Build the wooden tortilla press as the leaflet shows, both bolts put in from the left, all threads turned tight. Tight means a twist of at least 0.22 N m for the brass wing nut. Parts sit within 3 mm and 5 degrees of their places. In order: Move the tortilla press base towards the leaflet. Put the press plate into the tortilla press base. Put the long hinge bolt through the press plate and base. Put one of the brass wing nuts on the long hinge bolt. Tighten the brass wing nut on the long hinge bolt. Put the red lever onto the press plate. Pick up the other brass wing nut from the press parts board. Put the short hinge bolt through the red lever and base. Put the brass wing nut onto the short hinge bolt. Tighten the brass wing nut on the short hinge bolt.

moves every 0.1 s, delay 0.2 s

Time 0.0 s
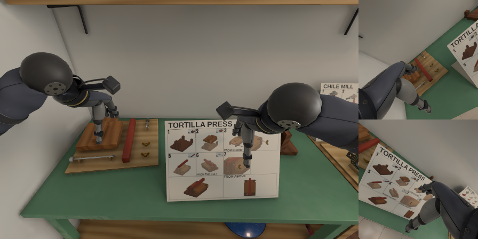C537 R542585333500600500505500600096t515488623i521606624m504606625r487607622l472604602e616559285 L447577345500600500495500400096t515512623i521394624m504394625r487393622l472396602e381565287 E503536

hold
E508500
E528500
E558500
E589500
E617500
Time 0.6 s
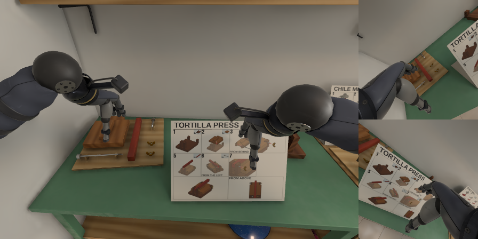C537 R549585330500600500511500599096t515488623i521606624m504606625r487607622l472604602e620559277 L455577348500600500489500401096t515512623i521394624m504394625r487393622l472396602e385565295 E507536

E639499
E651499
E654499
E646500
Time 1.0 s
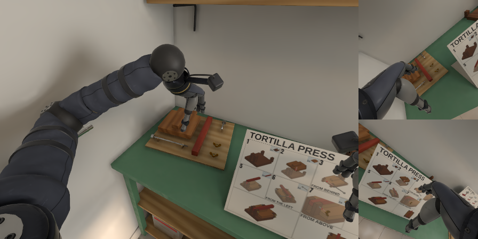C537 R594585292500600500559500581096t515488623i521606624m504606625r487607622l472604602e629559212 L521577355500600500441500419096t515512623i521394624m504394625r487393622l472396602e434565342 E536536

E629500
E604500
E572500
hold
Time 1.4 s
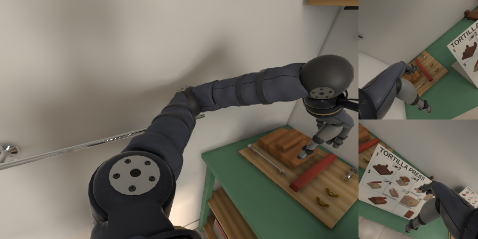C537 R615585224500600500595500531096t515488623i521606624m504606625r487607622l472604602e596559139 L592577318500600500405500469096t515512623i521394624m504394625r487393622l472396602e514565359 E572536

hold
hold
hold
hold
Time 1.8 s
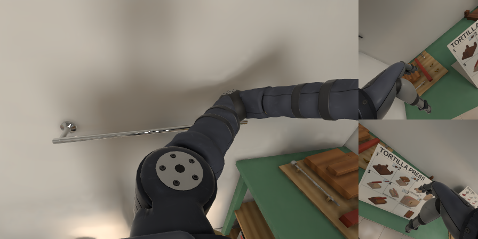C537 R613585203500600500599500513096t515488623i521606624m504606625r487607622l472604602e578559122 L607577299500600500401500487096t515512623i521394624m504394625r487393622l472396602e539565354 E583536

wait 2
B500500499
B499500493
B498500483
B497500473
R499500498 L500499498 B496500464
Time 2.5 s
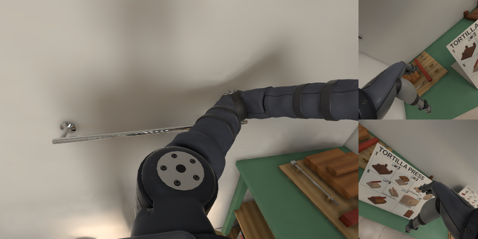C537 R613585203500600500599500513096t515488623i521606624m504606625r487607622l472604602e579559122 L608577299500600500401500487096t515512623i521394624m504394625r487393622l472396602e538565354 E583536

B495500456
R500500498 L500500498 B495500448
B494500441
L500500499 B493500435
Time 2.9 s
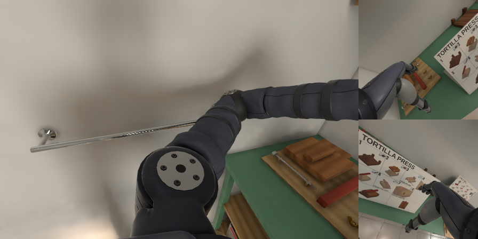C537 R613585203500600500599500513096t515488623i521606624m504606625r487607622l472604602e580559124 L608577299500600500401500487096t515512623i521394624m504394625r487393622l472396602e537565354 E583536

B492501430
R499499499 B492501425
B491501423
B491501421
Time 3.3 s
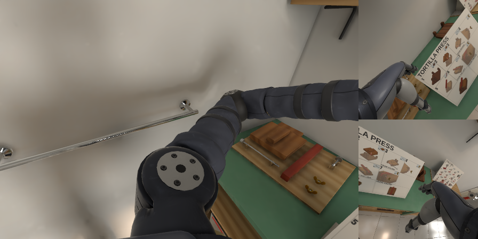C537 R613585202500600500599500513096t515488623i521606624m504606625r487607622l472604602e581559124 L608578299500600500401500487096t515512623i521394624m504394625r487393622l472396602e536565355 E583536

R499500500 B491501421
B492501421
B492501423
B492501426
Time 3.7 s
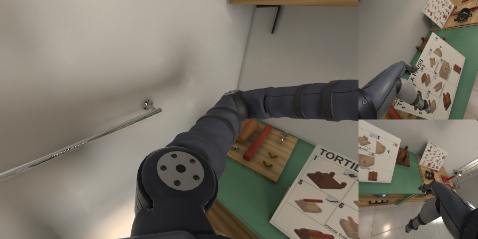C537 R613585202500600500599500513096t515488623i521606624m504606625r487607622l472604602e581559124 L608577299500600500401500487096t515512623i521394624m504394625r487393622l472396602e536565355 E583536

B492501431
B493501436
B494501442
B495500449
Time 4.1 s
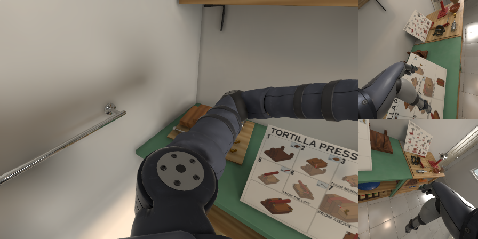C537 R613585202500600500599500513096t515488623i521606624m504606625r487607622l472604602e581559124 L608577299500600500401500487096t515512623i521394624m504394625r487393622l472396602e537565355 E583536

B495500457
R500500502 L500500501 B496500465
B497500473
B498500483
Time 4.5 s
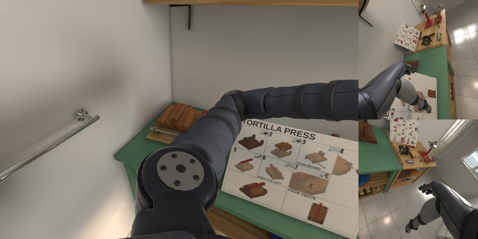C537 R612585202500600500599500513096t515488623i521606624m504606625r487607622l472604602e579559123 L608577299500600500401500487096t515512623i521394624m504394625r487393622l472396602e538565354 E583536

R501500501 L499500502 B500500493
B505500497
B514500493
B524500486
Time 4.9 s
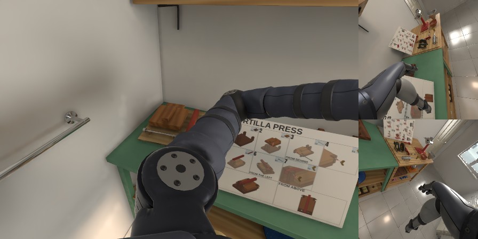C537 R613585203500600500599500513096t515488623i521606624m504606625r487607622l472604602e578559122 L608577299500600500401500487096t515512623i521394624m504394625r487393622l472396602e539565354 E583536

B534500480
R504502499 L505502498 B543499474
B551499470
B557498468
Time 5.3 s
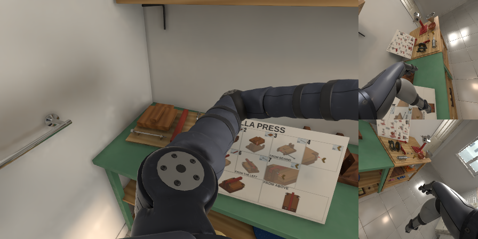C537 R613585203500600500599500513096t515488623i521606624m504606625r487607622l472604602e577559122 L608577299500600500401500487096t515512623i521394624m504394625r487393622l472396602e536565354 E583536

B561498466
B565498465
B566498465
B566498463
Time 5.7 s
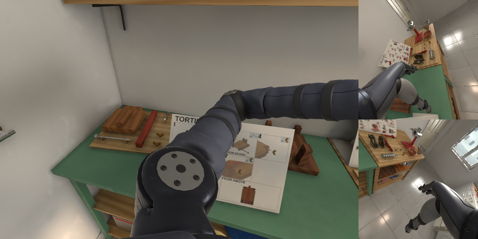C537 R613585203500600500599500513096t515488623i521606624m504606625r487607622l472604602e576559122 L608577299500600500401500487096t515512623i521394624m504394625r487393622l472396602e534565353 E583536

B564498464
B560498467
B554498470
B547499475
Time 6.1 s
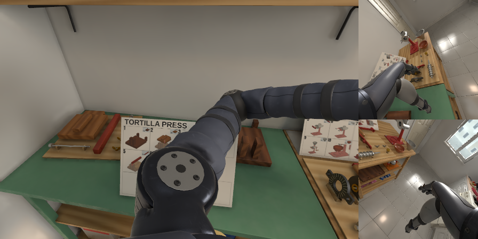C537 R612585203500600500599500513096t515488623i521606624m504606625r487607622l472604602e576559122 L607578299500600500401500487096t515512623i521394624m504394625r487393622l472396602e534565354 E583536

B539499480
B530499484
L497499501 B520499489
B510500496
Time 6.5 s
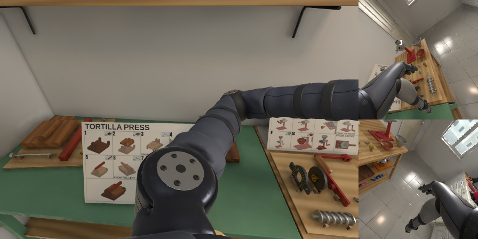C537 R612585203500600500599500513096t515488623i521606624m504606625r487607622l472604602e576559122 L607578299500600500401500487096t515512623i521394624m504394625r487393622l472396602e536565354 E583536

hold
hold
hold
hold
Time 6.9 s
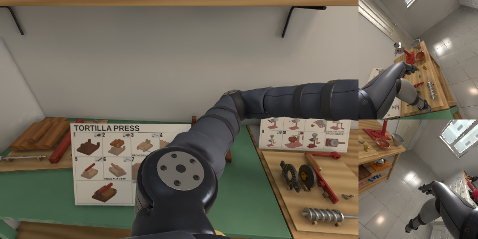C537 R613585203500600500599500513096t515488623i521606624m504606625r487607622l472604602e578559122 L608578299500600500401500487096t515512623i521394624m504394625r487393622l472396602e539565354 E583536

hold
hold
hold
hold
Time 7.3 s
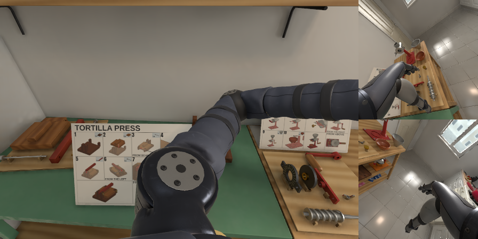C537 R613585203500600500599500513096t515488623i521606624m504606625r487607622l472604602e578559122 L608578299500600500401500487096t515512623i521394624m504394625r487393622l472396602e539565354 E583536

Lm500503500
Li498500500m500520498r500513502l500503502
Li496500500m500547483r500546492l502524507
Li495500500m502555459r502561468l506556494
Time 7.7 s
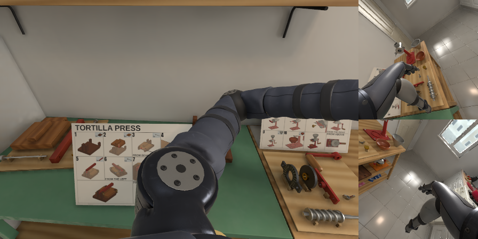C537 R613585203500600500599500513096t515488623i521606624m504606625r487607622l472604602e578559122 L608577299500600500401500487096t515512623i521394624m504396625r487394622l472396602e539565354 E583536

Lm502538455r503548450l507560465
Li498500500m502514469r502520456l504536454
Ll501508468
Lm500500496r500500492l500499486
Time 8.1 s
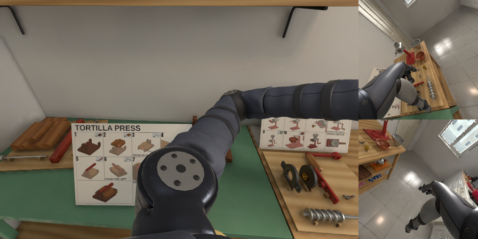C537 R613585203500600500599500513096t515488623i521606624m504606625r487607622l472604602e578559122 L608577299500600500401500487071t515512623i516396624m506456582r490460581l478460583e539565354 E583536

Lr500499497
L493504509499501500500l501500498
L483509522498501500500l501500499
L473514534497502500500
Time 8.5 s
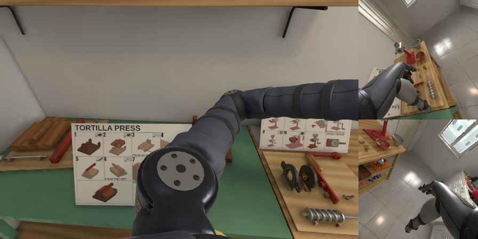C537 R613585203500600500599500513096t515488623i521606624m504606625r487607622l472604602e578559122 L607578299500600500401500488072t515512623i515394624m506456575r490460567l478461561e539565354 E583536

L467517542496503500500l500500499
L465518545495503500500
L465519545496503500500
L465519544496503500500
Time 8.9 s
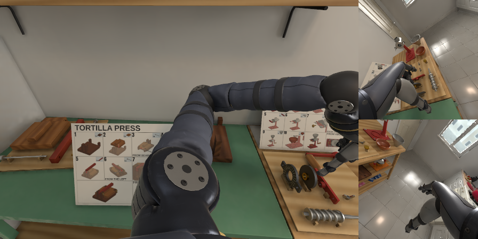C537 R613585203500600500599500513096t515488623i521606624m504606625r487607622l472604602e578559121 L595584315500600495400499491072t515512623i515394624m506456575r490460566l479461560e517565362 E583536

L465519544495502500500
L465518545495502500500e438467486
L465518546496503500500e449477484
L466519546496503500500e459484484
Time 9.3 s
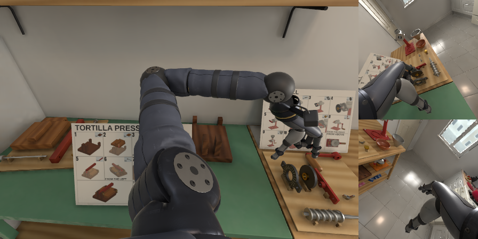C537 R613585203500600500599500513096t515488623i521606624m504606625r487607622l472604602e578559122 L580593334499599488400499495072t515512623i515394624m506456575r490460566l478461560e482552364 E583536

L466519546496503500500e469491486
L465519545496503500500e474499488
L465519545496503500500
L465520545496503500500
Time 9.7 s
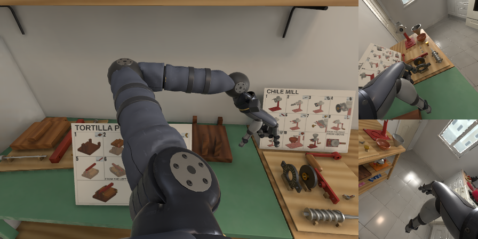C537 R613585203500600500599500513096t515488623i521606624m504606625r487607622l472604602e578559122 L564601354499598482400499499072t515512623i515394624m506456575r490460566l478461560e464544356 E583536

L465519545496503500500
L465519545496503500500
L466519544496503500500
L471517537497503501500
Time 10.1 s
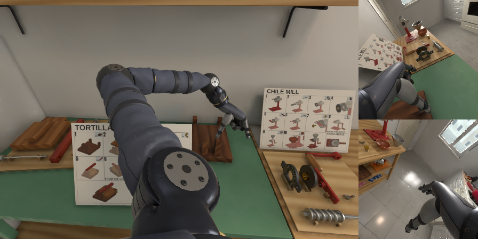C537 R613585203500600500599500513096t515488623i521606624m504606625r487607622l472604602e578559122 L548610374499597475400500503072t515512623i515394624m506456575r490460566l478461560e457547353 E583536

L478513528498502501500
L488507516
L496502505500501500500
hold
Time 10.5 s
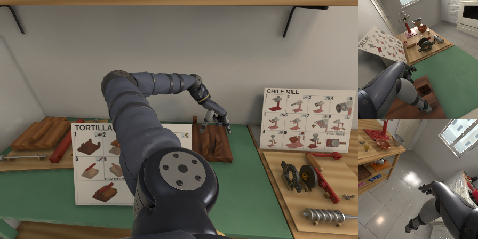C537 R613585203500600500599500513096t515488623i521606624m504606625r487607622l472604602e578559121 L537616388498596470400500506072t515512623i515394624m506456575r490460566l478461560e458551355 E583536

hold
L499508499t500499500i500501500
L497516499500500501500t500495501i500505501m500500499r500500499
L497522499t500498501i500501501r501500500
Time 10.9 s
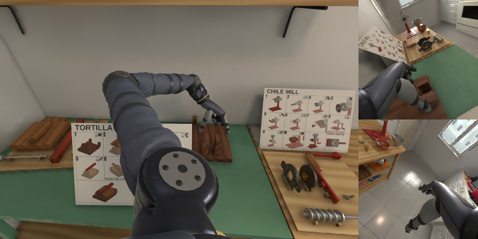C537 R613585203500600500599500513096t515488623i521606624m504606625r487607622l472604602e578559122 L536617389498596471400500507072t515512623i515395624m506456575r490460566l478461560e459552355 E583536

L498524499t500501500i500499500
L499521500
L500516500t500493501i500508501m500500501r499500500
L500509500t500489501i500511501r499500500
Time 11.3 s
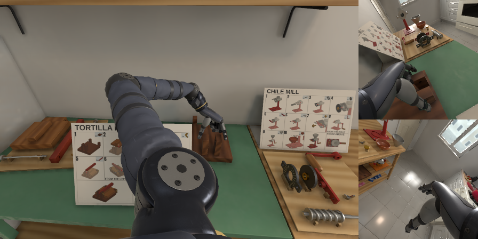C537 R613585203500600500599500513096t515488623i521606624m504606625r487607622l472604602e578559122 L535626388497595470400499507070t515511623i515396624m506456574r491460566l479461560e460553356 E583536

Lt500488500i500513500
L500504500t500489500i500512500
Lt500498501i500503501
Lt500483502i501517501m500500498r500500498l500499498
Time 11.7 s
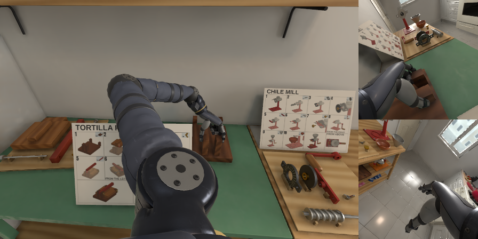C537 R613585203500600500599500513096t515488623i521606624m504606625r487607622l472604602e578559122 L536629389498596471400500507052t515500624i515408625m506456574r490460566l479461560e461555357 E583536

Lt501466498i502533497m500500497r500500497l501500497
Lt502456495i503541493r500500497l501499497
Lm501500497r500500497l501499497
Lt501458495r500500497
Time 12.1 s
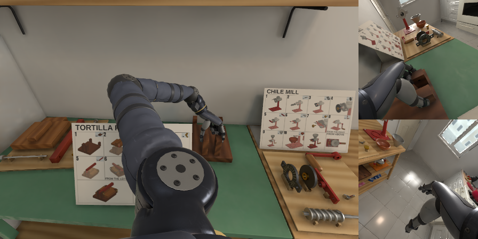C537 R613585203500600500599500513096t515488623i521606624m504606625r487607622l472604602e578559122 L536629389499596471400501507050t516499625i516411626m506456573r490460564l479461557e461555357 E583536

Lm500500497r500500497l500500498
Lm500500497r500500497l500500498
hold
Lm500500497r500499497l500499498
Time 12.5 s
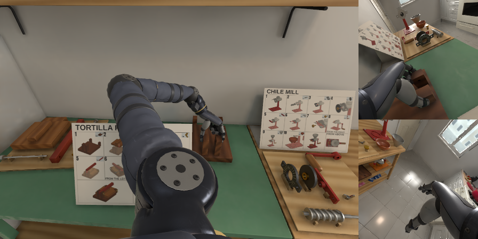C537 R613585203500600500599500513096t515488623i521606624m504606625r487607622l472604602e578559122 L536629389499596471400501507050t516499625i515412626m506455571r490460560l479460554e461555357 E583536

hold
hold
L500496502m501500497r500499499l500499499
L500488505
L502479508
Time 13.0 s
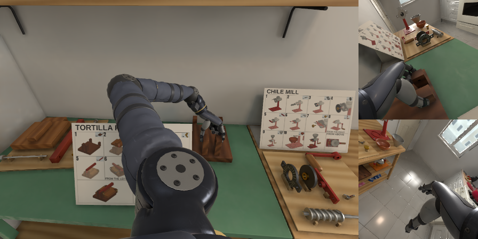C537 R613585203500600500599500513096t515488623i521606624m504606625r487607622l472604602e578559122 L536629389499596471400501507051t516499625i515412626m506454570r490459557l478459552e461555357 E583536

L502472509m500500497r500499499
L501468509
L501463510
L501462511t503459495m500501498
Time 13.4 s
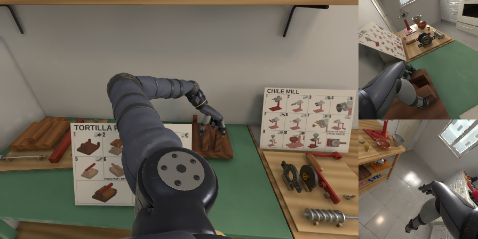C537 R613585202500600500599500513096t515488623i521606624m504606625r487607622l472604602e578559121 L536623391498595470400500507050t514498625i515411626m507454566r490458556l478458551e461554356 E583536

L501464511
L501464510
L501463509
L501463507
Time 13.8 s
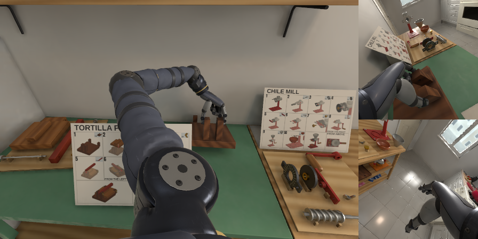C537 R613585202500600500599500513096t515488623i521606624m504606625r487607622l472604602e578559121 L536609397497595470400500507050t514498625i515411626m506454563r490457556l478458551e462552357 E583536

L500462506
L500461506
L500460505t505458495
L500466504
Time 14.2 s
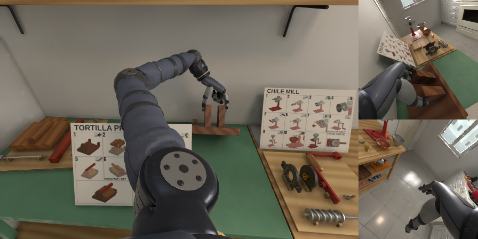C537 R613585202500600500599500513096t515488623i521606624m504606625r487607622l472604602e578559121 L536595401497595470400499507050t514498625i516411626m507455563r490457556l478458551e466551358 E583536

L500474502
L500484500
L500492499
hold
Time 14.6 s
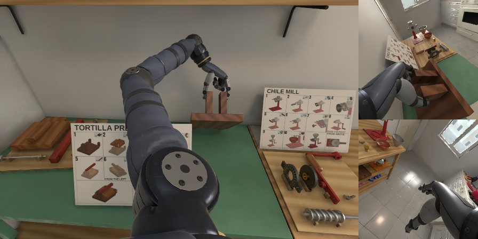C537 R613585202500600500599500513096t515488623i521606624m504606625r487607622l472604602e578559121 L536582403497595470400499507050t515498625i515411626m507455563r490457556l478458551e469551359 E583536

hold
L500503496
L499513494
L499521494
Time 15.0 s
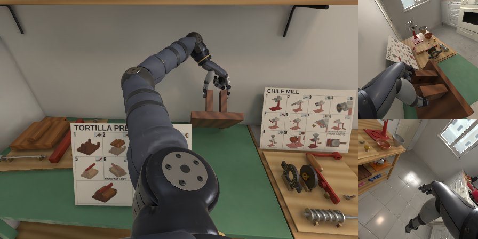C537 R613585202500600500599500513096t515488623i521606624m504606625r487607622l472604602e578559121 L536582403497595470400499507050t515498625i515411626m507455563r490457556l478458551e470551359 E583536

L498524493
L499522492
L498520493
L497524496
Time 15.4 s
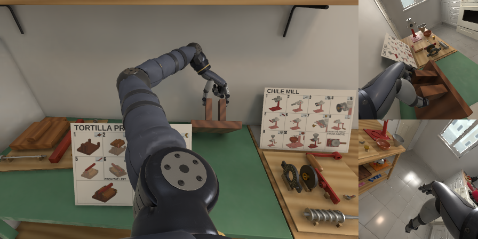C537 R613585202500600500599500513096t515488623i521606624m504606625r487607622l472604602e578559121 L537592401497595470400500508050t516498625i516411626m507455563r490457556l478458551e466551358 E583536

L499524498
L499523496
L498520492
L497519491t498458495
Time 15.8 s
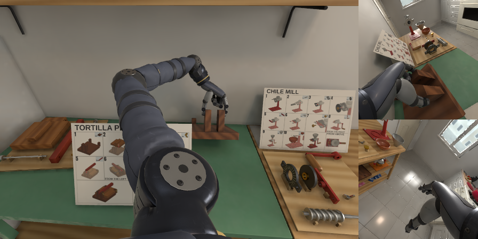C537 R613585202500600500599500513096t515488623i521606624m504606625r487607622l472604602e578559121 L536602398497595470400499508050t517498625i515411626m507455563r490457556l478458551e464552357 E583536

L498518493
L499517495
L499515495
L499514494
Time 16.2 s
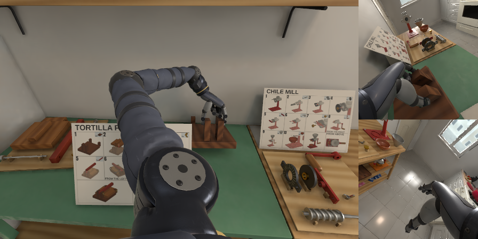C537 R613585203500600500599500513096t515488623i521606624m504606625r487607622l472604602e578559122 L536611395497596471400499507050t518498625i515411626m507455563r490457556l478458551e462552357 E583536

L499514493
L499513493t498458495
L499513494
L499512494
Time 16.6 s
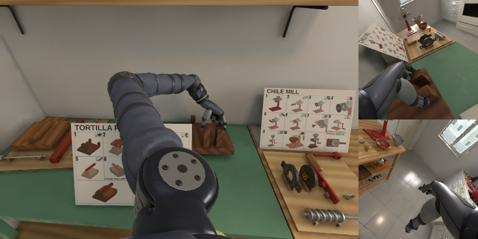C537 R613585203500600500599500513096t515488623i521606624m504606625r487607622l472604602e578559122 L536619392496596471400498507050t517498625i514411626m507455563r490457556l478458551e461553356 E583536

L499511494
L498509495
L498507495
L499503497
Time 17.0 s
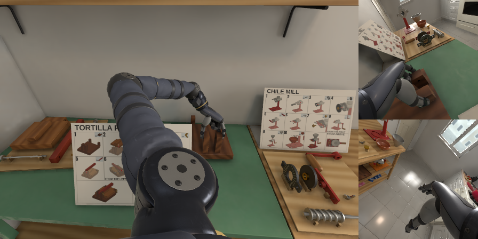C537 R613585202500600500599500513096t515488623i521606624m504606625r487607622l472604602e578559121 L536626389496596471400498507050t517498625i514411625m507455563r490457556l478458551e461554356 E583536

Lt498458495
hold
hold
L500498500500500500500
hold
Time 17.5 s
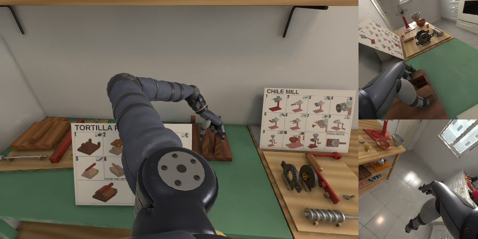C537 R613585203500600500599500513096t515488623i521606624m504606625r487607622l472604602e578559122 L535628388496596471400498507050t516498625i514411625m507455563r490457556l478458551e461554356 E583536

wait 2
L500500500t498475499i503525499
Lt500496500i501504500
Lt500501500i500499500
Lt500502500i500498500
Lt500503500i500497500
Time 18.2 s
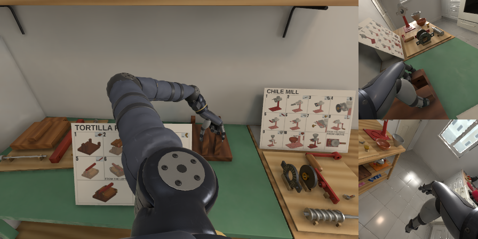C537 R613585203500600500599500513096t515488623i521606624m504606625r487607622l472604602e578559122 L535628389496596472400498506052t516499625i514410626m507455563r490457556l478458551e461554356 E583536

hold
Li500498500
hold
hold
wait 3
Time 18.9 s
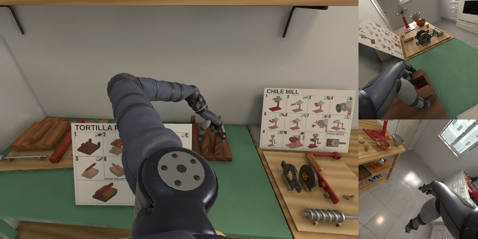C537 R613585203500600500599500513096t515488623i521606624m504606625r487607622l472604602e578559122 L535628389496596471400498507058t516503625i514406625m507455563r490457556l478458551e461554356 E583536

Li500498500m500501504r500500503l501502502
Lt499500500i500497500m500500506r500501504l500501503
L500501500500499499500t499494500i501507500m500501510r500502509l501502508
L499504501499498498500t499488500i501512500
L499505501499497497500t500501500
Lt501490501i501509501m500500501r500500501
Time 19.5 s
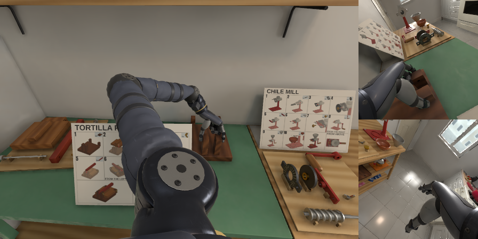C537 R613585203500600500599500513096t515488623i521606624m504606625r487607622l472604602e578559122 L535629389498596471400499506053t515501625i515408626m507456571r490459563l479460557e461554356 E583536

L500505502t502472500i502525500m500500498r500500497l500500498
Lt502456495i503540495m500500497
Lm500500497r500500497l501500497
Lt502455493i503541493m500500497r500500497l501500498
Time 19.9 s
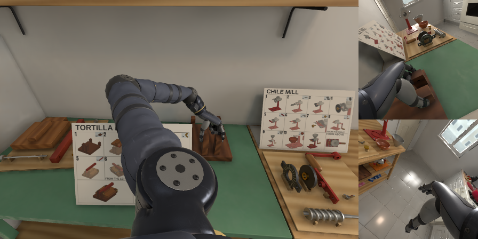C537 R613585203500600500599500513096t515488623i521606624m504606625r487607622l472604602e578559122 L535629389501596471400502504050t516499625i515411626m506456572r490460564l479461558e460555356 E583536

Lm500500497l501500498
Lr500500497l500500498
hold
Lm500500497r500499497l500500498
hold
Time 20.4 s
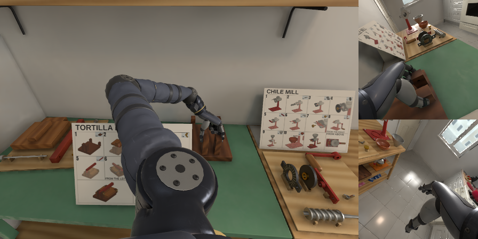C537 R613585203500600500599500513096t515488623i521606624m504606625r487607622l472604602e578559122 L536629389501596471400502504050t516498625i515412626m506455570r491460560l479460555e460555356 E583536

Ll500499498
Lm501500497r499499498
L500501502
L500494503
L501485506m500500497r500498499l500499499
L502476508
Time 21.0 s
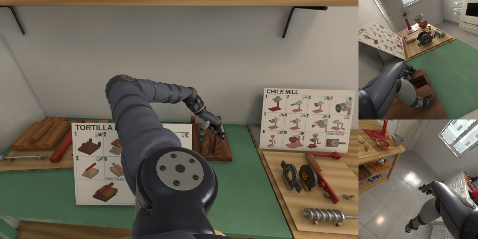C537 R613585203500600500599500513096t515488623i521606624m504606625r487607622l472604602e578559122 L535629389501596471400502504050t515498625i514411626m506454567r490458556l479459552e460555356 E583536

L501471509
L501465510m500501498
L501463510
L501465510
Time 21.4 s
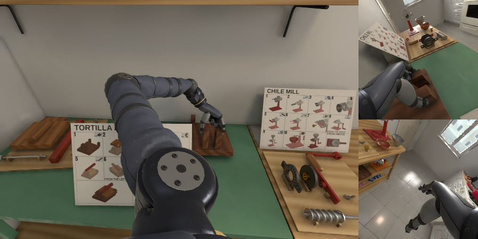C537 R613585202500600500599500513096t515488623i521606624m504606625r487607622l472604602e578559121 L535620392501595470400502503050t514498625i514411626m506454564r490457556l478459551e459553355 E583536

L500465510
L500464510
L500463509
L500463507
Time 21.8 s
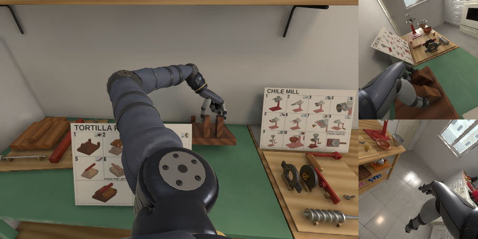C537 R613585202500600500599500513096t515488623i521606624m504606625r487607622l472604602e578559121 L536606397500595470400502503049t514498625i514411626m506455563r490457556l478458551e461552356 E583536

L500462506
L500461505
L500462504
L500468503
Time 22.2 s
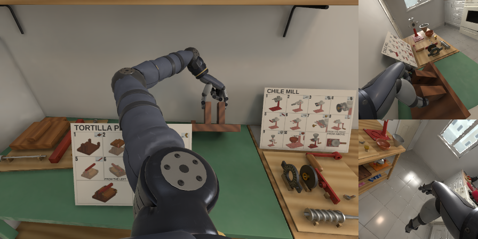C537 R613585202500600500599500513096t515488623i521606624m504606625r487607622l472604602e578559121 L536592401500595469400501504050t515498625i514411626m506455563r490457556l478458551e464551357 E583536

L500477502
hold
hold
hold
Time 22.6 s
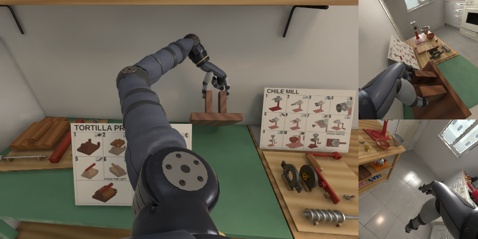C537 R613585202500600500599500513096t515488623i521606624m504606625r487607622l472604602e578559121 L536582403500595470400501503049t514498624i514411626m506455563r490457556l478458551e467550358 E583536

hold
L499493498
L500494498
L506494494500504500500
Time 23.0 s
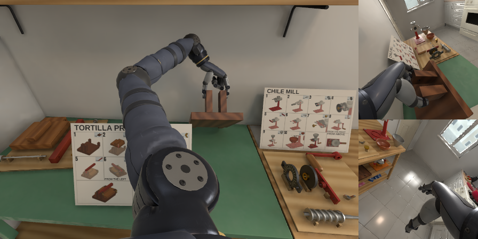C537 R613585202500600500599500513096t515488623i521606624m504606625r487607622l472604602e578559121 L536582403500595470400501504050t514498625i514411626m506455563r490457556l478458551e467550358 E583536

L513493487500508499500
L519492479500512499500
L522490473500514499500
L520490468500515499500
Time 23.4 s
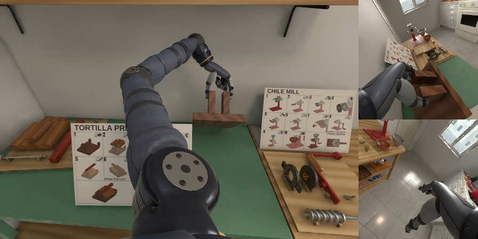C537 R613585202500600500599500513096t515488623i521606624m504606625r487607622l472604602e578559121 L540582400498595469401502512050t514498625i513411626m506455563r490457556l478458551e469550359 E583536

L516491465500515500500
L512492463501515500500
L509492461501515499500
L506492459500515499500
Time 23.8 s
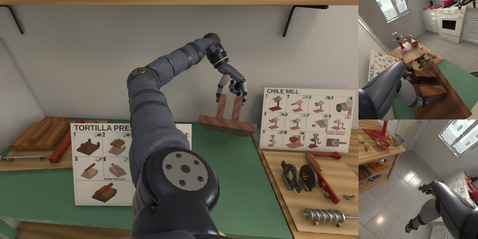C537 R613585202500600500599500513096t515488623i521606624m504606625r487607622l472604602e578559121 L548580387491595470406502534050t514498625i514411626m506455563r490457556l478458551e473551361 E583536

L504493458500515500500
L502495457500515500500
L501495457500515500500
L499496457500515499500
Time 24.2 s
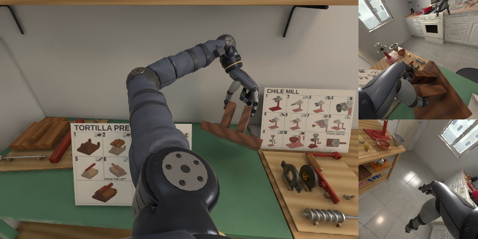C537 R613585202500600500599500513096t515488623i521606624m504606625r487607622l472604602e578559121 L551579369485595474417502555050t514498625i514411626m506455563r490457556l478458551e473551361 E583536

L498496457500515499500
L497496458500515500500
L496497460500515500500
L496498462500515500500
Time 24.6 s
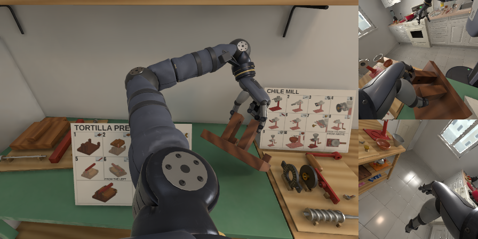C537 R613585202500600500599500513096t515488623i521606624m504606625r487607622l472604602e578559121 L550580351479595478432502573050t514498625i514411626m506455563r490457556l478458551e472551360 E583536

L497498464500515499500
L497498467500515499500
L498498471500515500500
L499498475500515500500
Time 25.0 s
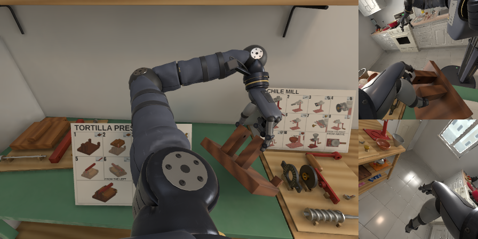C537 R613585202500600500599500513096t515488623i521606624m504606625r487607622l472604602e578559121 L548581335475595484451502587050t514498625i514411626m506455563r490457556l478458551e474552361 E583536

L500499479500515500500
L503499485500515500500
L505498490500515499500
L506497494500512499500
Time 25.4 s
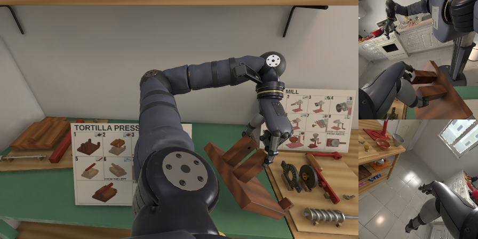C537 R613585202500600500599500513096t515488623i521606624m504606625r487607622l472604602e578559121 L548582325471595490472502596050t514498625i514411626m506455563r490457556l478458551e482554363 E583536

L505497498501509500500
L503497499501505500500
hold
L499495499500500499500
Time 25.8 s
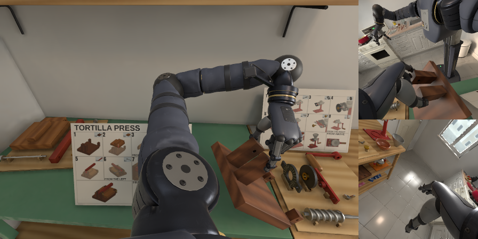C537 R612585202500600500599500513096t515488623i521606624m504606625r487607622l472604602e578559121 L550583324470595495489501599050t514498624i514411626m506455563r490457556l478458551e491557364 E583536

hold
hold
L498502498
L495511498
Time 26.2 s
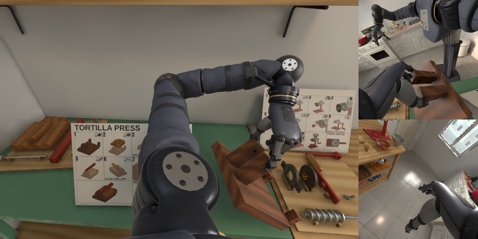C537 R613585202500600500599500513096t515488623i521606624m504606625r487607622l472604602e578559121 L551583324470595495489501599050t514498625i514411626m506455563r490457556l478458551e491557364 E583536

L490518498
L485521498
L479519497
L475515496
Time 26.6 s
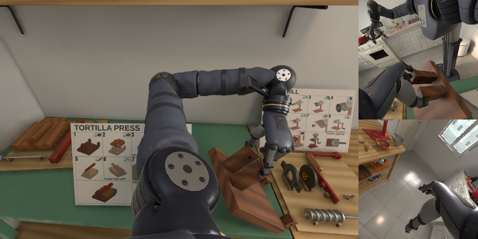C537 R613585202500600500599500513096t515488623i521606624m504606625r487607622l472604602e578559121 L547591324470595495489501599050t514498625i514411626m506455563r490457556l478458551e487556364 E583536

L474516497e472493494
L474520497e474492492
L479524498e480491493
L484526498e489494495
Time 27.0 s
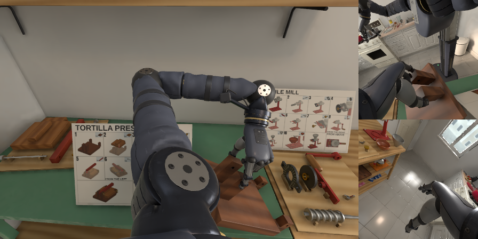C537 R613585203500600500599500513096t515488623i521606624m504606625r487607622l472604602e578559122 L537600322471596496489501599049t515498625i514411626m506455563r490457556l478458551e477552362 E583536

L490527499e494498498
L491529499e500499499
L492530499
L492529498
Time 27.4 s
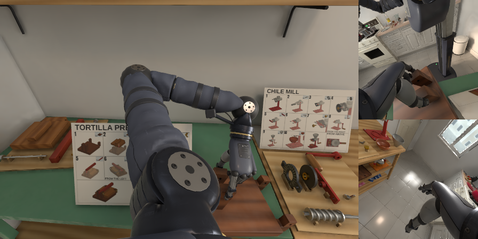C537 R613585203500600500599500513096t515488623i521606624m504606625r487607622l472604602e578559122 L530612322471596496489501599049t515498625i514411626m506455563r490457556l478458551e470549360 E583536

L495525499
L496521499
L498515499
L499510499
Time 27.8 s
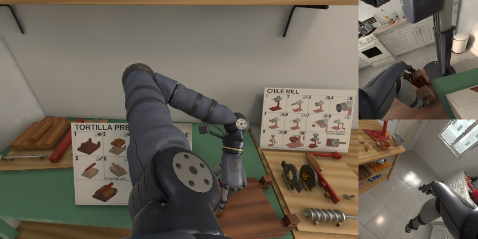C537 R613585203500600500599500513096t515488623i521606624m504606625r487607622l472604602e578559122 L527625321471596496489501599049t515498625i513411626m506455563r490457556l478459551e471548360 E583536

L500505499
hold
hold
hold
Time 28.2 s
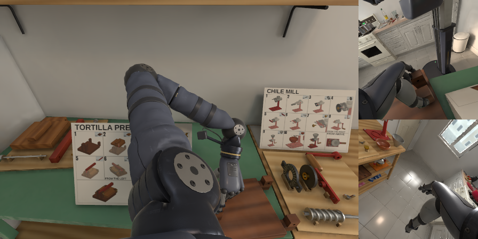C537 R613585203500600500599500513096t515488623i521606624m504606625r487607622l472604602e578559122 L526629321471596496489501599050t515498624i513411626m506455563r490457556l478458551e472549361 E583536

L501498500500500500500
hold
L501499500500500500500
hold
L501498500500500500500
hold
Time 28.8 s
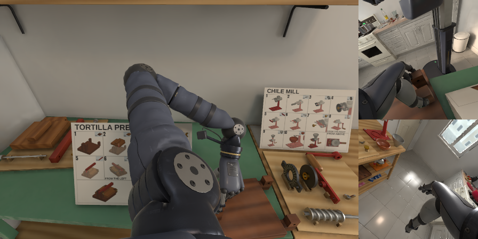C537 R613585203500600500599500513096t515488623i521606624m504606625r487607622l472604602e578559122 L526628321472596496489501599049t515498625i514411626m506455563r490457556l478458551e472549360 E583536

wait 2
L500500500t501465496i504534496
Lt500486500i501513500
Lt500501500i500499500
Lt500502500i500498500
Lt500503500i500498500
Lt500503500i500497500
Lt500507500i500491500m500501505r500501502l501502502
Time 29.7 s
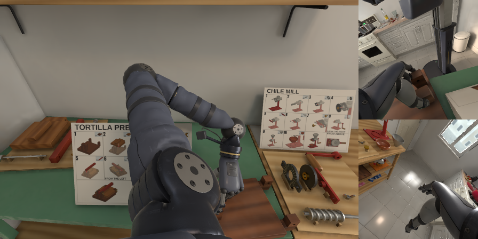C537 R613585203500600500599500513096t515488623i521606624m504606625r487607622l472604602e578559122 L526629321472596496489501599054t515501624i514408625m506455563r490457556l478458551e472548360 E583536

Lm500502507r500502506l501502506
Li501495500m500501508r500502504
Lm500500506r500503504l500501503
Lm500499506r500502504l500500502
Lm500499505l500500502
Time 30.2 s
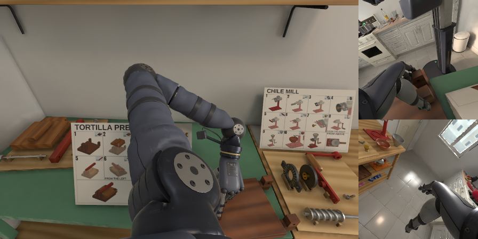C537 R613585203500600500599500513096t515488623i521606624m504606625r487607622l472604602e578559122 L526628321472596496489501599065t515508624i514398625m506457569r490459560l479461556e472549360 E583536

Lm500499504
L500500500r500500502l500500502
hold
Li501499500m499500500r500499501
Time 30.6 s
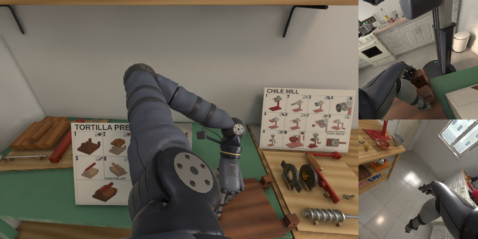C537 R613585203500600500599500513096t515488623i521606624m504606625r487607622l472604602e578559122 L526628321472596496489501599065t515508624i515399625m506456576r490461565l478461559e472549360 E583536

Lr500499501
hold
Lm500500499
L500499500i499500500
L499492500500501502500m501501499
L499482500m501501499
L501470500
L503460500500498499500m500500499
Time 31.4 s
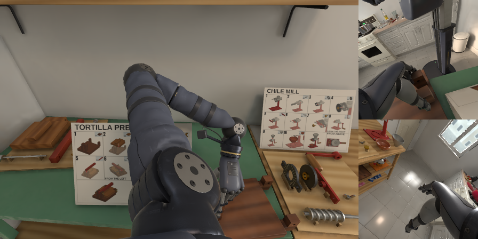C537 R613585203500600500599500513096t515488623i521606624m504606625r487607622l472604602e578559122 L526627321471596496489501599066t515508624i515399625m506456575r490460566l478461560e472548360 E583536

L507454503501496496500
L511450505501496494500
L513449505501495493500
L514449505502495492500
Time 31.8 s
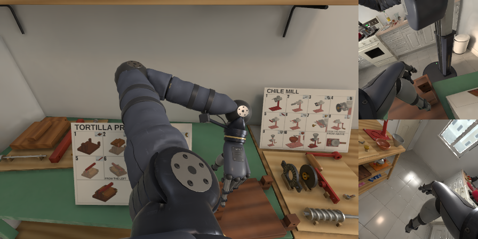C537 R613585203500600500599500513096t515488623i521606624m504606625r487607622l472604602e578559122 L528611322474596496487500599065t515508624i515399625m506457574r490460566l478461560e466546358 E583536

L514449506502495492500
L514449506501495493500e504508503
L514449505501495493500
L515450505502495493500
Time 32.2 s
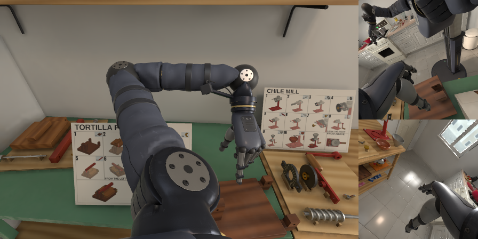C537 R613585203500600500599500513096t515488623i521606624m504606625r487607622l472604602e578559122 L534588324486599498480500598065t515508624i515399625m506457574r490460566l478461560e462546356 E583536

L512459505501495494500
L509470503500496495500
L505483501
hold
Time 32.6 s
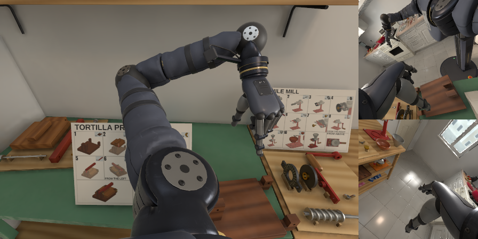C537 R613585203500600500599500513096t515488623i521606624m504606625r487607622l472604602e578559122 L540567327496600499473500596065t515508624i515399625m506457574r490460566l478461560e467549359 E583536

hold
hold
hold
R499501501501500501500
R497502502503500502500
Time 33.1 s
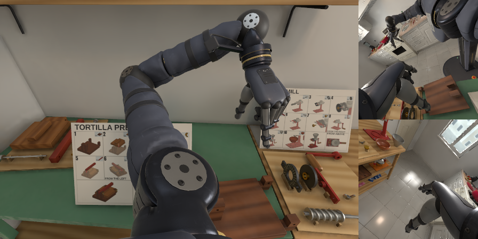C537 R613585203500600500599500513096t515488623i521606624m504606625r487607622l472604602e578559122 L542563327498600499471501596065t515508624i515399625m506457574r490460566l478461560e469550360 E583536

R495504504505500504500
R492505506507500506500e497500497
R490506508510500508500e495500495
R488505510512501510500e495504494
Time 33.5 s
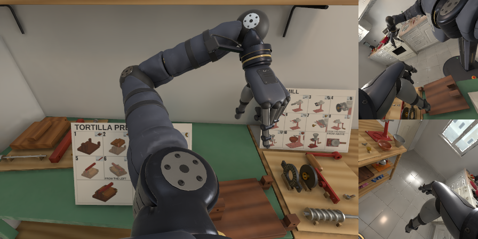C537 R611586204497600504599503513096t515488623i521606624m504606625r487607622l472604602e578560121 L542563327498600499471501596065t515508624i515399625m506457574r490460566l478461560e469550360 E583536

R485505512514502513500e494505492
R483503514517502515500e492504491
R481500515519503517500e491505490
R479497516520505519500e491506490
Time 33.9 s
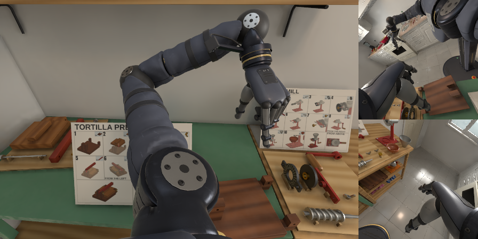C537 R605588209482596521598516513096t515488623i521606624m504606625r487607622l472604602e576561118 L542563327498600499471501596065t515508624i515399625m506457574r490460566l478461560e469550360 E583536

R479492516522507521500e489505489
R480486517524508523500e487506486
R481481516526510526500e486507487
R485474513527512529500e485506487
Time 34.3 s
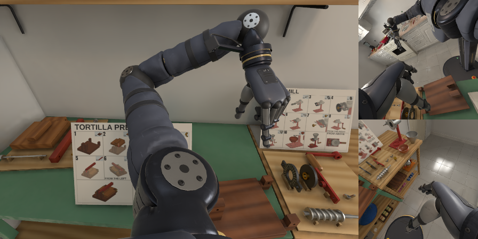C537 R595586217460576551591539514096t515488623i521606624m504606625r487607622l472604602e571563114 L542563327498600499471501596065t515508624i515399625m506457574r490460566l478461560e469550360 E583536

R491468510528514531500e483505485
R499463507529516533500e483506486
R507458502530518535500e482505486
R516457494531520538500e480503486
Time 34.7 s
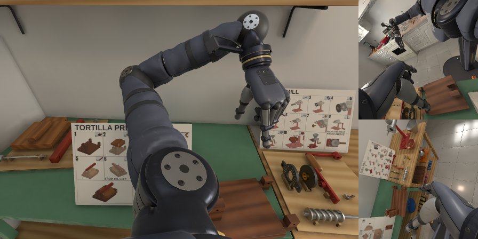C537 R588573225449528581571567521096t515488623i521606624m504606625r487607622l472604602e565566108 L542563327498600499471501596065t515508624i515399625m506457574r490460566l478461560e469550360 E583536

R525457486531521540500e479503486
R534460478531522541500e480502488
R539464470531522543500e480501489
R541470464532521544500e479500488
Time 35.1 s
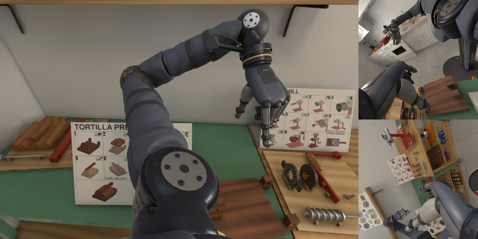C537 R596551223478465591535584541096t515488623i521606624m504606625r487607622l472604602e557567102 L542563327498600499471501596065t515508624i515399625m506457574r490460566l478461560e469550360 E583536

R539475459533520545500e480499490
R536482457533518546500
R531490457534516546500
R525499458534515545500
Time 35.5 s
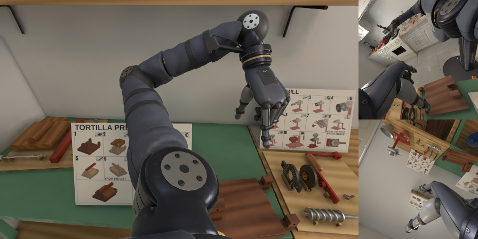C537 R616537207541433561500568574096t515488623i521606624m504606625r487607622l472604602e548567097 L542563327498600499471501596065t515508624i515399625m506457574r490460566l478461560e469550360 E583536

R520509460534514545500
R514517463534513544500
R509524466532514543500
R503528469530514542500e486494496
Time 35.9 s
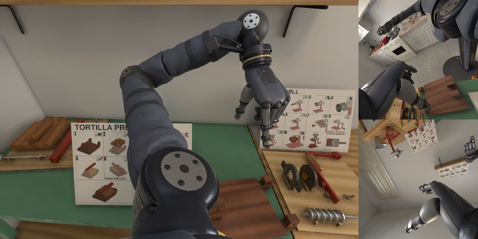C537 R630537186591462516490517598096t515488623i521606624m504606625r487607622l472604602e540565094 L542563327498600499471501596065t515508624i515399625m506457574r490460566l478461560e469550360 E583536

R497529472528515540500
R493528474525516537500
R490522473522518533500
R488517473519518530500
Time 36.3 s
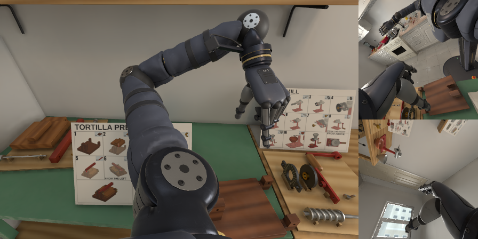C537 R632551171597524491516471594096t515488623i521606624m504606625r487607622l472604602e534562091 L542563327498600499471501596065t515508624i515399625m506457574r490460566l478461560e469550360 E583536

R485512474516517527500
R483508476514515525500
R480504479512514524500
R477503482511512522500
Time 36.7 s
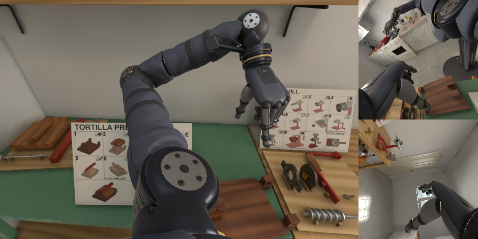C537 R626561159571568482556462574096t515488623i521606624m504606625r487607622l472604602e529558090 L542563327498600499471501596065t515508624i515399625m506457574r490460566l478461560e469550360 E583536

R475501486510510520500
R474500489509509519500
R474499491508507518500
R475498493507506516500
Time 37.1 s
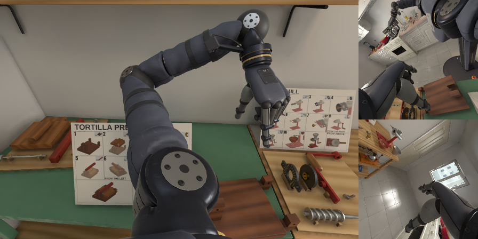C537 R615563151541590486579473555096t515488623i521606624m504606625r487607622l472604602e526555089 L542563327498600499471501596065t515508624i515399625m506457574r490460566l478461560e469550360 E583536

R477498495506505514500
R478498497505503512500e498500499
R480497497504502510500e499501499
R484497498503502509500
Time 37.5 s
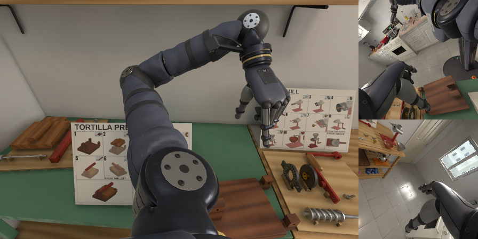C537 R603563148516599494589488545096t515488623i521606624m504606625r487607622l472604602e523554089 L542563327498600499471501596065t515508624i515399625m506457574r490460566l478461560e469550360 E583536

R488498498503502507500
R491499499502501505500
R494499500501500503500
hold
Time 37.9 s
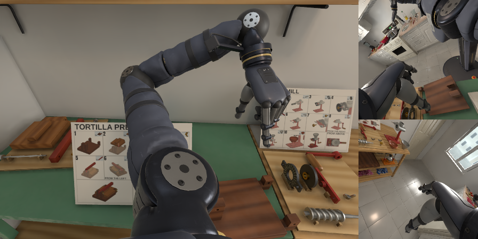C537 R595562147503600499591498542096t515488623i521606624m504606625r487607622l472604602e521554089 L542563327498600499471501596065t515508624i515399625m506457574r490460566l478461560e470550360 E583536

hold
R500500500
B499500502
B498500508
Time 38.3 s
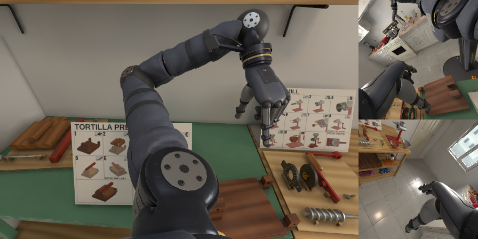C537 R593562147500600500591500542096t515488623i521606624m504606625r487607622l472604602e521554089 L542563327498600499471501596065t515508624i515399625m506457574r490460566l478461560e470550360 E583536

B496500516
B493500525
L498500501 B491500532
R499499501 B489500538
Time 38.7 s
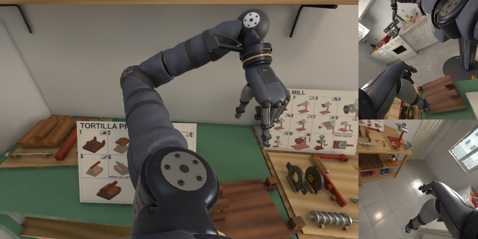C537 R593562147500600500591500542096t515488623i521606624m504606625r487607622l472604602e520554089 L542563327498600499471500596065t515508624i515399625m506457574r490460566l478461560e471550360 E583536

B487499544
B485499551
R500500500 B484499557
B483499561
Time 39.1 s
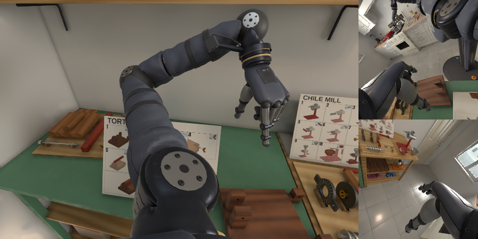C537 R593562148500600500591500542096t515488623i521606624m504606625r487607622l472604602e519554088 L541563327498600499471500596065t515508624i515399625m506457574r490460566l478461560e473550360 E583536

B481499566
L499500500 B480499571
R499500500 B479498575
B478498578
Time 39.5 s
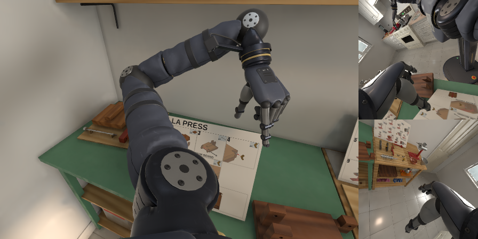C537 R593562148500600500591500542096t515488623i521606624m504606625r487607622l472604602e519554088 L541563327498600499471501596065t515508624i515399625m506457574r490460566l478461560e474550360 E583536

B477498579
B476498580
B476498582
L499499500 B476498582
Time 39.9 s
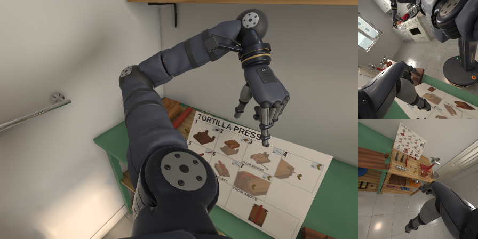C537 R593562148500600500591500542096t515488623i521606624m504606625r487607622l472604602e519554088 L541563327498600499471501596065t515508624i515399625m506457574r490460566l478461560e474549360 E583536

R500499500 B477498581
B477498580
B477498578
B478498575
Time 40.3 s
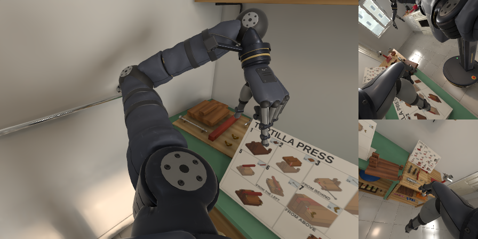C537 R593561148500600500591500542096t515488623i521606624m504606625r487607622l472604602e519554088 L541563327498600499471501596065t515508624i515399625m506457574r490460566l478461560e475549360 E583536

B479498572
B480498569
R500501499 L501500499 B482498564
B483498559
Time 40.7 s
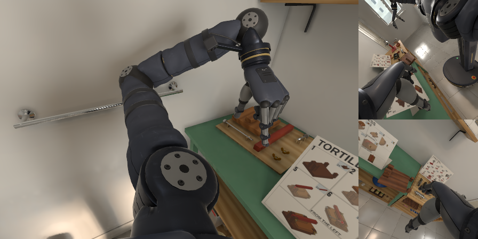C537 R593561148500600500591500542096t515488623i521606624m504606625r487607622l472604602e520554088 L541563327498600499471501596065t515508624i515399625m506457574r490460566l478461560e474549360 E583536

B484499554
B486499548
R500500499 B488499542
B490499536
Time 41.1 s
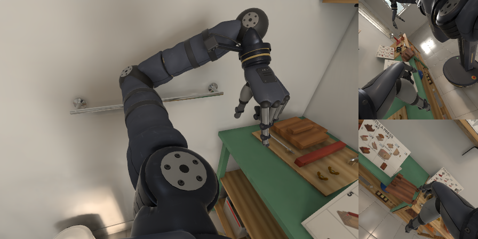C537 R593562148500600500591500542096t515488623i521606624m504606625r487607622l472604602e520554088 L541563327498600499471501596065t515508624i515399625m506457574r490460566l478461560e472549360 E583536

L502500499 B492499529
B494499522
R500500499 B496499515
B498499507
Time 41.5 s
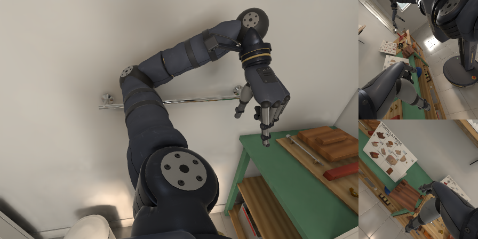C537 R593562147500600500591500542096t515488623i521606624m504606625r487607622l472604602e521554089 L542563327498600499471501596065t515508624i515399625m506457574r490460566l478461560e471550360 E583536

B501499504
B503499508
B505499516
B507499524
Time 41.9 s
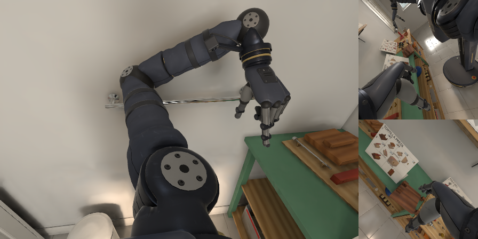C537 R593562147500600500591500542096t515488623i521606624m504606625r487607622l472604602e521554089 L542563327498600499471501596065t515508624i515399625m506457574r490460566l478461560e470550360 E583536

B510499531
B512500537
R501500501 B514500544
B516500550
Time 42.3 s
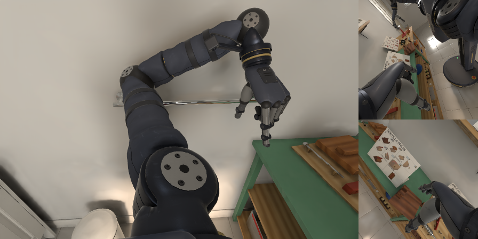C537 R593562147500600500591500542096t515488623i521606624m504606625r487607622l472604602e519554088 L542563327498600499471500596065t515508624i515399625m506457574r490460566l478461560e471550360 E583536

L500500501 B518500556
R501500501 B519501563
B521501569
B523501573
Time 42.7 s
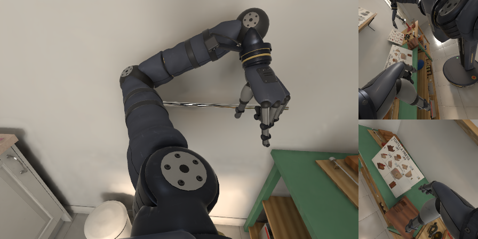C537 R593562148500600500591500542096t515488623i521606624m504606625r487607622l472604602e518554088 L541563327498600499471500596065t515508624i515399625m506457574r490460566l478461560e471550360 E583536

B524502578
L500501500 B525502583
R500500501 B527502584
L499500501 B528502586
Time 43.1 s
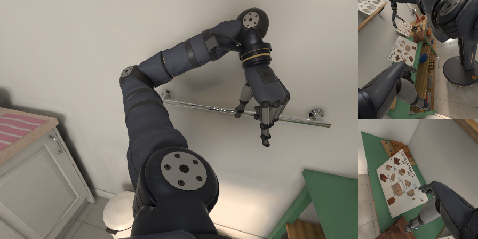C537 R593562148500600500591500542096t515488623i521606624m504606625r487607622l472604602e516554088 L541563327498600499471500596065t515508624i515399625m506457574r490460566l478461560e472550360 E583536

B528503589
B528503590
B528503589
B529503588
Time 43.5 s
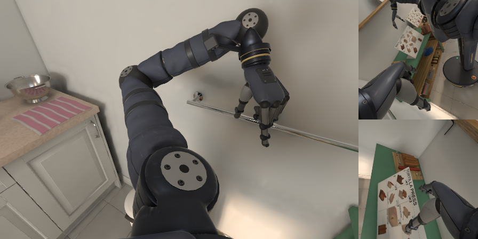C537 R593562148500600500591500542096t515488623i521606624m504606625r487607622l472604602e516554088 L541563327498600499471500596065t515508624i515399625m506457574r490460566l478461560e472549360 E583536

B529503587
B528503585
B527503583
B527503580
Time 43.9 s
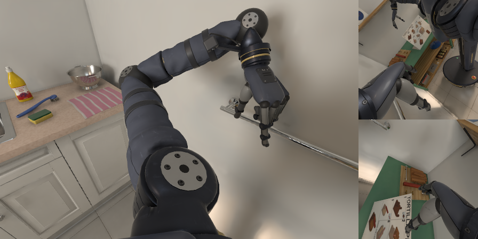C537 R593562148500600500591500542096t515488623i521606624m504606625r487607622l472604602e516554088 L541563327498600499471501596065t515508624i515399625m506457574r490460566l478461560e472549360 E583536

B526503576
B524503571
L500500500 B523503566
B522502561
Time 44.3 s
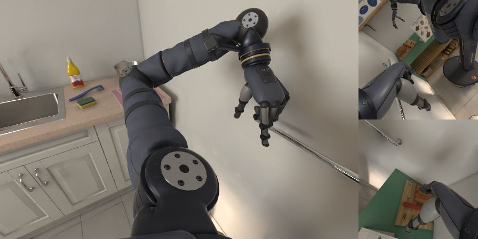C537 R593562148500600500591500542096t515488623i521606624m504606625r487607622l472604602e517554088 L541563327498600499471501596065t515508624i515399625m506457574r490460566l478461560e471549360 E583536

B520502556
B518502553
B516502548
B514502541
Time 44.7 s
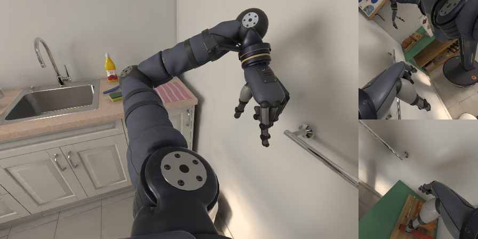C537 R593562148500600500591500542096t515488623i521606624m504606625r487607622l472604602e518554088 L541563327498600499471501596065t515508624i515399625m506457574r490460566l478461560e471549360 E583536

R499499499 L500500499 B512502535
B510502529
R499500499 B508501522
B506501516
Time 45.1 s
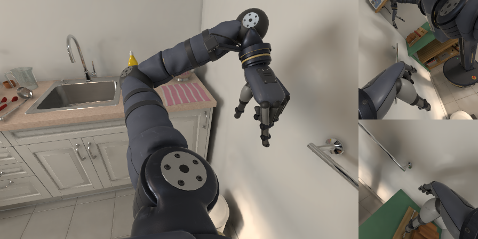C537 R593562147500600500591500542096t515488623i521606624m504606625r487607622l472604602e520554088 L541563327498600499471501596065t515508624i515399625m506457574r490460566l478461560e470549360 E583536

R498500499 L500499500 B503501510
hold
hold
L499500499
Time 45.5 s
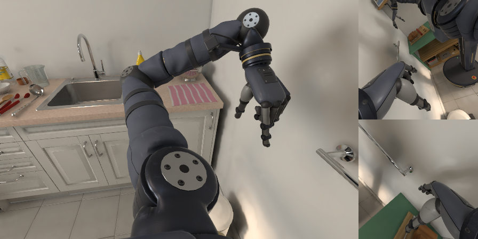C537 R593562147500600500591500542096t515488623i521606624m504606625r487607622l472604602e521554089 L542563327498600499471501596065t515508624i515399625m506457574r490460566l478461560e469550360 E583536

hold
hold
hold
hold
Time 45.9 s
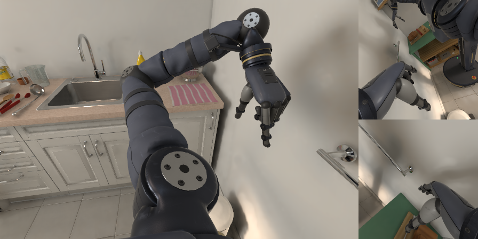C537 R593562147500600500591500542096t515488623i521606624m504606625r487607622l472604602e521554089 L542563327498600499471500596065t515508624i515399625m506457574r490460566l478461560e470550360 E583536

B500500500
E494500
E477502
E453504
E426506
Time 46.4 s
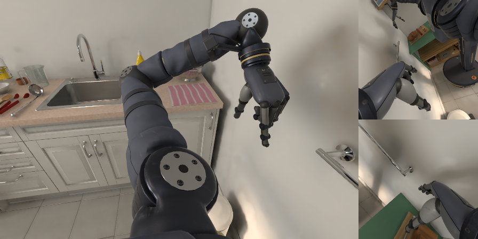C537 R594562149500600500590500543096t515488623i521606624m504606625r487607622l472604602e523554089 L540563328498600499470501595065t515508624i515399625m506457574r490460566l478461560e468550359 E582536

E401508
E378510
E358511
E343512
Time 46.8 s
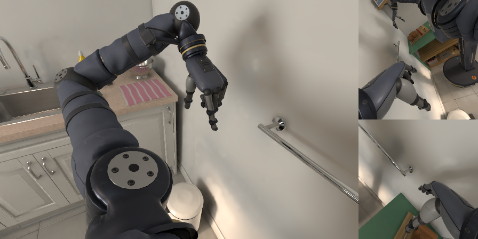C538 R614561184500600500571500570096t515488623i521606624m504606625r487607622l472604602e566553105 L505562336499600498440501580065t515508624i515399625m506457574r490460566l478461560e426549342 E563537

E333513
E327514
E327514
E332514
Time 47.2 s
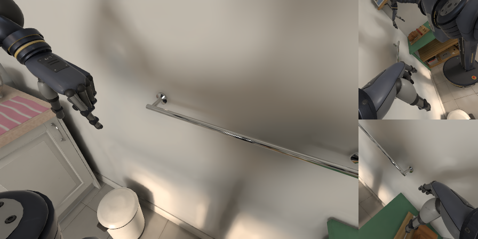C541 R615560267500600500511500599096t515488623i521606624m504606625r487607622l472604602e629552175 L434561314500600498403501524065t515508624i515399625m506457574r490460566l478461560e369548269 E524540

E343513
E358511
E377510
E400508
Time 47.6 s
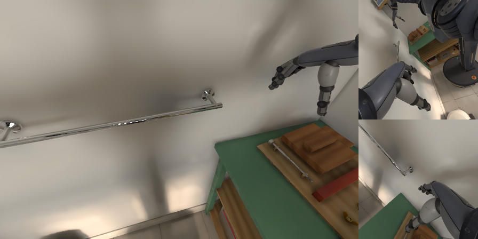C545 R559558334500600500441500581096t515488623i521606624m504606625r487607622l472604602e630550275 L392560249501600498412501453065t515508624i515399625m506457574r490460566l478461560e374546172 E482544

E426506
E454503
hold
hold
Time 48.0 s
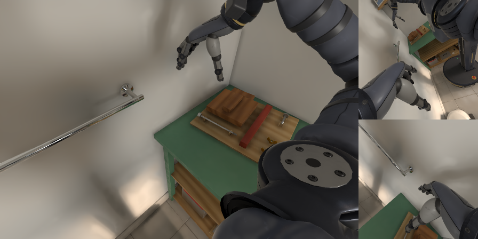C547 R509558349500600500413500549096t515488623i521606624m504606625r487607622l472604602e598549325 L393559203502600499439501420065t515508624i515399625m506457574r490460566l478461560e409545125 E457546

hold
hold
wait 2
R508509510500501500500t500501501i500499501m500498500r500498500l500499501
R516520521t500510501i500490501m500490500r500490500l500493504
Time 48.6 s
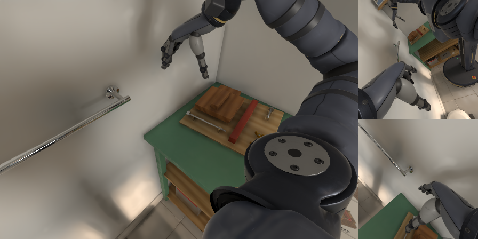C547 R502558350500600500411500545096t515488623i521606624m504606625r487607622l472604602e593549330 L394559197502600499444501417065t515508624i515399625m506457574r490460566l478461560e414545120 E454546

R523528530500502500500t500512501i500487501m500488500r500488500l500492504
R527532535t500515501i500487500m500488500r500488500l501492504
R528534537500502500500t500513500i500488500m500488500r500488500l501492503
R528534537500503500500t500505500i500498500m500499500r500493500l500493503
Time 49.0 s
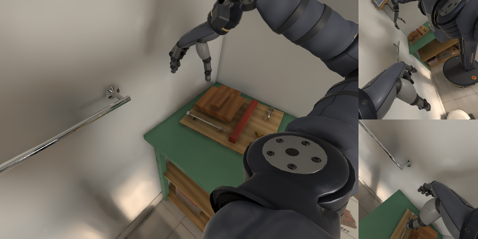C547 R508565358500600500411500546085t515497624i521596625m504598625r488598622l472598605e600545322 L394559197502600499444501417065t515508624i515399625m506457574r490460566l478461560e414545120 E454546

R528534537501503500500t501518499i500491500m500494500r500494500l500493502
R528534537501503500500t500501500i500499500m500499500
R528534537501503500500t500515499i500491500m500494500
R528534537t499494500i500501500m500497500
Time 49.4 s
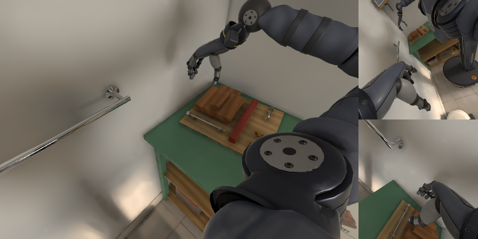C547 R521580374500600500413500549063t515510624i521586625m504590625r488587622l472589609e604542315 L394559197502600499444501417065t515508624i515399625m506457574r490460566l478461560e414545120 E454546

R527534537500502500500
R527534537500503500500
R527534536501503500500
R527533536501502500500
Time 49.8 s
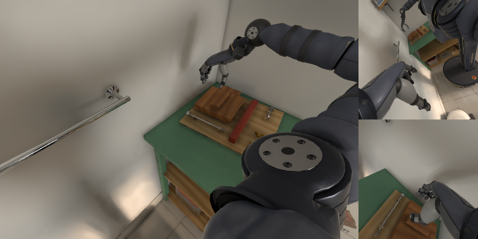C547 R533595391500600500415500552056t515513624i521583625m504584625r488585622l473587609e603544318 L394559197502600499444501417065t515508624i515399625m506457574r490460566l478461560e414545120 E454546

R528533537501502500500
R527533536501503499500
R521527529
R515519520
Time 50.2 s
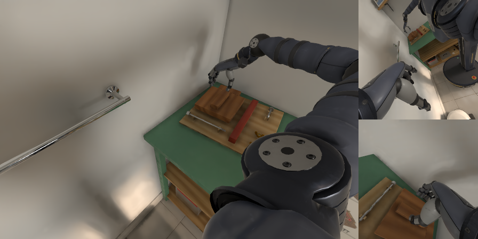C547 R545610407499600500417499555060t515510624i521584625m504584625r488585622l473587609e598549325 L394559197502600499444501417065t515508624i515399625m506457574r490460566l478461560e414545120 E454546

R508509510500501500500
hold
hold
hold
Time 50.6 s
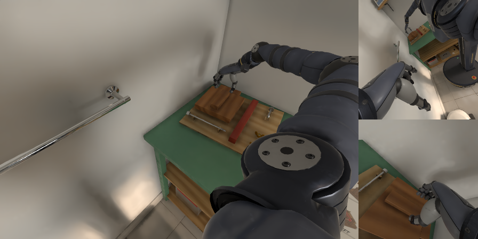C547 R552619417500600500418500557060t515510624i521584625m504584625r488585622l473587609e592553331 L394559197502600499444500417065t515508624i515399625m506457574r490460566l478461560e414545120 E454546

R500508500
R499517500501500499500
R499523500
R499524500
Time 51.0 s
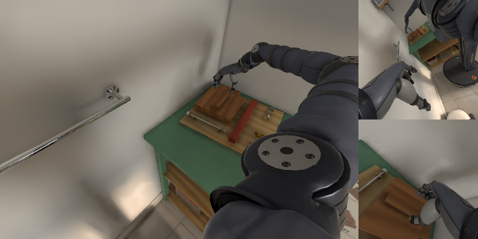C547 R552620417500600500418500557060t515510624i521584625m504584625r488585622l473587609e592553331 L394559197502600499444501417065t515508624i515399625m506457574r490460566l478461560e414545120 E454546

R500522499
R500518500t500504500i500496500m500496500r500496500l500497500
R500513500t500512500i500488500m500488500r500488500l500489500
R500507500t500512500i500488500m500488500r500488500l500489500
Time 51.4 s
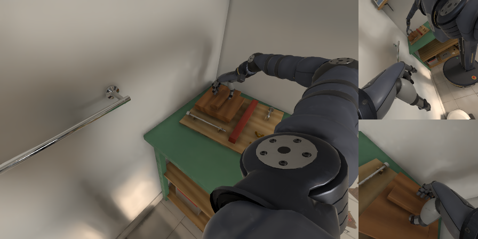C547 R552630417501600501418500557060t515510624i521584625m504584625r488585622l473587609e590555333 L394559197502600499444501417065t515508624i515399625m506457574r490460566l478461560e414545120 E454546

Rt500511500i500488500m500488500r500488500l500490499
Rt500510500i500494500m500492500l500490500
Rt501504499i500496499m500498499r500499500l500494500
Rt502521494i500490497m500495497r500496499l500499500
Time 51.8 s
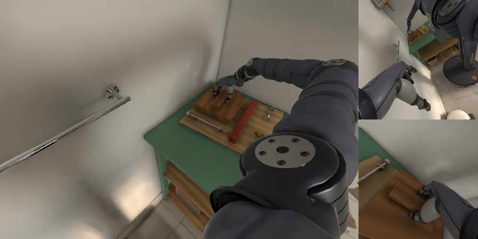C547 R552634417500600501418500557037t515520625i521572626m504572626r488572622l473575609e589556334 L394559197502600499444501417065t515508624i515399625m506457574r490460566l478461560e414545120 E454546

Rt504535487i499482494m500491496r500494498l500498500
Rt504539485i499480494m500489496
Rt504540484i499478493m501487496
Rm501487496
Rl501497499
hold
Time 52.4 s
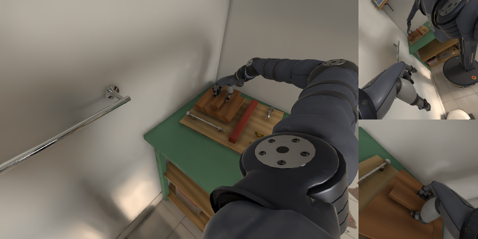C547 R552634417501600501418500557034t515522624i521571625m504571625r487571622l472571610e589556334 L395559197502600499444501417065t515508624i515399625m506457574r490460566l478461560e414545120 E454546

hold
R500491500
R500480499
R498467499
R495458494501500500500
R488459485501498500500
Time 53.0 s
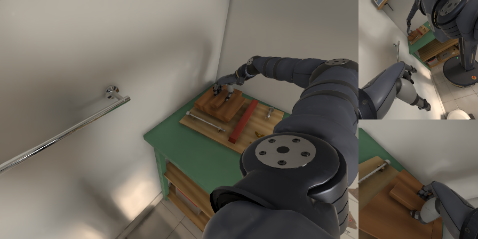C547 R552632416501600500418501557034t517522624i520571625m504571625r487570622l473569609e590555332 L394558197502600499444500417065t515508624i515399625m506457574r490460566l478461560e414545120 E454546

R482466477501497500500
R479470472500496500500e515491483
R478470470500496500500t501539484i500477493r501495499l500499500
R477469469500496501500
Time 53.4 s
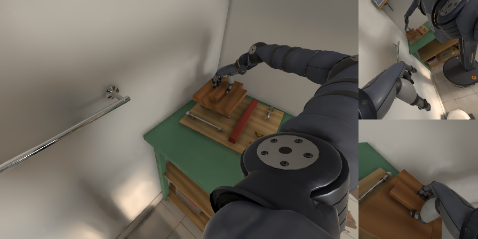C547 R547617411501600501417500555034t517522624i520571625m504571625r487570622l473569609e596550327 L394559197502600499444500417065t515508624i515399625m506457574r490460566l478461560e414545120 E454546

R476469468500496501500
R476469468500496500500
R476469469500496500500
R477470469499496500500t500539484
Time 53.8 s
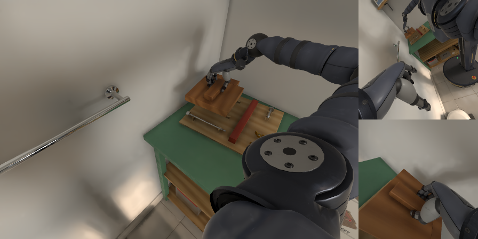C547 R537605397501600502413500550034t517522624i521571625m504571625r487570622l473569609e601546320 L394559197502600499444500417065t515508624i515399625m506457574r490460566l478461560e414545120 E454546

R477469469499496500500
R477469469500496501500
R477469469500496501500
R477470469499496500500
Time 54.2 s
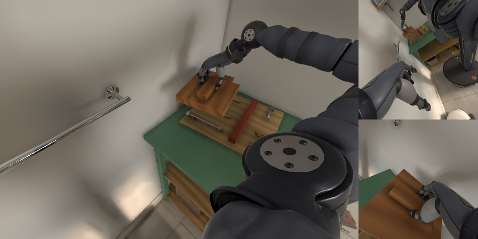C547 R527593384501600501411501545034t516522624i521571625m504571625r488570622l473569609e603544316 L394559197502600499444500417065t515508624i515399625m506457574r490460566l478461560e414545120 E454546

R477470469499496500500
R476470469500496500500
R477470469500496500500t499539484r501494498
R477470469499496500500e492508514
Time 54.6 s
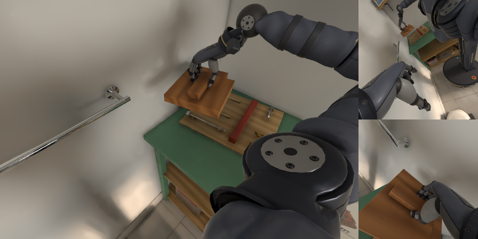C547 R517581371501600501408500539034t516522624i521571625m504571625r487570622l473569609e603543316 L394559197502600499444500417065t515508624i515399625m506457574r490460566l478461560e414545120 E454546

R477470469499496501500e489512518
R477470469500496501500
R478471470500496500500
R482476476
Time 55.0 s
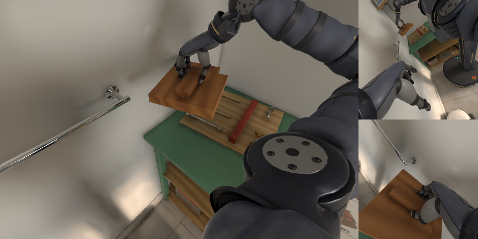C547 R507569357500600501406500534034t515522624i521571625m504571625r488570622l473570609e600546322 L394559197502600499444500417065t515508624i515399625m506457574r490460566l478461560e414545120 E454546

R487482483500498500500
R493490490
hold
hold
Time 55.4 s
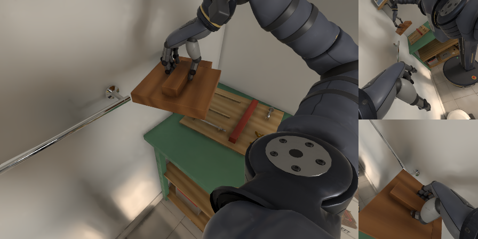C547 R500559347500600501405500530034t515522624i521571625m504571625r488570621l473570609e592550332 L395559197502600499444500417065t515508624i515399625m506457574r490460566l478461560e414545120 E454546

hold
hold
hold
hold
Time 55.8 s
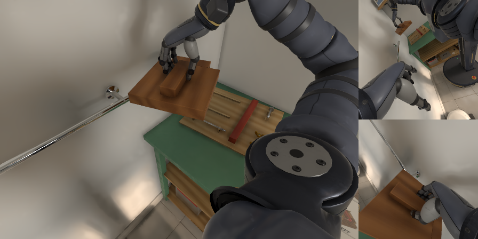C547 R499559346500600501404500529034t515522624i521571625m504571625r488570621l473570609e590551333 L394559197502600499444500417065t515508624i515399625m506457574r490460566l478461560e414545120 E454546

R500497498
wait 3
B499500498
B496500490
B491500480
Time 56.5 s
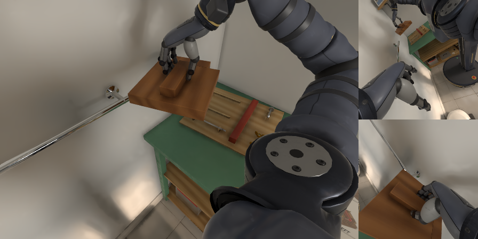C547 R499559346500600501404500529034t515522624i521571625m504571625r488570621l473570609e590551333 L394559197502600499444500417065t515508624i515399625m506457574r490460566l478461560e414545120 E454546

B485500469
R504496498t499539484r500495499 L503499498 B481501460
B477501451
L501500499 B473501444
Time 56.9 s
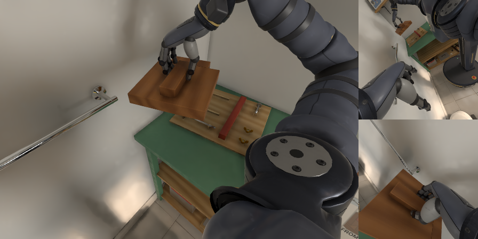C547 R499559346500600501404500529034t515522624i521571625m504571625r488570621l473570609e588551334 L395559197502600499444500417065t515508624i515399625m506457574r490460566l478461560e416545119 E454546

B470502437
R501496498 L500500499 B467502430
R502496498 B465502427
B464502425
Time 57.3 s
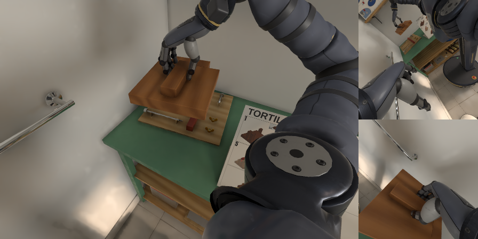C547 R499559346500600501404500529034t515522624i521570625m504571625r488571622l473570609e586551336 L394559197502600499444500417065t515508624i515399625m506457574r490460566l478461560e416545119 E454546

B463503422
R500497498 B463503421
B464503424
B465503427
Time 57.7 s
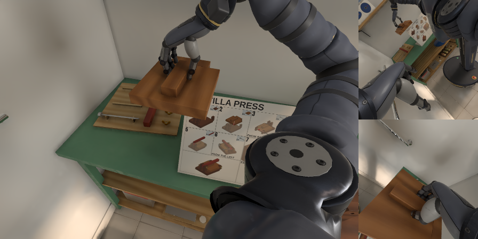C547 R499559346500600501404500529034t514522624i521570625m504571625r488571622l473570609e585550336 L394559197502600499444500417065t515508624i515399625m506457574r490460566l478461560e415545119 E454546

B467502431
B470502437
B473502443
R498497499 B476502450
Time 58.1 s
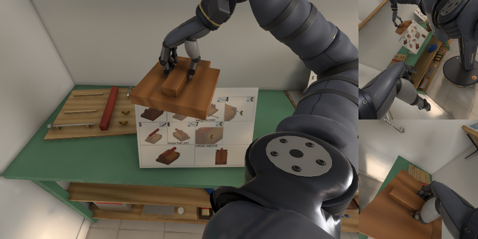C547 R499559346500600501404500529034t514522624i521570625m504571625r488571622l473570609e587550335 L394558197502600499444500417065t515508624i515399625m506457574r490460566l478461560e414546119 E454546

L499500499 B481501460
L499500498 B485501469
R497497499 B490501478
B495501488
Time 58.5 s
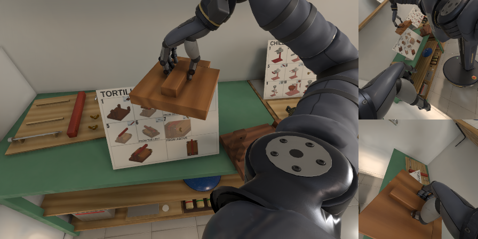C547 R499559346500600501404500529034t514522624i521570625m504571625r488571622l473570609e588550334 L394558197502600499444500417065t515508624i515399625m506457574r490460566l478461560e414546120 E454546

L499501499 B499501494
R498497500 B501501489
B502501479
B503501469
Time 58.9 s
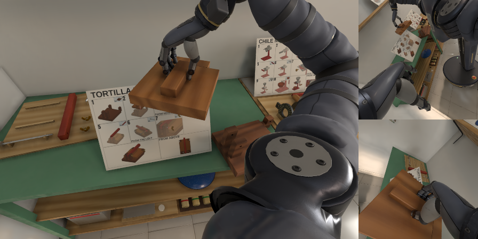C547 R499559346500600501404500529034t514522624i521570625m504571625r488571622l473570609e590551333 L395559197502600499444500417065t515508624i515399625m506457574r490460566l478461560e414545120 E454546

R503497500 L501499500 B504501460
B505500452
L500500500 B506500444
B507500437
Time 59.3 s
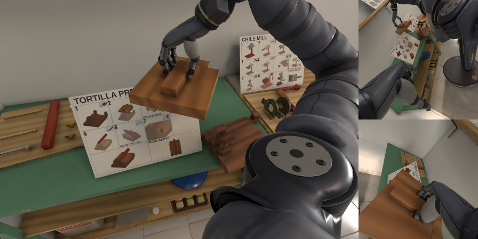C547 R499559346500600501404500529034t514522624i521570625m504571625r488571622l473570609e588551334 L394559197502600499444501417065t515508624i515399625m506457574r490460566l478461560e416545118 E454546

R501497499 L500500500 B508500431
B508500426
B508500422
B509500420
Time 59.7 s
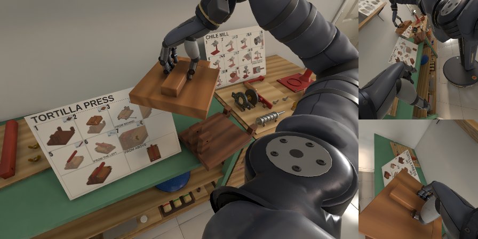C547 R499559346500600501404500529034t514522624i521570625m504571625r488571622l473570609e588551334 L394559197502600499444501417065t515508624i515399625m506457574r490460566l478461560e417545117 E454546

B509500419
R500497499 B509500418
L500500499 B509500419
B509500423
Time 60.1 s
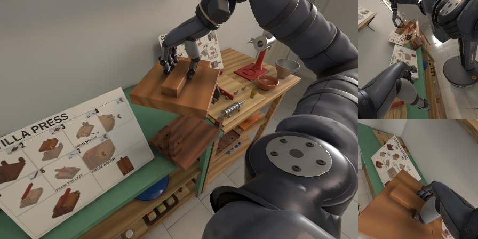C547 R499559346500600501404500529034t514522624i521570625m504571625r488571622l473570609e588550334 L394559197502600499444500417065t515508624i515399625m506457574r490460566l478461560e417545117 E454546

B508500427
B507500432
B507500438
B506500447
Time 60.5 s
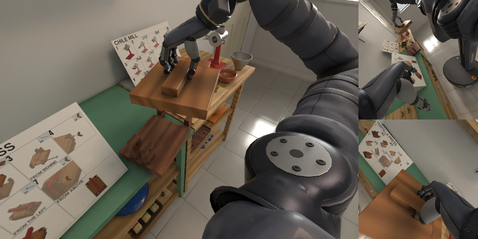C547 R499559346500600501404500529034t514522624i521570625m504571625r488571622l473570609e588550334 L394559197502600499444500417065t515508624i515399625m506457574r490460566l478461560e417545117 E454546

L500500498 B505500455
R499497498 B504501465
B503501475
B502501485
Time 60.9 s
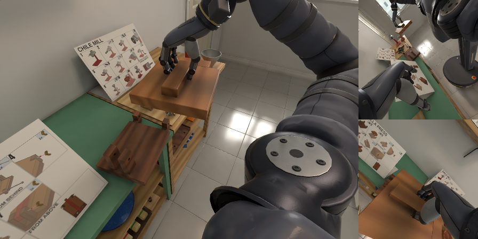C547 R499559346500600501404500529034t514522624i521570625m504571625r488571622l473570609e590550333 L394559197502600499444500417065t515508624i515399625m506457574r490460566l478461560e415545119 E454546

R499496499 L500500497
hold
hold
hold
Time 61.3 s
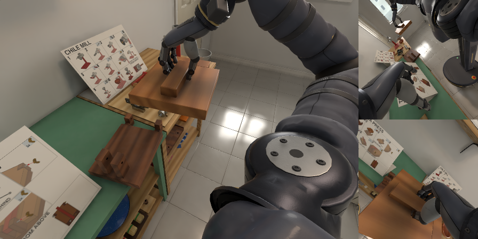C547 R499559346500600501404500529034t514522624i521570625m504571625r488571622l473570609e590551332 L394558197502600499444500417065t515508624i515399625m506457574r490460566l478461560e414545120 E454546

hold
R499498499 B500500500
R491506501
R481515502
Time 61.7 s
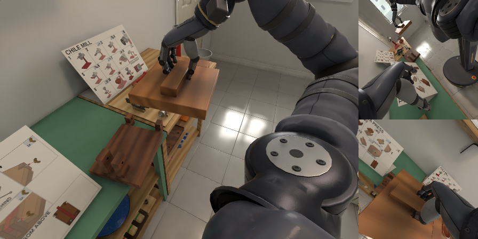C547 R499559346500600501404500529034t514522624i521570625m504571625r488571622l473570609e590551333 L394559197502600499444500417065t515508624i515399625m506457574r490460566l478461560e414545120 E454546

R472522504500499500500
R467527505
R465529505
R465529505
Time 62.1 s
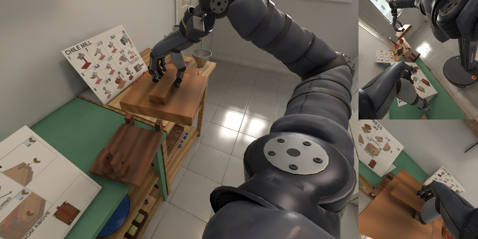C547 R489567348500600501404500529034t514522624i521570625m504571625r488571622l473570609e585553337 L394559197502600499444500417065t515508624i515399625m506457574r490460566l478461560e414545120 E454546

R466528505
R466528504501499500500
R466528504
R465528505
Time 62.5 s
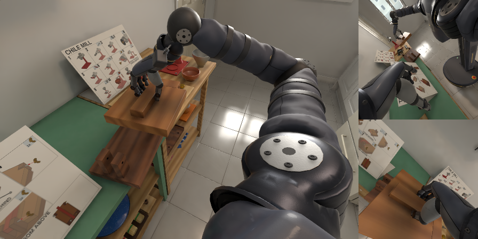C547 R474582350500600500404500528034t514522624i521570625m504571625r488571622l473570609e573561344 L394559197502600499444500417065t515508624i515399625m506457574r490460566l478461560e414545120 E454546

R465528505500499501500
R467527505
R474521504t501539484i500479493m500488496r501493498l499498500
R481514502501500500500e484507503
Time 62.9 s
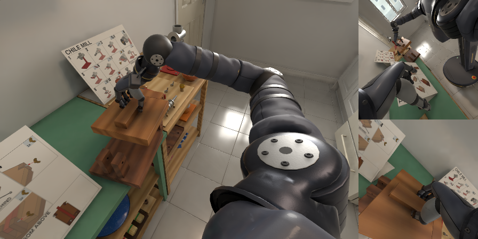C547 R459596352501600500404501527034t514522624i521570625m504571625r488571622l473570609e560570348 L394559197502600499444500417065t515508624i515399625m506457574r490460566l478461560e414545120 E454546

R490505500
hold
hold
hold
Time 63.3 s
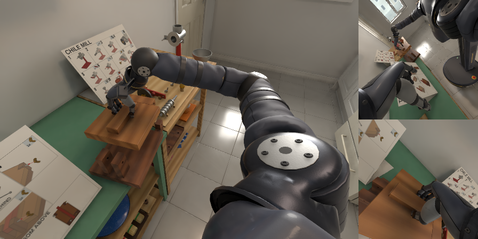C547 R451602354501600501404501527034t514522624i522570625m504571625r488571622l472570609e552574350 L395558197502600499444500417065t515508624i515399625m506457574r490460566l478461560e414545120 E454546

hold
Rt502539484r500494498l501497500
R501496500
R501495500
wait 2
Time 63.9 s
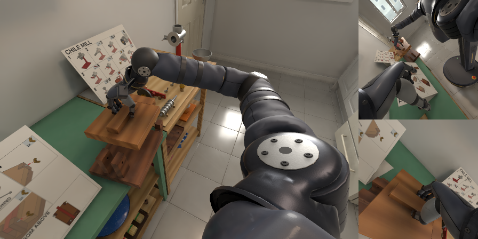C547 R452602354501600501404500527034t515522624i522570625m504571625r488571621l473570609e553574350 L394558197502600499444500417065t515508624i515399625m506457574r490460566l478461560e414545120 E454546

hold
R500502497502499502500
R500510496503499505500
R501518497502499504500
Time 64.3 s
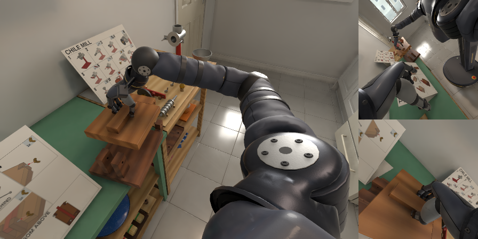C547 R452602354500600501404500526034t515522624i522570625m504571625r488570621l473570609e553574350 L394558197502600499444500417065t515508624i515399625m506457574r490460566l478461560e414545120 E454546

R501524498502500503500
R501528498
R501529498
R500523499
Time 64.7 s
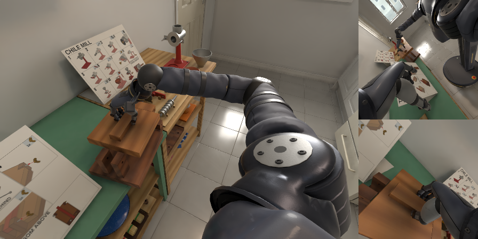C547 R451612353495600504404494526034t515521624i522570625m504570625r488570621l473570609e556577348 L394558197502600499444500417065t515508624i515399625m506457574r490460566l478461560e414545120 E454546

R500515499
R502507498
R504503498500500499500
R501503499499500497500
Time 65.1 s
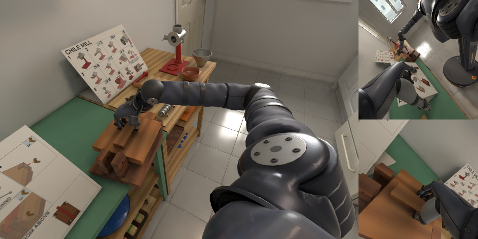C547 R451623353495600504404494526034t515521624i522570625m504570625r488570621l473570609e558581346 L394558197502600499444500417065t515508624i515399625m506457574r490460566l478461560e414545120 E454546

R498506500499500495500
R497508500499500496500
R498507499499500497500
R500503499
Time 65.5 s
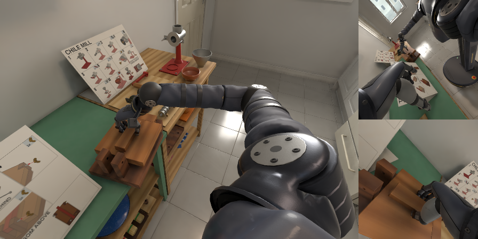C547 R452626353500600503403499526034t515521624i522570625m504570625r488570621l473570609e556582346 L394558197502600499444500417065t515508624i515399625m506457574r490460566l478461560e414545120 E454546

hold
hold
hold
R500500499501500500500
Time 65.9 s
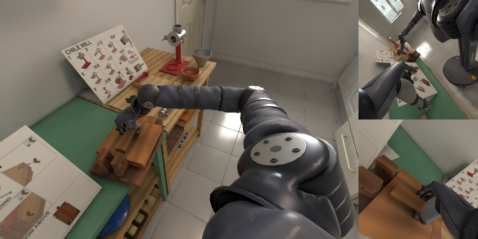C547 R451629353502600502403501526034t515521624i522570625m504570625r488570621l473570609e554583346 L394558197502600499444500417065t515508624i515399625m506457574r490460566l478461560e414545120 E454546

R500503498
R499502497
R499500496
R500500496
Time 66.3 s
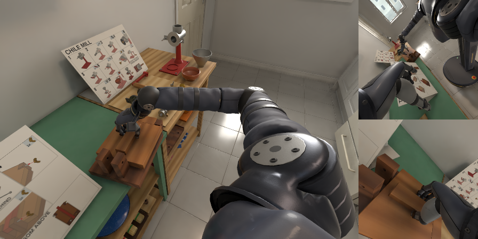C547 R451630353502600503403501526034t515521624i522570625m504570625r488570621l473570609e554584346 L394558197502600499444500417065t515508624i515399625m506457574r490460566l478461560e414545120 E454546

R500500497
hold
hold
R500497499
hold
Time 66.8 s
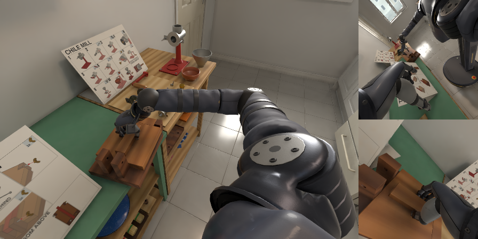C547 R451631352502600503403501526034t515521624i522570625m504570625r488570621l473570609e554584346 L394558197502600499444500417065t515508624i515399625m506457574r490460566l478461560e414545120 E454546

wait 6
R500499499t500529491i499485496m501492497r500497499l500499500
Rt500509498i500496499m500498499r500499500
Rt500499500i500501500m500501500r500501500l500501500
Rt500498500i500502500m500502500r500502500l500502500
Rt500498500i500503500m500503500r500504500l500504500
Rt500496500i500504500m500504500r500505500l500506500
Rt500490500i500510500m500509500r500510500l500511500
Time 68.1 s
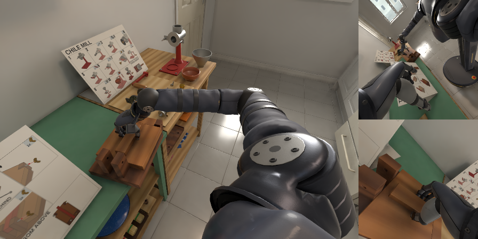C547 R451631352501600503403501526039t515518624i522572625m504572625r488572621l473571609e554584346 L394558197502600499444501417065t515508624i515399625m506457574r490460566l478461560e414545120 E454546

Rt500493500i500507500r500507500l500510500
Rt500497500
Rt501501500i499501500m500501500
hold
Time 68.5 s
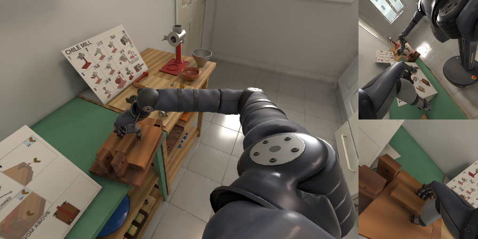C547 R451631352501600503403501526056t514510624i522581625m504581625r488581621l473583609e554584346 L394558197502600499444501417065t515508624i515399625m506457574r490460566l478461560e414545120 E454546

hold
Rt500501500
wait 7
R500501500
R500501501
hold
hold
hold
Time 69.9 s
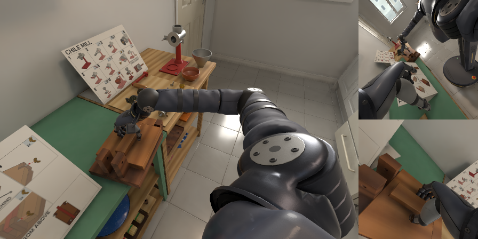C547 R451631352502600503403501526054t515512624i521581625m504581625r488581621l473584609e554584346 L394558197502600499444501417065t515508624i515399625m506457574r490460566l478461560e414545121 E454546

E507500
E526500
E553500
E583500
E610500
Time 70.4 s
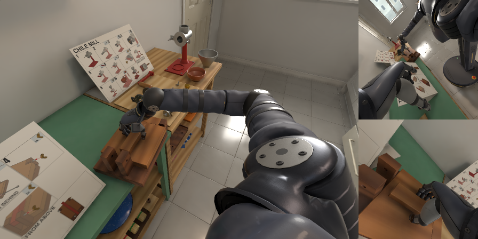C547 R458631355502600503405501531054t515512624i521581625m504581625r488581621l473584609e561584343 L393558203502600499439501421065t515508624i515399625m506457574r490460566l478461560e408545126 E458546

E633500
E650500
E660500
E661500
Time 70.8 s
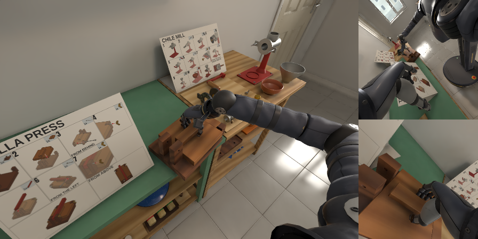C547 R523631360503600502431501572054t515512624i521581625m504581625r488581621l473584609e608584301 L394558256501600498409501459065t515508624i515399625m506457574r490460566l478461560e371545181 E485546

Ri501501500 E655500
E641500
E621500
E594500
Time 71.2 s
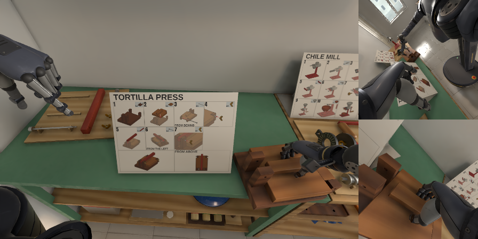C547 R602631314503600500493501600054t515512624i521581625m504581625r488581621l473584609e629584214 L437558317500600498404501527065t515508624i515399625m506457574r490460566l478461560e371545275 E526546

E563500
Ri499500500
hold
hold
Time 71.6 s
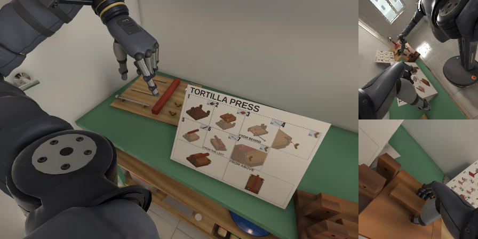C547 R628631267503600498533501594054t515512624i522582625m504581625r488581621l473584609e614584165 L477558335499600498422501562065t515508624i515399625m506457574r490460566l478461560e399545321 E548546

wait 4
Ri500499501 Li501500500
Lt500501500i503499500m499499510
Ri500499500 Lt500502499i505497499m498489531
Lt500503499i507495499m499460547
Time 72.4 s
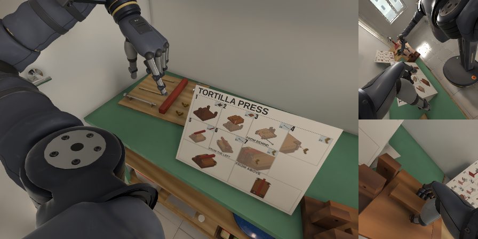C547 R629631263503600498535501593054t515512624i521582626m504581625r488581621l473584609e612584161 L480558335499600498424501565065t515508624i515399625m506457574r490460566l478461560e402545324 E550546

Lt500503499i506495498m500447538
Lm502455517
Lm502473502
Lm501487500
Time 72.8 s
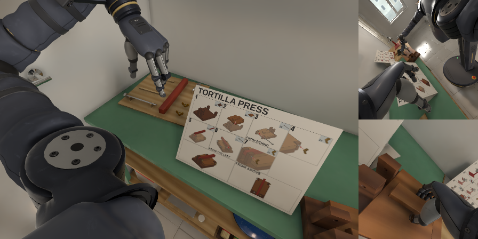C547 R629631263503600498536501593054t515512624i521581626m504581625r488581621l473584609e612584161 L480558335499600498424501565086t515511623i522397625m504422623r490460566l478461560e402545324 E550546

hold
Ri501500500 Lm500498500
hold
hold
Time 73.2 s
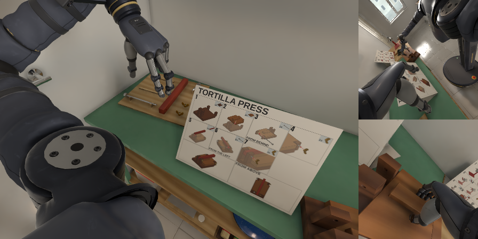C547 R629631263503600498536501593054t515512624i521581626m504581625r488581621l473584609e612584161 L480558335499600498424501565096t515512623i523398626m506394625r490460566l478461560e402545324 E550546

hold
hold
hold
hold
Ri499500500
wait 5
Ri500501500
R500495500 L498503505500497500500t500488502i500504500m500507500
R499484500 L493512516500491500500t500483502i500509500m500512500
R498472496500499500500 L487521528500484500500t500485501m500512500
R496464488500496500500i500499500 L481528538500478500500t500490500i501504498m500512500
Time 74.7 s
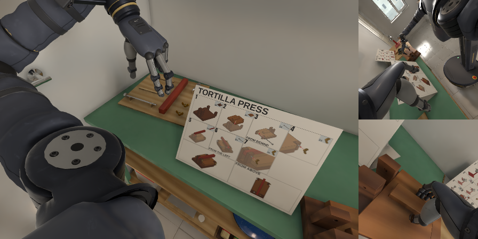C547 R629630263503600498536501593054t515512624i521582625m504581625r488581621l473584609e612584161 L479560337499600498421501562090t515506624i523403627m506398625r490460566l478461560e401545323 E550546

R496461476500493500500 L479532543501475500500t500490500i501507499m500512500
R495464462500490501500 L479533545501474500500t500488500i500510500m500512500
R494467453500488501500 L479533545501474500500t500489500i500512500m500512500
R494468451500487501500 L480533545501474500500t500491500i500511500m500512500
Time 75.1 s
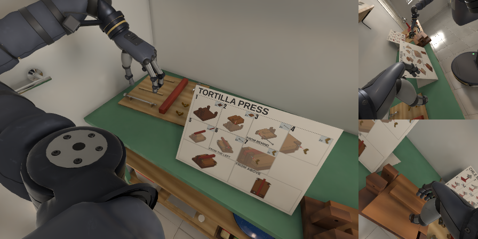C547 R627614255503600498528501596054t515512624i521581625m504581625r488581621l473584609e613577156 L472573354500600497405501532062t515490625i524412626m506414625r490460566l478461560e396542314 E550546

R493467451500487502500 L480533546501473501500t500491500i500512500m500512500
R493467451500487502500 L479534547501473501500t500490500i500513500m500511500
R493468450500487501500 L480534546502474500500t500496500i500506500m500506500
R494468450500487501500 L480533546502474500500t500496500i500505500m500503500
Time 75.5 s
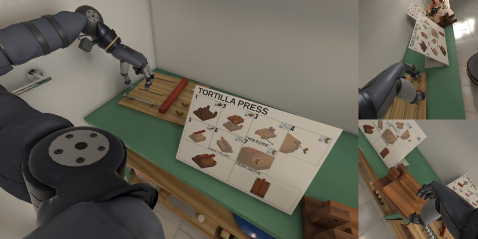C547 R624600234502600499509500600054t515512624i521581625m504581625r488581621l473584609e604562137 L462587374500600497400500492034t515478625i524427626m506430626r490460566l478461560e395541311 E550546

R494467450500487501500 L480533546501474500500t501494498i500504499m500504499r500500499l501500499
R494467450500487502500e467475479 L481533546501473500500t500498500i500502500m500501500r499500500l501500500
R494467451500487502500e470484483 L481534546501473501500
R495467451500487501500 L481534546501474501500t500502500
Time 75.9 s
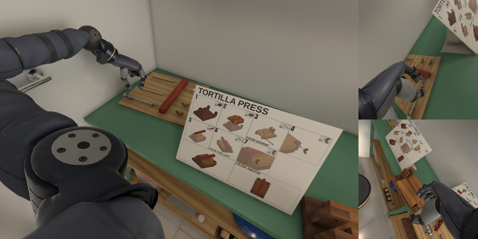C547 R621585212502600500489500599054t515512624i521581625m504581625r488581621l473584609e589546122 L453602395501600498411500454020t515470624i524435625m506436625r490460566l479461559e397542316 E550546

R495470454499488501500 L481534546501474501500
R496477463499490501500 L481533546502473500500r501500500
R498485476499493501500 L483531543502475500500
R499493489 L487525534501481500500
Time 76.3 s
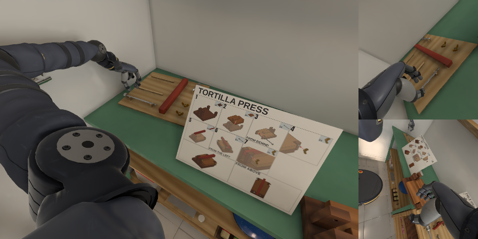C547 R619572192501600501471500596054t515512624i521581625m504581625r488581621l473584609e576540115 L444617415500600498436499423022t515472624i524434626m506435625r490460566l479461560e403545325 E550546

L492517523501487500500
R501500499 L497507511
hold
hold
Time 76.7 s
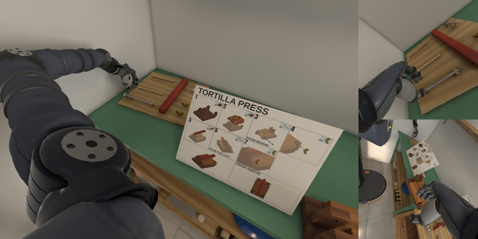C547 R618569187501600500467500594054t515512624i521581625m504581625r488581621l473584609e573539114 L438627427501600499457500410022t515472624i524434626m506435625r491460566l479461560e410550333 E550546

hold
hold
hold
L501500501
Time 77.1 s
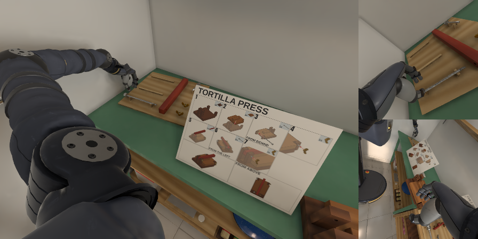C547 R618569188500600500467500594054t515512624i521581625m504581625r488581621l473584609e574539114 L438626427500600500457500410022t515472624i524434626m506435625r491460566l479461560e410551334 E550546

hold
L501500500
hold
hold
L501508498
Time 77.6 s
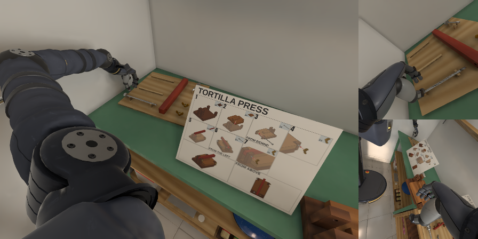C547 R618569187500600500467500594054t515512624i521581625m504581625r488581621l473584609e574539114 L438627428500600500457500410022t515472624i524434626m506435625r491460566l479461560e411551334 E550546

L502516497
L502521497500500501500
L501523497
L501522498
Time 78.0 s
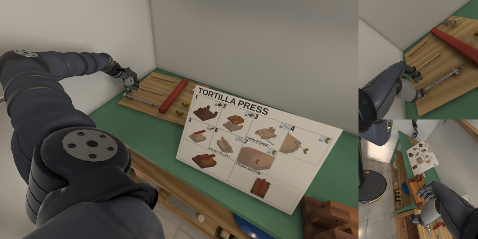C547 R618569188500600500467500594054t515512624i521581625m504581625r488581621l473584609e574539114 L439631427500600500457500410022t515472624i524434626m506435625r491460566l479461560e411551335 E550546

L500519500t500497501i500505500m500505500
L500513500t500496501i500506500
L500508500t500495500i500506500m500506500
L500504499t500494500i500507500m500506500
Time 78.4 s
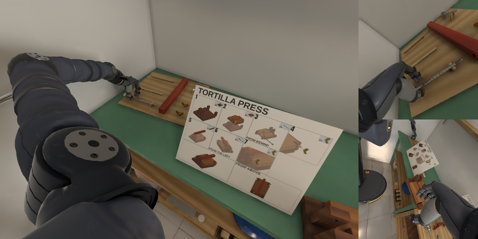C547 R618569187500600500467500594054t515512624i521581625m504581625r488581621l473584609e574539114 L439640426500600500457500410019t515471625i524437626m506437626r491460566l479461560e414554337 E550546

Lt500494500i500506500m500506500
L500500500t500495500i500507500m500506500
Lt500494499i500506499m500506499
Lt500494498i499504498m500503498
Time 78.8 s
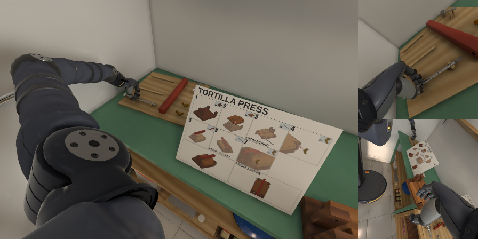C547 R618569187500600500467500594054t515512624i521581625m504581625r488581621l473584609e574539114 L439642426500600500457500410005t515465625i524444626m506444626r491460566l479461560e414555337 E550546

Lt501488496i498505497m499504497r500500497l500500498
Lt501483494i498506497m499505496l500500497
Lt501485494i498507497r500500497
Lt501485495i498508497m500507497r499500497l501500497
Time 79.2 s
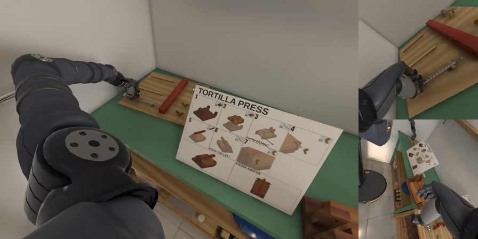C547 R618569187500600500467500594054t515512624i521581625m504581625r488581621l473584609e574539114 L439642426500600500457500410002t515463625i524446625m506446625r491460565l479461559e414555337 E550546

Lt501486495
L500499500r500500497l501499498
Lr500499497l500500498
hold
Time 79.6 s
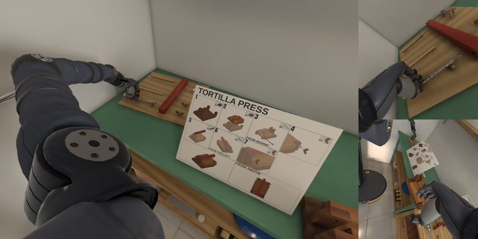C547 R618569187500600500467500594054t515512624i521581625m504581625r488581621l473584609e574539114 L439642426500600500457500410001t515462624i524446625m507446625r490460561l479461555e414555337 E550546

Lr500499497l500500498
hold
L499498499
Lr499499499l500499499
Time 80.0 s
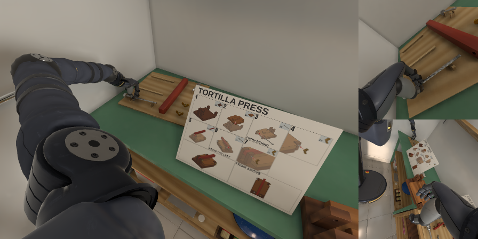C547 R618569187500600500467500594054t515512624i521581625m504581625r488581621l473584609e574539114 L439642426500600500457500410001t515462624i524446625m507446625r490459558l479460553e414555337 E550546

hold
hold
L500490500r500499499l500499499
L501478500
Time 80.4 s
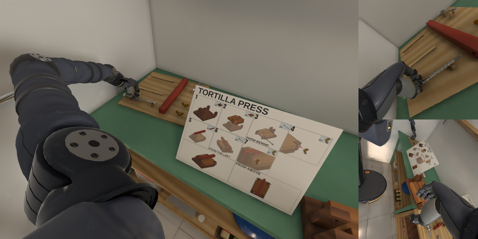C547 R618569187500600500467500594054t515512624i521581625m504581625r488581621l473584609e574539114 L439642426500600500457500410001t515462624i524447625m507446625r490458557l478459552e414555337 E550546

L502469497500501500500
L506465491500503500500
L515466480500508500500
L524468469499514500500
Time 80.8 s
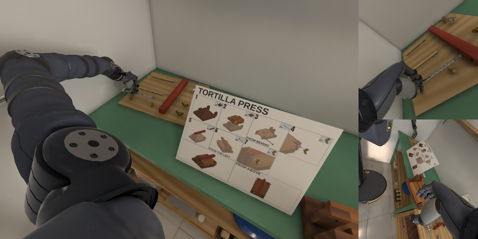C547 R618569187500600500467500594054t515512624i521581625m504581625r488581621l473584609e574539114 L440632425499600500456500410001t515462624i524447625m507446625r490458556l478458551e411551335 E550546

L528469463499517500500
L530468461500518499500
L531468460500518499500
L531468460499518499500
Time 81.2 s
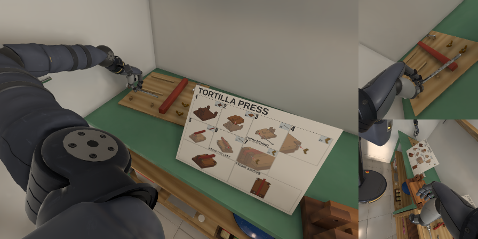C547 R618569187500600500467500594054t515512624i521581625m504581625r488581621l473584609e574539114 L450617412499600500439500421000t515462624i524447625m507446625r490457556l478458551e404544327 E550546

L531468460499519500500e491497486
L531468460499519500500t502490496i499505498r500499500
L531468460499518499500t501491497i499505498
L532468460499518499500
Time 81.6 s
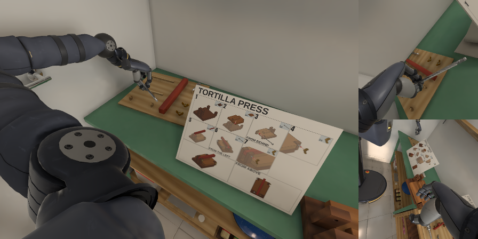C547 R618569187500600500467500594054t515512624i521581625m504581625r488581621l473584609e574539114 L464603394499600501419500441000t515457623i523449624m506449624r490457556l478458551e399539319 E550546

L532468460499519499500
L531468460499519500500
L531468461499519500500
L532469461499518499500
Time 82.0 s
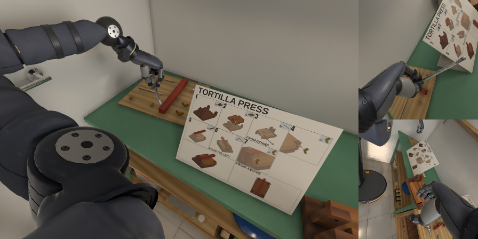C547 R618569187500600500467500594054t515512624i521581625m504581625r488581621l473584609e574539114 L477589377500600501406500465000t515457623i523449624m506449624r490457556l478458551e397538315 E550546

L532468460498518499500
L531468460499519500500
L532468460499519500500
L531469461499518499500
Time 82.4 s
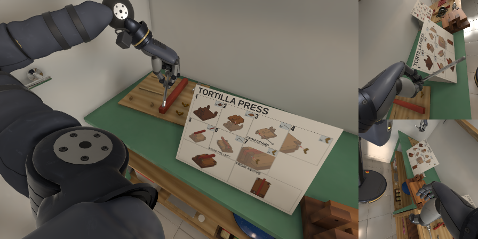C547 R618569187501600500467500594054t515512624i521581625m504581625r488581621l473584609e574539114 L491575359499600501400499492000t515457623i523449624m506449624r490457556l478458551e399540319 E550546

L525475469499514499500
L517482478499510500500
L508491489499506500500t501491496
L502497497
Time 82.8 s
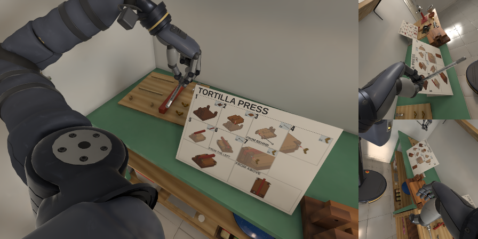C547 R618569187500600500467500594054t515512624i521581625m504581625r488581621l473584609e574539114 L503563344500600501401500516000t515457623i523449624m506449624r490457556l478458551e408546331 E550546

hold
hold
Re498493499 L495507508500496500500e487486487
L488514516500491500500e478480477
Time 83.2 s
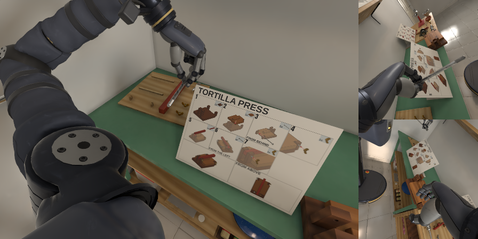C547 R618569187501600500467500594054t515512624i521581625m504581625r488581621l473584609e574539114 L504562343500600500402500520000t515457622i523449624m506449624r490457556l478458551e412549335 E550546

L481519522501488500500
L478522526502486500500
L478524529501486501500
L479524529501486501500
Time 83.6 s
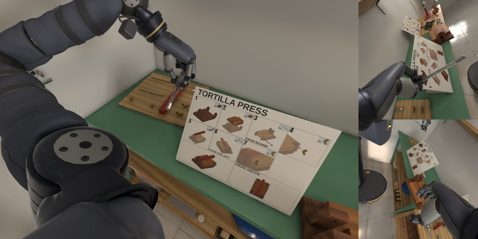C547 R618570187500600500467500594054t515512624i521581625m504581625r488581621l473584609e574539114 L498570350499600501400499506000t515457622i523449624m506449624r490457556l478458551e405544327 E550546

L479524529502485501500
L478524528502485500500
L477523528502485500500
L477523529502485501500
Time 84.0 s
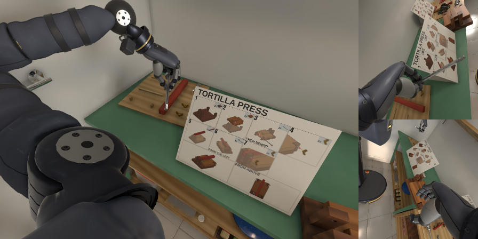C547 R618570187500600500467500594054t515512624i521581625m504581625r488581621l473584609e573539114 L488581363498600502401498483000t515457622i523449624m506449624r490457556l478458551e399539318 E550546

L478524529501486501500
L479524529501486501500
L479524528502485501500
L478524528502485500500
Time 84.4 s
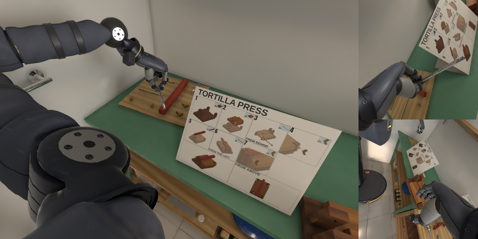C547 R618570187500600500467500594054t515512624i521581625m504581625r488581621l473584609e573539114 L478592376497600503408498462000t515457622i523449624m506449624r490457556l478458551e398536315 E550546

L478523528502485500500
L479523528501485501500
L479524528501486501500
L479524529502486501500
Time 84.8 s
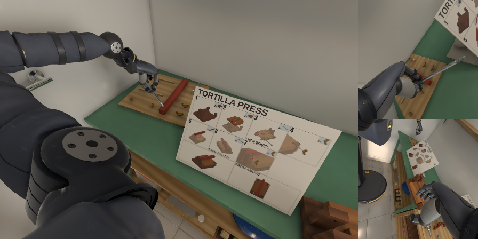C547 R618570187500600500467500594054t515512624i521581625m504581625r488581621l473584609e574539114 L468603389495600504419498441000t515457622i523449624m506449624r490457556l478458551e399535316 E550546

L478524529502485501500
L479523528502485501500
L479523528502486501500
L479524529502486501500
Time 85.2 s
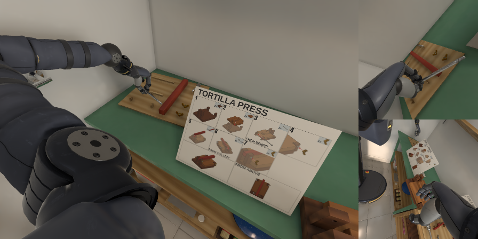C547 R618570187500600500467500594054t515512624i521581625m504581625r488581621l473584609e573539114 L458614402493600504434498425000t515457622i523449624m506449624r490457556l478458551e402537321 E550546

L478524529502485500500
L479523529502485500500
L479523528501486501500
L480523526501487501500
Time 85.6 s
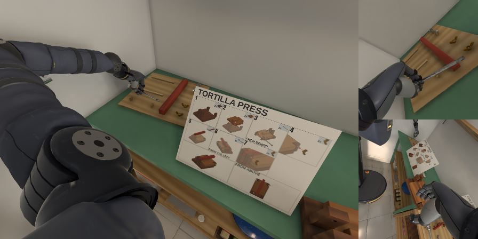C547 R618570187500600500467500594054t515512624i521581625m504581625r488581621l473584609e573539114 L449625414492600504452500412000t515457622i523449624m506449624r490457556l478458551e406541327 E550546

L485522519501489501500
L492521512501493501500
L497520506
L499518502501499500500
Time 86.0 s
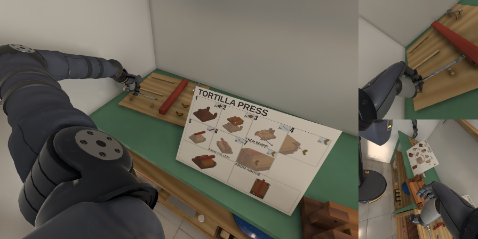C547 R618570187500600500467500594054t515512624i521581625m504581625r488581621l473584609e573539114 L441635424490599503468500405000t515457622i523449624m506449624r490457556l478458551e411548334 E550546

L499510500
hold
L500499500
hold
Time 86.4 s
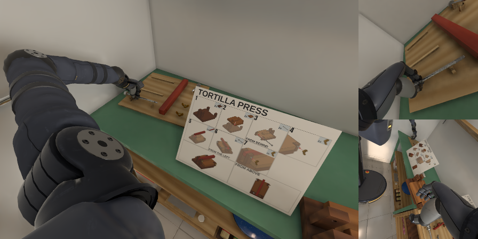C547 R618570187500600500467500594054t515512624i521581625m504581625r488581621l473584609e573539114 L440641425490599504470501405000t515457622i523449624m506449624r490457556l478458551e413552336 E550546

hold
L500503500500501499500
L500506500499502499500
L500507500499501499500
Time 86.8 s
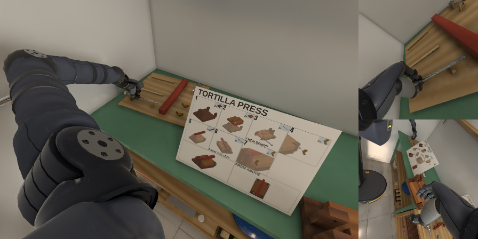C547 R618570187500600500467500594054t515512624i521581625m504581625r488581621l473584609e573539114 L440641425490599504470501405000t515457622i523449624m506449624r490457556l478458551e413552336 E550546

L500506500t501495498i499502499m500501499r500501502l500501501
L500505499t500501500i500499500m500498500r500502505l501503503
L500503499t500509502i501493501m500493501r500501504l501502505
Lt500514502i502488501m500487501r500503504
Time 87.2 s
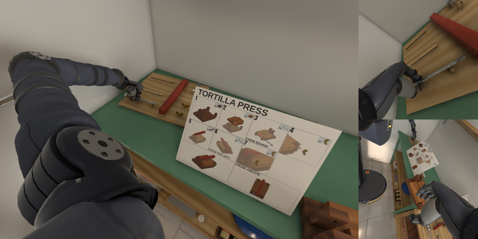C547 R618570187500600500467500594054t515512624i521581625m504581625r488581621l473584609e574539114 L441645425492600503468501405000t515457622i523449625m506448624r490457557l478459551e414553337 E550546

Lt500512501i500488501m500488501r500502504l500500502
Ll500500502
Li499497500r500500502
L500500500r500500502l501500502
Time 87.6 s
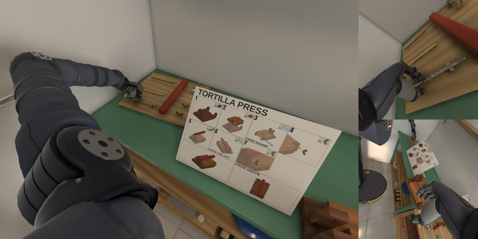C547 R618570187500600500467500594054t515512624i521581625m504581625r488581621l473584609e573539114 L441645425491600504468501405019t515470624i524437626m506436625r490461563l478461556e414554337 E550546

hold
L500499500500501499500r500499502l500500502
L499498501499502499500
L497497501498504498500l500500501
L498496502498506496500
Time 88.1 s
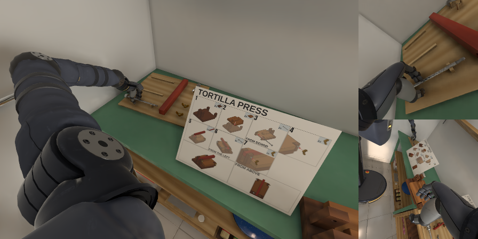C547 R618570187500600500467500594054t515512624i521581625m504581625r488581621l473584609e573539114 L441645425492600504468501405022t515472624i524435626m506434625r490460565l479461558e414554337 E550546

L497494503498506495500
L498494503498506495500
L500496501499504497500
L501498500500502499500
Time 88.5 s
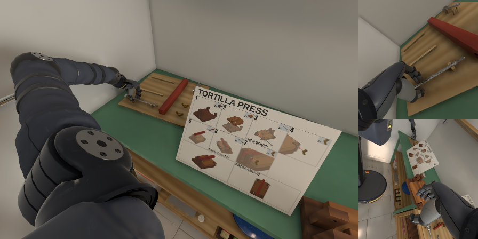C547 R618570187500600500467500594054t515512624i521581625m504581625r488581621l473584609e573539114 L440643426497600501461500408022t515472624i524435626m506434625r490460566l479461559e415554338 E550546

hold
hold
L499500499t500497500i500505500m500504500
L499500498t500496500m500505500
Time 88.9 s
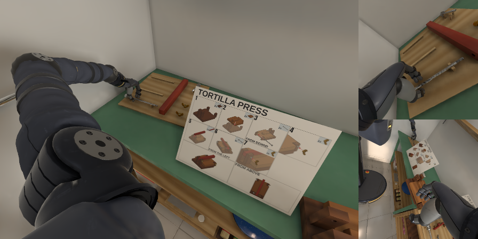C547 R618570187500600500467500594054t515512624i521581625m504581625r488581621l473584609e573539114 L440642426500600500457500410022t515472624i524435626m506434625r490460566l479461559e415555338 E550546

Lt500496500i500506500m500505500
Lt500497500i500506500m500505500
Lt500497500i500506500m500505500
Lt500497501i500506500m500505500
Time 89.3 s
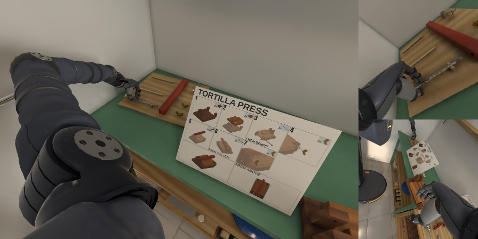C547 R618570187500600500467500594054t515512624i521581625m504581625r488581621l473584609e574539114 L440642426500600500457500410014t515468624i524440626m506439625r490460566l479461559e414554337 E550546

Lt500496501i500500499m500505500
Lt500495500m500506500
Lt500497499i499504499m500501499
Lt500494497i499507499m499503497r500500499l500500499
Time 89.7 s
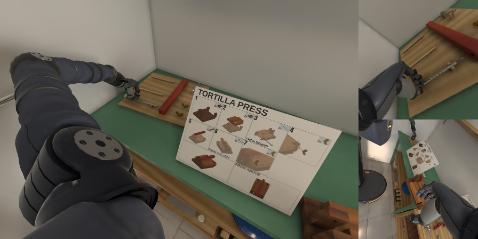C547 R618570187500600500467500594054t515512624i521581625m504581625r488581621l473584609e573539114 L439642426500600500457500410006t515465625i524445626m506444626r490460566l479461559e414554337 E550546

Lt501490496i499508498m499505496r500500497l501500497
Lt501489496m499506497
Lm500505498r500500497l501499497
Lt501490497i498507498r500500497l501500497
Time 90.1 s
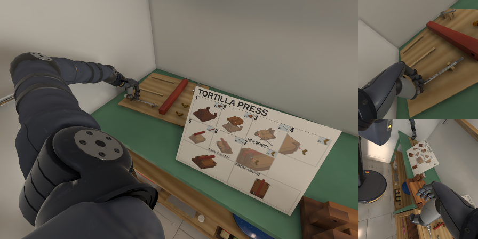C547 R618570187500600500467500594054t515512624i521581625m504581625r488581621l473584609e573539114 L440642426500600500457500410003t515464624i524446626m506445625r490460565l479461558e414554337 E550546

Lt501493498i498505498m500503499r500500498l500500499
Lt500498499i499502499m500501499r500500501l500500501
Lt500501500i500499500m499499500l500500502
Lt500502500i501498500m500498500
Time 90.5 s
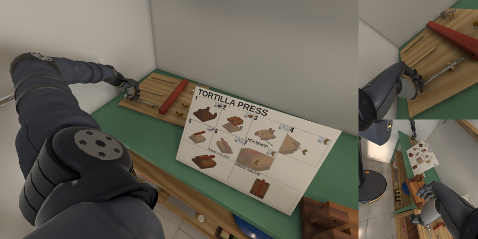C547 R618570187500600500467500594054t515512624i521581625m504581625r488581621l473584609e573539114 L439642426500600500457500410003t515464624i524445626m506445625r490460561l479461555e414554337 E550546

Lt500503500i500497500m500497500
Lt500504500i500497500m500497500
Lt500501500
Li500496500m500498500r500500501l500500501
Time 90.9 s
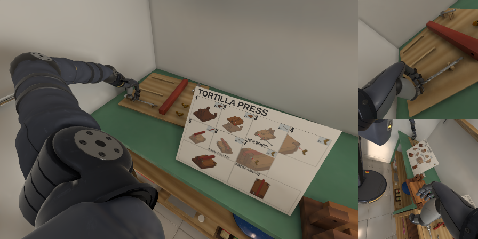C547 R618570187500600500467500594054t515512624i521581625m504581625r488581621l473584609e573539114 L439642426500600500457500410009t515466624i524442626m506442625r490460563l479461557e414554337 E550546

Lm500498500r500500502l500500502
hold
Lt500496500i499507499m500504500r500500502l500500502
L500501501i499507499
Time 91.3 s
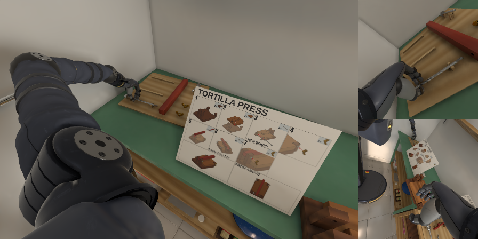C547 R618570187500600500467500594054t515512624i521581625m504581625r488581621l473584609e573539114 L439642426500600500457500410013t515467624i524438626m506440625r490460565l479461558e414554337 E550546

L500502501t500496500i500507499m500505500
Lt500501500i500505500m500505500
Li500499500m500505500
Lt500496499i499501499m500500499
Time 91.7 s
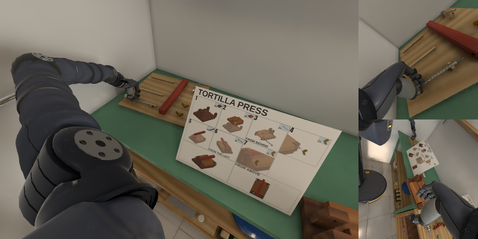C547 R618570187500600500467500594054t515512624i521581625m504581625r488581621l473584609e573539114 L439642426500600500457500410005t515465625i524445625m506444625r490460566l479461559e415554338 E550546

Lt501491497i499503498m500501498r500500498l500500499
Lt501487496i499505498m500503497r500500497l501500497
Lt501489497m500504498
Lr500500497l501499497
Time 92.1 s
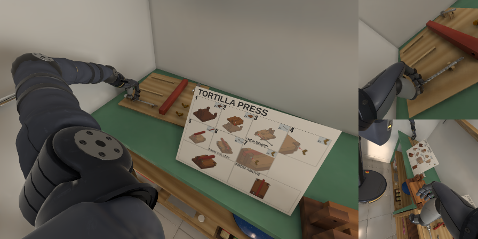C547 R618570187500600500467500594054t515512624i521581625m504581625r488581621l473584609e574539114 L439643426500600500457500410004t515464624i524445625m506445625r490460565l479461559e415555338 E550546

Lt501491497r500500497
Ll500500498
Lt501491497r500500497l500500498
hold
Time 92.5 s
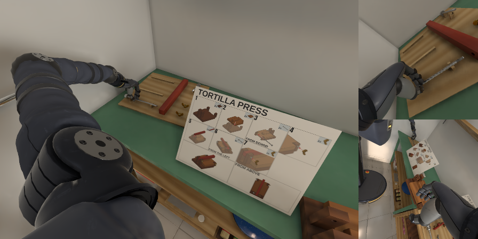C547 R618570187500600500467500594054t515512624i521581625m504581625r488581621l473584609e573539114 L439643426500600500457500410004t515463624i524445625m506445625r491460561l479460555e415555338 E550546

Lr500500497l500499498
Lt501489497i499506498m499505498r499499498l500499498
L500495500t501487496i498507498m499506497
L500490500r500499499l500499499
L500488500r500499499l500499499
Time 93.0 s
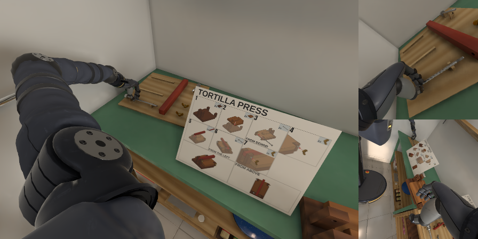C547 R618570187500600500467500594054t515512624i521581625m504581625r488581621l473584609e573539114 L439643426500600500457500410003t515463624i524445625m506445625r490460558l479459553e415555338 E550546

L500488500
L500492500
Lr500499499
hold
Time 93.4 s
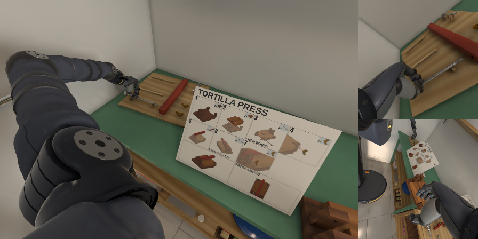C547 R618570187500600500467500594054t515512624i521581625m504581625r488581621l473584609e574539114 L440638426500600500457500410003t515463624i523445626m506445625r490458557l478458551e413553337 E550546

hold
hold
L508490489500505500500
L517480478500510500500
L523472469500513500500
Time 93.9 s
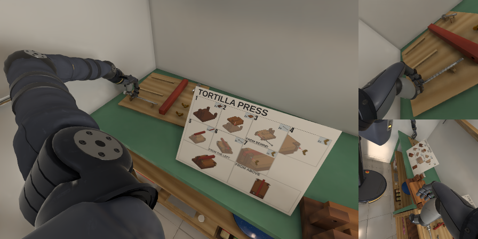C547 R618570187500600500467500594054t515512624i521581625m504581625r488581621l473584609e574539114 L439638426500600500457500410003t515463624i523445626m506445625r490458556l478458551e413552336 E550546

L527468464500516500500
L529466463500517500500e484482479
L529466462499517500500
L529467462499517499500
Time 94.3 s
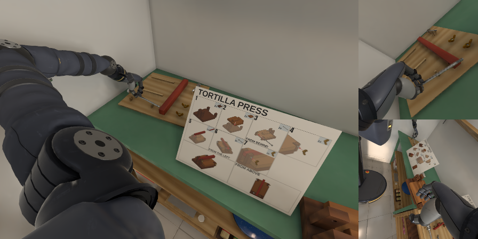C547 R618570187501600500467500594054t515512624i521581625m504581625r488581621l473584609e574539114 L449627414500600501441500419003t515463624i523445626m506445625r490458556l478458551e407543329 E550546

L529467463499518499500
L529466463499518500500
L529466462499517500500
L529466462499517499500
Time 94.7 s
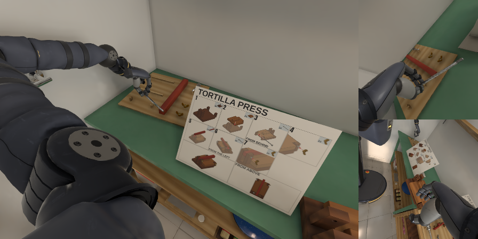C547 R618570187500600500467500594054t515512624i521581625m504581625r488581621l473584609e574539114 L462612397500600501422500437003t515463624i523445626m506445625r490458556l478458551e402537321 E550546

L529466462499517499500
L529466462499517500500
L529466463499517500500i499508497m500505498r499499500
L529467463499518499500
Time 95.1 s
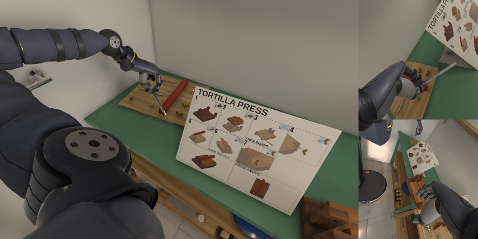C547 R618570187500600500467500594054t515512624i521581625m504581625r488581621l473584609e574539114 L474598381500600501409500459003t515463624i523445626m506445625r490458556l478458551e399534316 E550546

L530467463499518499500
L529466463499517500500
L529466462499517500500
L529466462499517499500
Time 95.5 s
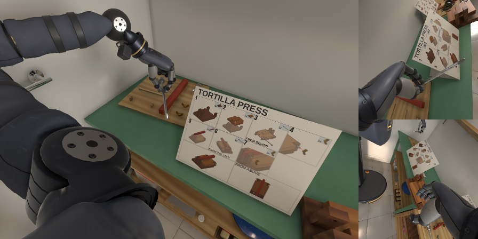C547 R618570187500600500467500594054t515512624i521581625m504581625r488581621l473584609e574539114 L487583365500600501401500485003t515463624i524445625m506445625r490457556l478458551e399535316 E550546

L528468464499517499500
L523474471499514500500
L516481480499509500500
L508490489499505500500
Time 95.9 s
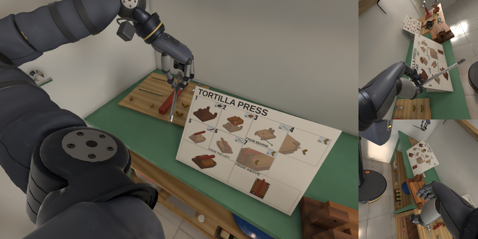C547 R618570188501600500467500594054t515512624i521581625m504581625r488581621l473584609e574539114 L499568348500600501401500511003t515463624i524445625m506444625r489457556l478458551e404540326 E550546

hold
hold
L500500500
hold
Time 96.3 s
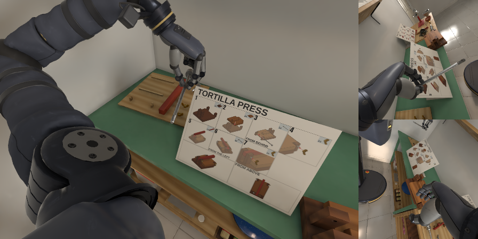C547 R618570187500600500467500594054t515512624i521581625m504581625r488581621l473584609e573539114 L504563342500600500402500520003t515463624i524445625m506444625r489457556l478458551e410545333 E550546

Rt500497501i501504501m500502500r500499500
Rt500490501i501512501m501508501r500485495l501493500
Rt500482500i502519500m501516501r501469480l504472493
Rt500480498i502518498m502521500r502462457l506457473
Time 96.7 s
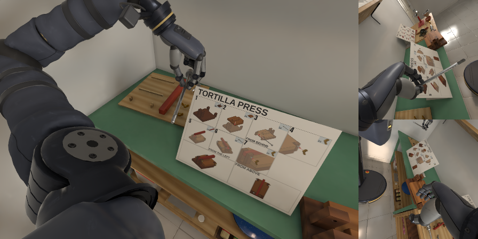C547 R618570187500600500467500594055t515512625i521582626m504582625r488581621l473584609e573539114 L504564342500600500402500520003t515463624i524445625m506444625r489457556l478458551e410545333 E550546

Ri502512498m502517499r502476454l505466455
Rt500493498r501491472l502485463
hold
Rr500500498l500501493
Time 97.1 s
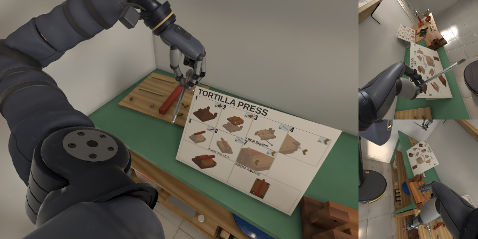C547 R618570187500600500467500594096t515490624i523604625m506603626r489540580l479540582e574539114 L504564342500600500402500520003t515463624i524445625m506444625r489457556l478458551e410545333 E550546

Rr500500498
Rl500501497
Rr500500498 B500500503
B501500514
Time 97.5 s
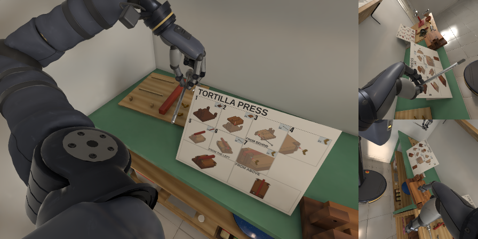C547 R618570187500600500467500594096t515488623i524604625m507607626r490540569l479539561e574539114 L504564342500600500402500520003t515463624i524445625m506444625r489457556l478458551e410545333 E550546

Rr500500498 B502500529
R500500502r500501499 L499500501 B502500544
Rr500501499 B502500555
L498499501 B503500563
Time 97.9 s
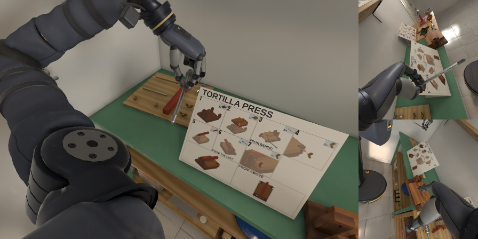C547 R618570188500600500467500594096t515488623i524604625m507607626r490539567l478539560e573539114 L504563342500600500402500520003t515463624i524445625m506444625r489457556l478458551e410545333 E550546

B504500569
R500500500 B504500572
B503500570
B503500565
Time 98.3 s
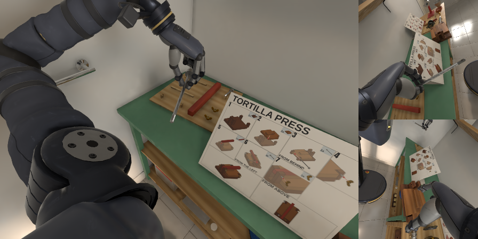C547 R618570188500600500467500594096t515488623i524604625m507607626r490540566l478539560e574539114 L503563343500600500402500520003t515463624i524445625m506444625r489457556l478458551e410545332 E550546

B503500558
B502500548
B502500534
R500500498 L501500499 B501500519
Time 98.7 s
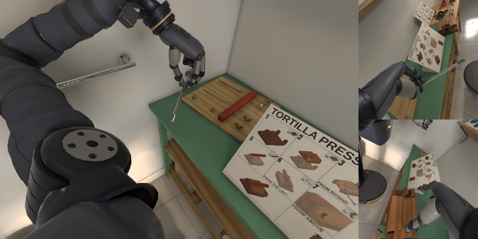C547 R618570188500600500467500594096t515488623i524604625m507607626r490540566l478539560e574539114 L503563343500600500402500520003t515463624i524445625m506444625r489457556l478458551e410545332 E550546

B500500507
R500500498 L501499499 B501500505
B502500512
B502500520
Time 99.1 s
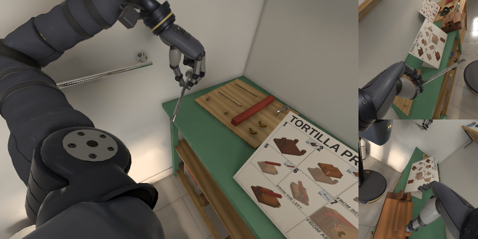C547 R618570188500600500467501594096t515488623i524604625m507607626r490540566l478539560e574539114 L504564343500600500402500520003t515463624i524445625m506444625r489457556l478458551e410545332 E550546

R500500502 B502500528
B503500534
B504500541
R500500500 L499500499 B505500547
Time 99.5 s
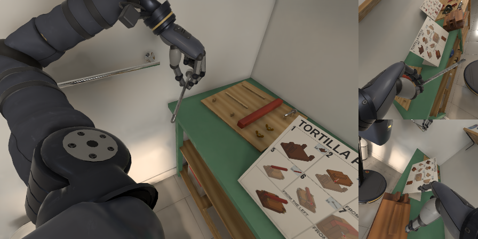C547 R618570188500600500467500594096t515488623i524604625m507607626r490540566l478539560e573539114 L504563343500600500402500520003t515463624i524445625m506444625r489457556l478458551e410545333 E550546

B506500554
R500500501 B506500559
Lt502488496i498508496m500506497 B506500564
B507501568
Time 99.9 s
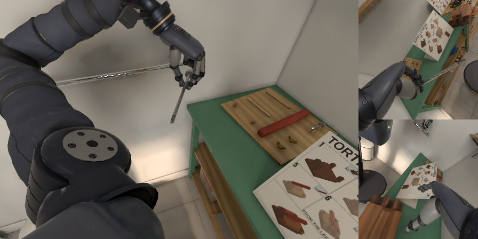C547 R618570188500600500467500594096t515488623i524604625m507607626r490540566l478539560e574539114 L503564342500600500402500520003t515463624i524445625m506444625r489457556l478458551e410545333 E550546

L499499500 B507501572
B507501575
R500500501 B508501578
B509501580
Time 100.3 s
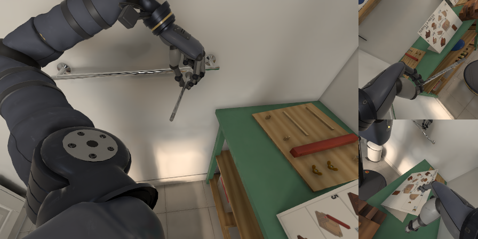C547 R618570188500600500467500594096t515488623i524604625m507607626r490540566l478539560e574539114 L503563342500600500402500520003t515463624i523446625m507445625r489457556l478458551e410545332 E550546

B508501581
B508501582
L499499500501499500500 B508501583
B508501582
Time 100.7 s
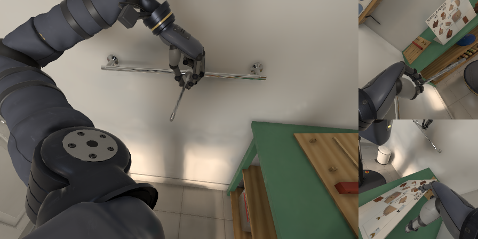C547 R618570188500600500467500594096t515488623i524604625m507607626r490540566l478539560e574539114 L503563342500600500402500520003t515463624i523446625m507445625r489457556l478458551e409545332 E550546

L499500499500500500500 B508501581
B508501579
B508501576
B507501572
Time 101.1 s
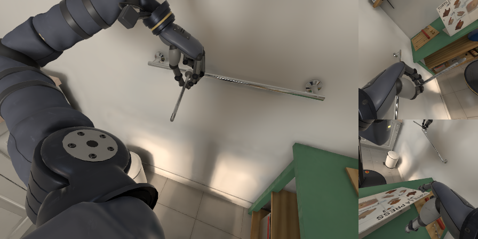C547 R618570188500600500467500594096t515488623i524604625m507607626r490540566l478539560e574539114 L503563343500600500402500519003t515463624i523446625m507445625r489457556l478458551e409544332 E550546

R500500499 L500499500 B507501569
B506501565
B506501560
B505501555
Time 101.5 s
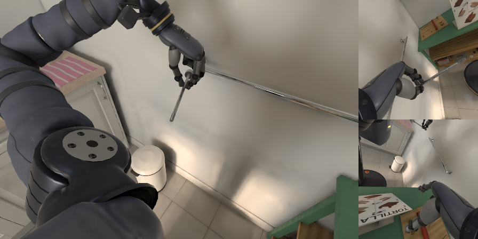C547 R618570188500600500467500594096t515488623i524604625m507607626r490540566l478539560e574539114 L503563342500600500402500519003t515463624i523446625m507445625r489457556l478458551e409544332 E550546

B505501549
B504501543
B504500536
R500500499 L501500499 B503500530
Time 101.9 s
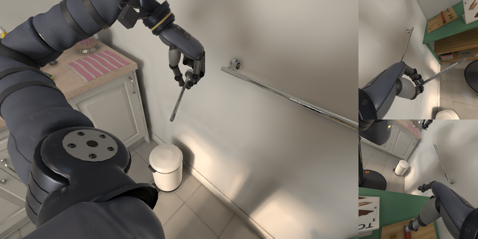C547 R618570188500600500467500594096t515488623i524604625m507607626r490540566l478539560e574539114 L503563343500600500402500519003t515463624i523446625m507445625r489457556l478458551e409545332 E550546

R500500498 B502500523
B501500516
L500499499 B500500508
hold
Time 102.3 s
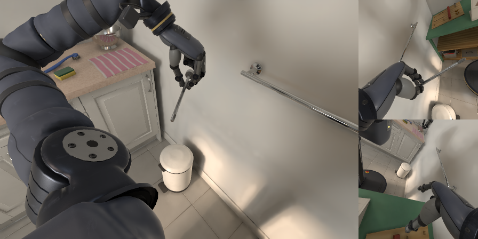C547 R618570188500600500467500594096t515488623i524604625m507607626r490540566l478539560e574539114 L504564342500600500402500519003t515463624i523446625m507445625r489457556l478458551e410545332 E550546

hold
hold
R500500500
hold
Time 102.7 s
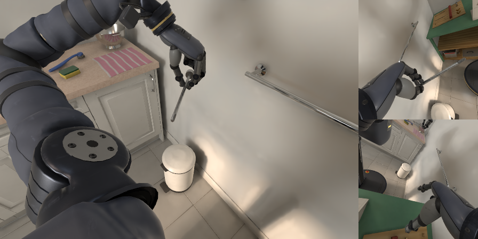C547 R618570188500600500467500594096t515488623i524604625m507607626r490540566l478539560e574539114 L504563342500600500402500519003t515463624i523446625m507445625r489457556l478458551e410545333 E550546

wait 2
E499500
E487500
E466500
E437500
Lt503488496i499507498m499507497 E408500
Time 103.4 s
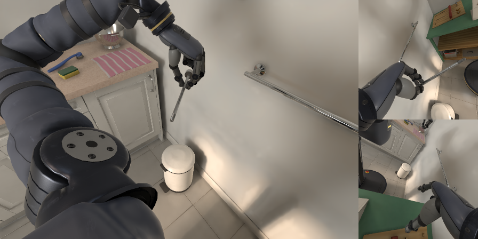C547 R619570189500600500466500594096t515488623i524604625m507607626r490540566l478539560e575539115 L502564342500600500402500518003t515463624i523446625m507445625r489457556l478458551e408545331 E549546

E382500
E361500
E346500
E338500
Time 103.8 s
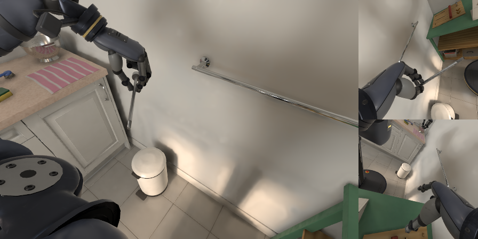C547 R625570232501600500436500577096t515488623i524604625m507607626r490540566l478539560e609539147 L463564336500600500401500483003t516463624i524445625m506445625r489457556l478458551e378545294 E529546

E336500
E342500
E355500
E375500
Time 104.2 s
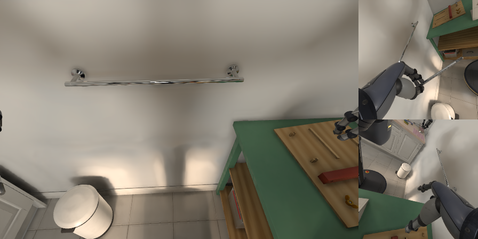C547 R593570311500600500402500518096t515488623i524604625m507607626r490540566l478539560e635539236 L402564288500600500435500424003t516463624i524445625m506445625r489457556l478458551e364545201 E490546

E400500
E429500
hold
hold
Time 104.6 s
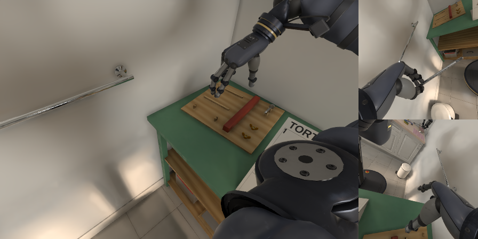C547 R531570349500600500408500461096t515488623i524604625m507607626r490540566l478539560e608539309 L385563224500600500488500401003t516463624i524445625m506445625r489457556l478458551e401545131 E456546

hold
hold
Lt501488496m500505497
hold
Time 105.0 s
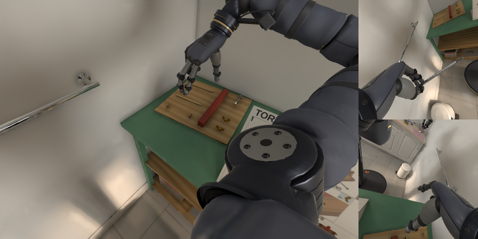C547 R515570352500600500414500449096t515488623i524604625m507607626r490540566l478539560e596539323 L386564208500600500501500400003t516463624i524445625m506445625r489457556l478458551e415545118 E448546

hold
hold
hold
hold
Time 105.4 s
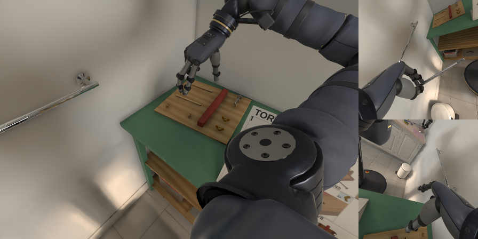C547 R514570352500600500414500448096t515488623i524604625m507607626r490540566l478539560e596539323 L386564208500600500502500400003t516463624i524445625m506445625r489457556l478458551e415545118 E448546

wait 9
R506513505500498500500t500508502i500497501m500496500
R513527510500495500500t500517502i500489501m500488500
R519537514500493500500t500516501i500489500
R522543517500492500500t500511500i500491499m500489500
R522546518500492500500t500509499i500492499m500489499
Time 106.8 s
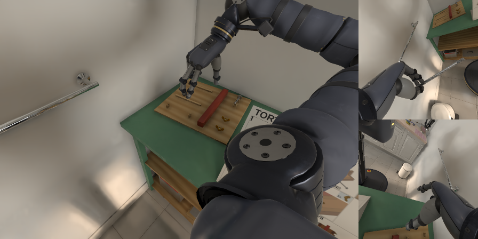C547 R517576354500600500416500445090t515495625i524599626m507602626r490540566l478539560e596539323 L386564208500600500502500400003t516463624i524445625m506445625r489457556l478458551e415545118 E448546

R522546518500492500500t500513500i500489500m500488500
R522546517500491500500t500513500i500488500m500488500
R522546517500491500500t500511500i500488500m500488500
R522546518501492500500t500509500i500488500m500488500
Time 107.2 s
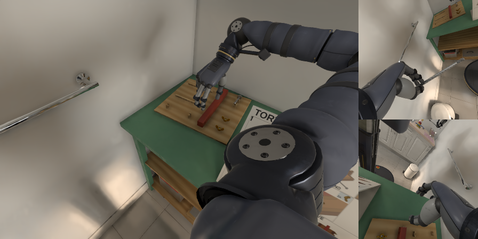C547 R527596362500600500423500436060t515511624i524585625m506586625r490540566l478539560e596540324 L386563208500600500502500400003t516463624i524445625m506445625r489457556l478458551e415545118 E448546

R522546518501492499500t500504500i500493500
R523546517500491499500t501508498i500495499m500496499r500500499l501500499
R522544516500492500500t500501500i500497500m500497500l501500500
R517535514501494500500t500506499i500496499m500496499
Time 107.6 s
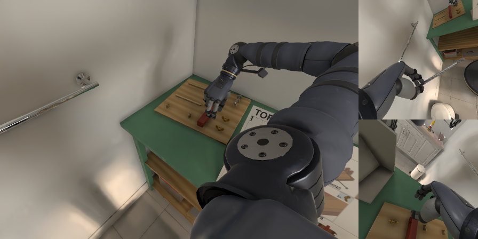C547 R536616370500600500433500426033t515523625i524571625m506572625r490540566l478539560e592544329 L386563208500600500502500400003t516463624i524445625m506445625r489457556l478458551e415545118 E448546

R512525510501495500500t501520494i499489497m499489496r500500497l500500498
R506513504t500504500i500498500m500498500r501500500l500499500
Rt501512497i499494499m500494499r500500498l500500499
Rt499488503i501505502m500505502r500500502l500500501 Lt500488496i498508497m499505498
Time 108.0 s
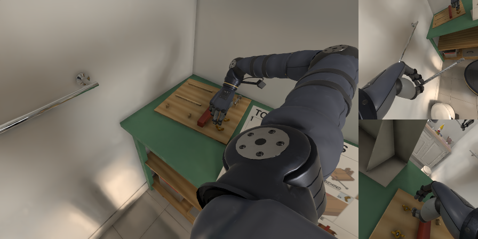C547 R544632376499600500440499420018t516533623i523564624m506565624r490540565l479540559e586549336 L386563208500600500502500400003t516463624i524445625m506445625r489457556l478458551e415545118 E448546

R500499500l500500501
R500501501t499487503i501507502m500506502
R501506501500502499500t500494501i500504500
R502512501500504499500
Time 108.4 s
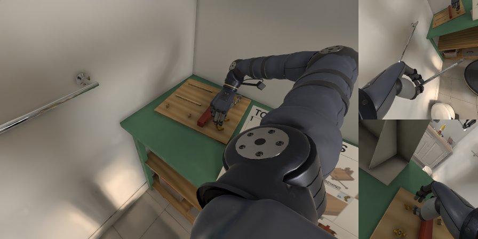C547 R545633376500600500441500419020t515531623i524565625m506566624r490540566l479539559e586550336 L386564208500600500502500400003t515463624i524446625m506445625r489457556l478458551e415545118 E448546

R502515501500504500500
R502514501500504500500
R501508501
R500503500
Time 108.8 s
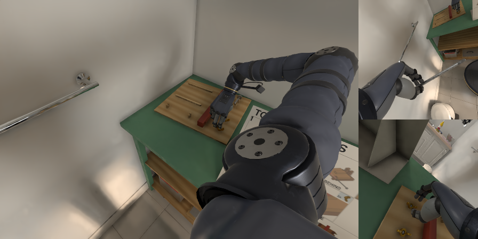C547 R545638376500600500437500422029t515525624i524569625m506569625r490540566l478539559e585551337 L386564208500600500502500400003t514463624i523446625m506445625r489457556l478458551e415545118 E448546

hold
hold
R500506499t500501500i500498500m500499500
R499512499500501501500t500505499i500499500m500498499r500500499
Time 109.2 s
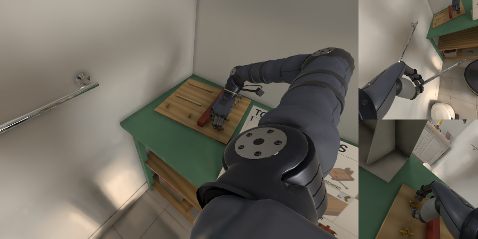C547 R545640377501600500436500423029t515525624i524569625m506569625r490540566l479539559e584551338 L386564208500600500502500400003t514463624i523446625m506445625r489457556l478458551e415545118 E448546

R499513500t500504500i500498500m500496500r500501500
R501510501t500504500i500496500m500495500r500501500
R500505500m500496500r500500501
Rt500503500i500496500m500495500
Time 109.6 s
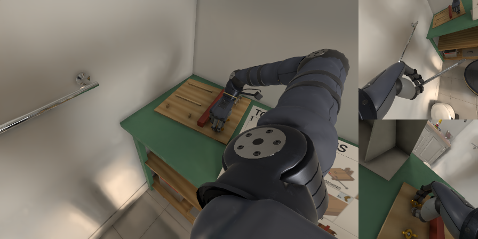C547 R545645376500600500435500424023t515529624i524567625m506566625r490540566l479539559e583552339 L386563208500600500502500400003t514463624i523446625m506445625r489457556l478458551e415545118 E448546

Rt500504500i500496500m500495500
Ri500496500m500495500
Rt500505500i500496500m500495500r500500499 Lt502489497
Rt500505500i500496500m500497500
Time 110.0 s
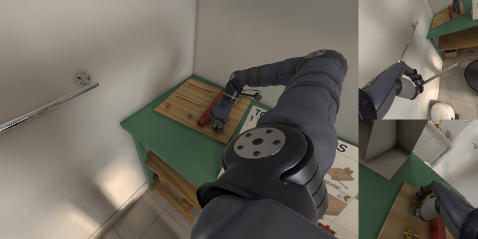C547 R545645377500600500435500424015t515531624i524562625m506560625r490540567l479539560e583553339 L386564208500600500502500400003t514463624i523446625m506445625r489457556l478458551e415545118 E448546

Rt500506500i500495500m500500499
Rt500503499i500499500m500498499
Rt500507498i499498499m500496498r500500499l500500499
Rt501511496i499496498m500493498r500500497l501500497
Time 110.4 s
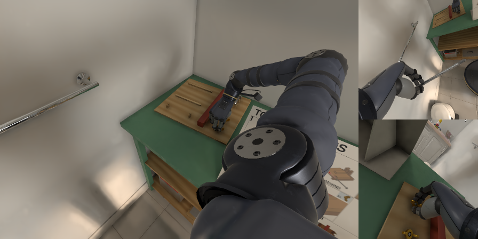C547 R545645377500600500435500424011t515533625i524559626m506558625r490540566l479539559e583553339 L386564208500600500502500400003t515464624i523446625m506445625r489457556l478458551e415545118 E448546

Rm500494498
Rt501511497i499495498r500500497l501501497
Rr500500497l501501497
Rr500500497
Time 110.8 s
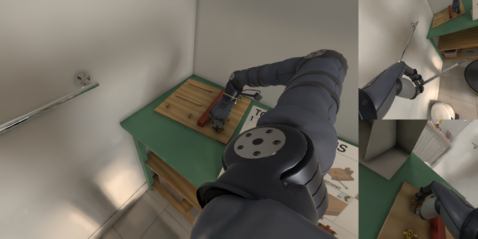C547 R545645377500600500435500424009t515534624i524559625m506556625r490540563l479539557e583553339 L386564208500600500502500400003t515464624i523446625m506445625r489457556l478458551e415545118 E448546

R501500500t501512496i499494498m499494497r500500497l500500498
R500492500t501517494i498492497m499492496r500500497l500500498
R500482500t501515495i499493498m500493497l500500498
R499472498t501512496i499494498m500494498r500501498l500501498
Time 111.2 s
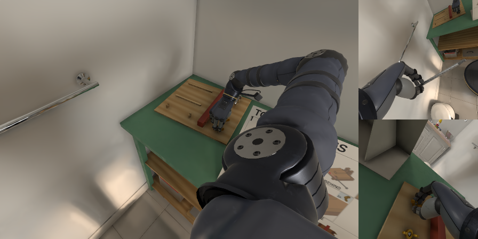C547 R545645376500600500435500424008t515534624i524559625m506556625r490540560l479540554e583553339 L386564208500600500502500400003t515464624i523446625m506445625r489457556l478458551e415545118 E448546

R497465495i499493498m500495498
R489464486
R482465478r499501499l500501499
R477464473
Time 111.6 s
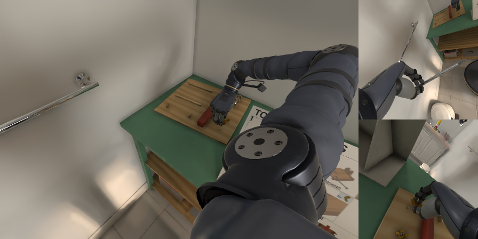C547 R544632375500600500435500424008t515535624i524559625m506556625r491541557l479541551e587548335 L386563208500600500502500400003t515464624i523446625m506445625r489457556l478458551e415545118 E448546

R475463470500501500500t501513496i498492497r499501499
R474463469t501515495i498491497m499493497r500502499
R474462469t502517494
R474462469e508497489
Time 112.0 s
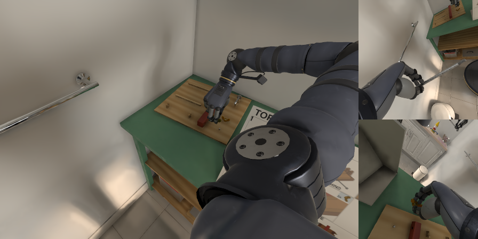C547 R534616362500600501435501424008t515535624i524559625m506556625r490542556l478542551e593542328 L386564208500600500502500400003t515464624i523446625m506445625r489457556l478458551e415545118 E448546

R474463469i498490497
R474463469499501500500
R474462469
R474462469499501501500
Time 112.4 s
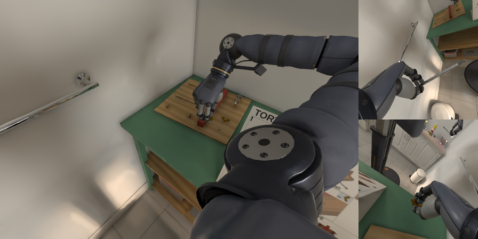C547 R522599349500600501434501425007t515535624i524559626m506555625r490543556l478542551e596540323 L386564208500600500502500400003t515464624i523446625m506445625r489457556l478458551e415545118 E448546

R475464471
R480471476
R486480483
R493489492t501513496i499491497m500495498
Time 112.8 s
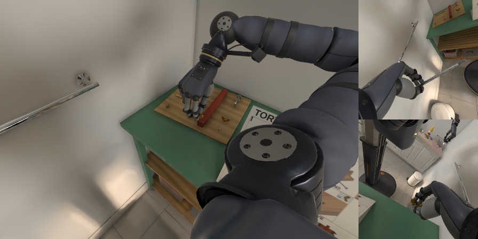C547 R511583335500600501433501425007t516535624i524559626m506555625r490543556l478542551e596540323 L386564208500600500502500400003t515464624i523446625m506445625r489457556l478458551e415545118 E448546

Rt500511497i499492497m500496498
R500500500
hold
hold
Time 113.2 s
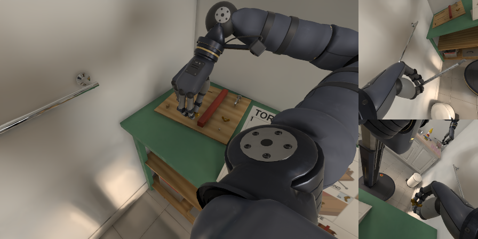C547 R508579332500600500433500425008t515534624i524559625m506555625r490543556l478542551e594541325 L386564208500600500502500400003t515464624i523446625m506445625r489457556l478458551e415545118 E448546

hold
B498500499
B493500495
B486500490
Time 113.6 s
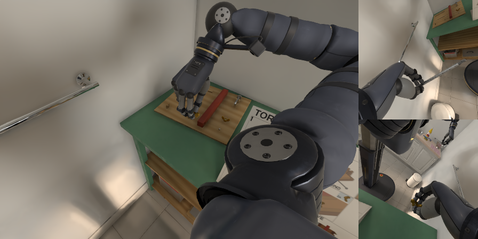C547 R508579332500600500433500425008t515534624i524558625m506555625r490543556l478542551e594541326 L386564208500600500502500400003t515464624i523446625m506445625r489457556l478458551e416545118 E448546

B479500485
B472501480
B464501474
L502499500 B458501471
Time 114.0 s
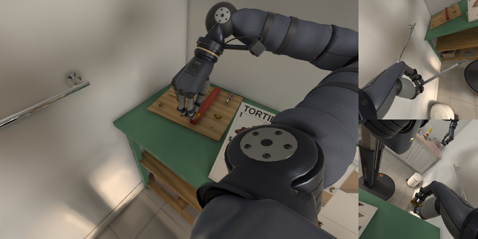C547 R508579332500600500433500425008t515534624i524558625m506555625r490543556l478542551e593541327 L386564208500600500502500400003t515464624i523446625m506445625r489457556l478458551e416545118 E448546

B453501467
R502499498t502512496m500497499 B447502462
B442502458
B438502457
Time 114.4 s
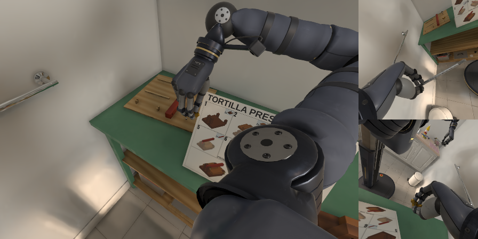C547 R508579332500600500433500425008t515534624i524558625m506555625r490543556l478542551e591541328 L387564208500600500502500400003t515464624i523446625m506445625r489457556l478458551e415545118 E448546

B435503454
Lt503488496 B433503451
B431503451
B430503451
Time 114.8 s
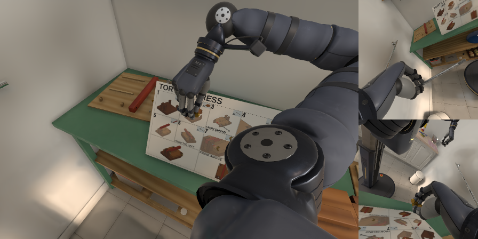C547 R508579332500600500433500425008t515535624i524559625m506555626r490543556l478542551e589541329 L386564208500600500502500400003t515464624i523446625m506445625r489457556l478458551e414545118 E448546

B429504450
B430503451
B431503453
B434503453
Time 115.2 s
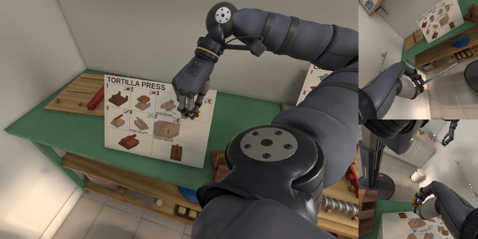C547 R508579332500600500433500425008t515535624i524559625m506555626r490543556l478542551e589541329 L386564208500600500502500400003t515464624i523446625m506445625r489457556l478458551e414545119 E448546

R499500500 B437503454
B440503458
B444503461
B449502466
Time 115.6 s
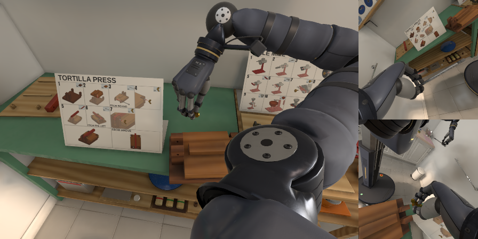C547 R508579332499600500433500425008t515535624i524559625m506555626r490543556l478542551e590541329 L386564208500600500502500400003t515464624i523446625m506445625r489457556l478458551e414545119 E448546

B455502471
B461502473
B468501477
L498500501t501488496m500504498 B475501484
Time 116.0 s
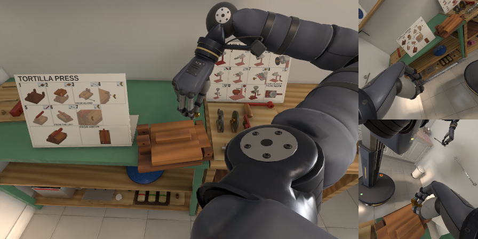C547 R508579332499600500433500425008t515535624i524559625m506555626r490543556l478542551e591541328 L386564208500600500502500400003t515464624i523446625m506445625r489457556l478458551e414545119 E448546

R497500501 L498500500 B482501488
B489501492
hold
B500501494
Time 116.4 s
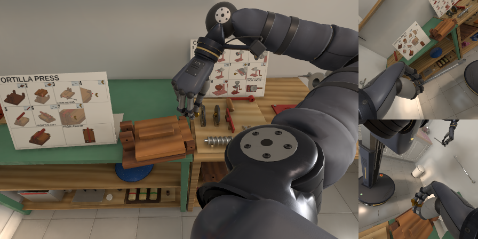C547 R508579332499600500433500425008t515535624i524559625m506555626r490543556l478542551e593541326 L386563208500600500502500400003t515464624i523446625m506445625r489457556l478458551e415545119 E448546

B502501486
B503501477
R502500500 L501499501 B503501470
B504501464
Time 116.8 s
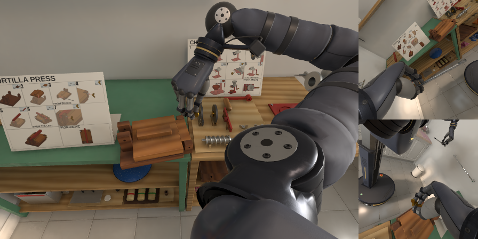C547 R508579332500600500433500425008t515535624i524559625m506555626r490543556l478542551e594541326 L386564208500600500502500400003t515464624i523446625m506445625r489457556l478458551e417545117 E448546

B505500458
Ri498491497 B506500451
R500500501 L500500501 B506500445
B507500440
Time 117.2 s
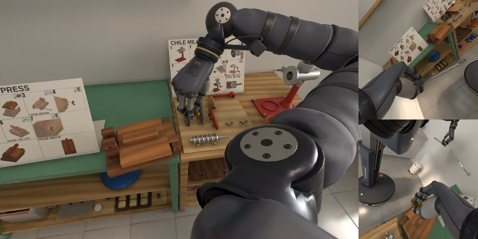C547 R508579332500600500433500425008t515535624i524559625m506555626r490543556l478542551e593541327 L386564208500600500502500400003t515464624i523446625m506445625r489457556l478458551e417545116 E448546

R502500500500501500500 B508500435
B509500430
L500500501 B509500426
B509500422
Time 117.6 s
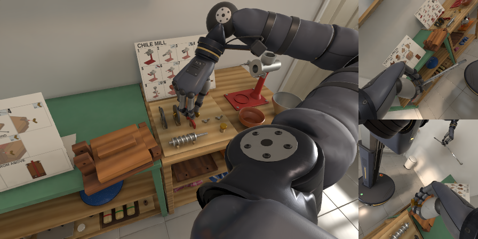C547 R509579332500600500433500426008t515535624i524559625m506555626r490543556l478542551e592541327 L386564208500600500502500400003t515464624i523446625m506445625r489457556l478458551e418545116 E448546

B510500419
B510500416
B510500414
B511500414
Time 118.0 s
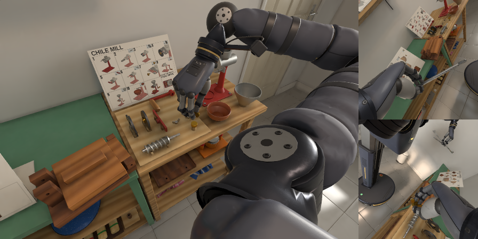C547 R509579332500600500433500426008t515535624i524559625m506555626r490543556l478542551e592541327 L386564209500600500502500400003t515464624i523446625m506445625r489457556l478458551e418545115 E448546

B511500414
B510500414
B510500416
B510500419
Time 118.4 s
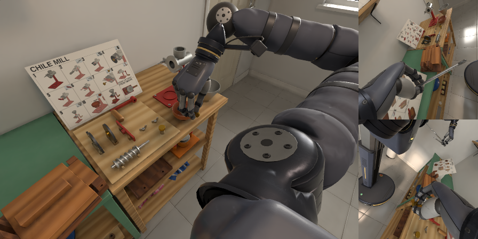C547 R509579332500600500433500426008t515535624i524559625m506555626r490543556l478542551e592541327 L386564209500600500502500400003t515464624i523446625m506445625r489457556l478458551e419545115 E448546

B510500421
B509500425
B509500430
B508500435
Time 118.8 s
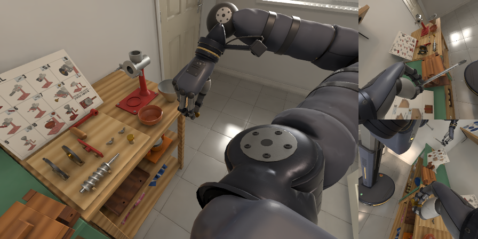C547 R509579332500600500433500426008t515535624i524559625m506555626r490543556l478542551e592541327 L386564209500600500502500400003t515464624i523446625m506445625r489457556l478458551e418545116 E448546

L500499499 B508500440
B507500446
B506500453
B505500461
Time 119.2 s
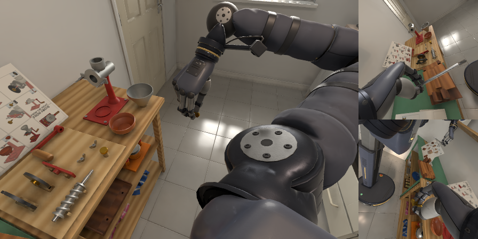C547 R509579332500600500433500426008t515535624i524559625m506555626r490543556l478542551e593541326 L386564208500600500502500400003t515464624i523446625m506445625r489457556l478458551e417545116 E448546

B504501469
R499500500 B503501476
L501500499 B503501484
R499500500500499500500 L501500498 B502501492
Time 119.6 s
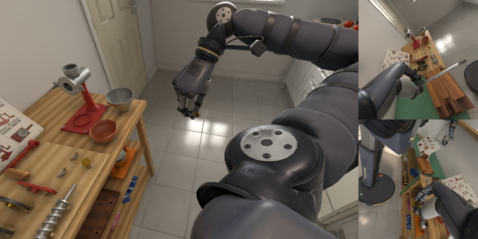C547 R509579332500600500433500426008t515535624i524559625m506555626r490543556l478542551e594541325 L386564208500600500502500400003t515464624i523446625m506445625r489457556l478458551e416545117 E448546

hold
R500499499 L500499499
hold
hold
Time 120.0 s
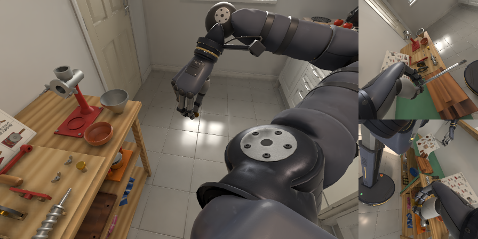C547 R508579332500600500433500425008t515535624i524559625m506555626r490543556l478542551e594541325 L387564208500600500502500400003t515464624i523446625m506445625r489457556l478458551e416545118 E448546

hold
hold
hold
hold
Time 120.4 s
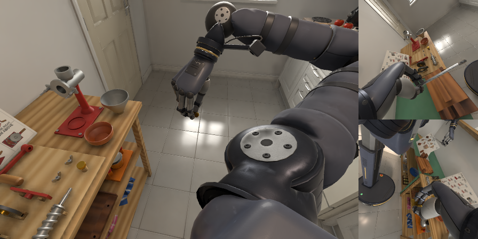C547 R508579332500600500433500425008t515535624i524559625m506555626r490543556l478542551e594541326 L386564208500600500502500400003t515464624i523446625m506445625r489457556l478458551e416545118 E448546

B500500500 E506501
Lt503488496m500505498 E524501
E553503
Rt501511497 E584504
E613505
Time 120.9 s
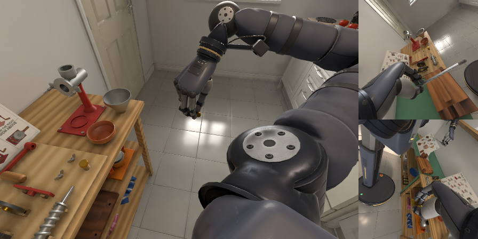C547 R511579332500600500431500427008t515535624i524559625m506555626r490543556l478542551e597541323 L386564212500600500499500400003t515464624i523446625m506445625r489457556l478458551e412545121 E450546

E636505
E650506
E655507
E651507
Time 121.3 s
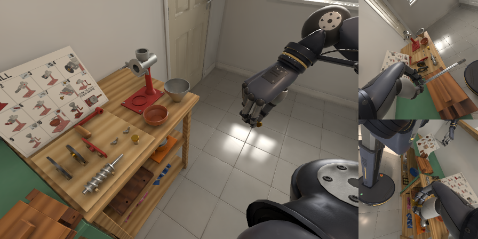C548 R554578317500600500407500464008t515534624i524558625m506555625r490543556l478542551e628541272 L390563262500600500456500410003t515464624i523446625m506445625r489457556l478458551e375544168 E475547

E638506
E616505
E587503
E553502
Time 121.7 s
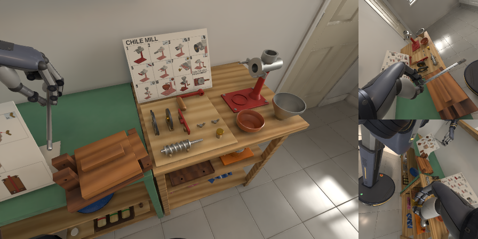C550 R598578265500600500404500529008t515534624i524558625m506555625r490543556l478542551e628540184 L434563322500600500410500456003t515464624i523446625m506445625r489457556l478458551e365544258 E513549

hold
hold
hold
hold
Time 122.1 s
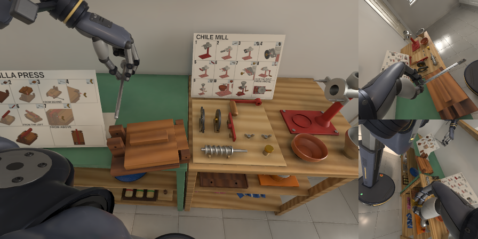C550 R604578234500600500417500556008t515534624i524558625m506555625r490543556l478542551e609540147 L465562338500600500401500485003t515464624i523446625m506445625r489457556l478458551e380543297 E531549

hold
hold
R492505513501494500500 L505511512
R484511527501488500500 L511523524
R479516539502484501500 L518533535500501500500
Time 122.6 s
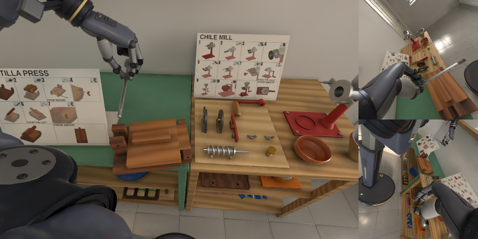C550 R604578233500600501417500556008t515534624i524558625m506555625r490543556l478542551e609540147 L466563339500600500401500486003t515464624i523446625m506445625r489457556l478458551e381543298 E531549

R474518545503481501500 L521538542
R470518545504479500500 L522539543
R468517542506479499500t502513496i498491496 L523537541
R466517540507478499500t502515495i498490496m500496498 L524536540501501501500
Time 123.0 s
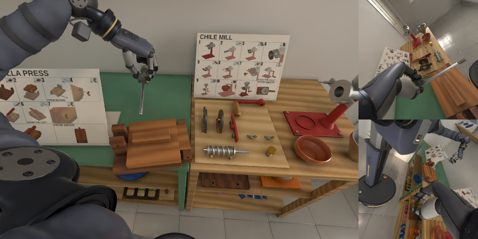C551 R593585250499600504405498532008t515534624i524558625m506555625r490543556l478542551e623551164 L474578354500600500401500487003t515464624i523446625m506445625r489457556l478458551e387553310 E531549

R464516540507478499500t502517495m500495498e511530566 L524536541
R463516539508477498500t502515495m500496498e504525565 L523537543501500500500
R462516538509477498500t502516495i498489496m500495498e497523564 L521538543
R461516536510477497500e491521562 L518538543
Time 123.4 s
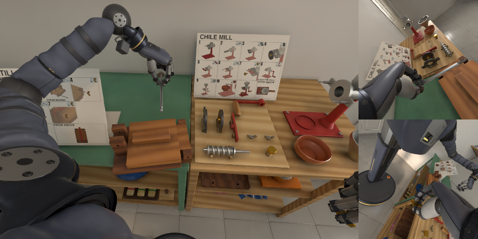C550 R578592269498599513400498499007t515535624i524558625m506555625r490543556l478542551e631566194 L484594373499600500401499488003t515464624i523446625m506445625r489457556l478458551e402569324 E531549

R460516535511477496500e487517559 L516538543501499499500t502488496i499507497m499506497
R460516535511478496500 L513538543
R460516535512478495500 L511538541
R461516535512478494500 L508534533
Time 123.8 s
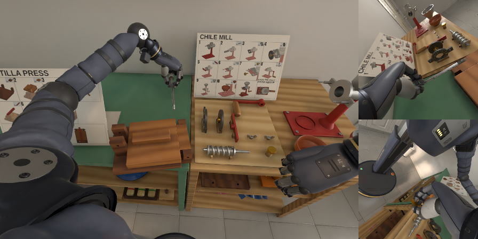C550 R560600286496596526407506464007t515535624i524558625m506555625r490543556l478542551e628575222 L492612392500600499401500487003t515464624i524446625m506445625r489457556l478458551e418578331 E531549

R461516536512479493500 L505528522
R462516536512480492500 L502525509
R463516537512480491500 L501524500
R464516539511481491500 L500523495
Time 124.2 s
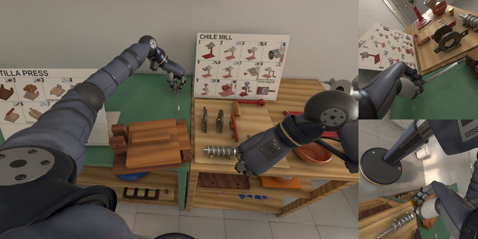C551 R543607303494591541425523438007t515535624i524558625m506555625r490543556l478542551e616580246 L495627404500600499401500487003t515464624i524446625m506445625r489457556l478458551e433582335 E531549

R466516538510482491500e465492537 L500520494e496507496
R474513532509486492500 L500512496e496503497
R483509523507491494500 L500503498e498500499
R492504511504495497500
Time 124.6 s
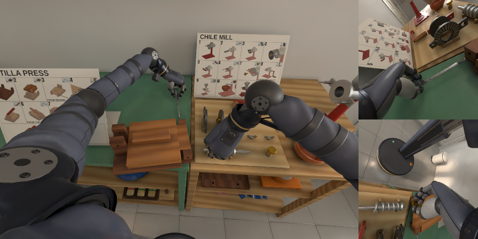C551 R527614320493585553449542425007t515535624i524558625m506555625r490543556l478542551e600578264 L496637402500600500401500487003t515464624i524446625m506445625r489457556l478458551e433586334 E531549

Rt502513495i498490496m500497498
Rt502512497i498491497m500498499
R501500500t502511497i498492497
hold
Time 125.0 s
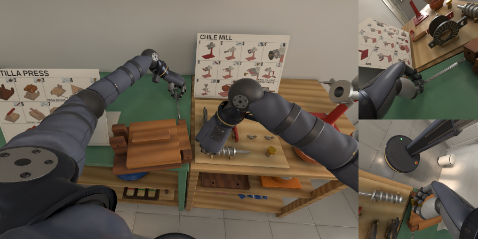C550 R524616325493582556456548424007t515534624i524558625m506555625r490543556l478542551e594577270 L496637402500600500401500487003t515464624i524446625m506445625r489457556l478458551e433587334 E531549

L501500497500499500500
L502500494499498500500
L502500493499498500500
L502500494499498499500
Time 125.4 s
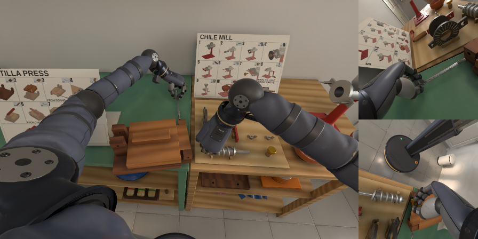C550 R524616325493582556456548424008t515534625i523559625m506555625r490543556l478542551e594577269 L496637401500600500401500486003t515464624i524446625m506445625r489457556l478458551e432587333 E531549

L502500496
hold
hold
hold
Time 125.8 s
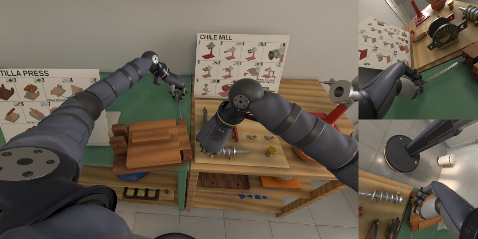C550 R524616325493582556456548424008t515534625i523559625m506555625r490543556l478542551e594577269 L497638399501600499401501484003t515464624i524446625m506445625r489457556l478458551e431588333 E531549

L500499497
L500499495
L500499495
L500499496
hold
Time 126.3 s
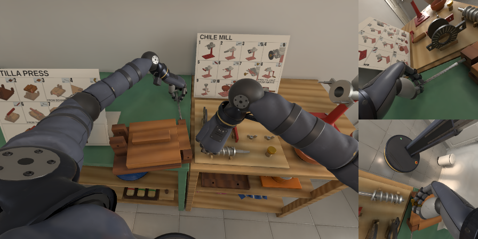C550 R524616325493582556456548424008t515534625i523559625m506555625r490543556l478542551e594577269 L497638398501600499401501484003t515464624i524446625m506445625r489457556l478458551e429588332 E531549

L501499499
L501499499
hold
hold
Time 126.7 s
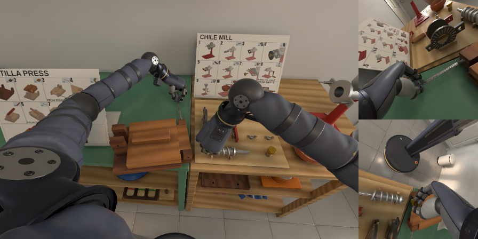C550 R524616325493582556456548424008t515534625i523559625m506555625r490543556l478542551e594577269 L497637397501600499401501484003t515464624i524446625m506445625r489457556l478458551e429588332 E531549

L500499498
L500500497
L500500497
hold
hold
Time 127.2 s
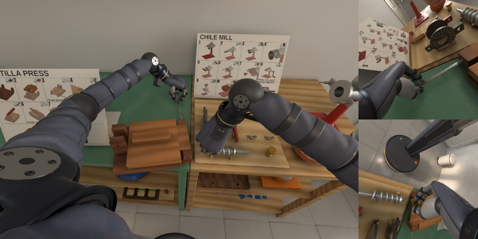C550 R524616325493582556456548424008t515534625i523559625m506555625r490543556l478542551e594577269 L497638396501600499401501484003t515464624i524446625m506445625r489457556l478458551e428588331 E531549

L500499500
hold
L501499497
L501499495
L500499494
L500499494
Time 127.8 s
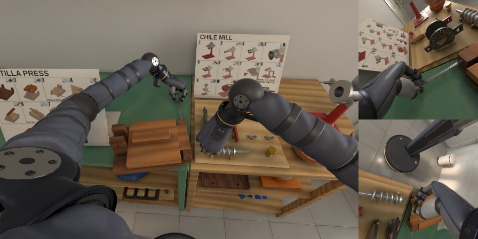C550 R524616325493582556456548424008t515534625i523559625m506555625r490543556l478542551e594577269 L497637395501600499401501484003t515464624i524446625m506445625r489457556l478458551e428588331 E531549

L501500494500500501500
L501499494
L501499494
Rt500511496 L501499494
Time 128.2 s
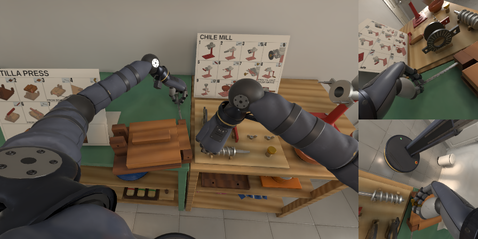C550 R524616325493582556456548424008t515534625i523559625m506555625r490543556l478542551e594577269 L498638393500600499401500484003t515464624i524446625m506445625r489457556l478458551e426588330 E531549

L501500494
L501500494t501488496m500505498
L500499494
L500499495
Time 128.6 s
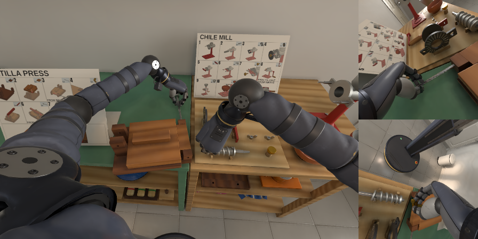C550 R524616325493582556456548424008t514534624i523559625m506556626r490543556l478542551e594577269 L498638390500600499401500484003t515464624i524446625m506445625r489457556l478458551e424589330 E531549

L500499497
hold
hold
L502500489
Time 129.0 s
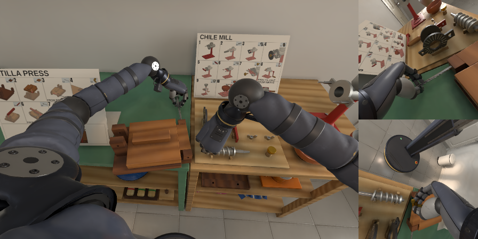C550 R524616325493582556456548424008t514534624i523559625m506556626r490543556l478542551e594577270 L498637389500600499401500484003t515464624i524446625m506445625r489457556l478458551e423589329 E531549

L503500479
Rt502511497i499492497 L503499476
L503498477
L504499477
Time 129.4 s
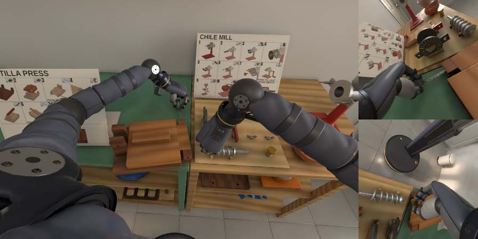C550 R524616325493582556456548424008t514534624i523559625m506556626r490543556l478542551e594577269 L499638383500600499401500484003t515464624i524446625m506445625r489457556l478458551e420589327 E531549

L504500477
L503500477
L502500478
L502499486
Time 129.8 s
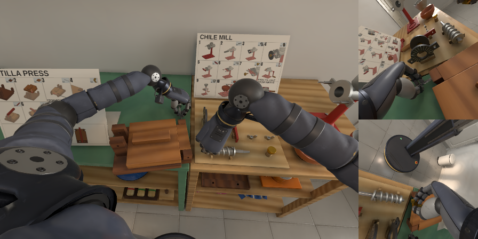C550 R524616325493582556456548424008t515534624i524558625m506556626r490543556l478542551e594577269 L501638373500600499401500484003t515464624i524446625m506445625r489457556l478458551e414589324 E531549

L501499495
hold
hold
hold
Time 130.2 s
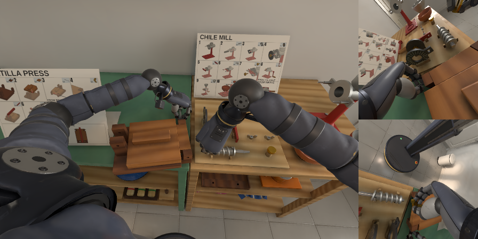C550 R524616325493582556456548424008t515534624i524558625m506556626r490543556l478542551e594577270 L501637368500600499401500484003t515464624i524446625m506445625r489457556l478458551e412588323 E531549

R497504494505500500500 Lt501491497i498506498m500504498
R494510488511499500500 Lt500497499i499502499m500501499
R493514483515498499500 Lt500501500i500499500m500499500
R491516481517498499500 L500499500t500502500i501498500m500498500
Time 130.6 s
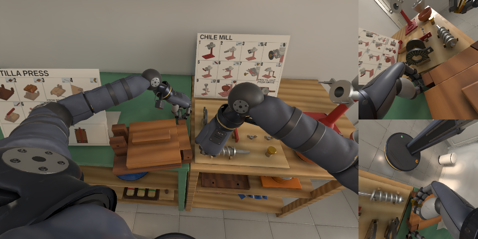C550 R523618323493579560456552427008t515534624i524558625m506556626r490543556l478542551e595578269 L501638368500600499401500484004t515464624i524446625m506445625r489457556l478458551e412588323 E531549

R490517481518497499500 L500500504500497506500t500503500i500497500m500497500
R490517481519497499500 L500500508500494513500t500504500i500496500m500496500
R490518481519497500500 L501500511500493516500t500511500i500487500m500488500r500502503l501502502
R490518481519497500500t503511497 L502500511500493517500t500512500i500485500m500486500r501503504l500501503
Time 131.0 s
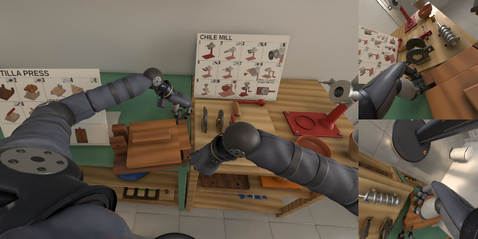C550 R519624316491561579460570441008t515534624i524558625m506556626r490543556l478542551e600584262 L501638370494600498402494481009t515467624i524443625m506442625r489457556l478458551e413588324 E531549

R490517481519498499500 L501500510501492517500r500502507l501502506
R490517482519498499500 L501500510501492516500
R490518482519498499500t502512496 L500500512500494514500r500500504l500500503
R490517483518497499500t502511497 L500500513500496511500l500500502
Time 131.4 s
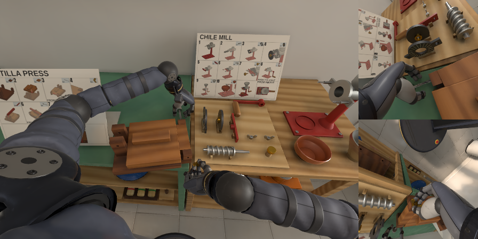C550 R514631308488536593462585463008t516534624i524559625m506556626r490543556l478542551e601594254 L500638374469595496410470470036t514479624i524428625m506428625r490460562l479460556e423588330 E531549

R491515487517498500500t502513496i498491497m500497499 L499500513501498506500r500500502
R492513494514498500500t501511497 L498499514t501494500i500503500m500504500l501501502
R494507507508499499500 L498500514t501487500i500511500m500512500
R496502519 L498500512500500500500t500488500i500511500m500512500l500500501
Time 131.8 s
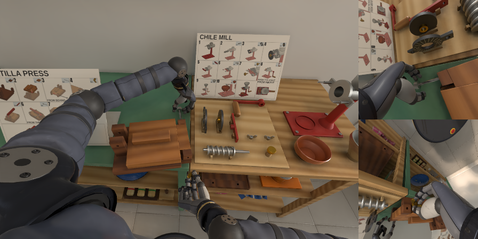C550 R510637302485511598463592484008t516535624i524559625m506556626r490543556l478542551e599606244 L499637380457590494416458465037t514480624i524427625m506427625r490460565l479461559e432587334 E531549

R498500516501500500500 L499501507t500489500i500512500m500511500
R499500506i499492497m500498499 L500500503t500497499i499501500m500500499
Lt501491496i498502498m500500498r500500498l500500498
Lt502486494i498504497m500501497r500500497l501500497
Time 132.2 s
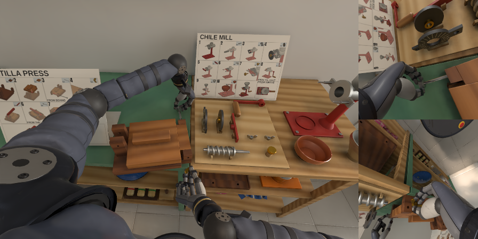C551 R508638308485506599464593489008t516534624i524559625m506555626r490543556l478542551e597608244 L499637384457590494416458465016t515470626i525437626m506441626r490460566l479461560e435586334 E531549

Lt502488496i499507497r500500497
Li499510497m500504499r500500497l501499497
Lt502492498r500500497
R501500500 Lt502491498i498511497m500502500l500500498
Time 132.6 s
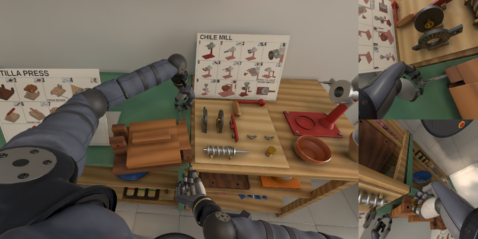C550 R508638308485506599464593489008t515534624i524559625m506556626r490543556l478542551e597608244 L499637384457590494416458465013t515466623i524434625m506441623r490460563l479461557e435586335 E531549

Lr500500497l500500498
hold
Lt503489497r500499497l500499498
hold
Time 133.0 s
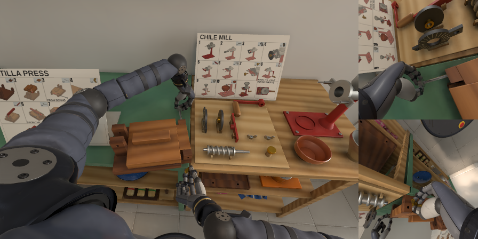C550 R508638308485506599464593489008t515534624i524559625m506556626r490543556l478542551e597608244 L499637384457590494416458465013t514467624i524435625m506443623r490460559l479460554e435586335 E531549

L500500499i499509498l500499498
L500500497t503491497i499508498r500499499
L500500495t503492498m500499500l500499499
L500500494t502493498i498508498r500499499
L501500494t502494498r500499499
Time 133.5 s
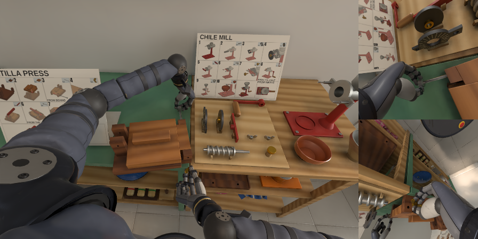C550 R508638308485506599464593489008t515534624i524559625m506556626r490543556l478542551e597608244 L499637384457590495416458465013t515466624i524434625m506443623r490459557l478459552e434586334 E531549

L501500494
L500500494t503494499r499499499
L500500494m500500501
L501500494
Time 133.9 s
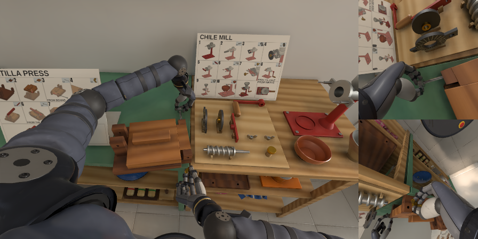C550 R508638308485506599464593489008t515534624i524559625m506556626r490543556l478542551e597608244 L499637381457590495416458465014t515467624i524434625m506442623r490458556l478458551e433586334 E531549

L501500494
L501500494
L501500494e497497501
L501501494
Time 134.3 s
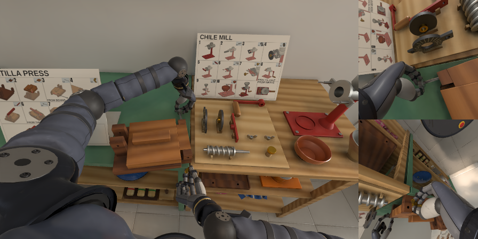C550 R508638308485506599464593489008t515534624i524559625m506556626r490543556l478542551e597608244 L500637379457590495416458465014t515468624i524435625m506443624r489457556l478458551e432587334 E531549

L500500494
L500500494
L501501494
L501501494
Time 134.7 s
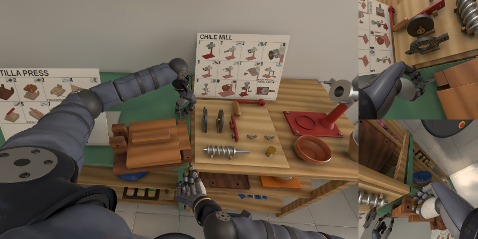C550 R508638308485506599464593489008t515534624i524559625m506556626r490543556l478542551e597608244 L500637376457590495416458465014t515468624i524435625m506443624r489457556l478458551e431586334 E531549

L500500494
Rt503511497i498492497m500497499 L500500494
L501501494
L501501495
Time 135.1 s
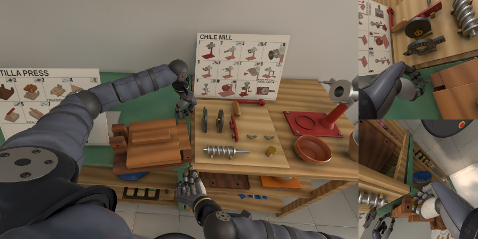C550 R508638308485506599464593489008t515534624i524559625m506556626r490543556l478542551e597608244 L500637374457590495416458465014t515468624i524435625m506443624r489457556l478458551e430586333 E531549

L501501494
L501501494
L500501494t503493498m500501499
L500501494
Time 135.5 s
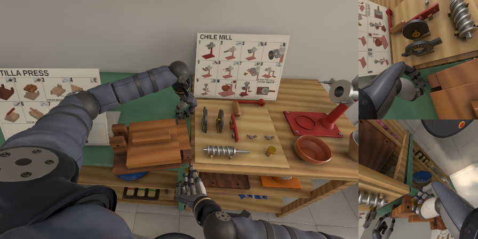C550 R508638308485506599464593489008t516534625i524559625m507555626r490543556l478542551e597608244 L501637372457590495416458465014t515468624i524435625m506443624r489457556l478458551e429587333 E531549

L501501494
L501500494
L500500494
L500501495
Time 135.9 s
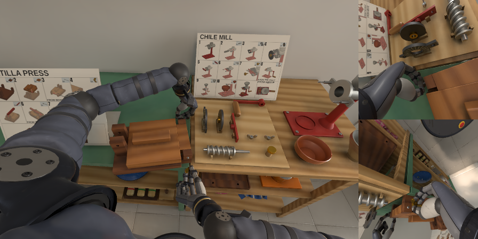C550 R508638308485506599464593489008t517534625i524559625m507555626r490543556l478542551e597608244 L501637369457590495416458465014t515469624i523435625m506443623r489457556l478458551e429587332 E531549

Rt501511497
hold
L500501499
hold
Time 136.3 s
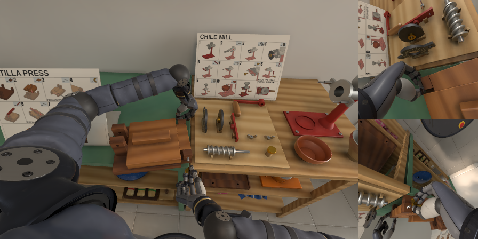C550 R508638308485506599464593489008t516534625i524559625m507555626r490543556l478542551e597608244 L501637367457590495416458465014t515469624i523435625m506443623r489457556l478458551e428587332 E531549

Lt503490497m500501499r500500501
Lt504481494i499511497m500505497l501501501
Lt505474490i498515495m500508496
Li498516495
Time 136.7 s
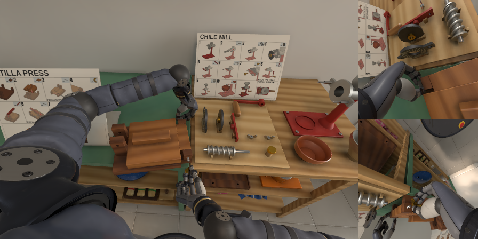C550 R508638308485506599464593489008t516534625i524559625m507555626r490543556l478542551e597608244 L501637367457590495416458465014t515468624i523435625m506443623r489457556l478458551e428587332 E531549

Lt505475490i497517494r500499499l500499499
Li497518494m499502499
hold
R500500501t501513496i498491497m499496498 L500501500
R499500504t501518494i498489496m499494497
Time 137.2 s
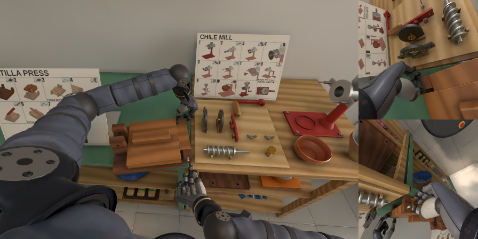C550 R508638308485506599464593489008t516534625i524559625m507555626r490543556l478542551e597608244 L501637367457590495416458465009t515466624i524435625m506448620r490457556l478458551e428587332 E531549

R498500508t501519493i498488496
R498501510t502519493i497487495m500493497
R498501509
R499500506 Li497519493m501501500
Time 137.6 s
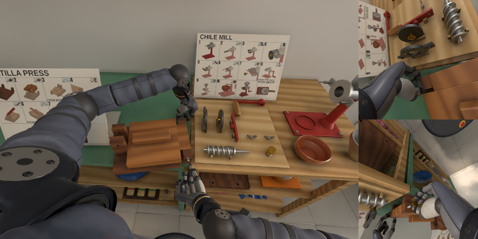C550 R508638310485506599464593489007t515535624i525559625m506555625r490543556l478542551e597607246 L501637367457590495416458465009t515466624i524435626m505448620r490457556l478458551e428587332 E531549

hold
hold
hold
R500500502
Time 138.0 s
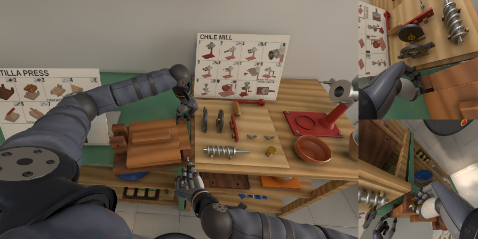C550 R507638312485506599464593489007t515535624i523559625m506555625r490543556l478542551e596607247 L501637367457590495416458465009t515466624i524435626m506448621r490457556l478458551e428587332 E531549

R500500503
R500500504
R500500504
R500500504
R500500504
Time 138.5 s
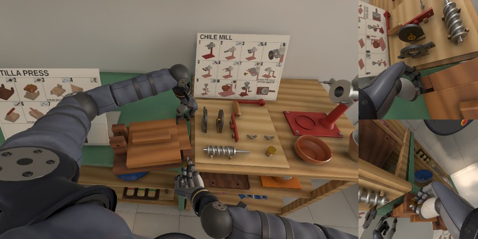C550 R507638313485506599464593489007t515535624i523559625m506555625r490543556l478542551e596607248 L501637367457590495416458465009t515466624i524435626m506448621r490457556l478458551e428587332 E531549

Lm499500500
hold
hold
R499500503
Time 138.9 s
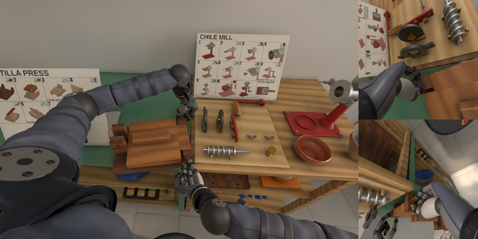C550 R507638315485506599464593489007t515535624i523559625m506555625r490543556l478542551e595606248 L501637367457590495416458465009t515466624i524435626m506448621r490457556l478458551e428587332 E531549

R499500506
R500500507500500504500
R500500505499500509500
R501500502498500514500
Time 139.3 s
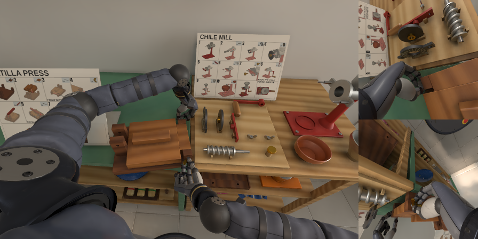C550 R507638316485506599464593489007t515535624i523559625m506555625r490543556l478542551e595606249 L501637367457590495416458465009t515466623i524435626m505448621r490457556l478458551e428587332 E531549

R501500500498499518500 Li497520493m501499501
R500500500498499519500t503521492i498485494m499492496
R500500501498500518500t503519493i498487495m499493497
R500500501498500515500
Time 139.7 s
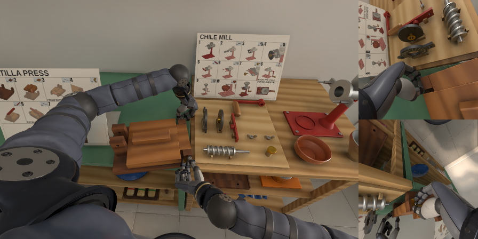C550 R507638317484505599446583487007t515535624i523559625m506555626r490543556l478542551e598607244 L501637367457590495416458465009t515466623i524435626m505448621r490457556l478458551e428587332 E531549

R500500500499500511500
R500500500499500506500
hold
hold
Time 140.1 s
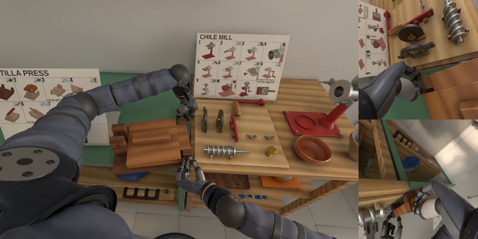C550 R507638317483504598429569485006t514535624i524558625m506555626r490543556l478542551e600610237 L501637367457590495416458465009t515466623i525435626m506448621r490457556l478458551e428587332 E531549

L501501498
L501501496
hold
Rt505522492i497486495m500492496
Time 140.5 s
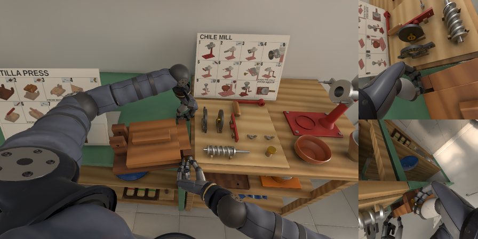C550 R507638317483504598428567484006t514535624i524558625m506555626r490543556l478542551e600610237 L501637367457590495416458465009t515466623i525435626m506448621r490457556l478458551e428587332 E531549

R500500501t505524490i497485493m500491495
Rt505527489i496483493m499489495 Lt505477491i496521492
R500500501500500499500
R500500501501500495500t506527489m499490495
R499500501502500490500
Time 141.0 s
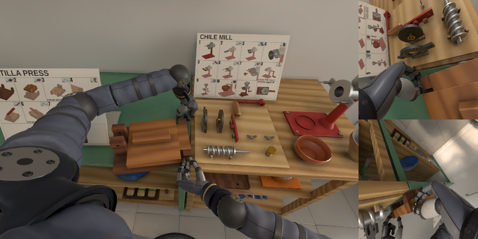C550 R507638317482504598428567484006t514535624i524558625m506554625r490543556l478542551e600610237 L501637367457590495416458464009t515465623i524434626m506447621r490457556l478458551e428587332 E531549

R499499501502500485500
R499499501502500482500
R499500501502500481500t503527488m500493496
R500500501502500482500
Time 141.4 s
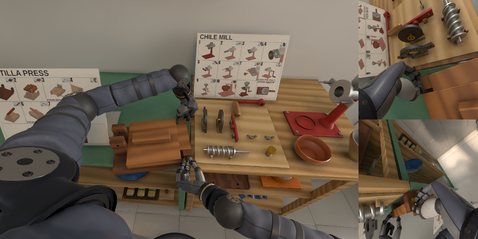C550 R507638317483504598438577486006t516535625i523559625m505553625r490543556l478542551e599608241 L501637366457590495416458465009t515465623i523434626m506447621r490457556l478458551e428587332 E531549

R500500501501500489500
R500500501500500499500
R500500501499500509500t500526489i498481492m500494498
R501500501498500515500
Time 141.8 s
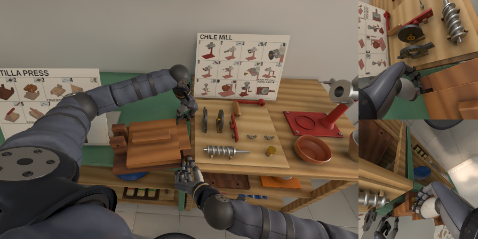C550 R507638317484505599457590488005t517536624i522560626m505552624r490543556l478542551e596606248 L501637366457590495416458465009t515465623i523434626m506447621r490457556l478458551e428587332 E531549

R501500501498500518500
R500500502498500519500
R500500502498500515500m500492495
R500500502499500511500
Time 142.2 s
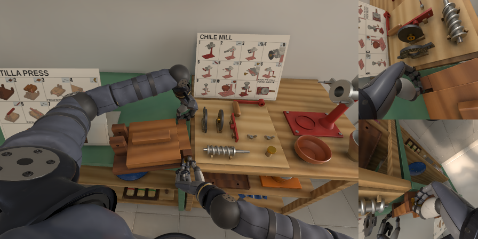C550 R507638317483505598441579486005t515536624i524559626m506553626r490543556l478542551e599608242 L501637366457590495416458465009t515465623i523434626m506447621r490457556l478458551e428587332 E531549

hold
R500500501500500502500t506526490i496484493
hold
hold
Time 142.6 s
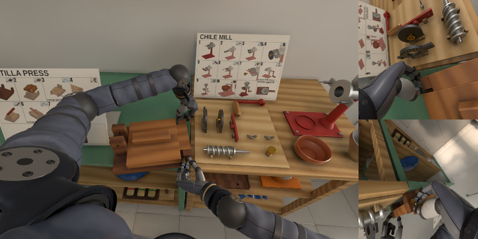C550 R507638317482504598428568485005t512536624i524558625m507554625r490543556l478542551e600610237 L501637366457590495416458465009t515465623i523434626m506447621r490457556l478458551e428587332 E531549

R500500500
R500500498t507526489i497483493m499491496
R500500497t507523491i498484494m499492497
R500500497t507518493i498486494m499495498
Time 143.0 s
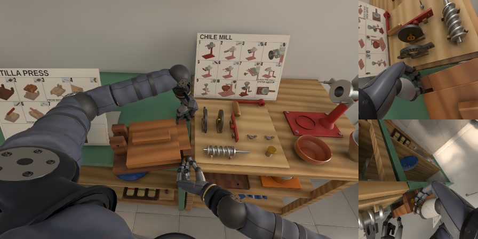C550 R507638317482504598428567484005t513536624i523558625m507554625r490543556l478542551e600610237 L501637366457590495416458465009t515465623i523434626m506447621r490457556l478458551e428587332 E531549

R500500497t506520493m499494497 Li498522491m500499501
Rt506523491i496485493m499492496
Rt506526489i497483492m499491495
Rt507527488
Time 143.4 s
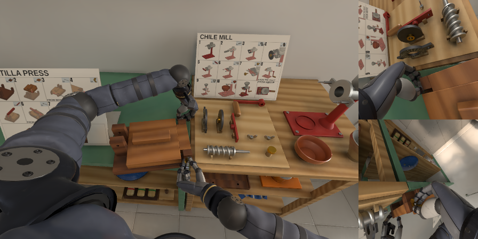C550 R507638316483504598428568485006t514535624i524558625m506554626r490543556l478542551e601610236 L501637366457590495416458465009t515466623i524435626m506447621r490457556l478458551e428587332 E531549

Rt505521492i498487495m500494497
Rt502507498i498496499m500498499
Rt500499500i498501500m500501500
R500500499t500498500i499502500m500502500
R500500500t500497500i499503500m500503500
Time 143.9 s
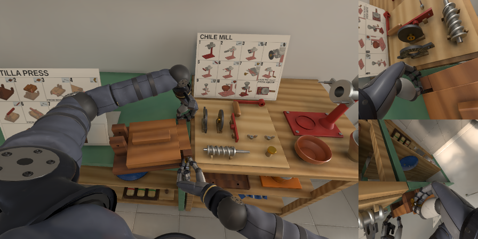C550 R507638316483504598428568485006t514535624i525559625m506554625r490543556l478542551e601610236 L501637366457590495416458465010t515466624i526435625m506447622r490457556l478458551e428587332 E531549

R501500499t500496500i499504500m500504500
R501500497t501492500i500509500m500512500r500498504l500499504
R501500491t501494500i500506500l500499503
R502500485i501503500r500498507l501498505
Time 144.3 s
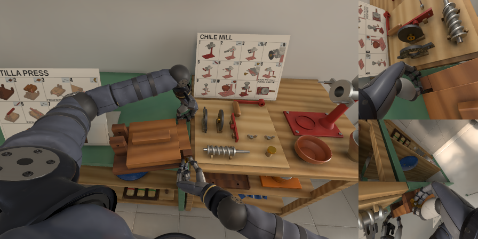C550 R507638316482504598428567484014t514531625i523562626m506557626r490543556l478542551e601610236 L501637366457590495416458464010t515466624i526435625m506447622r490457556l478458551e428587332 E531549

R503500483r500500504l500500503
R503500484m501500500r500500504l500500503
R502500490l500500503
R500499496r500500502l500500502
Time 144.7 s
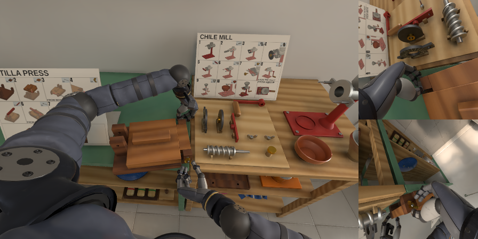C550 R508638311482504598428567484027t515526625i524568626m506568626r490541562l479540556e602611232 L501637366457590495416458464010t515466624i526435625m506447622r490457556l478458551e428587332 E531549

hold
Rr500499501l500499501
Ri500501500r500499501 Lt505477491i495522491
Rt515506500i501510501m500505501r500500502
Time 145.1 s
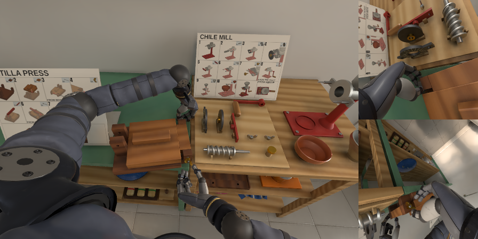C550 R508638308482504598428567484027t515525625i524568626m507568625r490541565l478540559e603612229 L501637366457590495416458464010t515466624i526435625m506447622r490457556l478458551e428587332 E531549

Rt539524492i502535498m500528504r500498514l501499506
Rt549543477i503559484m499559496r496523546l497508530
Rt535556462i501557475m498571480r493574548l487543544
Rt503557456m498548479r493604512l478575523
Rt486539470i500514488m498521485r496579484l484569498
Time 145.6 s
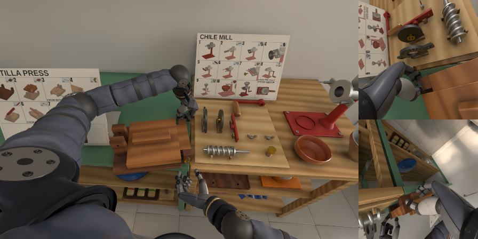C550 R508638308482504598428567485040t553547617i526604623m507599630r490540587l480539570e603612229 L501637366457590495416458465010t515466624i525435625m506447622r490457556l478458551e428587332 E531549

Rt490517486i500506494m499509491r500525487l494532489
Rt496501501i497494506m499498501r500501499l500509493
Rt499485510i491462524m499463518r501474515l501495503
Rt490471514i491429527m500413507r504432511l507462511
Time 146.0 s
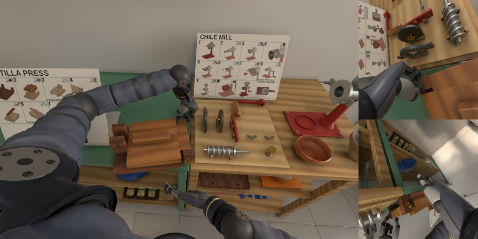C550 R508638308482504598428567484026t558603574i526640601m504648607r483640602l459614593e603612229 L501637366457590495416458465010t515466624i525435625m506447622r490457556l478458551e428587332 E531549

Rt478459508i496420513m502408469r507409476l516430492
Rt469456497i499449501m503440453r506433450l516437467
Rt477472494i500480497l519470460
Rt486483494i499496499l506495476
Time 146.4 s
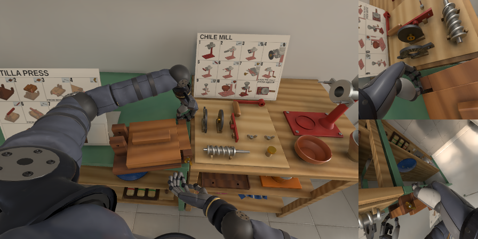C550 R508638308482504598428567485000t546576589i517573629m504563612r487567613l459568603e603612229 L501637366457590495416458465010t515466624i525435625m506447622r490457556l478458551e428587332 E531549

Rt495496497m500499494r500499494
R501500501500499500500t497497498i501495499r500500496l500500496
R502498503497497499500
R504496505494493499500m500500499 Lt506478492
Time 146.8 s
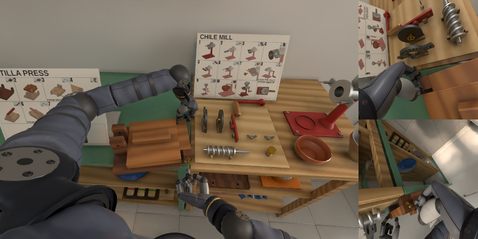C550 R508638308482504598428567484000t523546582i516553626m506544578r490540569l477539562e603612229 L501637366457590495416458465010t515466624i525435625m506447622r490457556l478458551e428587332 E531549

R505494507491490499500
R507494509489489499500
R507493510489488499500
R506493511490489498500
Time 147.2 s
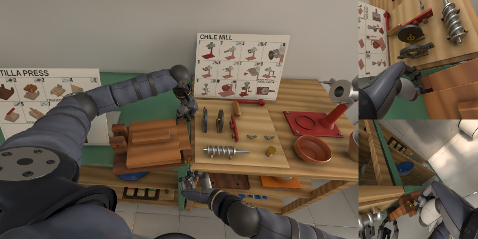C550 R509637310473512596431567472000t521545581i518548625m506544575r490540566l478539560e608601238 L501637366457590495416458465010t515466624i525435625m506447622r490457556l478458551e428587332 E531549

R503495514493493499500
R501499515
R502505510499499500500 L500501498
R503509503
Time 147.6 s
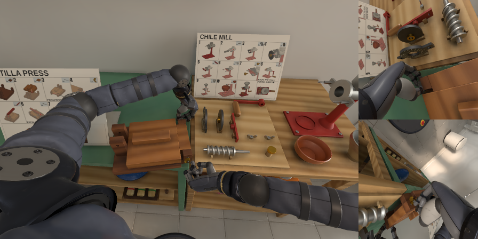C550 R511635315460525588437563454000t521545581i518548625m506544575r490540566l478539560e611578254 L501637366457590495416458465010t515466624i525435625m506447622r490457556l478458551e428587332 E531549

R502512500
R498512499
R494510498
R491508498i499500500
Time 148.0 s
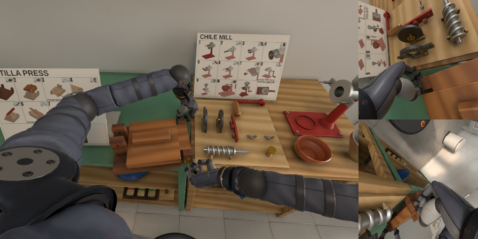C550 R512639317460526588438562453000t521545581i518548625m506544575r490540566l478539560e610577256 L501637366457590495416458465010t515466624i525435625m506447622r490457556l478458551e428587332 E531549

R488506498i499503501
R487503498i499505502e492512502
R487498498e493509502
R488494498i499504501e494505503
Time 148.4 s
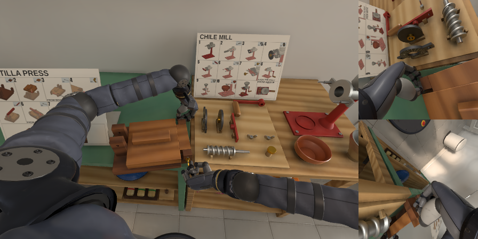C550 R508642317460526588438562453000t521544581i518544623m506544575r490540566l478539560e607582256 L501637366457590495416458465010t515466624i525435625m506447622r490457556l478458551e428587332 E531549

R490490498i499505502e496500504
R492487498500499500500e498497504
R495485499i499505502e500493504
R500486500
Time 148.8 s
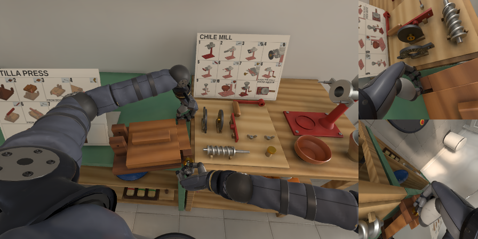C550 R504641316460526588437562453000t521544580i517546624m506544575r490540566l478539560e605584257 L501637366457590495416458465010t515466624i525436625m506447622r490457556l478458551e428587332 E531549

R504487501
R508488501
R512493502i500499500
R513497502i500498499
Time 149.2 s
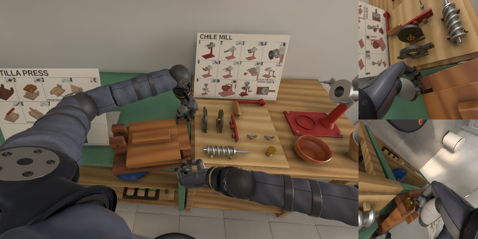C550 R504635316459526587438562452000t521544581i517551625m506544575r490540566l478539560e606580258 L501637366457590495416458465010t515466624i525435625m506447622r490457556l478458551e428587332 E531549

R513502501i500497499
R513506501i501495498
R511510501i501494498
R510514501
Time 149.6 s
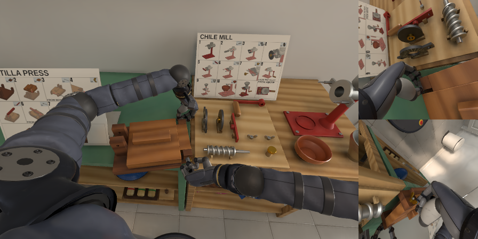C550 R509634317459526587438562452000t521544581i516553626m506544575r490540566l478539560e609576257 L501637366457590495416458465010t515466624i525435625m506447622r490457556l478458551e428587332 E531549

R507518501i499502501
R500515500i499503501
R495513499i500501501
R491510499
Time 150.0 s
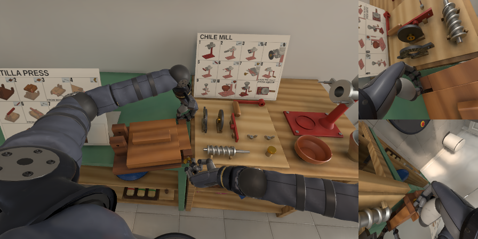C550 R512638317459526588438562453000t521544581i518546624m506544575r490540566l478539560e610577256 L501637366457590495416458465010t515466624i525435625m506447622r490457556l478458551e428587332 E531549

R488506498
R487502498i499505502
R487498498
R488494498i499506502
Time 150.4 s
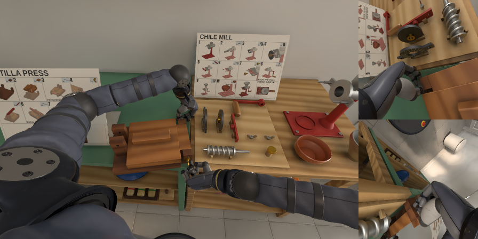C550 R508642317459526588438562453000t521544581i518543623m506544575r490540566l478539560e607582256 L501637366457590495416458465010t515466624i525435625m506447622r490457556l478458551e428587332 E531549

R490491498i499505501
R493488498
R497486499i499504501
R501486500i499505501
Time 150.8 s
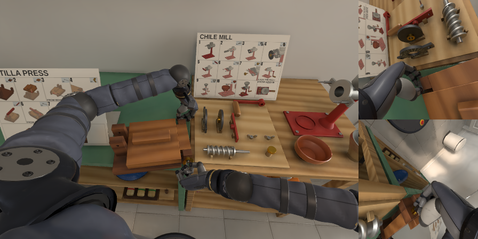C550 R504640316459526588438562452000t521544581i517547624m506544575r490540566l478539560e605584257 L501637366457590495416458465010t515466624i525435625m506447622r490457556l478458551e428587332 E531549

R506488501
R509490501
R512494502
R513497502
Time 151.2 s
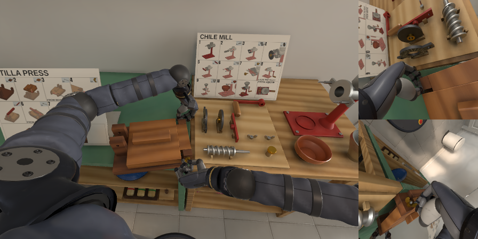C550 R504635316459526587438562452000t521544581i517550625m506544575r490540566l478539560e607580258 L501637366457590495416458465010t515466624i525435625m506447622r490457556l478458551e428587332 E531549

R513502502
R513506501i499501500
hold
R505503500i499501500
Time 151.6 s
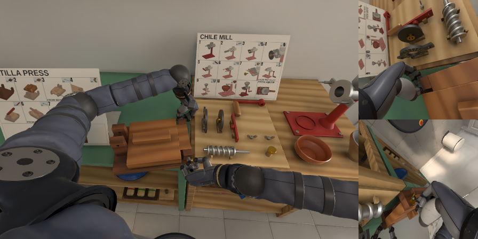C550 R509634317459526587438562452000t521544581i517550625m506544575r490540566l478539560e609575257 L501637366457590495416458465010t515466624i525435625m506447622r490457556l478458551e428587332 E531549

hold
hold
R501501500
R502503500
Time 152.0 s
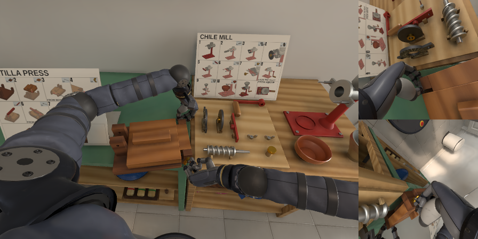C550 R511635317459526587438562452000t521544581i517548625m506544575r490540566l478539560e610575256 L501637366457590495416458465010t515466624i525435625m506447622r490457556l478458551e428587332 E531549

R502505500
R502506501i499503501
R502507501
R502507500i499503501
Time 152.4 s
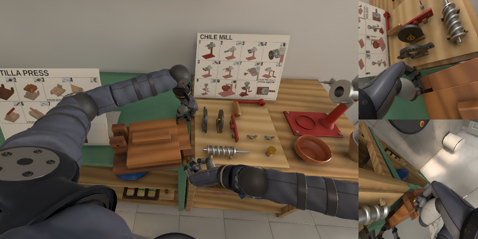C550 R511635317459526587438562452000t521544581i517548624m506544575r490540566l478539560e610575256 L501637366457590495416458465010t515466624i525435625m506447622r490457556l478458551e428587332 E531549

R500507500
R499506499
R498506499
R497505499
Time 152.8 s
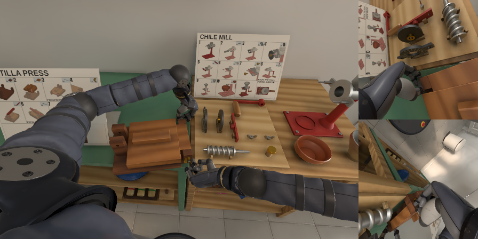C550 R512638317459526588438563453000t521544581i517547624m506544575r490540566l478539560e610576256 L501637366457590495416458465010t515466624i525435625m506447622r490457556l478458551e428587332 E531549

R496505499
R495504499
R495504499
R494503499i499505502
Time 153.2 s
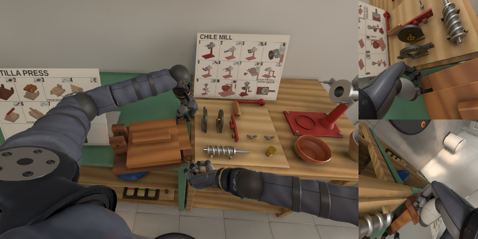C550 R511640317459526588438562453000t521544581i517546624m506544575r490540566l478539560e609579256 L501637366457590495416458465010t515466624i525435625m506447622r490457556l478458551e428587332 E531549

R494502499
R494502499
R494501499i499505501
R493499499
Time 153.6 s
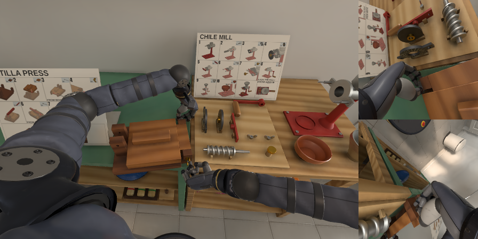C550 R509642317459526587438562452000t521544581i517547624m506544575r490540566l478539560e608581256 L501637366457590495416458465010t515466624i525435625m506447622r490457556l478458551e428587332 E531549

R493498499
R494498499i499506502
R494497499i498507502
R494496499
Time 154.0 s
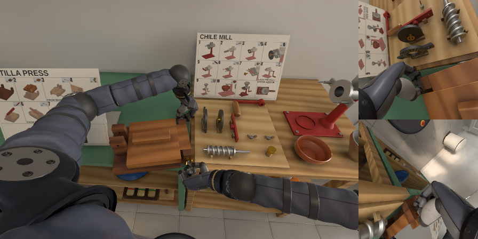C550 R506642317459526588438562452000t521544581i517546624m506544575r490540566l478539560e606583257 L501637366457590495416458465010t515466624i525435625m506447622r490457556l478458551e428587332 E531549

R495495499i499504501
R497495499
R497494499i499501500
R500500500 L500500499500500500500
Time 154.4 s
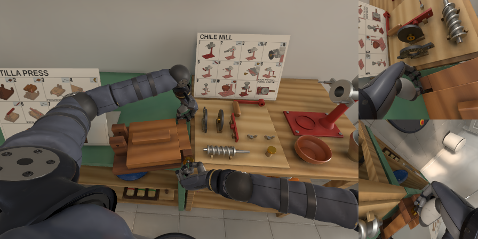C550 R504641316459526587438562452000t521544581i517551625m506544575r490540566l478539560e605584257 L501637366457590495416458465010t515466624i525435625m506447622r490457556l478458551e428587332 E531549

R500502500i500501500
hold
hold
Ri499503501
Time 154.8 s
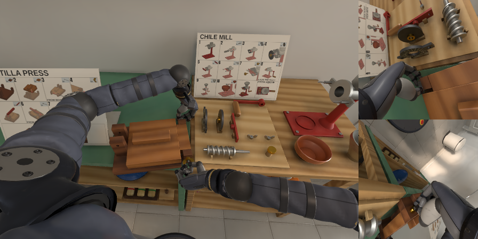C550 R504640316459526587438562452000t521544581i517549625m506544575r490540566l478539560e605583257 L501637366457590495416458464010t515466624i525435625m506447622r490457556l478458551e428587332 E531549

hold
R500500499
R499498499i500499500
R499495499500501500500
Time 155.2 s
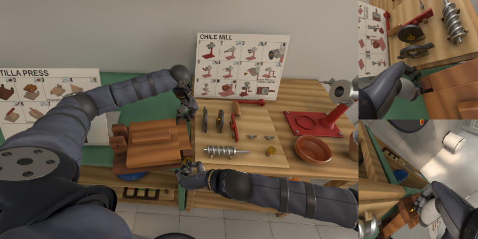C550 R504640316459526587438562452000t521544581i517550625m506544575r490540566l478539560e605584257 L501637366457590495416458464010t515466624i525435625m506447622r490457556l478458551e428587332 E531549

R499493500
R499493500
Ri500499500
R500497499i500498499
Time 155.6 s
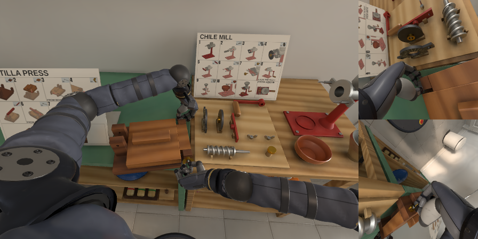C550 R504639316460526588438562453000t521544581i517550625m506544575r490540566l478539560e605583257 L501637366457590495416458464010t515466624i525435625m506447622r490457556l478458551e428587332 E531549

hold
R500499500
hold
R500498500i500501500
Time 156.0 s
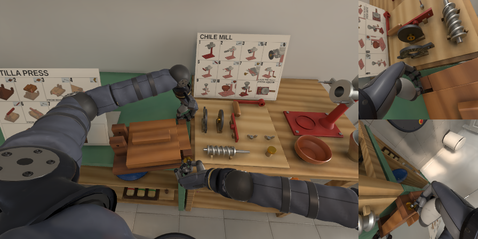C550 R503638316460526588438562453000t521544581i517547624m506544575r490540566l478539560e606583257 L501637366457590495416458464010t515466624i525435625m506447622r490457556l478458551e428587332 E531549

R500496499
R500494499i499502501
R502494500
R503494500
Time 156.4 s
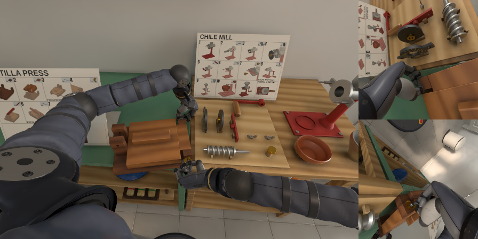C550 R503637316460526588438562453000t521544581i517547624m506544575r490540566l478539560e605583258 L501637366457590495416458464010t515466624i525435625m506447622r490457556l478458551e428587332 E531549

R504495500i500499500
R504496500
R505497500
R506498500
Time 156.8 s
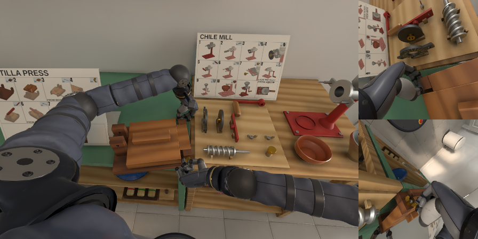C550 R505635316460526588438562453000t521544581i517551625m506544575r490540566l478539560e607580258 L501637366457590495416458464010t515466624i525435625m506447622r490457556l478458551e428587332 E531549

R506498500
R506499500
R507500500i501496499
R507501500i501495498
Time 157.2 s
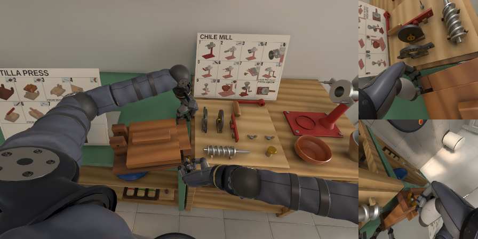C550 R507634316460526588438562453000t521544581i517552626m506544575r490540566l478539560e608578257 L501637366457590495416458464010t515466624i525435625m506447622r490457556l478458551e428587332 E531549

R507502500
R507503501i501495498
R500500500500500500500i501494498
R498499499i501494498 L500500500
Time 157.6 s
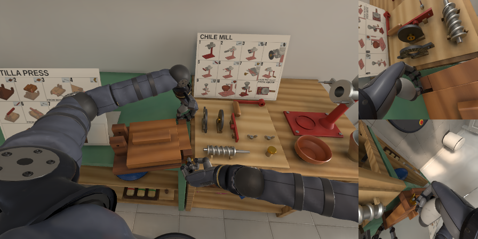C550 R509634317460526588438562453000t521544581i517550625m506544575r490540566l478539560e609577257 L501637366457590495416458464010t516466624i525435625m506447622r490457556l478458551e428587332 E531549

Ri500499500
Ri500501500
hold
Ri500501500
Ri499504502
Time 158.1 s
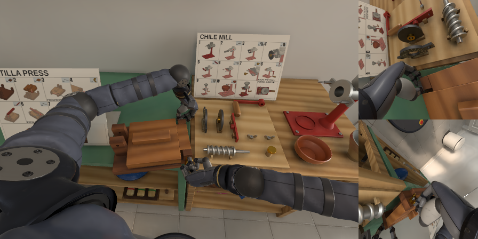C550 R508634317460526588438562453000t521544581i517546624m506544575r490540566l478539560e609577257 L501637366457590495416458465010t516466624i525435625m506447622r490457556l478458551e428587332 E531549

R502501500i499505502
R504503501i499503501
R505504501i500499500
R506505501i500500501
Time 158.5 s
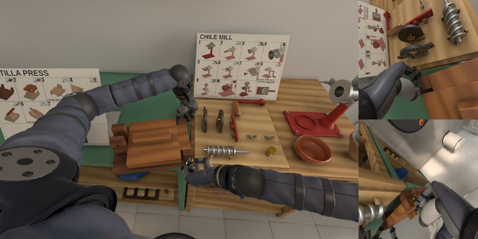C550 R509634317460526588438562453000t521544581i517550625m506544575r490540566l478539560e609576257 L501637366457590495416458465010t516466624i525435625m506447622r490457556l478458551e428587332 E531549

R506506502i500499500
Ri501497499
hold
hold
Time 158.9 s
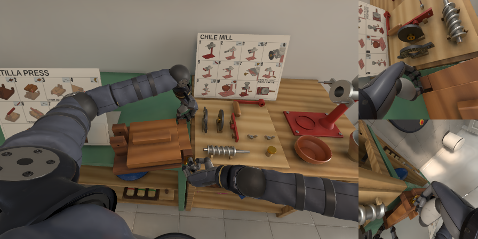C550 R510635317459525588437562453000t521544581i517548625m506544575r490540566l478539560e610576257 L501637366457590495416458464010t516466624i525435625m506447622r490457556l478458551e428587332 E531549

R501501500
R502502500
R503504500i499501500
R504505500
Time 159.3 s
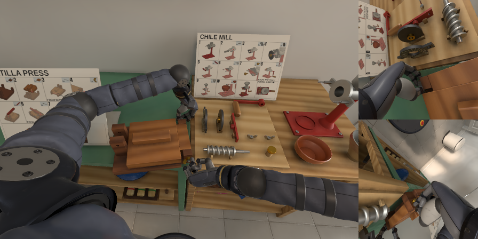C550 R511635317460526588438562453000t521544581i518546624m506544575r490540566l478539560e610576256 L501637366457590495416458465010t516466624i525435625m506447622r490457556l478458551e428587332 E531549

R503507500 L501500499
R502508500i499502501
R501507500
R499506500i499503501
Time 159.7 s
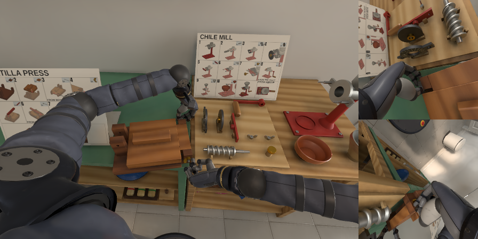C550 R511637317460526588437562453000t521544581i518545623m506544575r490540566l478539560e610577256 L501637366457590495416458464010t516466624i525435625m506447622r490457556l478458551e428587332 E531549

R498506499
R497506499
R496505499i500501500
R495504499
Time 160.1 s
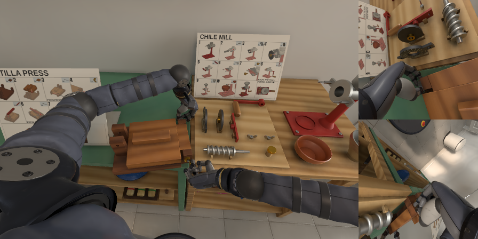C550 R511640317460526588438562453000t521544581i518545623m506544575r490540566l478539560e609579255 L501637366457590495416458465010t516466624i525435625m506447622r490457556l478458551e428587332 E531549

R495503499i499503501
R495502499
R494502499
R493501499i499504502
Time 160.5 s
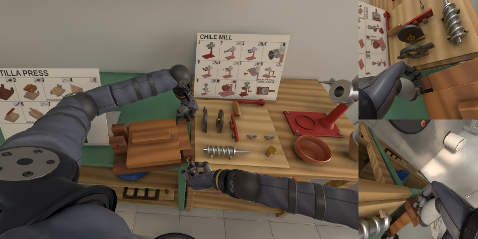C550 R509642317460526588438562453000t521544581i518542622m506544575r490540566l478539560e608581256 L501637366457590495416458465010t516466624i525435625m506447622r490457556l478458551e428587332 E531549

R493500499
R493498499i499503501
R493498499
R493497499
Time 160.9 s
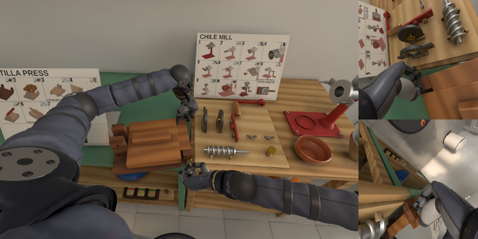C550 R507642316460526588438562453000t521544581i518543623m506544575r490540566l478539560e607583256 L501637366457590495416458465010t516466624i525435625m506447622r490457556l478458551e428587332 E531549

R494495499i499503501
R494494499i499502501 Lm500501499
R495494499
R500500499500500500500
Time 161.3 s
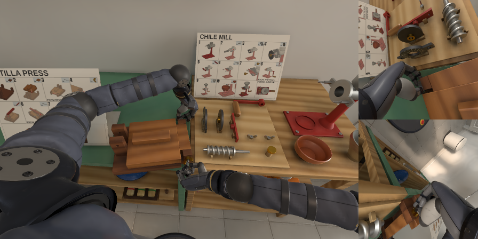C550 R505641316460526588438562453000t521544581i518543622m506544575r490540566l478539560e606584256 L501637366457590495416458465010t516466624i525435625m506447622r490457556l478458551e428587332 E531549

R501502500i499500500
Ri500499500
Ri500500501
hold
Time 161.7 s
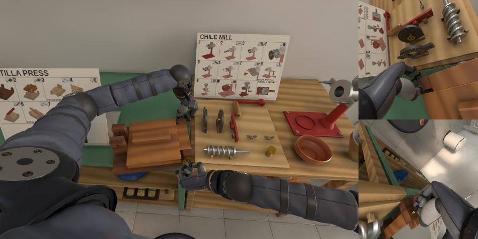C550 R505641316460526588438562453000t521544581i518544623m506544575r490540566l478539560e605584257 L501637366457590495416458465010t516466624i525435625m506447622r490457556l478458551e428587332 E531549

Ri499503501
Ri500502501
R499498500
R498496500500499500500i500502501
R498494499
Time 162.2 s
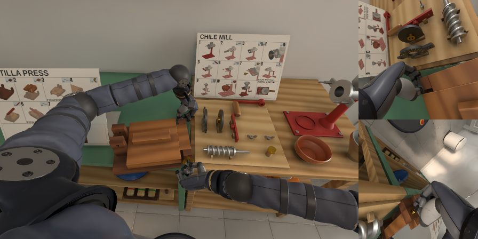C550 R505641316460526588438562453000t521544581i517546624m506544575r490540566l478539560e605584257 L501637366457590495416458465010t516466624i525435625m506447622r490457556l478458551e428587332 E531549

R498494499
R498495499i499500500
hold
hold
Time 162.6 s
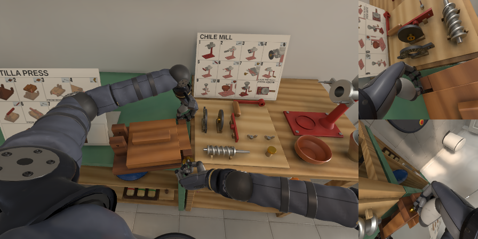C550 R504640316459527587438562452000t521544581i518548625m506544575r490540566l478539560e605583258 L501637366457590495416458465010t516466624i525435625m506447622r490457556l478458551e428587332 E531549

R500499500
hold
R499497499
R498495499
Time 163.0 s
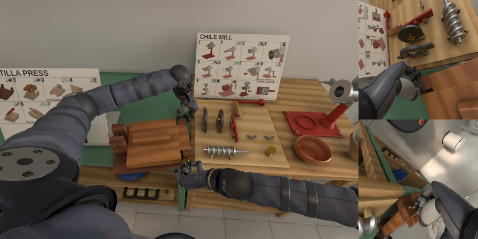C550 R504639316459526587438562452000t521544581i517548625m506544575r490540566l478539560e605582258 L501637366457590495416458465010t516466624i525435625m506447622r490457556l478458551e428587332 E531549

R498494499
R499494499 Lt505478491m500500501
R500493499
R501493499
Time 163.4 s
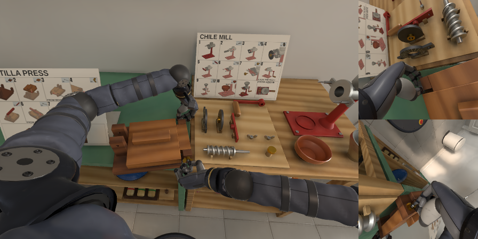C550 R503638316459527587438562452000t521544581i517548625m506544575r490540566l478539560e605582258 L501637366457590495416458465010t516466624i525435625m506447622r490457556l478458551e428587332 E531549

R502494500
R504495500
R505496500i500498499
R506497500
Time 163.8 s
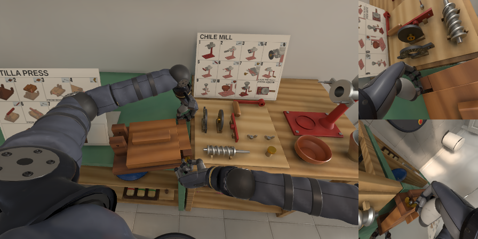C550 R504635316459526587438562452000t521544581i517549625m506544575r490540566l478539560e606580258 L501637366457590495416458465010t515466624i525435625m506447623r490457556l478458551e428587332 E531549

R506498500
R506498500i500499500
R506499500i499500500
R507500500i500498499
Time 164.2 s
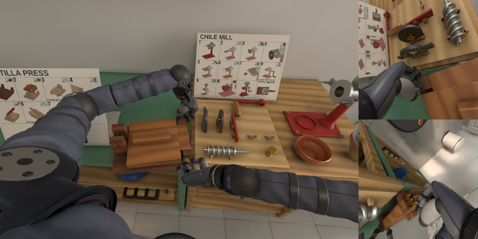C550 R506634316459526587438562452000t521544581i517550625m506544575r490540566l478539560e608577258 L501637366457590495416458464010t515466624i525435625m506447623r490457556l478458551e428587332 E531549

R507501501i501493498
R507502501i501493498
R507503501
R507504501i501495498
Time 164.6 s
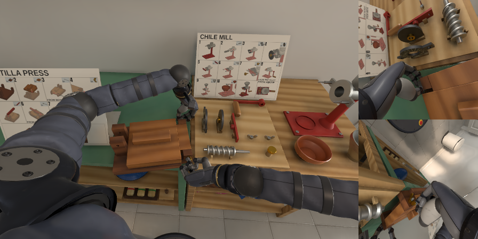C550 R508633317459526587438562452000t521544581i517549625m506544575r490540566l478539560e609575258 L501637366457590495416458464010t515466624i525435625m506447623r490457556l478458551e428587332 E531549

R506504501
R505505500i500497499 Lt505478492m500501499
R500500500i500499500
hold
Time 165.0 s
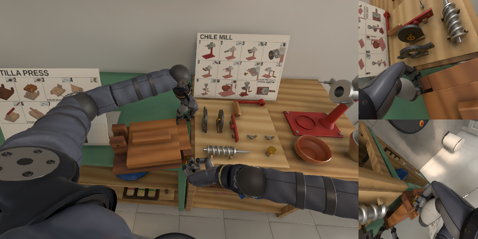C550 R510635317459526587438562452000t521544581i518545623m506544575r490540566l478539560e610575257 L501637366457590495416458464010t515466624i525435625m506447623r490457556l478458551e428587332 E531549

R499498499i500501500
Ri500502501
hold
hold
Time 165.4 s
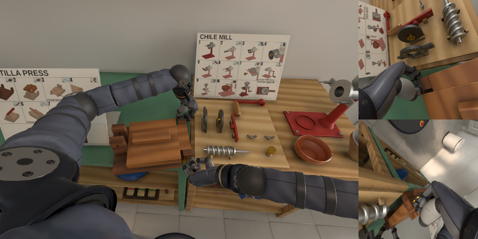C550 R510635317459526587438562452000t521544581i518545624m506544575r490540566l478539560e610575257 L501637366457590495416458464010t515466624i525435625m506447622r490457556l478458551e428587332 E531549

R501502500i499502501
R501504500
R502506500
R502506500500501500500i500502501
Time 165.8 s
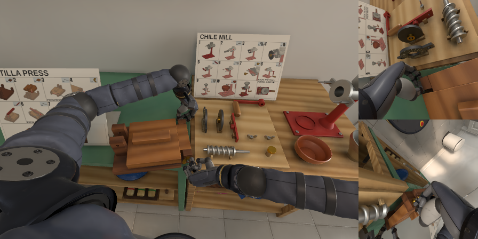C550 R510635317459526587438562452000t521544581i517546624m506544575r490540566l478539560e610575257 L501637366457590495416458464010t515466624i525435625m506447622r490457556l478458551e428587332 E531549

R502505500
hold
Ri499503501
hold
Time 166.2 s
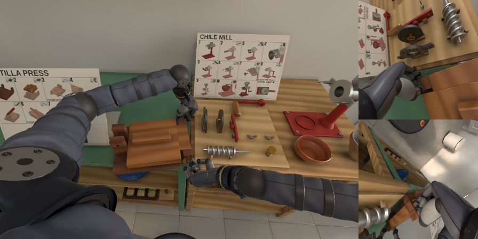C550 R511637317460526588438562453000t521544581i518546624m506544575r490540566l478539560e610576256 L501637366457590495416458464010t515466624i525435625m506447622r490457556l478458551e428587332 E531549

hold
R502503500i499504501
R502505500
R502506499
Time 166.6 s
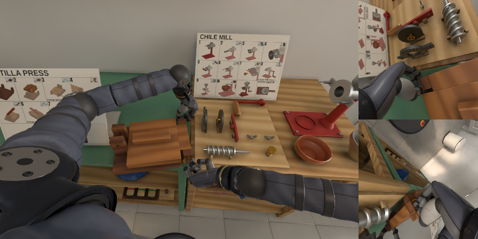C550 R511637317460526588438562453000t521544581i517546624m506544575r490540566l478539560e610576256 L501637366457590495416458464010t515466624i525435625m506447622r490457556l478458551e428587332 E531549

R500507499
R499507499
R498507499
R497506499
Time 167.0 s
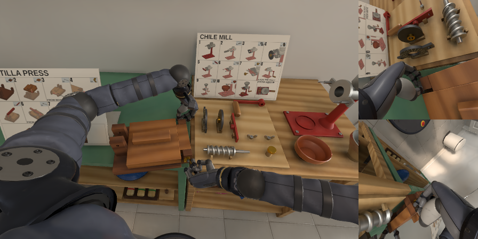C550 R511639317460526588438562453000t521544581i518545623m506544575r490540566l478539560e610577256 L501637366457590495416458464010t515466624i525435625m506447622r490457556l478458551e428587332 E531549

R496506499i499506502 L500500500
R500500500500500500500
R502499500t500501500
Ri499508503
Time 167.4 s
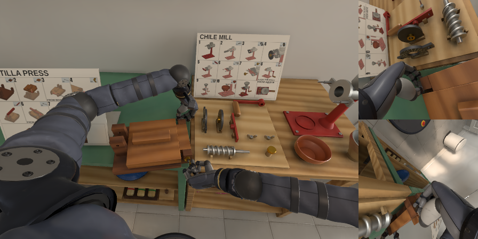C550 R510640317460526588438562453000t521543581i518543623m506544575r490540566l478539560e609579256 L501637366457590495417458464010t515466624i525435625m506447622r490457556l478458551e428587332 E531549

Ri498509503
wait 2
R498504499499500500500i498509503
R496507499
R495508499499499500500
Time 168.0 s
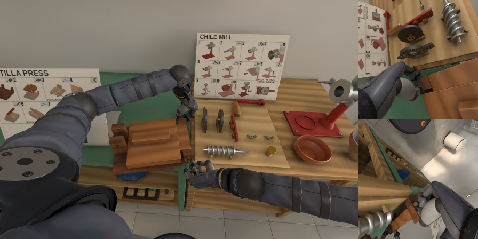C550 R511640317460526588438563453000t521544581i517547624m506544575r490540566l478539560e609579256 L501637366457590495416458465010t515466624i525435625m506447622r490457556l478458551e428587332 E531549

R495506499i498513504
R496505499499500500500
Ri497516505
Ri497517506
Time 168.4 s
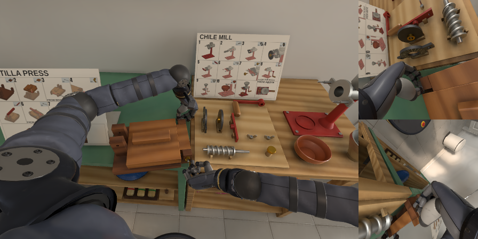C550 R510641317459526587438562452000t521544580i518542622m506544575r490540566l478539560e608579257 L501637366457590495417458464010t515466624i525435625m506447622r490457556l478458551e428587332 E531549

Ri497518506
Ri497519506
R500501500i497520506
R502498500i496521506
R504496500i497520505
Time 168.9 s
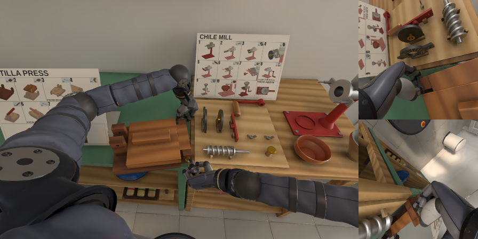C550 R510642317460526588438562452000t521544580i518542622m506544575r490540566l478539560e608580256 L501637366457590495417458464010t515466624i525435625m506447622r490457556l478458551e428587332 E531549

R503496500
R501497499i498514503
R499499498i498511502
Ri498509502
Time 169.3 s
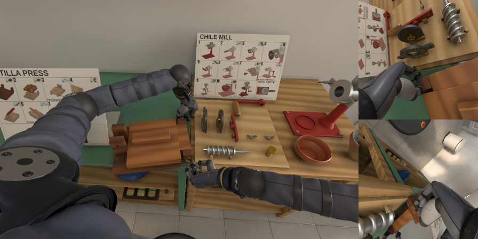C550 R512640318460527588438562452000t521544580i517552625m506544575r490540566l478539560e610576256 L501637366457590495416458465010t515466624i525435625m506447622r490457556l478458551e428587332 E531549

Ri499508501
Ri499506501 Lt504483494i496517494
Ri499505501 Lt501494499i498506499
Ri499503501 Lt500501500i500499500m500499500
Ri500501501 Lt500502500i501498500m500498500
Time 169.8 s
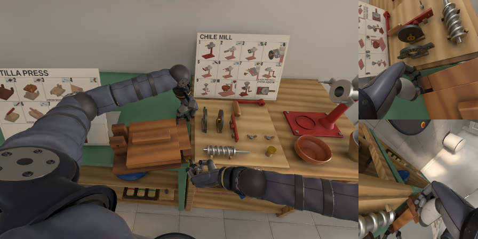C550 R513640318460527588438562452000t521544580i516554625m506544575r490540566l478539560e610576256 L501637366457590495416458465011t515467624i524435625m506447622r490457556l478458551e428587332 E531549

Ri500499500 Lt501503499i501497499m500496500
Ri500498500 Lt501504500i500496500m500495501
Ri500497499 Lt500510500i499493500m500486502r500502503l501502503
Ri500496499 Lt500510500i499496500m500487502r500501503l500501503
Ri500498500 Lt500510501i499500500m500490502r500502506l500501504
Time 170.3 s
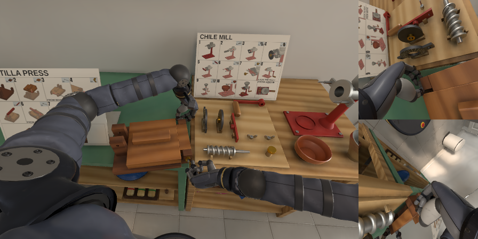C550 R512640317459527587438562452000t521544580i517552625m506544575r490540566l478539560e610576256 L501637366457590495416458465017t515470624i525431625m506443622r490457556l478458551e428587332 E531549

Ri500499500 Lt501510501r500501504l500501502
Ri500498500 Lt501510501r500500502l501502504
Ri500499500 Lt501510501r500500502
Lt501511501r500500502l501501503
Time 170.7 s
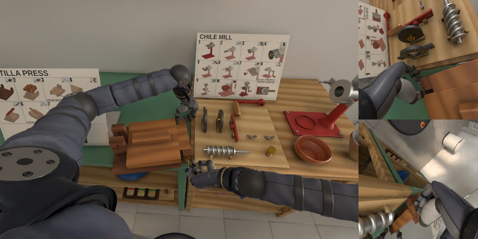C550 R512640317459527587438562452000t521544580i517549625m506544575r490540566l478539560e609576256 L501637366457590495416458465030t515474623i524429625m506430625r490459562l478460555e428587332 E531549

Lt501511502r500500502
L498498499t501515501i500497500m500496500r500500502
L500488499t501516501l500499501
L502477499t501517501
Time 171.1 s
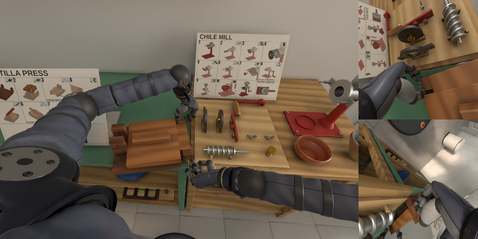C550 R512640317459527587438562452000t521544580i517548625m506544575r490540566l478539560e609576256 L501637366457590495416458465030t515475623i524429625m506430625r490459564l479462559e428587332 E531549

L504472499t500515501i500499500r500501501
L505473498500500499500t499502500i500494500m500494500
L501480490500502496500t499504500i500486500m500486500
L495488480500504493500t499504500i500486500m500486500
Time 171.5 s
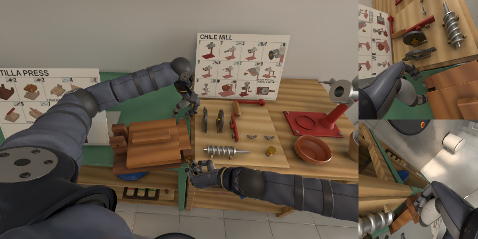C550 R512640317459527587438562452000t521544580i517548625m506544575r490540566l478539560e610576256 L503629366457590495416458465050t516491625i524426625m506426625r490459565l478461560e430585334 E531549

L489494472500505490500
L486498468500506489500
L486500467499506488500
L487500468499506488500
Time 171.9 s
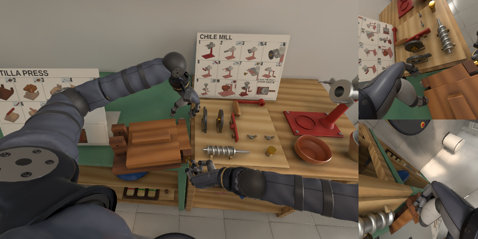C550 R512640317459527587438562452000t521544580i517548625m506544575r490540566l478539560e610576256 L501623358466594497411467469068t515495625i524412625m506412625r490460566l478461560e421583331 E531549

L487500468500507488500
L486500467500507488500
L486500467499506489500
L488501470499505489500
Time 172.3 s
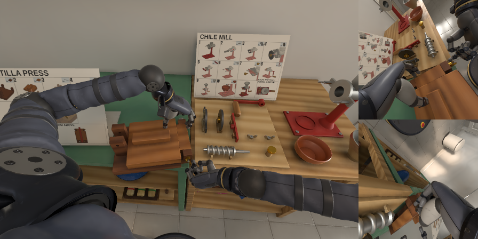C550 R512640317459527587438562452000t521544580i517548625m506544575r490540566l478539560e610576256 L496623344484599500404484478070t515496625i524411625m506411625r490460566l478461560e404579322 E531549

L492508479499504492500
L496515489499502496500
L498520497
L499520500
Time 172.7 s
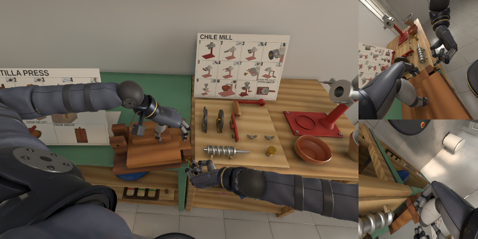C550 R512640317459527587438562452000t521544580i517548625m506544575r490540566l478539560e610576257 L492624332499600500401499486070t515496625i524411625m506411625r490460566l478461560e391568313 E531549

L500516500
L500511500
L499511499
L499514500
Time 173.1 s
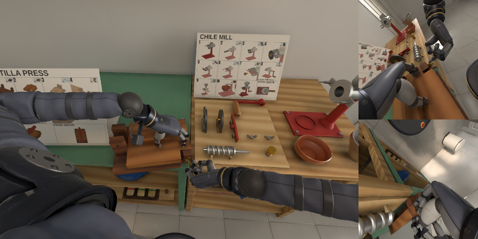C550 R512640317459527587438562452000t521544580i517548625m506544575r490540566l478539560e610576256 L492632331501600500401501487070t515497624i524411625m506411625r490460566l478461560e391570312 E531549

L498515500t501498500m501498501
Lt501497500
Lt501496500i500498500m501497501
hold
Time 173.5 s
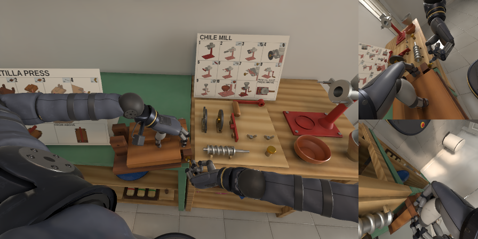C550 R512640318459527587438562452000t521544580i517548625m506544575r490540566l478539560e610576257 L492632332501600501401501487071t514498624i524412625m506412625r490460566l478461560e391571313 E531549

Lt502495501
R498502502 Lt502495501m501497501
R496504502 Lt502494501
R495505501 Lm501496502
R495506501 Li500498500
R495506501 Lt502493501
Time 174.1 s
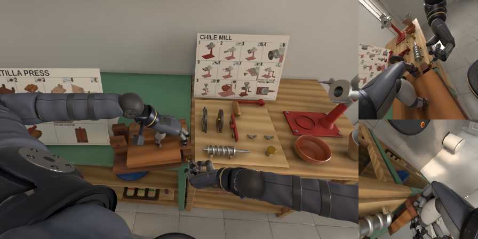C550 R511640318459527587438562452000t521544580i517547624m506544575r490540566l478539560e609578257 L492632332501600501401501487071t514498624i524411625m506412625r490460566l478461560e391570313 E531549

R494506501i499505502 Lm501495502
R494507501 Lt502492501
R494508501i498510504 Li499499501
Ri498513505 Lt502491501m501494502
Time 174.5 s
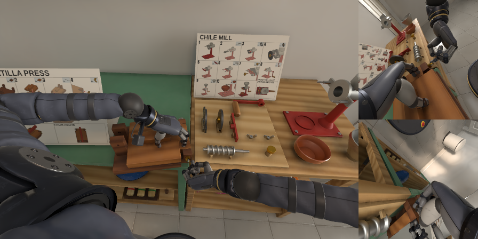C550 R509642317459526588438562452000t521544580i519539621m506544575r490540566l478539560e608580257 L492632332501600501401501487072t515498624i524410625m506412625r490460566l478461560e391570313 E531549

Ri497515506
Ri497517506 Lt503491501
Ri497519507 Lt501492501m500500501
R496505501i496521507 Lt501486500i500503500m500504500r500499498l501500498
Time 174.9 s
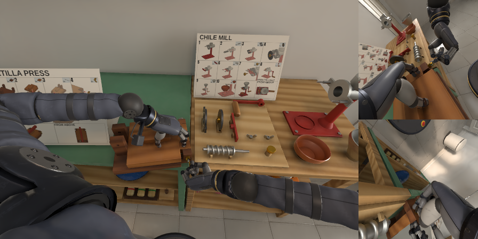C550 R509643317460526588438562453000t521543581i519537620m506544575r490540566l478539560e607582257 L492632332501600501401501487071t514498624i524410626m506412625r490460566l478461560e391570313 E531549

R494506501i496522507 Lt501479499i500507500m500508499r500500497
R493507501i496525507 Lt502475499i500509500m500510499r500500497l501500497
R493507501i496527508 Lt502476499i500508500m500507499r500500497
Ri495528508 Lt502484500m500499500r500500497l500500498
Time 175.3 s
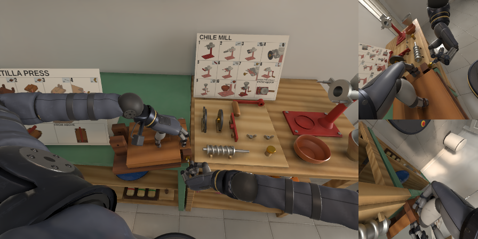C550 R508643317460526588438562453000t521543581i519537620m506544575r490540566l478539560e607582257 L492632332501600501401501487070t514498624i523411626m506414625r490460564l479461558e391570313 E531549

Lt502489500i500506500m500495501r500500497l500500498
Lt502493500i500504500m500494501r500500497l500500498
R494503501 Lt502496500i501503500m500495500l500499498
R497501501i495529508 Lt501497500i501502500r500499499
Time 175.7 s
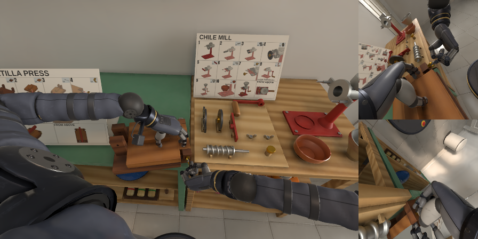C550 R508644317460526588438562453000t521544580i519538620m506544575r490540566l478539560e606583257 L492632332500600501401500487064t514494624i523411625m506418625r490460561l479460555e391570314 E531549

R501499501i495531508 Lt501498501m500495501r500498500l500499500
R503497501i495530507 Lt501498501i500501501r500499502l500500502
R503497500i496530505 L496514500t501499501r500500503
R503497497 L497509500l501501502
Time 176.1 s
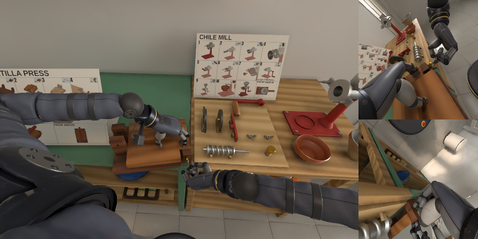C550 R510643318460526588438562453000t521544580i518544623m506544575r490540566l478539560e607581257 L492632332500600501401500487066t514495624i523411625m506415624r490459559l478459554e391571313 E531549

R503497493 L498504499m500497500r500500502l501501502
R502498485i497521502 L499497499i500501499r500500502
R500499480i497518501 L500492499t501501500
R499499485i499507500 L500492499t500502500i500499500m500498501r500500502l500500502
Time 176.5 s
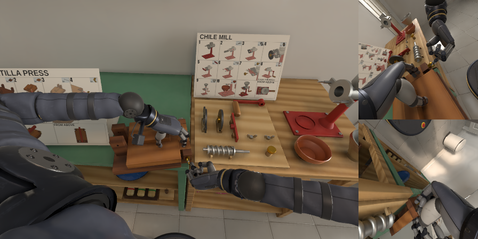C550 R513641316460527588438562453000t521544580i516557627m506544575r490540566l478539560e610578255 L492631331500600500401500487066t514494625i523411626m506414625r490459562l479460556e391570313 E531549

R501500495i502488498 L500496499
Ri502485498 Lm500499500r500500502l500500502
R500501501i501489498
Ri501492498 L500501501r500501501
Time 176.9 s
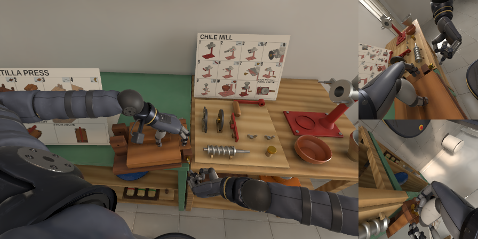C550 R513640311459527587438562452000t521544580i515563628m506543575r490540566l478539560e613580252 L492629331500600500401500487069t515495625i523411626m506411626r490459564l479461558e391569313 E531549

hold
L500499499
R500499500
R501498500501500500500
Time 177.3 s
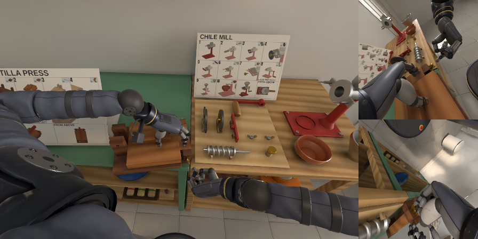C550 R513641311459527587438562452000t521544580i517549625m506544575r490540566l478539560e613580251 L492629331500600500401500487070t515496625i523411626m506411625r490460566l479461559e391570313 E531549

L500501500
hold
hold
hold
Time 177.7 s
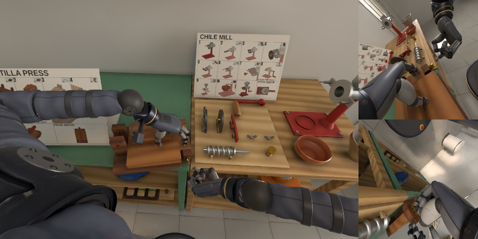C550 R513640311459526588438562453000t521544580i517548625m506543575r490540566l478539560e613580251 L492629330500600500401500487070t515496625i523411626m506411625r490460566l479461559e391569312 E531549

hold
hold
L500501500
hold
L500501500
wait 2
R502500491 L500488500
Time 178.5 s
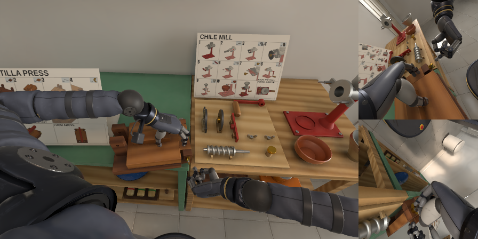C550 R513640311459526588438562453000t521544580i517548625m506544575r490540566l478539560e613580251 L492629330500600500401500487070t515496625i523411626m506411625r490460566l479461559e391570313 E531549

R505498482499502500500 L500475500500501500500
R517491484494508503500 L497466503499502500500
R531483491488514506500 L493463507497504500500
R540477498484519507500 L484462515493509500500
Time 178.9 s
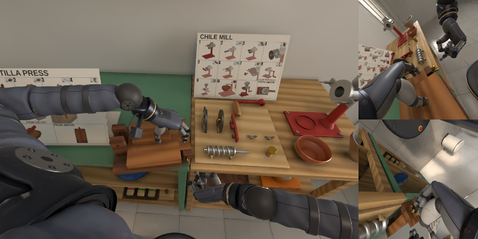C550 R515639306462528588436561453000t521544580i517548625m506544575r490540566l478539560e615581247 L492622331500600500401500488070t515496625i523411626m506411625r490460566l479461559e391567312 E531549

R545475503482522508500 L475460519490514499500
R548475503481524509500 L469456510491516497500
R549475501481524510500 L466455497494516497500
R549475497482524510500 L466455486499513499500
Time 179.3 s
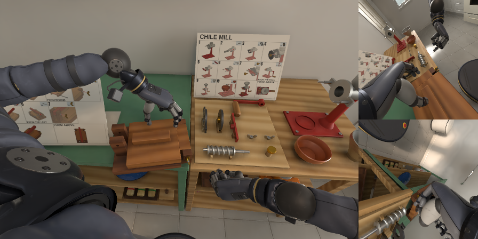C550 R535630305484547587417542463000t521544580i517548625m506544575r490540566l478539560e624571237 L484604336501599489400501503070t515496625i523411626m506410625r490460566l479461559e388560311 E531549

R551475495482524509500e513470465 L467455479503510500500
R551476492482524509500e510475464 L468455479506508500500
R551477489482525509500 L469456482507506500500e487464457
R550478486482524510500 L474463487507504501500
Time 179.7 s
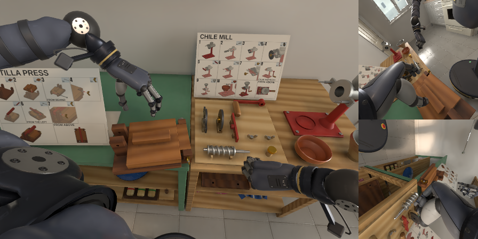C550 R558620303506569572403521488000t521544580i517548625m506544575r490540566l478539560e631556223 L469584330501600490402503521070t515496625i523411626m506410625r490460566l479461559e382542301 E531549

R548479482483524510500 L480474492506503501500
R546479477483523509500 L489486497
R545478473484522509500
R541478469485520509500
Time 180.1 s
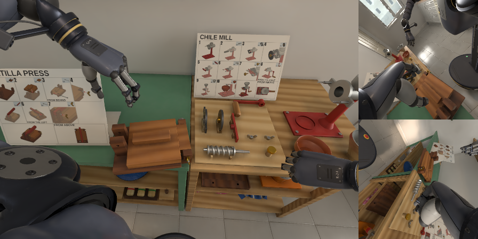C550 R580611295516587547402507521000t521544580i517548625m506544575r490540566l478539560e633549205 L459570326501600501404501527070t515496625i523411626m506410625r490460566l479461559e378531285 E531549

R537478464486519508500
R532477460488517508500
R528477456489516508500
R523477454490514507500
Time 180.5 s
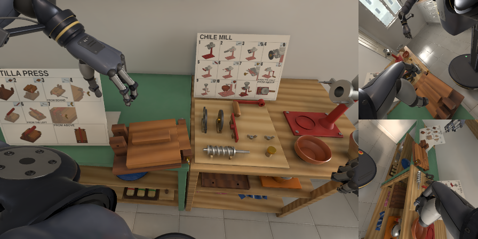C550 R597601279514596523412501548000t521544580i517548625m506544575r490540566l478539560e631549185 L459570326500600500404500527070t515496625i523411626m506410625r490460566l479461559e377530284 E531549

R519476452490512506500
R515476451491511506500
R511476451493510506500e478515466
R507480459494507504500e483515476
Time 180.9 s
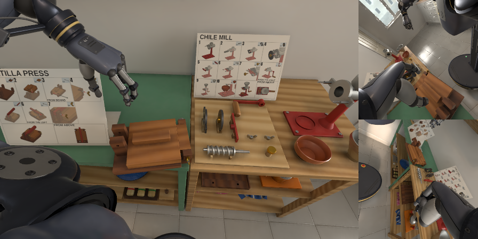C550 R606590258506600507424500565000t521544580i517548625m506544575r490540566l478539560e624552166 L459570326500600500404500527070t515496625i523411626m506410625r490460566l479461559e378530284 E531549

R505485470495504503500e489512486
R503493484e494505492
R502499496498501500500
hold
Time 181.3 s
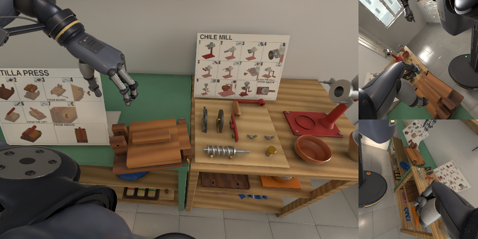C550 R609582242500600501431499572000t521544580i517548625m506544575r490540566l478539560e616558154 L459569326500600500404500527070t515496625i523411626m506410625r490460566l479461559e378531285 E531549

R500500501
hold
Rt500500506i499507502m500500503r500500501
Rt498493527i499525505m499503520r500499512l500499504
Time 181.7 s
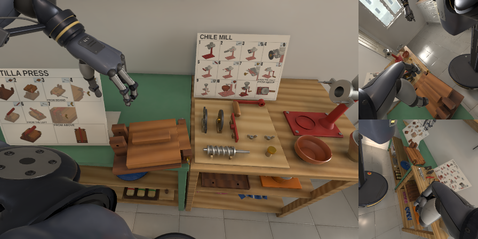C550 R609582242500600500431500572000t521544580i517548625m506544575r490540566l478539560e616558153 L459570326500600500404500527070t515496625i523411626m506410625r490460566l479461559e378530284 E531549

Rt496470542i500542503m498525542r499508536l501499523
Rt495452535i504547498m498549545r497542552l497521545
Rt496452515i504532496m499557527r498559541l492555540
Rt498472501i504518496m500539508r499554517l493564516
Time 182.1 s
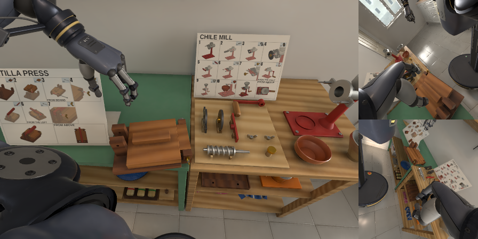C550 R609582242500600499431501572025t518528617i516580629m505556609r489542593l479536576e616558153 L459570326500600500404500527070t515496625i523411626m506410625r490460566l479461559e378530284 E531549

Rt499487497m500518499r500526501l497540498
Rr500513498l501517493
Rm500502500l501506497
hold
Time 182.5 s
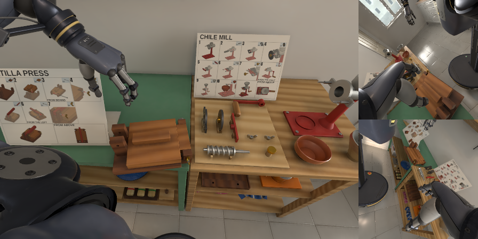C550 R609582242500600499431501572096t515489623i521605625m504605625r488602622l471600605e616558153 L459570326500600500404500527070t515496625i523411626m506410625r490460566l479461559e378530284 E531549

hold
hold
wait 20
R500494500t500513502i500492501m500492500r500492500l501494503
R500488499t500518502i500488501m500488500r500488500l501491505
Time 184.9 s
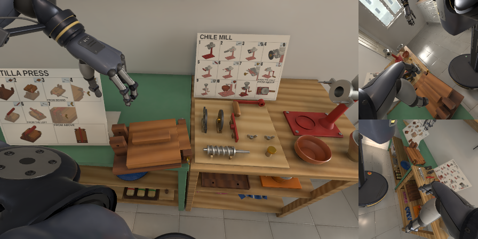C550 R609582242500600499431501572096t515487623i521605625m504607626r488607622l472604603e616558153 L459570326500600500404500527070t515496625i523411626m506410625r490460566l479461559e378530284 E531549

R500486500i500490500m500489500r500488500l500490505
R500487500t500511500i500494499m500489500r500488500l500489503
R500487500t500504500i500493499m500488500r500488500l500490502
R500488500t500505500i500491500m500489500r500495500
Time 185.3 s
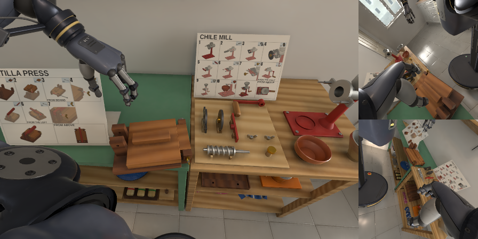C550 R609578242500600500431500572076t515503625i521592626m504596626r488595622l472595607e616558154 L459570326500600500404500527070t515496625i523411626m506410625r490460566l479461559e378530284 E531549

R500493500t500504500i500497500m500495500r500495500
Ri500496500m500498500
Rt501505500m500498500
Rt500501500i500498500m500499500
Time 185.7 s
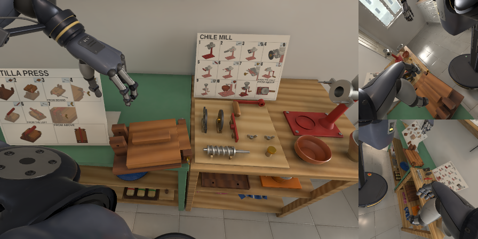C550 R609573241500600500431501572059t515510625i521585626m504583626r488585622l472585609e618557156 L459570326500600500404500527070t515496625i523411626m506410625r490460566l479461559e378530284 E531549

Rt500507499i500497499m500498499
Rt500498500i500500499m500501500 B500500504
Ri500501500m500501500 B499500510
Rt500496500 B498500517
B497500524
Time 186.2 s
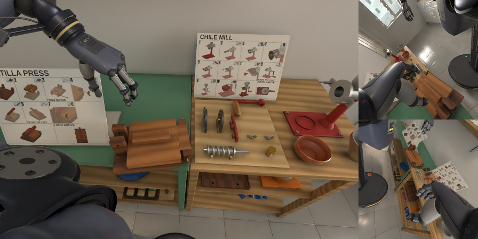C550 R609573241500600500431500572051t515515624i521581625m504581625r488583622l472585609e618557156 L459570326500600500404500527070t515496625i523411626m506410625r490460566l479461559e378530284 E531549

R499499500 L498500499 B497500531
B497500537
B496500543
R500500501 B495500548
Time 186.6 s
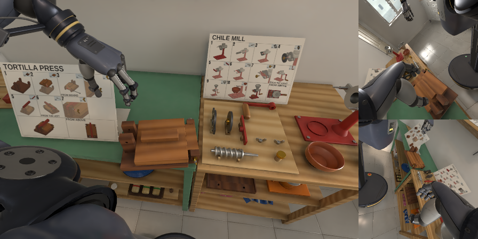C550 R609573242500600500431500572056t515511624i521583625m504582625r488583622l472585609e618557156 L459570326500600500404500527070t515496625i523411626m506410625r490460566l479461559e378530284 E531549

B495500554
B494500559
B493500564
L499500500500499500500 B493500568
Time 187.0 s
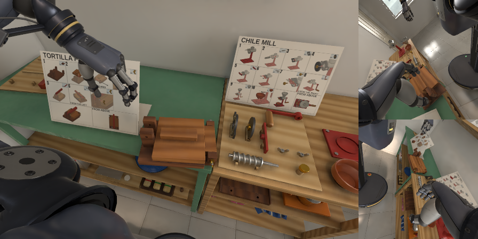C550 R609573242500600500431500572056t515511624i521583625m504582625r488583622l472585609e618556156 L458570325500600500404500527070t515496625i523411626m506410625r490460566l479461559e377530284 E531549

R500500500 B493500572
B493499575
R500500500500499500500 B492499578
B492499580
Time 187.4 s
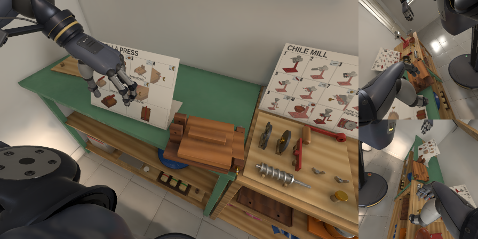C550 R609573242500600499431500572056t515511624i521583625m504582625r488583622l472585609e618556156 L458570326500600500404500526070t515496625i523411626m506410625r490460566l479461559e378530283 E531549

B492499582
B492499583
R500500500 B491499583
B492499583
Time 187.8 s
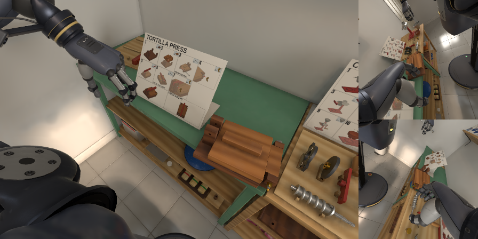C550 R609573242500600499430501572056t515511624i521583625m504582625r488583622l472585609e618556156 L458570326500600500404500526070t515496625i523411626m506410625r490460566l479461559e377530283 E531549

B492499583
B492499581
B492499579
L500499499 B492499577
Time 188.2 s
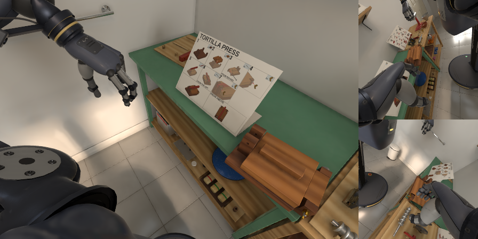C550 R609573242500600499430501572056t515511624i521583625m504582625r488583622l472585609e618556156 L458570326500600500404500526070t515496625i523411626m506410625r490460566l479461559e378530283 E531549

B493499574
B493499570
B493499566
B494499562
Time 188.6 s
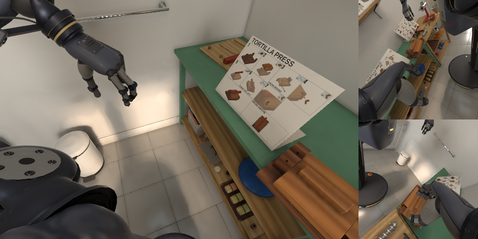C550 R609573242500600499430501572056t515511624i521583625m504582625r488583622l472585609e618556156 L458569325500600500404500526070t515496625i523411626m506410625r490460566l479461559e378530283 E531549

B495499557
B495499552
B496499546
R500500499 L501500500 B496500540
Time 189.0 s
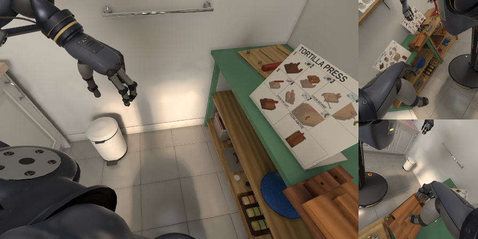C550 R609573242500600499430501572056t515511624i521583625m504582625r488583622l472585609e618556156 L458569325500600500404500526070t515496625i523411626m506410625r490460566l479461559e378530283 E531549

B497500534
B497500528
B498500522
B499500515
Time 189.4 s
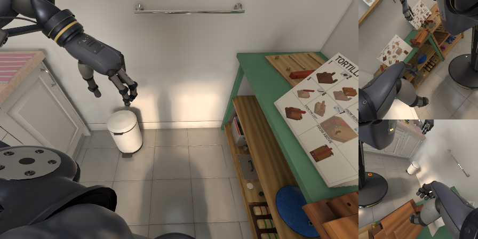C550 R609573242500600499430501572056t515511624i521583625m504582625r488583622l472585609e618556156 L458570326500600500404500526070t515496625i523411626m506410625r490460566l479461559e378530284 E531549

R501500499500501500500 L501500500500501500500 B500500508
R501500499 B501500503
B506500503
B514500506
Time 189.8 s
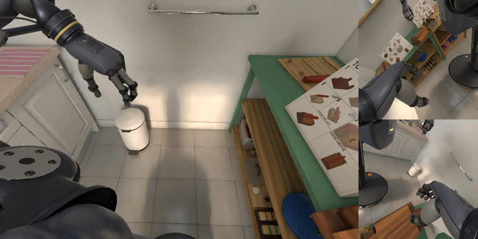C550 R609573242500600499431501572056t515511624i521583625m504583625r488583622l472585609e618556156 L459570326500600500404500527070t515496625i523411626m506410625r490460566l479461559e378530284 E531549

B522500511
B529500516
B535500520
B542501523
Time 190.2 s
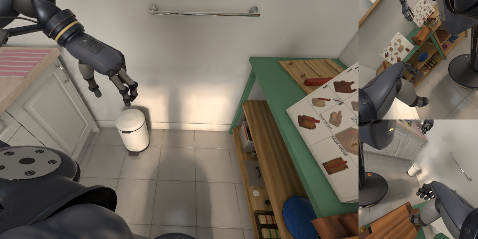C550 R609573242500600500431500572056t515511624i521583625m504583625r488583622l472585609e618557157 L459569326500600500404500527070t515496625i523411626m506410625r490460566l479461559e378530285 E531549

R500500501 B548501525
B552501526
B557501528
B562502531
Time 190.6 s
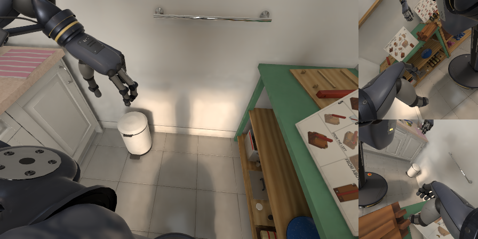C550 R609573242500600500431500572056t515511624i521583625m504583625r488583622l472585609e618557156 L459569326500600500404500527070t515496625i523411626m506410625r490460566l479461559e378530285 E531549

B565502533
B567502533
B569503533
B571503535
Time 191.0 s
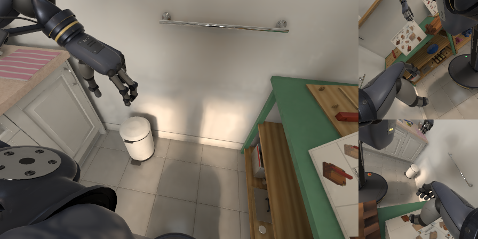C550 R609573242500600500431500572056t515511624i521583625m504583625r488583622l472585609e618557156 L459569326500600500404500527070t515496625i523411626m506410625r490460566l479461559e377530284 E531549

B571503533
B571502532
L499500500 B569502532
B567502532
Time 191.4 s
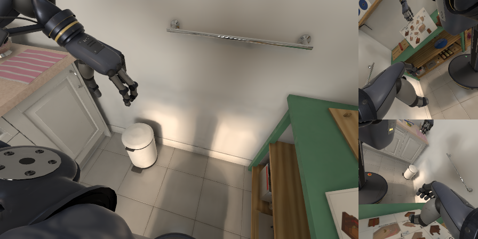C550 R609573242500600499431501572056t515511624i521583625m504583625r488583622l472585609e618556156 L459569326500600500404500527070t515496625i523411626m506410625r490460566l479461559e377530284 E531549

B564502531
B561502528
B557502526
B552502524
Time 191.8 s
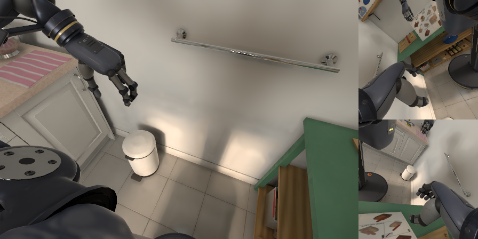C550 R609573242500600499431501572056t515511624i521583625m504583625r488583622l472585609e617556156 L458569325500600500404500527070t515496625i523411626m506410625r490460566l479461559e377530284 E531549

B547501521
B541501517
R499499498501500500500 B534501515
B527501513
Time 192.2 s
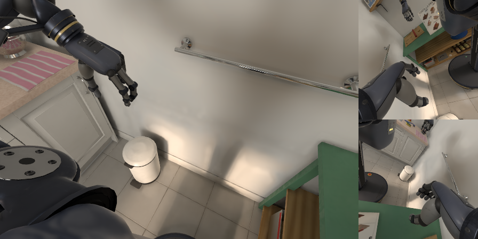C551 R609573241500600499431501572056t515511624i521583625m504583625r488583622l472585609e617556155 L458570325500600500404500527070t515496625i523411626m506410625r490460566l479461559e377530283 E531549

B521501509
B514501505
L500500499
hold
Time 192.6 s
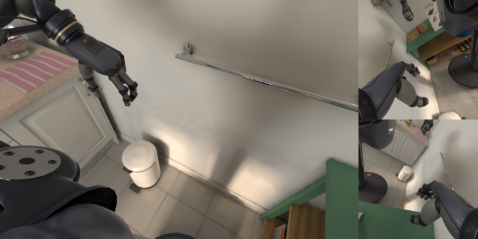C551 R609573241500600500431500572056t515511624i521583625m504583625r488583622l472585609e617557155 L458570325500600500404500527070t515496625i523411626m506410625r490460566l479461559e377530283 E531549

hold
hold
hold
hold
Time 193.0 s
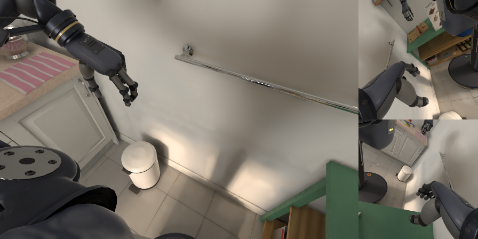C550 R609573242500600500431500572056t515511624i521583625m504583625r488583622l472585609e618557156 L459570326500600500404500527070t515496625i523411626m506410625r490460566l479461559e378531285 E531549

hold
hold
B500500500
E489499
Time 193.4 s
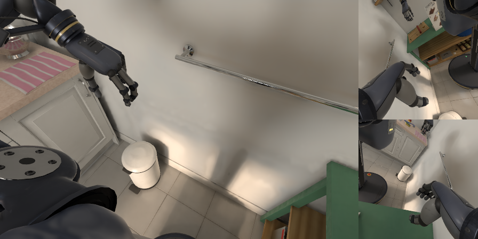C550 R609573241500600500431500572056t515511624i521583625m504583625r488583622l472585609e617557155 L459570326500600500404500527070t515496625i523411626m506410625r490460566l479461559e377530284 E531549

E467498
E436497
E405496
E378495
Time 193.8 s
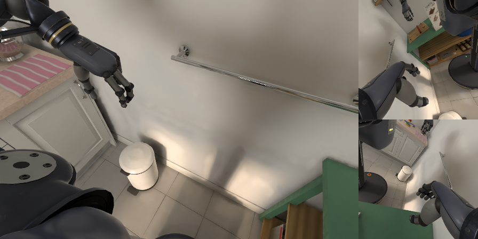C550 R609573247500600500428500569056t515511624i521583625m504583625r488583622l472585609e621557161 L454570324500600500403500523070t515496625i523411626m506410625r490460566l479461559e375531278 E528549

E358494
E348493
E348493
E358494
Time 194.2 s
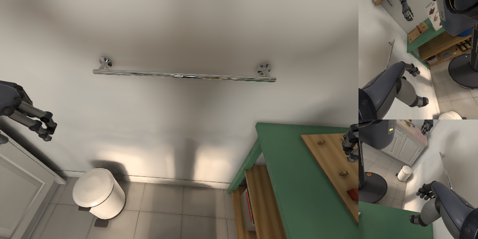C549 R588574295500600500404500528056t515511624i521583625m504583625r488583622l472585609e638557225 L415570292500600500403500475070t515496625i523411626m506410625r490460566l479461559e366531215 E501548

E377495
E405496
E438497
hold
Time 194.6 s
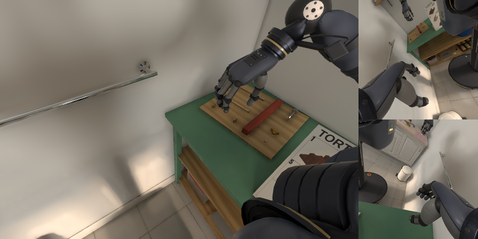C547 R531574334500600500406500465056t515511624i521583625m504583625r488583622l472585609e613558307 L394571229500600500437500422070t515496625i523411626m506410625r490460566l479461559e400532138 E465546

hold
hold
hold
hold
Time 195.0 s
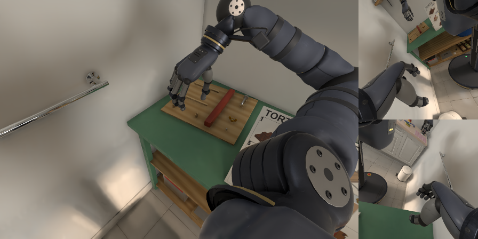C547 R508575338500600500416500446056t515511624i521583625m504583625r488583622l472585609e594558329 L396571206500600500455500411070t515496625i523411626m506410625r490460566l479461559e421532119 E452546

hold
R501502502t500501500i500499500m500499500r500499500l500499500
R504510511499502498500t500504500i500498500r500498500l500498500
R509520523497504496500t501512499i500494499m500497499
R513527533496506495500t500504500i500498500m500499500
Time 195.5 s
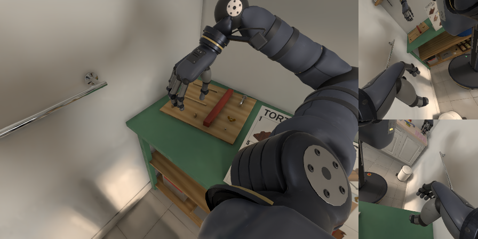C547 R508575339500600500416500446056t515512624i521582625m504582625r488582622l472584609e594558329 L396571206500600500455500411070t515496625i523411626m506410625r490460566l479461559e422532119 E452546

R515531540497508495500t500497500m500499500
R517532543498510494500
R518530543498512494500
R519528543500514496500
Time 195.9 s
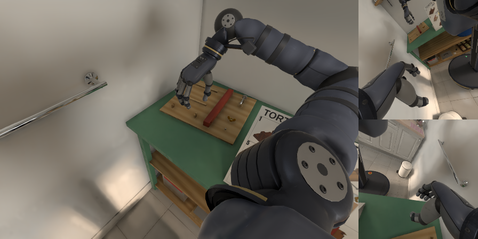C547 R514588354508600494411504456050t515516624i521580625m504581625r488581622l472583609e594558329 L396571206500600500455500411070t515496625i523411626m506410625r490460566l479461559e421532118 E452546

R520527544502516496500
R522526544502519497500
R523526544503520498500
R525526543505522499500e502504496
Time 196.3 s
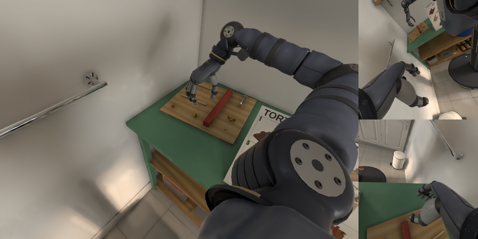C547 R523600373513599491403510477052t515513624i521580625m504580625r488581622l472583609e593557330 L396571206500600500455500411070t515496625i523411626m506410625r490460566l479461559e422532119 E452546

R526525542506523501500e503507496
R528526540506524502500e504504496
R529528538506525503500
R530529537506525504500
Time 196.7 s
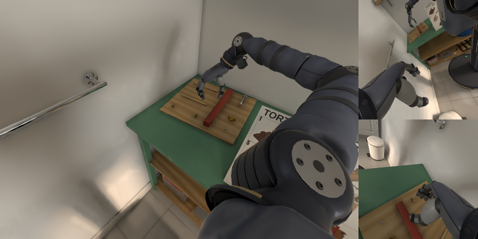C547 R534612392510599492401511511052t515513624i521580625m504580625r488581622l472583609e594558329 L396571206500600500455500411070t515496625i523411626m506410625r490460566l479461559e422532118 E452546

R529528534506525505500
R524524527505520504500
R518517519504514503500
R508508510503508502500
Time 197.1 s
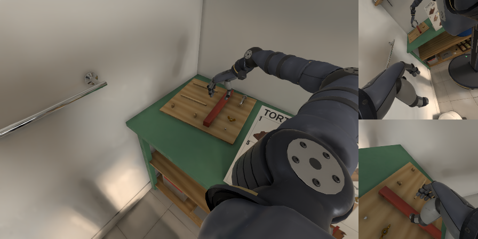C547 R547625407502600497411503546052t515513624i521580625m504580625r488581622l472583609e595558328 L396571206500600500455500411070t515496625i523411626m506410625r490460566l479461559e421532118 E452546

R502502503
hold
hold
R499508500
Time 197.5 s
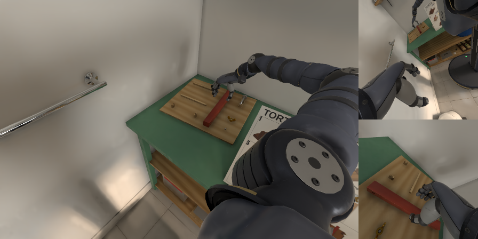C547 R550628411500600500416500555052t515513624i521580625m504580625r488581622l472583609e594558328 L396571206500600500455500411070t515496625i523411626m506410625r490460566l479461559e421532118 E452546

R499517500
R498523500
R498526500
R500524500
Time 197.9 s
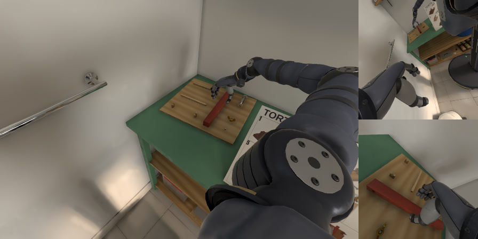C547 R550633411500600500416500555052t515513624i521580625m504580625r488581622l472583609e594558329 L396571206500600500455500411070t515496625i523411626m506410625r490460566l479461559e421532119 E452546

R501520500t500504500i500496500m500496500r500496500l500495500
R500514500t500512500i500488500m500488500r500488500l500488500
R500508500i500488500m500488500r500488500l500488500
R500503500t500511500i500488500m500488500r500488500l500488500
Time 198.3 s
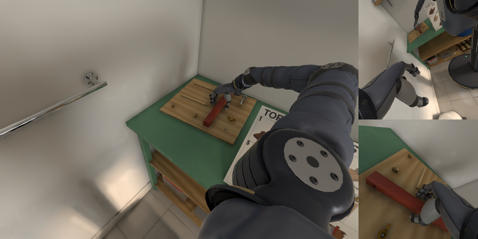C547 R549643411500600500416500555048t515515624i521578625m504578625r488579622l472580609e590558333 L396571206500600500455500411070t515496625i523411626m506410625r490460566l479461559e421532118 E452546

R500501500t500509500i500494500m500495500r500495500l500495500
R500500500t500497500r500495500l500495500
Rt501509498i500495499m500498499r500498499l500496500
Rt502520494i500489497m500495498r500497499
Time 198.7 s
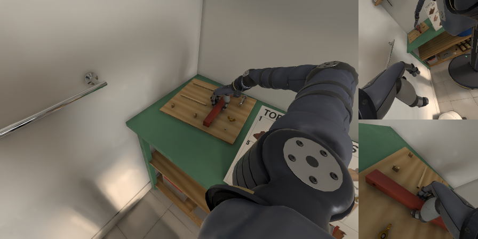C547 R549644411500600500416500555027t515524625i521566626m504566626r488566622l472567609e589558334 L396571206500600500455500411070t515496625i523411626m506410625r490460566l479461559e421532119 E452546

Rt503529490i499487495m500493497r500497499
Ri499487495l501498500
Rt502529490i499484495m500492497
Rt501527491r500497499l501498499
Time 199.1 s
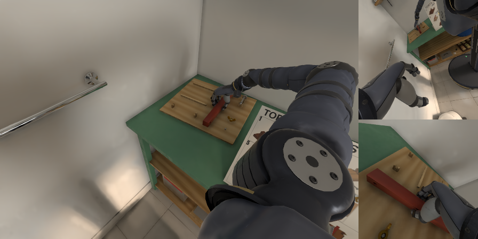C547 R549644411500600500416500555025t516526624i521565625m504565625r488565622l472564609e589558334 L396571206500600500455500411070t515496625i523411626m506410625r490460566l479461559e421532118 E452546

Ri500483495l500497499
Rl500498500
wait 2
R500490500
R499479499
R497470498
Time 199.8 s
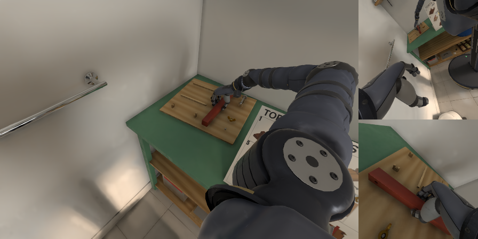C547 R549644411500600500416500555024t516526624i521565626m504565625r487564621l472563610e589558334 L396571206500600500455500411070t515496625i523411626m506410625r490460566l479461559e421532118 E452546

R495464495
R488464488500499500500t500528490l500498499
R480468481500498500500
R475469478500497500500
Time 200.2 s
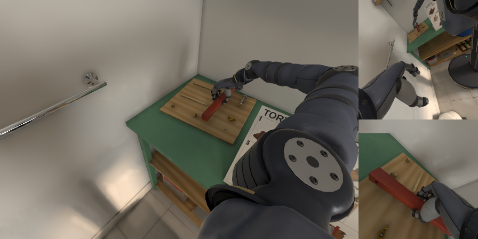C547 R548633410500600500416500555024t516526624i521565626m504565625r487564621l472563610e594558329 L396571206500600500455500411070t515496625i523411626m506410625r490460566l479461559e421532118 E452546

R474468477500497500500
R474468476500497500500
R474468475499497500500
R473467475499497500500
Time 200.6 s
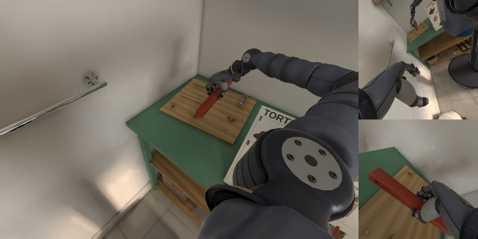C547 R538618401500600501414500552024t516526624i521565626m504565625r487564621l472562609e599558323 L396571206500600500455500411070t515496625i523411626m506410625r490460566l479461559e421532118 E452546

R473468476500497500500
R473468476500497500500t499528490m501492498
R474468476499497500500
R474468476499497500500
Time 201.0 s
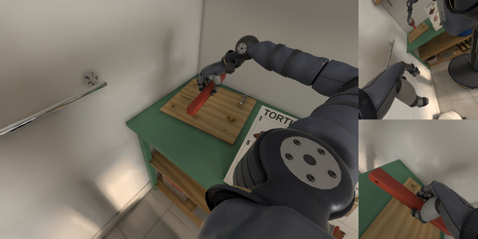C547 R527604390500600501412500548024t516526624i521565626m504565625r487564621l472562609e601557321 L396571206500600500455500411070t515496625i523411626m506410625r490460566l479461559e421532118 E452546

R473468476500497501500
R473467476500497501500
R474467476499497500500
R474468476
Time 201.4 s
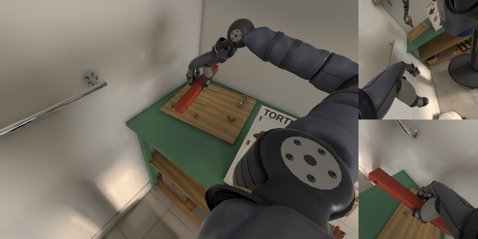C547 R515590380500600501410500544024t516526624i521565626m504565625r487564621l472562609e599556323 L396571206500600500455500411070t515496625i523411626m506410625r490460566l479461559e421532118 E452546

R473468476500498500500
R473468476500497500500t498528490l501499500
R475469477500497500500
R480475481500497500500
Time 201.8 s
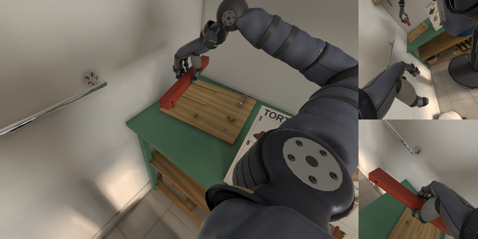C547 R504576369500600501409500541024t516526624i521565626m504565625r487564621l472563609e594554329 L396571206500600500455500411070t515496625i523411626m506410625r490460566l479461559e421532118 E452546

R485482486
R492490493
hold
R501499500
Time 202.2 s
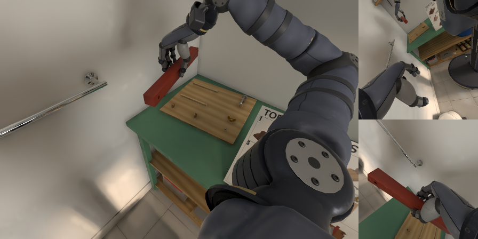C547 R495565361500600501407500538024t515526624i521565626m504565626r487565621l473563609e587552336 L396571206500600500455500411070t515496625i523411626m506410625r490460566l479461559e422532119 E452546

hold
hold
B500500497
B500500492
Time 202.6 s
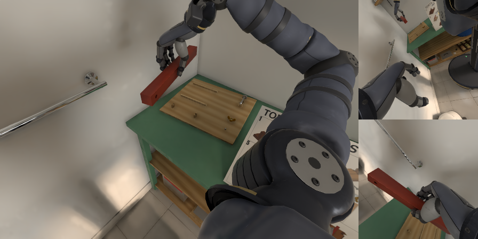C547 R494564360500600500407500537024t515526624i521565626m504565626r487565621l473563609e586552336 L396571206500600500455500411070t515496625i523411626m506410625r490460566l479461559e421532118 E452546

B500500485
B500500479
B500500473
R501500500 B500500467
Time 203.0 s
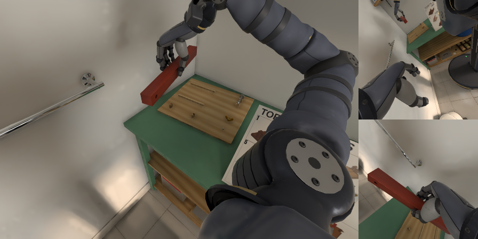C547 R494564360500600500407500537024t515526624i521565626m504565626r487565621l473563609e586552336 L396571206500600500455500411070t515496625i523411626m506410625r490460566l479461559e422532119 E452546

Rr501498500l499498500 L500500501 B500500462
R501499500 B500500457
B500500452
Rr500497499l501497499 B500500447
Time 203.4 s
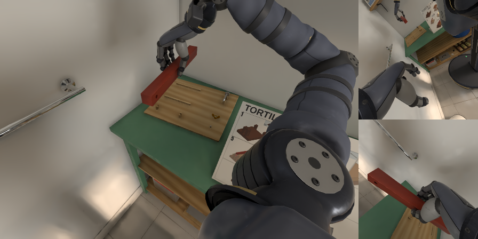C547 R494565360500600500407500537024t515526624i521565626m504565626r488565622l472563609e586552336 L396571206500600500455500411070t515496625i523411626m506410625r490460566l479461559e421532119 E452546

B500500442
B500500438
B500500434
B500500431
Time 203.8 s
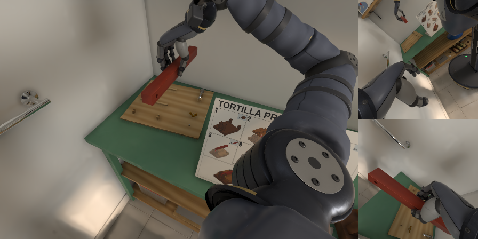C547 R494564360500600500407500537024t515526624i521565626m504565626r488565622l472563609e586552336 L396571206500600500455500411070t515496625i523411626m506410625r490460566l479461559e421532119 E452546

R501499500 B500500427
B500500424
B500500422
R501500499 B500500420
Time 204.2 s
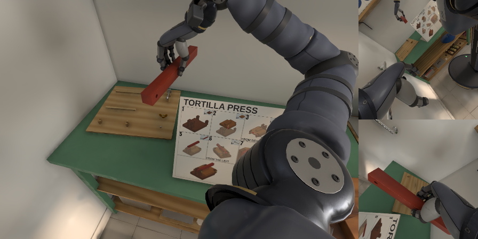C547 R494564360500600500407500537024t515526624i521565626m504565626r488564622l472563609e587552336 L396571206500600500455500411070t515496625i523411626m506410625r490460566l479461559e421532119 E452546

L500500500 B500500418
B500500417
B500500417
B500500416
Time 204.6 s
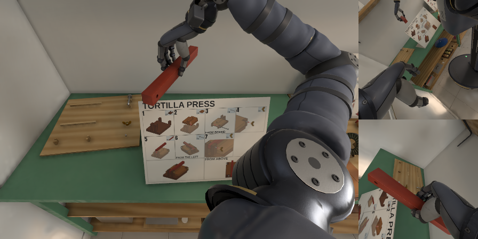C547 R495565360500600500407500538024t515526624i521565626m504565626r488564622l472563609e587552336 L396571206500600500455500411070t515496625i523411626m506410625r490460566l479461559e421532119 E452546

B500500416
B500500416
B500500417
B500500418
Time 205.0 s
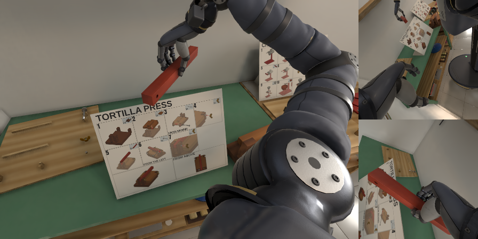C547 R495565360500600500407500537024t515526624i521565626m504565626r488564622l472563609e587552336 L396571206500600500455500411070t515496625i523411626m506410625r490460566l479461559e421532119 E452546

B500500421
B500500423
B500500425
B500500428
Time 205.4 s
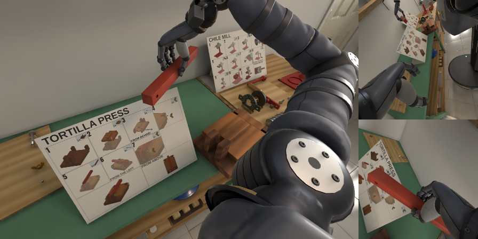C547 R495565360500600500407500537024t515526624i521565626m504565626r488564622l472563609e587552336 L396571206500600500455500411070t515496625i523411626m506410625r490460566l479461559e421532119 E452546

B500500432
B500500436
B500500440
R499499499 B500500445
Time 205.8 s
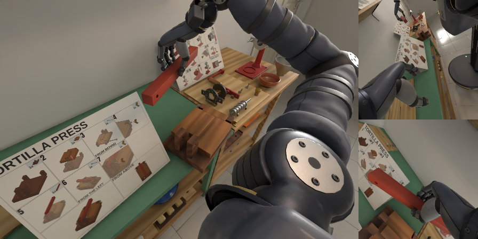C547 R495565360500600500407500537024t515526624i521565626m504565626r488564622l472563609e587552336 L396571206500600500455500411070t515496625i523411626m506410625r490460566l479461559e421532119 E452546

B500500450
L500500499 B500500454
R500499500 B500500459
B500500465
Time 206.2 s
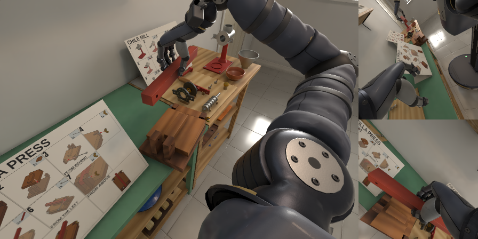C547 R494565360500600500407500537024t515526624i521565626m504565626r488564622l472563609e587552336 L396571206500600500455500411070t515496625i523411626m506410625r490460566l479461559e421532119 E452546

B500500471
R499499499 L500500499 B500500476
B500500482
R499499499 L500500498 B500500488
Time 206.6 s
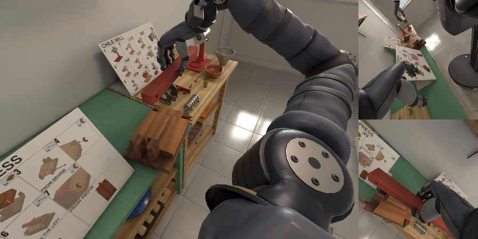C547 R494565360500600500407500537024t515526624i521565626m504565626r488564622l472563609e586552336 L396571206500600500455500411070t515496625i523411626m506410625r490460566l479461559e421532119 E452546

R499499500 B500500494
hold
L500500500
hold
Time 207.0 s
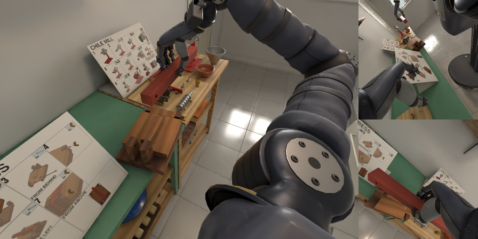C547 R494565360500600500407500537024t515526624i521565626m504565626r488564622l472563609e586552336 L396571206500600500455500411070t515496625i523411626m506410625r490460566l479461559e422532118 E452546

hold
R495510501500499500500
R489522502500498500500
R484531503500497500500
R481536504500497499500
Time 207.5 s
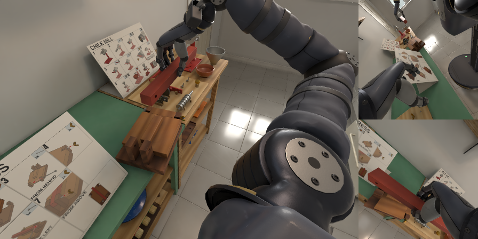C547 R493566360500600500407500537024t515526624i521565626m504565626r488564622l472563609e586552336 L396571206500600500455500411070t515496625i523411626m506410625r490460566l479461559e421532119 E452546

R480538504500497499500
R480539504500496500500
R481539504500496500500
R481538504500497500500
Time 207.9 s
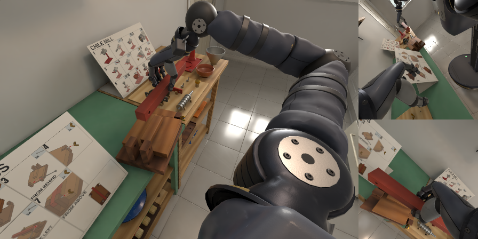C547 R485582362501600500406501533024t515526624i521565626m504565626r488564622l472563609e583553339 L396571206500600500455500411070t515496625i523411626m506410625r490460566l479461559e422532118 E452546

R481538504500497500500
R482537504500497500500
R485530504500498500500
R489520502500498501500
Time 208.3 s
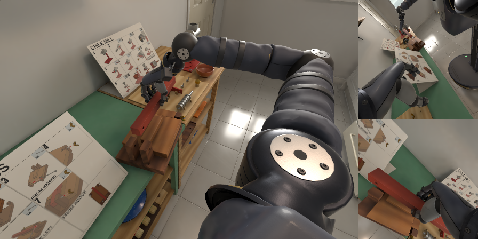C547 R477599364502600499404502527024t515526624i521565626m504565626r488564622l472563609e577555343 L396571206500600500455500411070t515496625i523411626m506410625r490460566l479461559e421532118 E452546

R494510500
hold
R500499500501500500500
hold
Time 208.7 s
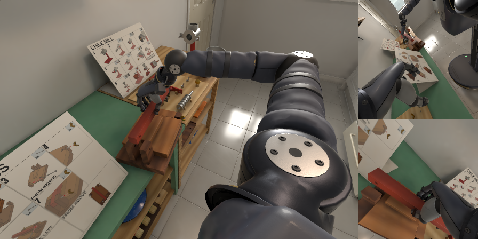C547 R472609365502600499403502524024t515526624i521565626m504565626r488564622l472563609e573557345 L396571206500600500455500411070t515496625i523411626m506410625r490460566l479461559e422532118 E452546

hold
R501501500501500505500
R502503500503500510500
R503506499505500514500
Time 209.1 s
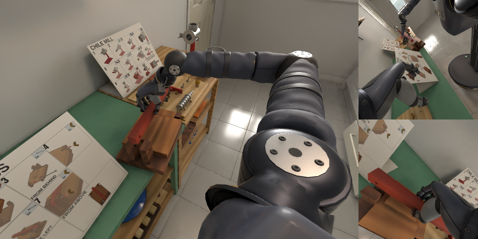C547 R472609365502600500403502524024t515526624i521565626m504565626r488564622l472563609e573557345 L396571206500600500455500411070t515496625i523411626m506410625r490460566l479461559e422532118 E452546

R503508499505500516500
R502509499504500513500
R501509500502500508500
R501509499
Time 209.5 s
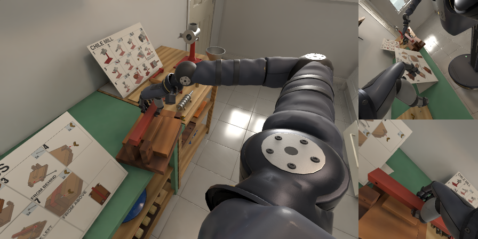C547 R471612365482598506405481524024t515526624i521565626m504565626r488564622l472563609e580557341 L396571206500600500455500411070t515496625i523411626m506410625r490460566l479461559e421532118 E452546

R503508500
R505504499t498527491i499483494m500492497l501498500
R505501498500500498500
R501501499498500492500
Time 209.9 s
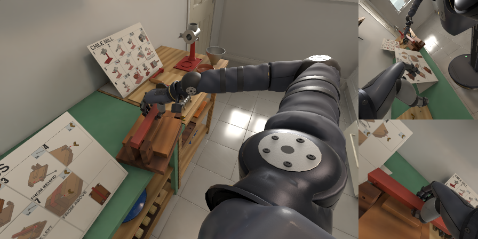C547 R472616365475597507406474523024t515526624i521565626m504565626r488564622l472563609e582557339 L396571206500600500455500411070t515496625i523411626m506410625r490460566l479461559e422532118 E452546

R496504500496500486500
R494506501496500485500
R494507501496500488500e481501513
R497509501497500491500
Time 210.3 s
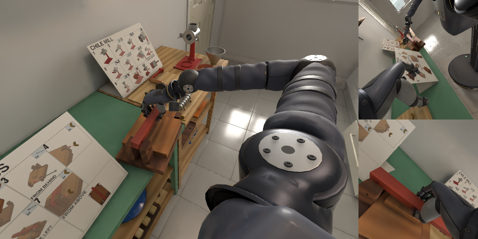C547 R473618365486599504404486524024t515526624i521565626m504565625r488564622l472562609e579557342 L396571206500600500455500411070t515496625i523411626m506410625r490460566l479461559e421532119 E452546

R499511501499499494500
R500512500
R499511500
R499507500
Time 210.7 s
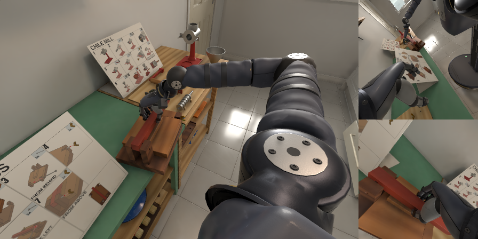C547 R472622365501600500403501524024t515525624i521565625m504564625r488564622l473563609e572558346 L396571206500600500455500411070t515496625i523411626m506410625r490460566l479461559e422532118 E452546

hold
R500500500500500500500
hold
hold
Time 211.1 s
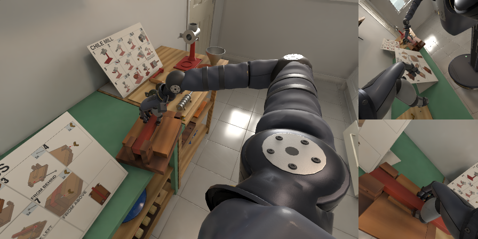C547 R471625365501600500403501524024t515525624i521565625m504564625r488564621l473563609e571559346 L396571206500600500455500411070t515496625i523411626m506410625r490460566l479461559e422532118 E452546

hold
Rt499515496i500492497m501496498r500499500l500499500
Rt499500500i500499500m500499500r500499500l499500500
Rt500499500i500502500m500502500r500502500l500502500
Rt500498500i500503500m500503500r500503500l500503500
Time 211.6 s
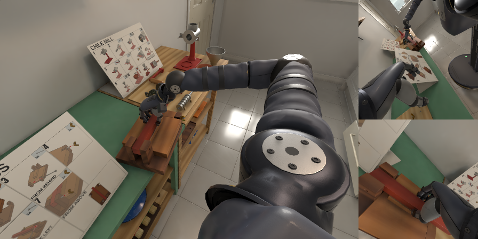C547 R471625365501600500403501524025t515525624i521565625m504564625r488564622l473563609e571559346 L396571206500600500455500411070t515496625i523411626m506410625r490460566l479461559e421532118 E452546

Rt500497500i500504500m500504500r500505500l500504500
Rt500494499i500507500m500508500r500509500l500510500
Rt500493500i500509500m500510500r500511500l500513500
Rt500495500r500508500l500512500
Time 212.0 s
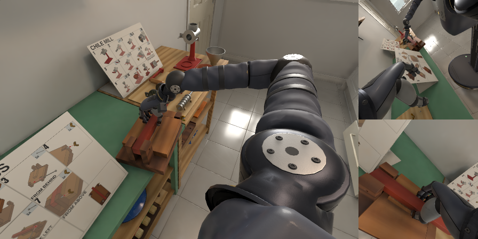C547 R471625365501600500403501524031t515522625i521568625m504568625r488567622l473566609e571559346 L396571206500600500455500411070t515496625i523411626m506410625r490460566l479461559e421532119 E452546

Rt500498500
hold
Rt500501500
hold
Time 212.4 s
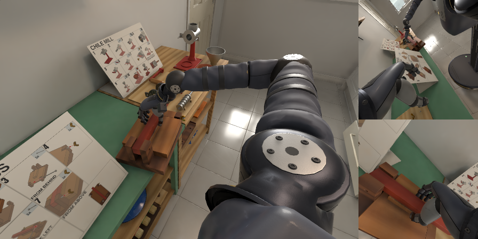C547 R471625365501600500403501524046t515516624i521577625m504577625r488578622l473580610e571559346 L396571206500600500455500411070t515496625i523411626m506410625r490460566l479461559e421532119 E452546

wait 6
R500493500
R500484500
R501474499
R503466496500498500500
R510462489500492500500
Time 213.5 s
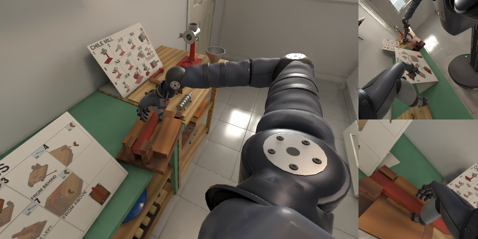C547 R472621365501600500403501524046t515516624i521577625m504577625r488578622l473580610e572559346 L396571206500600500455500411070t515496625i523411626m506410625r490460566l479461559e422532118 E452546

R518462481500486500500
R522462476499482500500
R524461474499481500500
R525461474499480500500
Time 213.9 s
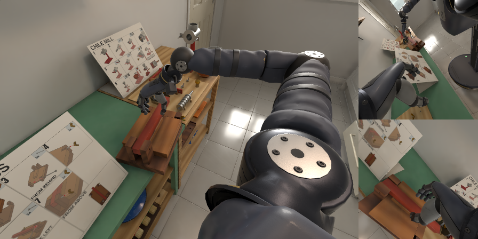C547 R477604359501600501400501509046t515516624i521577625m504577625r488578622l473580610e577555343 L396571206500600500455500411070t515496625i523411626m506410625r490460566l479461559e422532118 E452546

R525461474499480500500
R524461473499480500500
R524461473499480499500
R524461473499480499500
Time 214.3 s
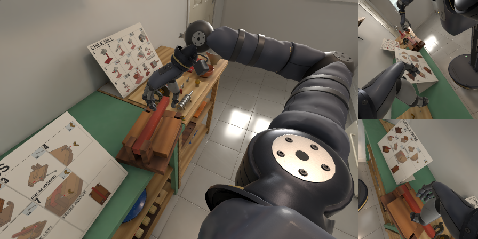C547 R488587348500600500402500480046t515516624i521577625m504577625r488578622l473580610e585553337 L396571206500600500455500411070t515496625i523411626m506410625r490460566l479461559e421532119 E452546

R524463475499481500500
R520470480499485500500
R514478485499489500500
R506488493499494499500
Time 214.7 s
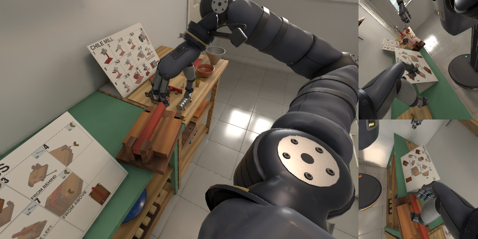C547 R498570337500600501412500453046t515516624i521577625m504577625r488578622l473580610e589552334 L396571206500600500455500411070t515496625i523411626m506410625r490460566l479461559e421532119 E452546

R501496498
hold
R500501500500500500500
hold
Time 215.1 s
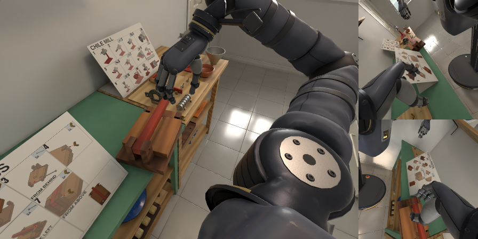C547 R501566334500600500416500446046t515516624i521577625m504577625r488578622l473580610e588552335 L396571206500600500455500411070t515496625i523411626m506410625r490460566l479461559e422532118 E452546

hold
Rt500497501i500505501m500502500r500499500
Rt500488502i501513502m501509501r500485494l500495500
Rt500479500i502522500m501519501r501467476l504475491
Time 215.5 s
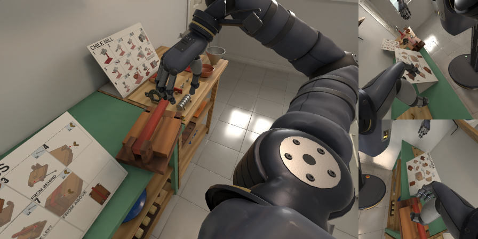C547 R501566334500600500416500446046t515516624i521577625m504578625r488578622l473580610e588552335 L396571206500600500455500411070t515496625i523411626m506410625r490460566l479461559e421532119 E452546

Rt500477498i503521498m502524500r502466457l507459471
Rt500483497i502514497m502519499r500480455l505468456
Ri501507498r501496474l502486464
Rr501500491
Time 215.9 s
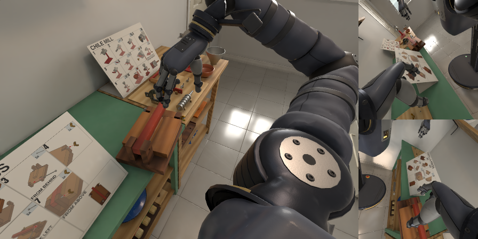C547 R501566334500600500416500446093t515493624i523601626m505600626r488541586l478544590e588552335 L396571206500600500455500411070t515496625i523411626m506410625r490460566l479461559e421532119 E452546

Rr501500498
Rr500500498l501500498
Rr500500498l501500498 B500500502
Rr500500498 B500500507
Rr500500498l500500499 B500500514
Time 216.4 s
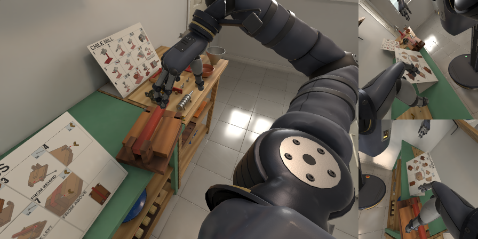C547 R501566334500600500416500446096t515488623i524606624m506606626r490540569l479538563e588552335 L396571206500600500455500411070t515496625i523411626m506410625r490460566l479461559e422532118 E452546

B501500520
Rl500501499 L500500499 B501500526
R499500500 B501500531
B501500536
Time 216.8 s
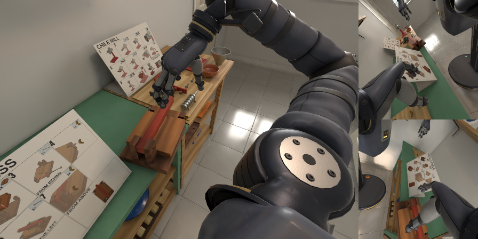C547 R501566334500600500416500446096t515487623i524606624m506606626r490540567l479538561e588552335 L396571206500600500455500411070t515496625i523411626m506410625r490460566l479461559e421532119 E452546

L500500499 B501500540
B501500545
B502500550
R499500500500499500500 B502500555
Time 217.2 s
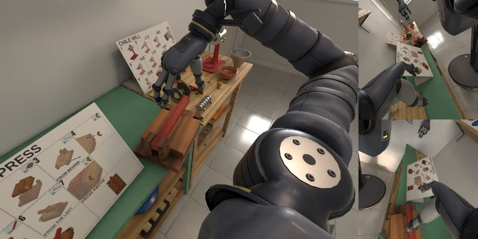C547 R501566334500600500416500446096t515487623i524606624m506606626r490540566l479539560e588552335 L396571206500600500455500411070t515496625i523411626m506410625r490460566l479461559e422532118 E452546

B502500559
B502500563
B502500567
B502500570
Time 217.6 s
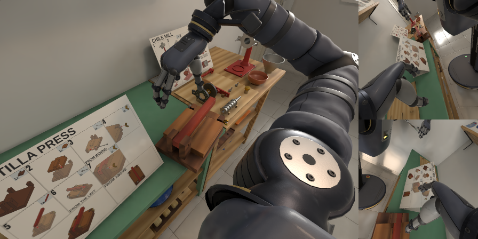C547 R501566334500600500416500446096t515487623i524606624m506606626r490540566l479539560e588552335 L396571206500600500455500411070t515496625i523411626m506410625r490460566l479461559e422532118 E452546

L500500499 B502500573
B502500575
B502500578
B503500580
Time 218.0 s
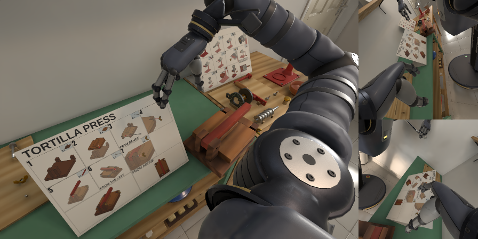C547 R501566334500600500416500446096t515487623i524606624m506606626r490540566l479539560e588552335 L396571206500600500455500411070t515496625i523411626m506410625r490460566l479461559e422532118 E452546

B503500582
R499499500 B502500583
B502500585
B503500585
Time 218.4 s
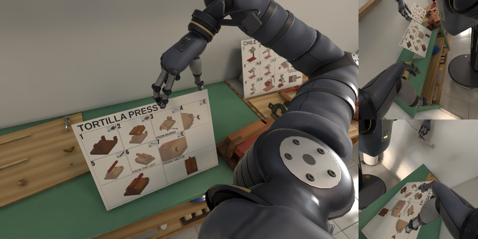C547 R501566334500600500416500446096t515487623i524606624m506606626r490540566l479539560e588552335 L396571206500600500455500411070t515496625i523411626m506410625r490460566l479461559e422532118 E452546

B503500585
L500500500 B503500585
B503500584
B502500583
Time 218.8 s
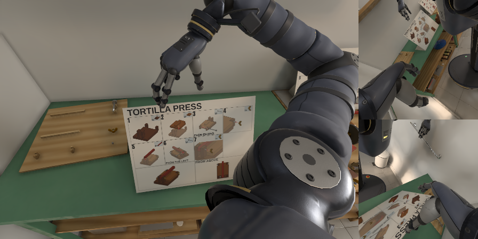C547 R500566334500600500416500446096t515487623i524606624m506606626r490540566l479539560e588552335 L396571206500600500455500411070t515496625i523411626m506410625r490460566l479461559e422532118 E452546

B502500582
R501500499 B503500580
B503500578
B502500576
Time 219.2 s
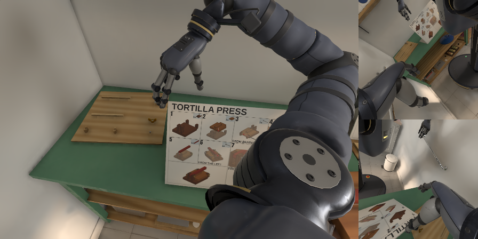C547 R500566334500600500416500446096t515487623i524606624m506606626r490540566l479539560e588552335 L396571206500600500455500411070t515496625i523411626m506410625r490460566l479461559e422532118 E452546

B502500573
B502500569
B502500565
B502500562
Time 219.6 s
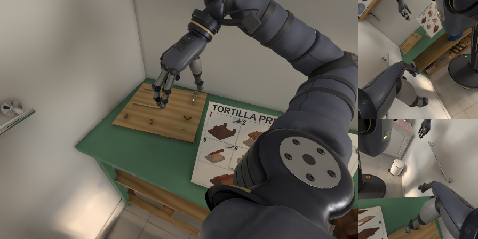C547 R501566334500600500416500446096t515487623i524606624m506606626r490540566l479539560e588552335 L396571205500600500455500411070t515496625i523411626m506410625r490460566l479461559e422532118 E452546

B502500558
B502500554
R501500500 B502500549
B502500544
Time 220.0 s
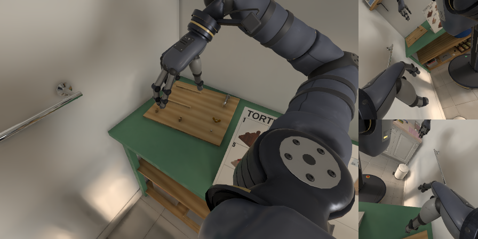C547 R501566334500600500416500446096t515487623i524606624m506606626r490540566l479539560e588552335 L396571206500600500455500411070t515496625i523411626m506410625r490460566l479461559e422532118 E452546

L500500501 B501500539
B501500534
B501500529
B501500524
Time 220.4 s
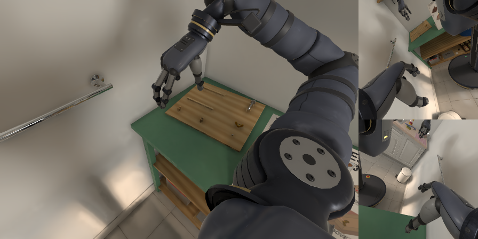C547 R501566334500600500416500446096t515487623i524606624m506606626r490540566l479539560e588552335 L396571206500600500455500411070t515496625i523411626m506410625r490460566l479461559e422532118 E452546

R501500500 B500500518
R501500500500501500500 L501500501 B500500512
B500500506
hold
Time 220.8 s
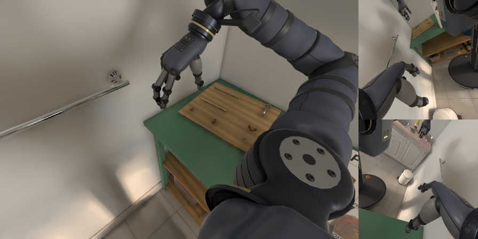C547 R501566334500600500416500446096t515487623i524606624m506606626r490540566l479539560e588552335 L396571206500600500455500411070t515496625i523411626m506410625r490460566l479461559e422532118 E452546

hold
R512509506500499500500t500503501i500494501m500497500
R525519512500497500500t500512501i500484501m500489499
R536526516500496500500i500485501m500489500
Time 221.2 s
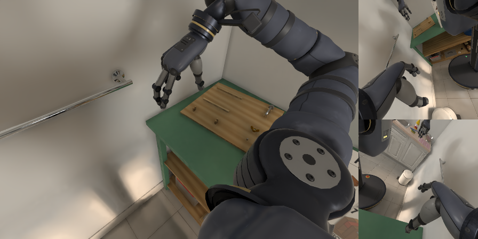C547 R501566334500600500416500446096t515487623i524606624m506606626r490540566l479539560e588552335 L396571206500600500455500411070t515496625i523411626m506410625r490460566l479461559e422532118 E452546

R542530519500496500500t500513500i500488500m500488500
R543532521500495500500t500511500i500488500m500488500
R542532521500495500500t500513500i500488500m500488500
R542532521500495500500t500513500i500488500m500488500e514503480
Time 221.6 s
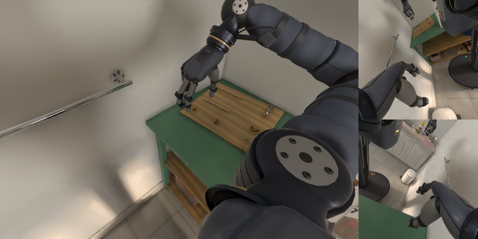C547 R515577341500600500418500442076t515501624i524589625m506594625r490540566l479539560e599553324 L396571206500600500455500411070t515496625i523411626m506410625r490460566l479461559e421532119 E452546

R543532520500495500500t500511500i500488500m500488500
R543532520501495500500t500510500i500495500m500488500
R543532521501495499500t500509500i500495500m500495500
R542532521500495499500t500503500i500498500m500495500
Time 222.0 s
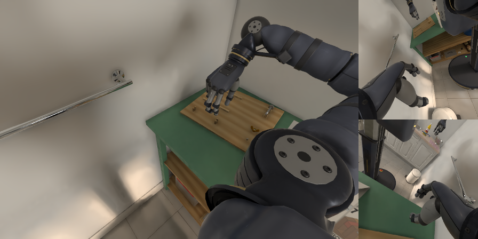C547 R534591350499600499423499436045t515516624i524573626m506578625r490540566l479539560e605553314 L396571206500600500455500411070t515496625i523411626m506410625r490460566l479461559e422532119 E452546

R542532521500495499500t500503500
R542532521501495500500t501503499i500497499m500497499l500500499
R543532521501495500500t501512497i499494498m500494498r500500497l500500498
R543532521500495499500t500503500i500499500m500498500r500500499l500500499
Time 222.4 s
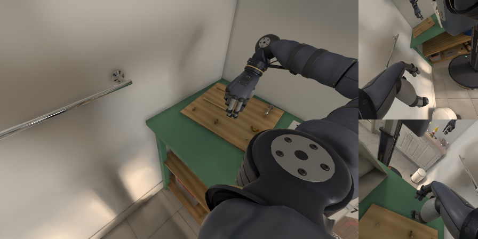C547 R553606359500600499428499431032t515523624i524569626m506570625r490540566l479539560e606553312 L396571206500600500455500411070t515496625i523411626m506410625r490460566l479461559e422532118 E452546

R542532521500495499500t500507499i500497500m500496499r500500498l500500499e491505516
R540531520501495499500t500494502i501504501m500503501r500500502l500500501
R537530518501495500500t500495501
R526527513
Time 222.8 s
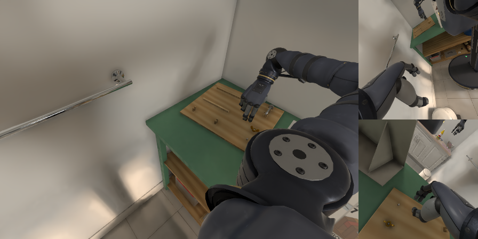C547 R572620368500600499433499426021t515530623i523566625m506566624r490540565l479539559e603553317 L396571206500600500455500411070t515496625i523411626m506410625r490460566l479461559e421532119 E452546

R514525508501498499500i500501500 L500500499
R506523504
R501520501
R500512500
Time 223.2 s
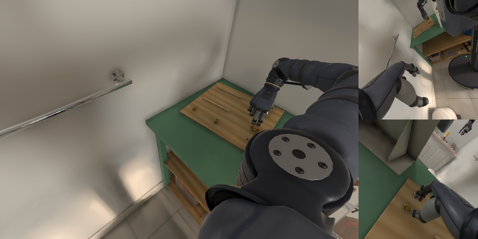C547 R584632374499600500437499422029t515525624i524569625m506569625r490540566l478539560e597555325 L396570206500600500455500411070t515496625i523411626m506410625r490460566l479461559e421532118 E452546

R500504500
hold
hold
R499507499500502500500t500501500
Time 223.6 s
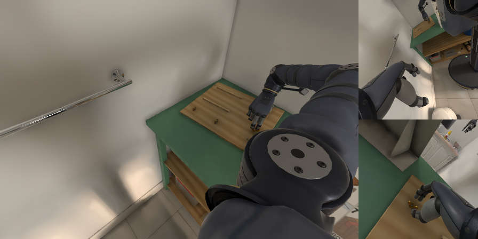C547 R585638375500600500437500422029t515525624i524569625m506569625r490540566l478539560e595555327 L396570206500600500455500411070t515496625i523411626m506410625r490460566l479461559e422532118 E452546

R499514499500503500500t500505499i499498500m500498500r500500499
R499516499500502500500t500501500i500499500
R499514500500502500500t500503500i500499500
R500509500i500498500m500497500
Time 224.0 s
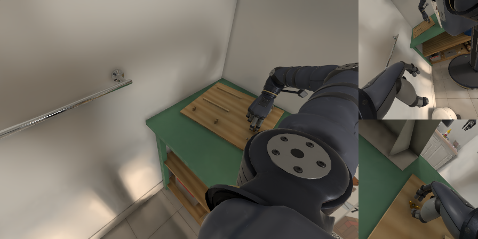C547 R585641374500600500435500424027t515526624i524568625m506569625r490540566l478539560e595556329 L396570206500600500455500411070t515496625i523411626m506410625r490460566l479461559e422532119 E452546

R500504500t500504500i500496500m500495500
R500502499i500496500r500500501
Rt500504500i500496500m500495500
Rt500505500i500496500m500495500
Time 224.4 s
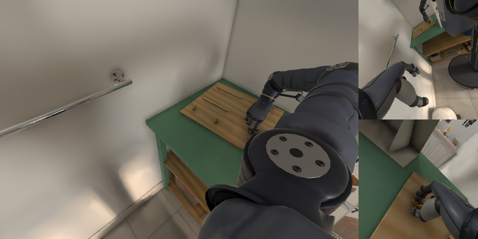C547 R585645375500600500434500425022t515529624i524566625m506565625r490540566l478539560e593556330 L396571206500600500455500411070t515496625i523411626m506410625r490460566l479461559e422532119 E452546

Ri500496500m500495500
Rt500506500i500495500m500495500
Rt500507499i500495500m500497500
Rt500508499i500495500m500501500
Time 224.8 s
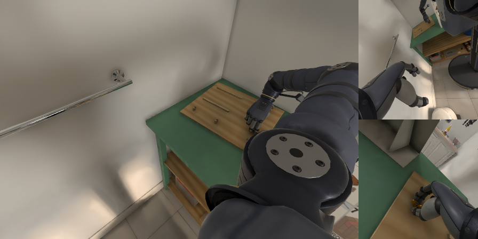C547 R585645375500600501434501425015t515530625i524560625m506559625r490540566l478539560e593556330 L396571206500600500455500411070t515496625i523411626m506410625r490460566l479461559e422532119 E452546

Rt500509499i500501500m500501499
Rt501507498i499498499m500496499r500500499
Rt501511497i499495498m500494498r500500497l501500498
Rt502512496i499493498m499493498
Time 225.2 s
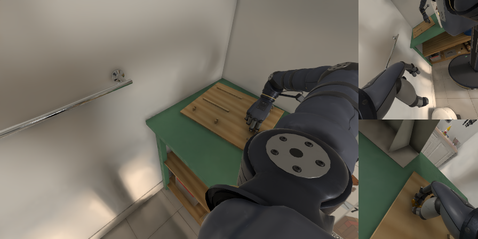C547 R585645375500600501434501425011t515532625i524558626m506558625r490540566l478539560e593556330 L396571206500600500455500411070t515496625i523411626m506410625r490460566l479461559e422532119 E452546

Rr500500497l501500497
R500501500t501514496i498494498r500500497
R500492500t502518494i498492497m500493497r500500497l501500497
R499481499t502519493m500492496r500500497
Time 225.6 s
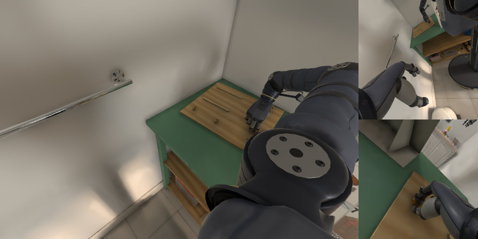C547 R585645375500600501434501425008t515533625i524557625m506556625r490540563l479539557e593556330 L396571206500600500455500411070t515496625i523411626m506410625r490460566l479461559e422532119 E452546

R497471497i498491496r500500497l500500498
R493464493t501517494r500501497l500500498
R483463485
R472465478r500501498l500501498e520497473
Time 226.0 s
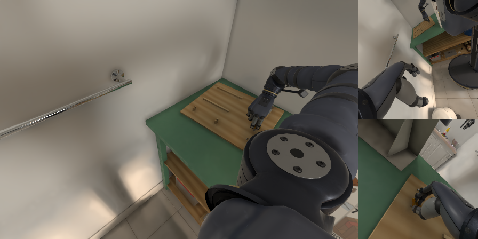C547 R584637374500600500434500425007t515535624i524558626m506556625r490540560l479539554e597555326 L396570206500600500455500411070t515496625i523411626m506410625r490460566l479461559e421532118 E452546

R466465474
R464464472499501501500
R464464471i498490497r499501499l500501499
R464463471
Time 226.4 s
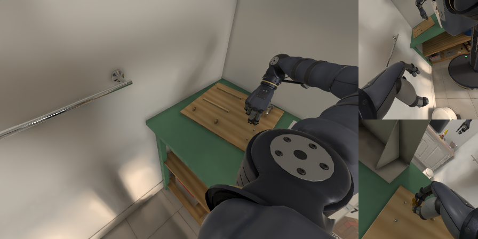C547 R573622365500600501434501425007t515535624i524558625m506556625r491541557l479540552e605553314 L396571206500600500455500411070t515496625i523411626m506410625r490460566l479461559e422532118 E452546

R463463472
R463464472499501501500t500516494r500502499l500501500
R463464471e502501495
R463464471e500503500
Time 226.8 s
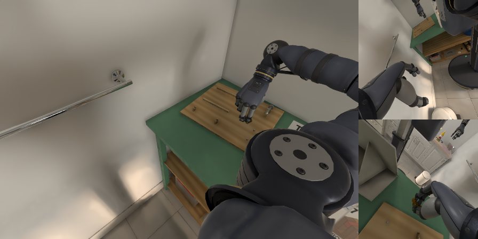C547 R557605353500600501434501425007t515535624i523558626m506556625r490541556l478541551e609551307 L396571206500600500455500411070t515496625i523411626m506410625r490460566l479461559e422532118 E452546

R464464472e497502506
R464464472e495499510
R463463471499501501500e493499514
R464465472e490502520
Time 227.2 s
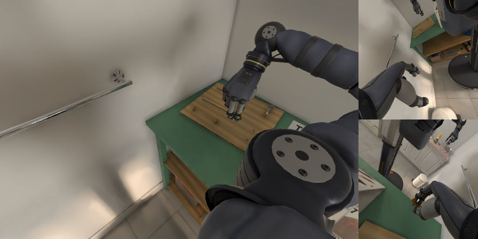C547 R541589340500600501433500426007t515534624i523557626m506556625r490543556l478542551e609552306 L396571206500600500455500411070t515496625i523411626m506410625r490460566l479461559e422532118 E452546

R471472478
R480480485
R490489492
hold
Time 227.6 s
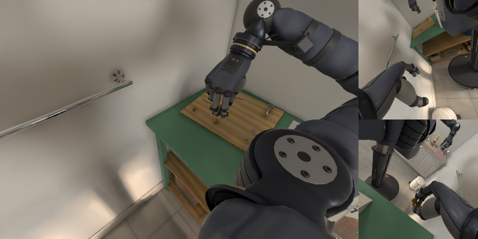C547 R527575328500600501433500426007t515534624i523557626m506556625r490543556l478542551e605552314 L396571206500600500455500411070t515496625i523411626m506410625r490460566l479461559e422532119 E452546

R500500500499500500500
hold
R500500500 L500500501
B500500499
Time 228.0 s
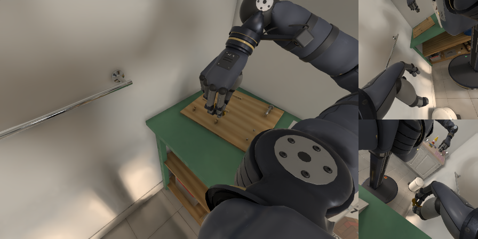C547 R524572326500600500432499426007t515534624i523557626m506556625r490543556l478542551e604552316 L396571206500600500455500411070t515496625i523411626m506410625r490460566l479461559e422532118 E452546

B500500495
B500500491
B500500487
L500500500 B500500483
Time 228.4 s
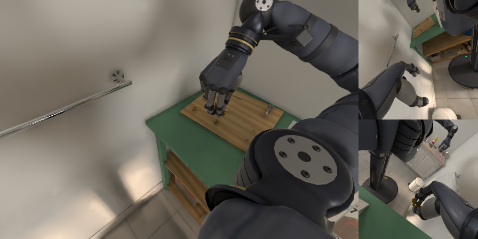C547 R524572326500600499432499426007t515534624i523557626m506556625r490543556l478542551e604552316 L397571206500600500455500411070t515496625i523411626m506410625r490460566l479461559e422532118 E452546

B500500479
R500500500500501500500 B500500476
B500500472
R501500500 B500500469
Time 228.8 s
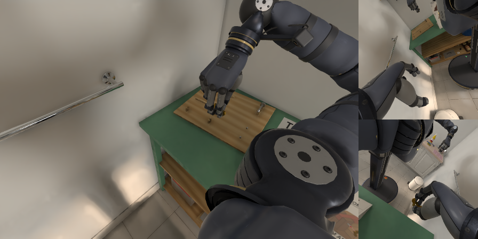C547 R524572326500600499432499426007t515534624i523557626m506556625r490543556l478542551e604552316 L396571206500600500455500411070t515496625i523411626m506410625r490460566l479461559e422532118 E452546

L500500501 B500500465
B500500462
B500500459
B500500456
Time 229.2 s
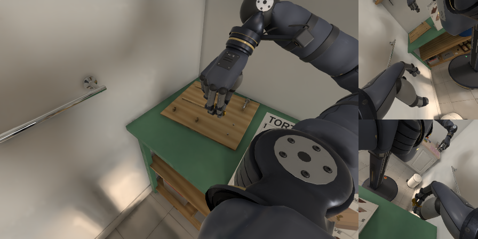C547 R524572326500600499432499427007t515534624i523557626m506556625r490543556l478542551e604552316 L396571206500600500455500411070t515496625i523411626m506410625r490460566l479461559e421532119 E452546

Rt500516495 B500500452
B500500449
B500500446
B500500443
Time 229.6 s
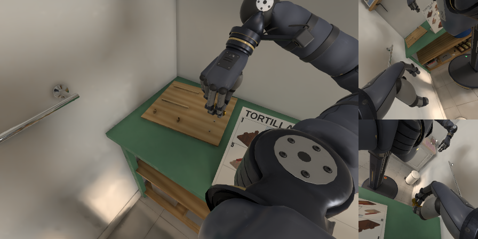C547 R524572326500600499432499427007t515534624i523557626m506556625r490543556l478542551e604552316 L396571206500600500455500411070t515496625i523411626m506410625r490460566l479461559e421532119 E452546

B500500440
B500500438
R501500499 B500500436
B500500433
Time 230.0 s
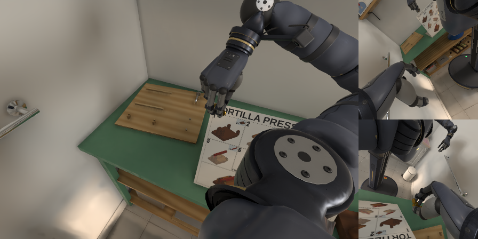C547 R524572326500600499432499427007t514534624i523557625m506556625r490543556l478542551e604552316 L396571206500600500455500411070t515496625i523411626m506410625r490460566l479461559e421532119 E452546

B500500430
B500500428
B500500426
B500500425
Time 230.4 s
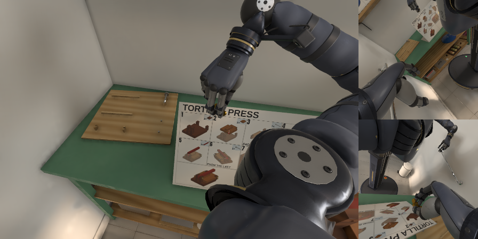C547 R525572326500600499432499427007t514534624i523557625m506556625r490543556l478542551e604552315 L396571206500600500455500411070t515496625i523411626m506410625r490460566l479461559e421532119 E452546

B500500423
B500500421
L500500501 B500500419
B500500418
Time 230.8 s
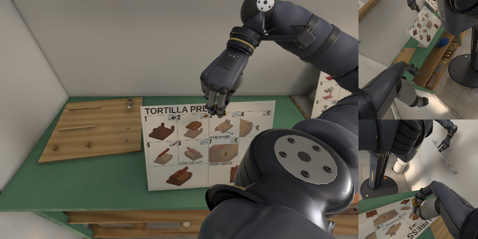C547 R525572326500600499432499427007t514534624i523557625m506556625r490543556l478542551e604552315 L396571206500600500455500411070t515496625i523411626m506410625r490460566l479461559e421532119 E452546

B500500417
B500500416
B500500415
B500500414
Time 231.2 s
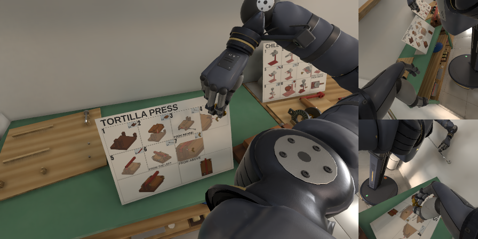C547 R525572326500600499432499427007t514534624i523557625m506556625r490543556l478542551e604552315 L396571207500600500455500411070t515496625i523411626m506410625r490460566l479461559e421532119 E452546

B500500413
B500500413
B500500413
B500500413
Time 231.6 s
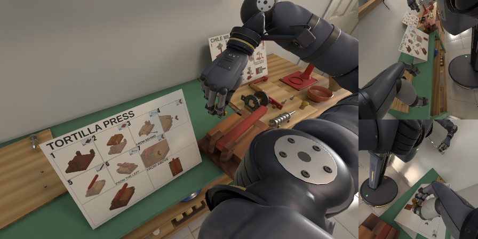C547 R525572326500600499432499427007t514534624i523557625m506556625r490543556l478542551e604552315 L396571207500600500455500411070t515496625i523411626m506410625r490460566l479461559e421532119 E452546

B500500413
B500500414
B500500414
B500500414
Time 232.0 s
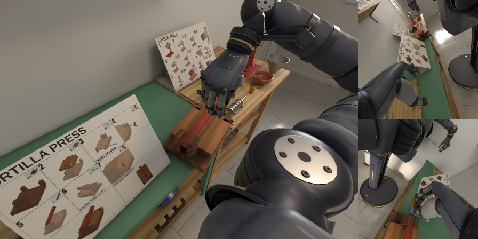C547 R525572326500600499432499427007t514534624i523557625m506556625r490543556l478542551e604552315 L396571207500600500455500411070t515496625i523411626m506410625r490460566l479461559e421532119 E452546

B500500415
B500500416
B500500418
Rm500491495 B500500419
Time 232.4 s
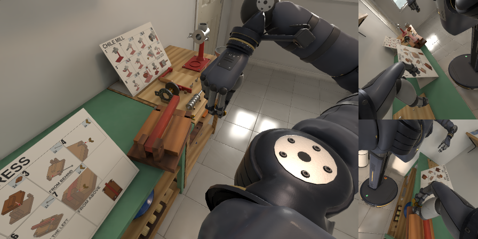C547 R525572326500600499432499427007t514534624i523557625m506556625r490543556l478542551e604552315 L396571207500600500455500411070t515496625i523411626m506410625r490460566l479461559e421532119 E452546

B500500420
B500500421
B500500423
B500500426
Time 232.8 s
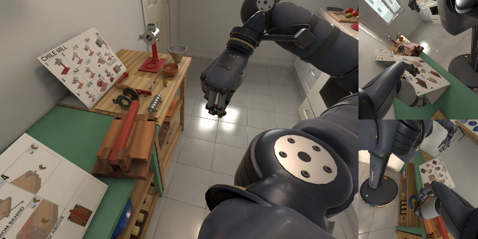C547 R525572326500600499432499427007t514534624i523556625m507555625r490543556l478542551e604552315 L396571207500600500455500411070t515496625i523411626m506410625r490460566l479461559e421532119 E452546

B500500428
L500500499 B500500430
B500500432
B500500434
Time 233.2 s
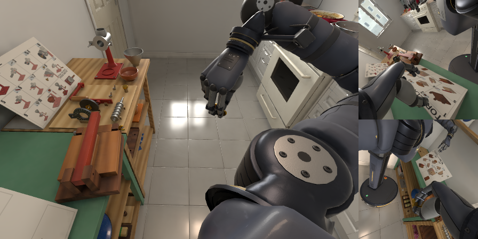C547 R525572326500600499432499427007t514534624i523556625m507555625r490543556l478542551e604552315 L396571207500600500455500411070t515496625i523411626m506410625r490460566l479461559e421532119 E452546

B500500436
B500500439
B500500443
B500500446
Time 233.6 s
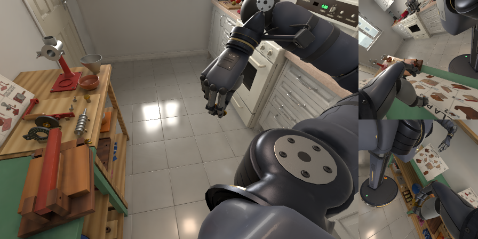C547 R525572326500600499432499427007t514534624i523556625m507555625r490543556l478542551e604552315 L396571206500600500455500411070t515496625i523411626m506410625r490460566l479461559e421532119 E452546

B500500448
B500500451
B500500454
B500500458
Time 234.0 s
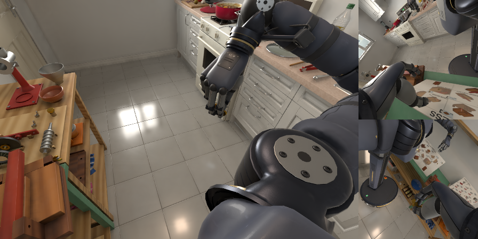C547 R525572326500600499432499427007t514534624i523556625m507555625r490543556l478542551e604552315 L396571206500600500455500411070t515496625i523411626m506410625r490460566l479461559e421532119 E452546

L500500499 B500500461
R499500500 B500500464
B500500468
B500500471
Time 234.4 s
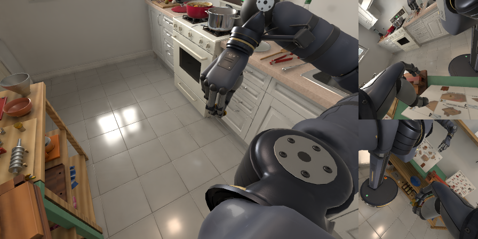C547 R525572326500600499432499427007t514534624i523556625m507555625r490543556l478542551e604552315 L396571206500600500455500411070t515496625i523411626m506410625r490460566l479461559e421532119 E452546

B500500475
B500500478
R500499500 B500500482
L500500499 B500500486
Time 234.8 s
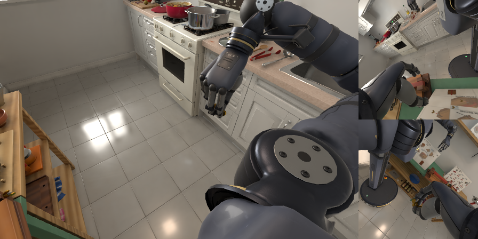C547 R524572326500600499432499427007t514534624i523556625m507555625r490543556l478542551e604552315 L396571206500600500455500411070t515496625i523411626m506410625r490460566l479461559e421532119 E452546

R499500500t502516495i499491496 B500500490
B500500493
hold
hold
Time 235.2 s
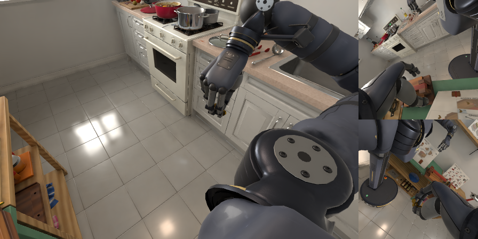C547 R524572326500600499432499427007t514533625i524556625m507555625r490543556l478542551e604552316 L396571206500600500455500411070t515496625i523411626m506410625r490460566l479461559e421532118 E452546

hold
E504500
E518500
E540500
E568500
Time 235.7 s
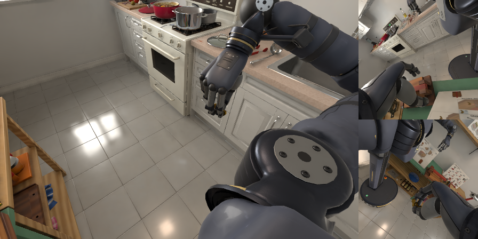C547 R524572326500600499432499427007t515533625i525556625m507555625r490543556l478542551e604552315 L396571206500600500455500411070t515496625i523411626m506410625r490460566l479461559e421532119 E452546

E596500
E621500
E641500
E656500
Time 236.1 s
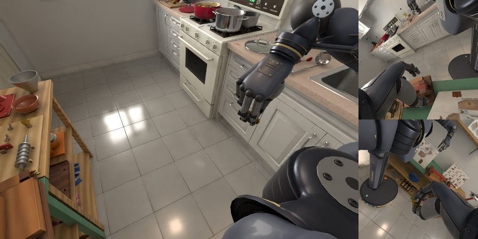C547 R548572317500600499416499446007t515533625i525556625m507555625r490543556l478542551e623552287 L394571233500600500434500425070t515496625i523411626m506410625r490460566l479461559e397532142 E467546

E666500
E669500
E666500
E657500
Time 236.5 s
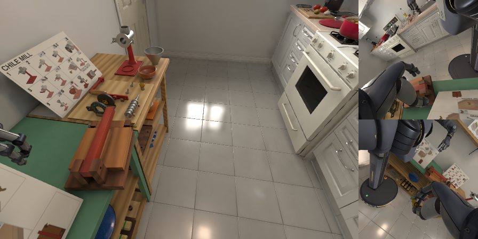C547 R592572269499600500400499509007t515533625i525556625m507555625r490543556l478542551e633552199 L419571296500600500402500481070t515496625i523411626m506410625r490460566l479461559e365532222 E504546

E642500
E621500
E596500
E567500
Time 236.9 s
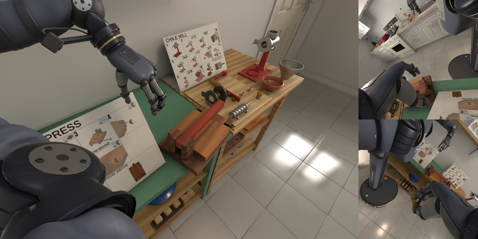C547 R597572199499600500430499571007t515533625i525556625m507555625r490543556l478542551e583552119 L483571332500600500413500549070t515496625i523411626m506410625r490460566l479461559e394532310 E545546

E538500
hold
hold
hold
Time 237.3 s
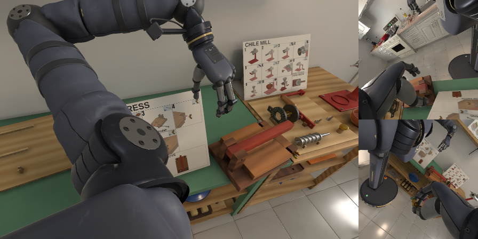C547 R581572167499600501459499591007t515533625i525556625m507555625r490543556l478542551e541552097 L519571331500600500435500576070t515496625i523411626m506410625r490460566l479461559e429532342 E565546

Rt502517495
hold
hold
B499500498
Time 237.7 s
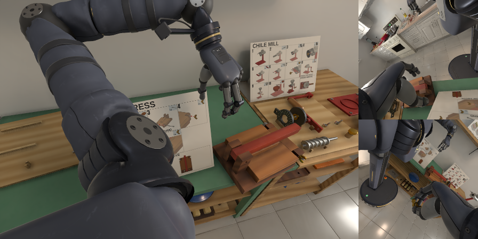C547 R580572166499600501461499592007t515533625i525556625m507555625r490543556l478542551e538552097 L521571331500600500436500577070t515496625i523411626m506410625r490460566l479461559e431532343 E566546

B491500490
B478500477
B465501463
L495498496 B454502450
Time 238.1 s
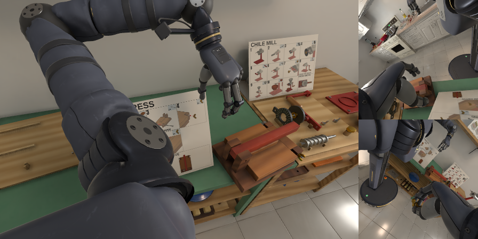C547 R579572165499600500461499592007t515533625i525556625m507555625r490543556l478542551e539552097 L521572331500600500436500577070t515496625i523411626m506410625r490460566l479461559e430532342 E566546

R494499496 B445503442
R497499498 B441503439
B441503440
B445503443
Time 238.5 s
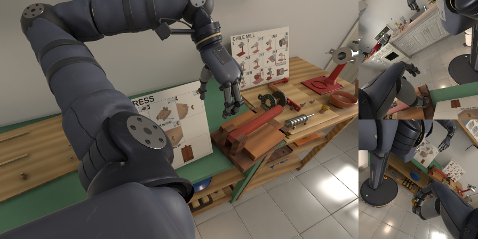C547 R579572165499600501461499592007t515533625i525556625m507555625r490543556l478542551e544552100 L522571331500600500436500577070t515496625i523411626m506410625r490460566l479461559e431532344 E566546

B452503449
B462502461
B475501476
L503501503 B489501491
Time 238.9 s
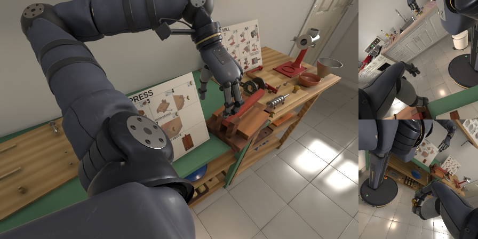C547 R580572165500600501461499592007t515533625i525556625m507555625r490543556l478542551e543552099 L522571331500600500436500577070t515496625i523411626m506410625r490460566l479461559e432532344 E566546

R505501504 L503501504 B498500505
R505501504 B501500520
B501500534
R498499500 L497500499 B500500547
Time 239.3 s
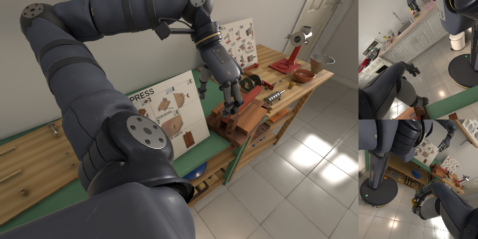C547 R580572165500600501461499592007t515533625i525556625m507555625r490543556l478542551e537552096 L521571331500600500436500577070t515496625i523411626m506410625r490460566l479461559e432532344 E566546

Rt503518494i498493497 B500500557
R499499501 B500500565
L501500501 B500500570
R502501501 L501500501 B500500572
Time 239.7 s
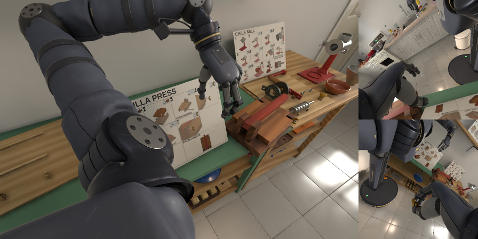C547 R580572166500600501461499592007t516533625i525556625m507555625r490543556l478542551e536552096 L521571331500600500436500577070t515496625i523411626m506410625r490460566l479461559e435532345 E566546

Rt500512497i498494498m499494497 B500500570
B500500565
B500500557
Rt500512496 B500500547
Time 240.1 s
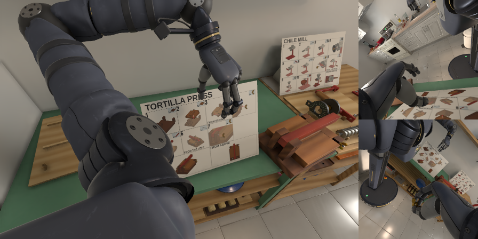C547 R580572166499600501461499592008t516533625i524557625m507555625r490543556l478542551e535552095 L521571331500600500436500577070t515496625i523411626m506410625r490460566l479461559e434532344 E566546

R500500499 B500500535
L501500499 B500500521
L501500499
L501500499
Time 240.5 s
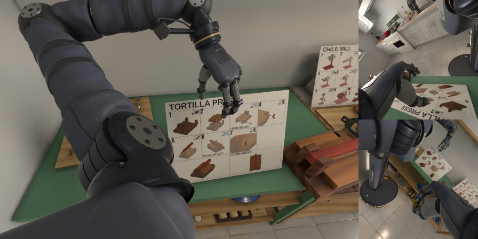C547 R580572166499600500461499592008t516533625i524557625m506555625r490543556l478542551e537552096 L521571331500600500436500577070t515496625i523411626m506410625r490460566l479461559e432532343 E566546

R500500499
hold
hold
hold
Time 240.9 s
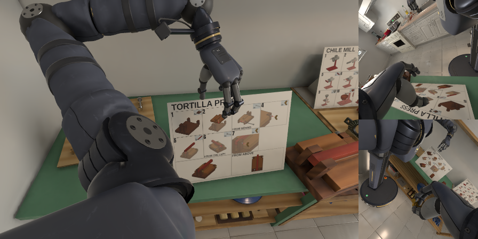C547 R580572166499600501461499592008t516533625i524557625m506555625r490543556l478542551e538552097 L521571331500600500436500577070t515496625i523411626m506410625r490460566l479461559e431532343 E566546

hold
Lt500503500i499497500m500509498
Lt500508500i496491500m499526488
Lt500513499i494487499m499542466
Lt501513498i494489498m500534459
Rt499512497 Li496493498m501517469
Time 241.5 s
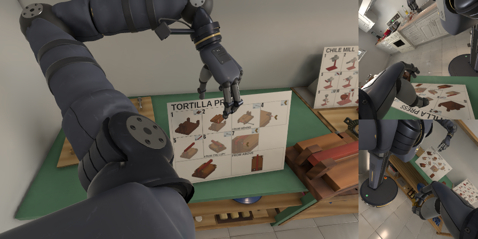C547 R580572166499600501461499592008t516533625i524557625m506555625r490543556l478542551e538552097 L521571331500600500436500577069t515499625i522406626m506423621r490460566l479461559e431532343 E566546

hold
Lm501502493
Lm500500495
L496500502500499500500t500489502i500506502m500500496
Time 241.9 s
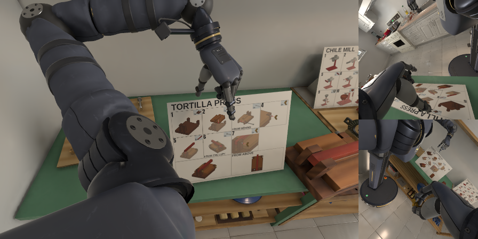C547 R580572166499600501461499592008t515533625i524557625m506555625r490543556l478542551e538552097 L521571331500600500436500577071t515512623i516394624m506456580r490460566l479461559e431532343 E566546

L484499506501495500500t500483502i500512502m500499498
L470498510501491500500t499485501
L458497514501487499500t500489500i500512500
L452496517502485499500t500490500i500510500
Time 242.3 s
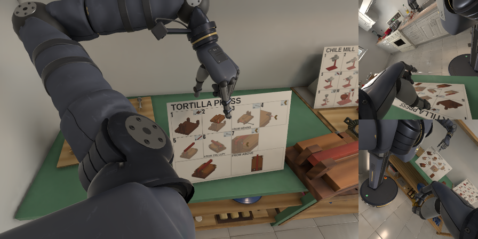C547 R580572165499600500461499592008t515533625i524556625m506555625r490543556l478542551e538552096 L518571332500600500434500575059t515503625i516400626m506457575r490460566l479461559e427530339 E566546

L450496518502485500500t500487500i499511500e466513456
L452497519502485500500t500488500i500511500e470531465
L454500521501485500500t500490500i500510500e477538473
L456503524501485501500t500492500i500512500e483542481
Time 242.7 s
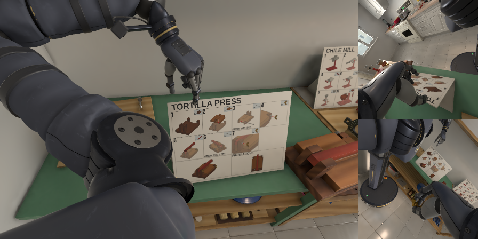C547 R580572166499600501461499592008t515533625i524556625m506555625r490543556l478542551e538552097 L499570339501600503419499559037t515487625i515415626m506456574r490460566l479461559e412530319 E566546

L459507527502485501500t500501499i500503499e491542490
L464512531502486501500t501492498i501511498m500500498r500500499l500500499e494537493
L469517535501486501500t500496500i500505500m500501500r499500500l500501500e497523496
L472521537501486501500t500492499i500508499m500500499r500500499l500500499
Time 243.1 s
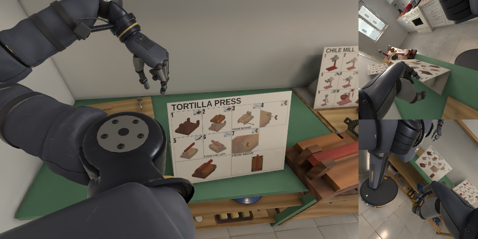C547 R580572166499600501461499592008t515533625i524556625m506555625r490543556l478542551e538552097 L479571349502600505408500539020t515477625i515428626m506456574r490460566l479461559e404548309 E566546

L474522539502486501500t499503501i499498501m500500501r500500501l500500501
L475523540503486501500t500496499i500504499l501500500
L476524540503487501500t500502501i500498501l500500501
L479526540502488500500
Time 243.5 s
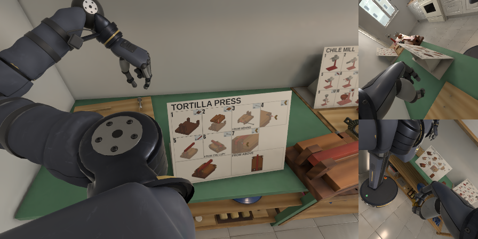C547 R580572166499600501461499592008t515533625i524556625m506555625r490543556l478542551e538552096 L466580365501600506402499519012t515472624i516434625m506457573r490460565l479461559e402555307 E566546

L483528541502489500500
L485530541502489501500i499500500
Rt499513496m499495498 L488531540502491501500
L490532540502492501500
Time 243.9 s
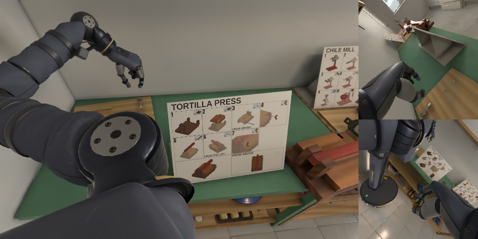C547 R580572166499600501461499592008t515533625i524556625m506555625r490543556l478542551e538552097 L456592382500600508400500500014t515474625i516432626m506457574r490460566l478461560e404558310 E566546

L491532541502492501500
L491533541502491500500
L492533541502491500500
L492532540502492501500
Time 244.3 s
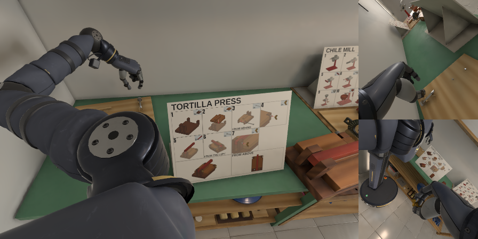C547 R580572166499600501461499592008t514533625i524556625m506556625r490543556l478542551e538552097 L451606399498600509401499487014t515474625i515433626m506457574r490460566l478461560e408562319 E566546

L493530537502493501500
L495528532502495500500
L497525524
L499519517501499501500
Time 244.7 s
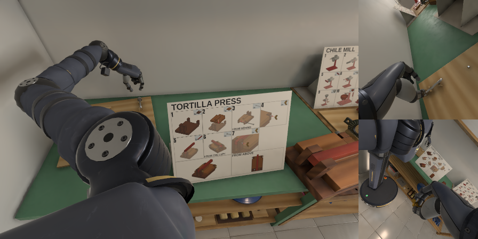C547 R580572166499600501461499592008t514534625i524556625m506556625r490543556l478542551e538552096 L447621416497599510403500474014t515474625i515433626m506457574r490460566l478461560e416566330 E566546

L499510509
hold
hold
hold
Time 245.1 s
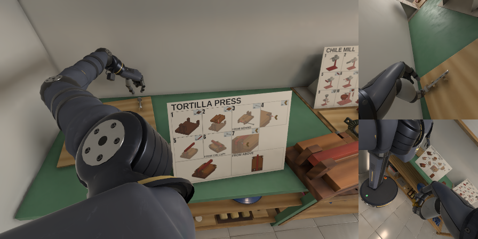C547 R580572165499600501461499592008t514534625i524556625m506556625r490543556l478542551e538552096 L445630423497599511404500472014t515474625i515433626m506457574r490460566l478461560e422569337 E566546

hold
Rt502512496m500494497 L502510498t500498500i500502500
L503521496500501500500
L501522497
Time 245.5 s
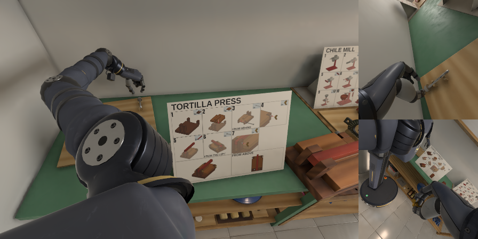C547 R580572166499600501461499592008t514534625i524556625m506556625r490543556l478542551e538552097 L445630423497599511404500472014t515474625i515433626m506457574r490460566l478461560e422569337 E566546

L500519499
L501517499
L501514499t500495500i501505500
L500510500t500494500i501506500
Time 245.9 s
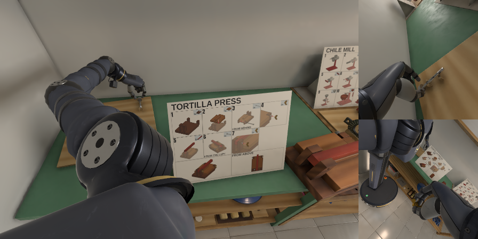C547 R580572166499600501461499592008t515533625i524557625m506555625r490543556l478542551e538552096 L446639422497599511404500473012t515472625i515434626m506457574r490460566l478461560e424573337 E566546

L499506500t500494500i501506500
Lt500494500i500506500
Lt500494500i500506500
L500500500t500494500i501506500
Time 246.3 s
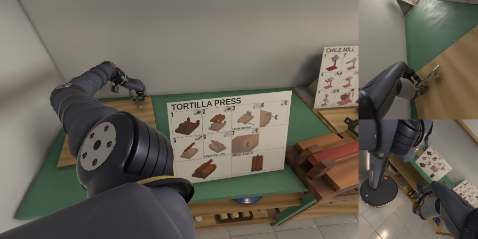C547 R580572166499600501461499592008t515533625i524557625m506555625r490543556l478542551e538552096 L446643422497599511404500473004t515467625i516440626m506457574r490460566l478461560e425575338 E566546

Lt500498499i501504499
Lt500494497i501507497m500500499r500500499l501500499
Lt501490496i502511496m500500497r500500497l501500497
Lt501489496
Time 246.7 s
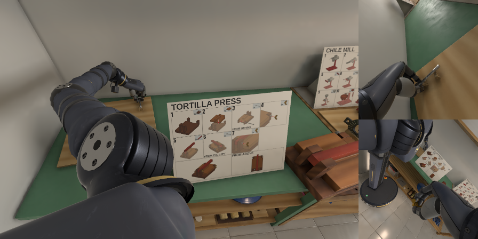C547 R580572166499600501461499592008t515533625i524557625m506555625r490543556l478542551e538552097 L446644422497599511404500473000t515463625i516444627m506457574r490460566l478461560e425575338 E566546

Lm500500497r500500497l501500497
Li501510496m500500497r500500497l501500497
Lt501491497m500500497r500500497
Rt500512497 Lm500500497r500500497l500500498
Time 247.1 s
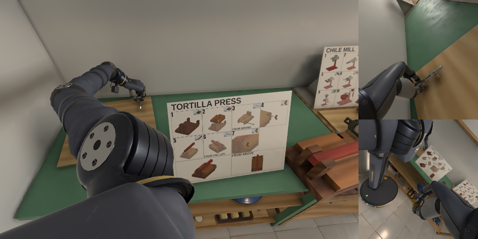C547 R580572166499600501461499592008t515533625i524557625m506555625r490543556l478542551e538552096 L446644422497599511404500473000t515462624i517445626m506456571r490460563l479461557e425575338 E566546

Lm500500497r500500497l500500498
hold
Lm500500497r500499498l500499498
hold
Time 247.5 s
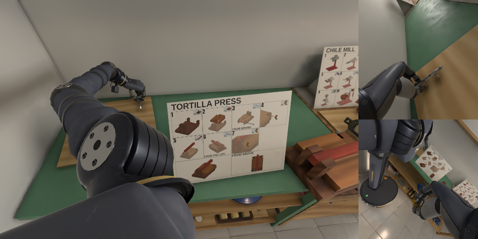C547 R580572166499600501461499592008t514533625i524556625m506555625r490543556l478542551e538552096 L446644422497599511404500473000t515462624i517445625m506456567r491461559l479461554e425575338 E566546

hold
Lt502491497m500499498r499499499l500499499
L500499500
hold
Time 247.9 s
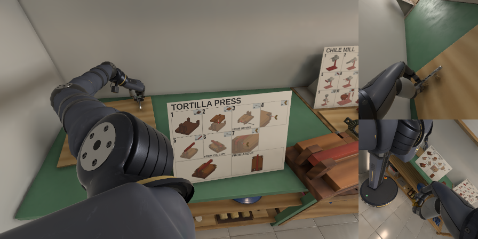C547 R580572166499600501461499592008t514533625i524556625m506555625r490543556l478542551e538552096 L446644422497599511404500473000t515462624i517445625m506456564r491460558l479460552e425575338 E566546

Lr500498499l500499499
hold
hold
Lt501495499i501505499
Lt499500500i500501500r500501500l500501501
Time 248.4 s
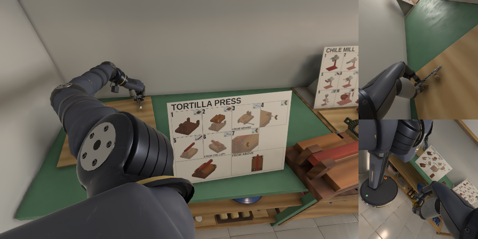C547 R580572166499600501461499592008t514533625i524556625m506555625r490543556l478542551e538552096 L446644422497599511404500473000t516462624i517445625m506455563r490457556l478458551e425575338 E566546

Lt500502500i500499500
Lt500503499i499498499
Lt501503499i500496499
Lt500506500i499493500m500500502r500501502l501500501
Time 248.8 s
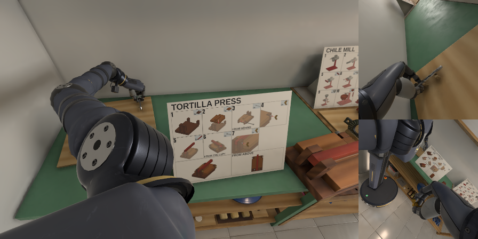C547 R580572166499600501461499592008t514533625i524556625m506555625r490543556l478542551e538552096 L446643422497599511404500473000t515464624i517444626m506455563r490458556l478459551e425575338 E566546

Lt500505501m500503504r500501504l500500503
Lm500501507l500501503
Lm500500504r500501506l501502505
Lm500500503l501501504
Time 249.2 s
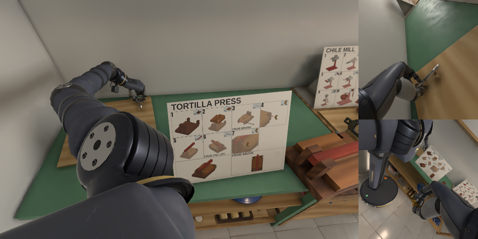C547 R580572166499600501461499592008t514533625i524556625m506555625r490543556l478542551e538552097 L446643422497599511404500473007t515470624i516437626m507457566r490459559l478459553e425575338 E566546

Lm500500502r500500504l501501504
Lm500500502r500500502l500500502
L500499499m500500502r500500502l500500502
L500498499m500500502l500500501
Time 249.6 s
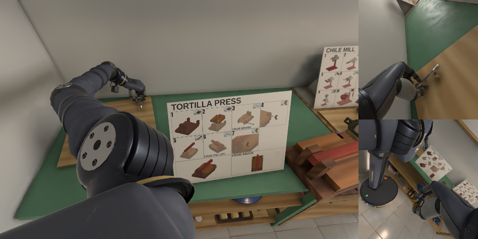C547 R580572166499600501461499592008t514533625i524556625m506555625r490543556l478542551e538552097 L446643422497599511404500473008t515470625i516436626m507457570r490460565l479461558e425575338 E566546

L500498500m500500502
Lm500500502
L500499500
Lm499499501
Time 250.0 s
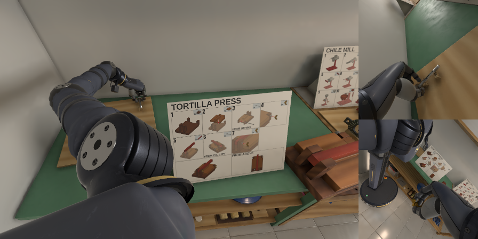C547 R580572166499600501461499592008t514533625i524556625m506555625r490543556l478542551e538552097 L446643422497599511404500473008t515470625i516436626m507457573r490460566l479461560e425575338 E566546

hold
hold
L500501500
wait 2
L500500500
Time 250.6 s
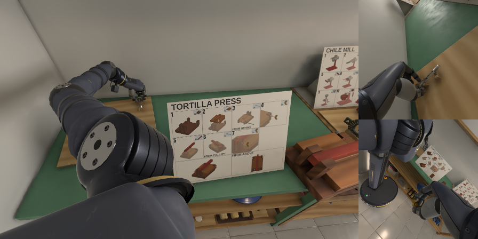C547 R580572166499600501461499592008t514533625i524556625m506555625r490543556l478542551e538552097 L446643422497599511404500473009t515470625i516436626m506456574r490460566l479461560e425575338 E566546

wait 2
Lt499494500i500506500
hold
Lt500494500i501507500
Lt500495500i501507500
Lt500495500i501506500
Lt500498499i500504498
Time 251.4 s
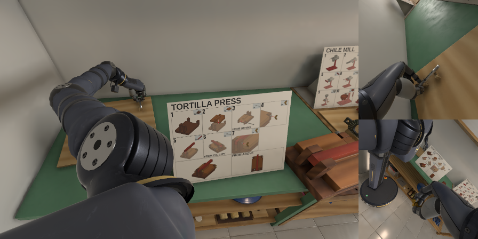C547 R580572166499600501461499592008t514533625i524556625m506555625r490543556l478542551e538552097 L446643422497599511404500473001t515465625i516442626m506456574r490460566l479461560e425575338 E566546

Lt501494498i501508497m501500499r500499499l500500499
Lt502489496i502511495m501500497r500500497l501500497
hold
Lt501488496m500500497r500500497l501499497
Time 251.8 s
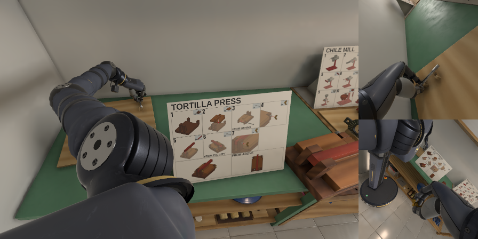C547 R580572166499600501461499592008t514533625i524556625m506555625r490543556l478542551e538552097 L446643422497599511404500473000t515464625i516446626m506456574r490460566l479461559e424575338 E566546

Lm500500497r500500497l501500497
Lt501490497m500500497r500500497l500500498
Lt501491497m500500497r500500497l500500498
L500496500t501488496i502514495m500500497r500500497l500500498
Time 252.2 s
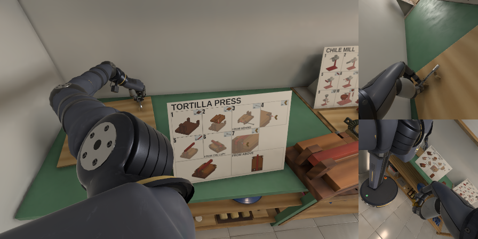C547 R580572166499600501461499592008t514533625i524556625m506555625r490543556l478542551e538552096 L446643422497599511404500473000t515462624i516444626m507456570r490460562l479460556e425575338 E566546

L500490500t501487495i502515494m500500497l500499498
L500484498m500500497r499499498l500499498
L501479496500501500500t502486495m500500497
L501476494
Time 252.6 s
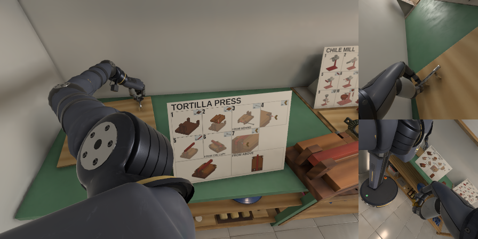C547 R580572166499600501461499592008t514533625i524556625m506555625r490543556l478542551e538552096 L446641422497599511404500473000t515462624i516445626m507456566r491460558l479460553e424574337 E566546

L501476494m500499499r500499499l500499499
L500481496
L500491498
Lr500498499
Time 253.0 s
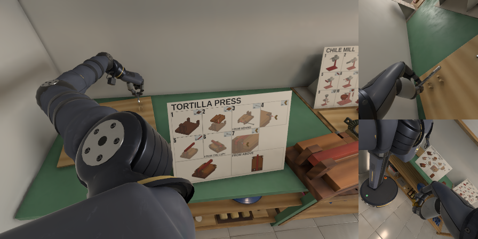C547 R580572166499600501461499592008t514533625i524556625m506555625r490543556l478542551e538552097 L446631420497599512404500473000t515462624i516445625m507456563r490459557l479459552e420570334 E566546

hold
hold
hold
L502489489500501500500
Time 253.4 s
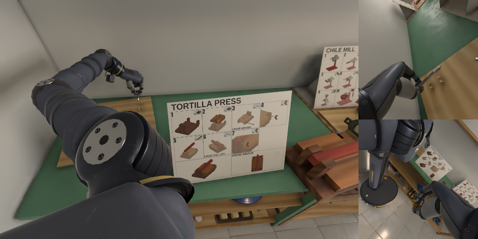C547 R580572166499600501461499592008t514533625i524556625m506555625r490543556l478542551e538552096 L446629419497599511404500474000t515462624i516445625m507455563r490457556l478459551e419569334 E566546

L504478478500503500500
L505469469500504500500
L507464465499505500500
Rt500513496i498493498m500495498 L508462463499505500500
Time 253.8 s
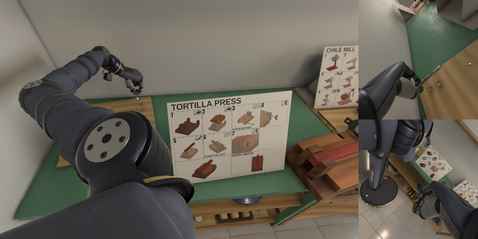C547 R580572165499600500461499592008t514533625i524556625m506555625r490543556l478542551e538552096 L448623413497599512403500476000t515462624i516445625m507455563r490457556l478459551e415568329 E566546

L508463463499505500500
L507463463499506500500
L508463463498506499500
L509464462498506499500
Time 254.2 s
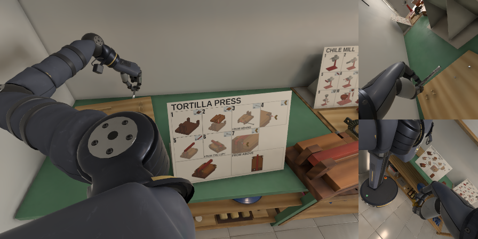C547 R580572166499600500461499592008t514533625i524556625m506556625r490543556l478542551e538552096 L451606397497599511401499484000t515462624i516445625m507455563r490457556l478459551e407562317 E566546

L511465462498507500500e492486481
L515468462498508500500
L519471462498509500500
L522473461498510500500
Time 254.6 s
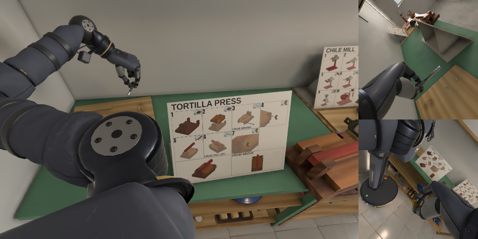C547 R580572166500600500461499592008t514533625i523556625m506556625r490543556l478542551e538552097 L456591380498599510400499494000t515462624i516445625m507455563r490457556l478459551e403557307 E566546

L525475460498511499500
L527477460497511499500e500511501
L528478461497511500500e505522514
L530480464498512500500e506517518
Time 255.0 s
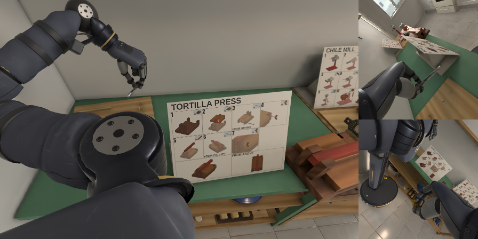C547 R580572166499600500461499592008t514533625i523556625m506556625r490543556l478542551e538552097 L466579363499600509400498509000t515462624i516445625m507455563r490457556l478459551e401553302 E566546

L532482467498512500500
L537486470498511500500
L542491474498511500500
L546496480497511499500
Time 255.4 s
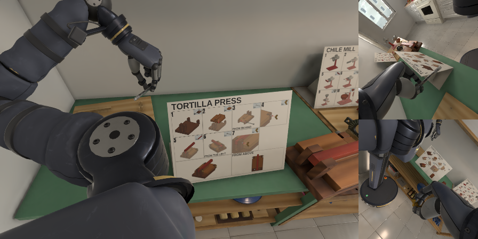C547 R580572166500600500461499592008t514533625i523556625m506556625r490543556l478542551e538552096 L479570347499600507404498526000t515462624i516445625m507455563r490457556l478459551e403558308 E566546

L549499485497511499500
L551501486498511500500
L552502486499511500500
L552502486499511499500
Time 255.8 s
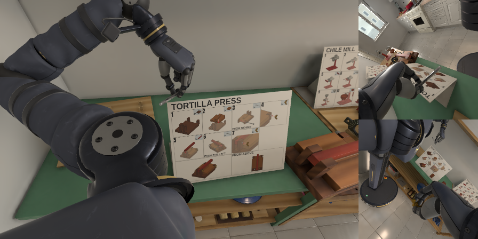C547 R580572166500600501461499592008t514533625i523556625m506556625r490543556l478542551e538552097 L500569338500600504409498542000t515462624i516445625m507455563r490457556l478459551e410553324 E566546

L552502486498511499500
L552501487498511500500
L550502487499510500500
L541502489499508499500
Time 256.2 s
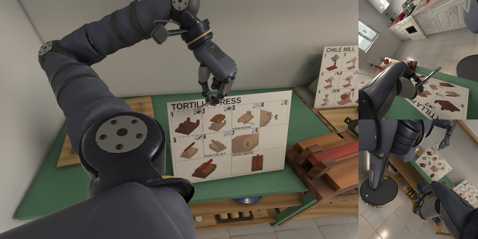C547 R580572166500600501461499592008t514533625i523556625m506556625r490543556l478542551e538552097 L523570332500600501418499557000t515462624i516445625m507455563r490457556l478459551e429550345 E566546

L529500492499506499500
L514499496
hold
hold
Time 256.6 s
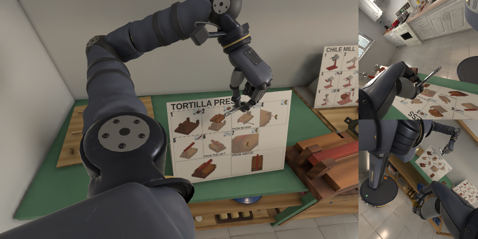C547 R580572166499600501461499592008t514533625i523556625m506556625r490543556l478542551e538552096 L539571328500600500425500566000t515462624i516445625m507455563r490457556l478459551e449552357 E566546

L499500500
hold
hold
hold
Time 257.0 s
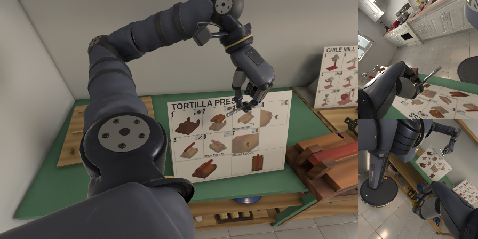C547 R580572166500600501461499592008t514533625i523556625m506556625r490543556l478542551e538552096 L539571328500600500425500566000t515462624i516445625m507455563r490457556l478459551e451552358 E566546

L500500500
Lt504486495
hold
hold
B500500497
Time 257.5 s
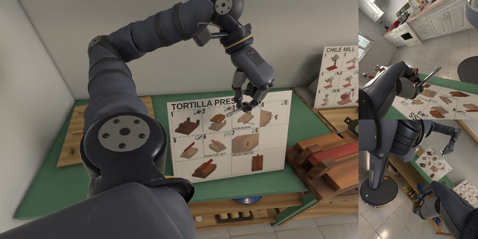C547 R580572166499600501461499592008t514533625i523556625m506556625r490543556l478542551e538552097 L539571328500600500425500566000t515462624i516445625m507455563r490457556l478459551e451552358 E566546

B501500488
B503500475
R500500499 B504500461
L502500499 B505500449
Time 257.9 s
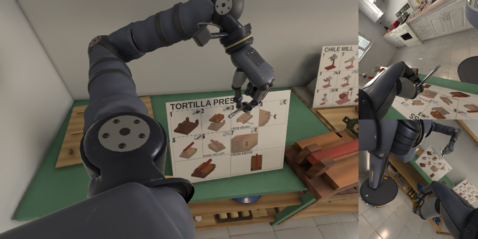C547 R580572166500600501461499592008t514533625i523556625m506556625r490543556l478542551e539552096 L539571328500600500425500566000t516463624i516445625m507455563r490457556l478459551e451552358 E566546

B505500440
L501499499 B506500434
R499500499 L500499500500501500500 B507500429
B507499426
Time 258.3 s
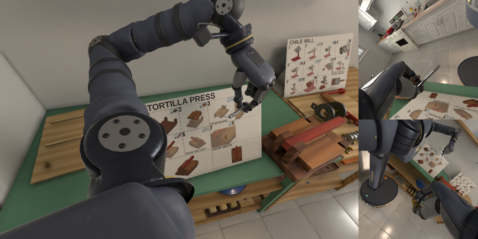C547 R580572165499600500461499592008t514533625i523556625m506556625r490543556l478542551e538552096 L540571328500600500425500566000t516463624i516445625m507455563r490457556l478459551e451552358 E566546

Lt501486495 B507499426
B507499430
B506500435
B505500442
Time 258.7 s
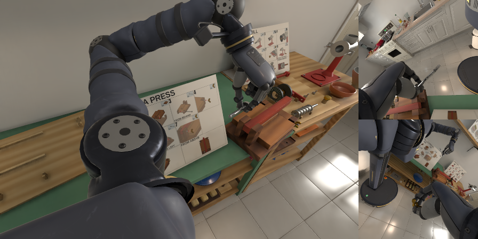C547 R579572165499600501461499592008t514533625i523556625m506556625r490543556l478542551e538552096 L540571328500600500425500567000t516463624i516445625m507455563r490457556l478459551e451552358 E566546

B505500452
B504500463
Rt502512496i498492497m500494497 B502500476
R500500501 B501500489
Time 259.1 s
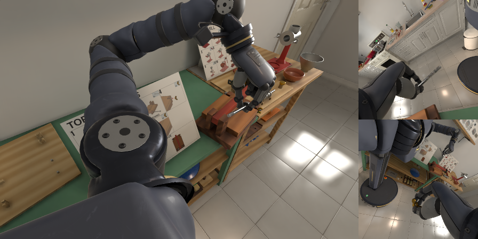C547 R579572165499600501461499592008t514533625i523556625m506556625r490543556l478542551e538552097 L540571328500600500425500567000t515462624i516445625m507455563r490457556l478459551e452552358 E566546

L497499500 B503500498
L498500501500499500500 B508500502
R501500501t501514496 B514500503
L503501501500500500500 B521500504
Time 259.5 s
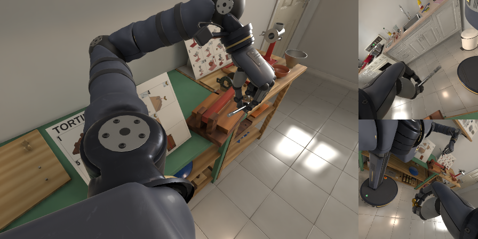C547 R580572166500600501461499592008t515533625i523556625m506555625r490543556l478542551e538552097 L539571328500600500425500567000t515462624i516445625m507455563r490457556l478459551e452552358 E566546

B528500505
Rm500494497 B534500506
Rt500515495 B539500507
Ri499491496 B545500508
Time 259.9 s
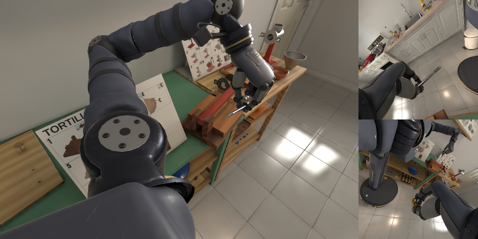C547 R580572166500600501461499592008t515533625i523557625m506555625r490543556l478542551e539552097 L539571328501600500425500566000t515462624i516445625m507455563r490457556l478459551e451552358 E566546

B550500509
R502500501t501516495m500493497 B555501510
B559501510
B562501509
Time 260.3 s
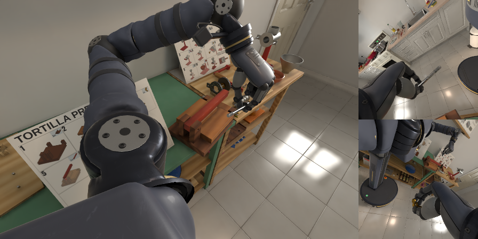C547 R580572166500600501461499592007t514533625i524556625m506555625r490543556l478542551e539552097 L540571328501600500425500566000t515462624i516445625m507455563r490457556l478459551e451552358 E566546

Rt502517495 B565500509
Rm499492496 B568501511
Rt502517494i497491497 B570501512
B571501512
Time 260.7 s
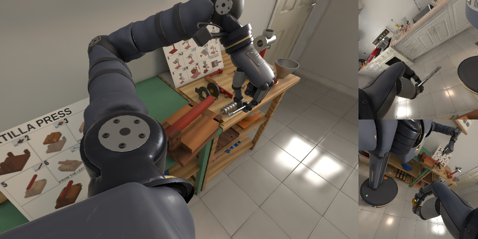C547 R580572166500600501461499592007t514533625i524556625m507556625r490543556l478542551e539552097 L539571328500600500425500566000t515462624i516445625m507455563r490457556l478459551e451552358 E566546

B571501511
B571501511
B571501510
B570501511
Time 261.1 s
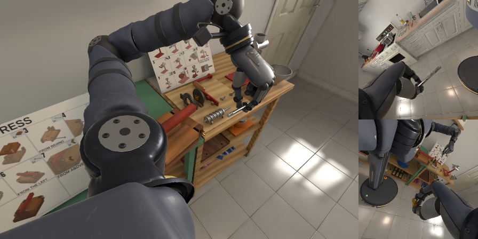C547 R580572166499600501461499592007t515534624i523557625m507556625r490543556l478542551e538552096 L539571328500600500425500566000t515462624i516445625m507455563r490457556l478459551e451552358 E566546

B568501511
B565501510
B562500510
B559500509
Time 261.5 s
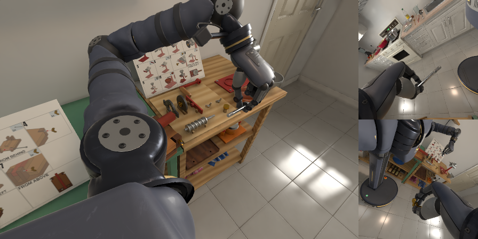C547 R580572166499600501461499592007t515534624i523557625m507556625r490543556l478542551e538552097 L539571328500600500425500566000t515462624i516445625m507455563r490457556l478459551e451552358 E566546

B555500510
B550501510
B545500508
B540500505
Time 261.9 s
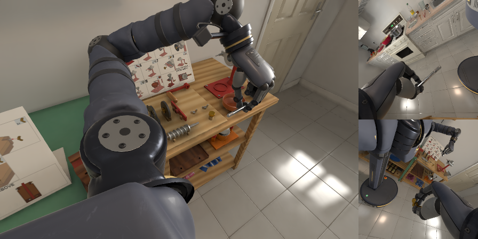C547 R580572166499600501461499592007t515534624i523557625m507555625r490543556l478542551e538552096 L539571328500600500425500566000t515462624i516445625m507455563r490457556l478459551e451552358 E566546

B534500505
B528500506
B521500504
B515500503
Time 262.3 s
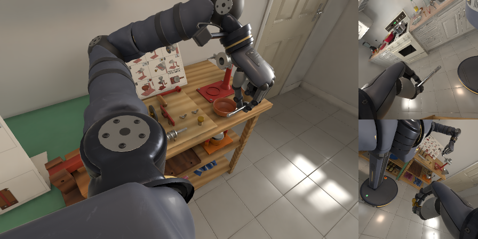C547 R580572166499600500461499592007t515534624i523557625m507555625r490543556l478542551e538552096 L539571328500600500425500566000t515462624i516445625m507455563r490457556l478459551e450552358 E566546

B509500501
B503500501
B500500505
B499500511
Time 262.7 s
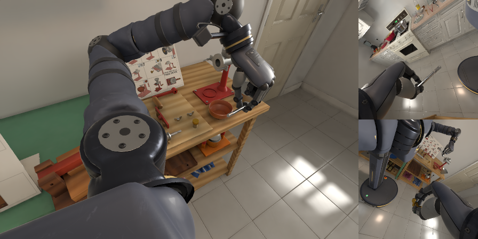C547 R580572166499600500461499592007t515534624i523557625m507555625r490543556l478542551e538552096 L539571328500600500425500566000t515462624i516445625m507455563r490457556l478459551e451552358 E566546

B499500518
B499500525
L500500501 B498500531
Rt500516495i499490496 B498500537
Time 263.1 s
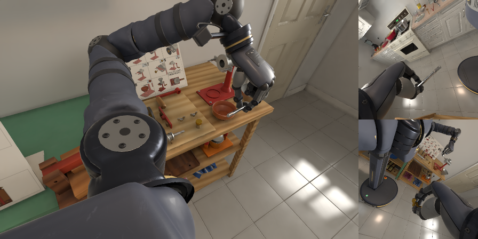C547 R580572166500600501461499592007t515534624i523557625m507555625r490543556l478542551e538552097 L539571328500600500425500566000t515462624i516445625m507455563r490457556l478459551e451552358 E566546

L498499500 B498500543
B498500548
R501500501 B498500553
B498500558
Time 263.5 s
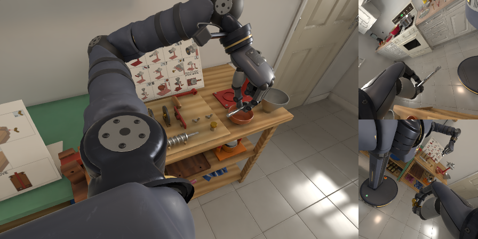C547 R580572166499600501461499592007t514534624i524556625m507555625r490543556l478542551e538552097 L539571328500600500425500566000t515462624i516445625m507455563r490457556l478459551e451552358 E566546

B497500562
B497500566
B497500571
B497500574
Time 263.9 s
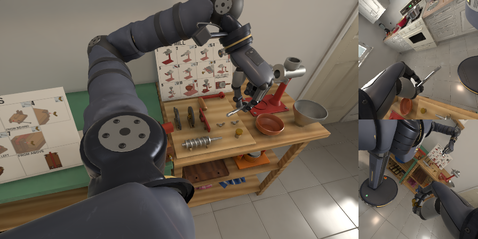C547 R580572166499600501461499592007t514533625i524556625m507555625r490543556l478542551e538552097 L539571328500600500425500566000t515462624i516445625m507455563r490457556l478459551e450552358 E566546

Rt502517495 L499500500 B497500576
B497500579
B496500582
B496500583
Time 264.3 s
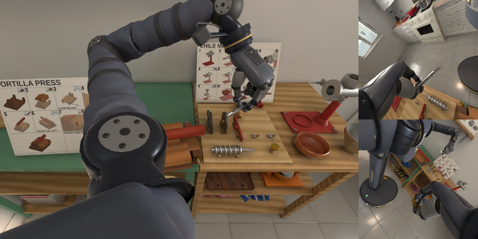C547 R580572166499600501461499592007t514533625i524556625m507555625r490543556l478542551e539552097 L539571328500600500425500566000t515462624i516445625m507455563r490457556l478459551e450552358 E566546

B497500583
Lt503486495 B497500584
B496500584
B496500583
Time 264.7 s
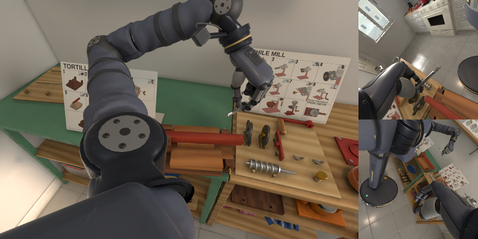C547 R580572166499600501461499592007t514533625i524556625m507555625r490543556l478542551e539552097 L539571328500600500425500566000t515462624i516445625m507455563r490457556l478459551e451552358 E566546

R499499500 B496500582
B497500581
B497500579
B497500575
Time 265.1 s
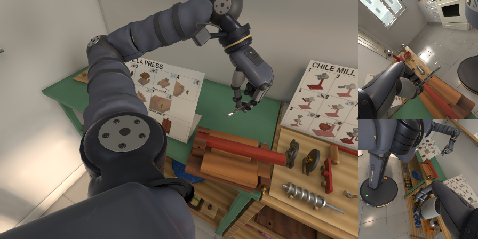C547 R580572166499600501461499592007t514533625i524556625m507555625r490543556l478542551e539552097 L539571328500600500425500566000t515462624i516445625m507455563r490457556l478459551e450552358 E566546

Rt503517494m499491495 B496500572
B497500569
B497500565
B497500560
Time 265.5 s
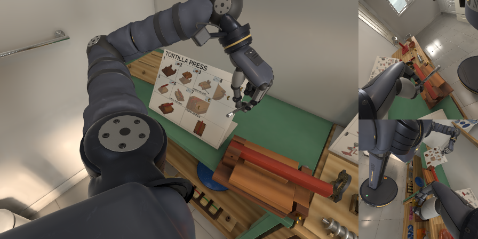C547 R580572166499600500461499592007t514533625i524556625m507555625r490543556l478542551e539552096 L539571328500600500425500566000t515462624i516445625m507455563r490457556l478459551e450552357 E566546

B497500555
B498500550
R499500499 B498500545
L501499500 B498500539
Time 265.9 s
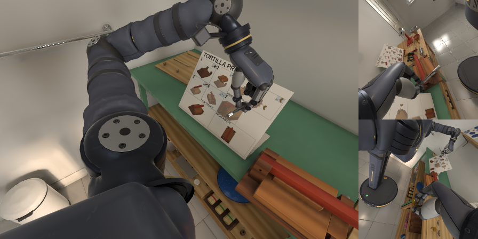C547 R580572166499600500461499592007t515533625i524556625m506555625r490543556l478542551e539552096 L539571328500600500425500566000t515462624i516445625m507455563r490457556l478459551e450552358 E566546

B499500533
B499500527
L501500499 B499500521
R500500499 B499500514
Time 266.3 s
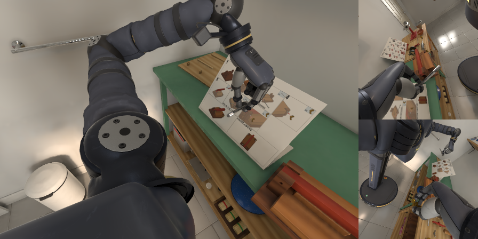C547 R580572166499600501461499592007t515533625i524556625m506555625r490543556l478542551e539552097 L539571328500600500425500566000t515462624i516445625m507455563r490457556l478459551e451552358 E566546

B500500507
hold
hold
hold
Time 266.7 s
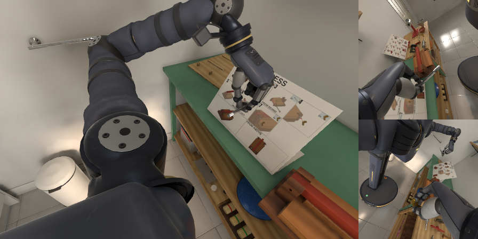C547 R580572166499600501461499592007t515533625i524556625m506555625r490543556l478542551e539552097 L539571328501600500425500566000t515462624i516445625m507455563r490457556l478459551e451552358 E566546

hold
hold
E494500
E474500
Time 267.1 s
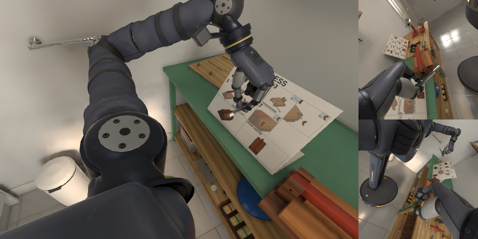C547 R580572166499600501461499592007t515533625i524556625m506555625r490543556l478542551e538552097 L539571328500600500425500566000t515462624i516445625m507455563r490457556l478459551e451552358 E566546

E443500
E409500
E382500
E367500
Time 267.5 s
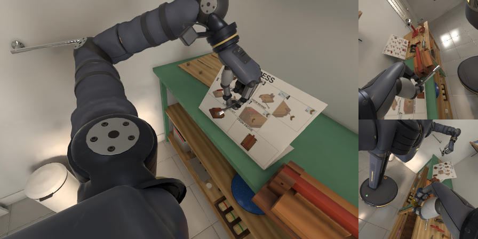C547 R585572174499600501452499588007t515533625i524556625m506555625r490543556l478542551e551552101 L529571331500600500419500559000t515462624i516445625m507455563r490457556l478459551e438552352 E560546

E365500
E377500
E402500
Rt501517494m499492496 E436500
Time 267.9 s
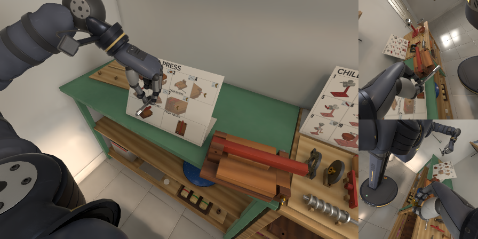C547 R601572226499600500414499550007t515533625i524556625m506555625r490543556l478542551e609552146 L471571332500600500400500508000t515462624i516445625m507455563r490457556l478459551e383552303 E529546

hold
hold
hold
hold
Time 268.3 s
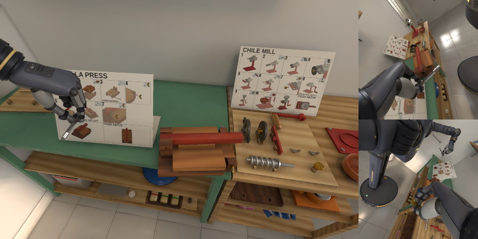C547 R596572260499600500402499518007t514533624i524556625m506555624r490543556l478542551e630552188 L438571316500600500403500474000t515462624i516445625m507455563r490457556l478459551e364552259 E509546

hold
hold
R492504513 L511506511501502502500
R483508528501500500500 L523513524502504503500
R476511542501501500500 L533518535502506505500
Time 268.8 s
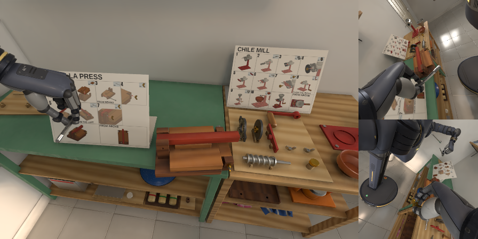C547 R595572262499600500401499517007t514533624i524556625m505555624r490543556l478542551e631552190 L437571316500600501404500473000t515463624i516445625m507455563r490457556l478459551e364552257 E509546

R473514548502501501500 L539521539502507506500
R471515548503501501500 L543521537504508507500
R470514546504502501500 L545520535505507508500
R469515544505502501500 L545520534506507510500e540504551
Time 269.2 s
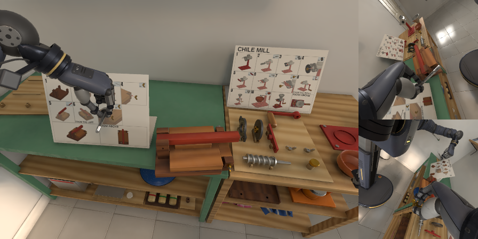C547 R584577280499600501401499517007t514533624i524556625m505555624r490543556l478542551e637552206 L452580330492600504402493482000t515462624i516445625m507455563r490457556l478459551e371556278 E509546

R468516544506502501500 L544521535507507511500
R468517544508503502500 L541523537507507512500
R467517544509504502500e496506539 L537527540507506513500
R466517542510505502500 L529529542508505514500
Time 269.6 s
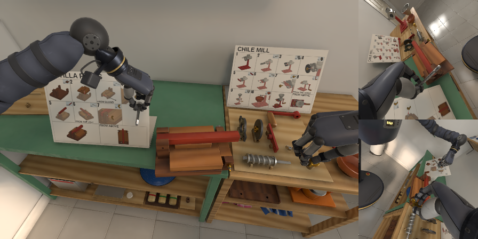C547 R569584301498600508402496520007t514533624i524556625m505555624r490543556l478542551e638554230 L470589347478597513403479492000t515462624i516445625m507455563r490457556l478459551e389559302 E509546

R465517541511505502500 L521531544508504514500
R464518540512506502500 L514533547507503513500
R464518540514506502500 L508533547506502512500
R463517539515506503500 L503529536505501509500
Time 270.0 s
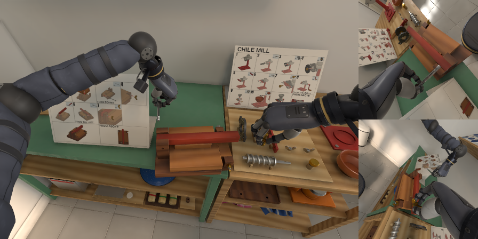C547 R554592320496597522404490525007t514533624i524556625m505555624r490543556l478542551e635558248 L482602366459588524409459496000t515462624i516445625m507455563r490457556l478459551e410560316 E509546

R463516539515507503500 L500525523504501506500
R463515539515507503500e479517534 L498524509e506506501
R464514539515506502500 L498525500501500501500
R470511532512505502500 L499524495
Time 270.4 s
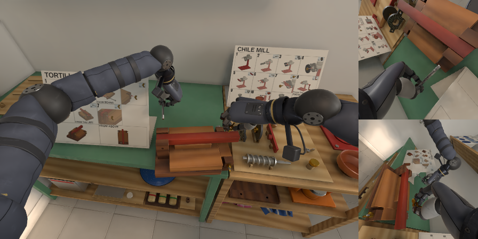C547 R537599338495591542407481531007t514533624i524556625m505555624r490543556l478542551e628565263 L483615380449581529415448495000t515462624i516445625m507455563r490457556l478459551e424564320 E509546

R479508523509504502500 L500521494
R491503513 L500511496501500500500
hold
R501499500501501500500
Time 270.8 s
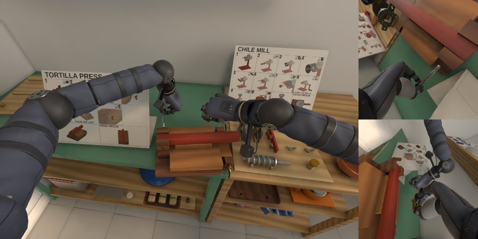C547 R526604350496583555410473534007t514533624i524556625m505555624r490543556l478542551e619573275 L483625378449581530415448495000t515462624i516445625m507455563r490457556l478459551e424568319 E509546

Ri497490496m500493497 L500499499t501486495
hold
hold
hold
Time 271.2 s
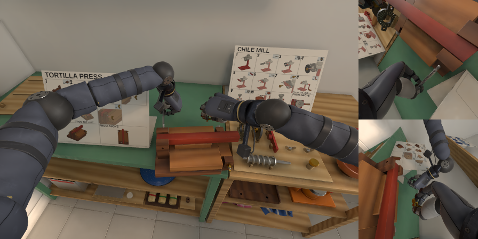C547 R526603351496583556410473534007t514533624i523556625m506555625r490543556l478542551e618574276 L483625378449580530415448494000t515462624i516445625m507455563r490457556l478459551e424568319 E509546

hold
L499499499
hold
hold
hold
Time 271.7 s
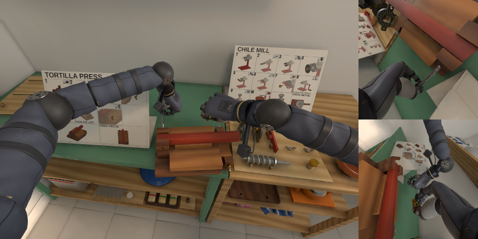C547 R526603351496583556410473534007t514533624i523556625m506555625r490543556l478542551e618574276 L482624378449580530415448494000t515462624i516445626m507455563r490457556l478459551e423568319 E509546

L501500498
L501501496
L500501494501500500500
L500501495
L500501497
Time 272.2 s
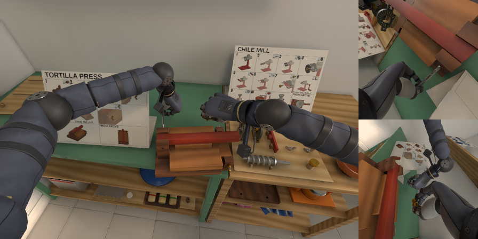C547 R526603351497583556410473534007t514533624i523556625m506555625r490543556l478542551e618574276 L483625377449580530415448494000t515462624i516445626m507455563r490457556l478459551e423568319 E509546

hold
hold
hold
L501499497
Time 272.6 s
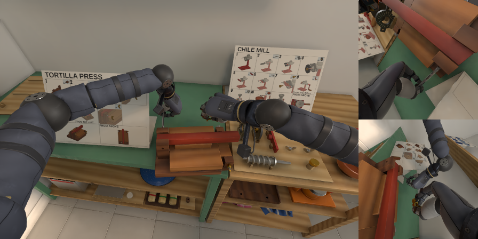C547 R526603351497583556410473534007t514533624i523556625m506555625r490543556l478542551e618574276 L483625376449580531415448494000t515462624i516445626m507455563r490457556l478459551e422569319 E509546

L501499494
L501499494
L500499495
hold
L500500499
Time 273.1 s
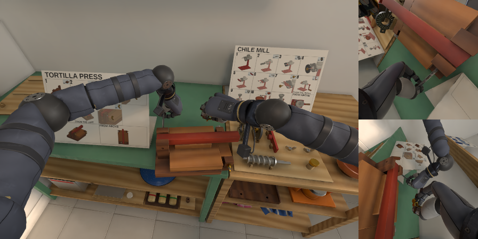C547 R526603351497583556410473534007t514533624i523556625m506555625r490543556l478542551e618574276 L483625374449580531415448494000t515462624i516445626m507455563r490457556l478459551e421569318 E509546

hold
hold
L500500498
L500500497
L500499497
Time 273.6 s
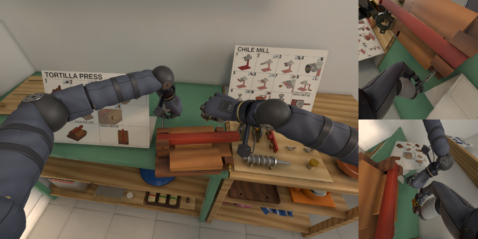C547 R526603351497583556410473534007t514533624i523556625m506555625r490543556l478542551e618574276 L483625374449580531415448494000t515462624i516445626m507455563r490457556l478459551e421569318 E509546

hold
hold
Rt500517495
L500500500
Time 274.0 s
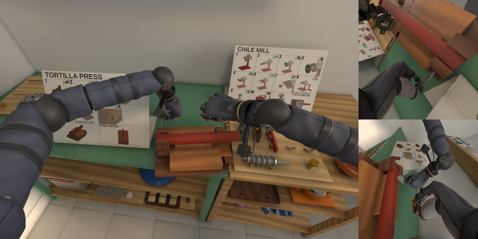C547 R526603351497583556410473534007t514533624i523556625m506555625r490543556l478542551e618574276 L483625373449580531415448494000t515462624i516445626m507455563r490457556l478459551e420569318 E509546

L500500498
L500500495
L500499494
L501499494
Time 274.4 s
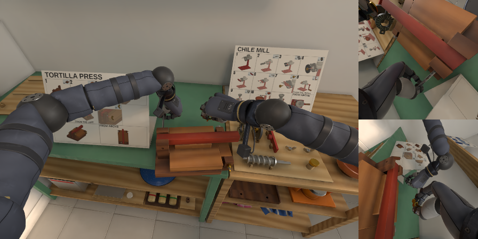C547 R526603351497583556410473534007t513533625i523556625m506555625r490543556l478542551e618574276 L483625372449580531415448494000t515462624i516445626m507455563r490457556l478459551e420569318 E509546

L500500494
L500500494
L500500494
L500500494
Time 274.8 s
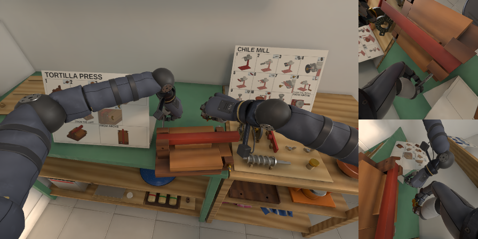C547 R526603351497583556410473534007t513533625i523556625m506555625r490543556l478542551e618574276 L483625370449580531415448494000t515462624i516445626m507455563r490457556l478459551e419569318 E509546

L500500494
L500499494500499500500
L500499494
L501500494
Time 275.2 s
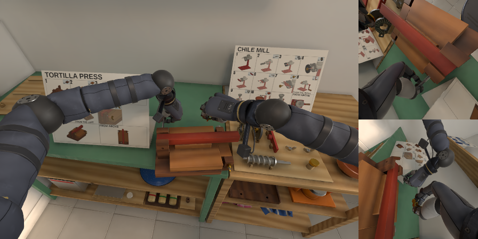C547 R526603351497583556410473534007t513533625i523556625m506555625r490543556l478542551e618574276 L483625367449580531415448494000t515462624i516445626m507455563r490457556l478459551e418569317 E509546

L501500494
L500499494
L500499495t503486495
L500500495
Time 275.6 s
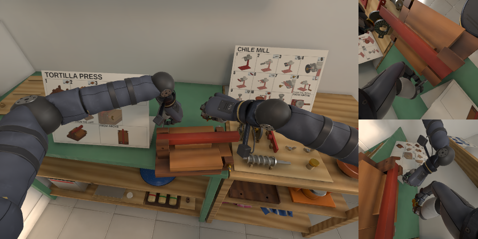C547 R526603351497583556410473534007t513533625i523556625m506555625r490543556l478542551e618574276 L483625365449580531415448493000t515462624i516445626m507455563r490457556l478459551e417570317 E509546

Rt502517494 L500500494
L500499494
L500499494
L500500494
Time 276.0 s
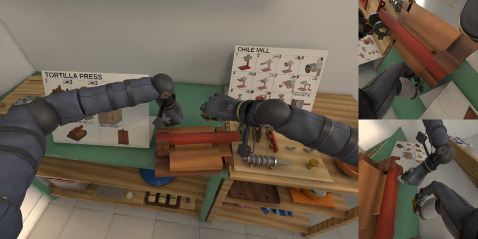C547 R526603351497583556410473534007t513533625i523556625m506555625r490543556l478542551e618574276 L484625362449580531415448493000t515462624i516445625m507455563r490457556l478459551e416570317 E509546

L501500494
L501499495
L500499497
hold
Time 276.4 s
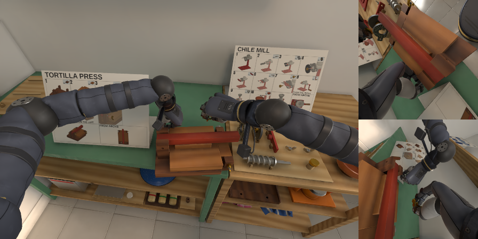C547 R526603351497583556410473534007t514533624i523556625m506555625r490543556l478542551e618574276 L484625360449580531415448493000t515462624i516445625m507455563r490457556l478459551e415570316 E509546

L500500499
hold
hold
hold
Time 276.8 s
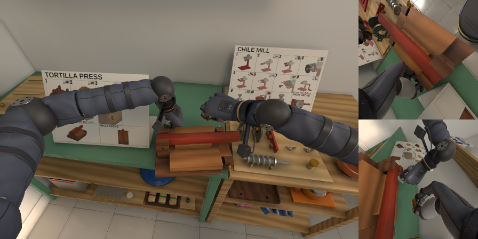C547 R526603351497583556410473534007t514533624i523556625m506555625r490543556l478542551e618574276 L484625359449580531415448493000t515462624i516445625m507455563r490457556l478459551e415570316 E509546

R505499500502498496500 Lt501493498i501507498
R509498500504496491500 Lt500499500i500501500
R510498499506494488500 Lt500502500i500499500
R509498498507492486500 Lt500503500i500498500
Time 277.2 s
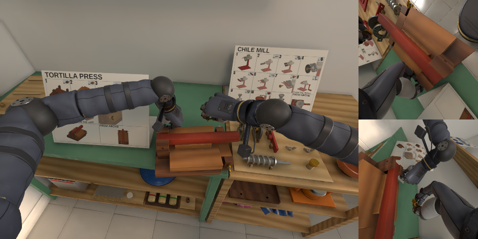C547 R527603351498582557409475533007t514533624i523556625m506555625r490543556l478542551e618574275 L484625359449580531415448493000t515463624i516445626m507455563r490457556l478459551e415570316 E509546

R506499496507492485500 Lt500504499i499497499
R502500495506492485500 Lt500507500i499491499m500500502r500501502l500501501
R498502494507492485500 L500500500t500514500i499485499m500501506r500503503l501503503
R495503492507492486500 L500500501499500500500t500511500i499487500m500501504r500502506l500502505
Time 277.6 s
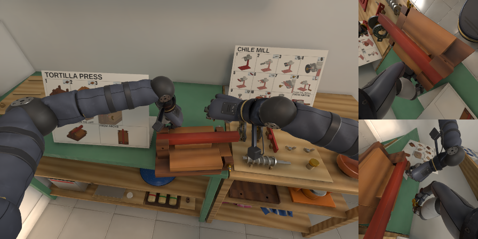C547 R531602351507575565403491521007t514533624i523556625m506555625r490543556l478542551e619569275 L484625359449580531415448493002t515466624i516443626m507455563r490457556l478459551e415570316 E509546

R492505490507492486500 L500500504495497500500t500507500m500502505r500501504
R488506489507491486500 L500499509490495500500m499500505l500500502
R485508488507491486500 L499499513487493499500m499500505r500500502l501500502
R483508486507491486500 L499500514486492499500t500494500i500504500m500500504r500500504l501500504e517496506
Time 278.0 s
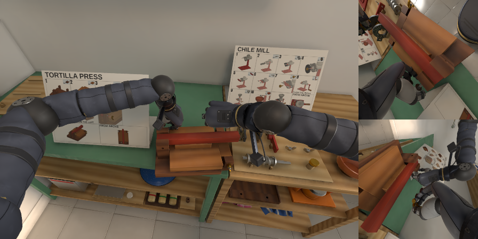C547 R529603348514565575401512509007t514533624i523556625m506555625r490543556l478542551e618567278 L484625360448581527415448493021t515478624i515428625m507456568r490460561l478461555e416570317 E509546

R480510484508491486500 L499500512486493499500t501488500i501511500m500500502r500500504
R478511483508491487500e483502516 L500499510488494500500i501511500
R476511482508491487500 L500499505494496500500t500490500i501512500
R475512482508491487500 Lt500499499i500502499
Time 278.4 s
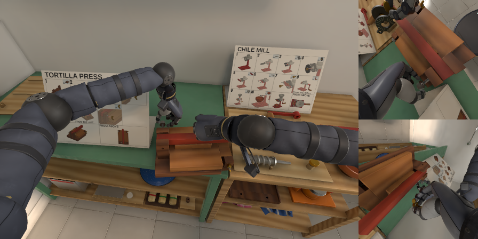C547 R522607342516552584405532498007t514533624i523556625m506555625r490543556l478542551e612568283 L483625364448585504415448495014t515474624i515431625m506457574r490460565l479461559e424569319 E509546

R473514480508490487500 L499500500500500500500t501494497i501506497m500500497r500500498l500500498
R472514479509490487500 Lt501488495i502511495r500500497
R472515478509491487500 Lm500500497l501500497
R472516478509491488500 Lt500487497i501512497m500500497r500500497l501499497
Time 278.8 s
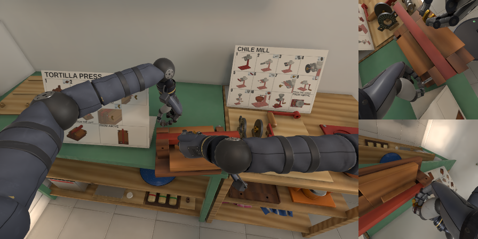C547 R511612334512538592415551490007t514533624i523556625m506555625r490543556l478542551e602570291 L483625366448585497415448495010t515471624i515436625m506456573r490460566l479461559e427569320 E509546

R472516478509490488500 Lm500500497r500500497
R473517477509490488500 Lt501488497m500500497r500500497l500500498
R475517476510491488500 Lm500500497r500500497l500500498
R477516477510491489500
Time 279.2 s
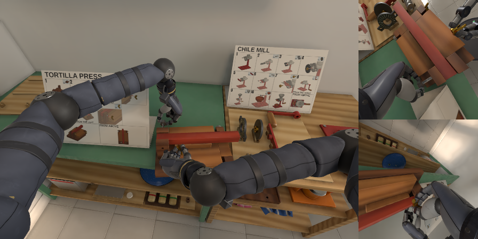C547 R498618325504523597428568487007t514533624i523556625m506555625r490543556l478542551e587576298 L483625366448585497415447495008t515470624i515436625m506456569r490460561l479460556e427569320 E509546

R481514483509492490500 Lm500500497r500499497l500499498
R486512492507494492500e481511500
R492507507503496496500e496510496
R497503517501498499500e506502498 Li502513496m500499498r499499499l500499498
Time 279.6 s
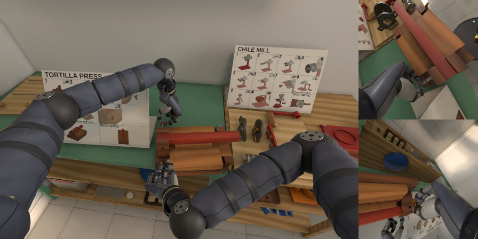C547 R488624316494508599442581490007t514533624i523556625m506555625r490543556l478542551e572581301 L483625366448585497415448495008t515470624i515436625m506456566r490459558l479460553e427569320 E509546

R499500514e505498500
R500499505500500500500
R500500500 Lr500499499
hold
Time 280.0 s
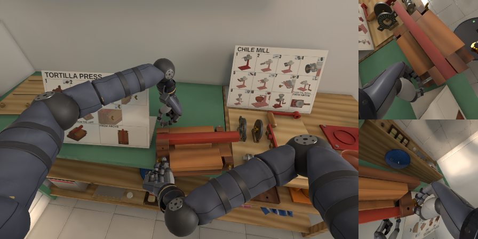C547 R485626320491505599446583491007t514533624i523556625m506555625r490543556l478542551e572583300 L483625366448585497415447495009t515470624i515436625m506455563r490458557l478459551e426569320 E509546

hold
hold
L500500499t501490497i502511497
L500500497i502510497
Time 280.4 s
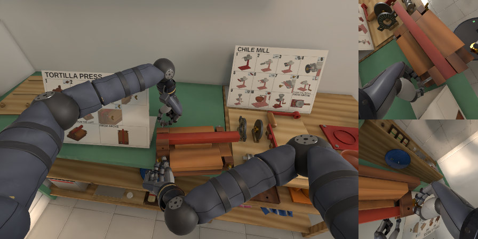C547 R485626320491505599446584491007t514533624i523556625m506555625r490543556l478542551e572583300 L483625366448585497415448495009t515470624i515436625m506455563r490457556l478459551e427569320 E509546

L500500495t500492498i501509498
L500500494i501508498
L500500494
L501499494t501493498
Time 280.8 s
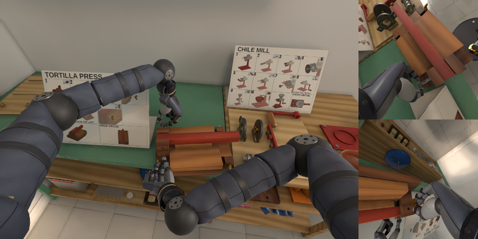C547 R485626320491505599446584491007t514533624i523556625m506555625r490543556l478542551e572583300 L483625364448585497415448495009t515470624i515436625m506455563r490457556l478459551e426569320 E509546

L501500494i501508498
L501500494
L500500495i501507498
L500500495
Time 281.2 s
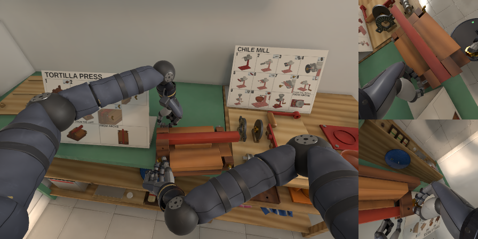C547 R485626320491505599446584491007t514533624i523556625m506555625r490543556l478542551e572583300 L484625362448585497415448495010t515470624i515436625m506455563r490457556l478459551e425569319 E509546

L500500494
L500500494
L500500495
L500500495
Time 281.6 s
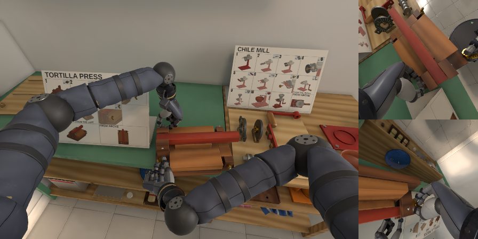C547 R485626320491505599446584491007t514533624i523556625m506555625r490543556l478542551e572583300 L484625359448585497415448495010t515470624i515436625m506455563r490457556l478459551e423570319 E509546

L501500494
L501500494
L500500496
hold
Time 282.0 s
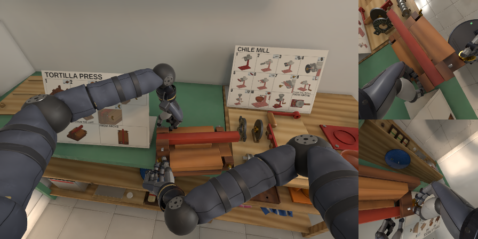C547 R485626320491505599446584491007t514533624i523556625m506555625r490543556l478542551e572583300 L484625357448585497415448495010t515470624i515436625m506455563r490457556l478459551e422570318 E509546

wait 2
Lt501486496i502513496m500500501r500500501l500500501
Lt503477492i504522492
Lt503474490i505525490
Lt503473490i504526489r500500499
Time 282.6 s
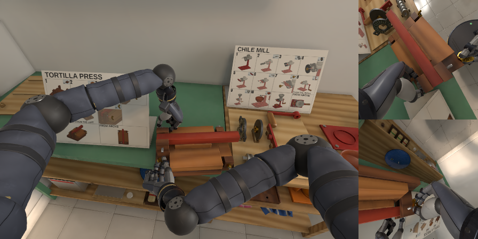C547 R485626320491505599446584491007t514533624i523556625m506555625r490543556l478542551e572583300 L484625356448585497415447495009t515470624i515436625m506455563r490457556l478459551e422570318 E509546

Lt501474490m500500499
Lr500499499l500500499
R500499500t503520493i498489495m500491495 Lt500473489
R500499506t504526490i498486494m500488493
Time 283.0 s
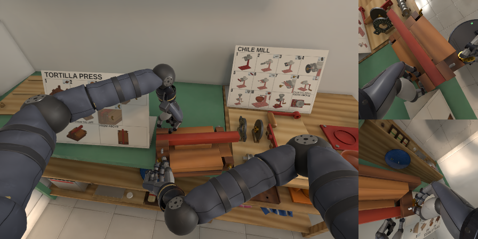C547 R485627320491505599446584491007t514533624i523556625m506555625r490543556l478542551e572583300 L484625356447585497415447495008t518470624i524438625m506455564r490458556l478459552e422570318 E509546

R500500512t504527489m499487493
R500500509500499500500i497486494
Lt502473490
Ri496484493
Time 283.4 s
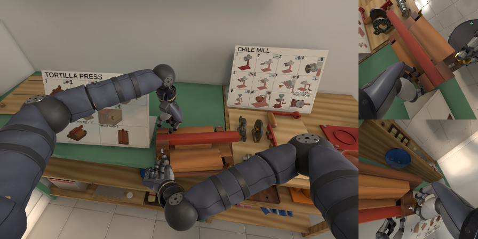C547 R485626323491505599446584491006t514534624i524555625m506555625r490543556l478542551e572583300 L484625356448585497415447495008t518470624i523437625m506455563r490457556l478459551e422570318 E509546

Ri497483492
Lt503473489
R500499501
R501499503
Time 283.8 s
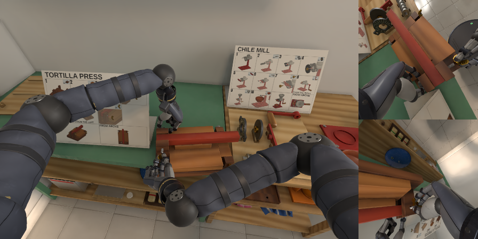C547 R485626324490505599446584490004t514535624i523557625m503552623r490543556l478542551e573582300 L484625356448585497415447495008t518470624i523437625m506455563r490457556l478459551e422570318 E509546

R501499504
R500499504 Lt504473489i497526488
R500500503
R500500503
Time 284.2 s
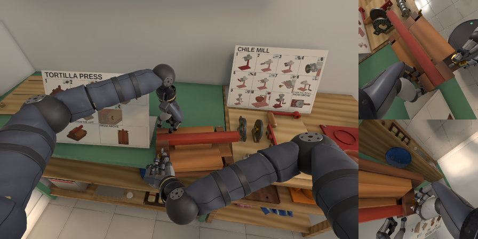C547 R485626325490505599446584490004t514535624i524556625m503552623r490543556l478542551e573582300 L484625356448585497415447495008t518470624i523437625m506455563r490457556l478459551e422570318 E509546

R500500503 Lt506473489i500525489
hold
hold
Rt502526489i496483492m502491495 Lt509472489i504523491
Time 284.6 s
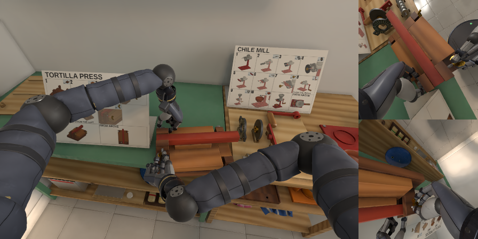C547 R485626326490505599446584490004t514535624i524556625m503552623r490543556l478542551e573581301 L484625356448585497415447495008t516469624i518437625m506455563r490457556l478459551e422570318 E509546

R500500501
R500500504
R500500507m500492495 L501500499
R501501507500500504500 Li502524490
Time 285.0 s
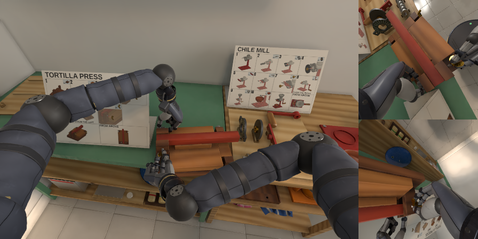C547 R485626326490505599446584490004t514535624i526555625m505553624r490543556l478542551e573581301 L484625357448585497415447496008t516470624i517437625m506455563r490457556l478459551e422570318 E509546

R501501504499500510500t504518494i494486494m500495498
R501500501499500514500t505519494 L501500499500499500500
R501501500499500517500t505522492i494485493m500492496
R501501500499500519500t505525490i495482491m500492495
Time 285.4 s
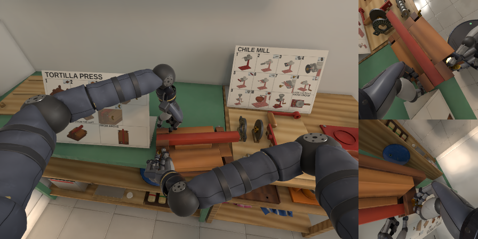C547 R485626329490504599440579490004t512535624i526555624m506554624r490543556l478542551e576582299 L484625356448585497415448496008t516470624i517437625m506455563r490457556l478459551e422570318 E509546

R502501500499500519500t506527489
R502501500499500516500i498482492m499492496
R502501500499500511500
R501501500499500506500e504503496
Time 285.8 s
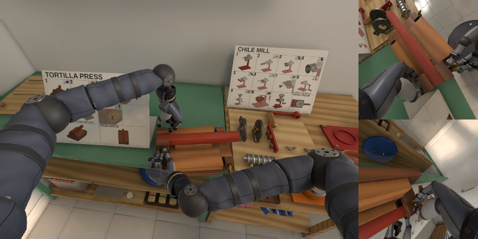C547 R485626329489503599421561489006t512534624i522557625m507554624r490543556l478542551e584590294 L484625356448585497415448495008t516470624i517437625m506455563r490457556l478459551e422570318 E509546

R501501500
hold
hold
R501501499t509527489m499490495
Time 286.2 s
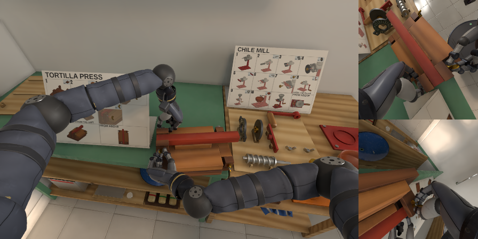C547 R485626329488503599415552488006t511535624i522556625m506554624r490543556l478542551e586593291 L484625356448585497415448495008t516470624i517437625m506455563r490457556l478459551e422570318 E509546

R501501497
R501501496
R501501495
hold
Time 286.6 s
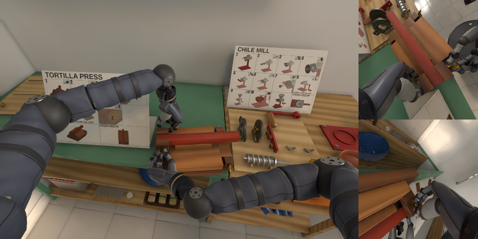C547 R485626329488503599415552489006t511535624i522557625m505554624r490543556l478542551e587593291 L484625356448585497415447495008t516470624i517437625m506455563r490457556l478459551e422570318 E509546

hold
Rt510527489
hold
R501500500500500500500
hold
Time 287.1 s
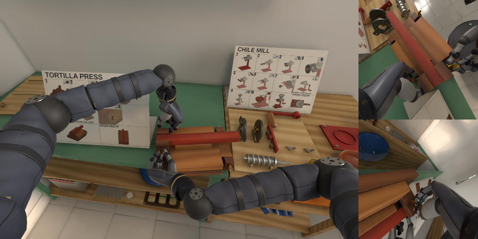C547 R485626328488503599415552489006t512535624i522557625m505554624r490543556l478542551e587593291 L484625356448585497415447495008t517470624i517437625m506455563r490457556l478459551e422570318 E509546

R501500499
hold
R501500500
hold
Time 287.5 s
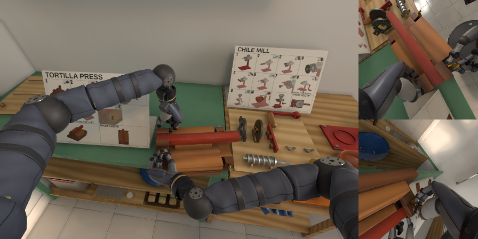C547 R485626329488503599415552489006t513535624i522557625m505553624r490543556l478542551e587593291 L484625356448585497415448495008t517470624i517437625m506455563r490457556l478459551e422570318 E509546

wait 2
Rt509526490
R501500498t504513496i499491497m500496498
R500501497t500499500i500501500m500501500
Rt500498500i500501500m500502500
R500500498t500498500i500503500m500503500
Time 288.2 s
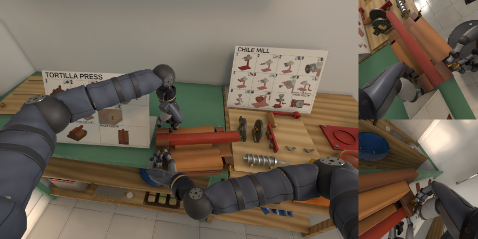C547 R485626329489503599415552489007t513534624i522558626m505554624r490543556l478542551e587593291 L484625356448585497415448495008t517470624i517437625m506455563r490457556l478459551e422570318 E509546

Rt500497500i500503500m500504500
R501499497t501493500i500508500m500511500r500498502l500499502
R501499491t502493500r500499504l501498503
R501500485t502496500i501505500m501507501r500497505l501498505
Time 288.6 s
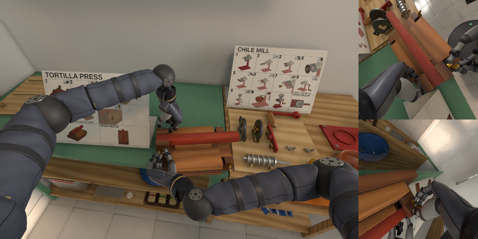C547 R485626328488503599415552489014t512530625i522561626m505558624r490543556l478542551e586593291 L484625356448585497415448495008t517470624i517437625m506455563r490457556l478459551e422570318 E509546

R501500482m501503501r500499506
R501500484t501501500i501501500r500500504
R501499490r500501503l500500502 Lt506472489
Rr500500502
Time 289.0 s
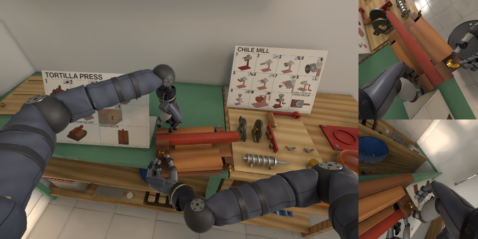C547 R485626321488503599415552489027t514525625i523567626m506567625r490540562l479539556e587595289 L484625356448585497415448495008t517470624i517437625m506455563r490457556l478459551e422570318 E509546

Rr500500502l500500502
hold
Rt501500500i500501500r500500501
Rt515506500i501513501m500506501r500500502
Rt539524492i503539497m501528504r500497515l501498505
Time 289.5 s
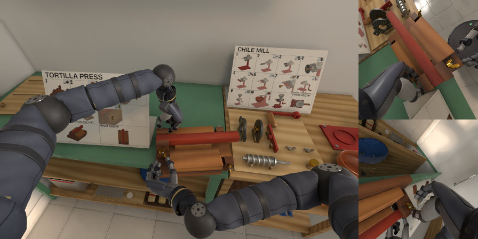C547 R485626320488503599415552489027t515526625i524568626m506567625r490541565l478539559e587596289 L484625356448585497415448495008t517470624i517437625m506455563r490457556l478459551e422570318 E509546

Rt549543477i503561482m500559496r496523547l497506529
Rt535556462i502556474m498571480r492574548l487542544
Rt502557456i500531480m498548479r493604511l478575524
R501508498t493550460i499511490m498521485l482573497
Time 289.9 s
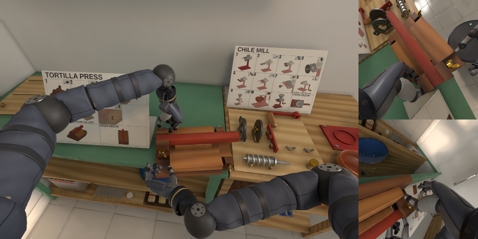C547 R485625320488502599415552489050t559551615i527619617m507613627r488548602l481542579e587596289 L484625356448585497415448495008t517470624i517437625m506455563r490457556l478459551e422570318 E509546

Rt493540469i499504495m499508492r501525487l494536488
Rt494504498i496492507m499498502r500501499l499509493
Rt497485510i491463524m499462518r501479513l501494504
Rt489472512i491430526m500413506r503430510l507465513
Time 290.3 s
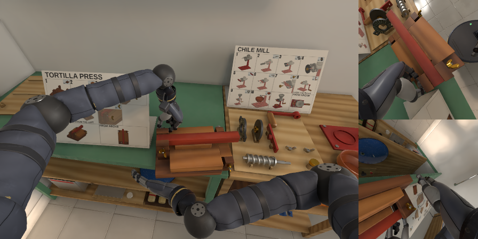C547 R485626320488503599416552489028t559601577i526640601m504649607r483638604l457616592e587596289 L484625356448585497415448495008t517470624i517437625m506455563r490457556l478459551e422570318 E509546

Rt477460506i496425514m502407468r506408475l516431496
Rt469460495i500447500m503441449r506431450l518434465
Rt477470492i501475496r503474455l507462460
Ri500490497
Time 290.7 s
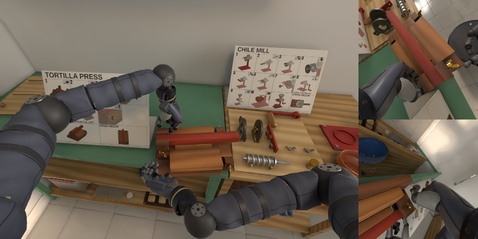C547 R485626320489503599415552489000t540568589i517564628m505551599r488550599l473559598e587596289 L484625356448585497415448495008t517470624i517437625m506455563r490457556l478459551e422570318 E509546

Rt496496497r500500494l503500494
Rt498498498m500500499l501500495
R502498502498496500500i500498500
R505496505495492500500
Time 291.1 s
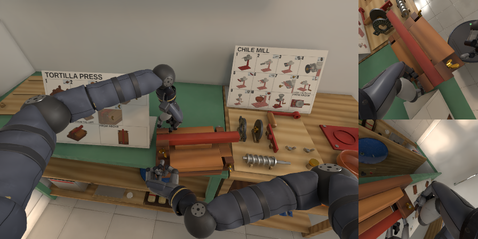C547 R485626320488503599415552489000t523546581i517548624m506544575r490540567l478538564e587596289 L484625356448585497415448495008t517470624i517437625m506455563r490457556l478459551e422570318 E509546

R508495508493489499500t499499500i500499500
R508495509492487499500i500501500
R508494510492486500500
R508494511492487500500
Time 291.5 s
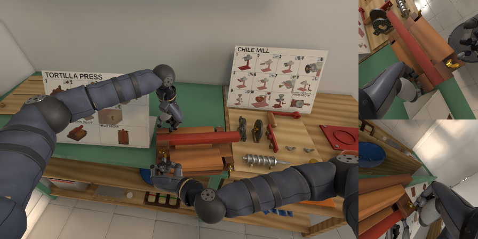C547 R487625322476511596418551474000t521545580i517547624m506544574r490540566l478538560e592589290 L484625356448585497415448495008t517470624i517437625m506455563r490457556l478459551e422570318 E509546

R505496513494492500500
R502499515497497500500i500502501
R501505510
R502510503
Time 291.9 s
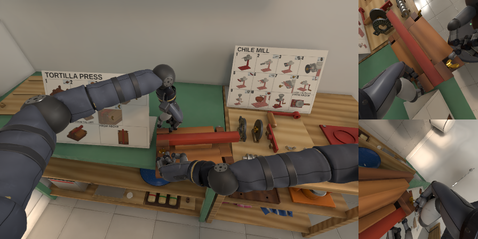C547 R489623327462520590423548457000t521544580i518546624m506544574r490540566l478538560e600575291 L484625356448585497415448495008t517470624i517437625m506455563r490457556l478459551e421570318 E509546

R501512500 Lt505472489
R498512500
R493510500
R489508499
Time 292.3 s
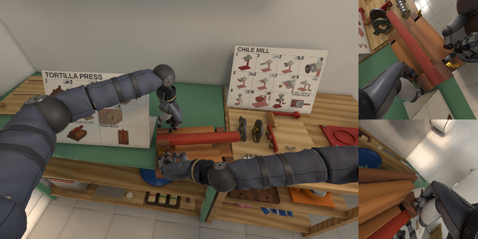C547 R489627329461520590424548457000t521544580i518547624m506544574r490540566l478538560e600576291 L484625356448585497415448495008t517470624i517437625m506455563r490457556l478459551e422570318 E509546

R487505499i499503501
R487501499e488500507
R487496499i499505502
R488492499i499506502
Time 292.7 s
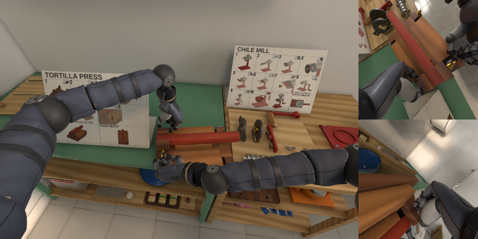C547 R485630329462520590424548457000t521544580i518545623m506544574r490540566l478538560e596580292 L484625356448585497415447495008t516470624i517437625m506455563r490457556l478459551e421570318 E509546

R492489499
R496487499i499505501
R500486500i499503501
R504487500
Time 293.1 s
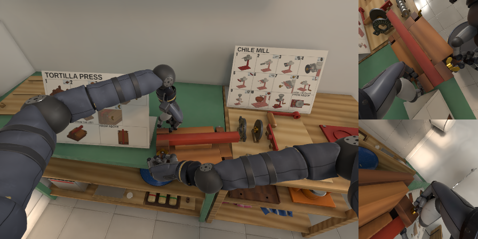C547 R481627328461520590424548457000t521544580i517549625m506544574r490540566l478538560e592578295 L484625356448585497415447495008t516470624i517437625m506455563r490457556l478459551e422570318 E509546

R509489501
R512492501i500499500
R513497501i500498500
R514501500i500498499
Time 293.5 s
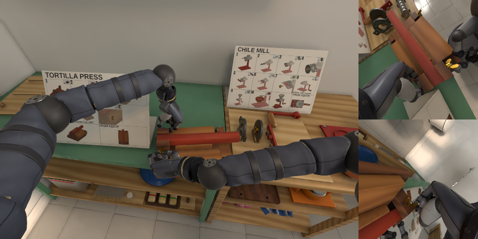C547 R483622328461520590424548456000t521544580i516554626m506544574r490540566l478538560e594574295 L484625356448585497415448495008t516470624i517437625m506455563r490457556l478459551e422570318 E509546

R513506501i500497499
R512510501500500500500i500495499
R509514501i500495499
R507519502i501494498
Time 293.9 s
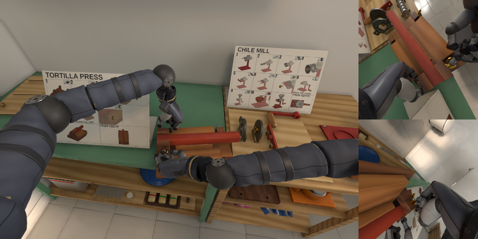C547 R488622328461519590424548456000t521544580i516552626m506544574r490540566l478538560e598573293 L484625356448585497415448495008t517469624i516437625m506455563r490457556l478459551e422570318 E509546

R503522502i501496498
R495515501
R490510499i499500500
R488505499i500501500
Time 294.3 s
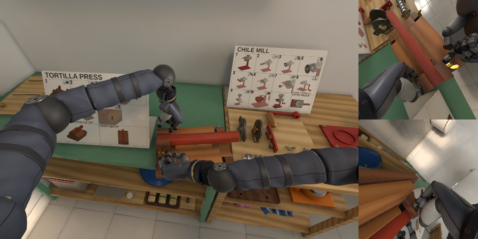C547 R489628329461520590424548457000t521544580i518544623m506544574r490540566l478538560e599577291 L484625356447585497415447495008t517470624i517437625m506455563r490457556l478459551e421570318 E509546

R492503499
Ri499502501
Ri499503501
Ri499504501
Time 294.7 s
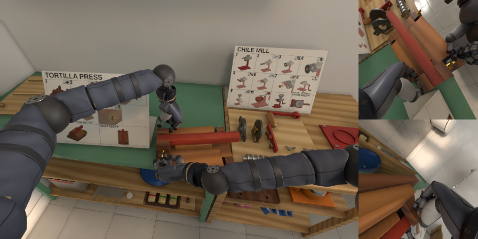C547 R486630328461520590424548457000t521543581i518543623m506544574r490540566l478538560e596580292 L484625356448585497415447495008t516469624i517437625m506455563r490457556l478459551e422570318 E509546

R498500500
R494498500i499505502
R489496499i499506502
R488493499
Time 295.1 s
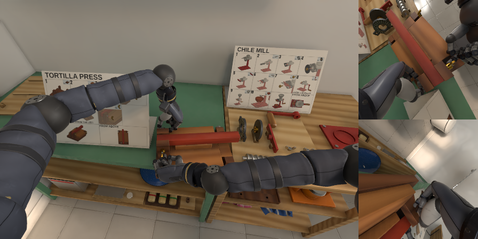C547 R485630328461520590424548457000t521543581i518543623m506544574r490540566l478538560e596581292 L484625356448585497415447495008t516469624i517437625m506455563r490457556l478459551e421570318 E509546

R490490500i498507502
R494488500
R498487499i498507502
R503487500i498507502
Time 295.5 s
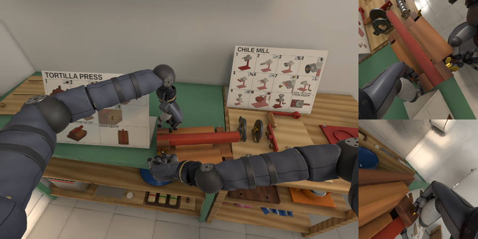C547 R481627328461520590424548457000t521544580i517547624m506544574r490540566l478538560e592579294 L484625356448585497415447495008t516469624i517437625m506455563r490457556l478459551e422570318 E509546

R507488501i499505501
R510491501i499501500
R513496501i499501500
R514500500i500498499
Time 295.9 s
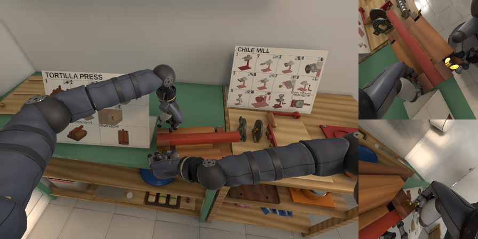C547 R483622328461520590424548456000t521544580i516556627m506544574r490540566l478538560e594575295 L484625356448585497415448495008t516469624i517437625m506455563r490457556l478459551e422570318 E509546

R514504500i500495499
R512509501i501493498
R510512501i501491498
R506514501
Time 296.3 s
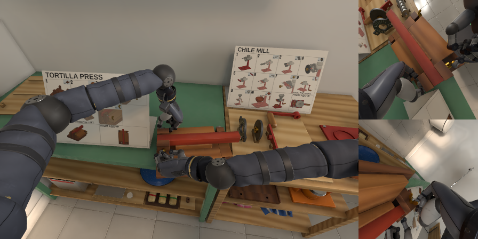C547 R488622328461520590424548456000t521544580i515559627m506544574r490540566l478538560e598573293 L484625356448585497415448495008t517469624i516437625m506455563r490457556l478459551e422570318 E509546

R504518503i501491498
R498514505i501492498
R492511502i501493498
R488507499i500497499e489504506
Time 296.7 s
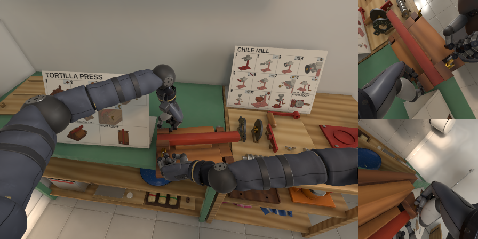C547 R489628329461520590424548457000t521544580i517551625m506544574r490540566l478538560e600578291 L484625356448585497415447495008t516469624i516437625m506455563r490457556l478459551e421570318 E509546

R488503498i500499500 L500500500
R488499499i500501500
R488495499
R490491499i499505502
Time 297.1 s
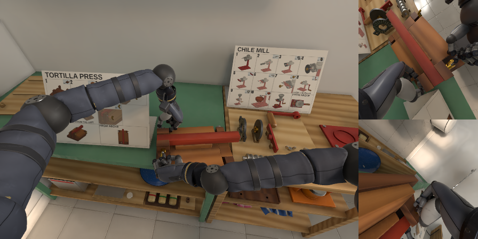C547 R485630328461520590424548457000t521544580i518544623m506544574r490540566l478538560e595580293 L484625356448585497415448495008t516469624i516437625m506455563r490457556l478459551e422570318 E509546

R493488499
R496486499i499504502
R500486500
R506488501
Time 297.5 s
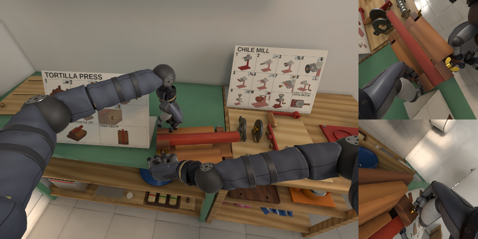C547 R481626328461520590424548456000t521544580i517548625m506544574r490540566l478538560e592578295 L484625356448585497415447495008t516469624i517437625m506455563r490457556l478459551e422570318 E509546

R510490501
R512494501
R514498501
R514503501i500498499
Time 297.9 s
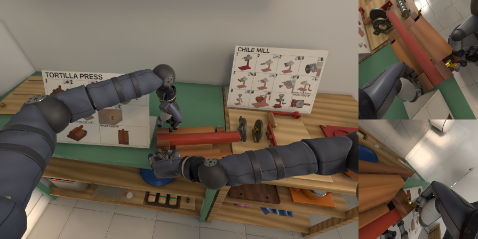C547 R484621328461520590424548456000t521544580i517550625m506544574r490540566l478538560e594573295 L484625356448585497415448495008t517469624i517437625m506455563r490457556l478459551e422570318 E509546

R513507501
R511511501
R509513501
R505510500
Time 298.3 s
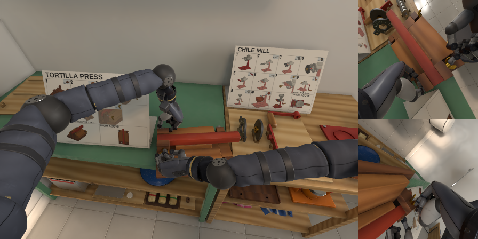C547 R488622329461519590424548456000t521544580i517548624m506544574r490540566l478538560e599573293 L484625356448585497415448495008t517469624i516437625m506455563r490457556l478459551e422570319 E509546

Ri500501500
Ri500501501
hold
hold
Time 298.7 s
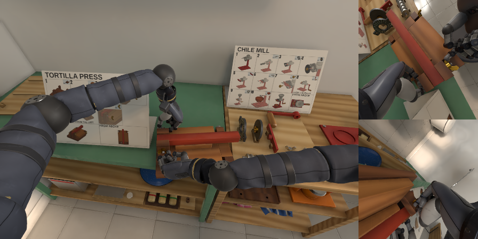C547 R490625329461519590424548457000t521544580i518545624m506544574r490540566l478538560e600575291 L484625356448585497415447495008t517469624i516437625m506455563r490457556l478459551e422570318 E509546

R500504501i499504501
R499507501
R498508501i499505502
R497507501i499506502
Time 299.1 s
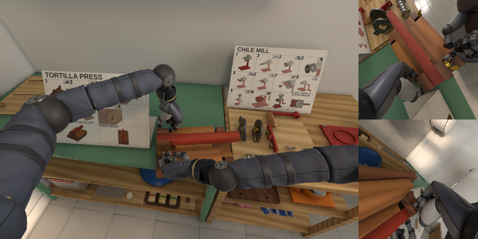C547 R490626329461519590424548457000t521544580i518545623m506544574r490540566l478538560e600576291 L484625356448585497415447495008t517469624i516437625m506455563r490457556l478459551e422570319 E509546

R497506500i499505502
R496506499i499503501
R495505499
R494504499i499504501
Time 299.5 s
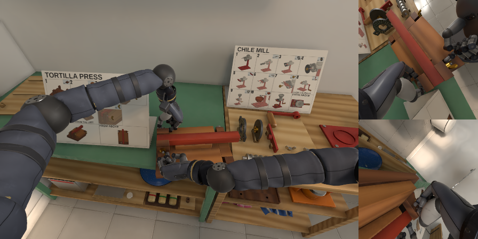C547 R489628329461520590424548457000t521544580i517547624m506544574r490540566l478538560e599578291 L484625356448585497415447495008t517469624i516437625m506455563r490457556l478459551e422570318 E509546

R494503500
R494502500i499506502
R493501500i499505502
R493500500i499506502
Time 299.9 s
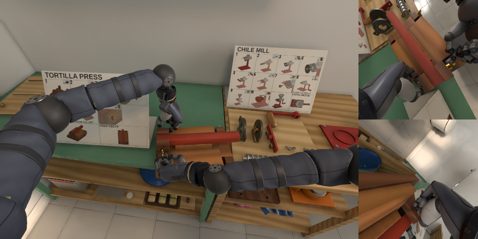C547 R487630329461520590424548457000t521544580i518545624m506544574r490540566l478538560e597580291 L484625356448585497415447495008t516469624i517437625m506455563r490457556l478459551e422570318 E509546

R493499500i499507502
R493498500
R494497499i499506502
R494496499
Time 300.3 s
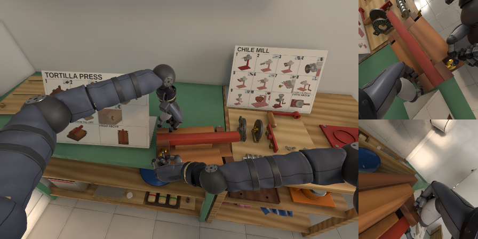C547 R484630329461520590424548457000t521544580i517547624m506544574r490540566l478538560e595580293 L484625356448585497415447495008t516469624i517437625m506455563r490457556l478459551e422570318 E509546

R494495499
R495494500
R496494500i499504501
R497494500i499503501
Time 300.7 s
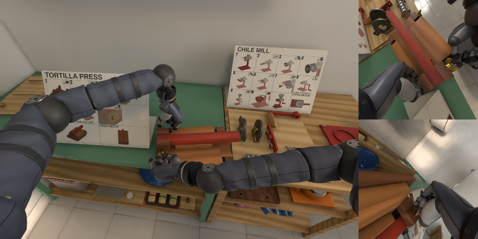C547 R482628328461520590424548457000t521544580i517550625m506544574r490540566l478538560e593580294 L484625356448585497415447495008t517469624i517437625m506455563r490457556l478459551e422570318 E509546

R498494500i499502500
R500502500i500501500 L500500500500500500500
R501504500i500499500
Ri500498500
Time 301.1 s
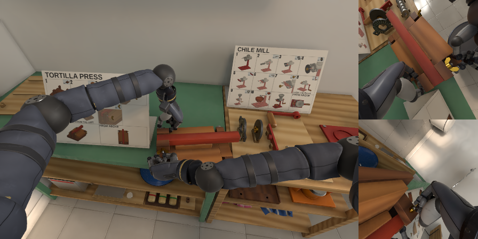C547 R481626328461520590424548456000t521544580i517552626m506544574r490540566l478538560e592578295 L484625356448585497415447495008t517469624i517437625m506455563r490457556l478459551e422570318 E509546

Ri501496499
hold
hold
R501498500
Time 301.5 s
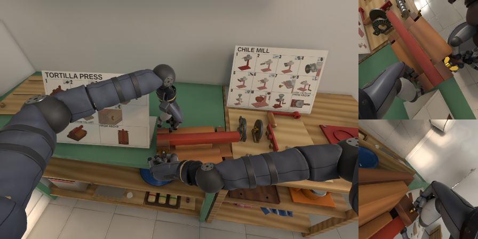C547 R482627328461520590424548456000t521544580i517549625m506544574r490540566l478538560e593579294 L484625356448585497415447495008t517469624i517437625m506455563r490457556l478459551e422570318 E509546

R501495500
R501493501
R501493501
R501495501i499499500
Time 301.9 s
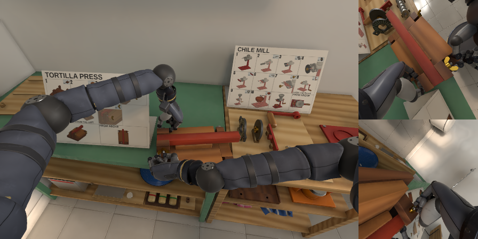C547 R482626328461520590424548456000t521544580i518548625m506544574r490540566l478538560e593578294 L484625356447585497415447495008t517469624i517437625m506455563r490457556l478459551e422570318 E509546

hold
R500499500
Ri500498499
R500499500
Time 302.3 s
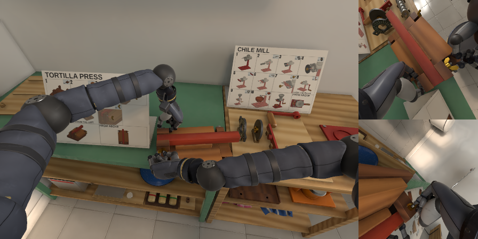C547 R482625329461520590424548457000t521544580i517550625m506544574r490540566l478538560e593577295 L484625356447585497415447496008t517469624i517437625m506455563r490457556l478459551e422570318 E509546

R500497500i500497499
R500495499i500496499
R502494499i501495498
R503495500i500496499
R505496500
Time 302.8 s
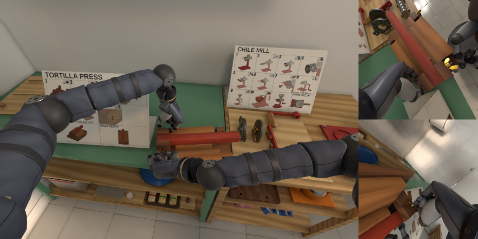C547 R482624328461520590424548456000t521544580i517549625m506544574r490540566l478538560e593576295 L484625356447585497415447496008t517469624i517437625m506455563r490457556l478459551e422570318 E509546

R506497500i500498500
R506497500i500496499
R506498501i501494498
R507499501
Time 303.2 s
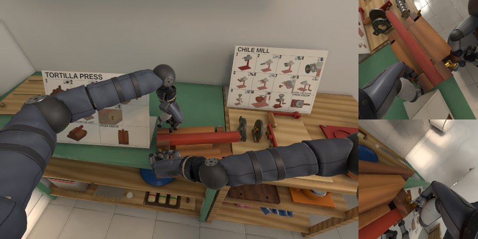C547 R484622329461520590424548456000t521544580i517551625m506544574r490540566l478538560e595574295 L484625356447585497415447496008t517469624i517437625m506455563r490457556l478459551e422570318 E509546

R508500501i501494498
R508501501i501493498
R507502501
R507503501i501492497
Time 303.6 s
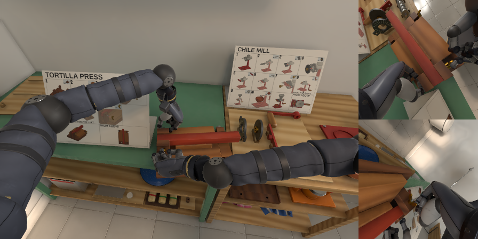C547 R486621329461520590424548456000t521544580i517550625m506544574r490540566l478538560e597573294 L484625356448585497415447495008t517469624i517437625m506455563r490457556l478459551e422570318 E509546

R507505500
R506506500 Lt504473489
R505506501i500499500
R504506501i500501500
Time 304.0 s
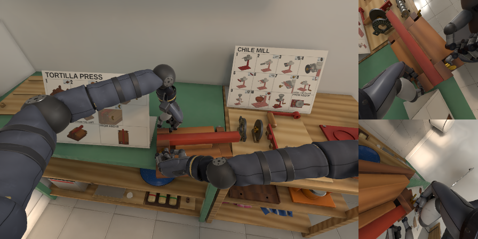C547 R488622329461520590424548457000t521544580i518544623m506544574r490540566l478538560e599574292 L484625356447585497415447495008t517469624i517437625m506455563r490457556l478459551e422570319 E509546

R503506500
R501506500i499500500
R500506500i499502501
R500507500
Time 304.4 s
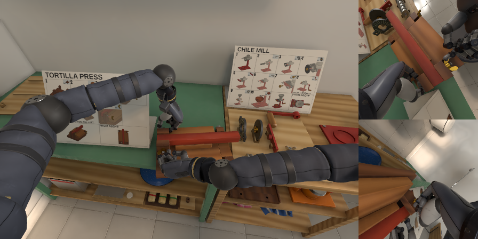C547 R490624329461520590424548457000t521544580i518544623m506544574r490540566l478538560e600575291 L484625356447585497415447495008t517469624i517437625m506455563r490457556l478459551e422570319 E509546

R499507500i499503501
R498506500
R497505500
R496505500
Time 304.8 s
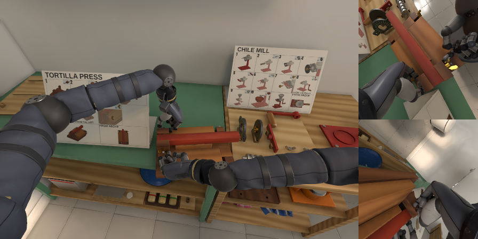C547 R490627329461520590424548457000t521544580i518545623m506544574r490540566l478538560e600577291 L484625356447585497415447495008t517469624i517437625m506455563r490457556l478459551e422570319 E509546

R495504500
R494504500i499503501
R494503500
R494502500
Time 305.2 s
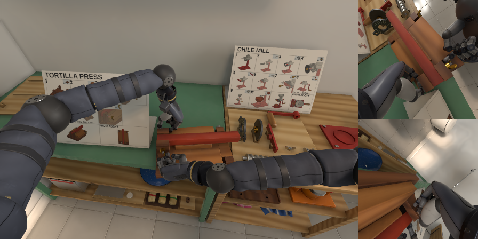C547 R488629329461520590424548457000t521544580i518544623m506544574r490540566l478538560e599579291 L484625356447585497415447495008t517469624i517437625m506455563r490457556l478459551e422570319 E509546

R494501500i499505502
R493501500
R493500500i498507502
R493498500i498508503
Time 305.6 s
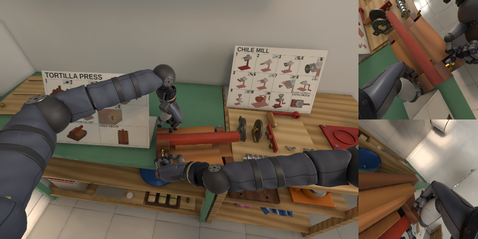C547 R486630329461520590424548457000t521544580i518544623m506544574r490540566l478538560e597581292 L484625356447585497415447496008t516469624i517437625m506455563r490457556l478459551e422570319 E509546

R493497500i498509503
R494496500
R494495500500499500500
R495494500
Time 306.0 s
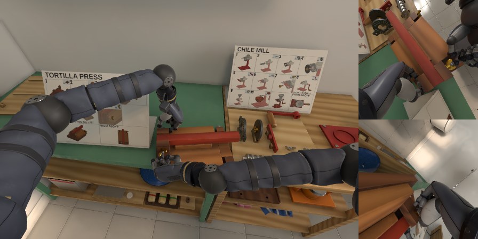C547 R484630329461520590424548457000t521544580i517548624m506544574r490540566l478538560e594581293 L484625356447585497415447496008t516469624i517437625m506455563r490457556l478459551e422570319 E509546

R496494500i499502501
R496494500
R497494500
R499494500
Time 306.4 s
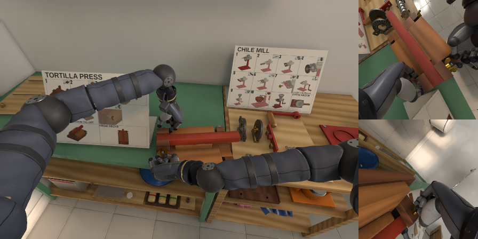C547 R482628329461520590424548456000t521544580i517551625m506544574r490540566l478538560e593579294 L484625356447585497415447496008t517469624i517437625m506455563r490457556l478459551e422570318 E509546

R500493500
R500493500
R501494500
R502494500i500498499
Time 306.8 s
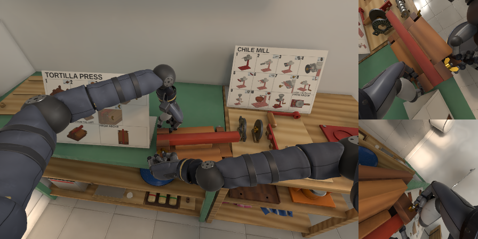C547 R481625328461520590424548456000t521544580i516552626m506544574r490540566l478538560e593577295 L484625356447585497415447496008t517469624i517437625m506455563r490457556l478459551e422570318 E509546

R503494501
R504495501i500496499
R505496500i501494499
R506497500i501493498
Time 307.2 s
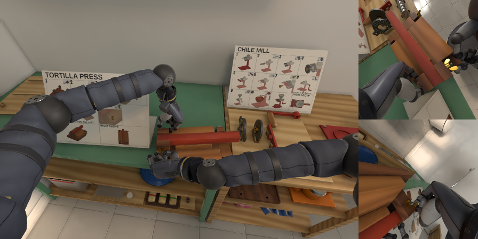C547 R482623329461520590424548456000t521544580i516554626m506544574r490540566l478538560e594575295 L484625356447585497415447496008t517469624i517437625m506455563r490457556l478459551e422570318 E509546

R506498501
R500500500i501492497 L500500500500500500500
R499501501i501491497
Ri502490496
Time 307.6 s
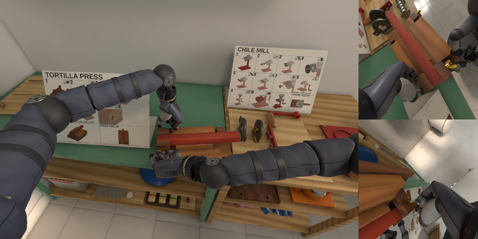C547 R484622328460520589424548456000t521544580i516555626m506544574r490540566l478538560e596574294 L484625356448585497415448496008t517469624i517437625m506455563r490457556l478459551e422570319 E509546

hold
Ri501491497
hold
Ri501491497
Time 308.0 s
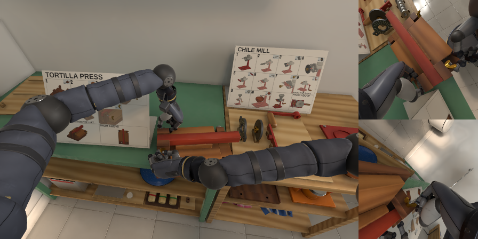C547 R483622328460520589424548456000t521544580i517550625m506544574r490540566l478538560e595575295 L484625356448585497415448496008t517469624i517437625m506455563r490457556l478459551e422570318 E509546

R505499502i502490496
R506498502
R507498502
R507498503
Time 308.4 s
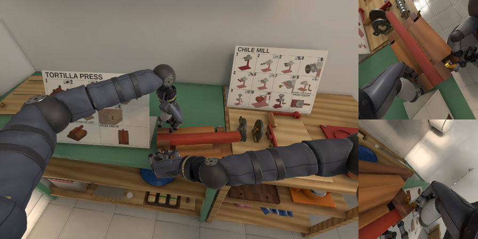C547 R483622328460520590424548456000t521544580i517551625m506544574r490540566l478538560e595575295 L484625356448585497415447496008t517469624i517437625m506455563r490457556l478459551e422570318 E509546

hold
Ri501488496
hold
Ri502487495
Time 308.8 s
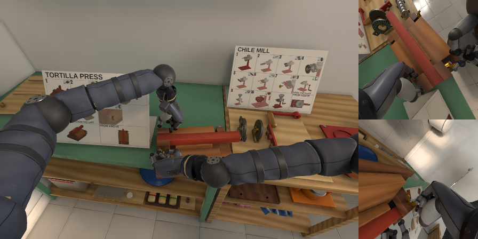C547 R484621329460520589424547455000t521544580i517552626m506544574r490540566l478538560e596574294 L484625356448585497415447496008t517469624i517437625m506455563r490457556l478459551e422570318 E509546

Ri503485494
R501501502i503484494
R499501502
R498502502i502485494
R498502502i501486494
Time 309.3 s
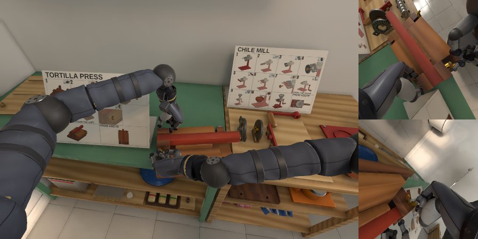C547 R484621328460520589424547455000t521544580i518550625m506544574r490540566l478538560e596574295 L484625356448585497415447496008t517469624i517437625m506455563r490457556l478459551e422570318 E509546

R499501502500501500500
Ri502490495
Ri501490495
Ri501492496
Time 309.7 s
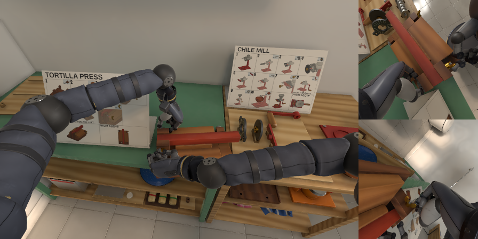C547 R482622328460520590424547456000t521544580i519544623m506544574r490540566l478538560e594575295 L484625356447585497415447496008t517469624i517437625m506455563r490457556l478459551e422570318 E509546

Ri501494497 Lt503481494i502518494
Ri501495497 Lt501494499i501505499
Ri501496498 Lt500501500i500499500
Ri500496498 Lt500502500i500498500
Lt500503500i500497500
Lt500505500i500496500m500500501
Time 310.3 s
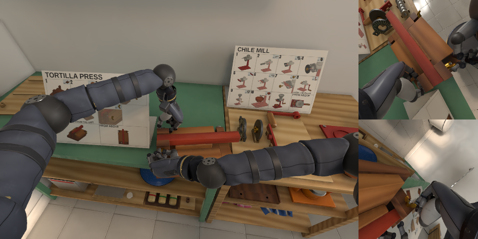C547 R482622329461520590424547456000t521544580i518543623m506544574r490540566l478538560e593575295 L484625356447585497415447496010t516470624i517435625m506455563r490457556l478459551e422570318 E509546

Ri501494497 L501500500t499506500i499495500m500501505r500500503l500501501
Lt499504500i499497500m500500506r500502506l501502505
Li499499500m500500506r500504505l501501504
Ri501494497 Lm500500506r500502505l501501506
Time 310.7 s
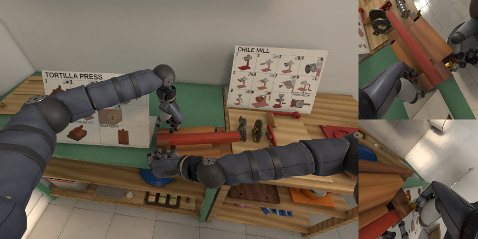C547 R482622329461520590424547456000t521544580i518544623m506544574r490540566l478538560e594575295 L484625356448585497415447496017t516475624i516431625m506456564r490457556l478459551e422570318 E509546

Ri501493497 Lm500501505r500499503
Lr500499503l500501504
L501498500t499504500i499496500r500500502l500500502
L504490500
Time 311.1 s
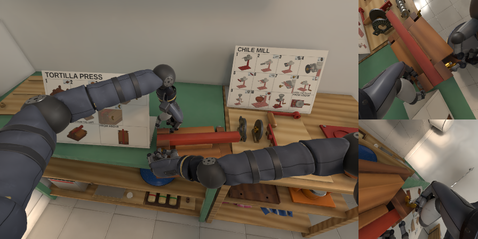C547 R482622329461520590424547456000t521544580i518543622m506544574r490540566l478538560e594575295 L484625356448585497415447496019t516477624i516429625m506456572r490459563l479461558e422570318 E509546

L508481500r500501501
L510477499500500499500t500501500m500500501
L511479498500500497500t500504500i500496500
L512485495501500492500t500505500i500495500
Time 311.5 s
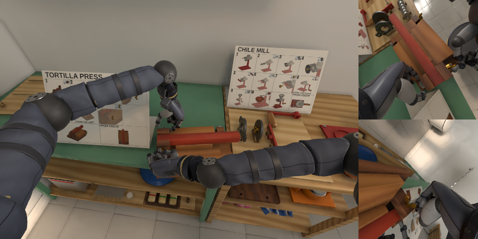C547 R482622329461520590424547456000t521544580i518542622m506544574r490540566l478538560e594575295 L486621356448585497415448496024t515481624i515426626m506457574r490460565l478461559e423568319 E509546

L512492490501500487500
L512496488501499484500
Ri501494497 L513498488501499483500
L514499488500500482500
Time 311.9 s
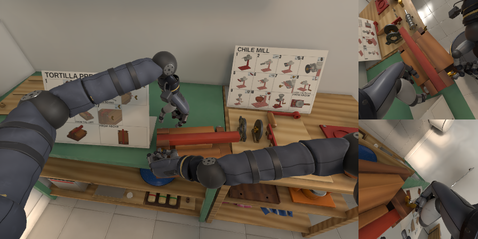C547 R482622329460520590424547456000t521544580i518542622m506544574r490540566l478538560e593575295 L491614354458591498409458495031t515485624i515421626m506457574r490460566l478461560e421568318 E509546

Ri501495497 L514500488500500482500
L512501488501499483500
L511503489501499485500e484512489
L508508492501500490500
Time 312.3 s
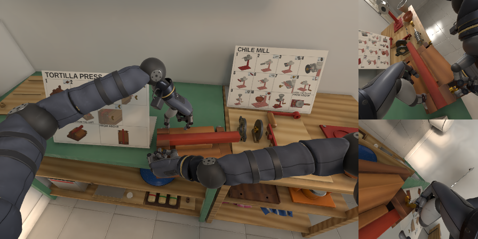C547 R482622329460520590424547456000t521544580i518542622m506544574r490540566l478538560e594575295 L498614348484599499402484494032t515486624i515421625m506457574r490460566l478461560e413574314 E509546

Ri501494497 L504514496500500495500
L502514499500500498500
Ri501493497 L501512500
L500510500
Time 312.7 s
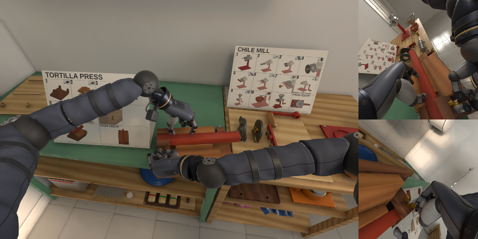C547 R482622329461520590424547456000t521544580i518542622m506544574r490540566l478538560e594575295 L502618345499600500400499493032t515486624i515421625m506457574r490460566l478461560e409579310 E509546

Ri501492496 L499513500
Ri500490495 L499517500t501500501
Ri500491496 L499520500
Ri501493496
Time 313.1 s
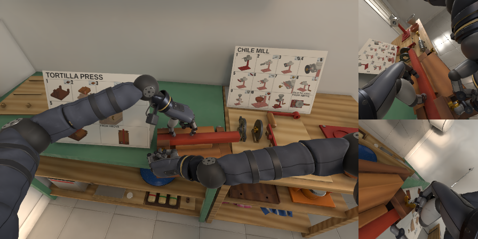C547 R482622329461520590424548456000t521544580i521542622m506544574r490540566l478538560e594575296 L502619346501600501400501493032t514486624i515421625m506457574r490460566l478461560e409581311 E509546

Ri502493496
Ri503491495 Li501498501
Ri502491495 Li501497501
R502502502i502492496 Lt502498501
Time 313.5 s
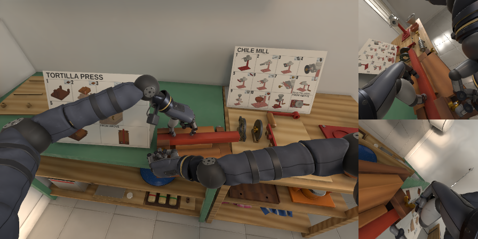C547 R482622329461520590424548456000t521543581i518542622m506544574r490540566l478538560e594575296 L503619346500600501400501493032t514487624i515422625m506457574r490460566l478461560e409581311 E509546

R504501494i501495498
R506501488500500500500i501496498 Li500497500
R510506490 L499521500i500497500
R514511496 Li500496500
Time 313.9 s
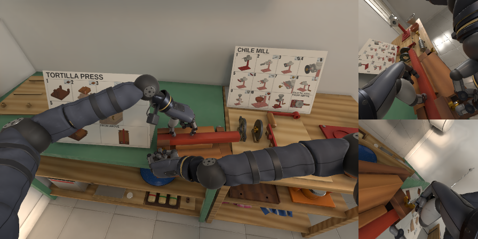C547 R482622328460519590424548456000t521544580i518541622m506544574r490540566l478538560e594575296 L503619346501600501400501493032t515486624i515422626m506457574r490460566l478461560e409581311 E509546

R515514501i499501500
R515515504499500500500i498505502
R512512508i499503501
R507508511i499505502 Li500495500
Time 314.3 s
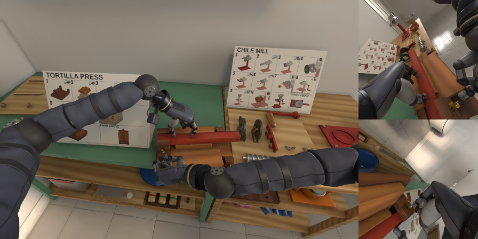C547 R487625325461519590424548456000t521543581i519541622m506544574r490540566l478538560e599579292 L502619346500600501400500493032t515487625i515422625m506457574r490460566l478461560e409581311 E509546

R503504515
R500502516 Lt501497500i500494501
hold
R500501505 Lt502497500i500494501
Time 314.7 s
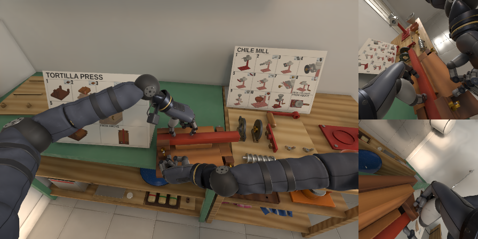C547 R491629328461520590424548456000t521544580i518547624m506544574r490540566l478538560e601579290 L502619346500600501400500493032t515486625i515422625m506457574r490460566l478461560e409581312 E509546

hold
hold
hold
Li500494501
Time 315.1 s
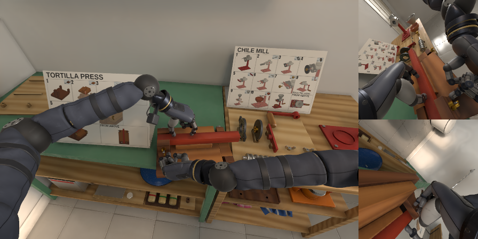C547 R490628330461520590424548456000t521544580i518548625m506544574r490540566l478538560e601579291 L502619346501600501400501493032t515486624i515421625m506457574r490460566l478461560e409581311 E509546

R501502504
R502503505
Li500493500
R501502504
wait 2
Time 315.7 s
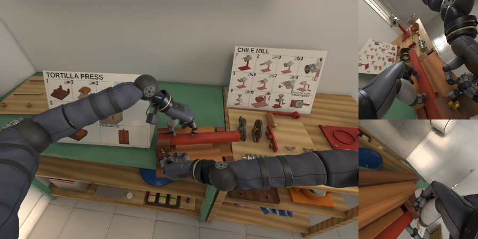C547 R491629331461520590424548456000t521544580i518548625m506544574r490540566l478538560e601579291 L502619346501600501400501493032t515486624i515422626m506457574r490460566l478461560e409581311 E509546

R498502503
R496503502 Li499493500
R496504502
R496503503
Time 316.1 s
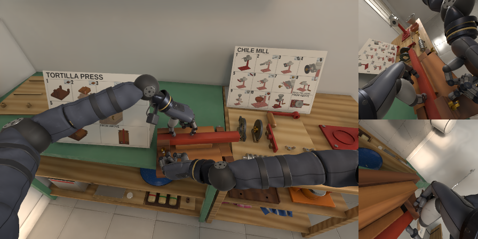C547 R490629331461520590424548456000t521544580i518548625m506544574r490540566l478538560e600579291 L502619346500600501400501493032t515486624i515421625m506457574r490460566l478461560e409581311 E509546

R495503503 Lt502497501
R495503502
R494503503i499504501 Lt502497501
R494504503 Li500493501
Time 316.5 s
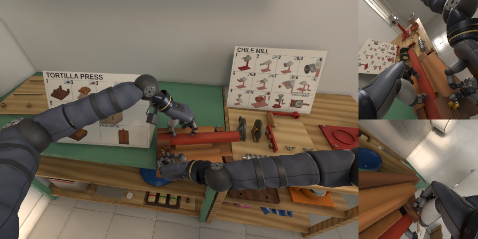C547 R488630331461520590424548456000t521544580i518543623m506544574r490540566l478538560e598580292 L502619346500600501400500493032t515486624i515421625m506457574r490460566l478461560e409581311 E509546

R495503503i498508503
Ri498509503
Ri498510504 Li500492501
Ri498511504
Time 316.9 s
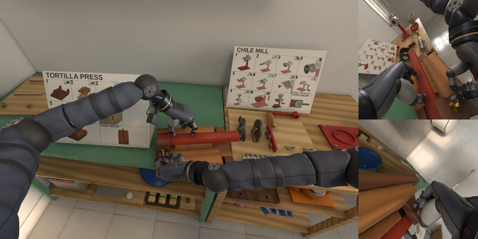C547 R486631331461519590424548457000t521543581i518541622m506544574r490540566l478538560e597581292 L502619347500600501400500493032t515487625i515421625m506457574r490460566l478461560e408581312 E509546

R497502503i497513504 Lt502496500
R495502503i498512504
R493503503i497513505 Lt502496500i500492500
Ri497515505
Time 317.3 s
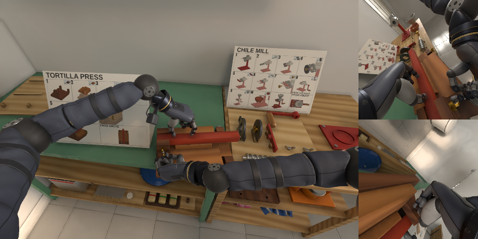C547 R486631330461520590424548457000t521544580i519540621m506544574r490540566l478538560e597581292 L502619347501600501400501493032t515486625i515421626m506457574r490460566l478461560e408581311 E509546

Ri497517506 Li500491500
Ri496518507
Ri496519507
Ri496520507
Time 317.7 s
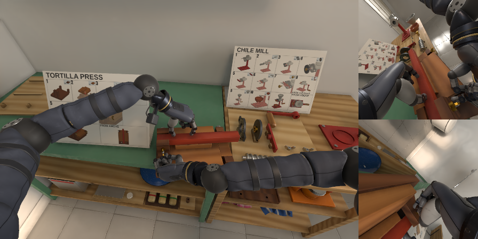C547 R485631330461519590424548457000t521544580i519539620m506544574r490540566l478538560e596582293 L502619347500600501400501493032t515486624i515421626m506457574r490460566l478461560e408581311 E509546

R495502503 Lt503495500
R493503503i496521506 Li500491500
R491504503i496522506
R491503503
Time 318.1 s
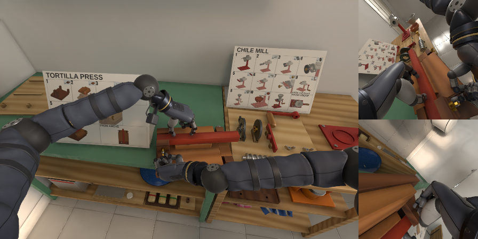C547 R485631331461519590424548457000t521544580i519540622m506544574r490540566l478538560e596582293 L502619347500600502400501493032t515486624i515421626m506457574r490460566l478461560e408581311 E509546

Ri495527506 Li500491500
Ri495528506
Ri495528506
R494501501i495529506 Lt502494500
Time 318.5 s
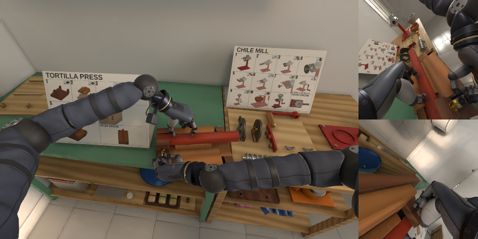C547 R485631331462520590423548457000t521543580i518542622m506544574r490540566l478538560e595582293 L502619347500600501400500493032t515487624i515421625m506457574r490460566l478461560e408581311 E509546

R497500502i495529506
R501499502i495528505
R504499502i495528505 Li499491500
R505499501 Lt502494500i499491500
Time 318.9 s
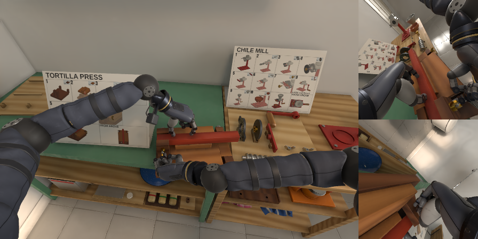C547 R486631331462520590424548457000t521544580i517546624m506544574r490540566l478538560e595582293 L502619347500600501400500493032t515486624i515421625m506457574r490460566l478461560e408581311 E509546

R505499498 L499517500
R504499494i497518501 L500513500
R502499486i498513500 L501508500
R502500482i499506500 L501502500
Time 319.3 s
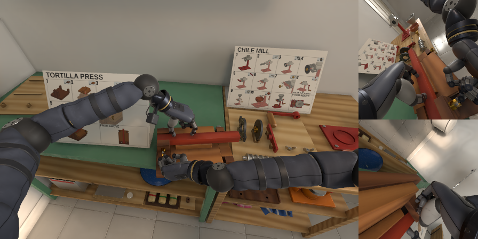C547 R490630330461520590424548457000t521544580i515562628m506544574r490540566l478538560e599580291 L502619346500600501400500494032t515485624i515419625m506457574r490460566l478461560e409581311 E509546

R502501488i501490499 L502497500i500495500
Ri502485498 L503492500t500494499i501507500m500500499
Ri502487498 L501492500t500487498i502520499m500500497r500500498l501500498
Ri501491498 Lt501479495i503529496r500500497l501500497
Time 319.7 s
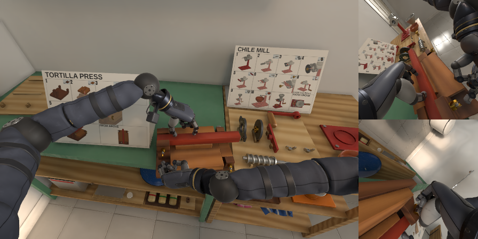C547 R490630324461520590424548456000t521544580i515563628m506544574r490540566l478538560e601582288 L502618345500600500400500494031t517481624i515413625m506457574r490460566l478461560e409580310 E509546

Ri501492498 Lt499507501i500501500m500500501r500500501l500500501
Lt498517502i498489501l500500502
hold
hold
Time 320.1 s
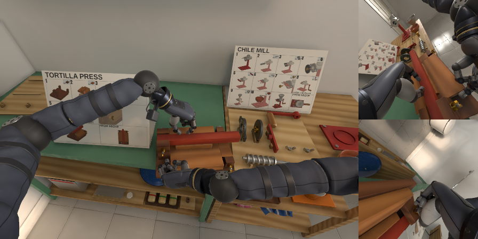C547 R490630324461520590424548456000t521544580i517549625m506544574r490540566l478538560e601582288 L503617345500600500400500493014t516473623i516430624m506457573r490460565l479461559e409580311 E509546

R500500499 L500501500i500498500
R499500497
L501501500
hold
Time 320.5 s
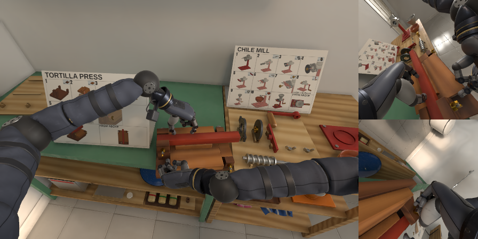C547 R490630323461520590424548456000t521544580i517548625m506544574r490540566l478538560e601582288 L503617345500600500400500493032t515486624i515421625m506457574r490460566l479461560e409580311 E509546

hold
hold
R500500491 L500494500
R499499482 L500486500
R500495475e501503498 L500476500
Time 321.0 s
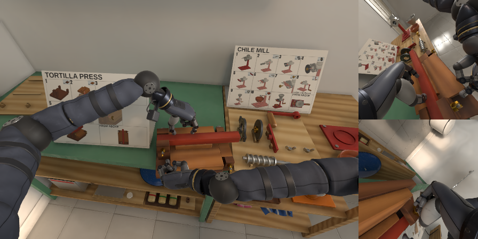C547 R490630323461520590424548456000t521544580i517548625m506544574r490540566l478538560e601582288 L503617345500600500400500493032t515486624i515421625m506457574r490460566l479461560e409580311 E509546

R501490470 L500469500t500504500i500496500
R501484468 L500463503t500510500i500490500
R501481468 L500459506e505477508
R502483473 L500456509
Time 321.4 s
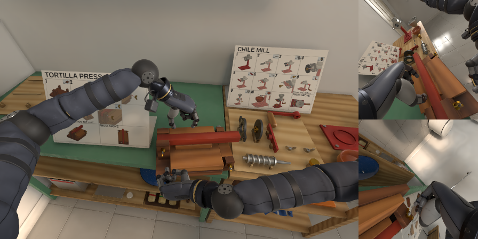C547 R490627313461520590424548456000t521544580i517548625m506544574r490540566l478538560e602583287 L503607346500600500400500493033t515487624i515420625m506457574r490460566l479461560e409575312 E509546

R502487481 L499458509
R501493491 L499466507
L500476505
R499500500 L500488503
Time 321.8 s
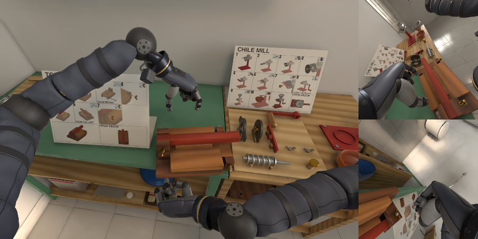C547 R490620301461520590424548456000t521544580i517548625m506544574r490540566l478538560e602584286 L502589349500600500400500493047t515496624i515411625m506457574r490460566l479461560e412566316 E509546

hold
hold
L500500500
hold
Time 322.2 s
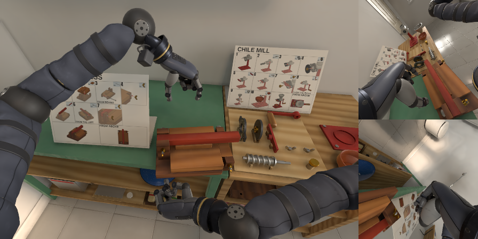C547 R490620300461520590424548456000t521544580i517548625m506544574r490540566l478538560e602584286 L502582350500600500400500493047t515496624i515411625m506457574r490460566l479461560e414563317 E509546

hold
hold
hold
hold
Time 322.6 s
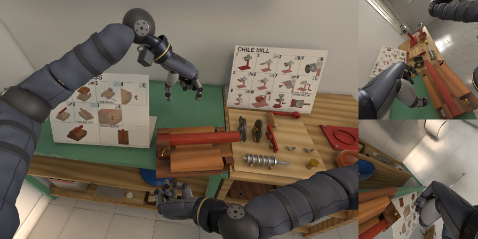C547 R490620300461520590424548456000t521544580i517548625m506544574r490540566l478538560e602584286 L502582350500600500400500493047t515496624i515411625m506457574r490460566l479461560e414563317 E509546

hold
hold
hold
hold
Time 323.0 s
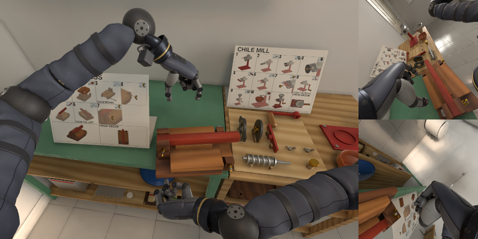C547 R490620300461520590424548456000t521544580i517548625m506544574r490540566l478538560e602584286 L502582350500600500400500493047t515496624i515411625m506457574r490460566l479461560e414563317 E509546

done
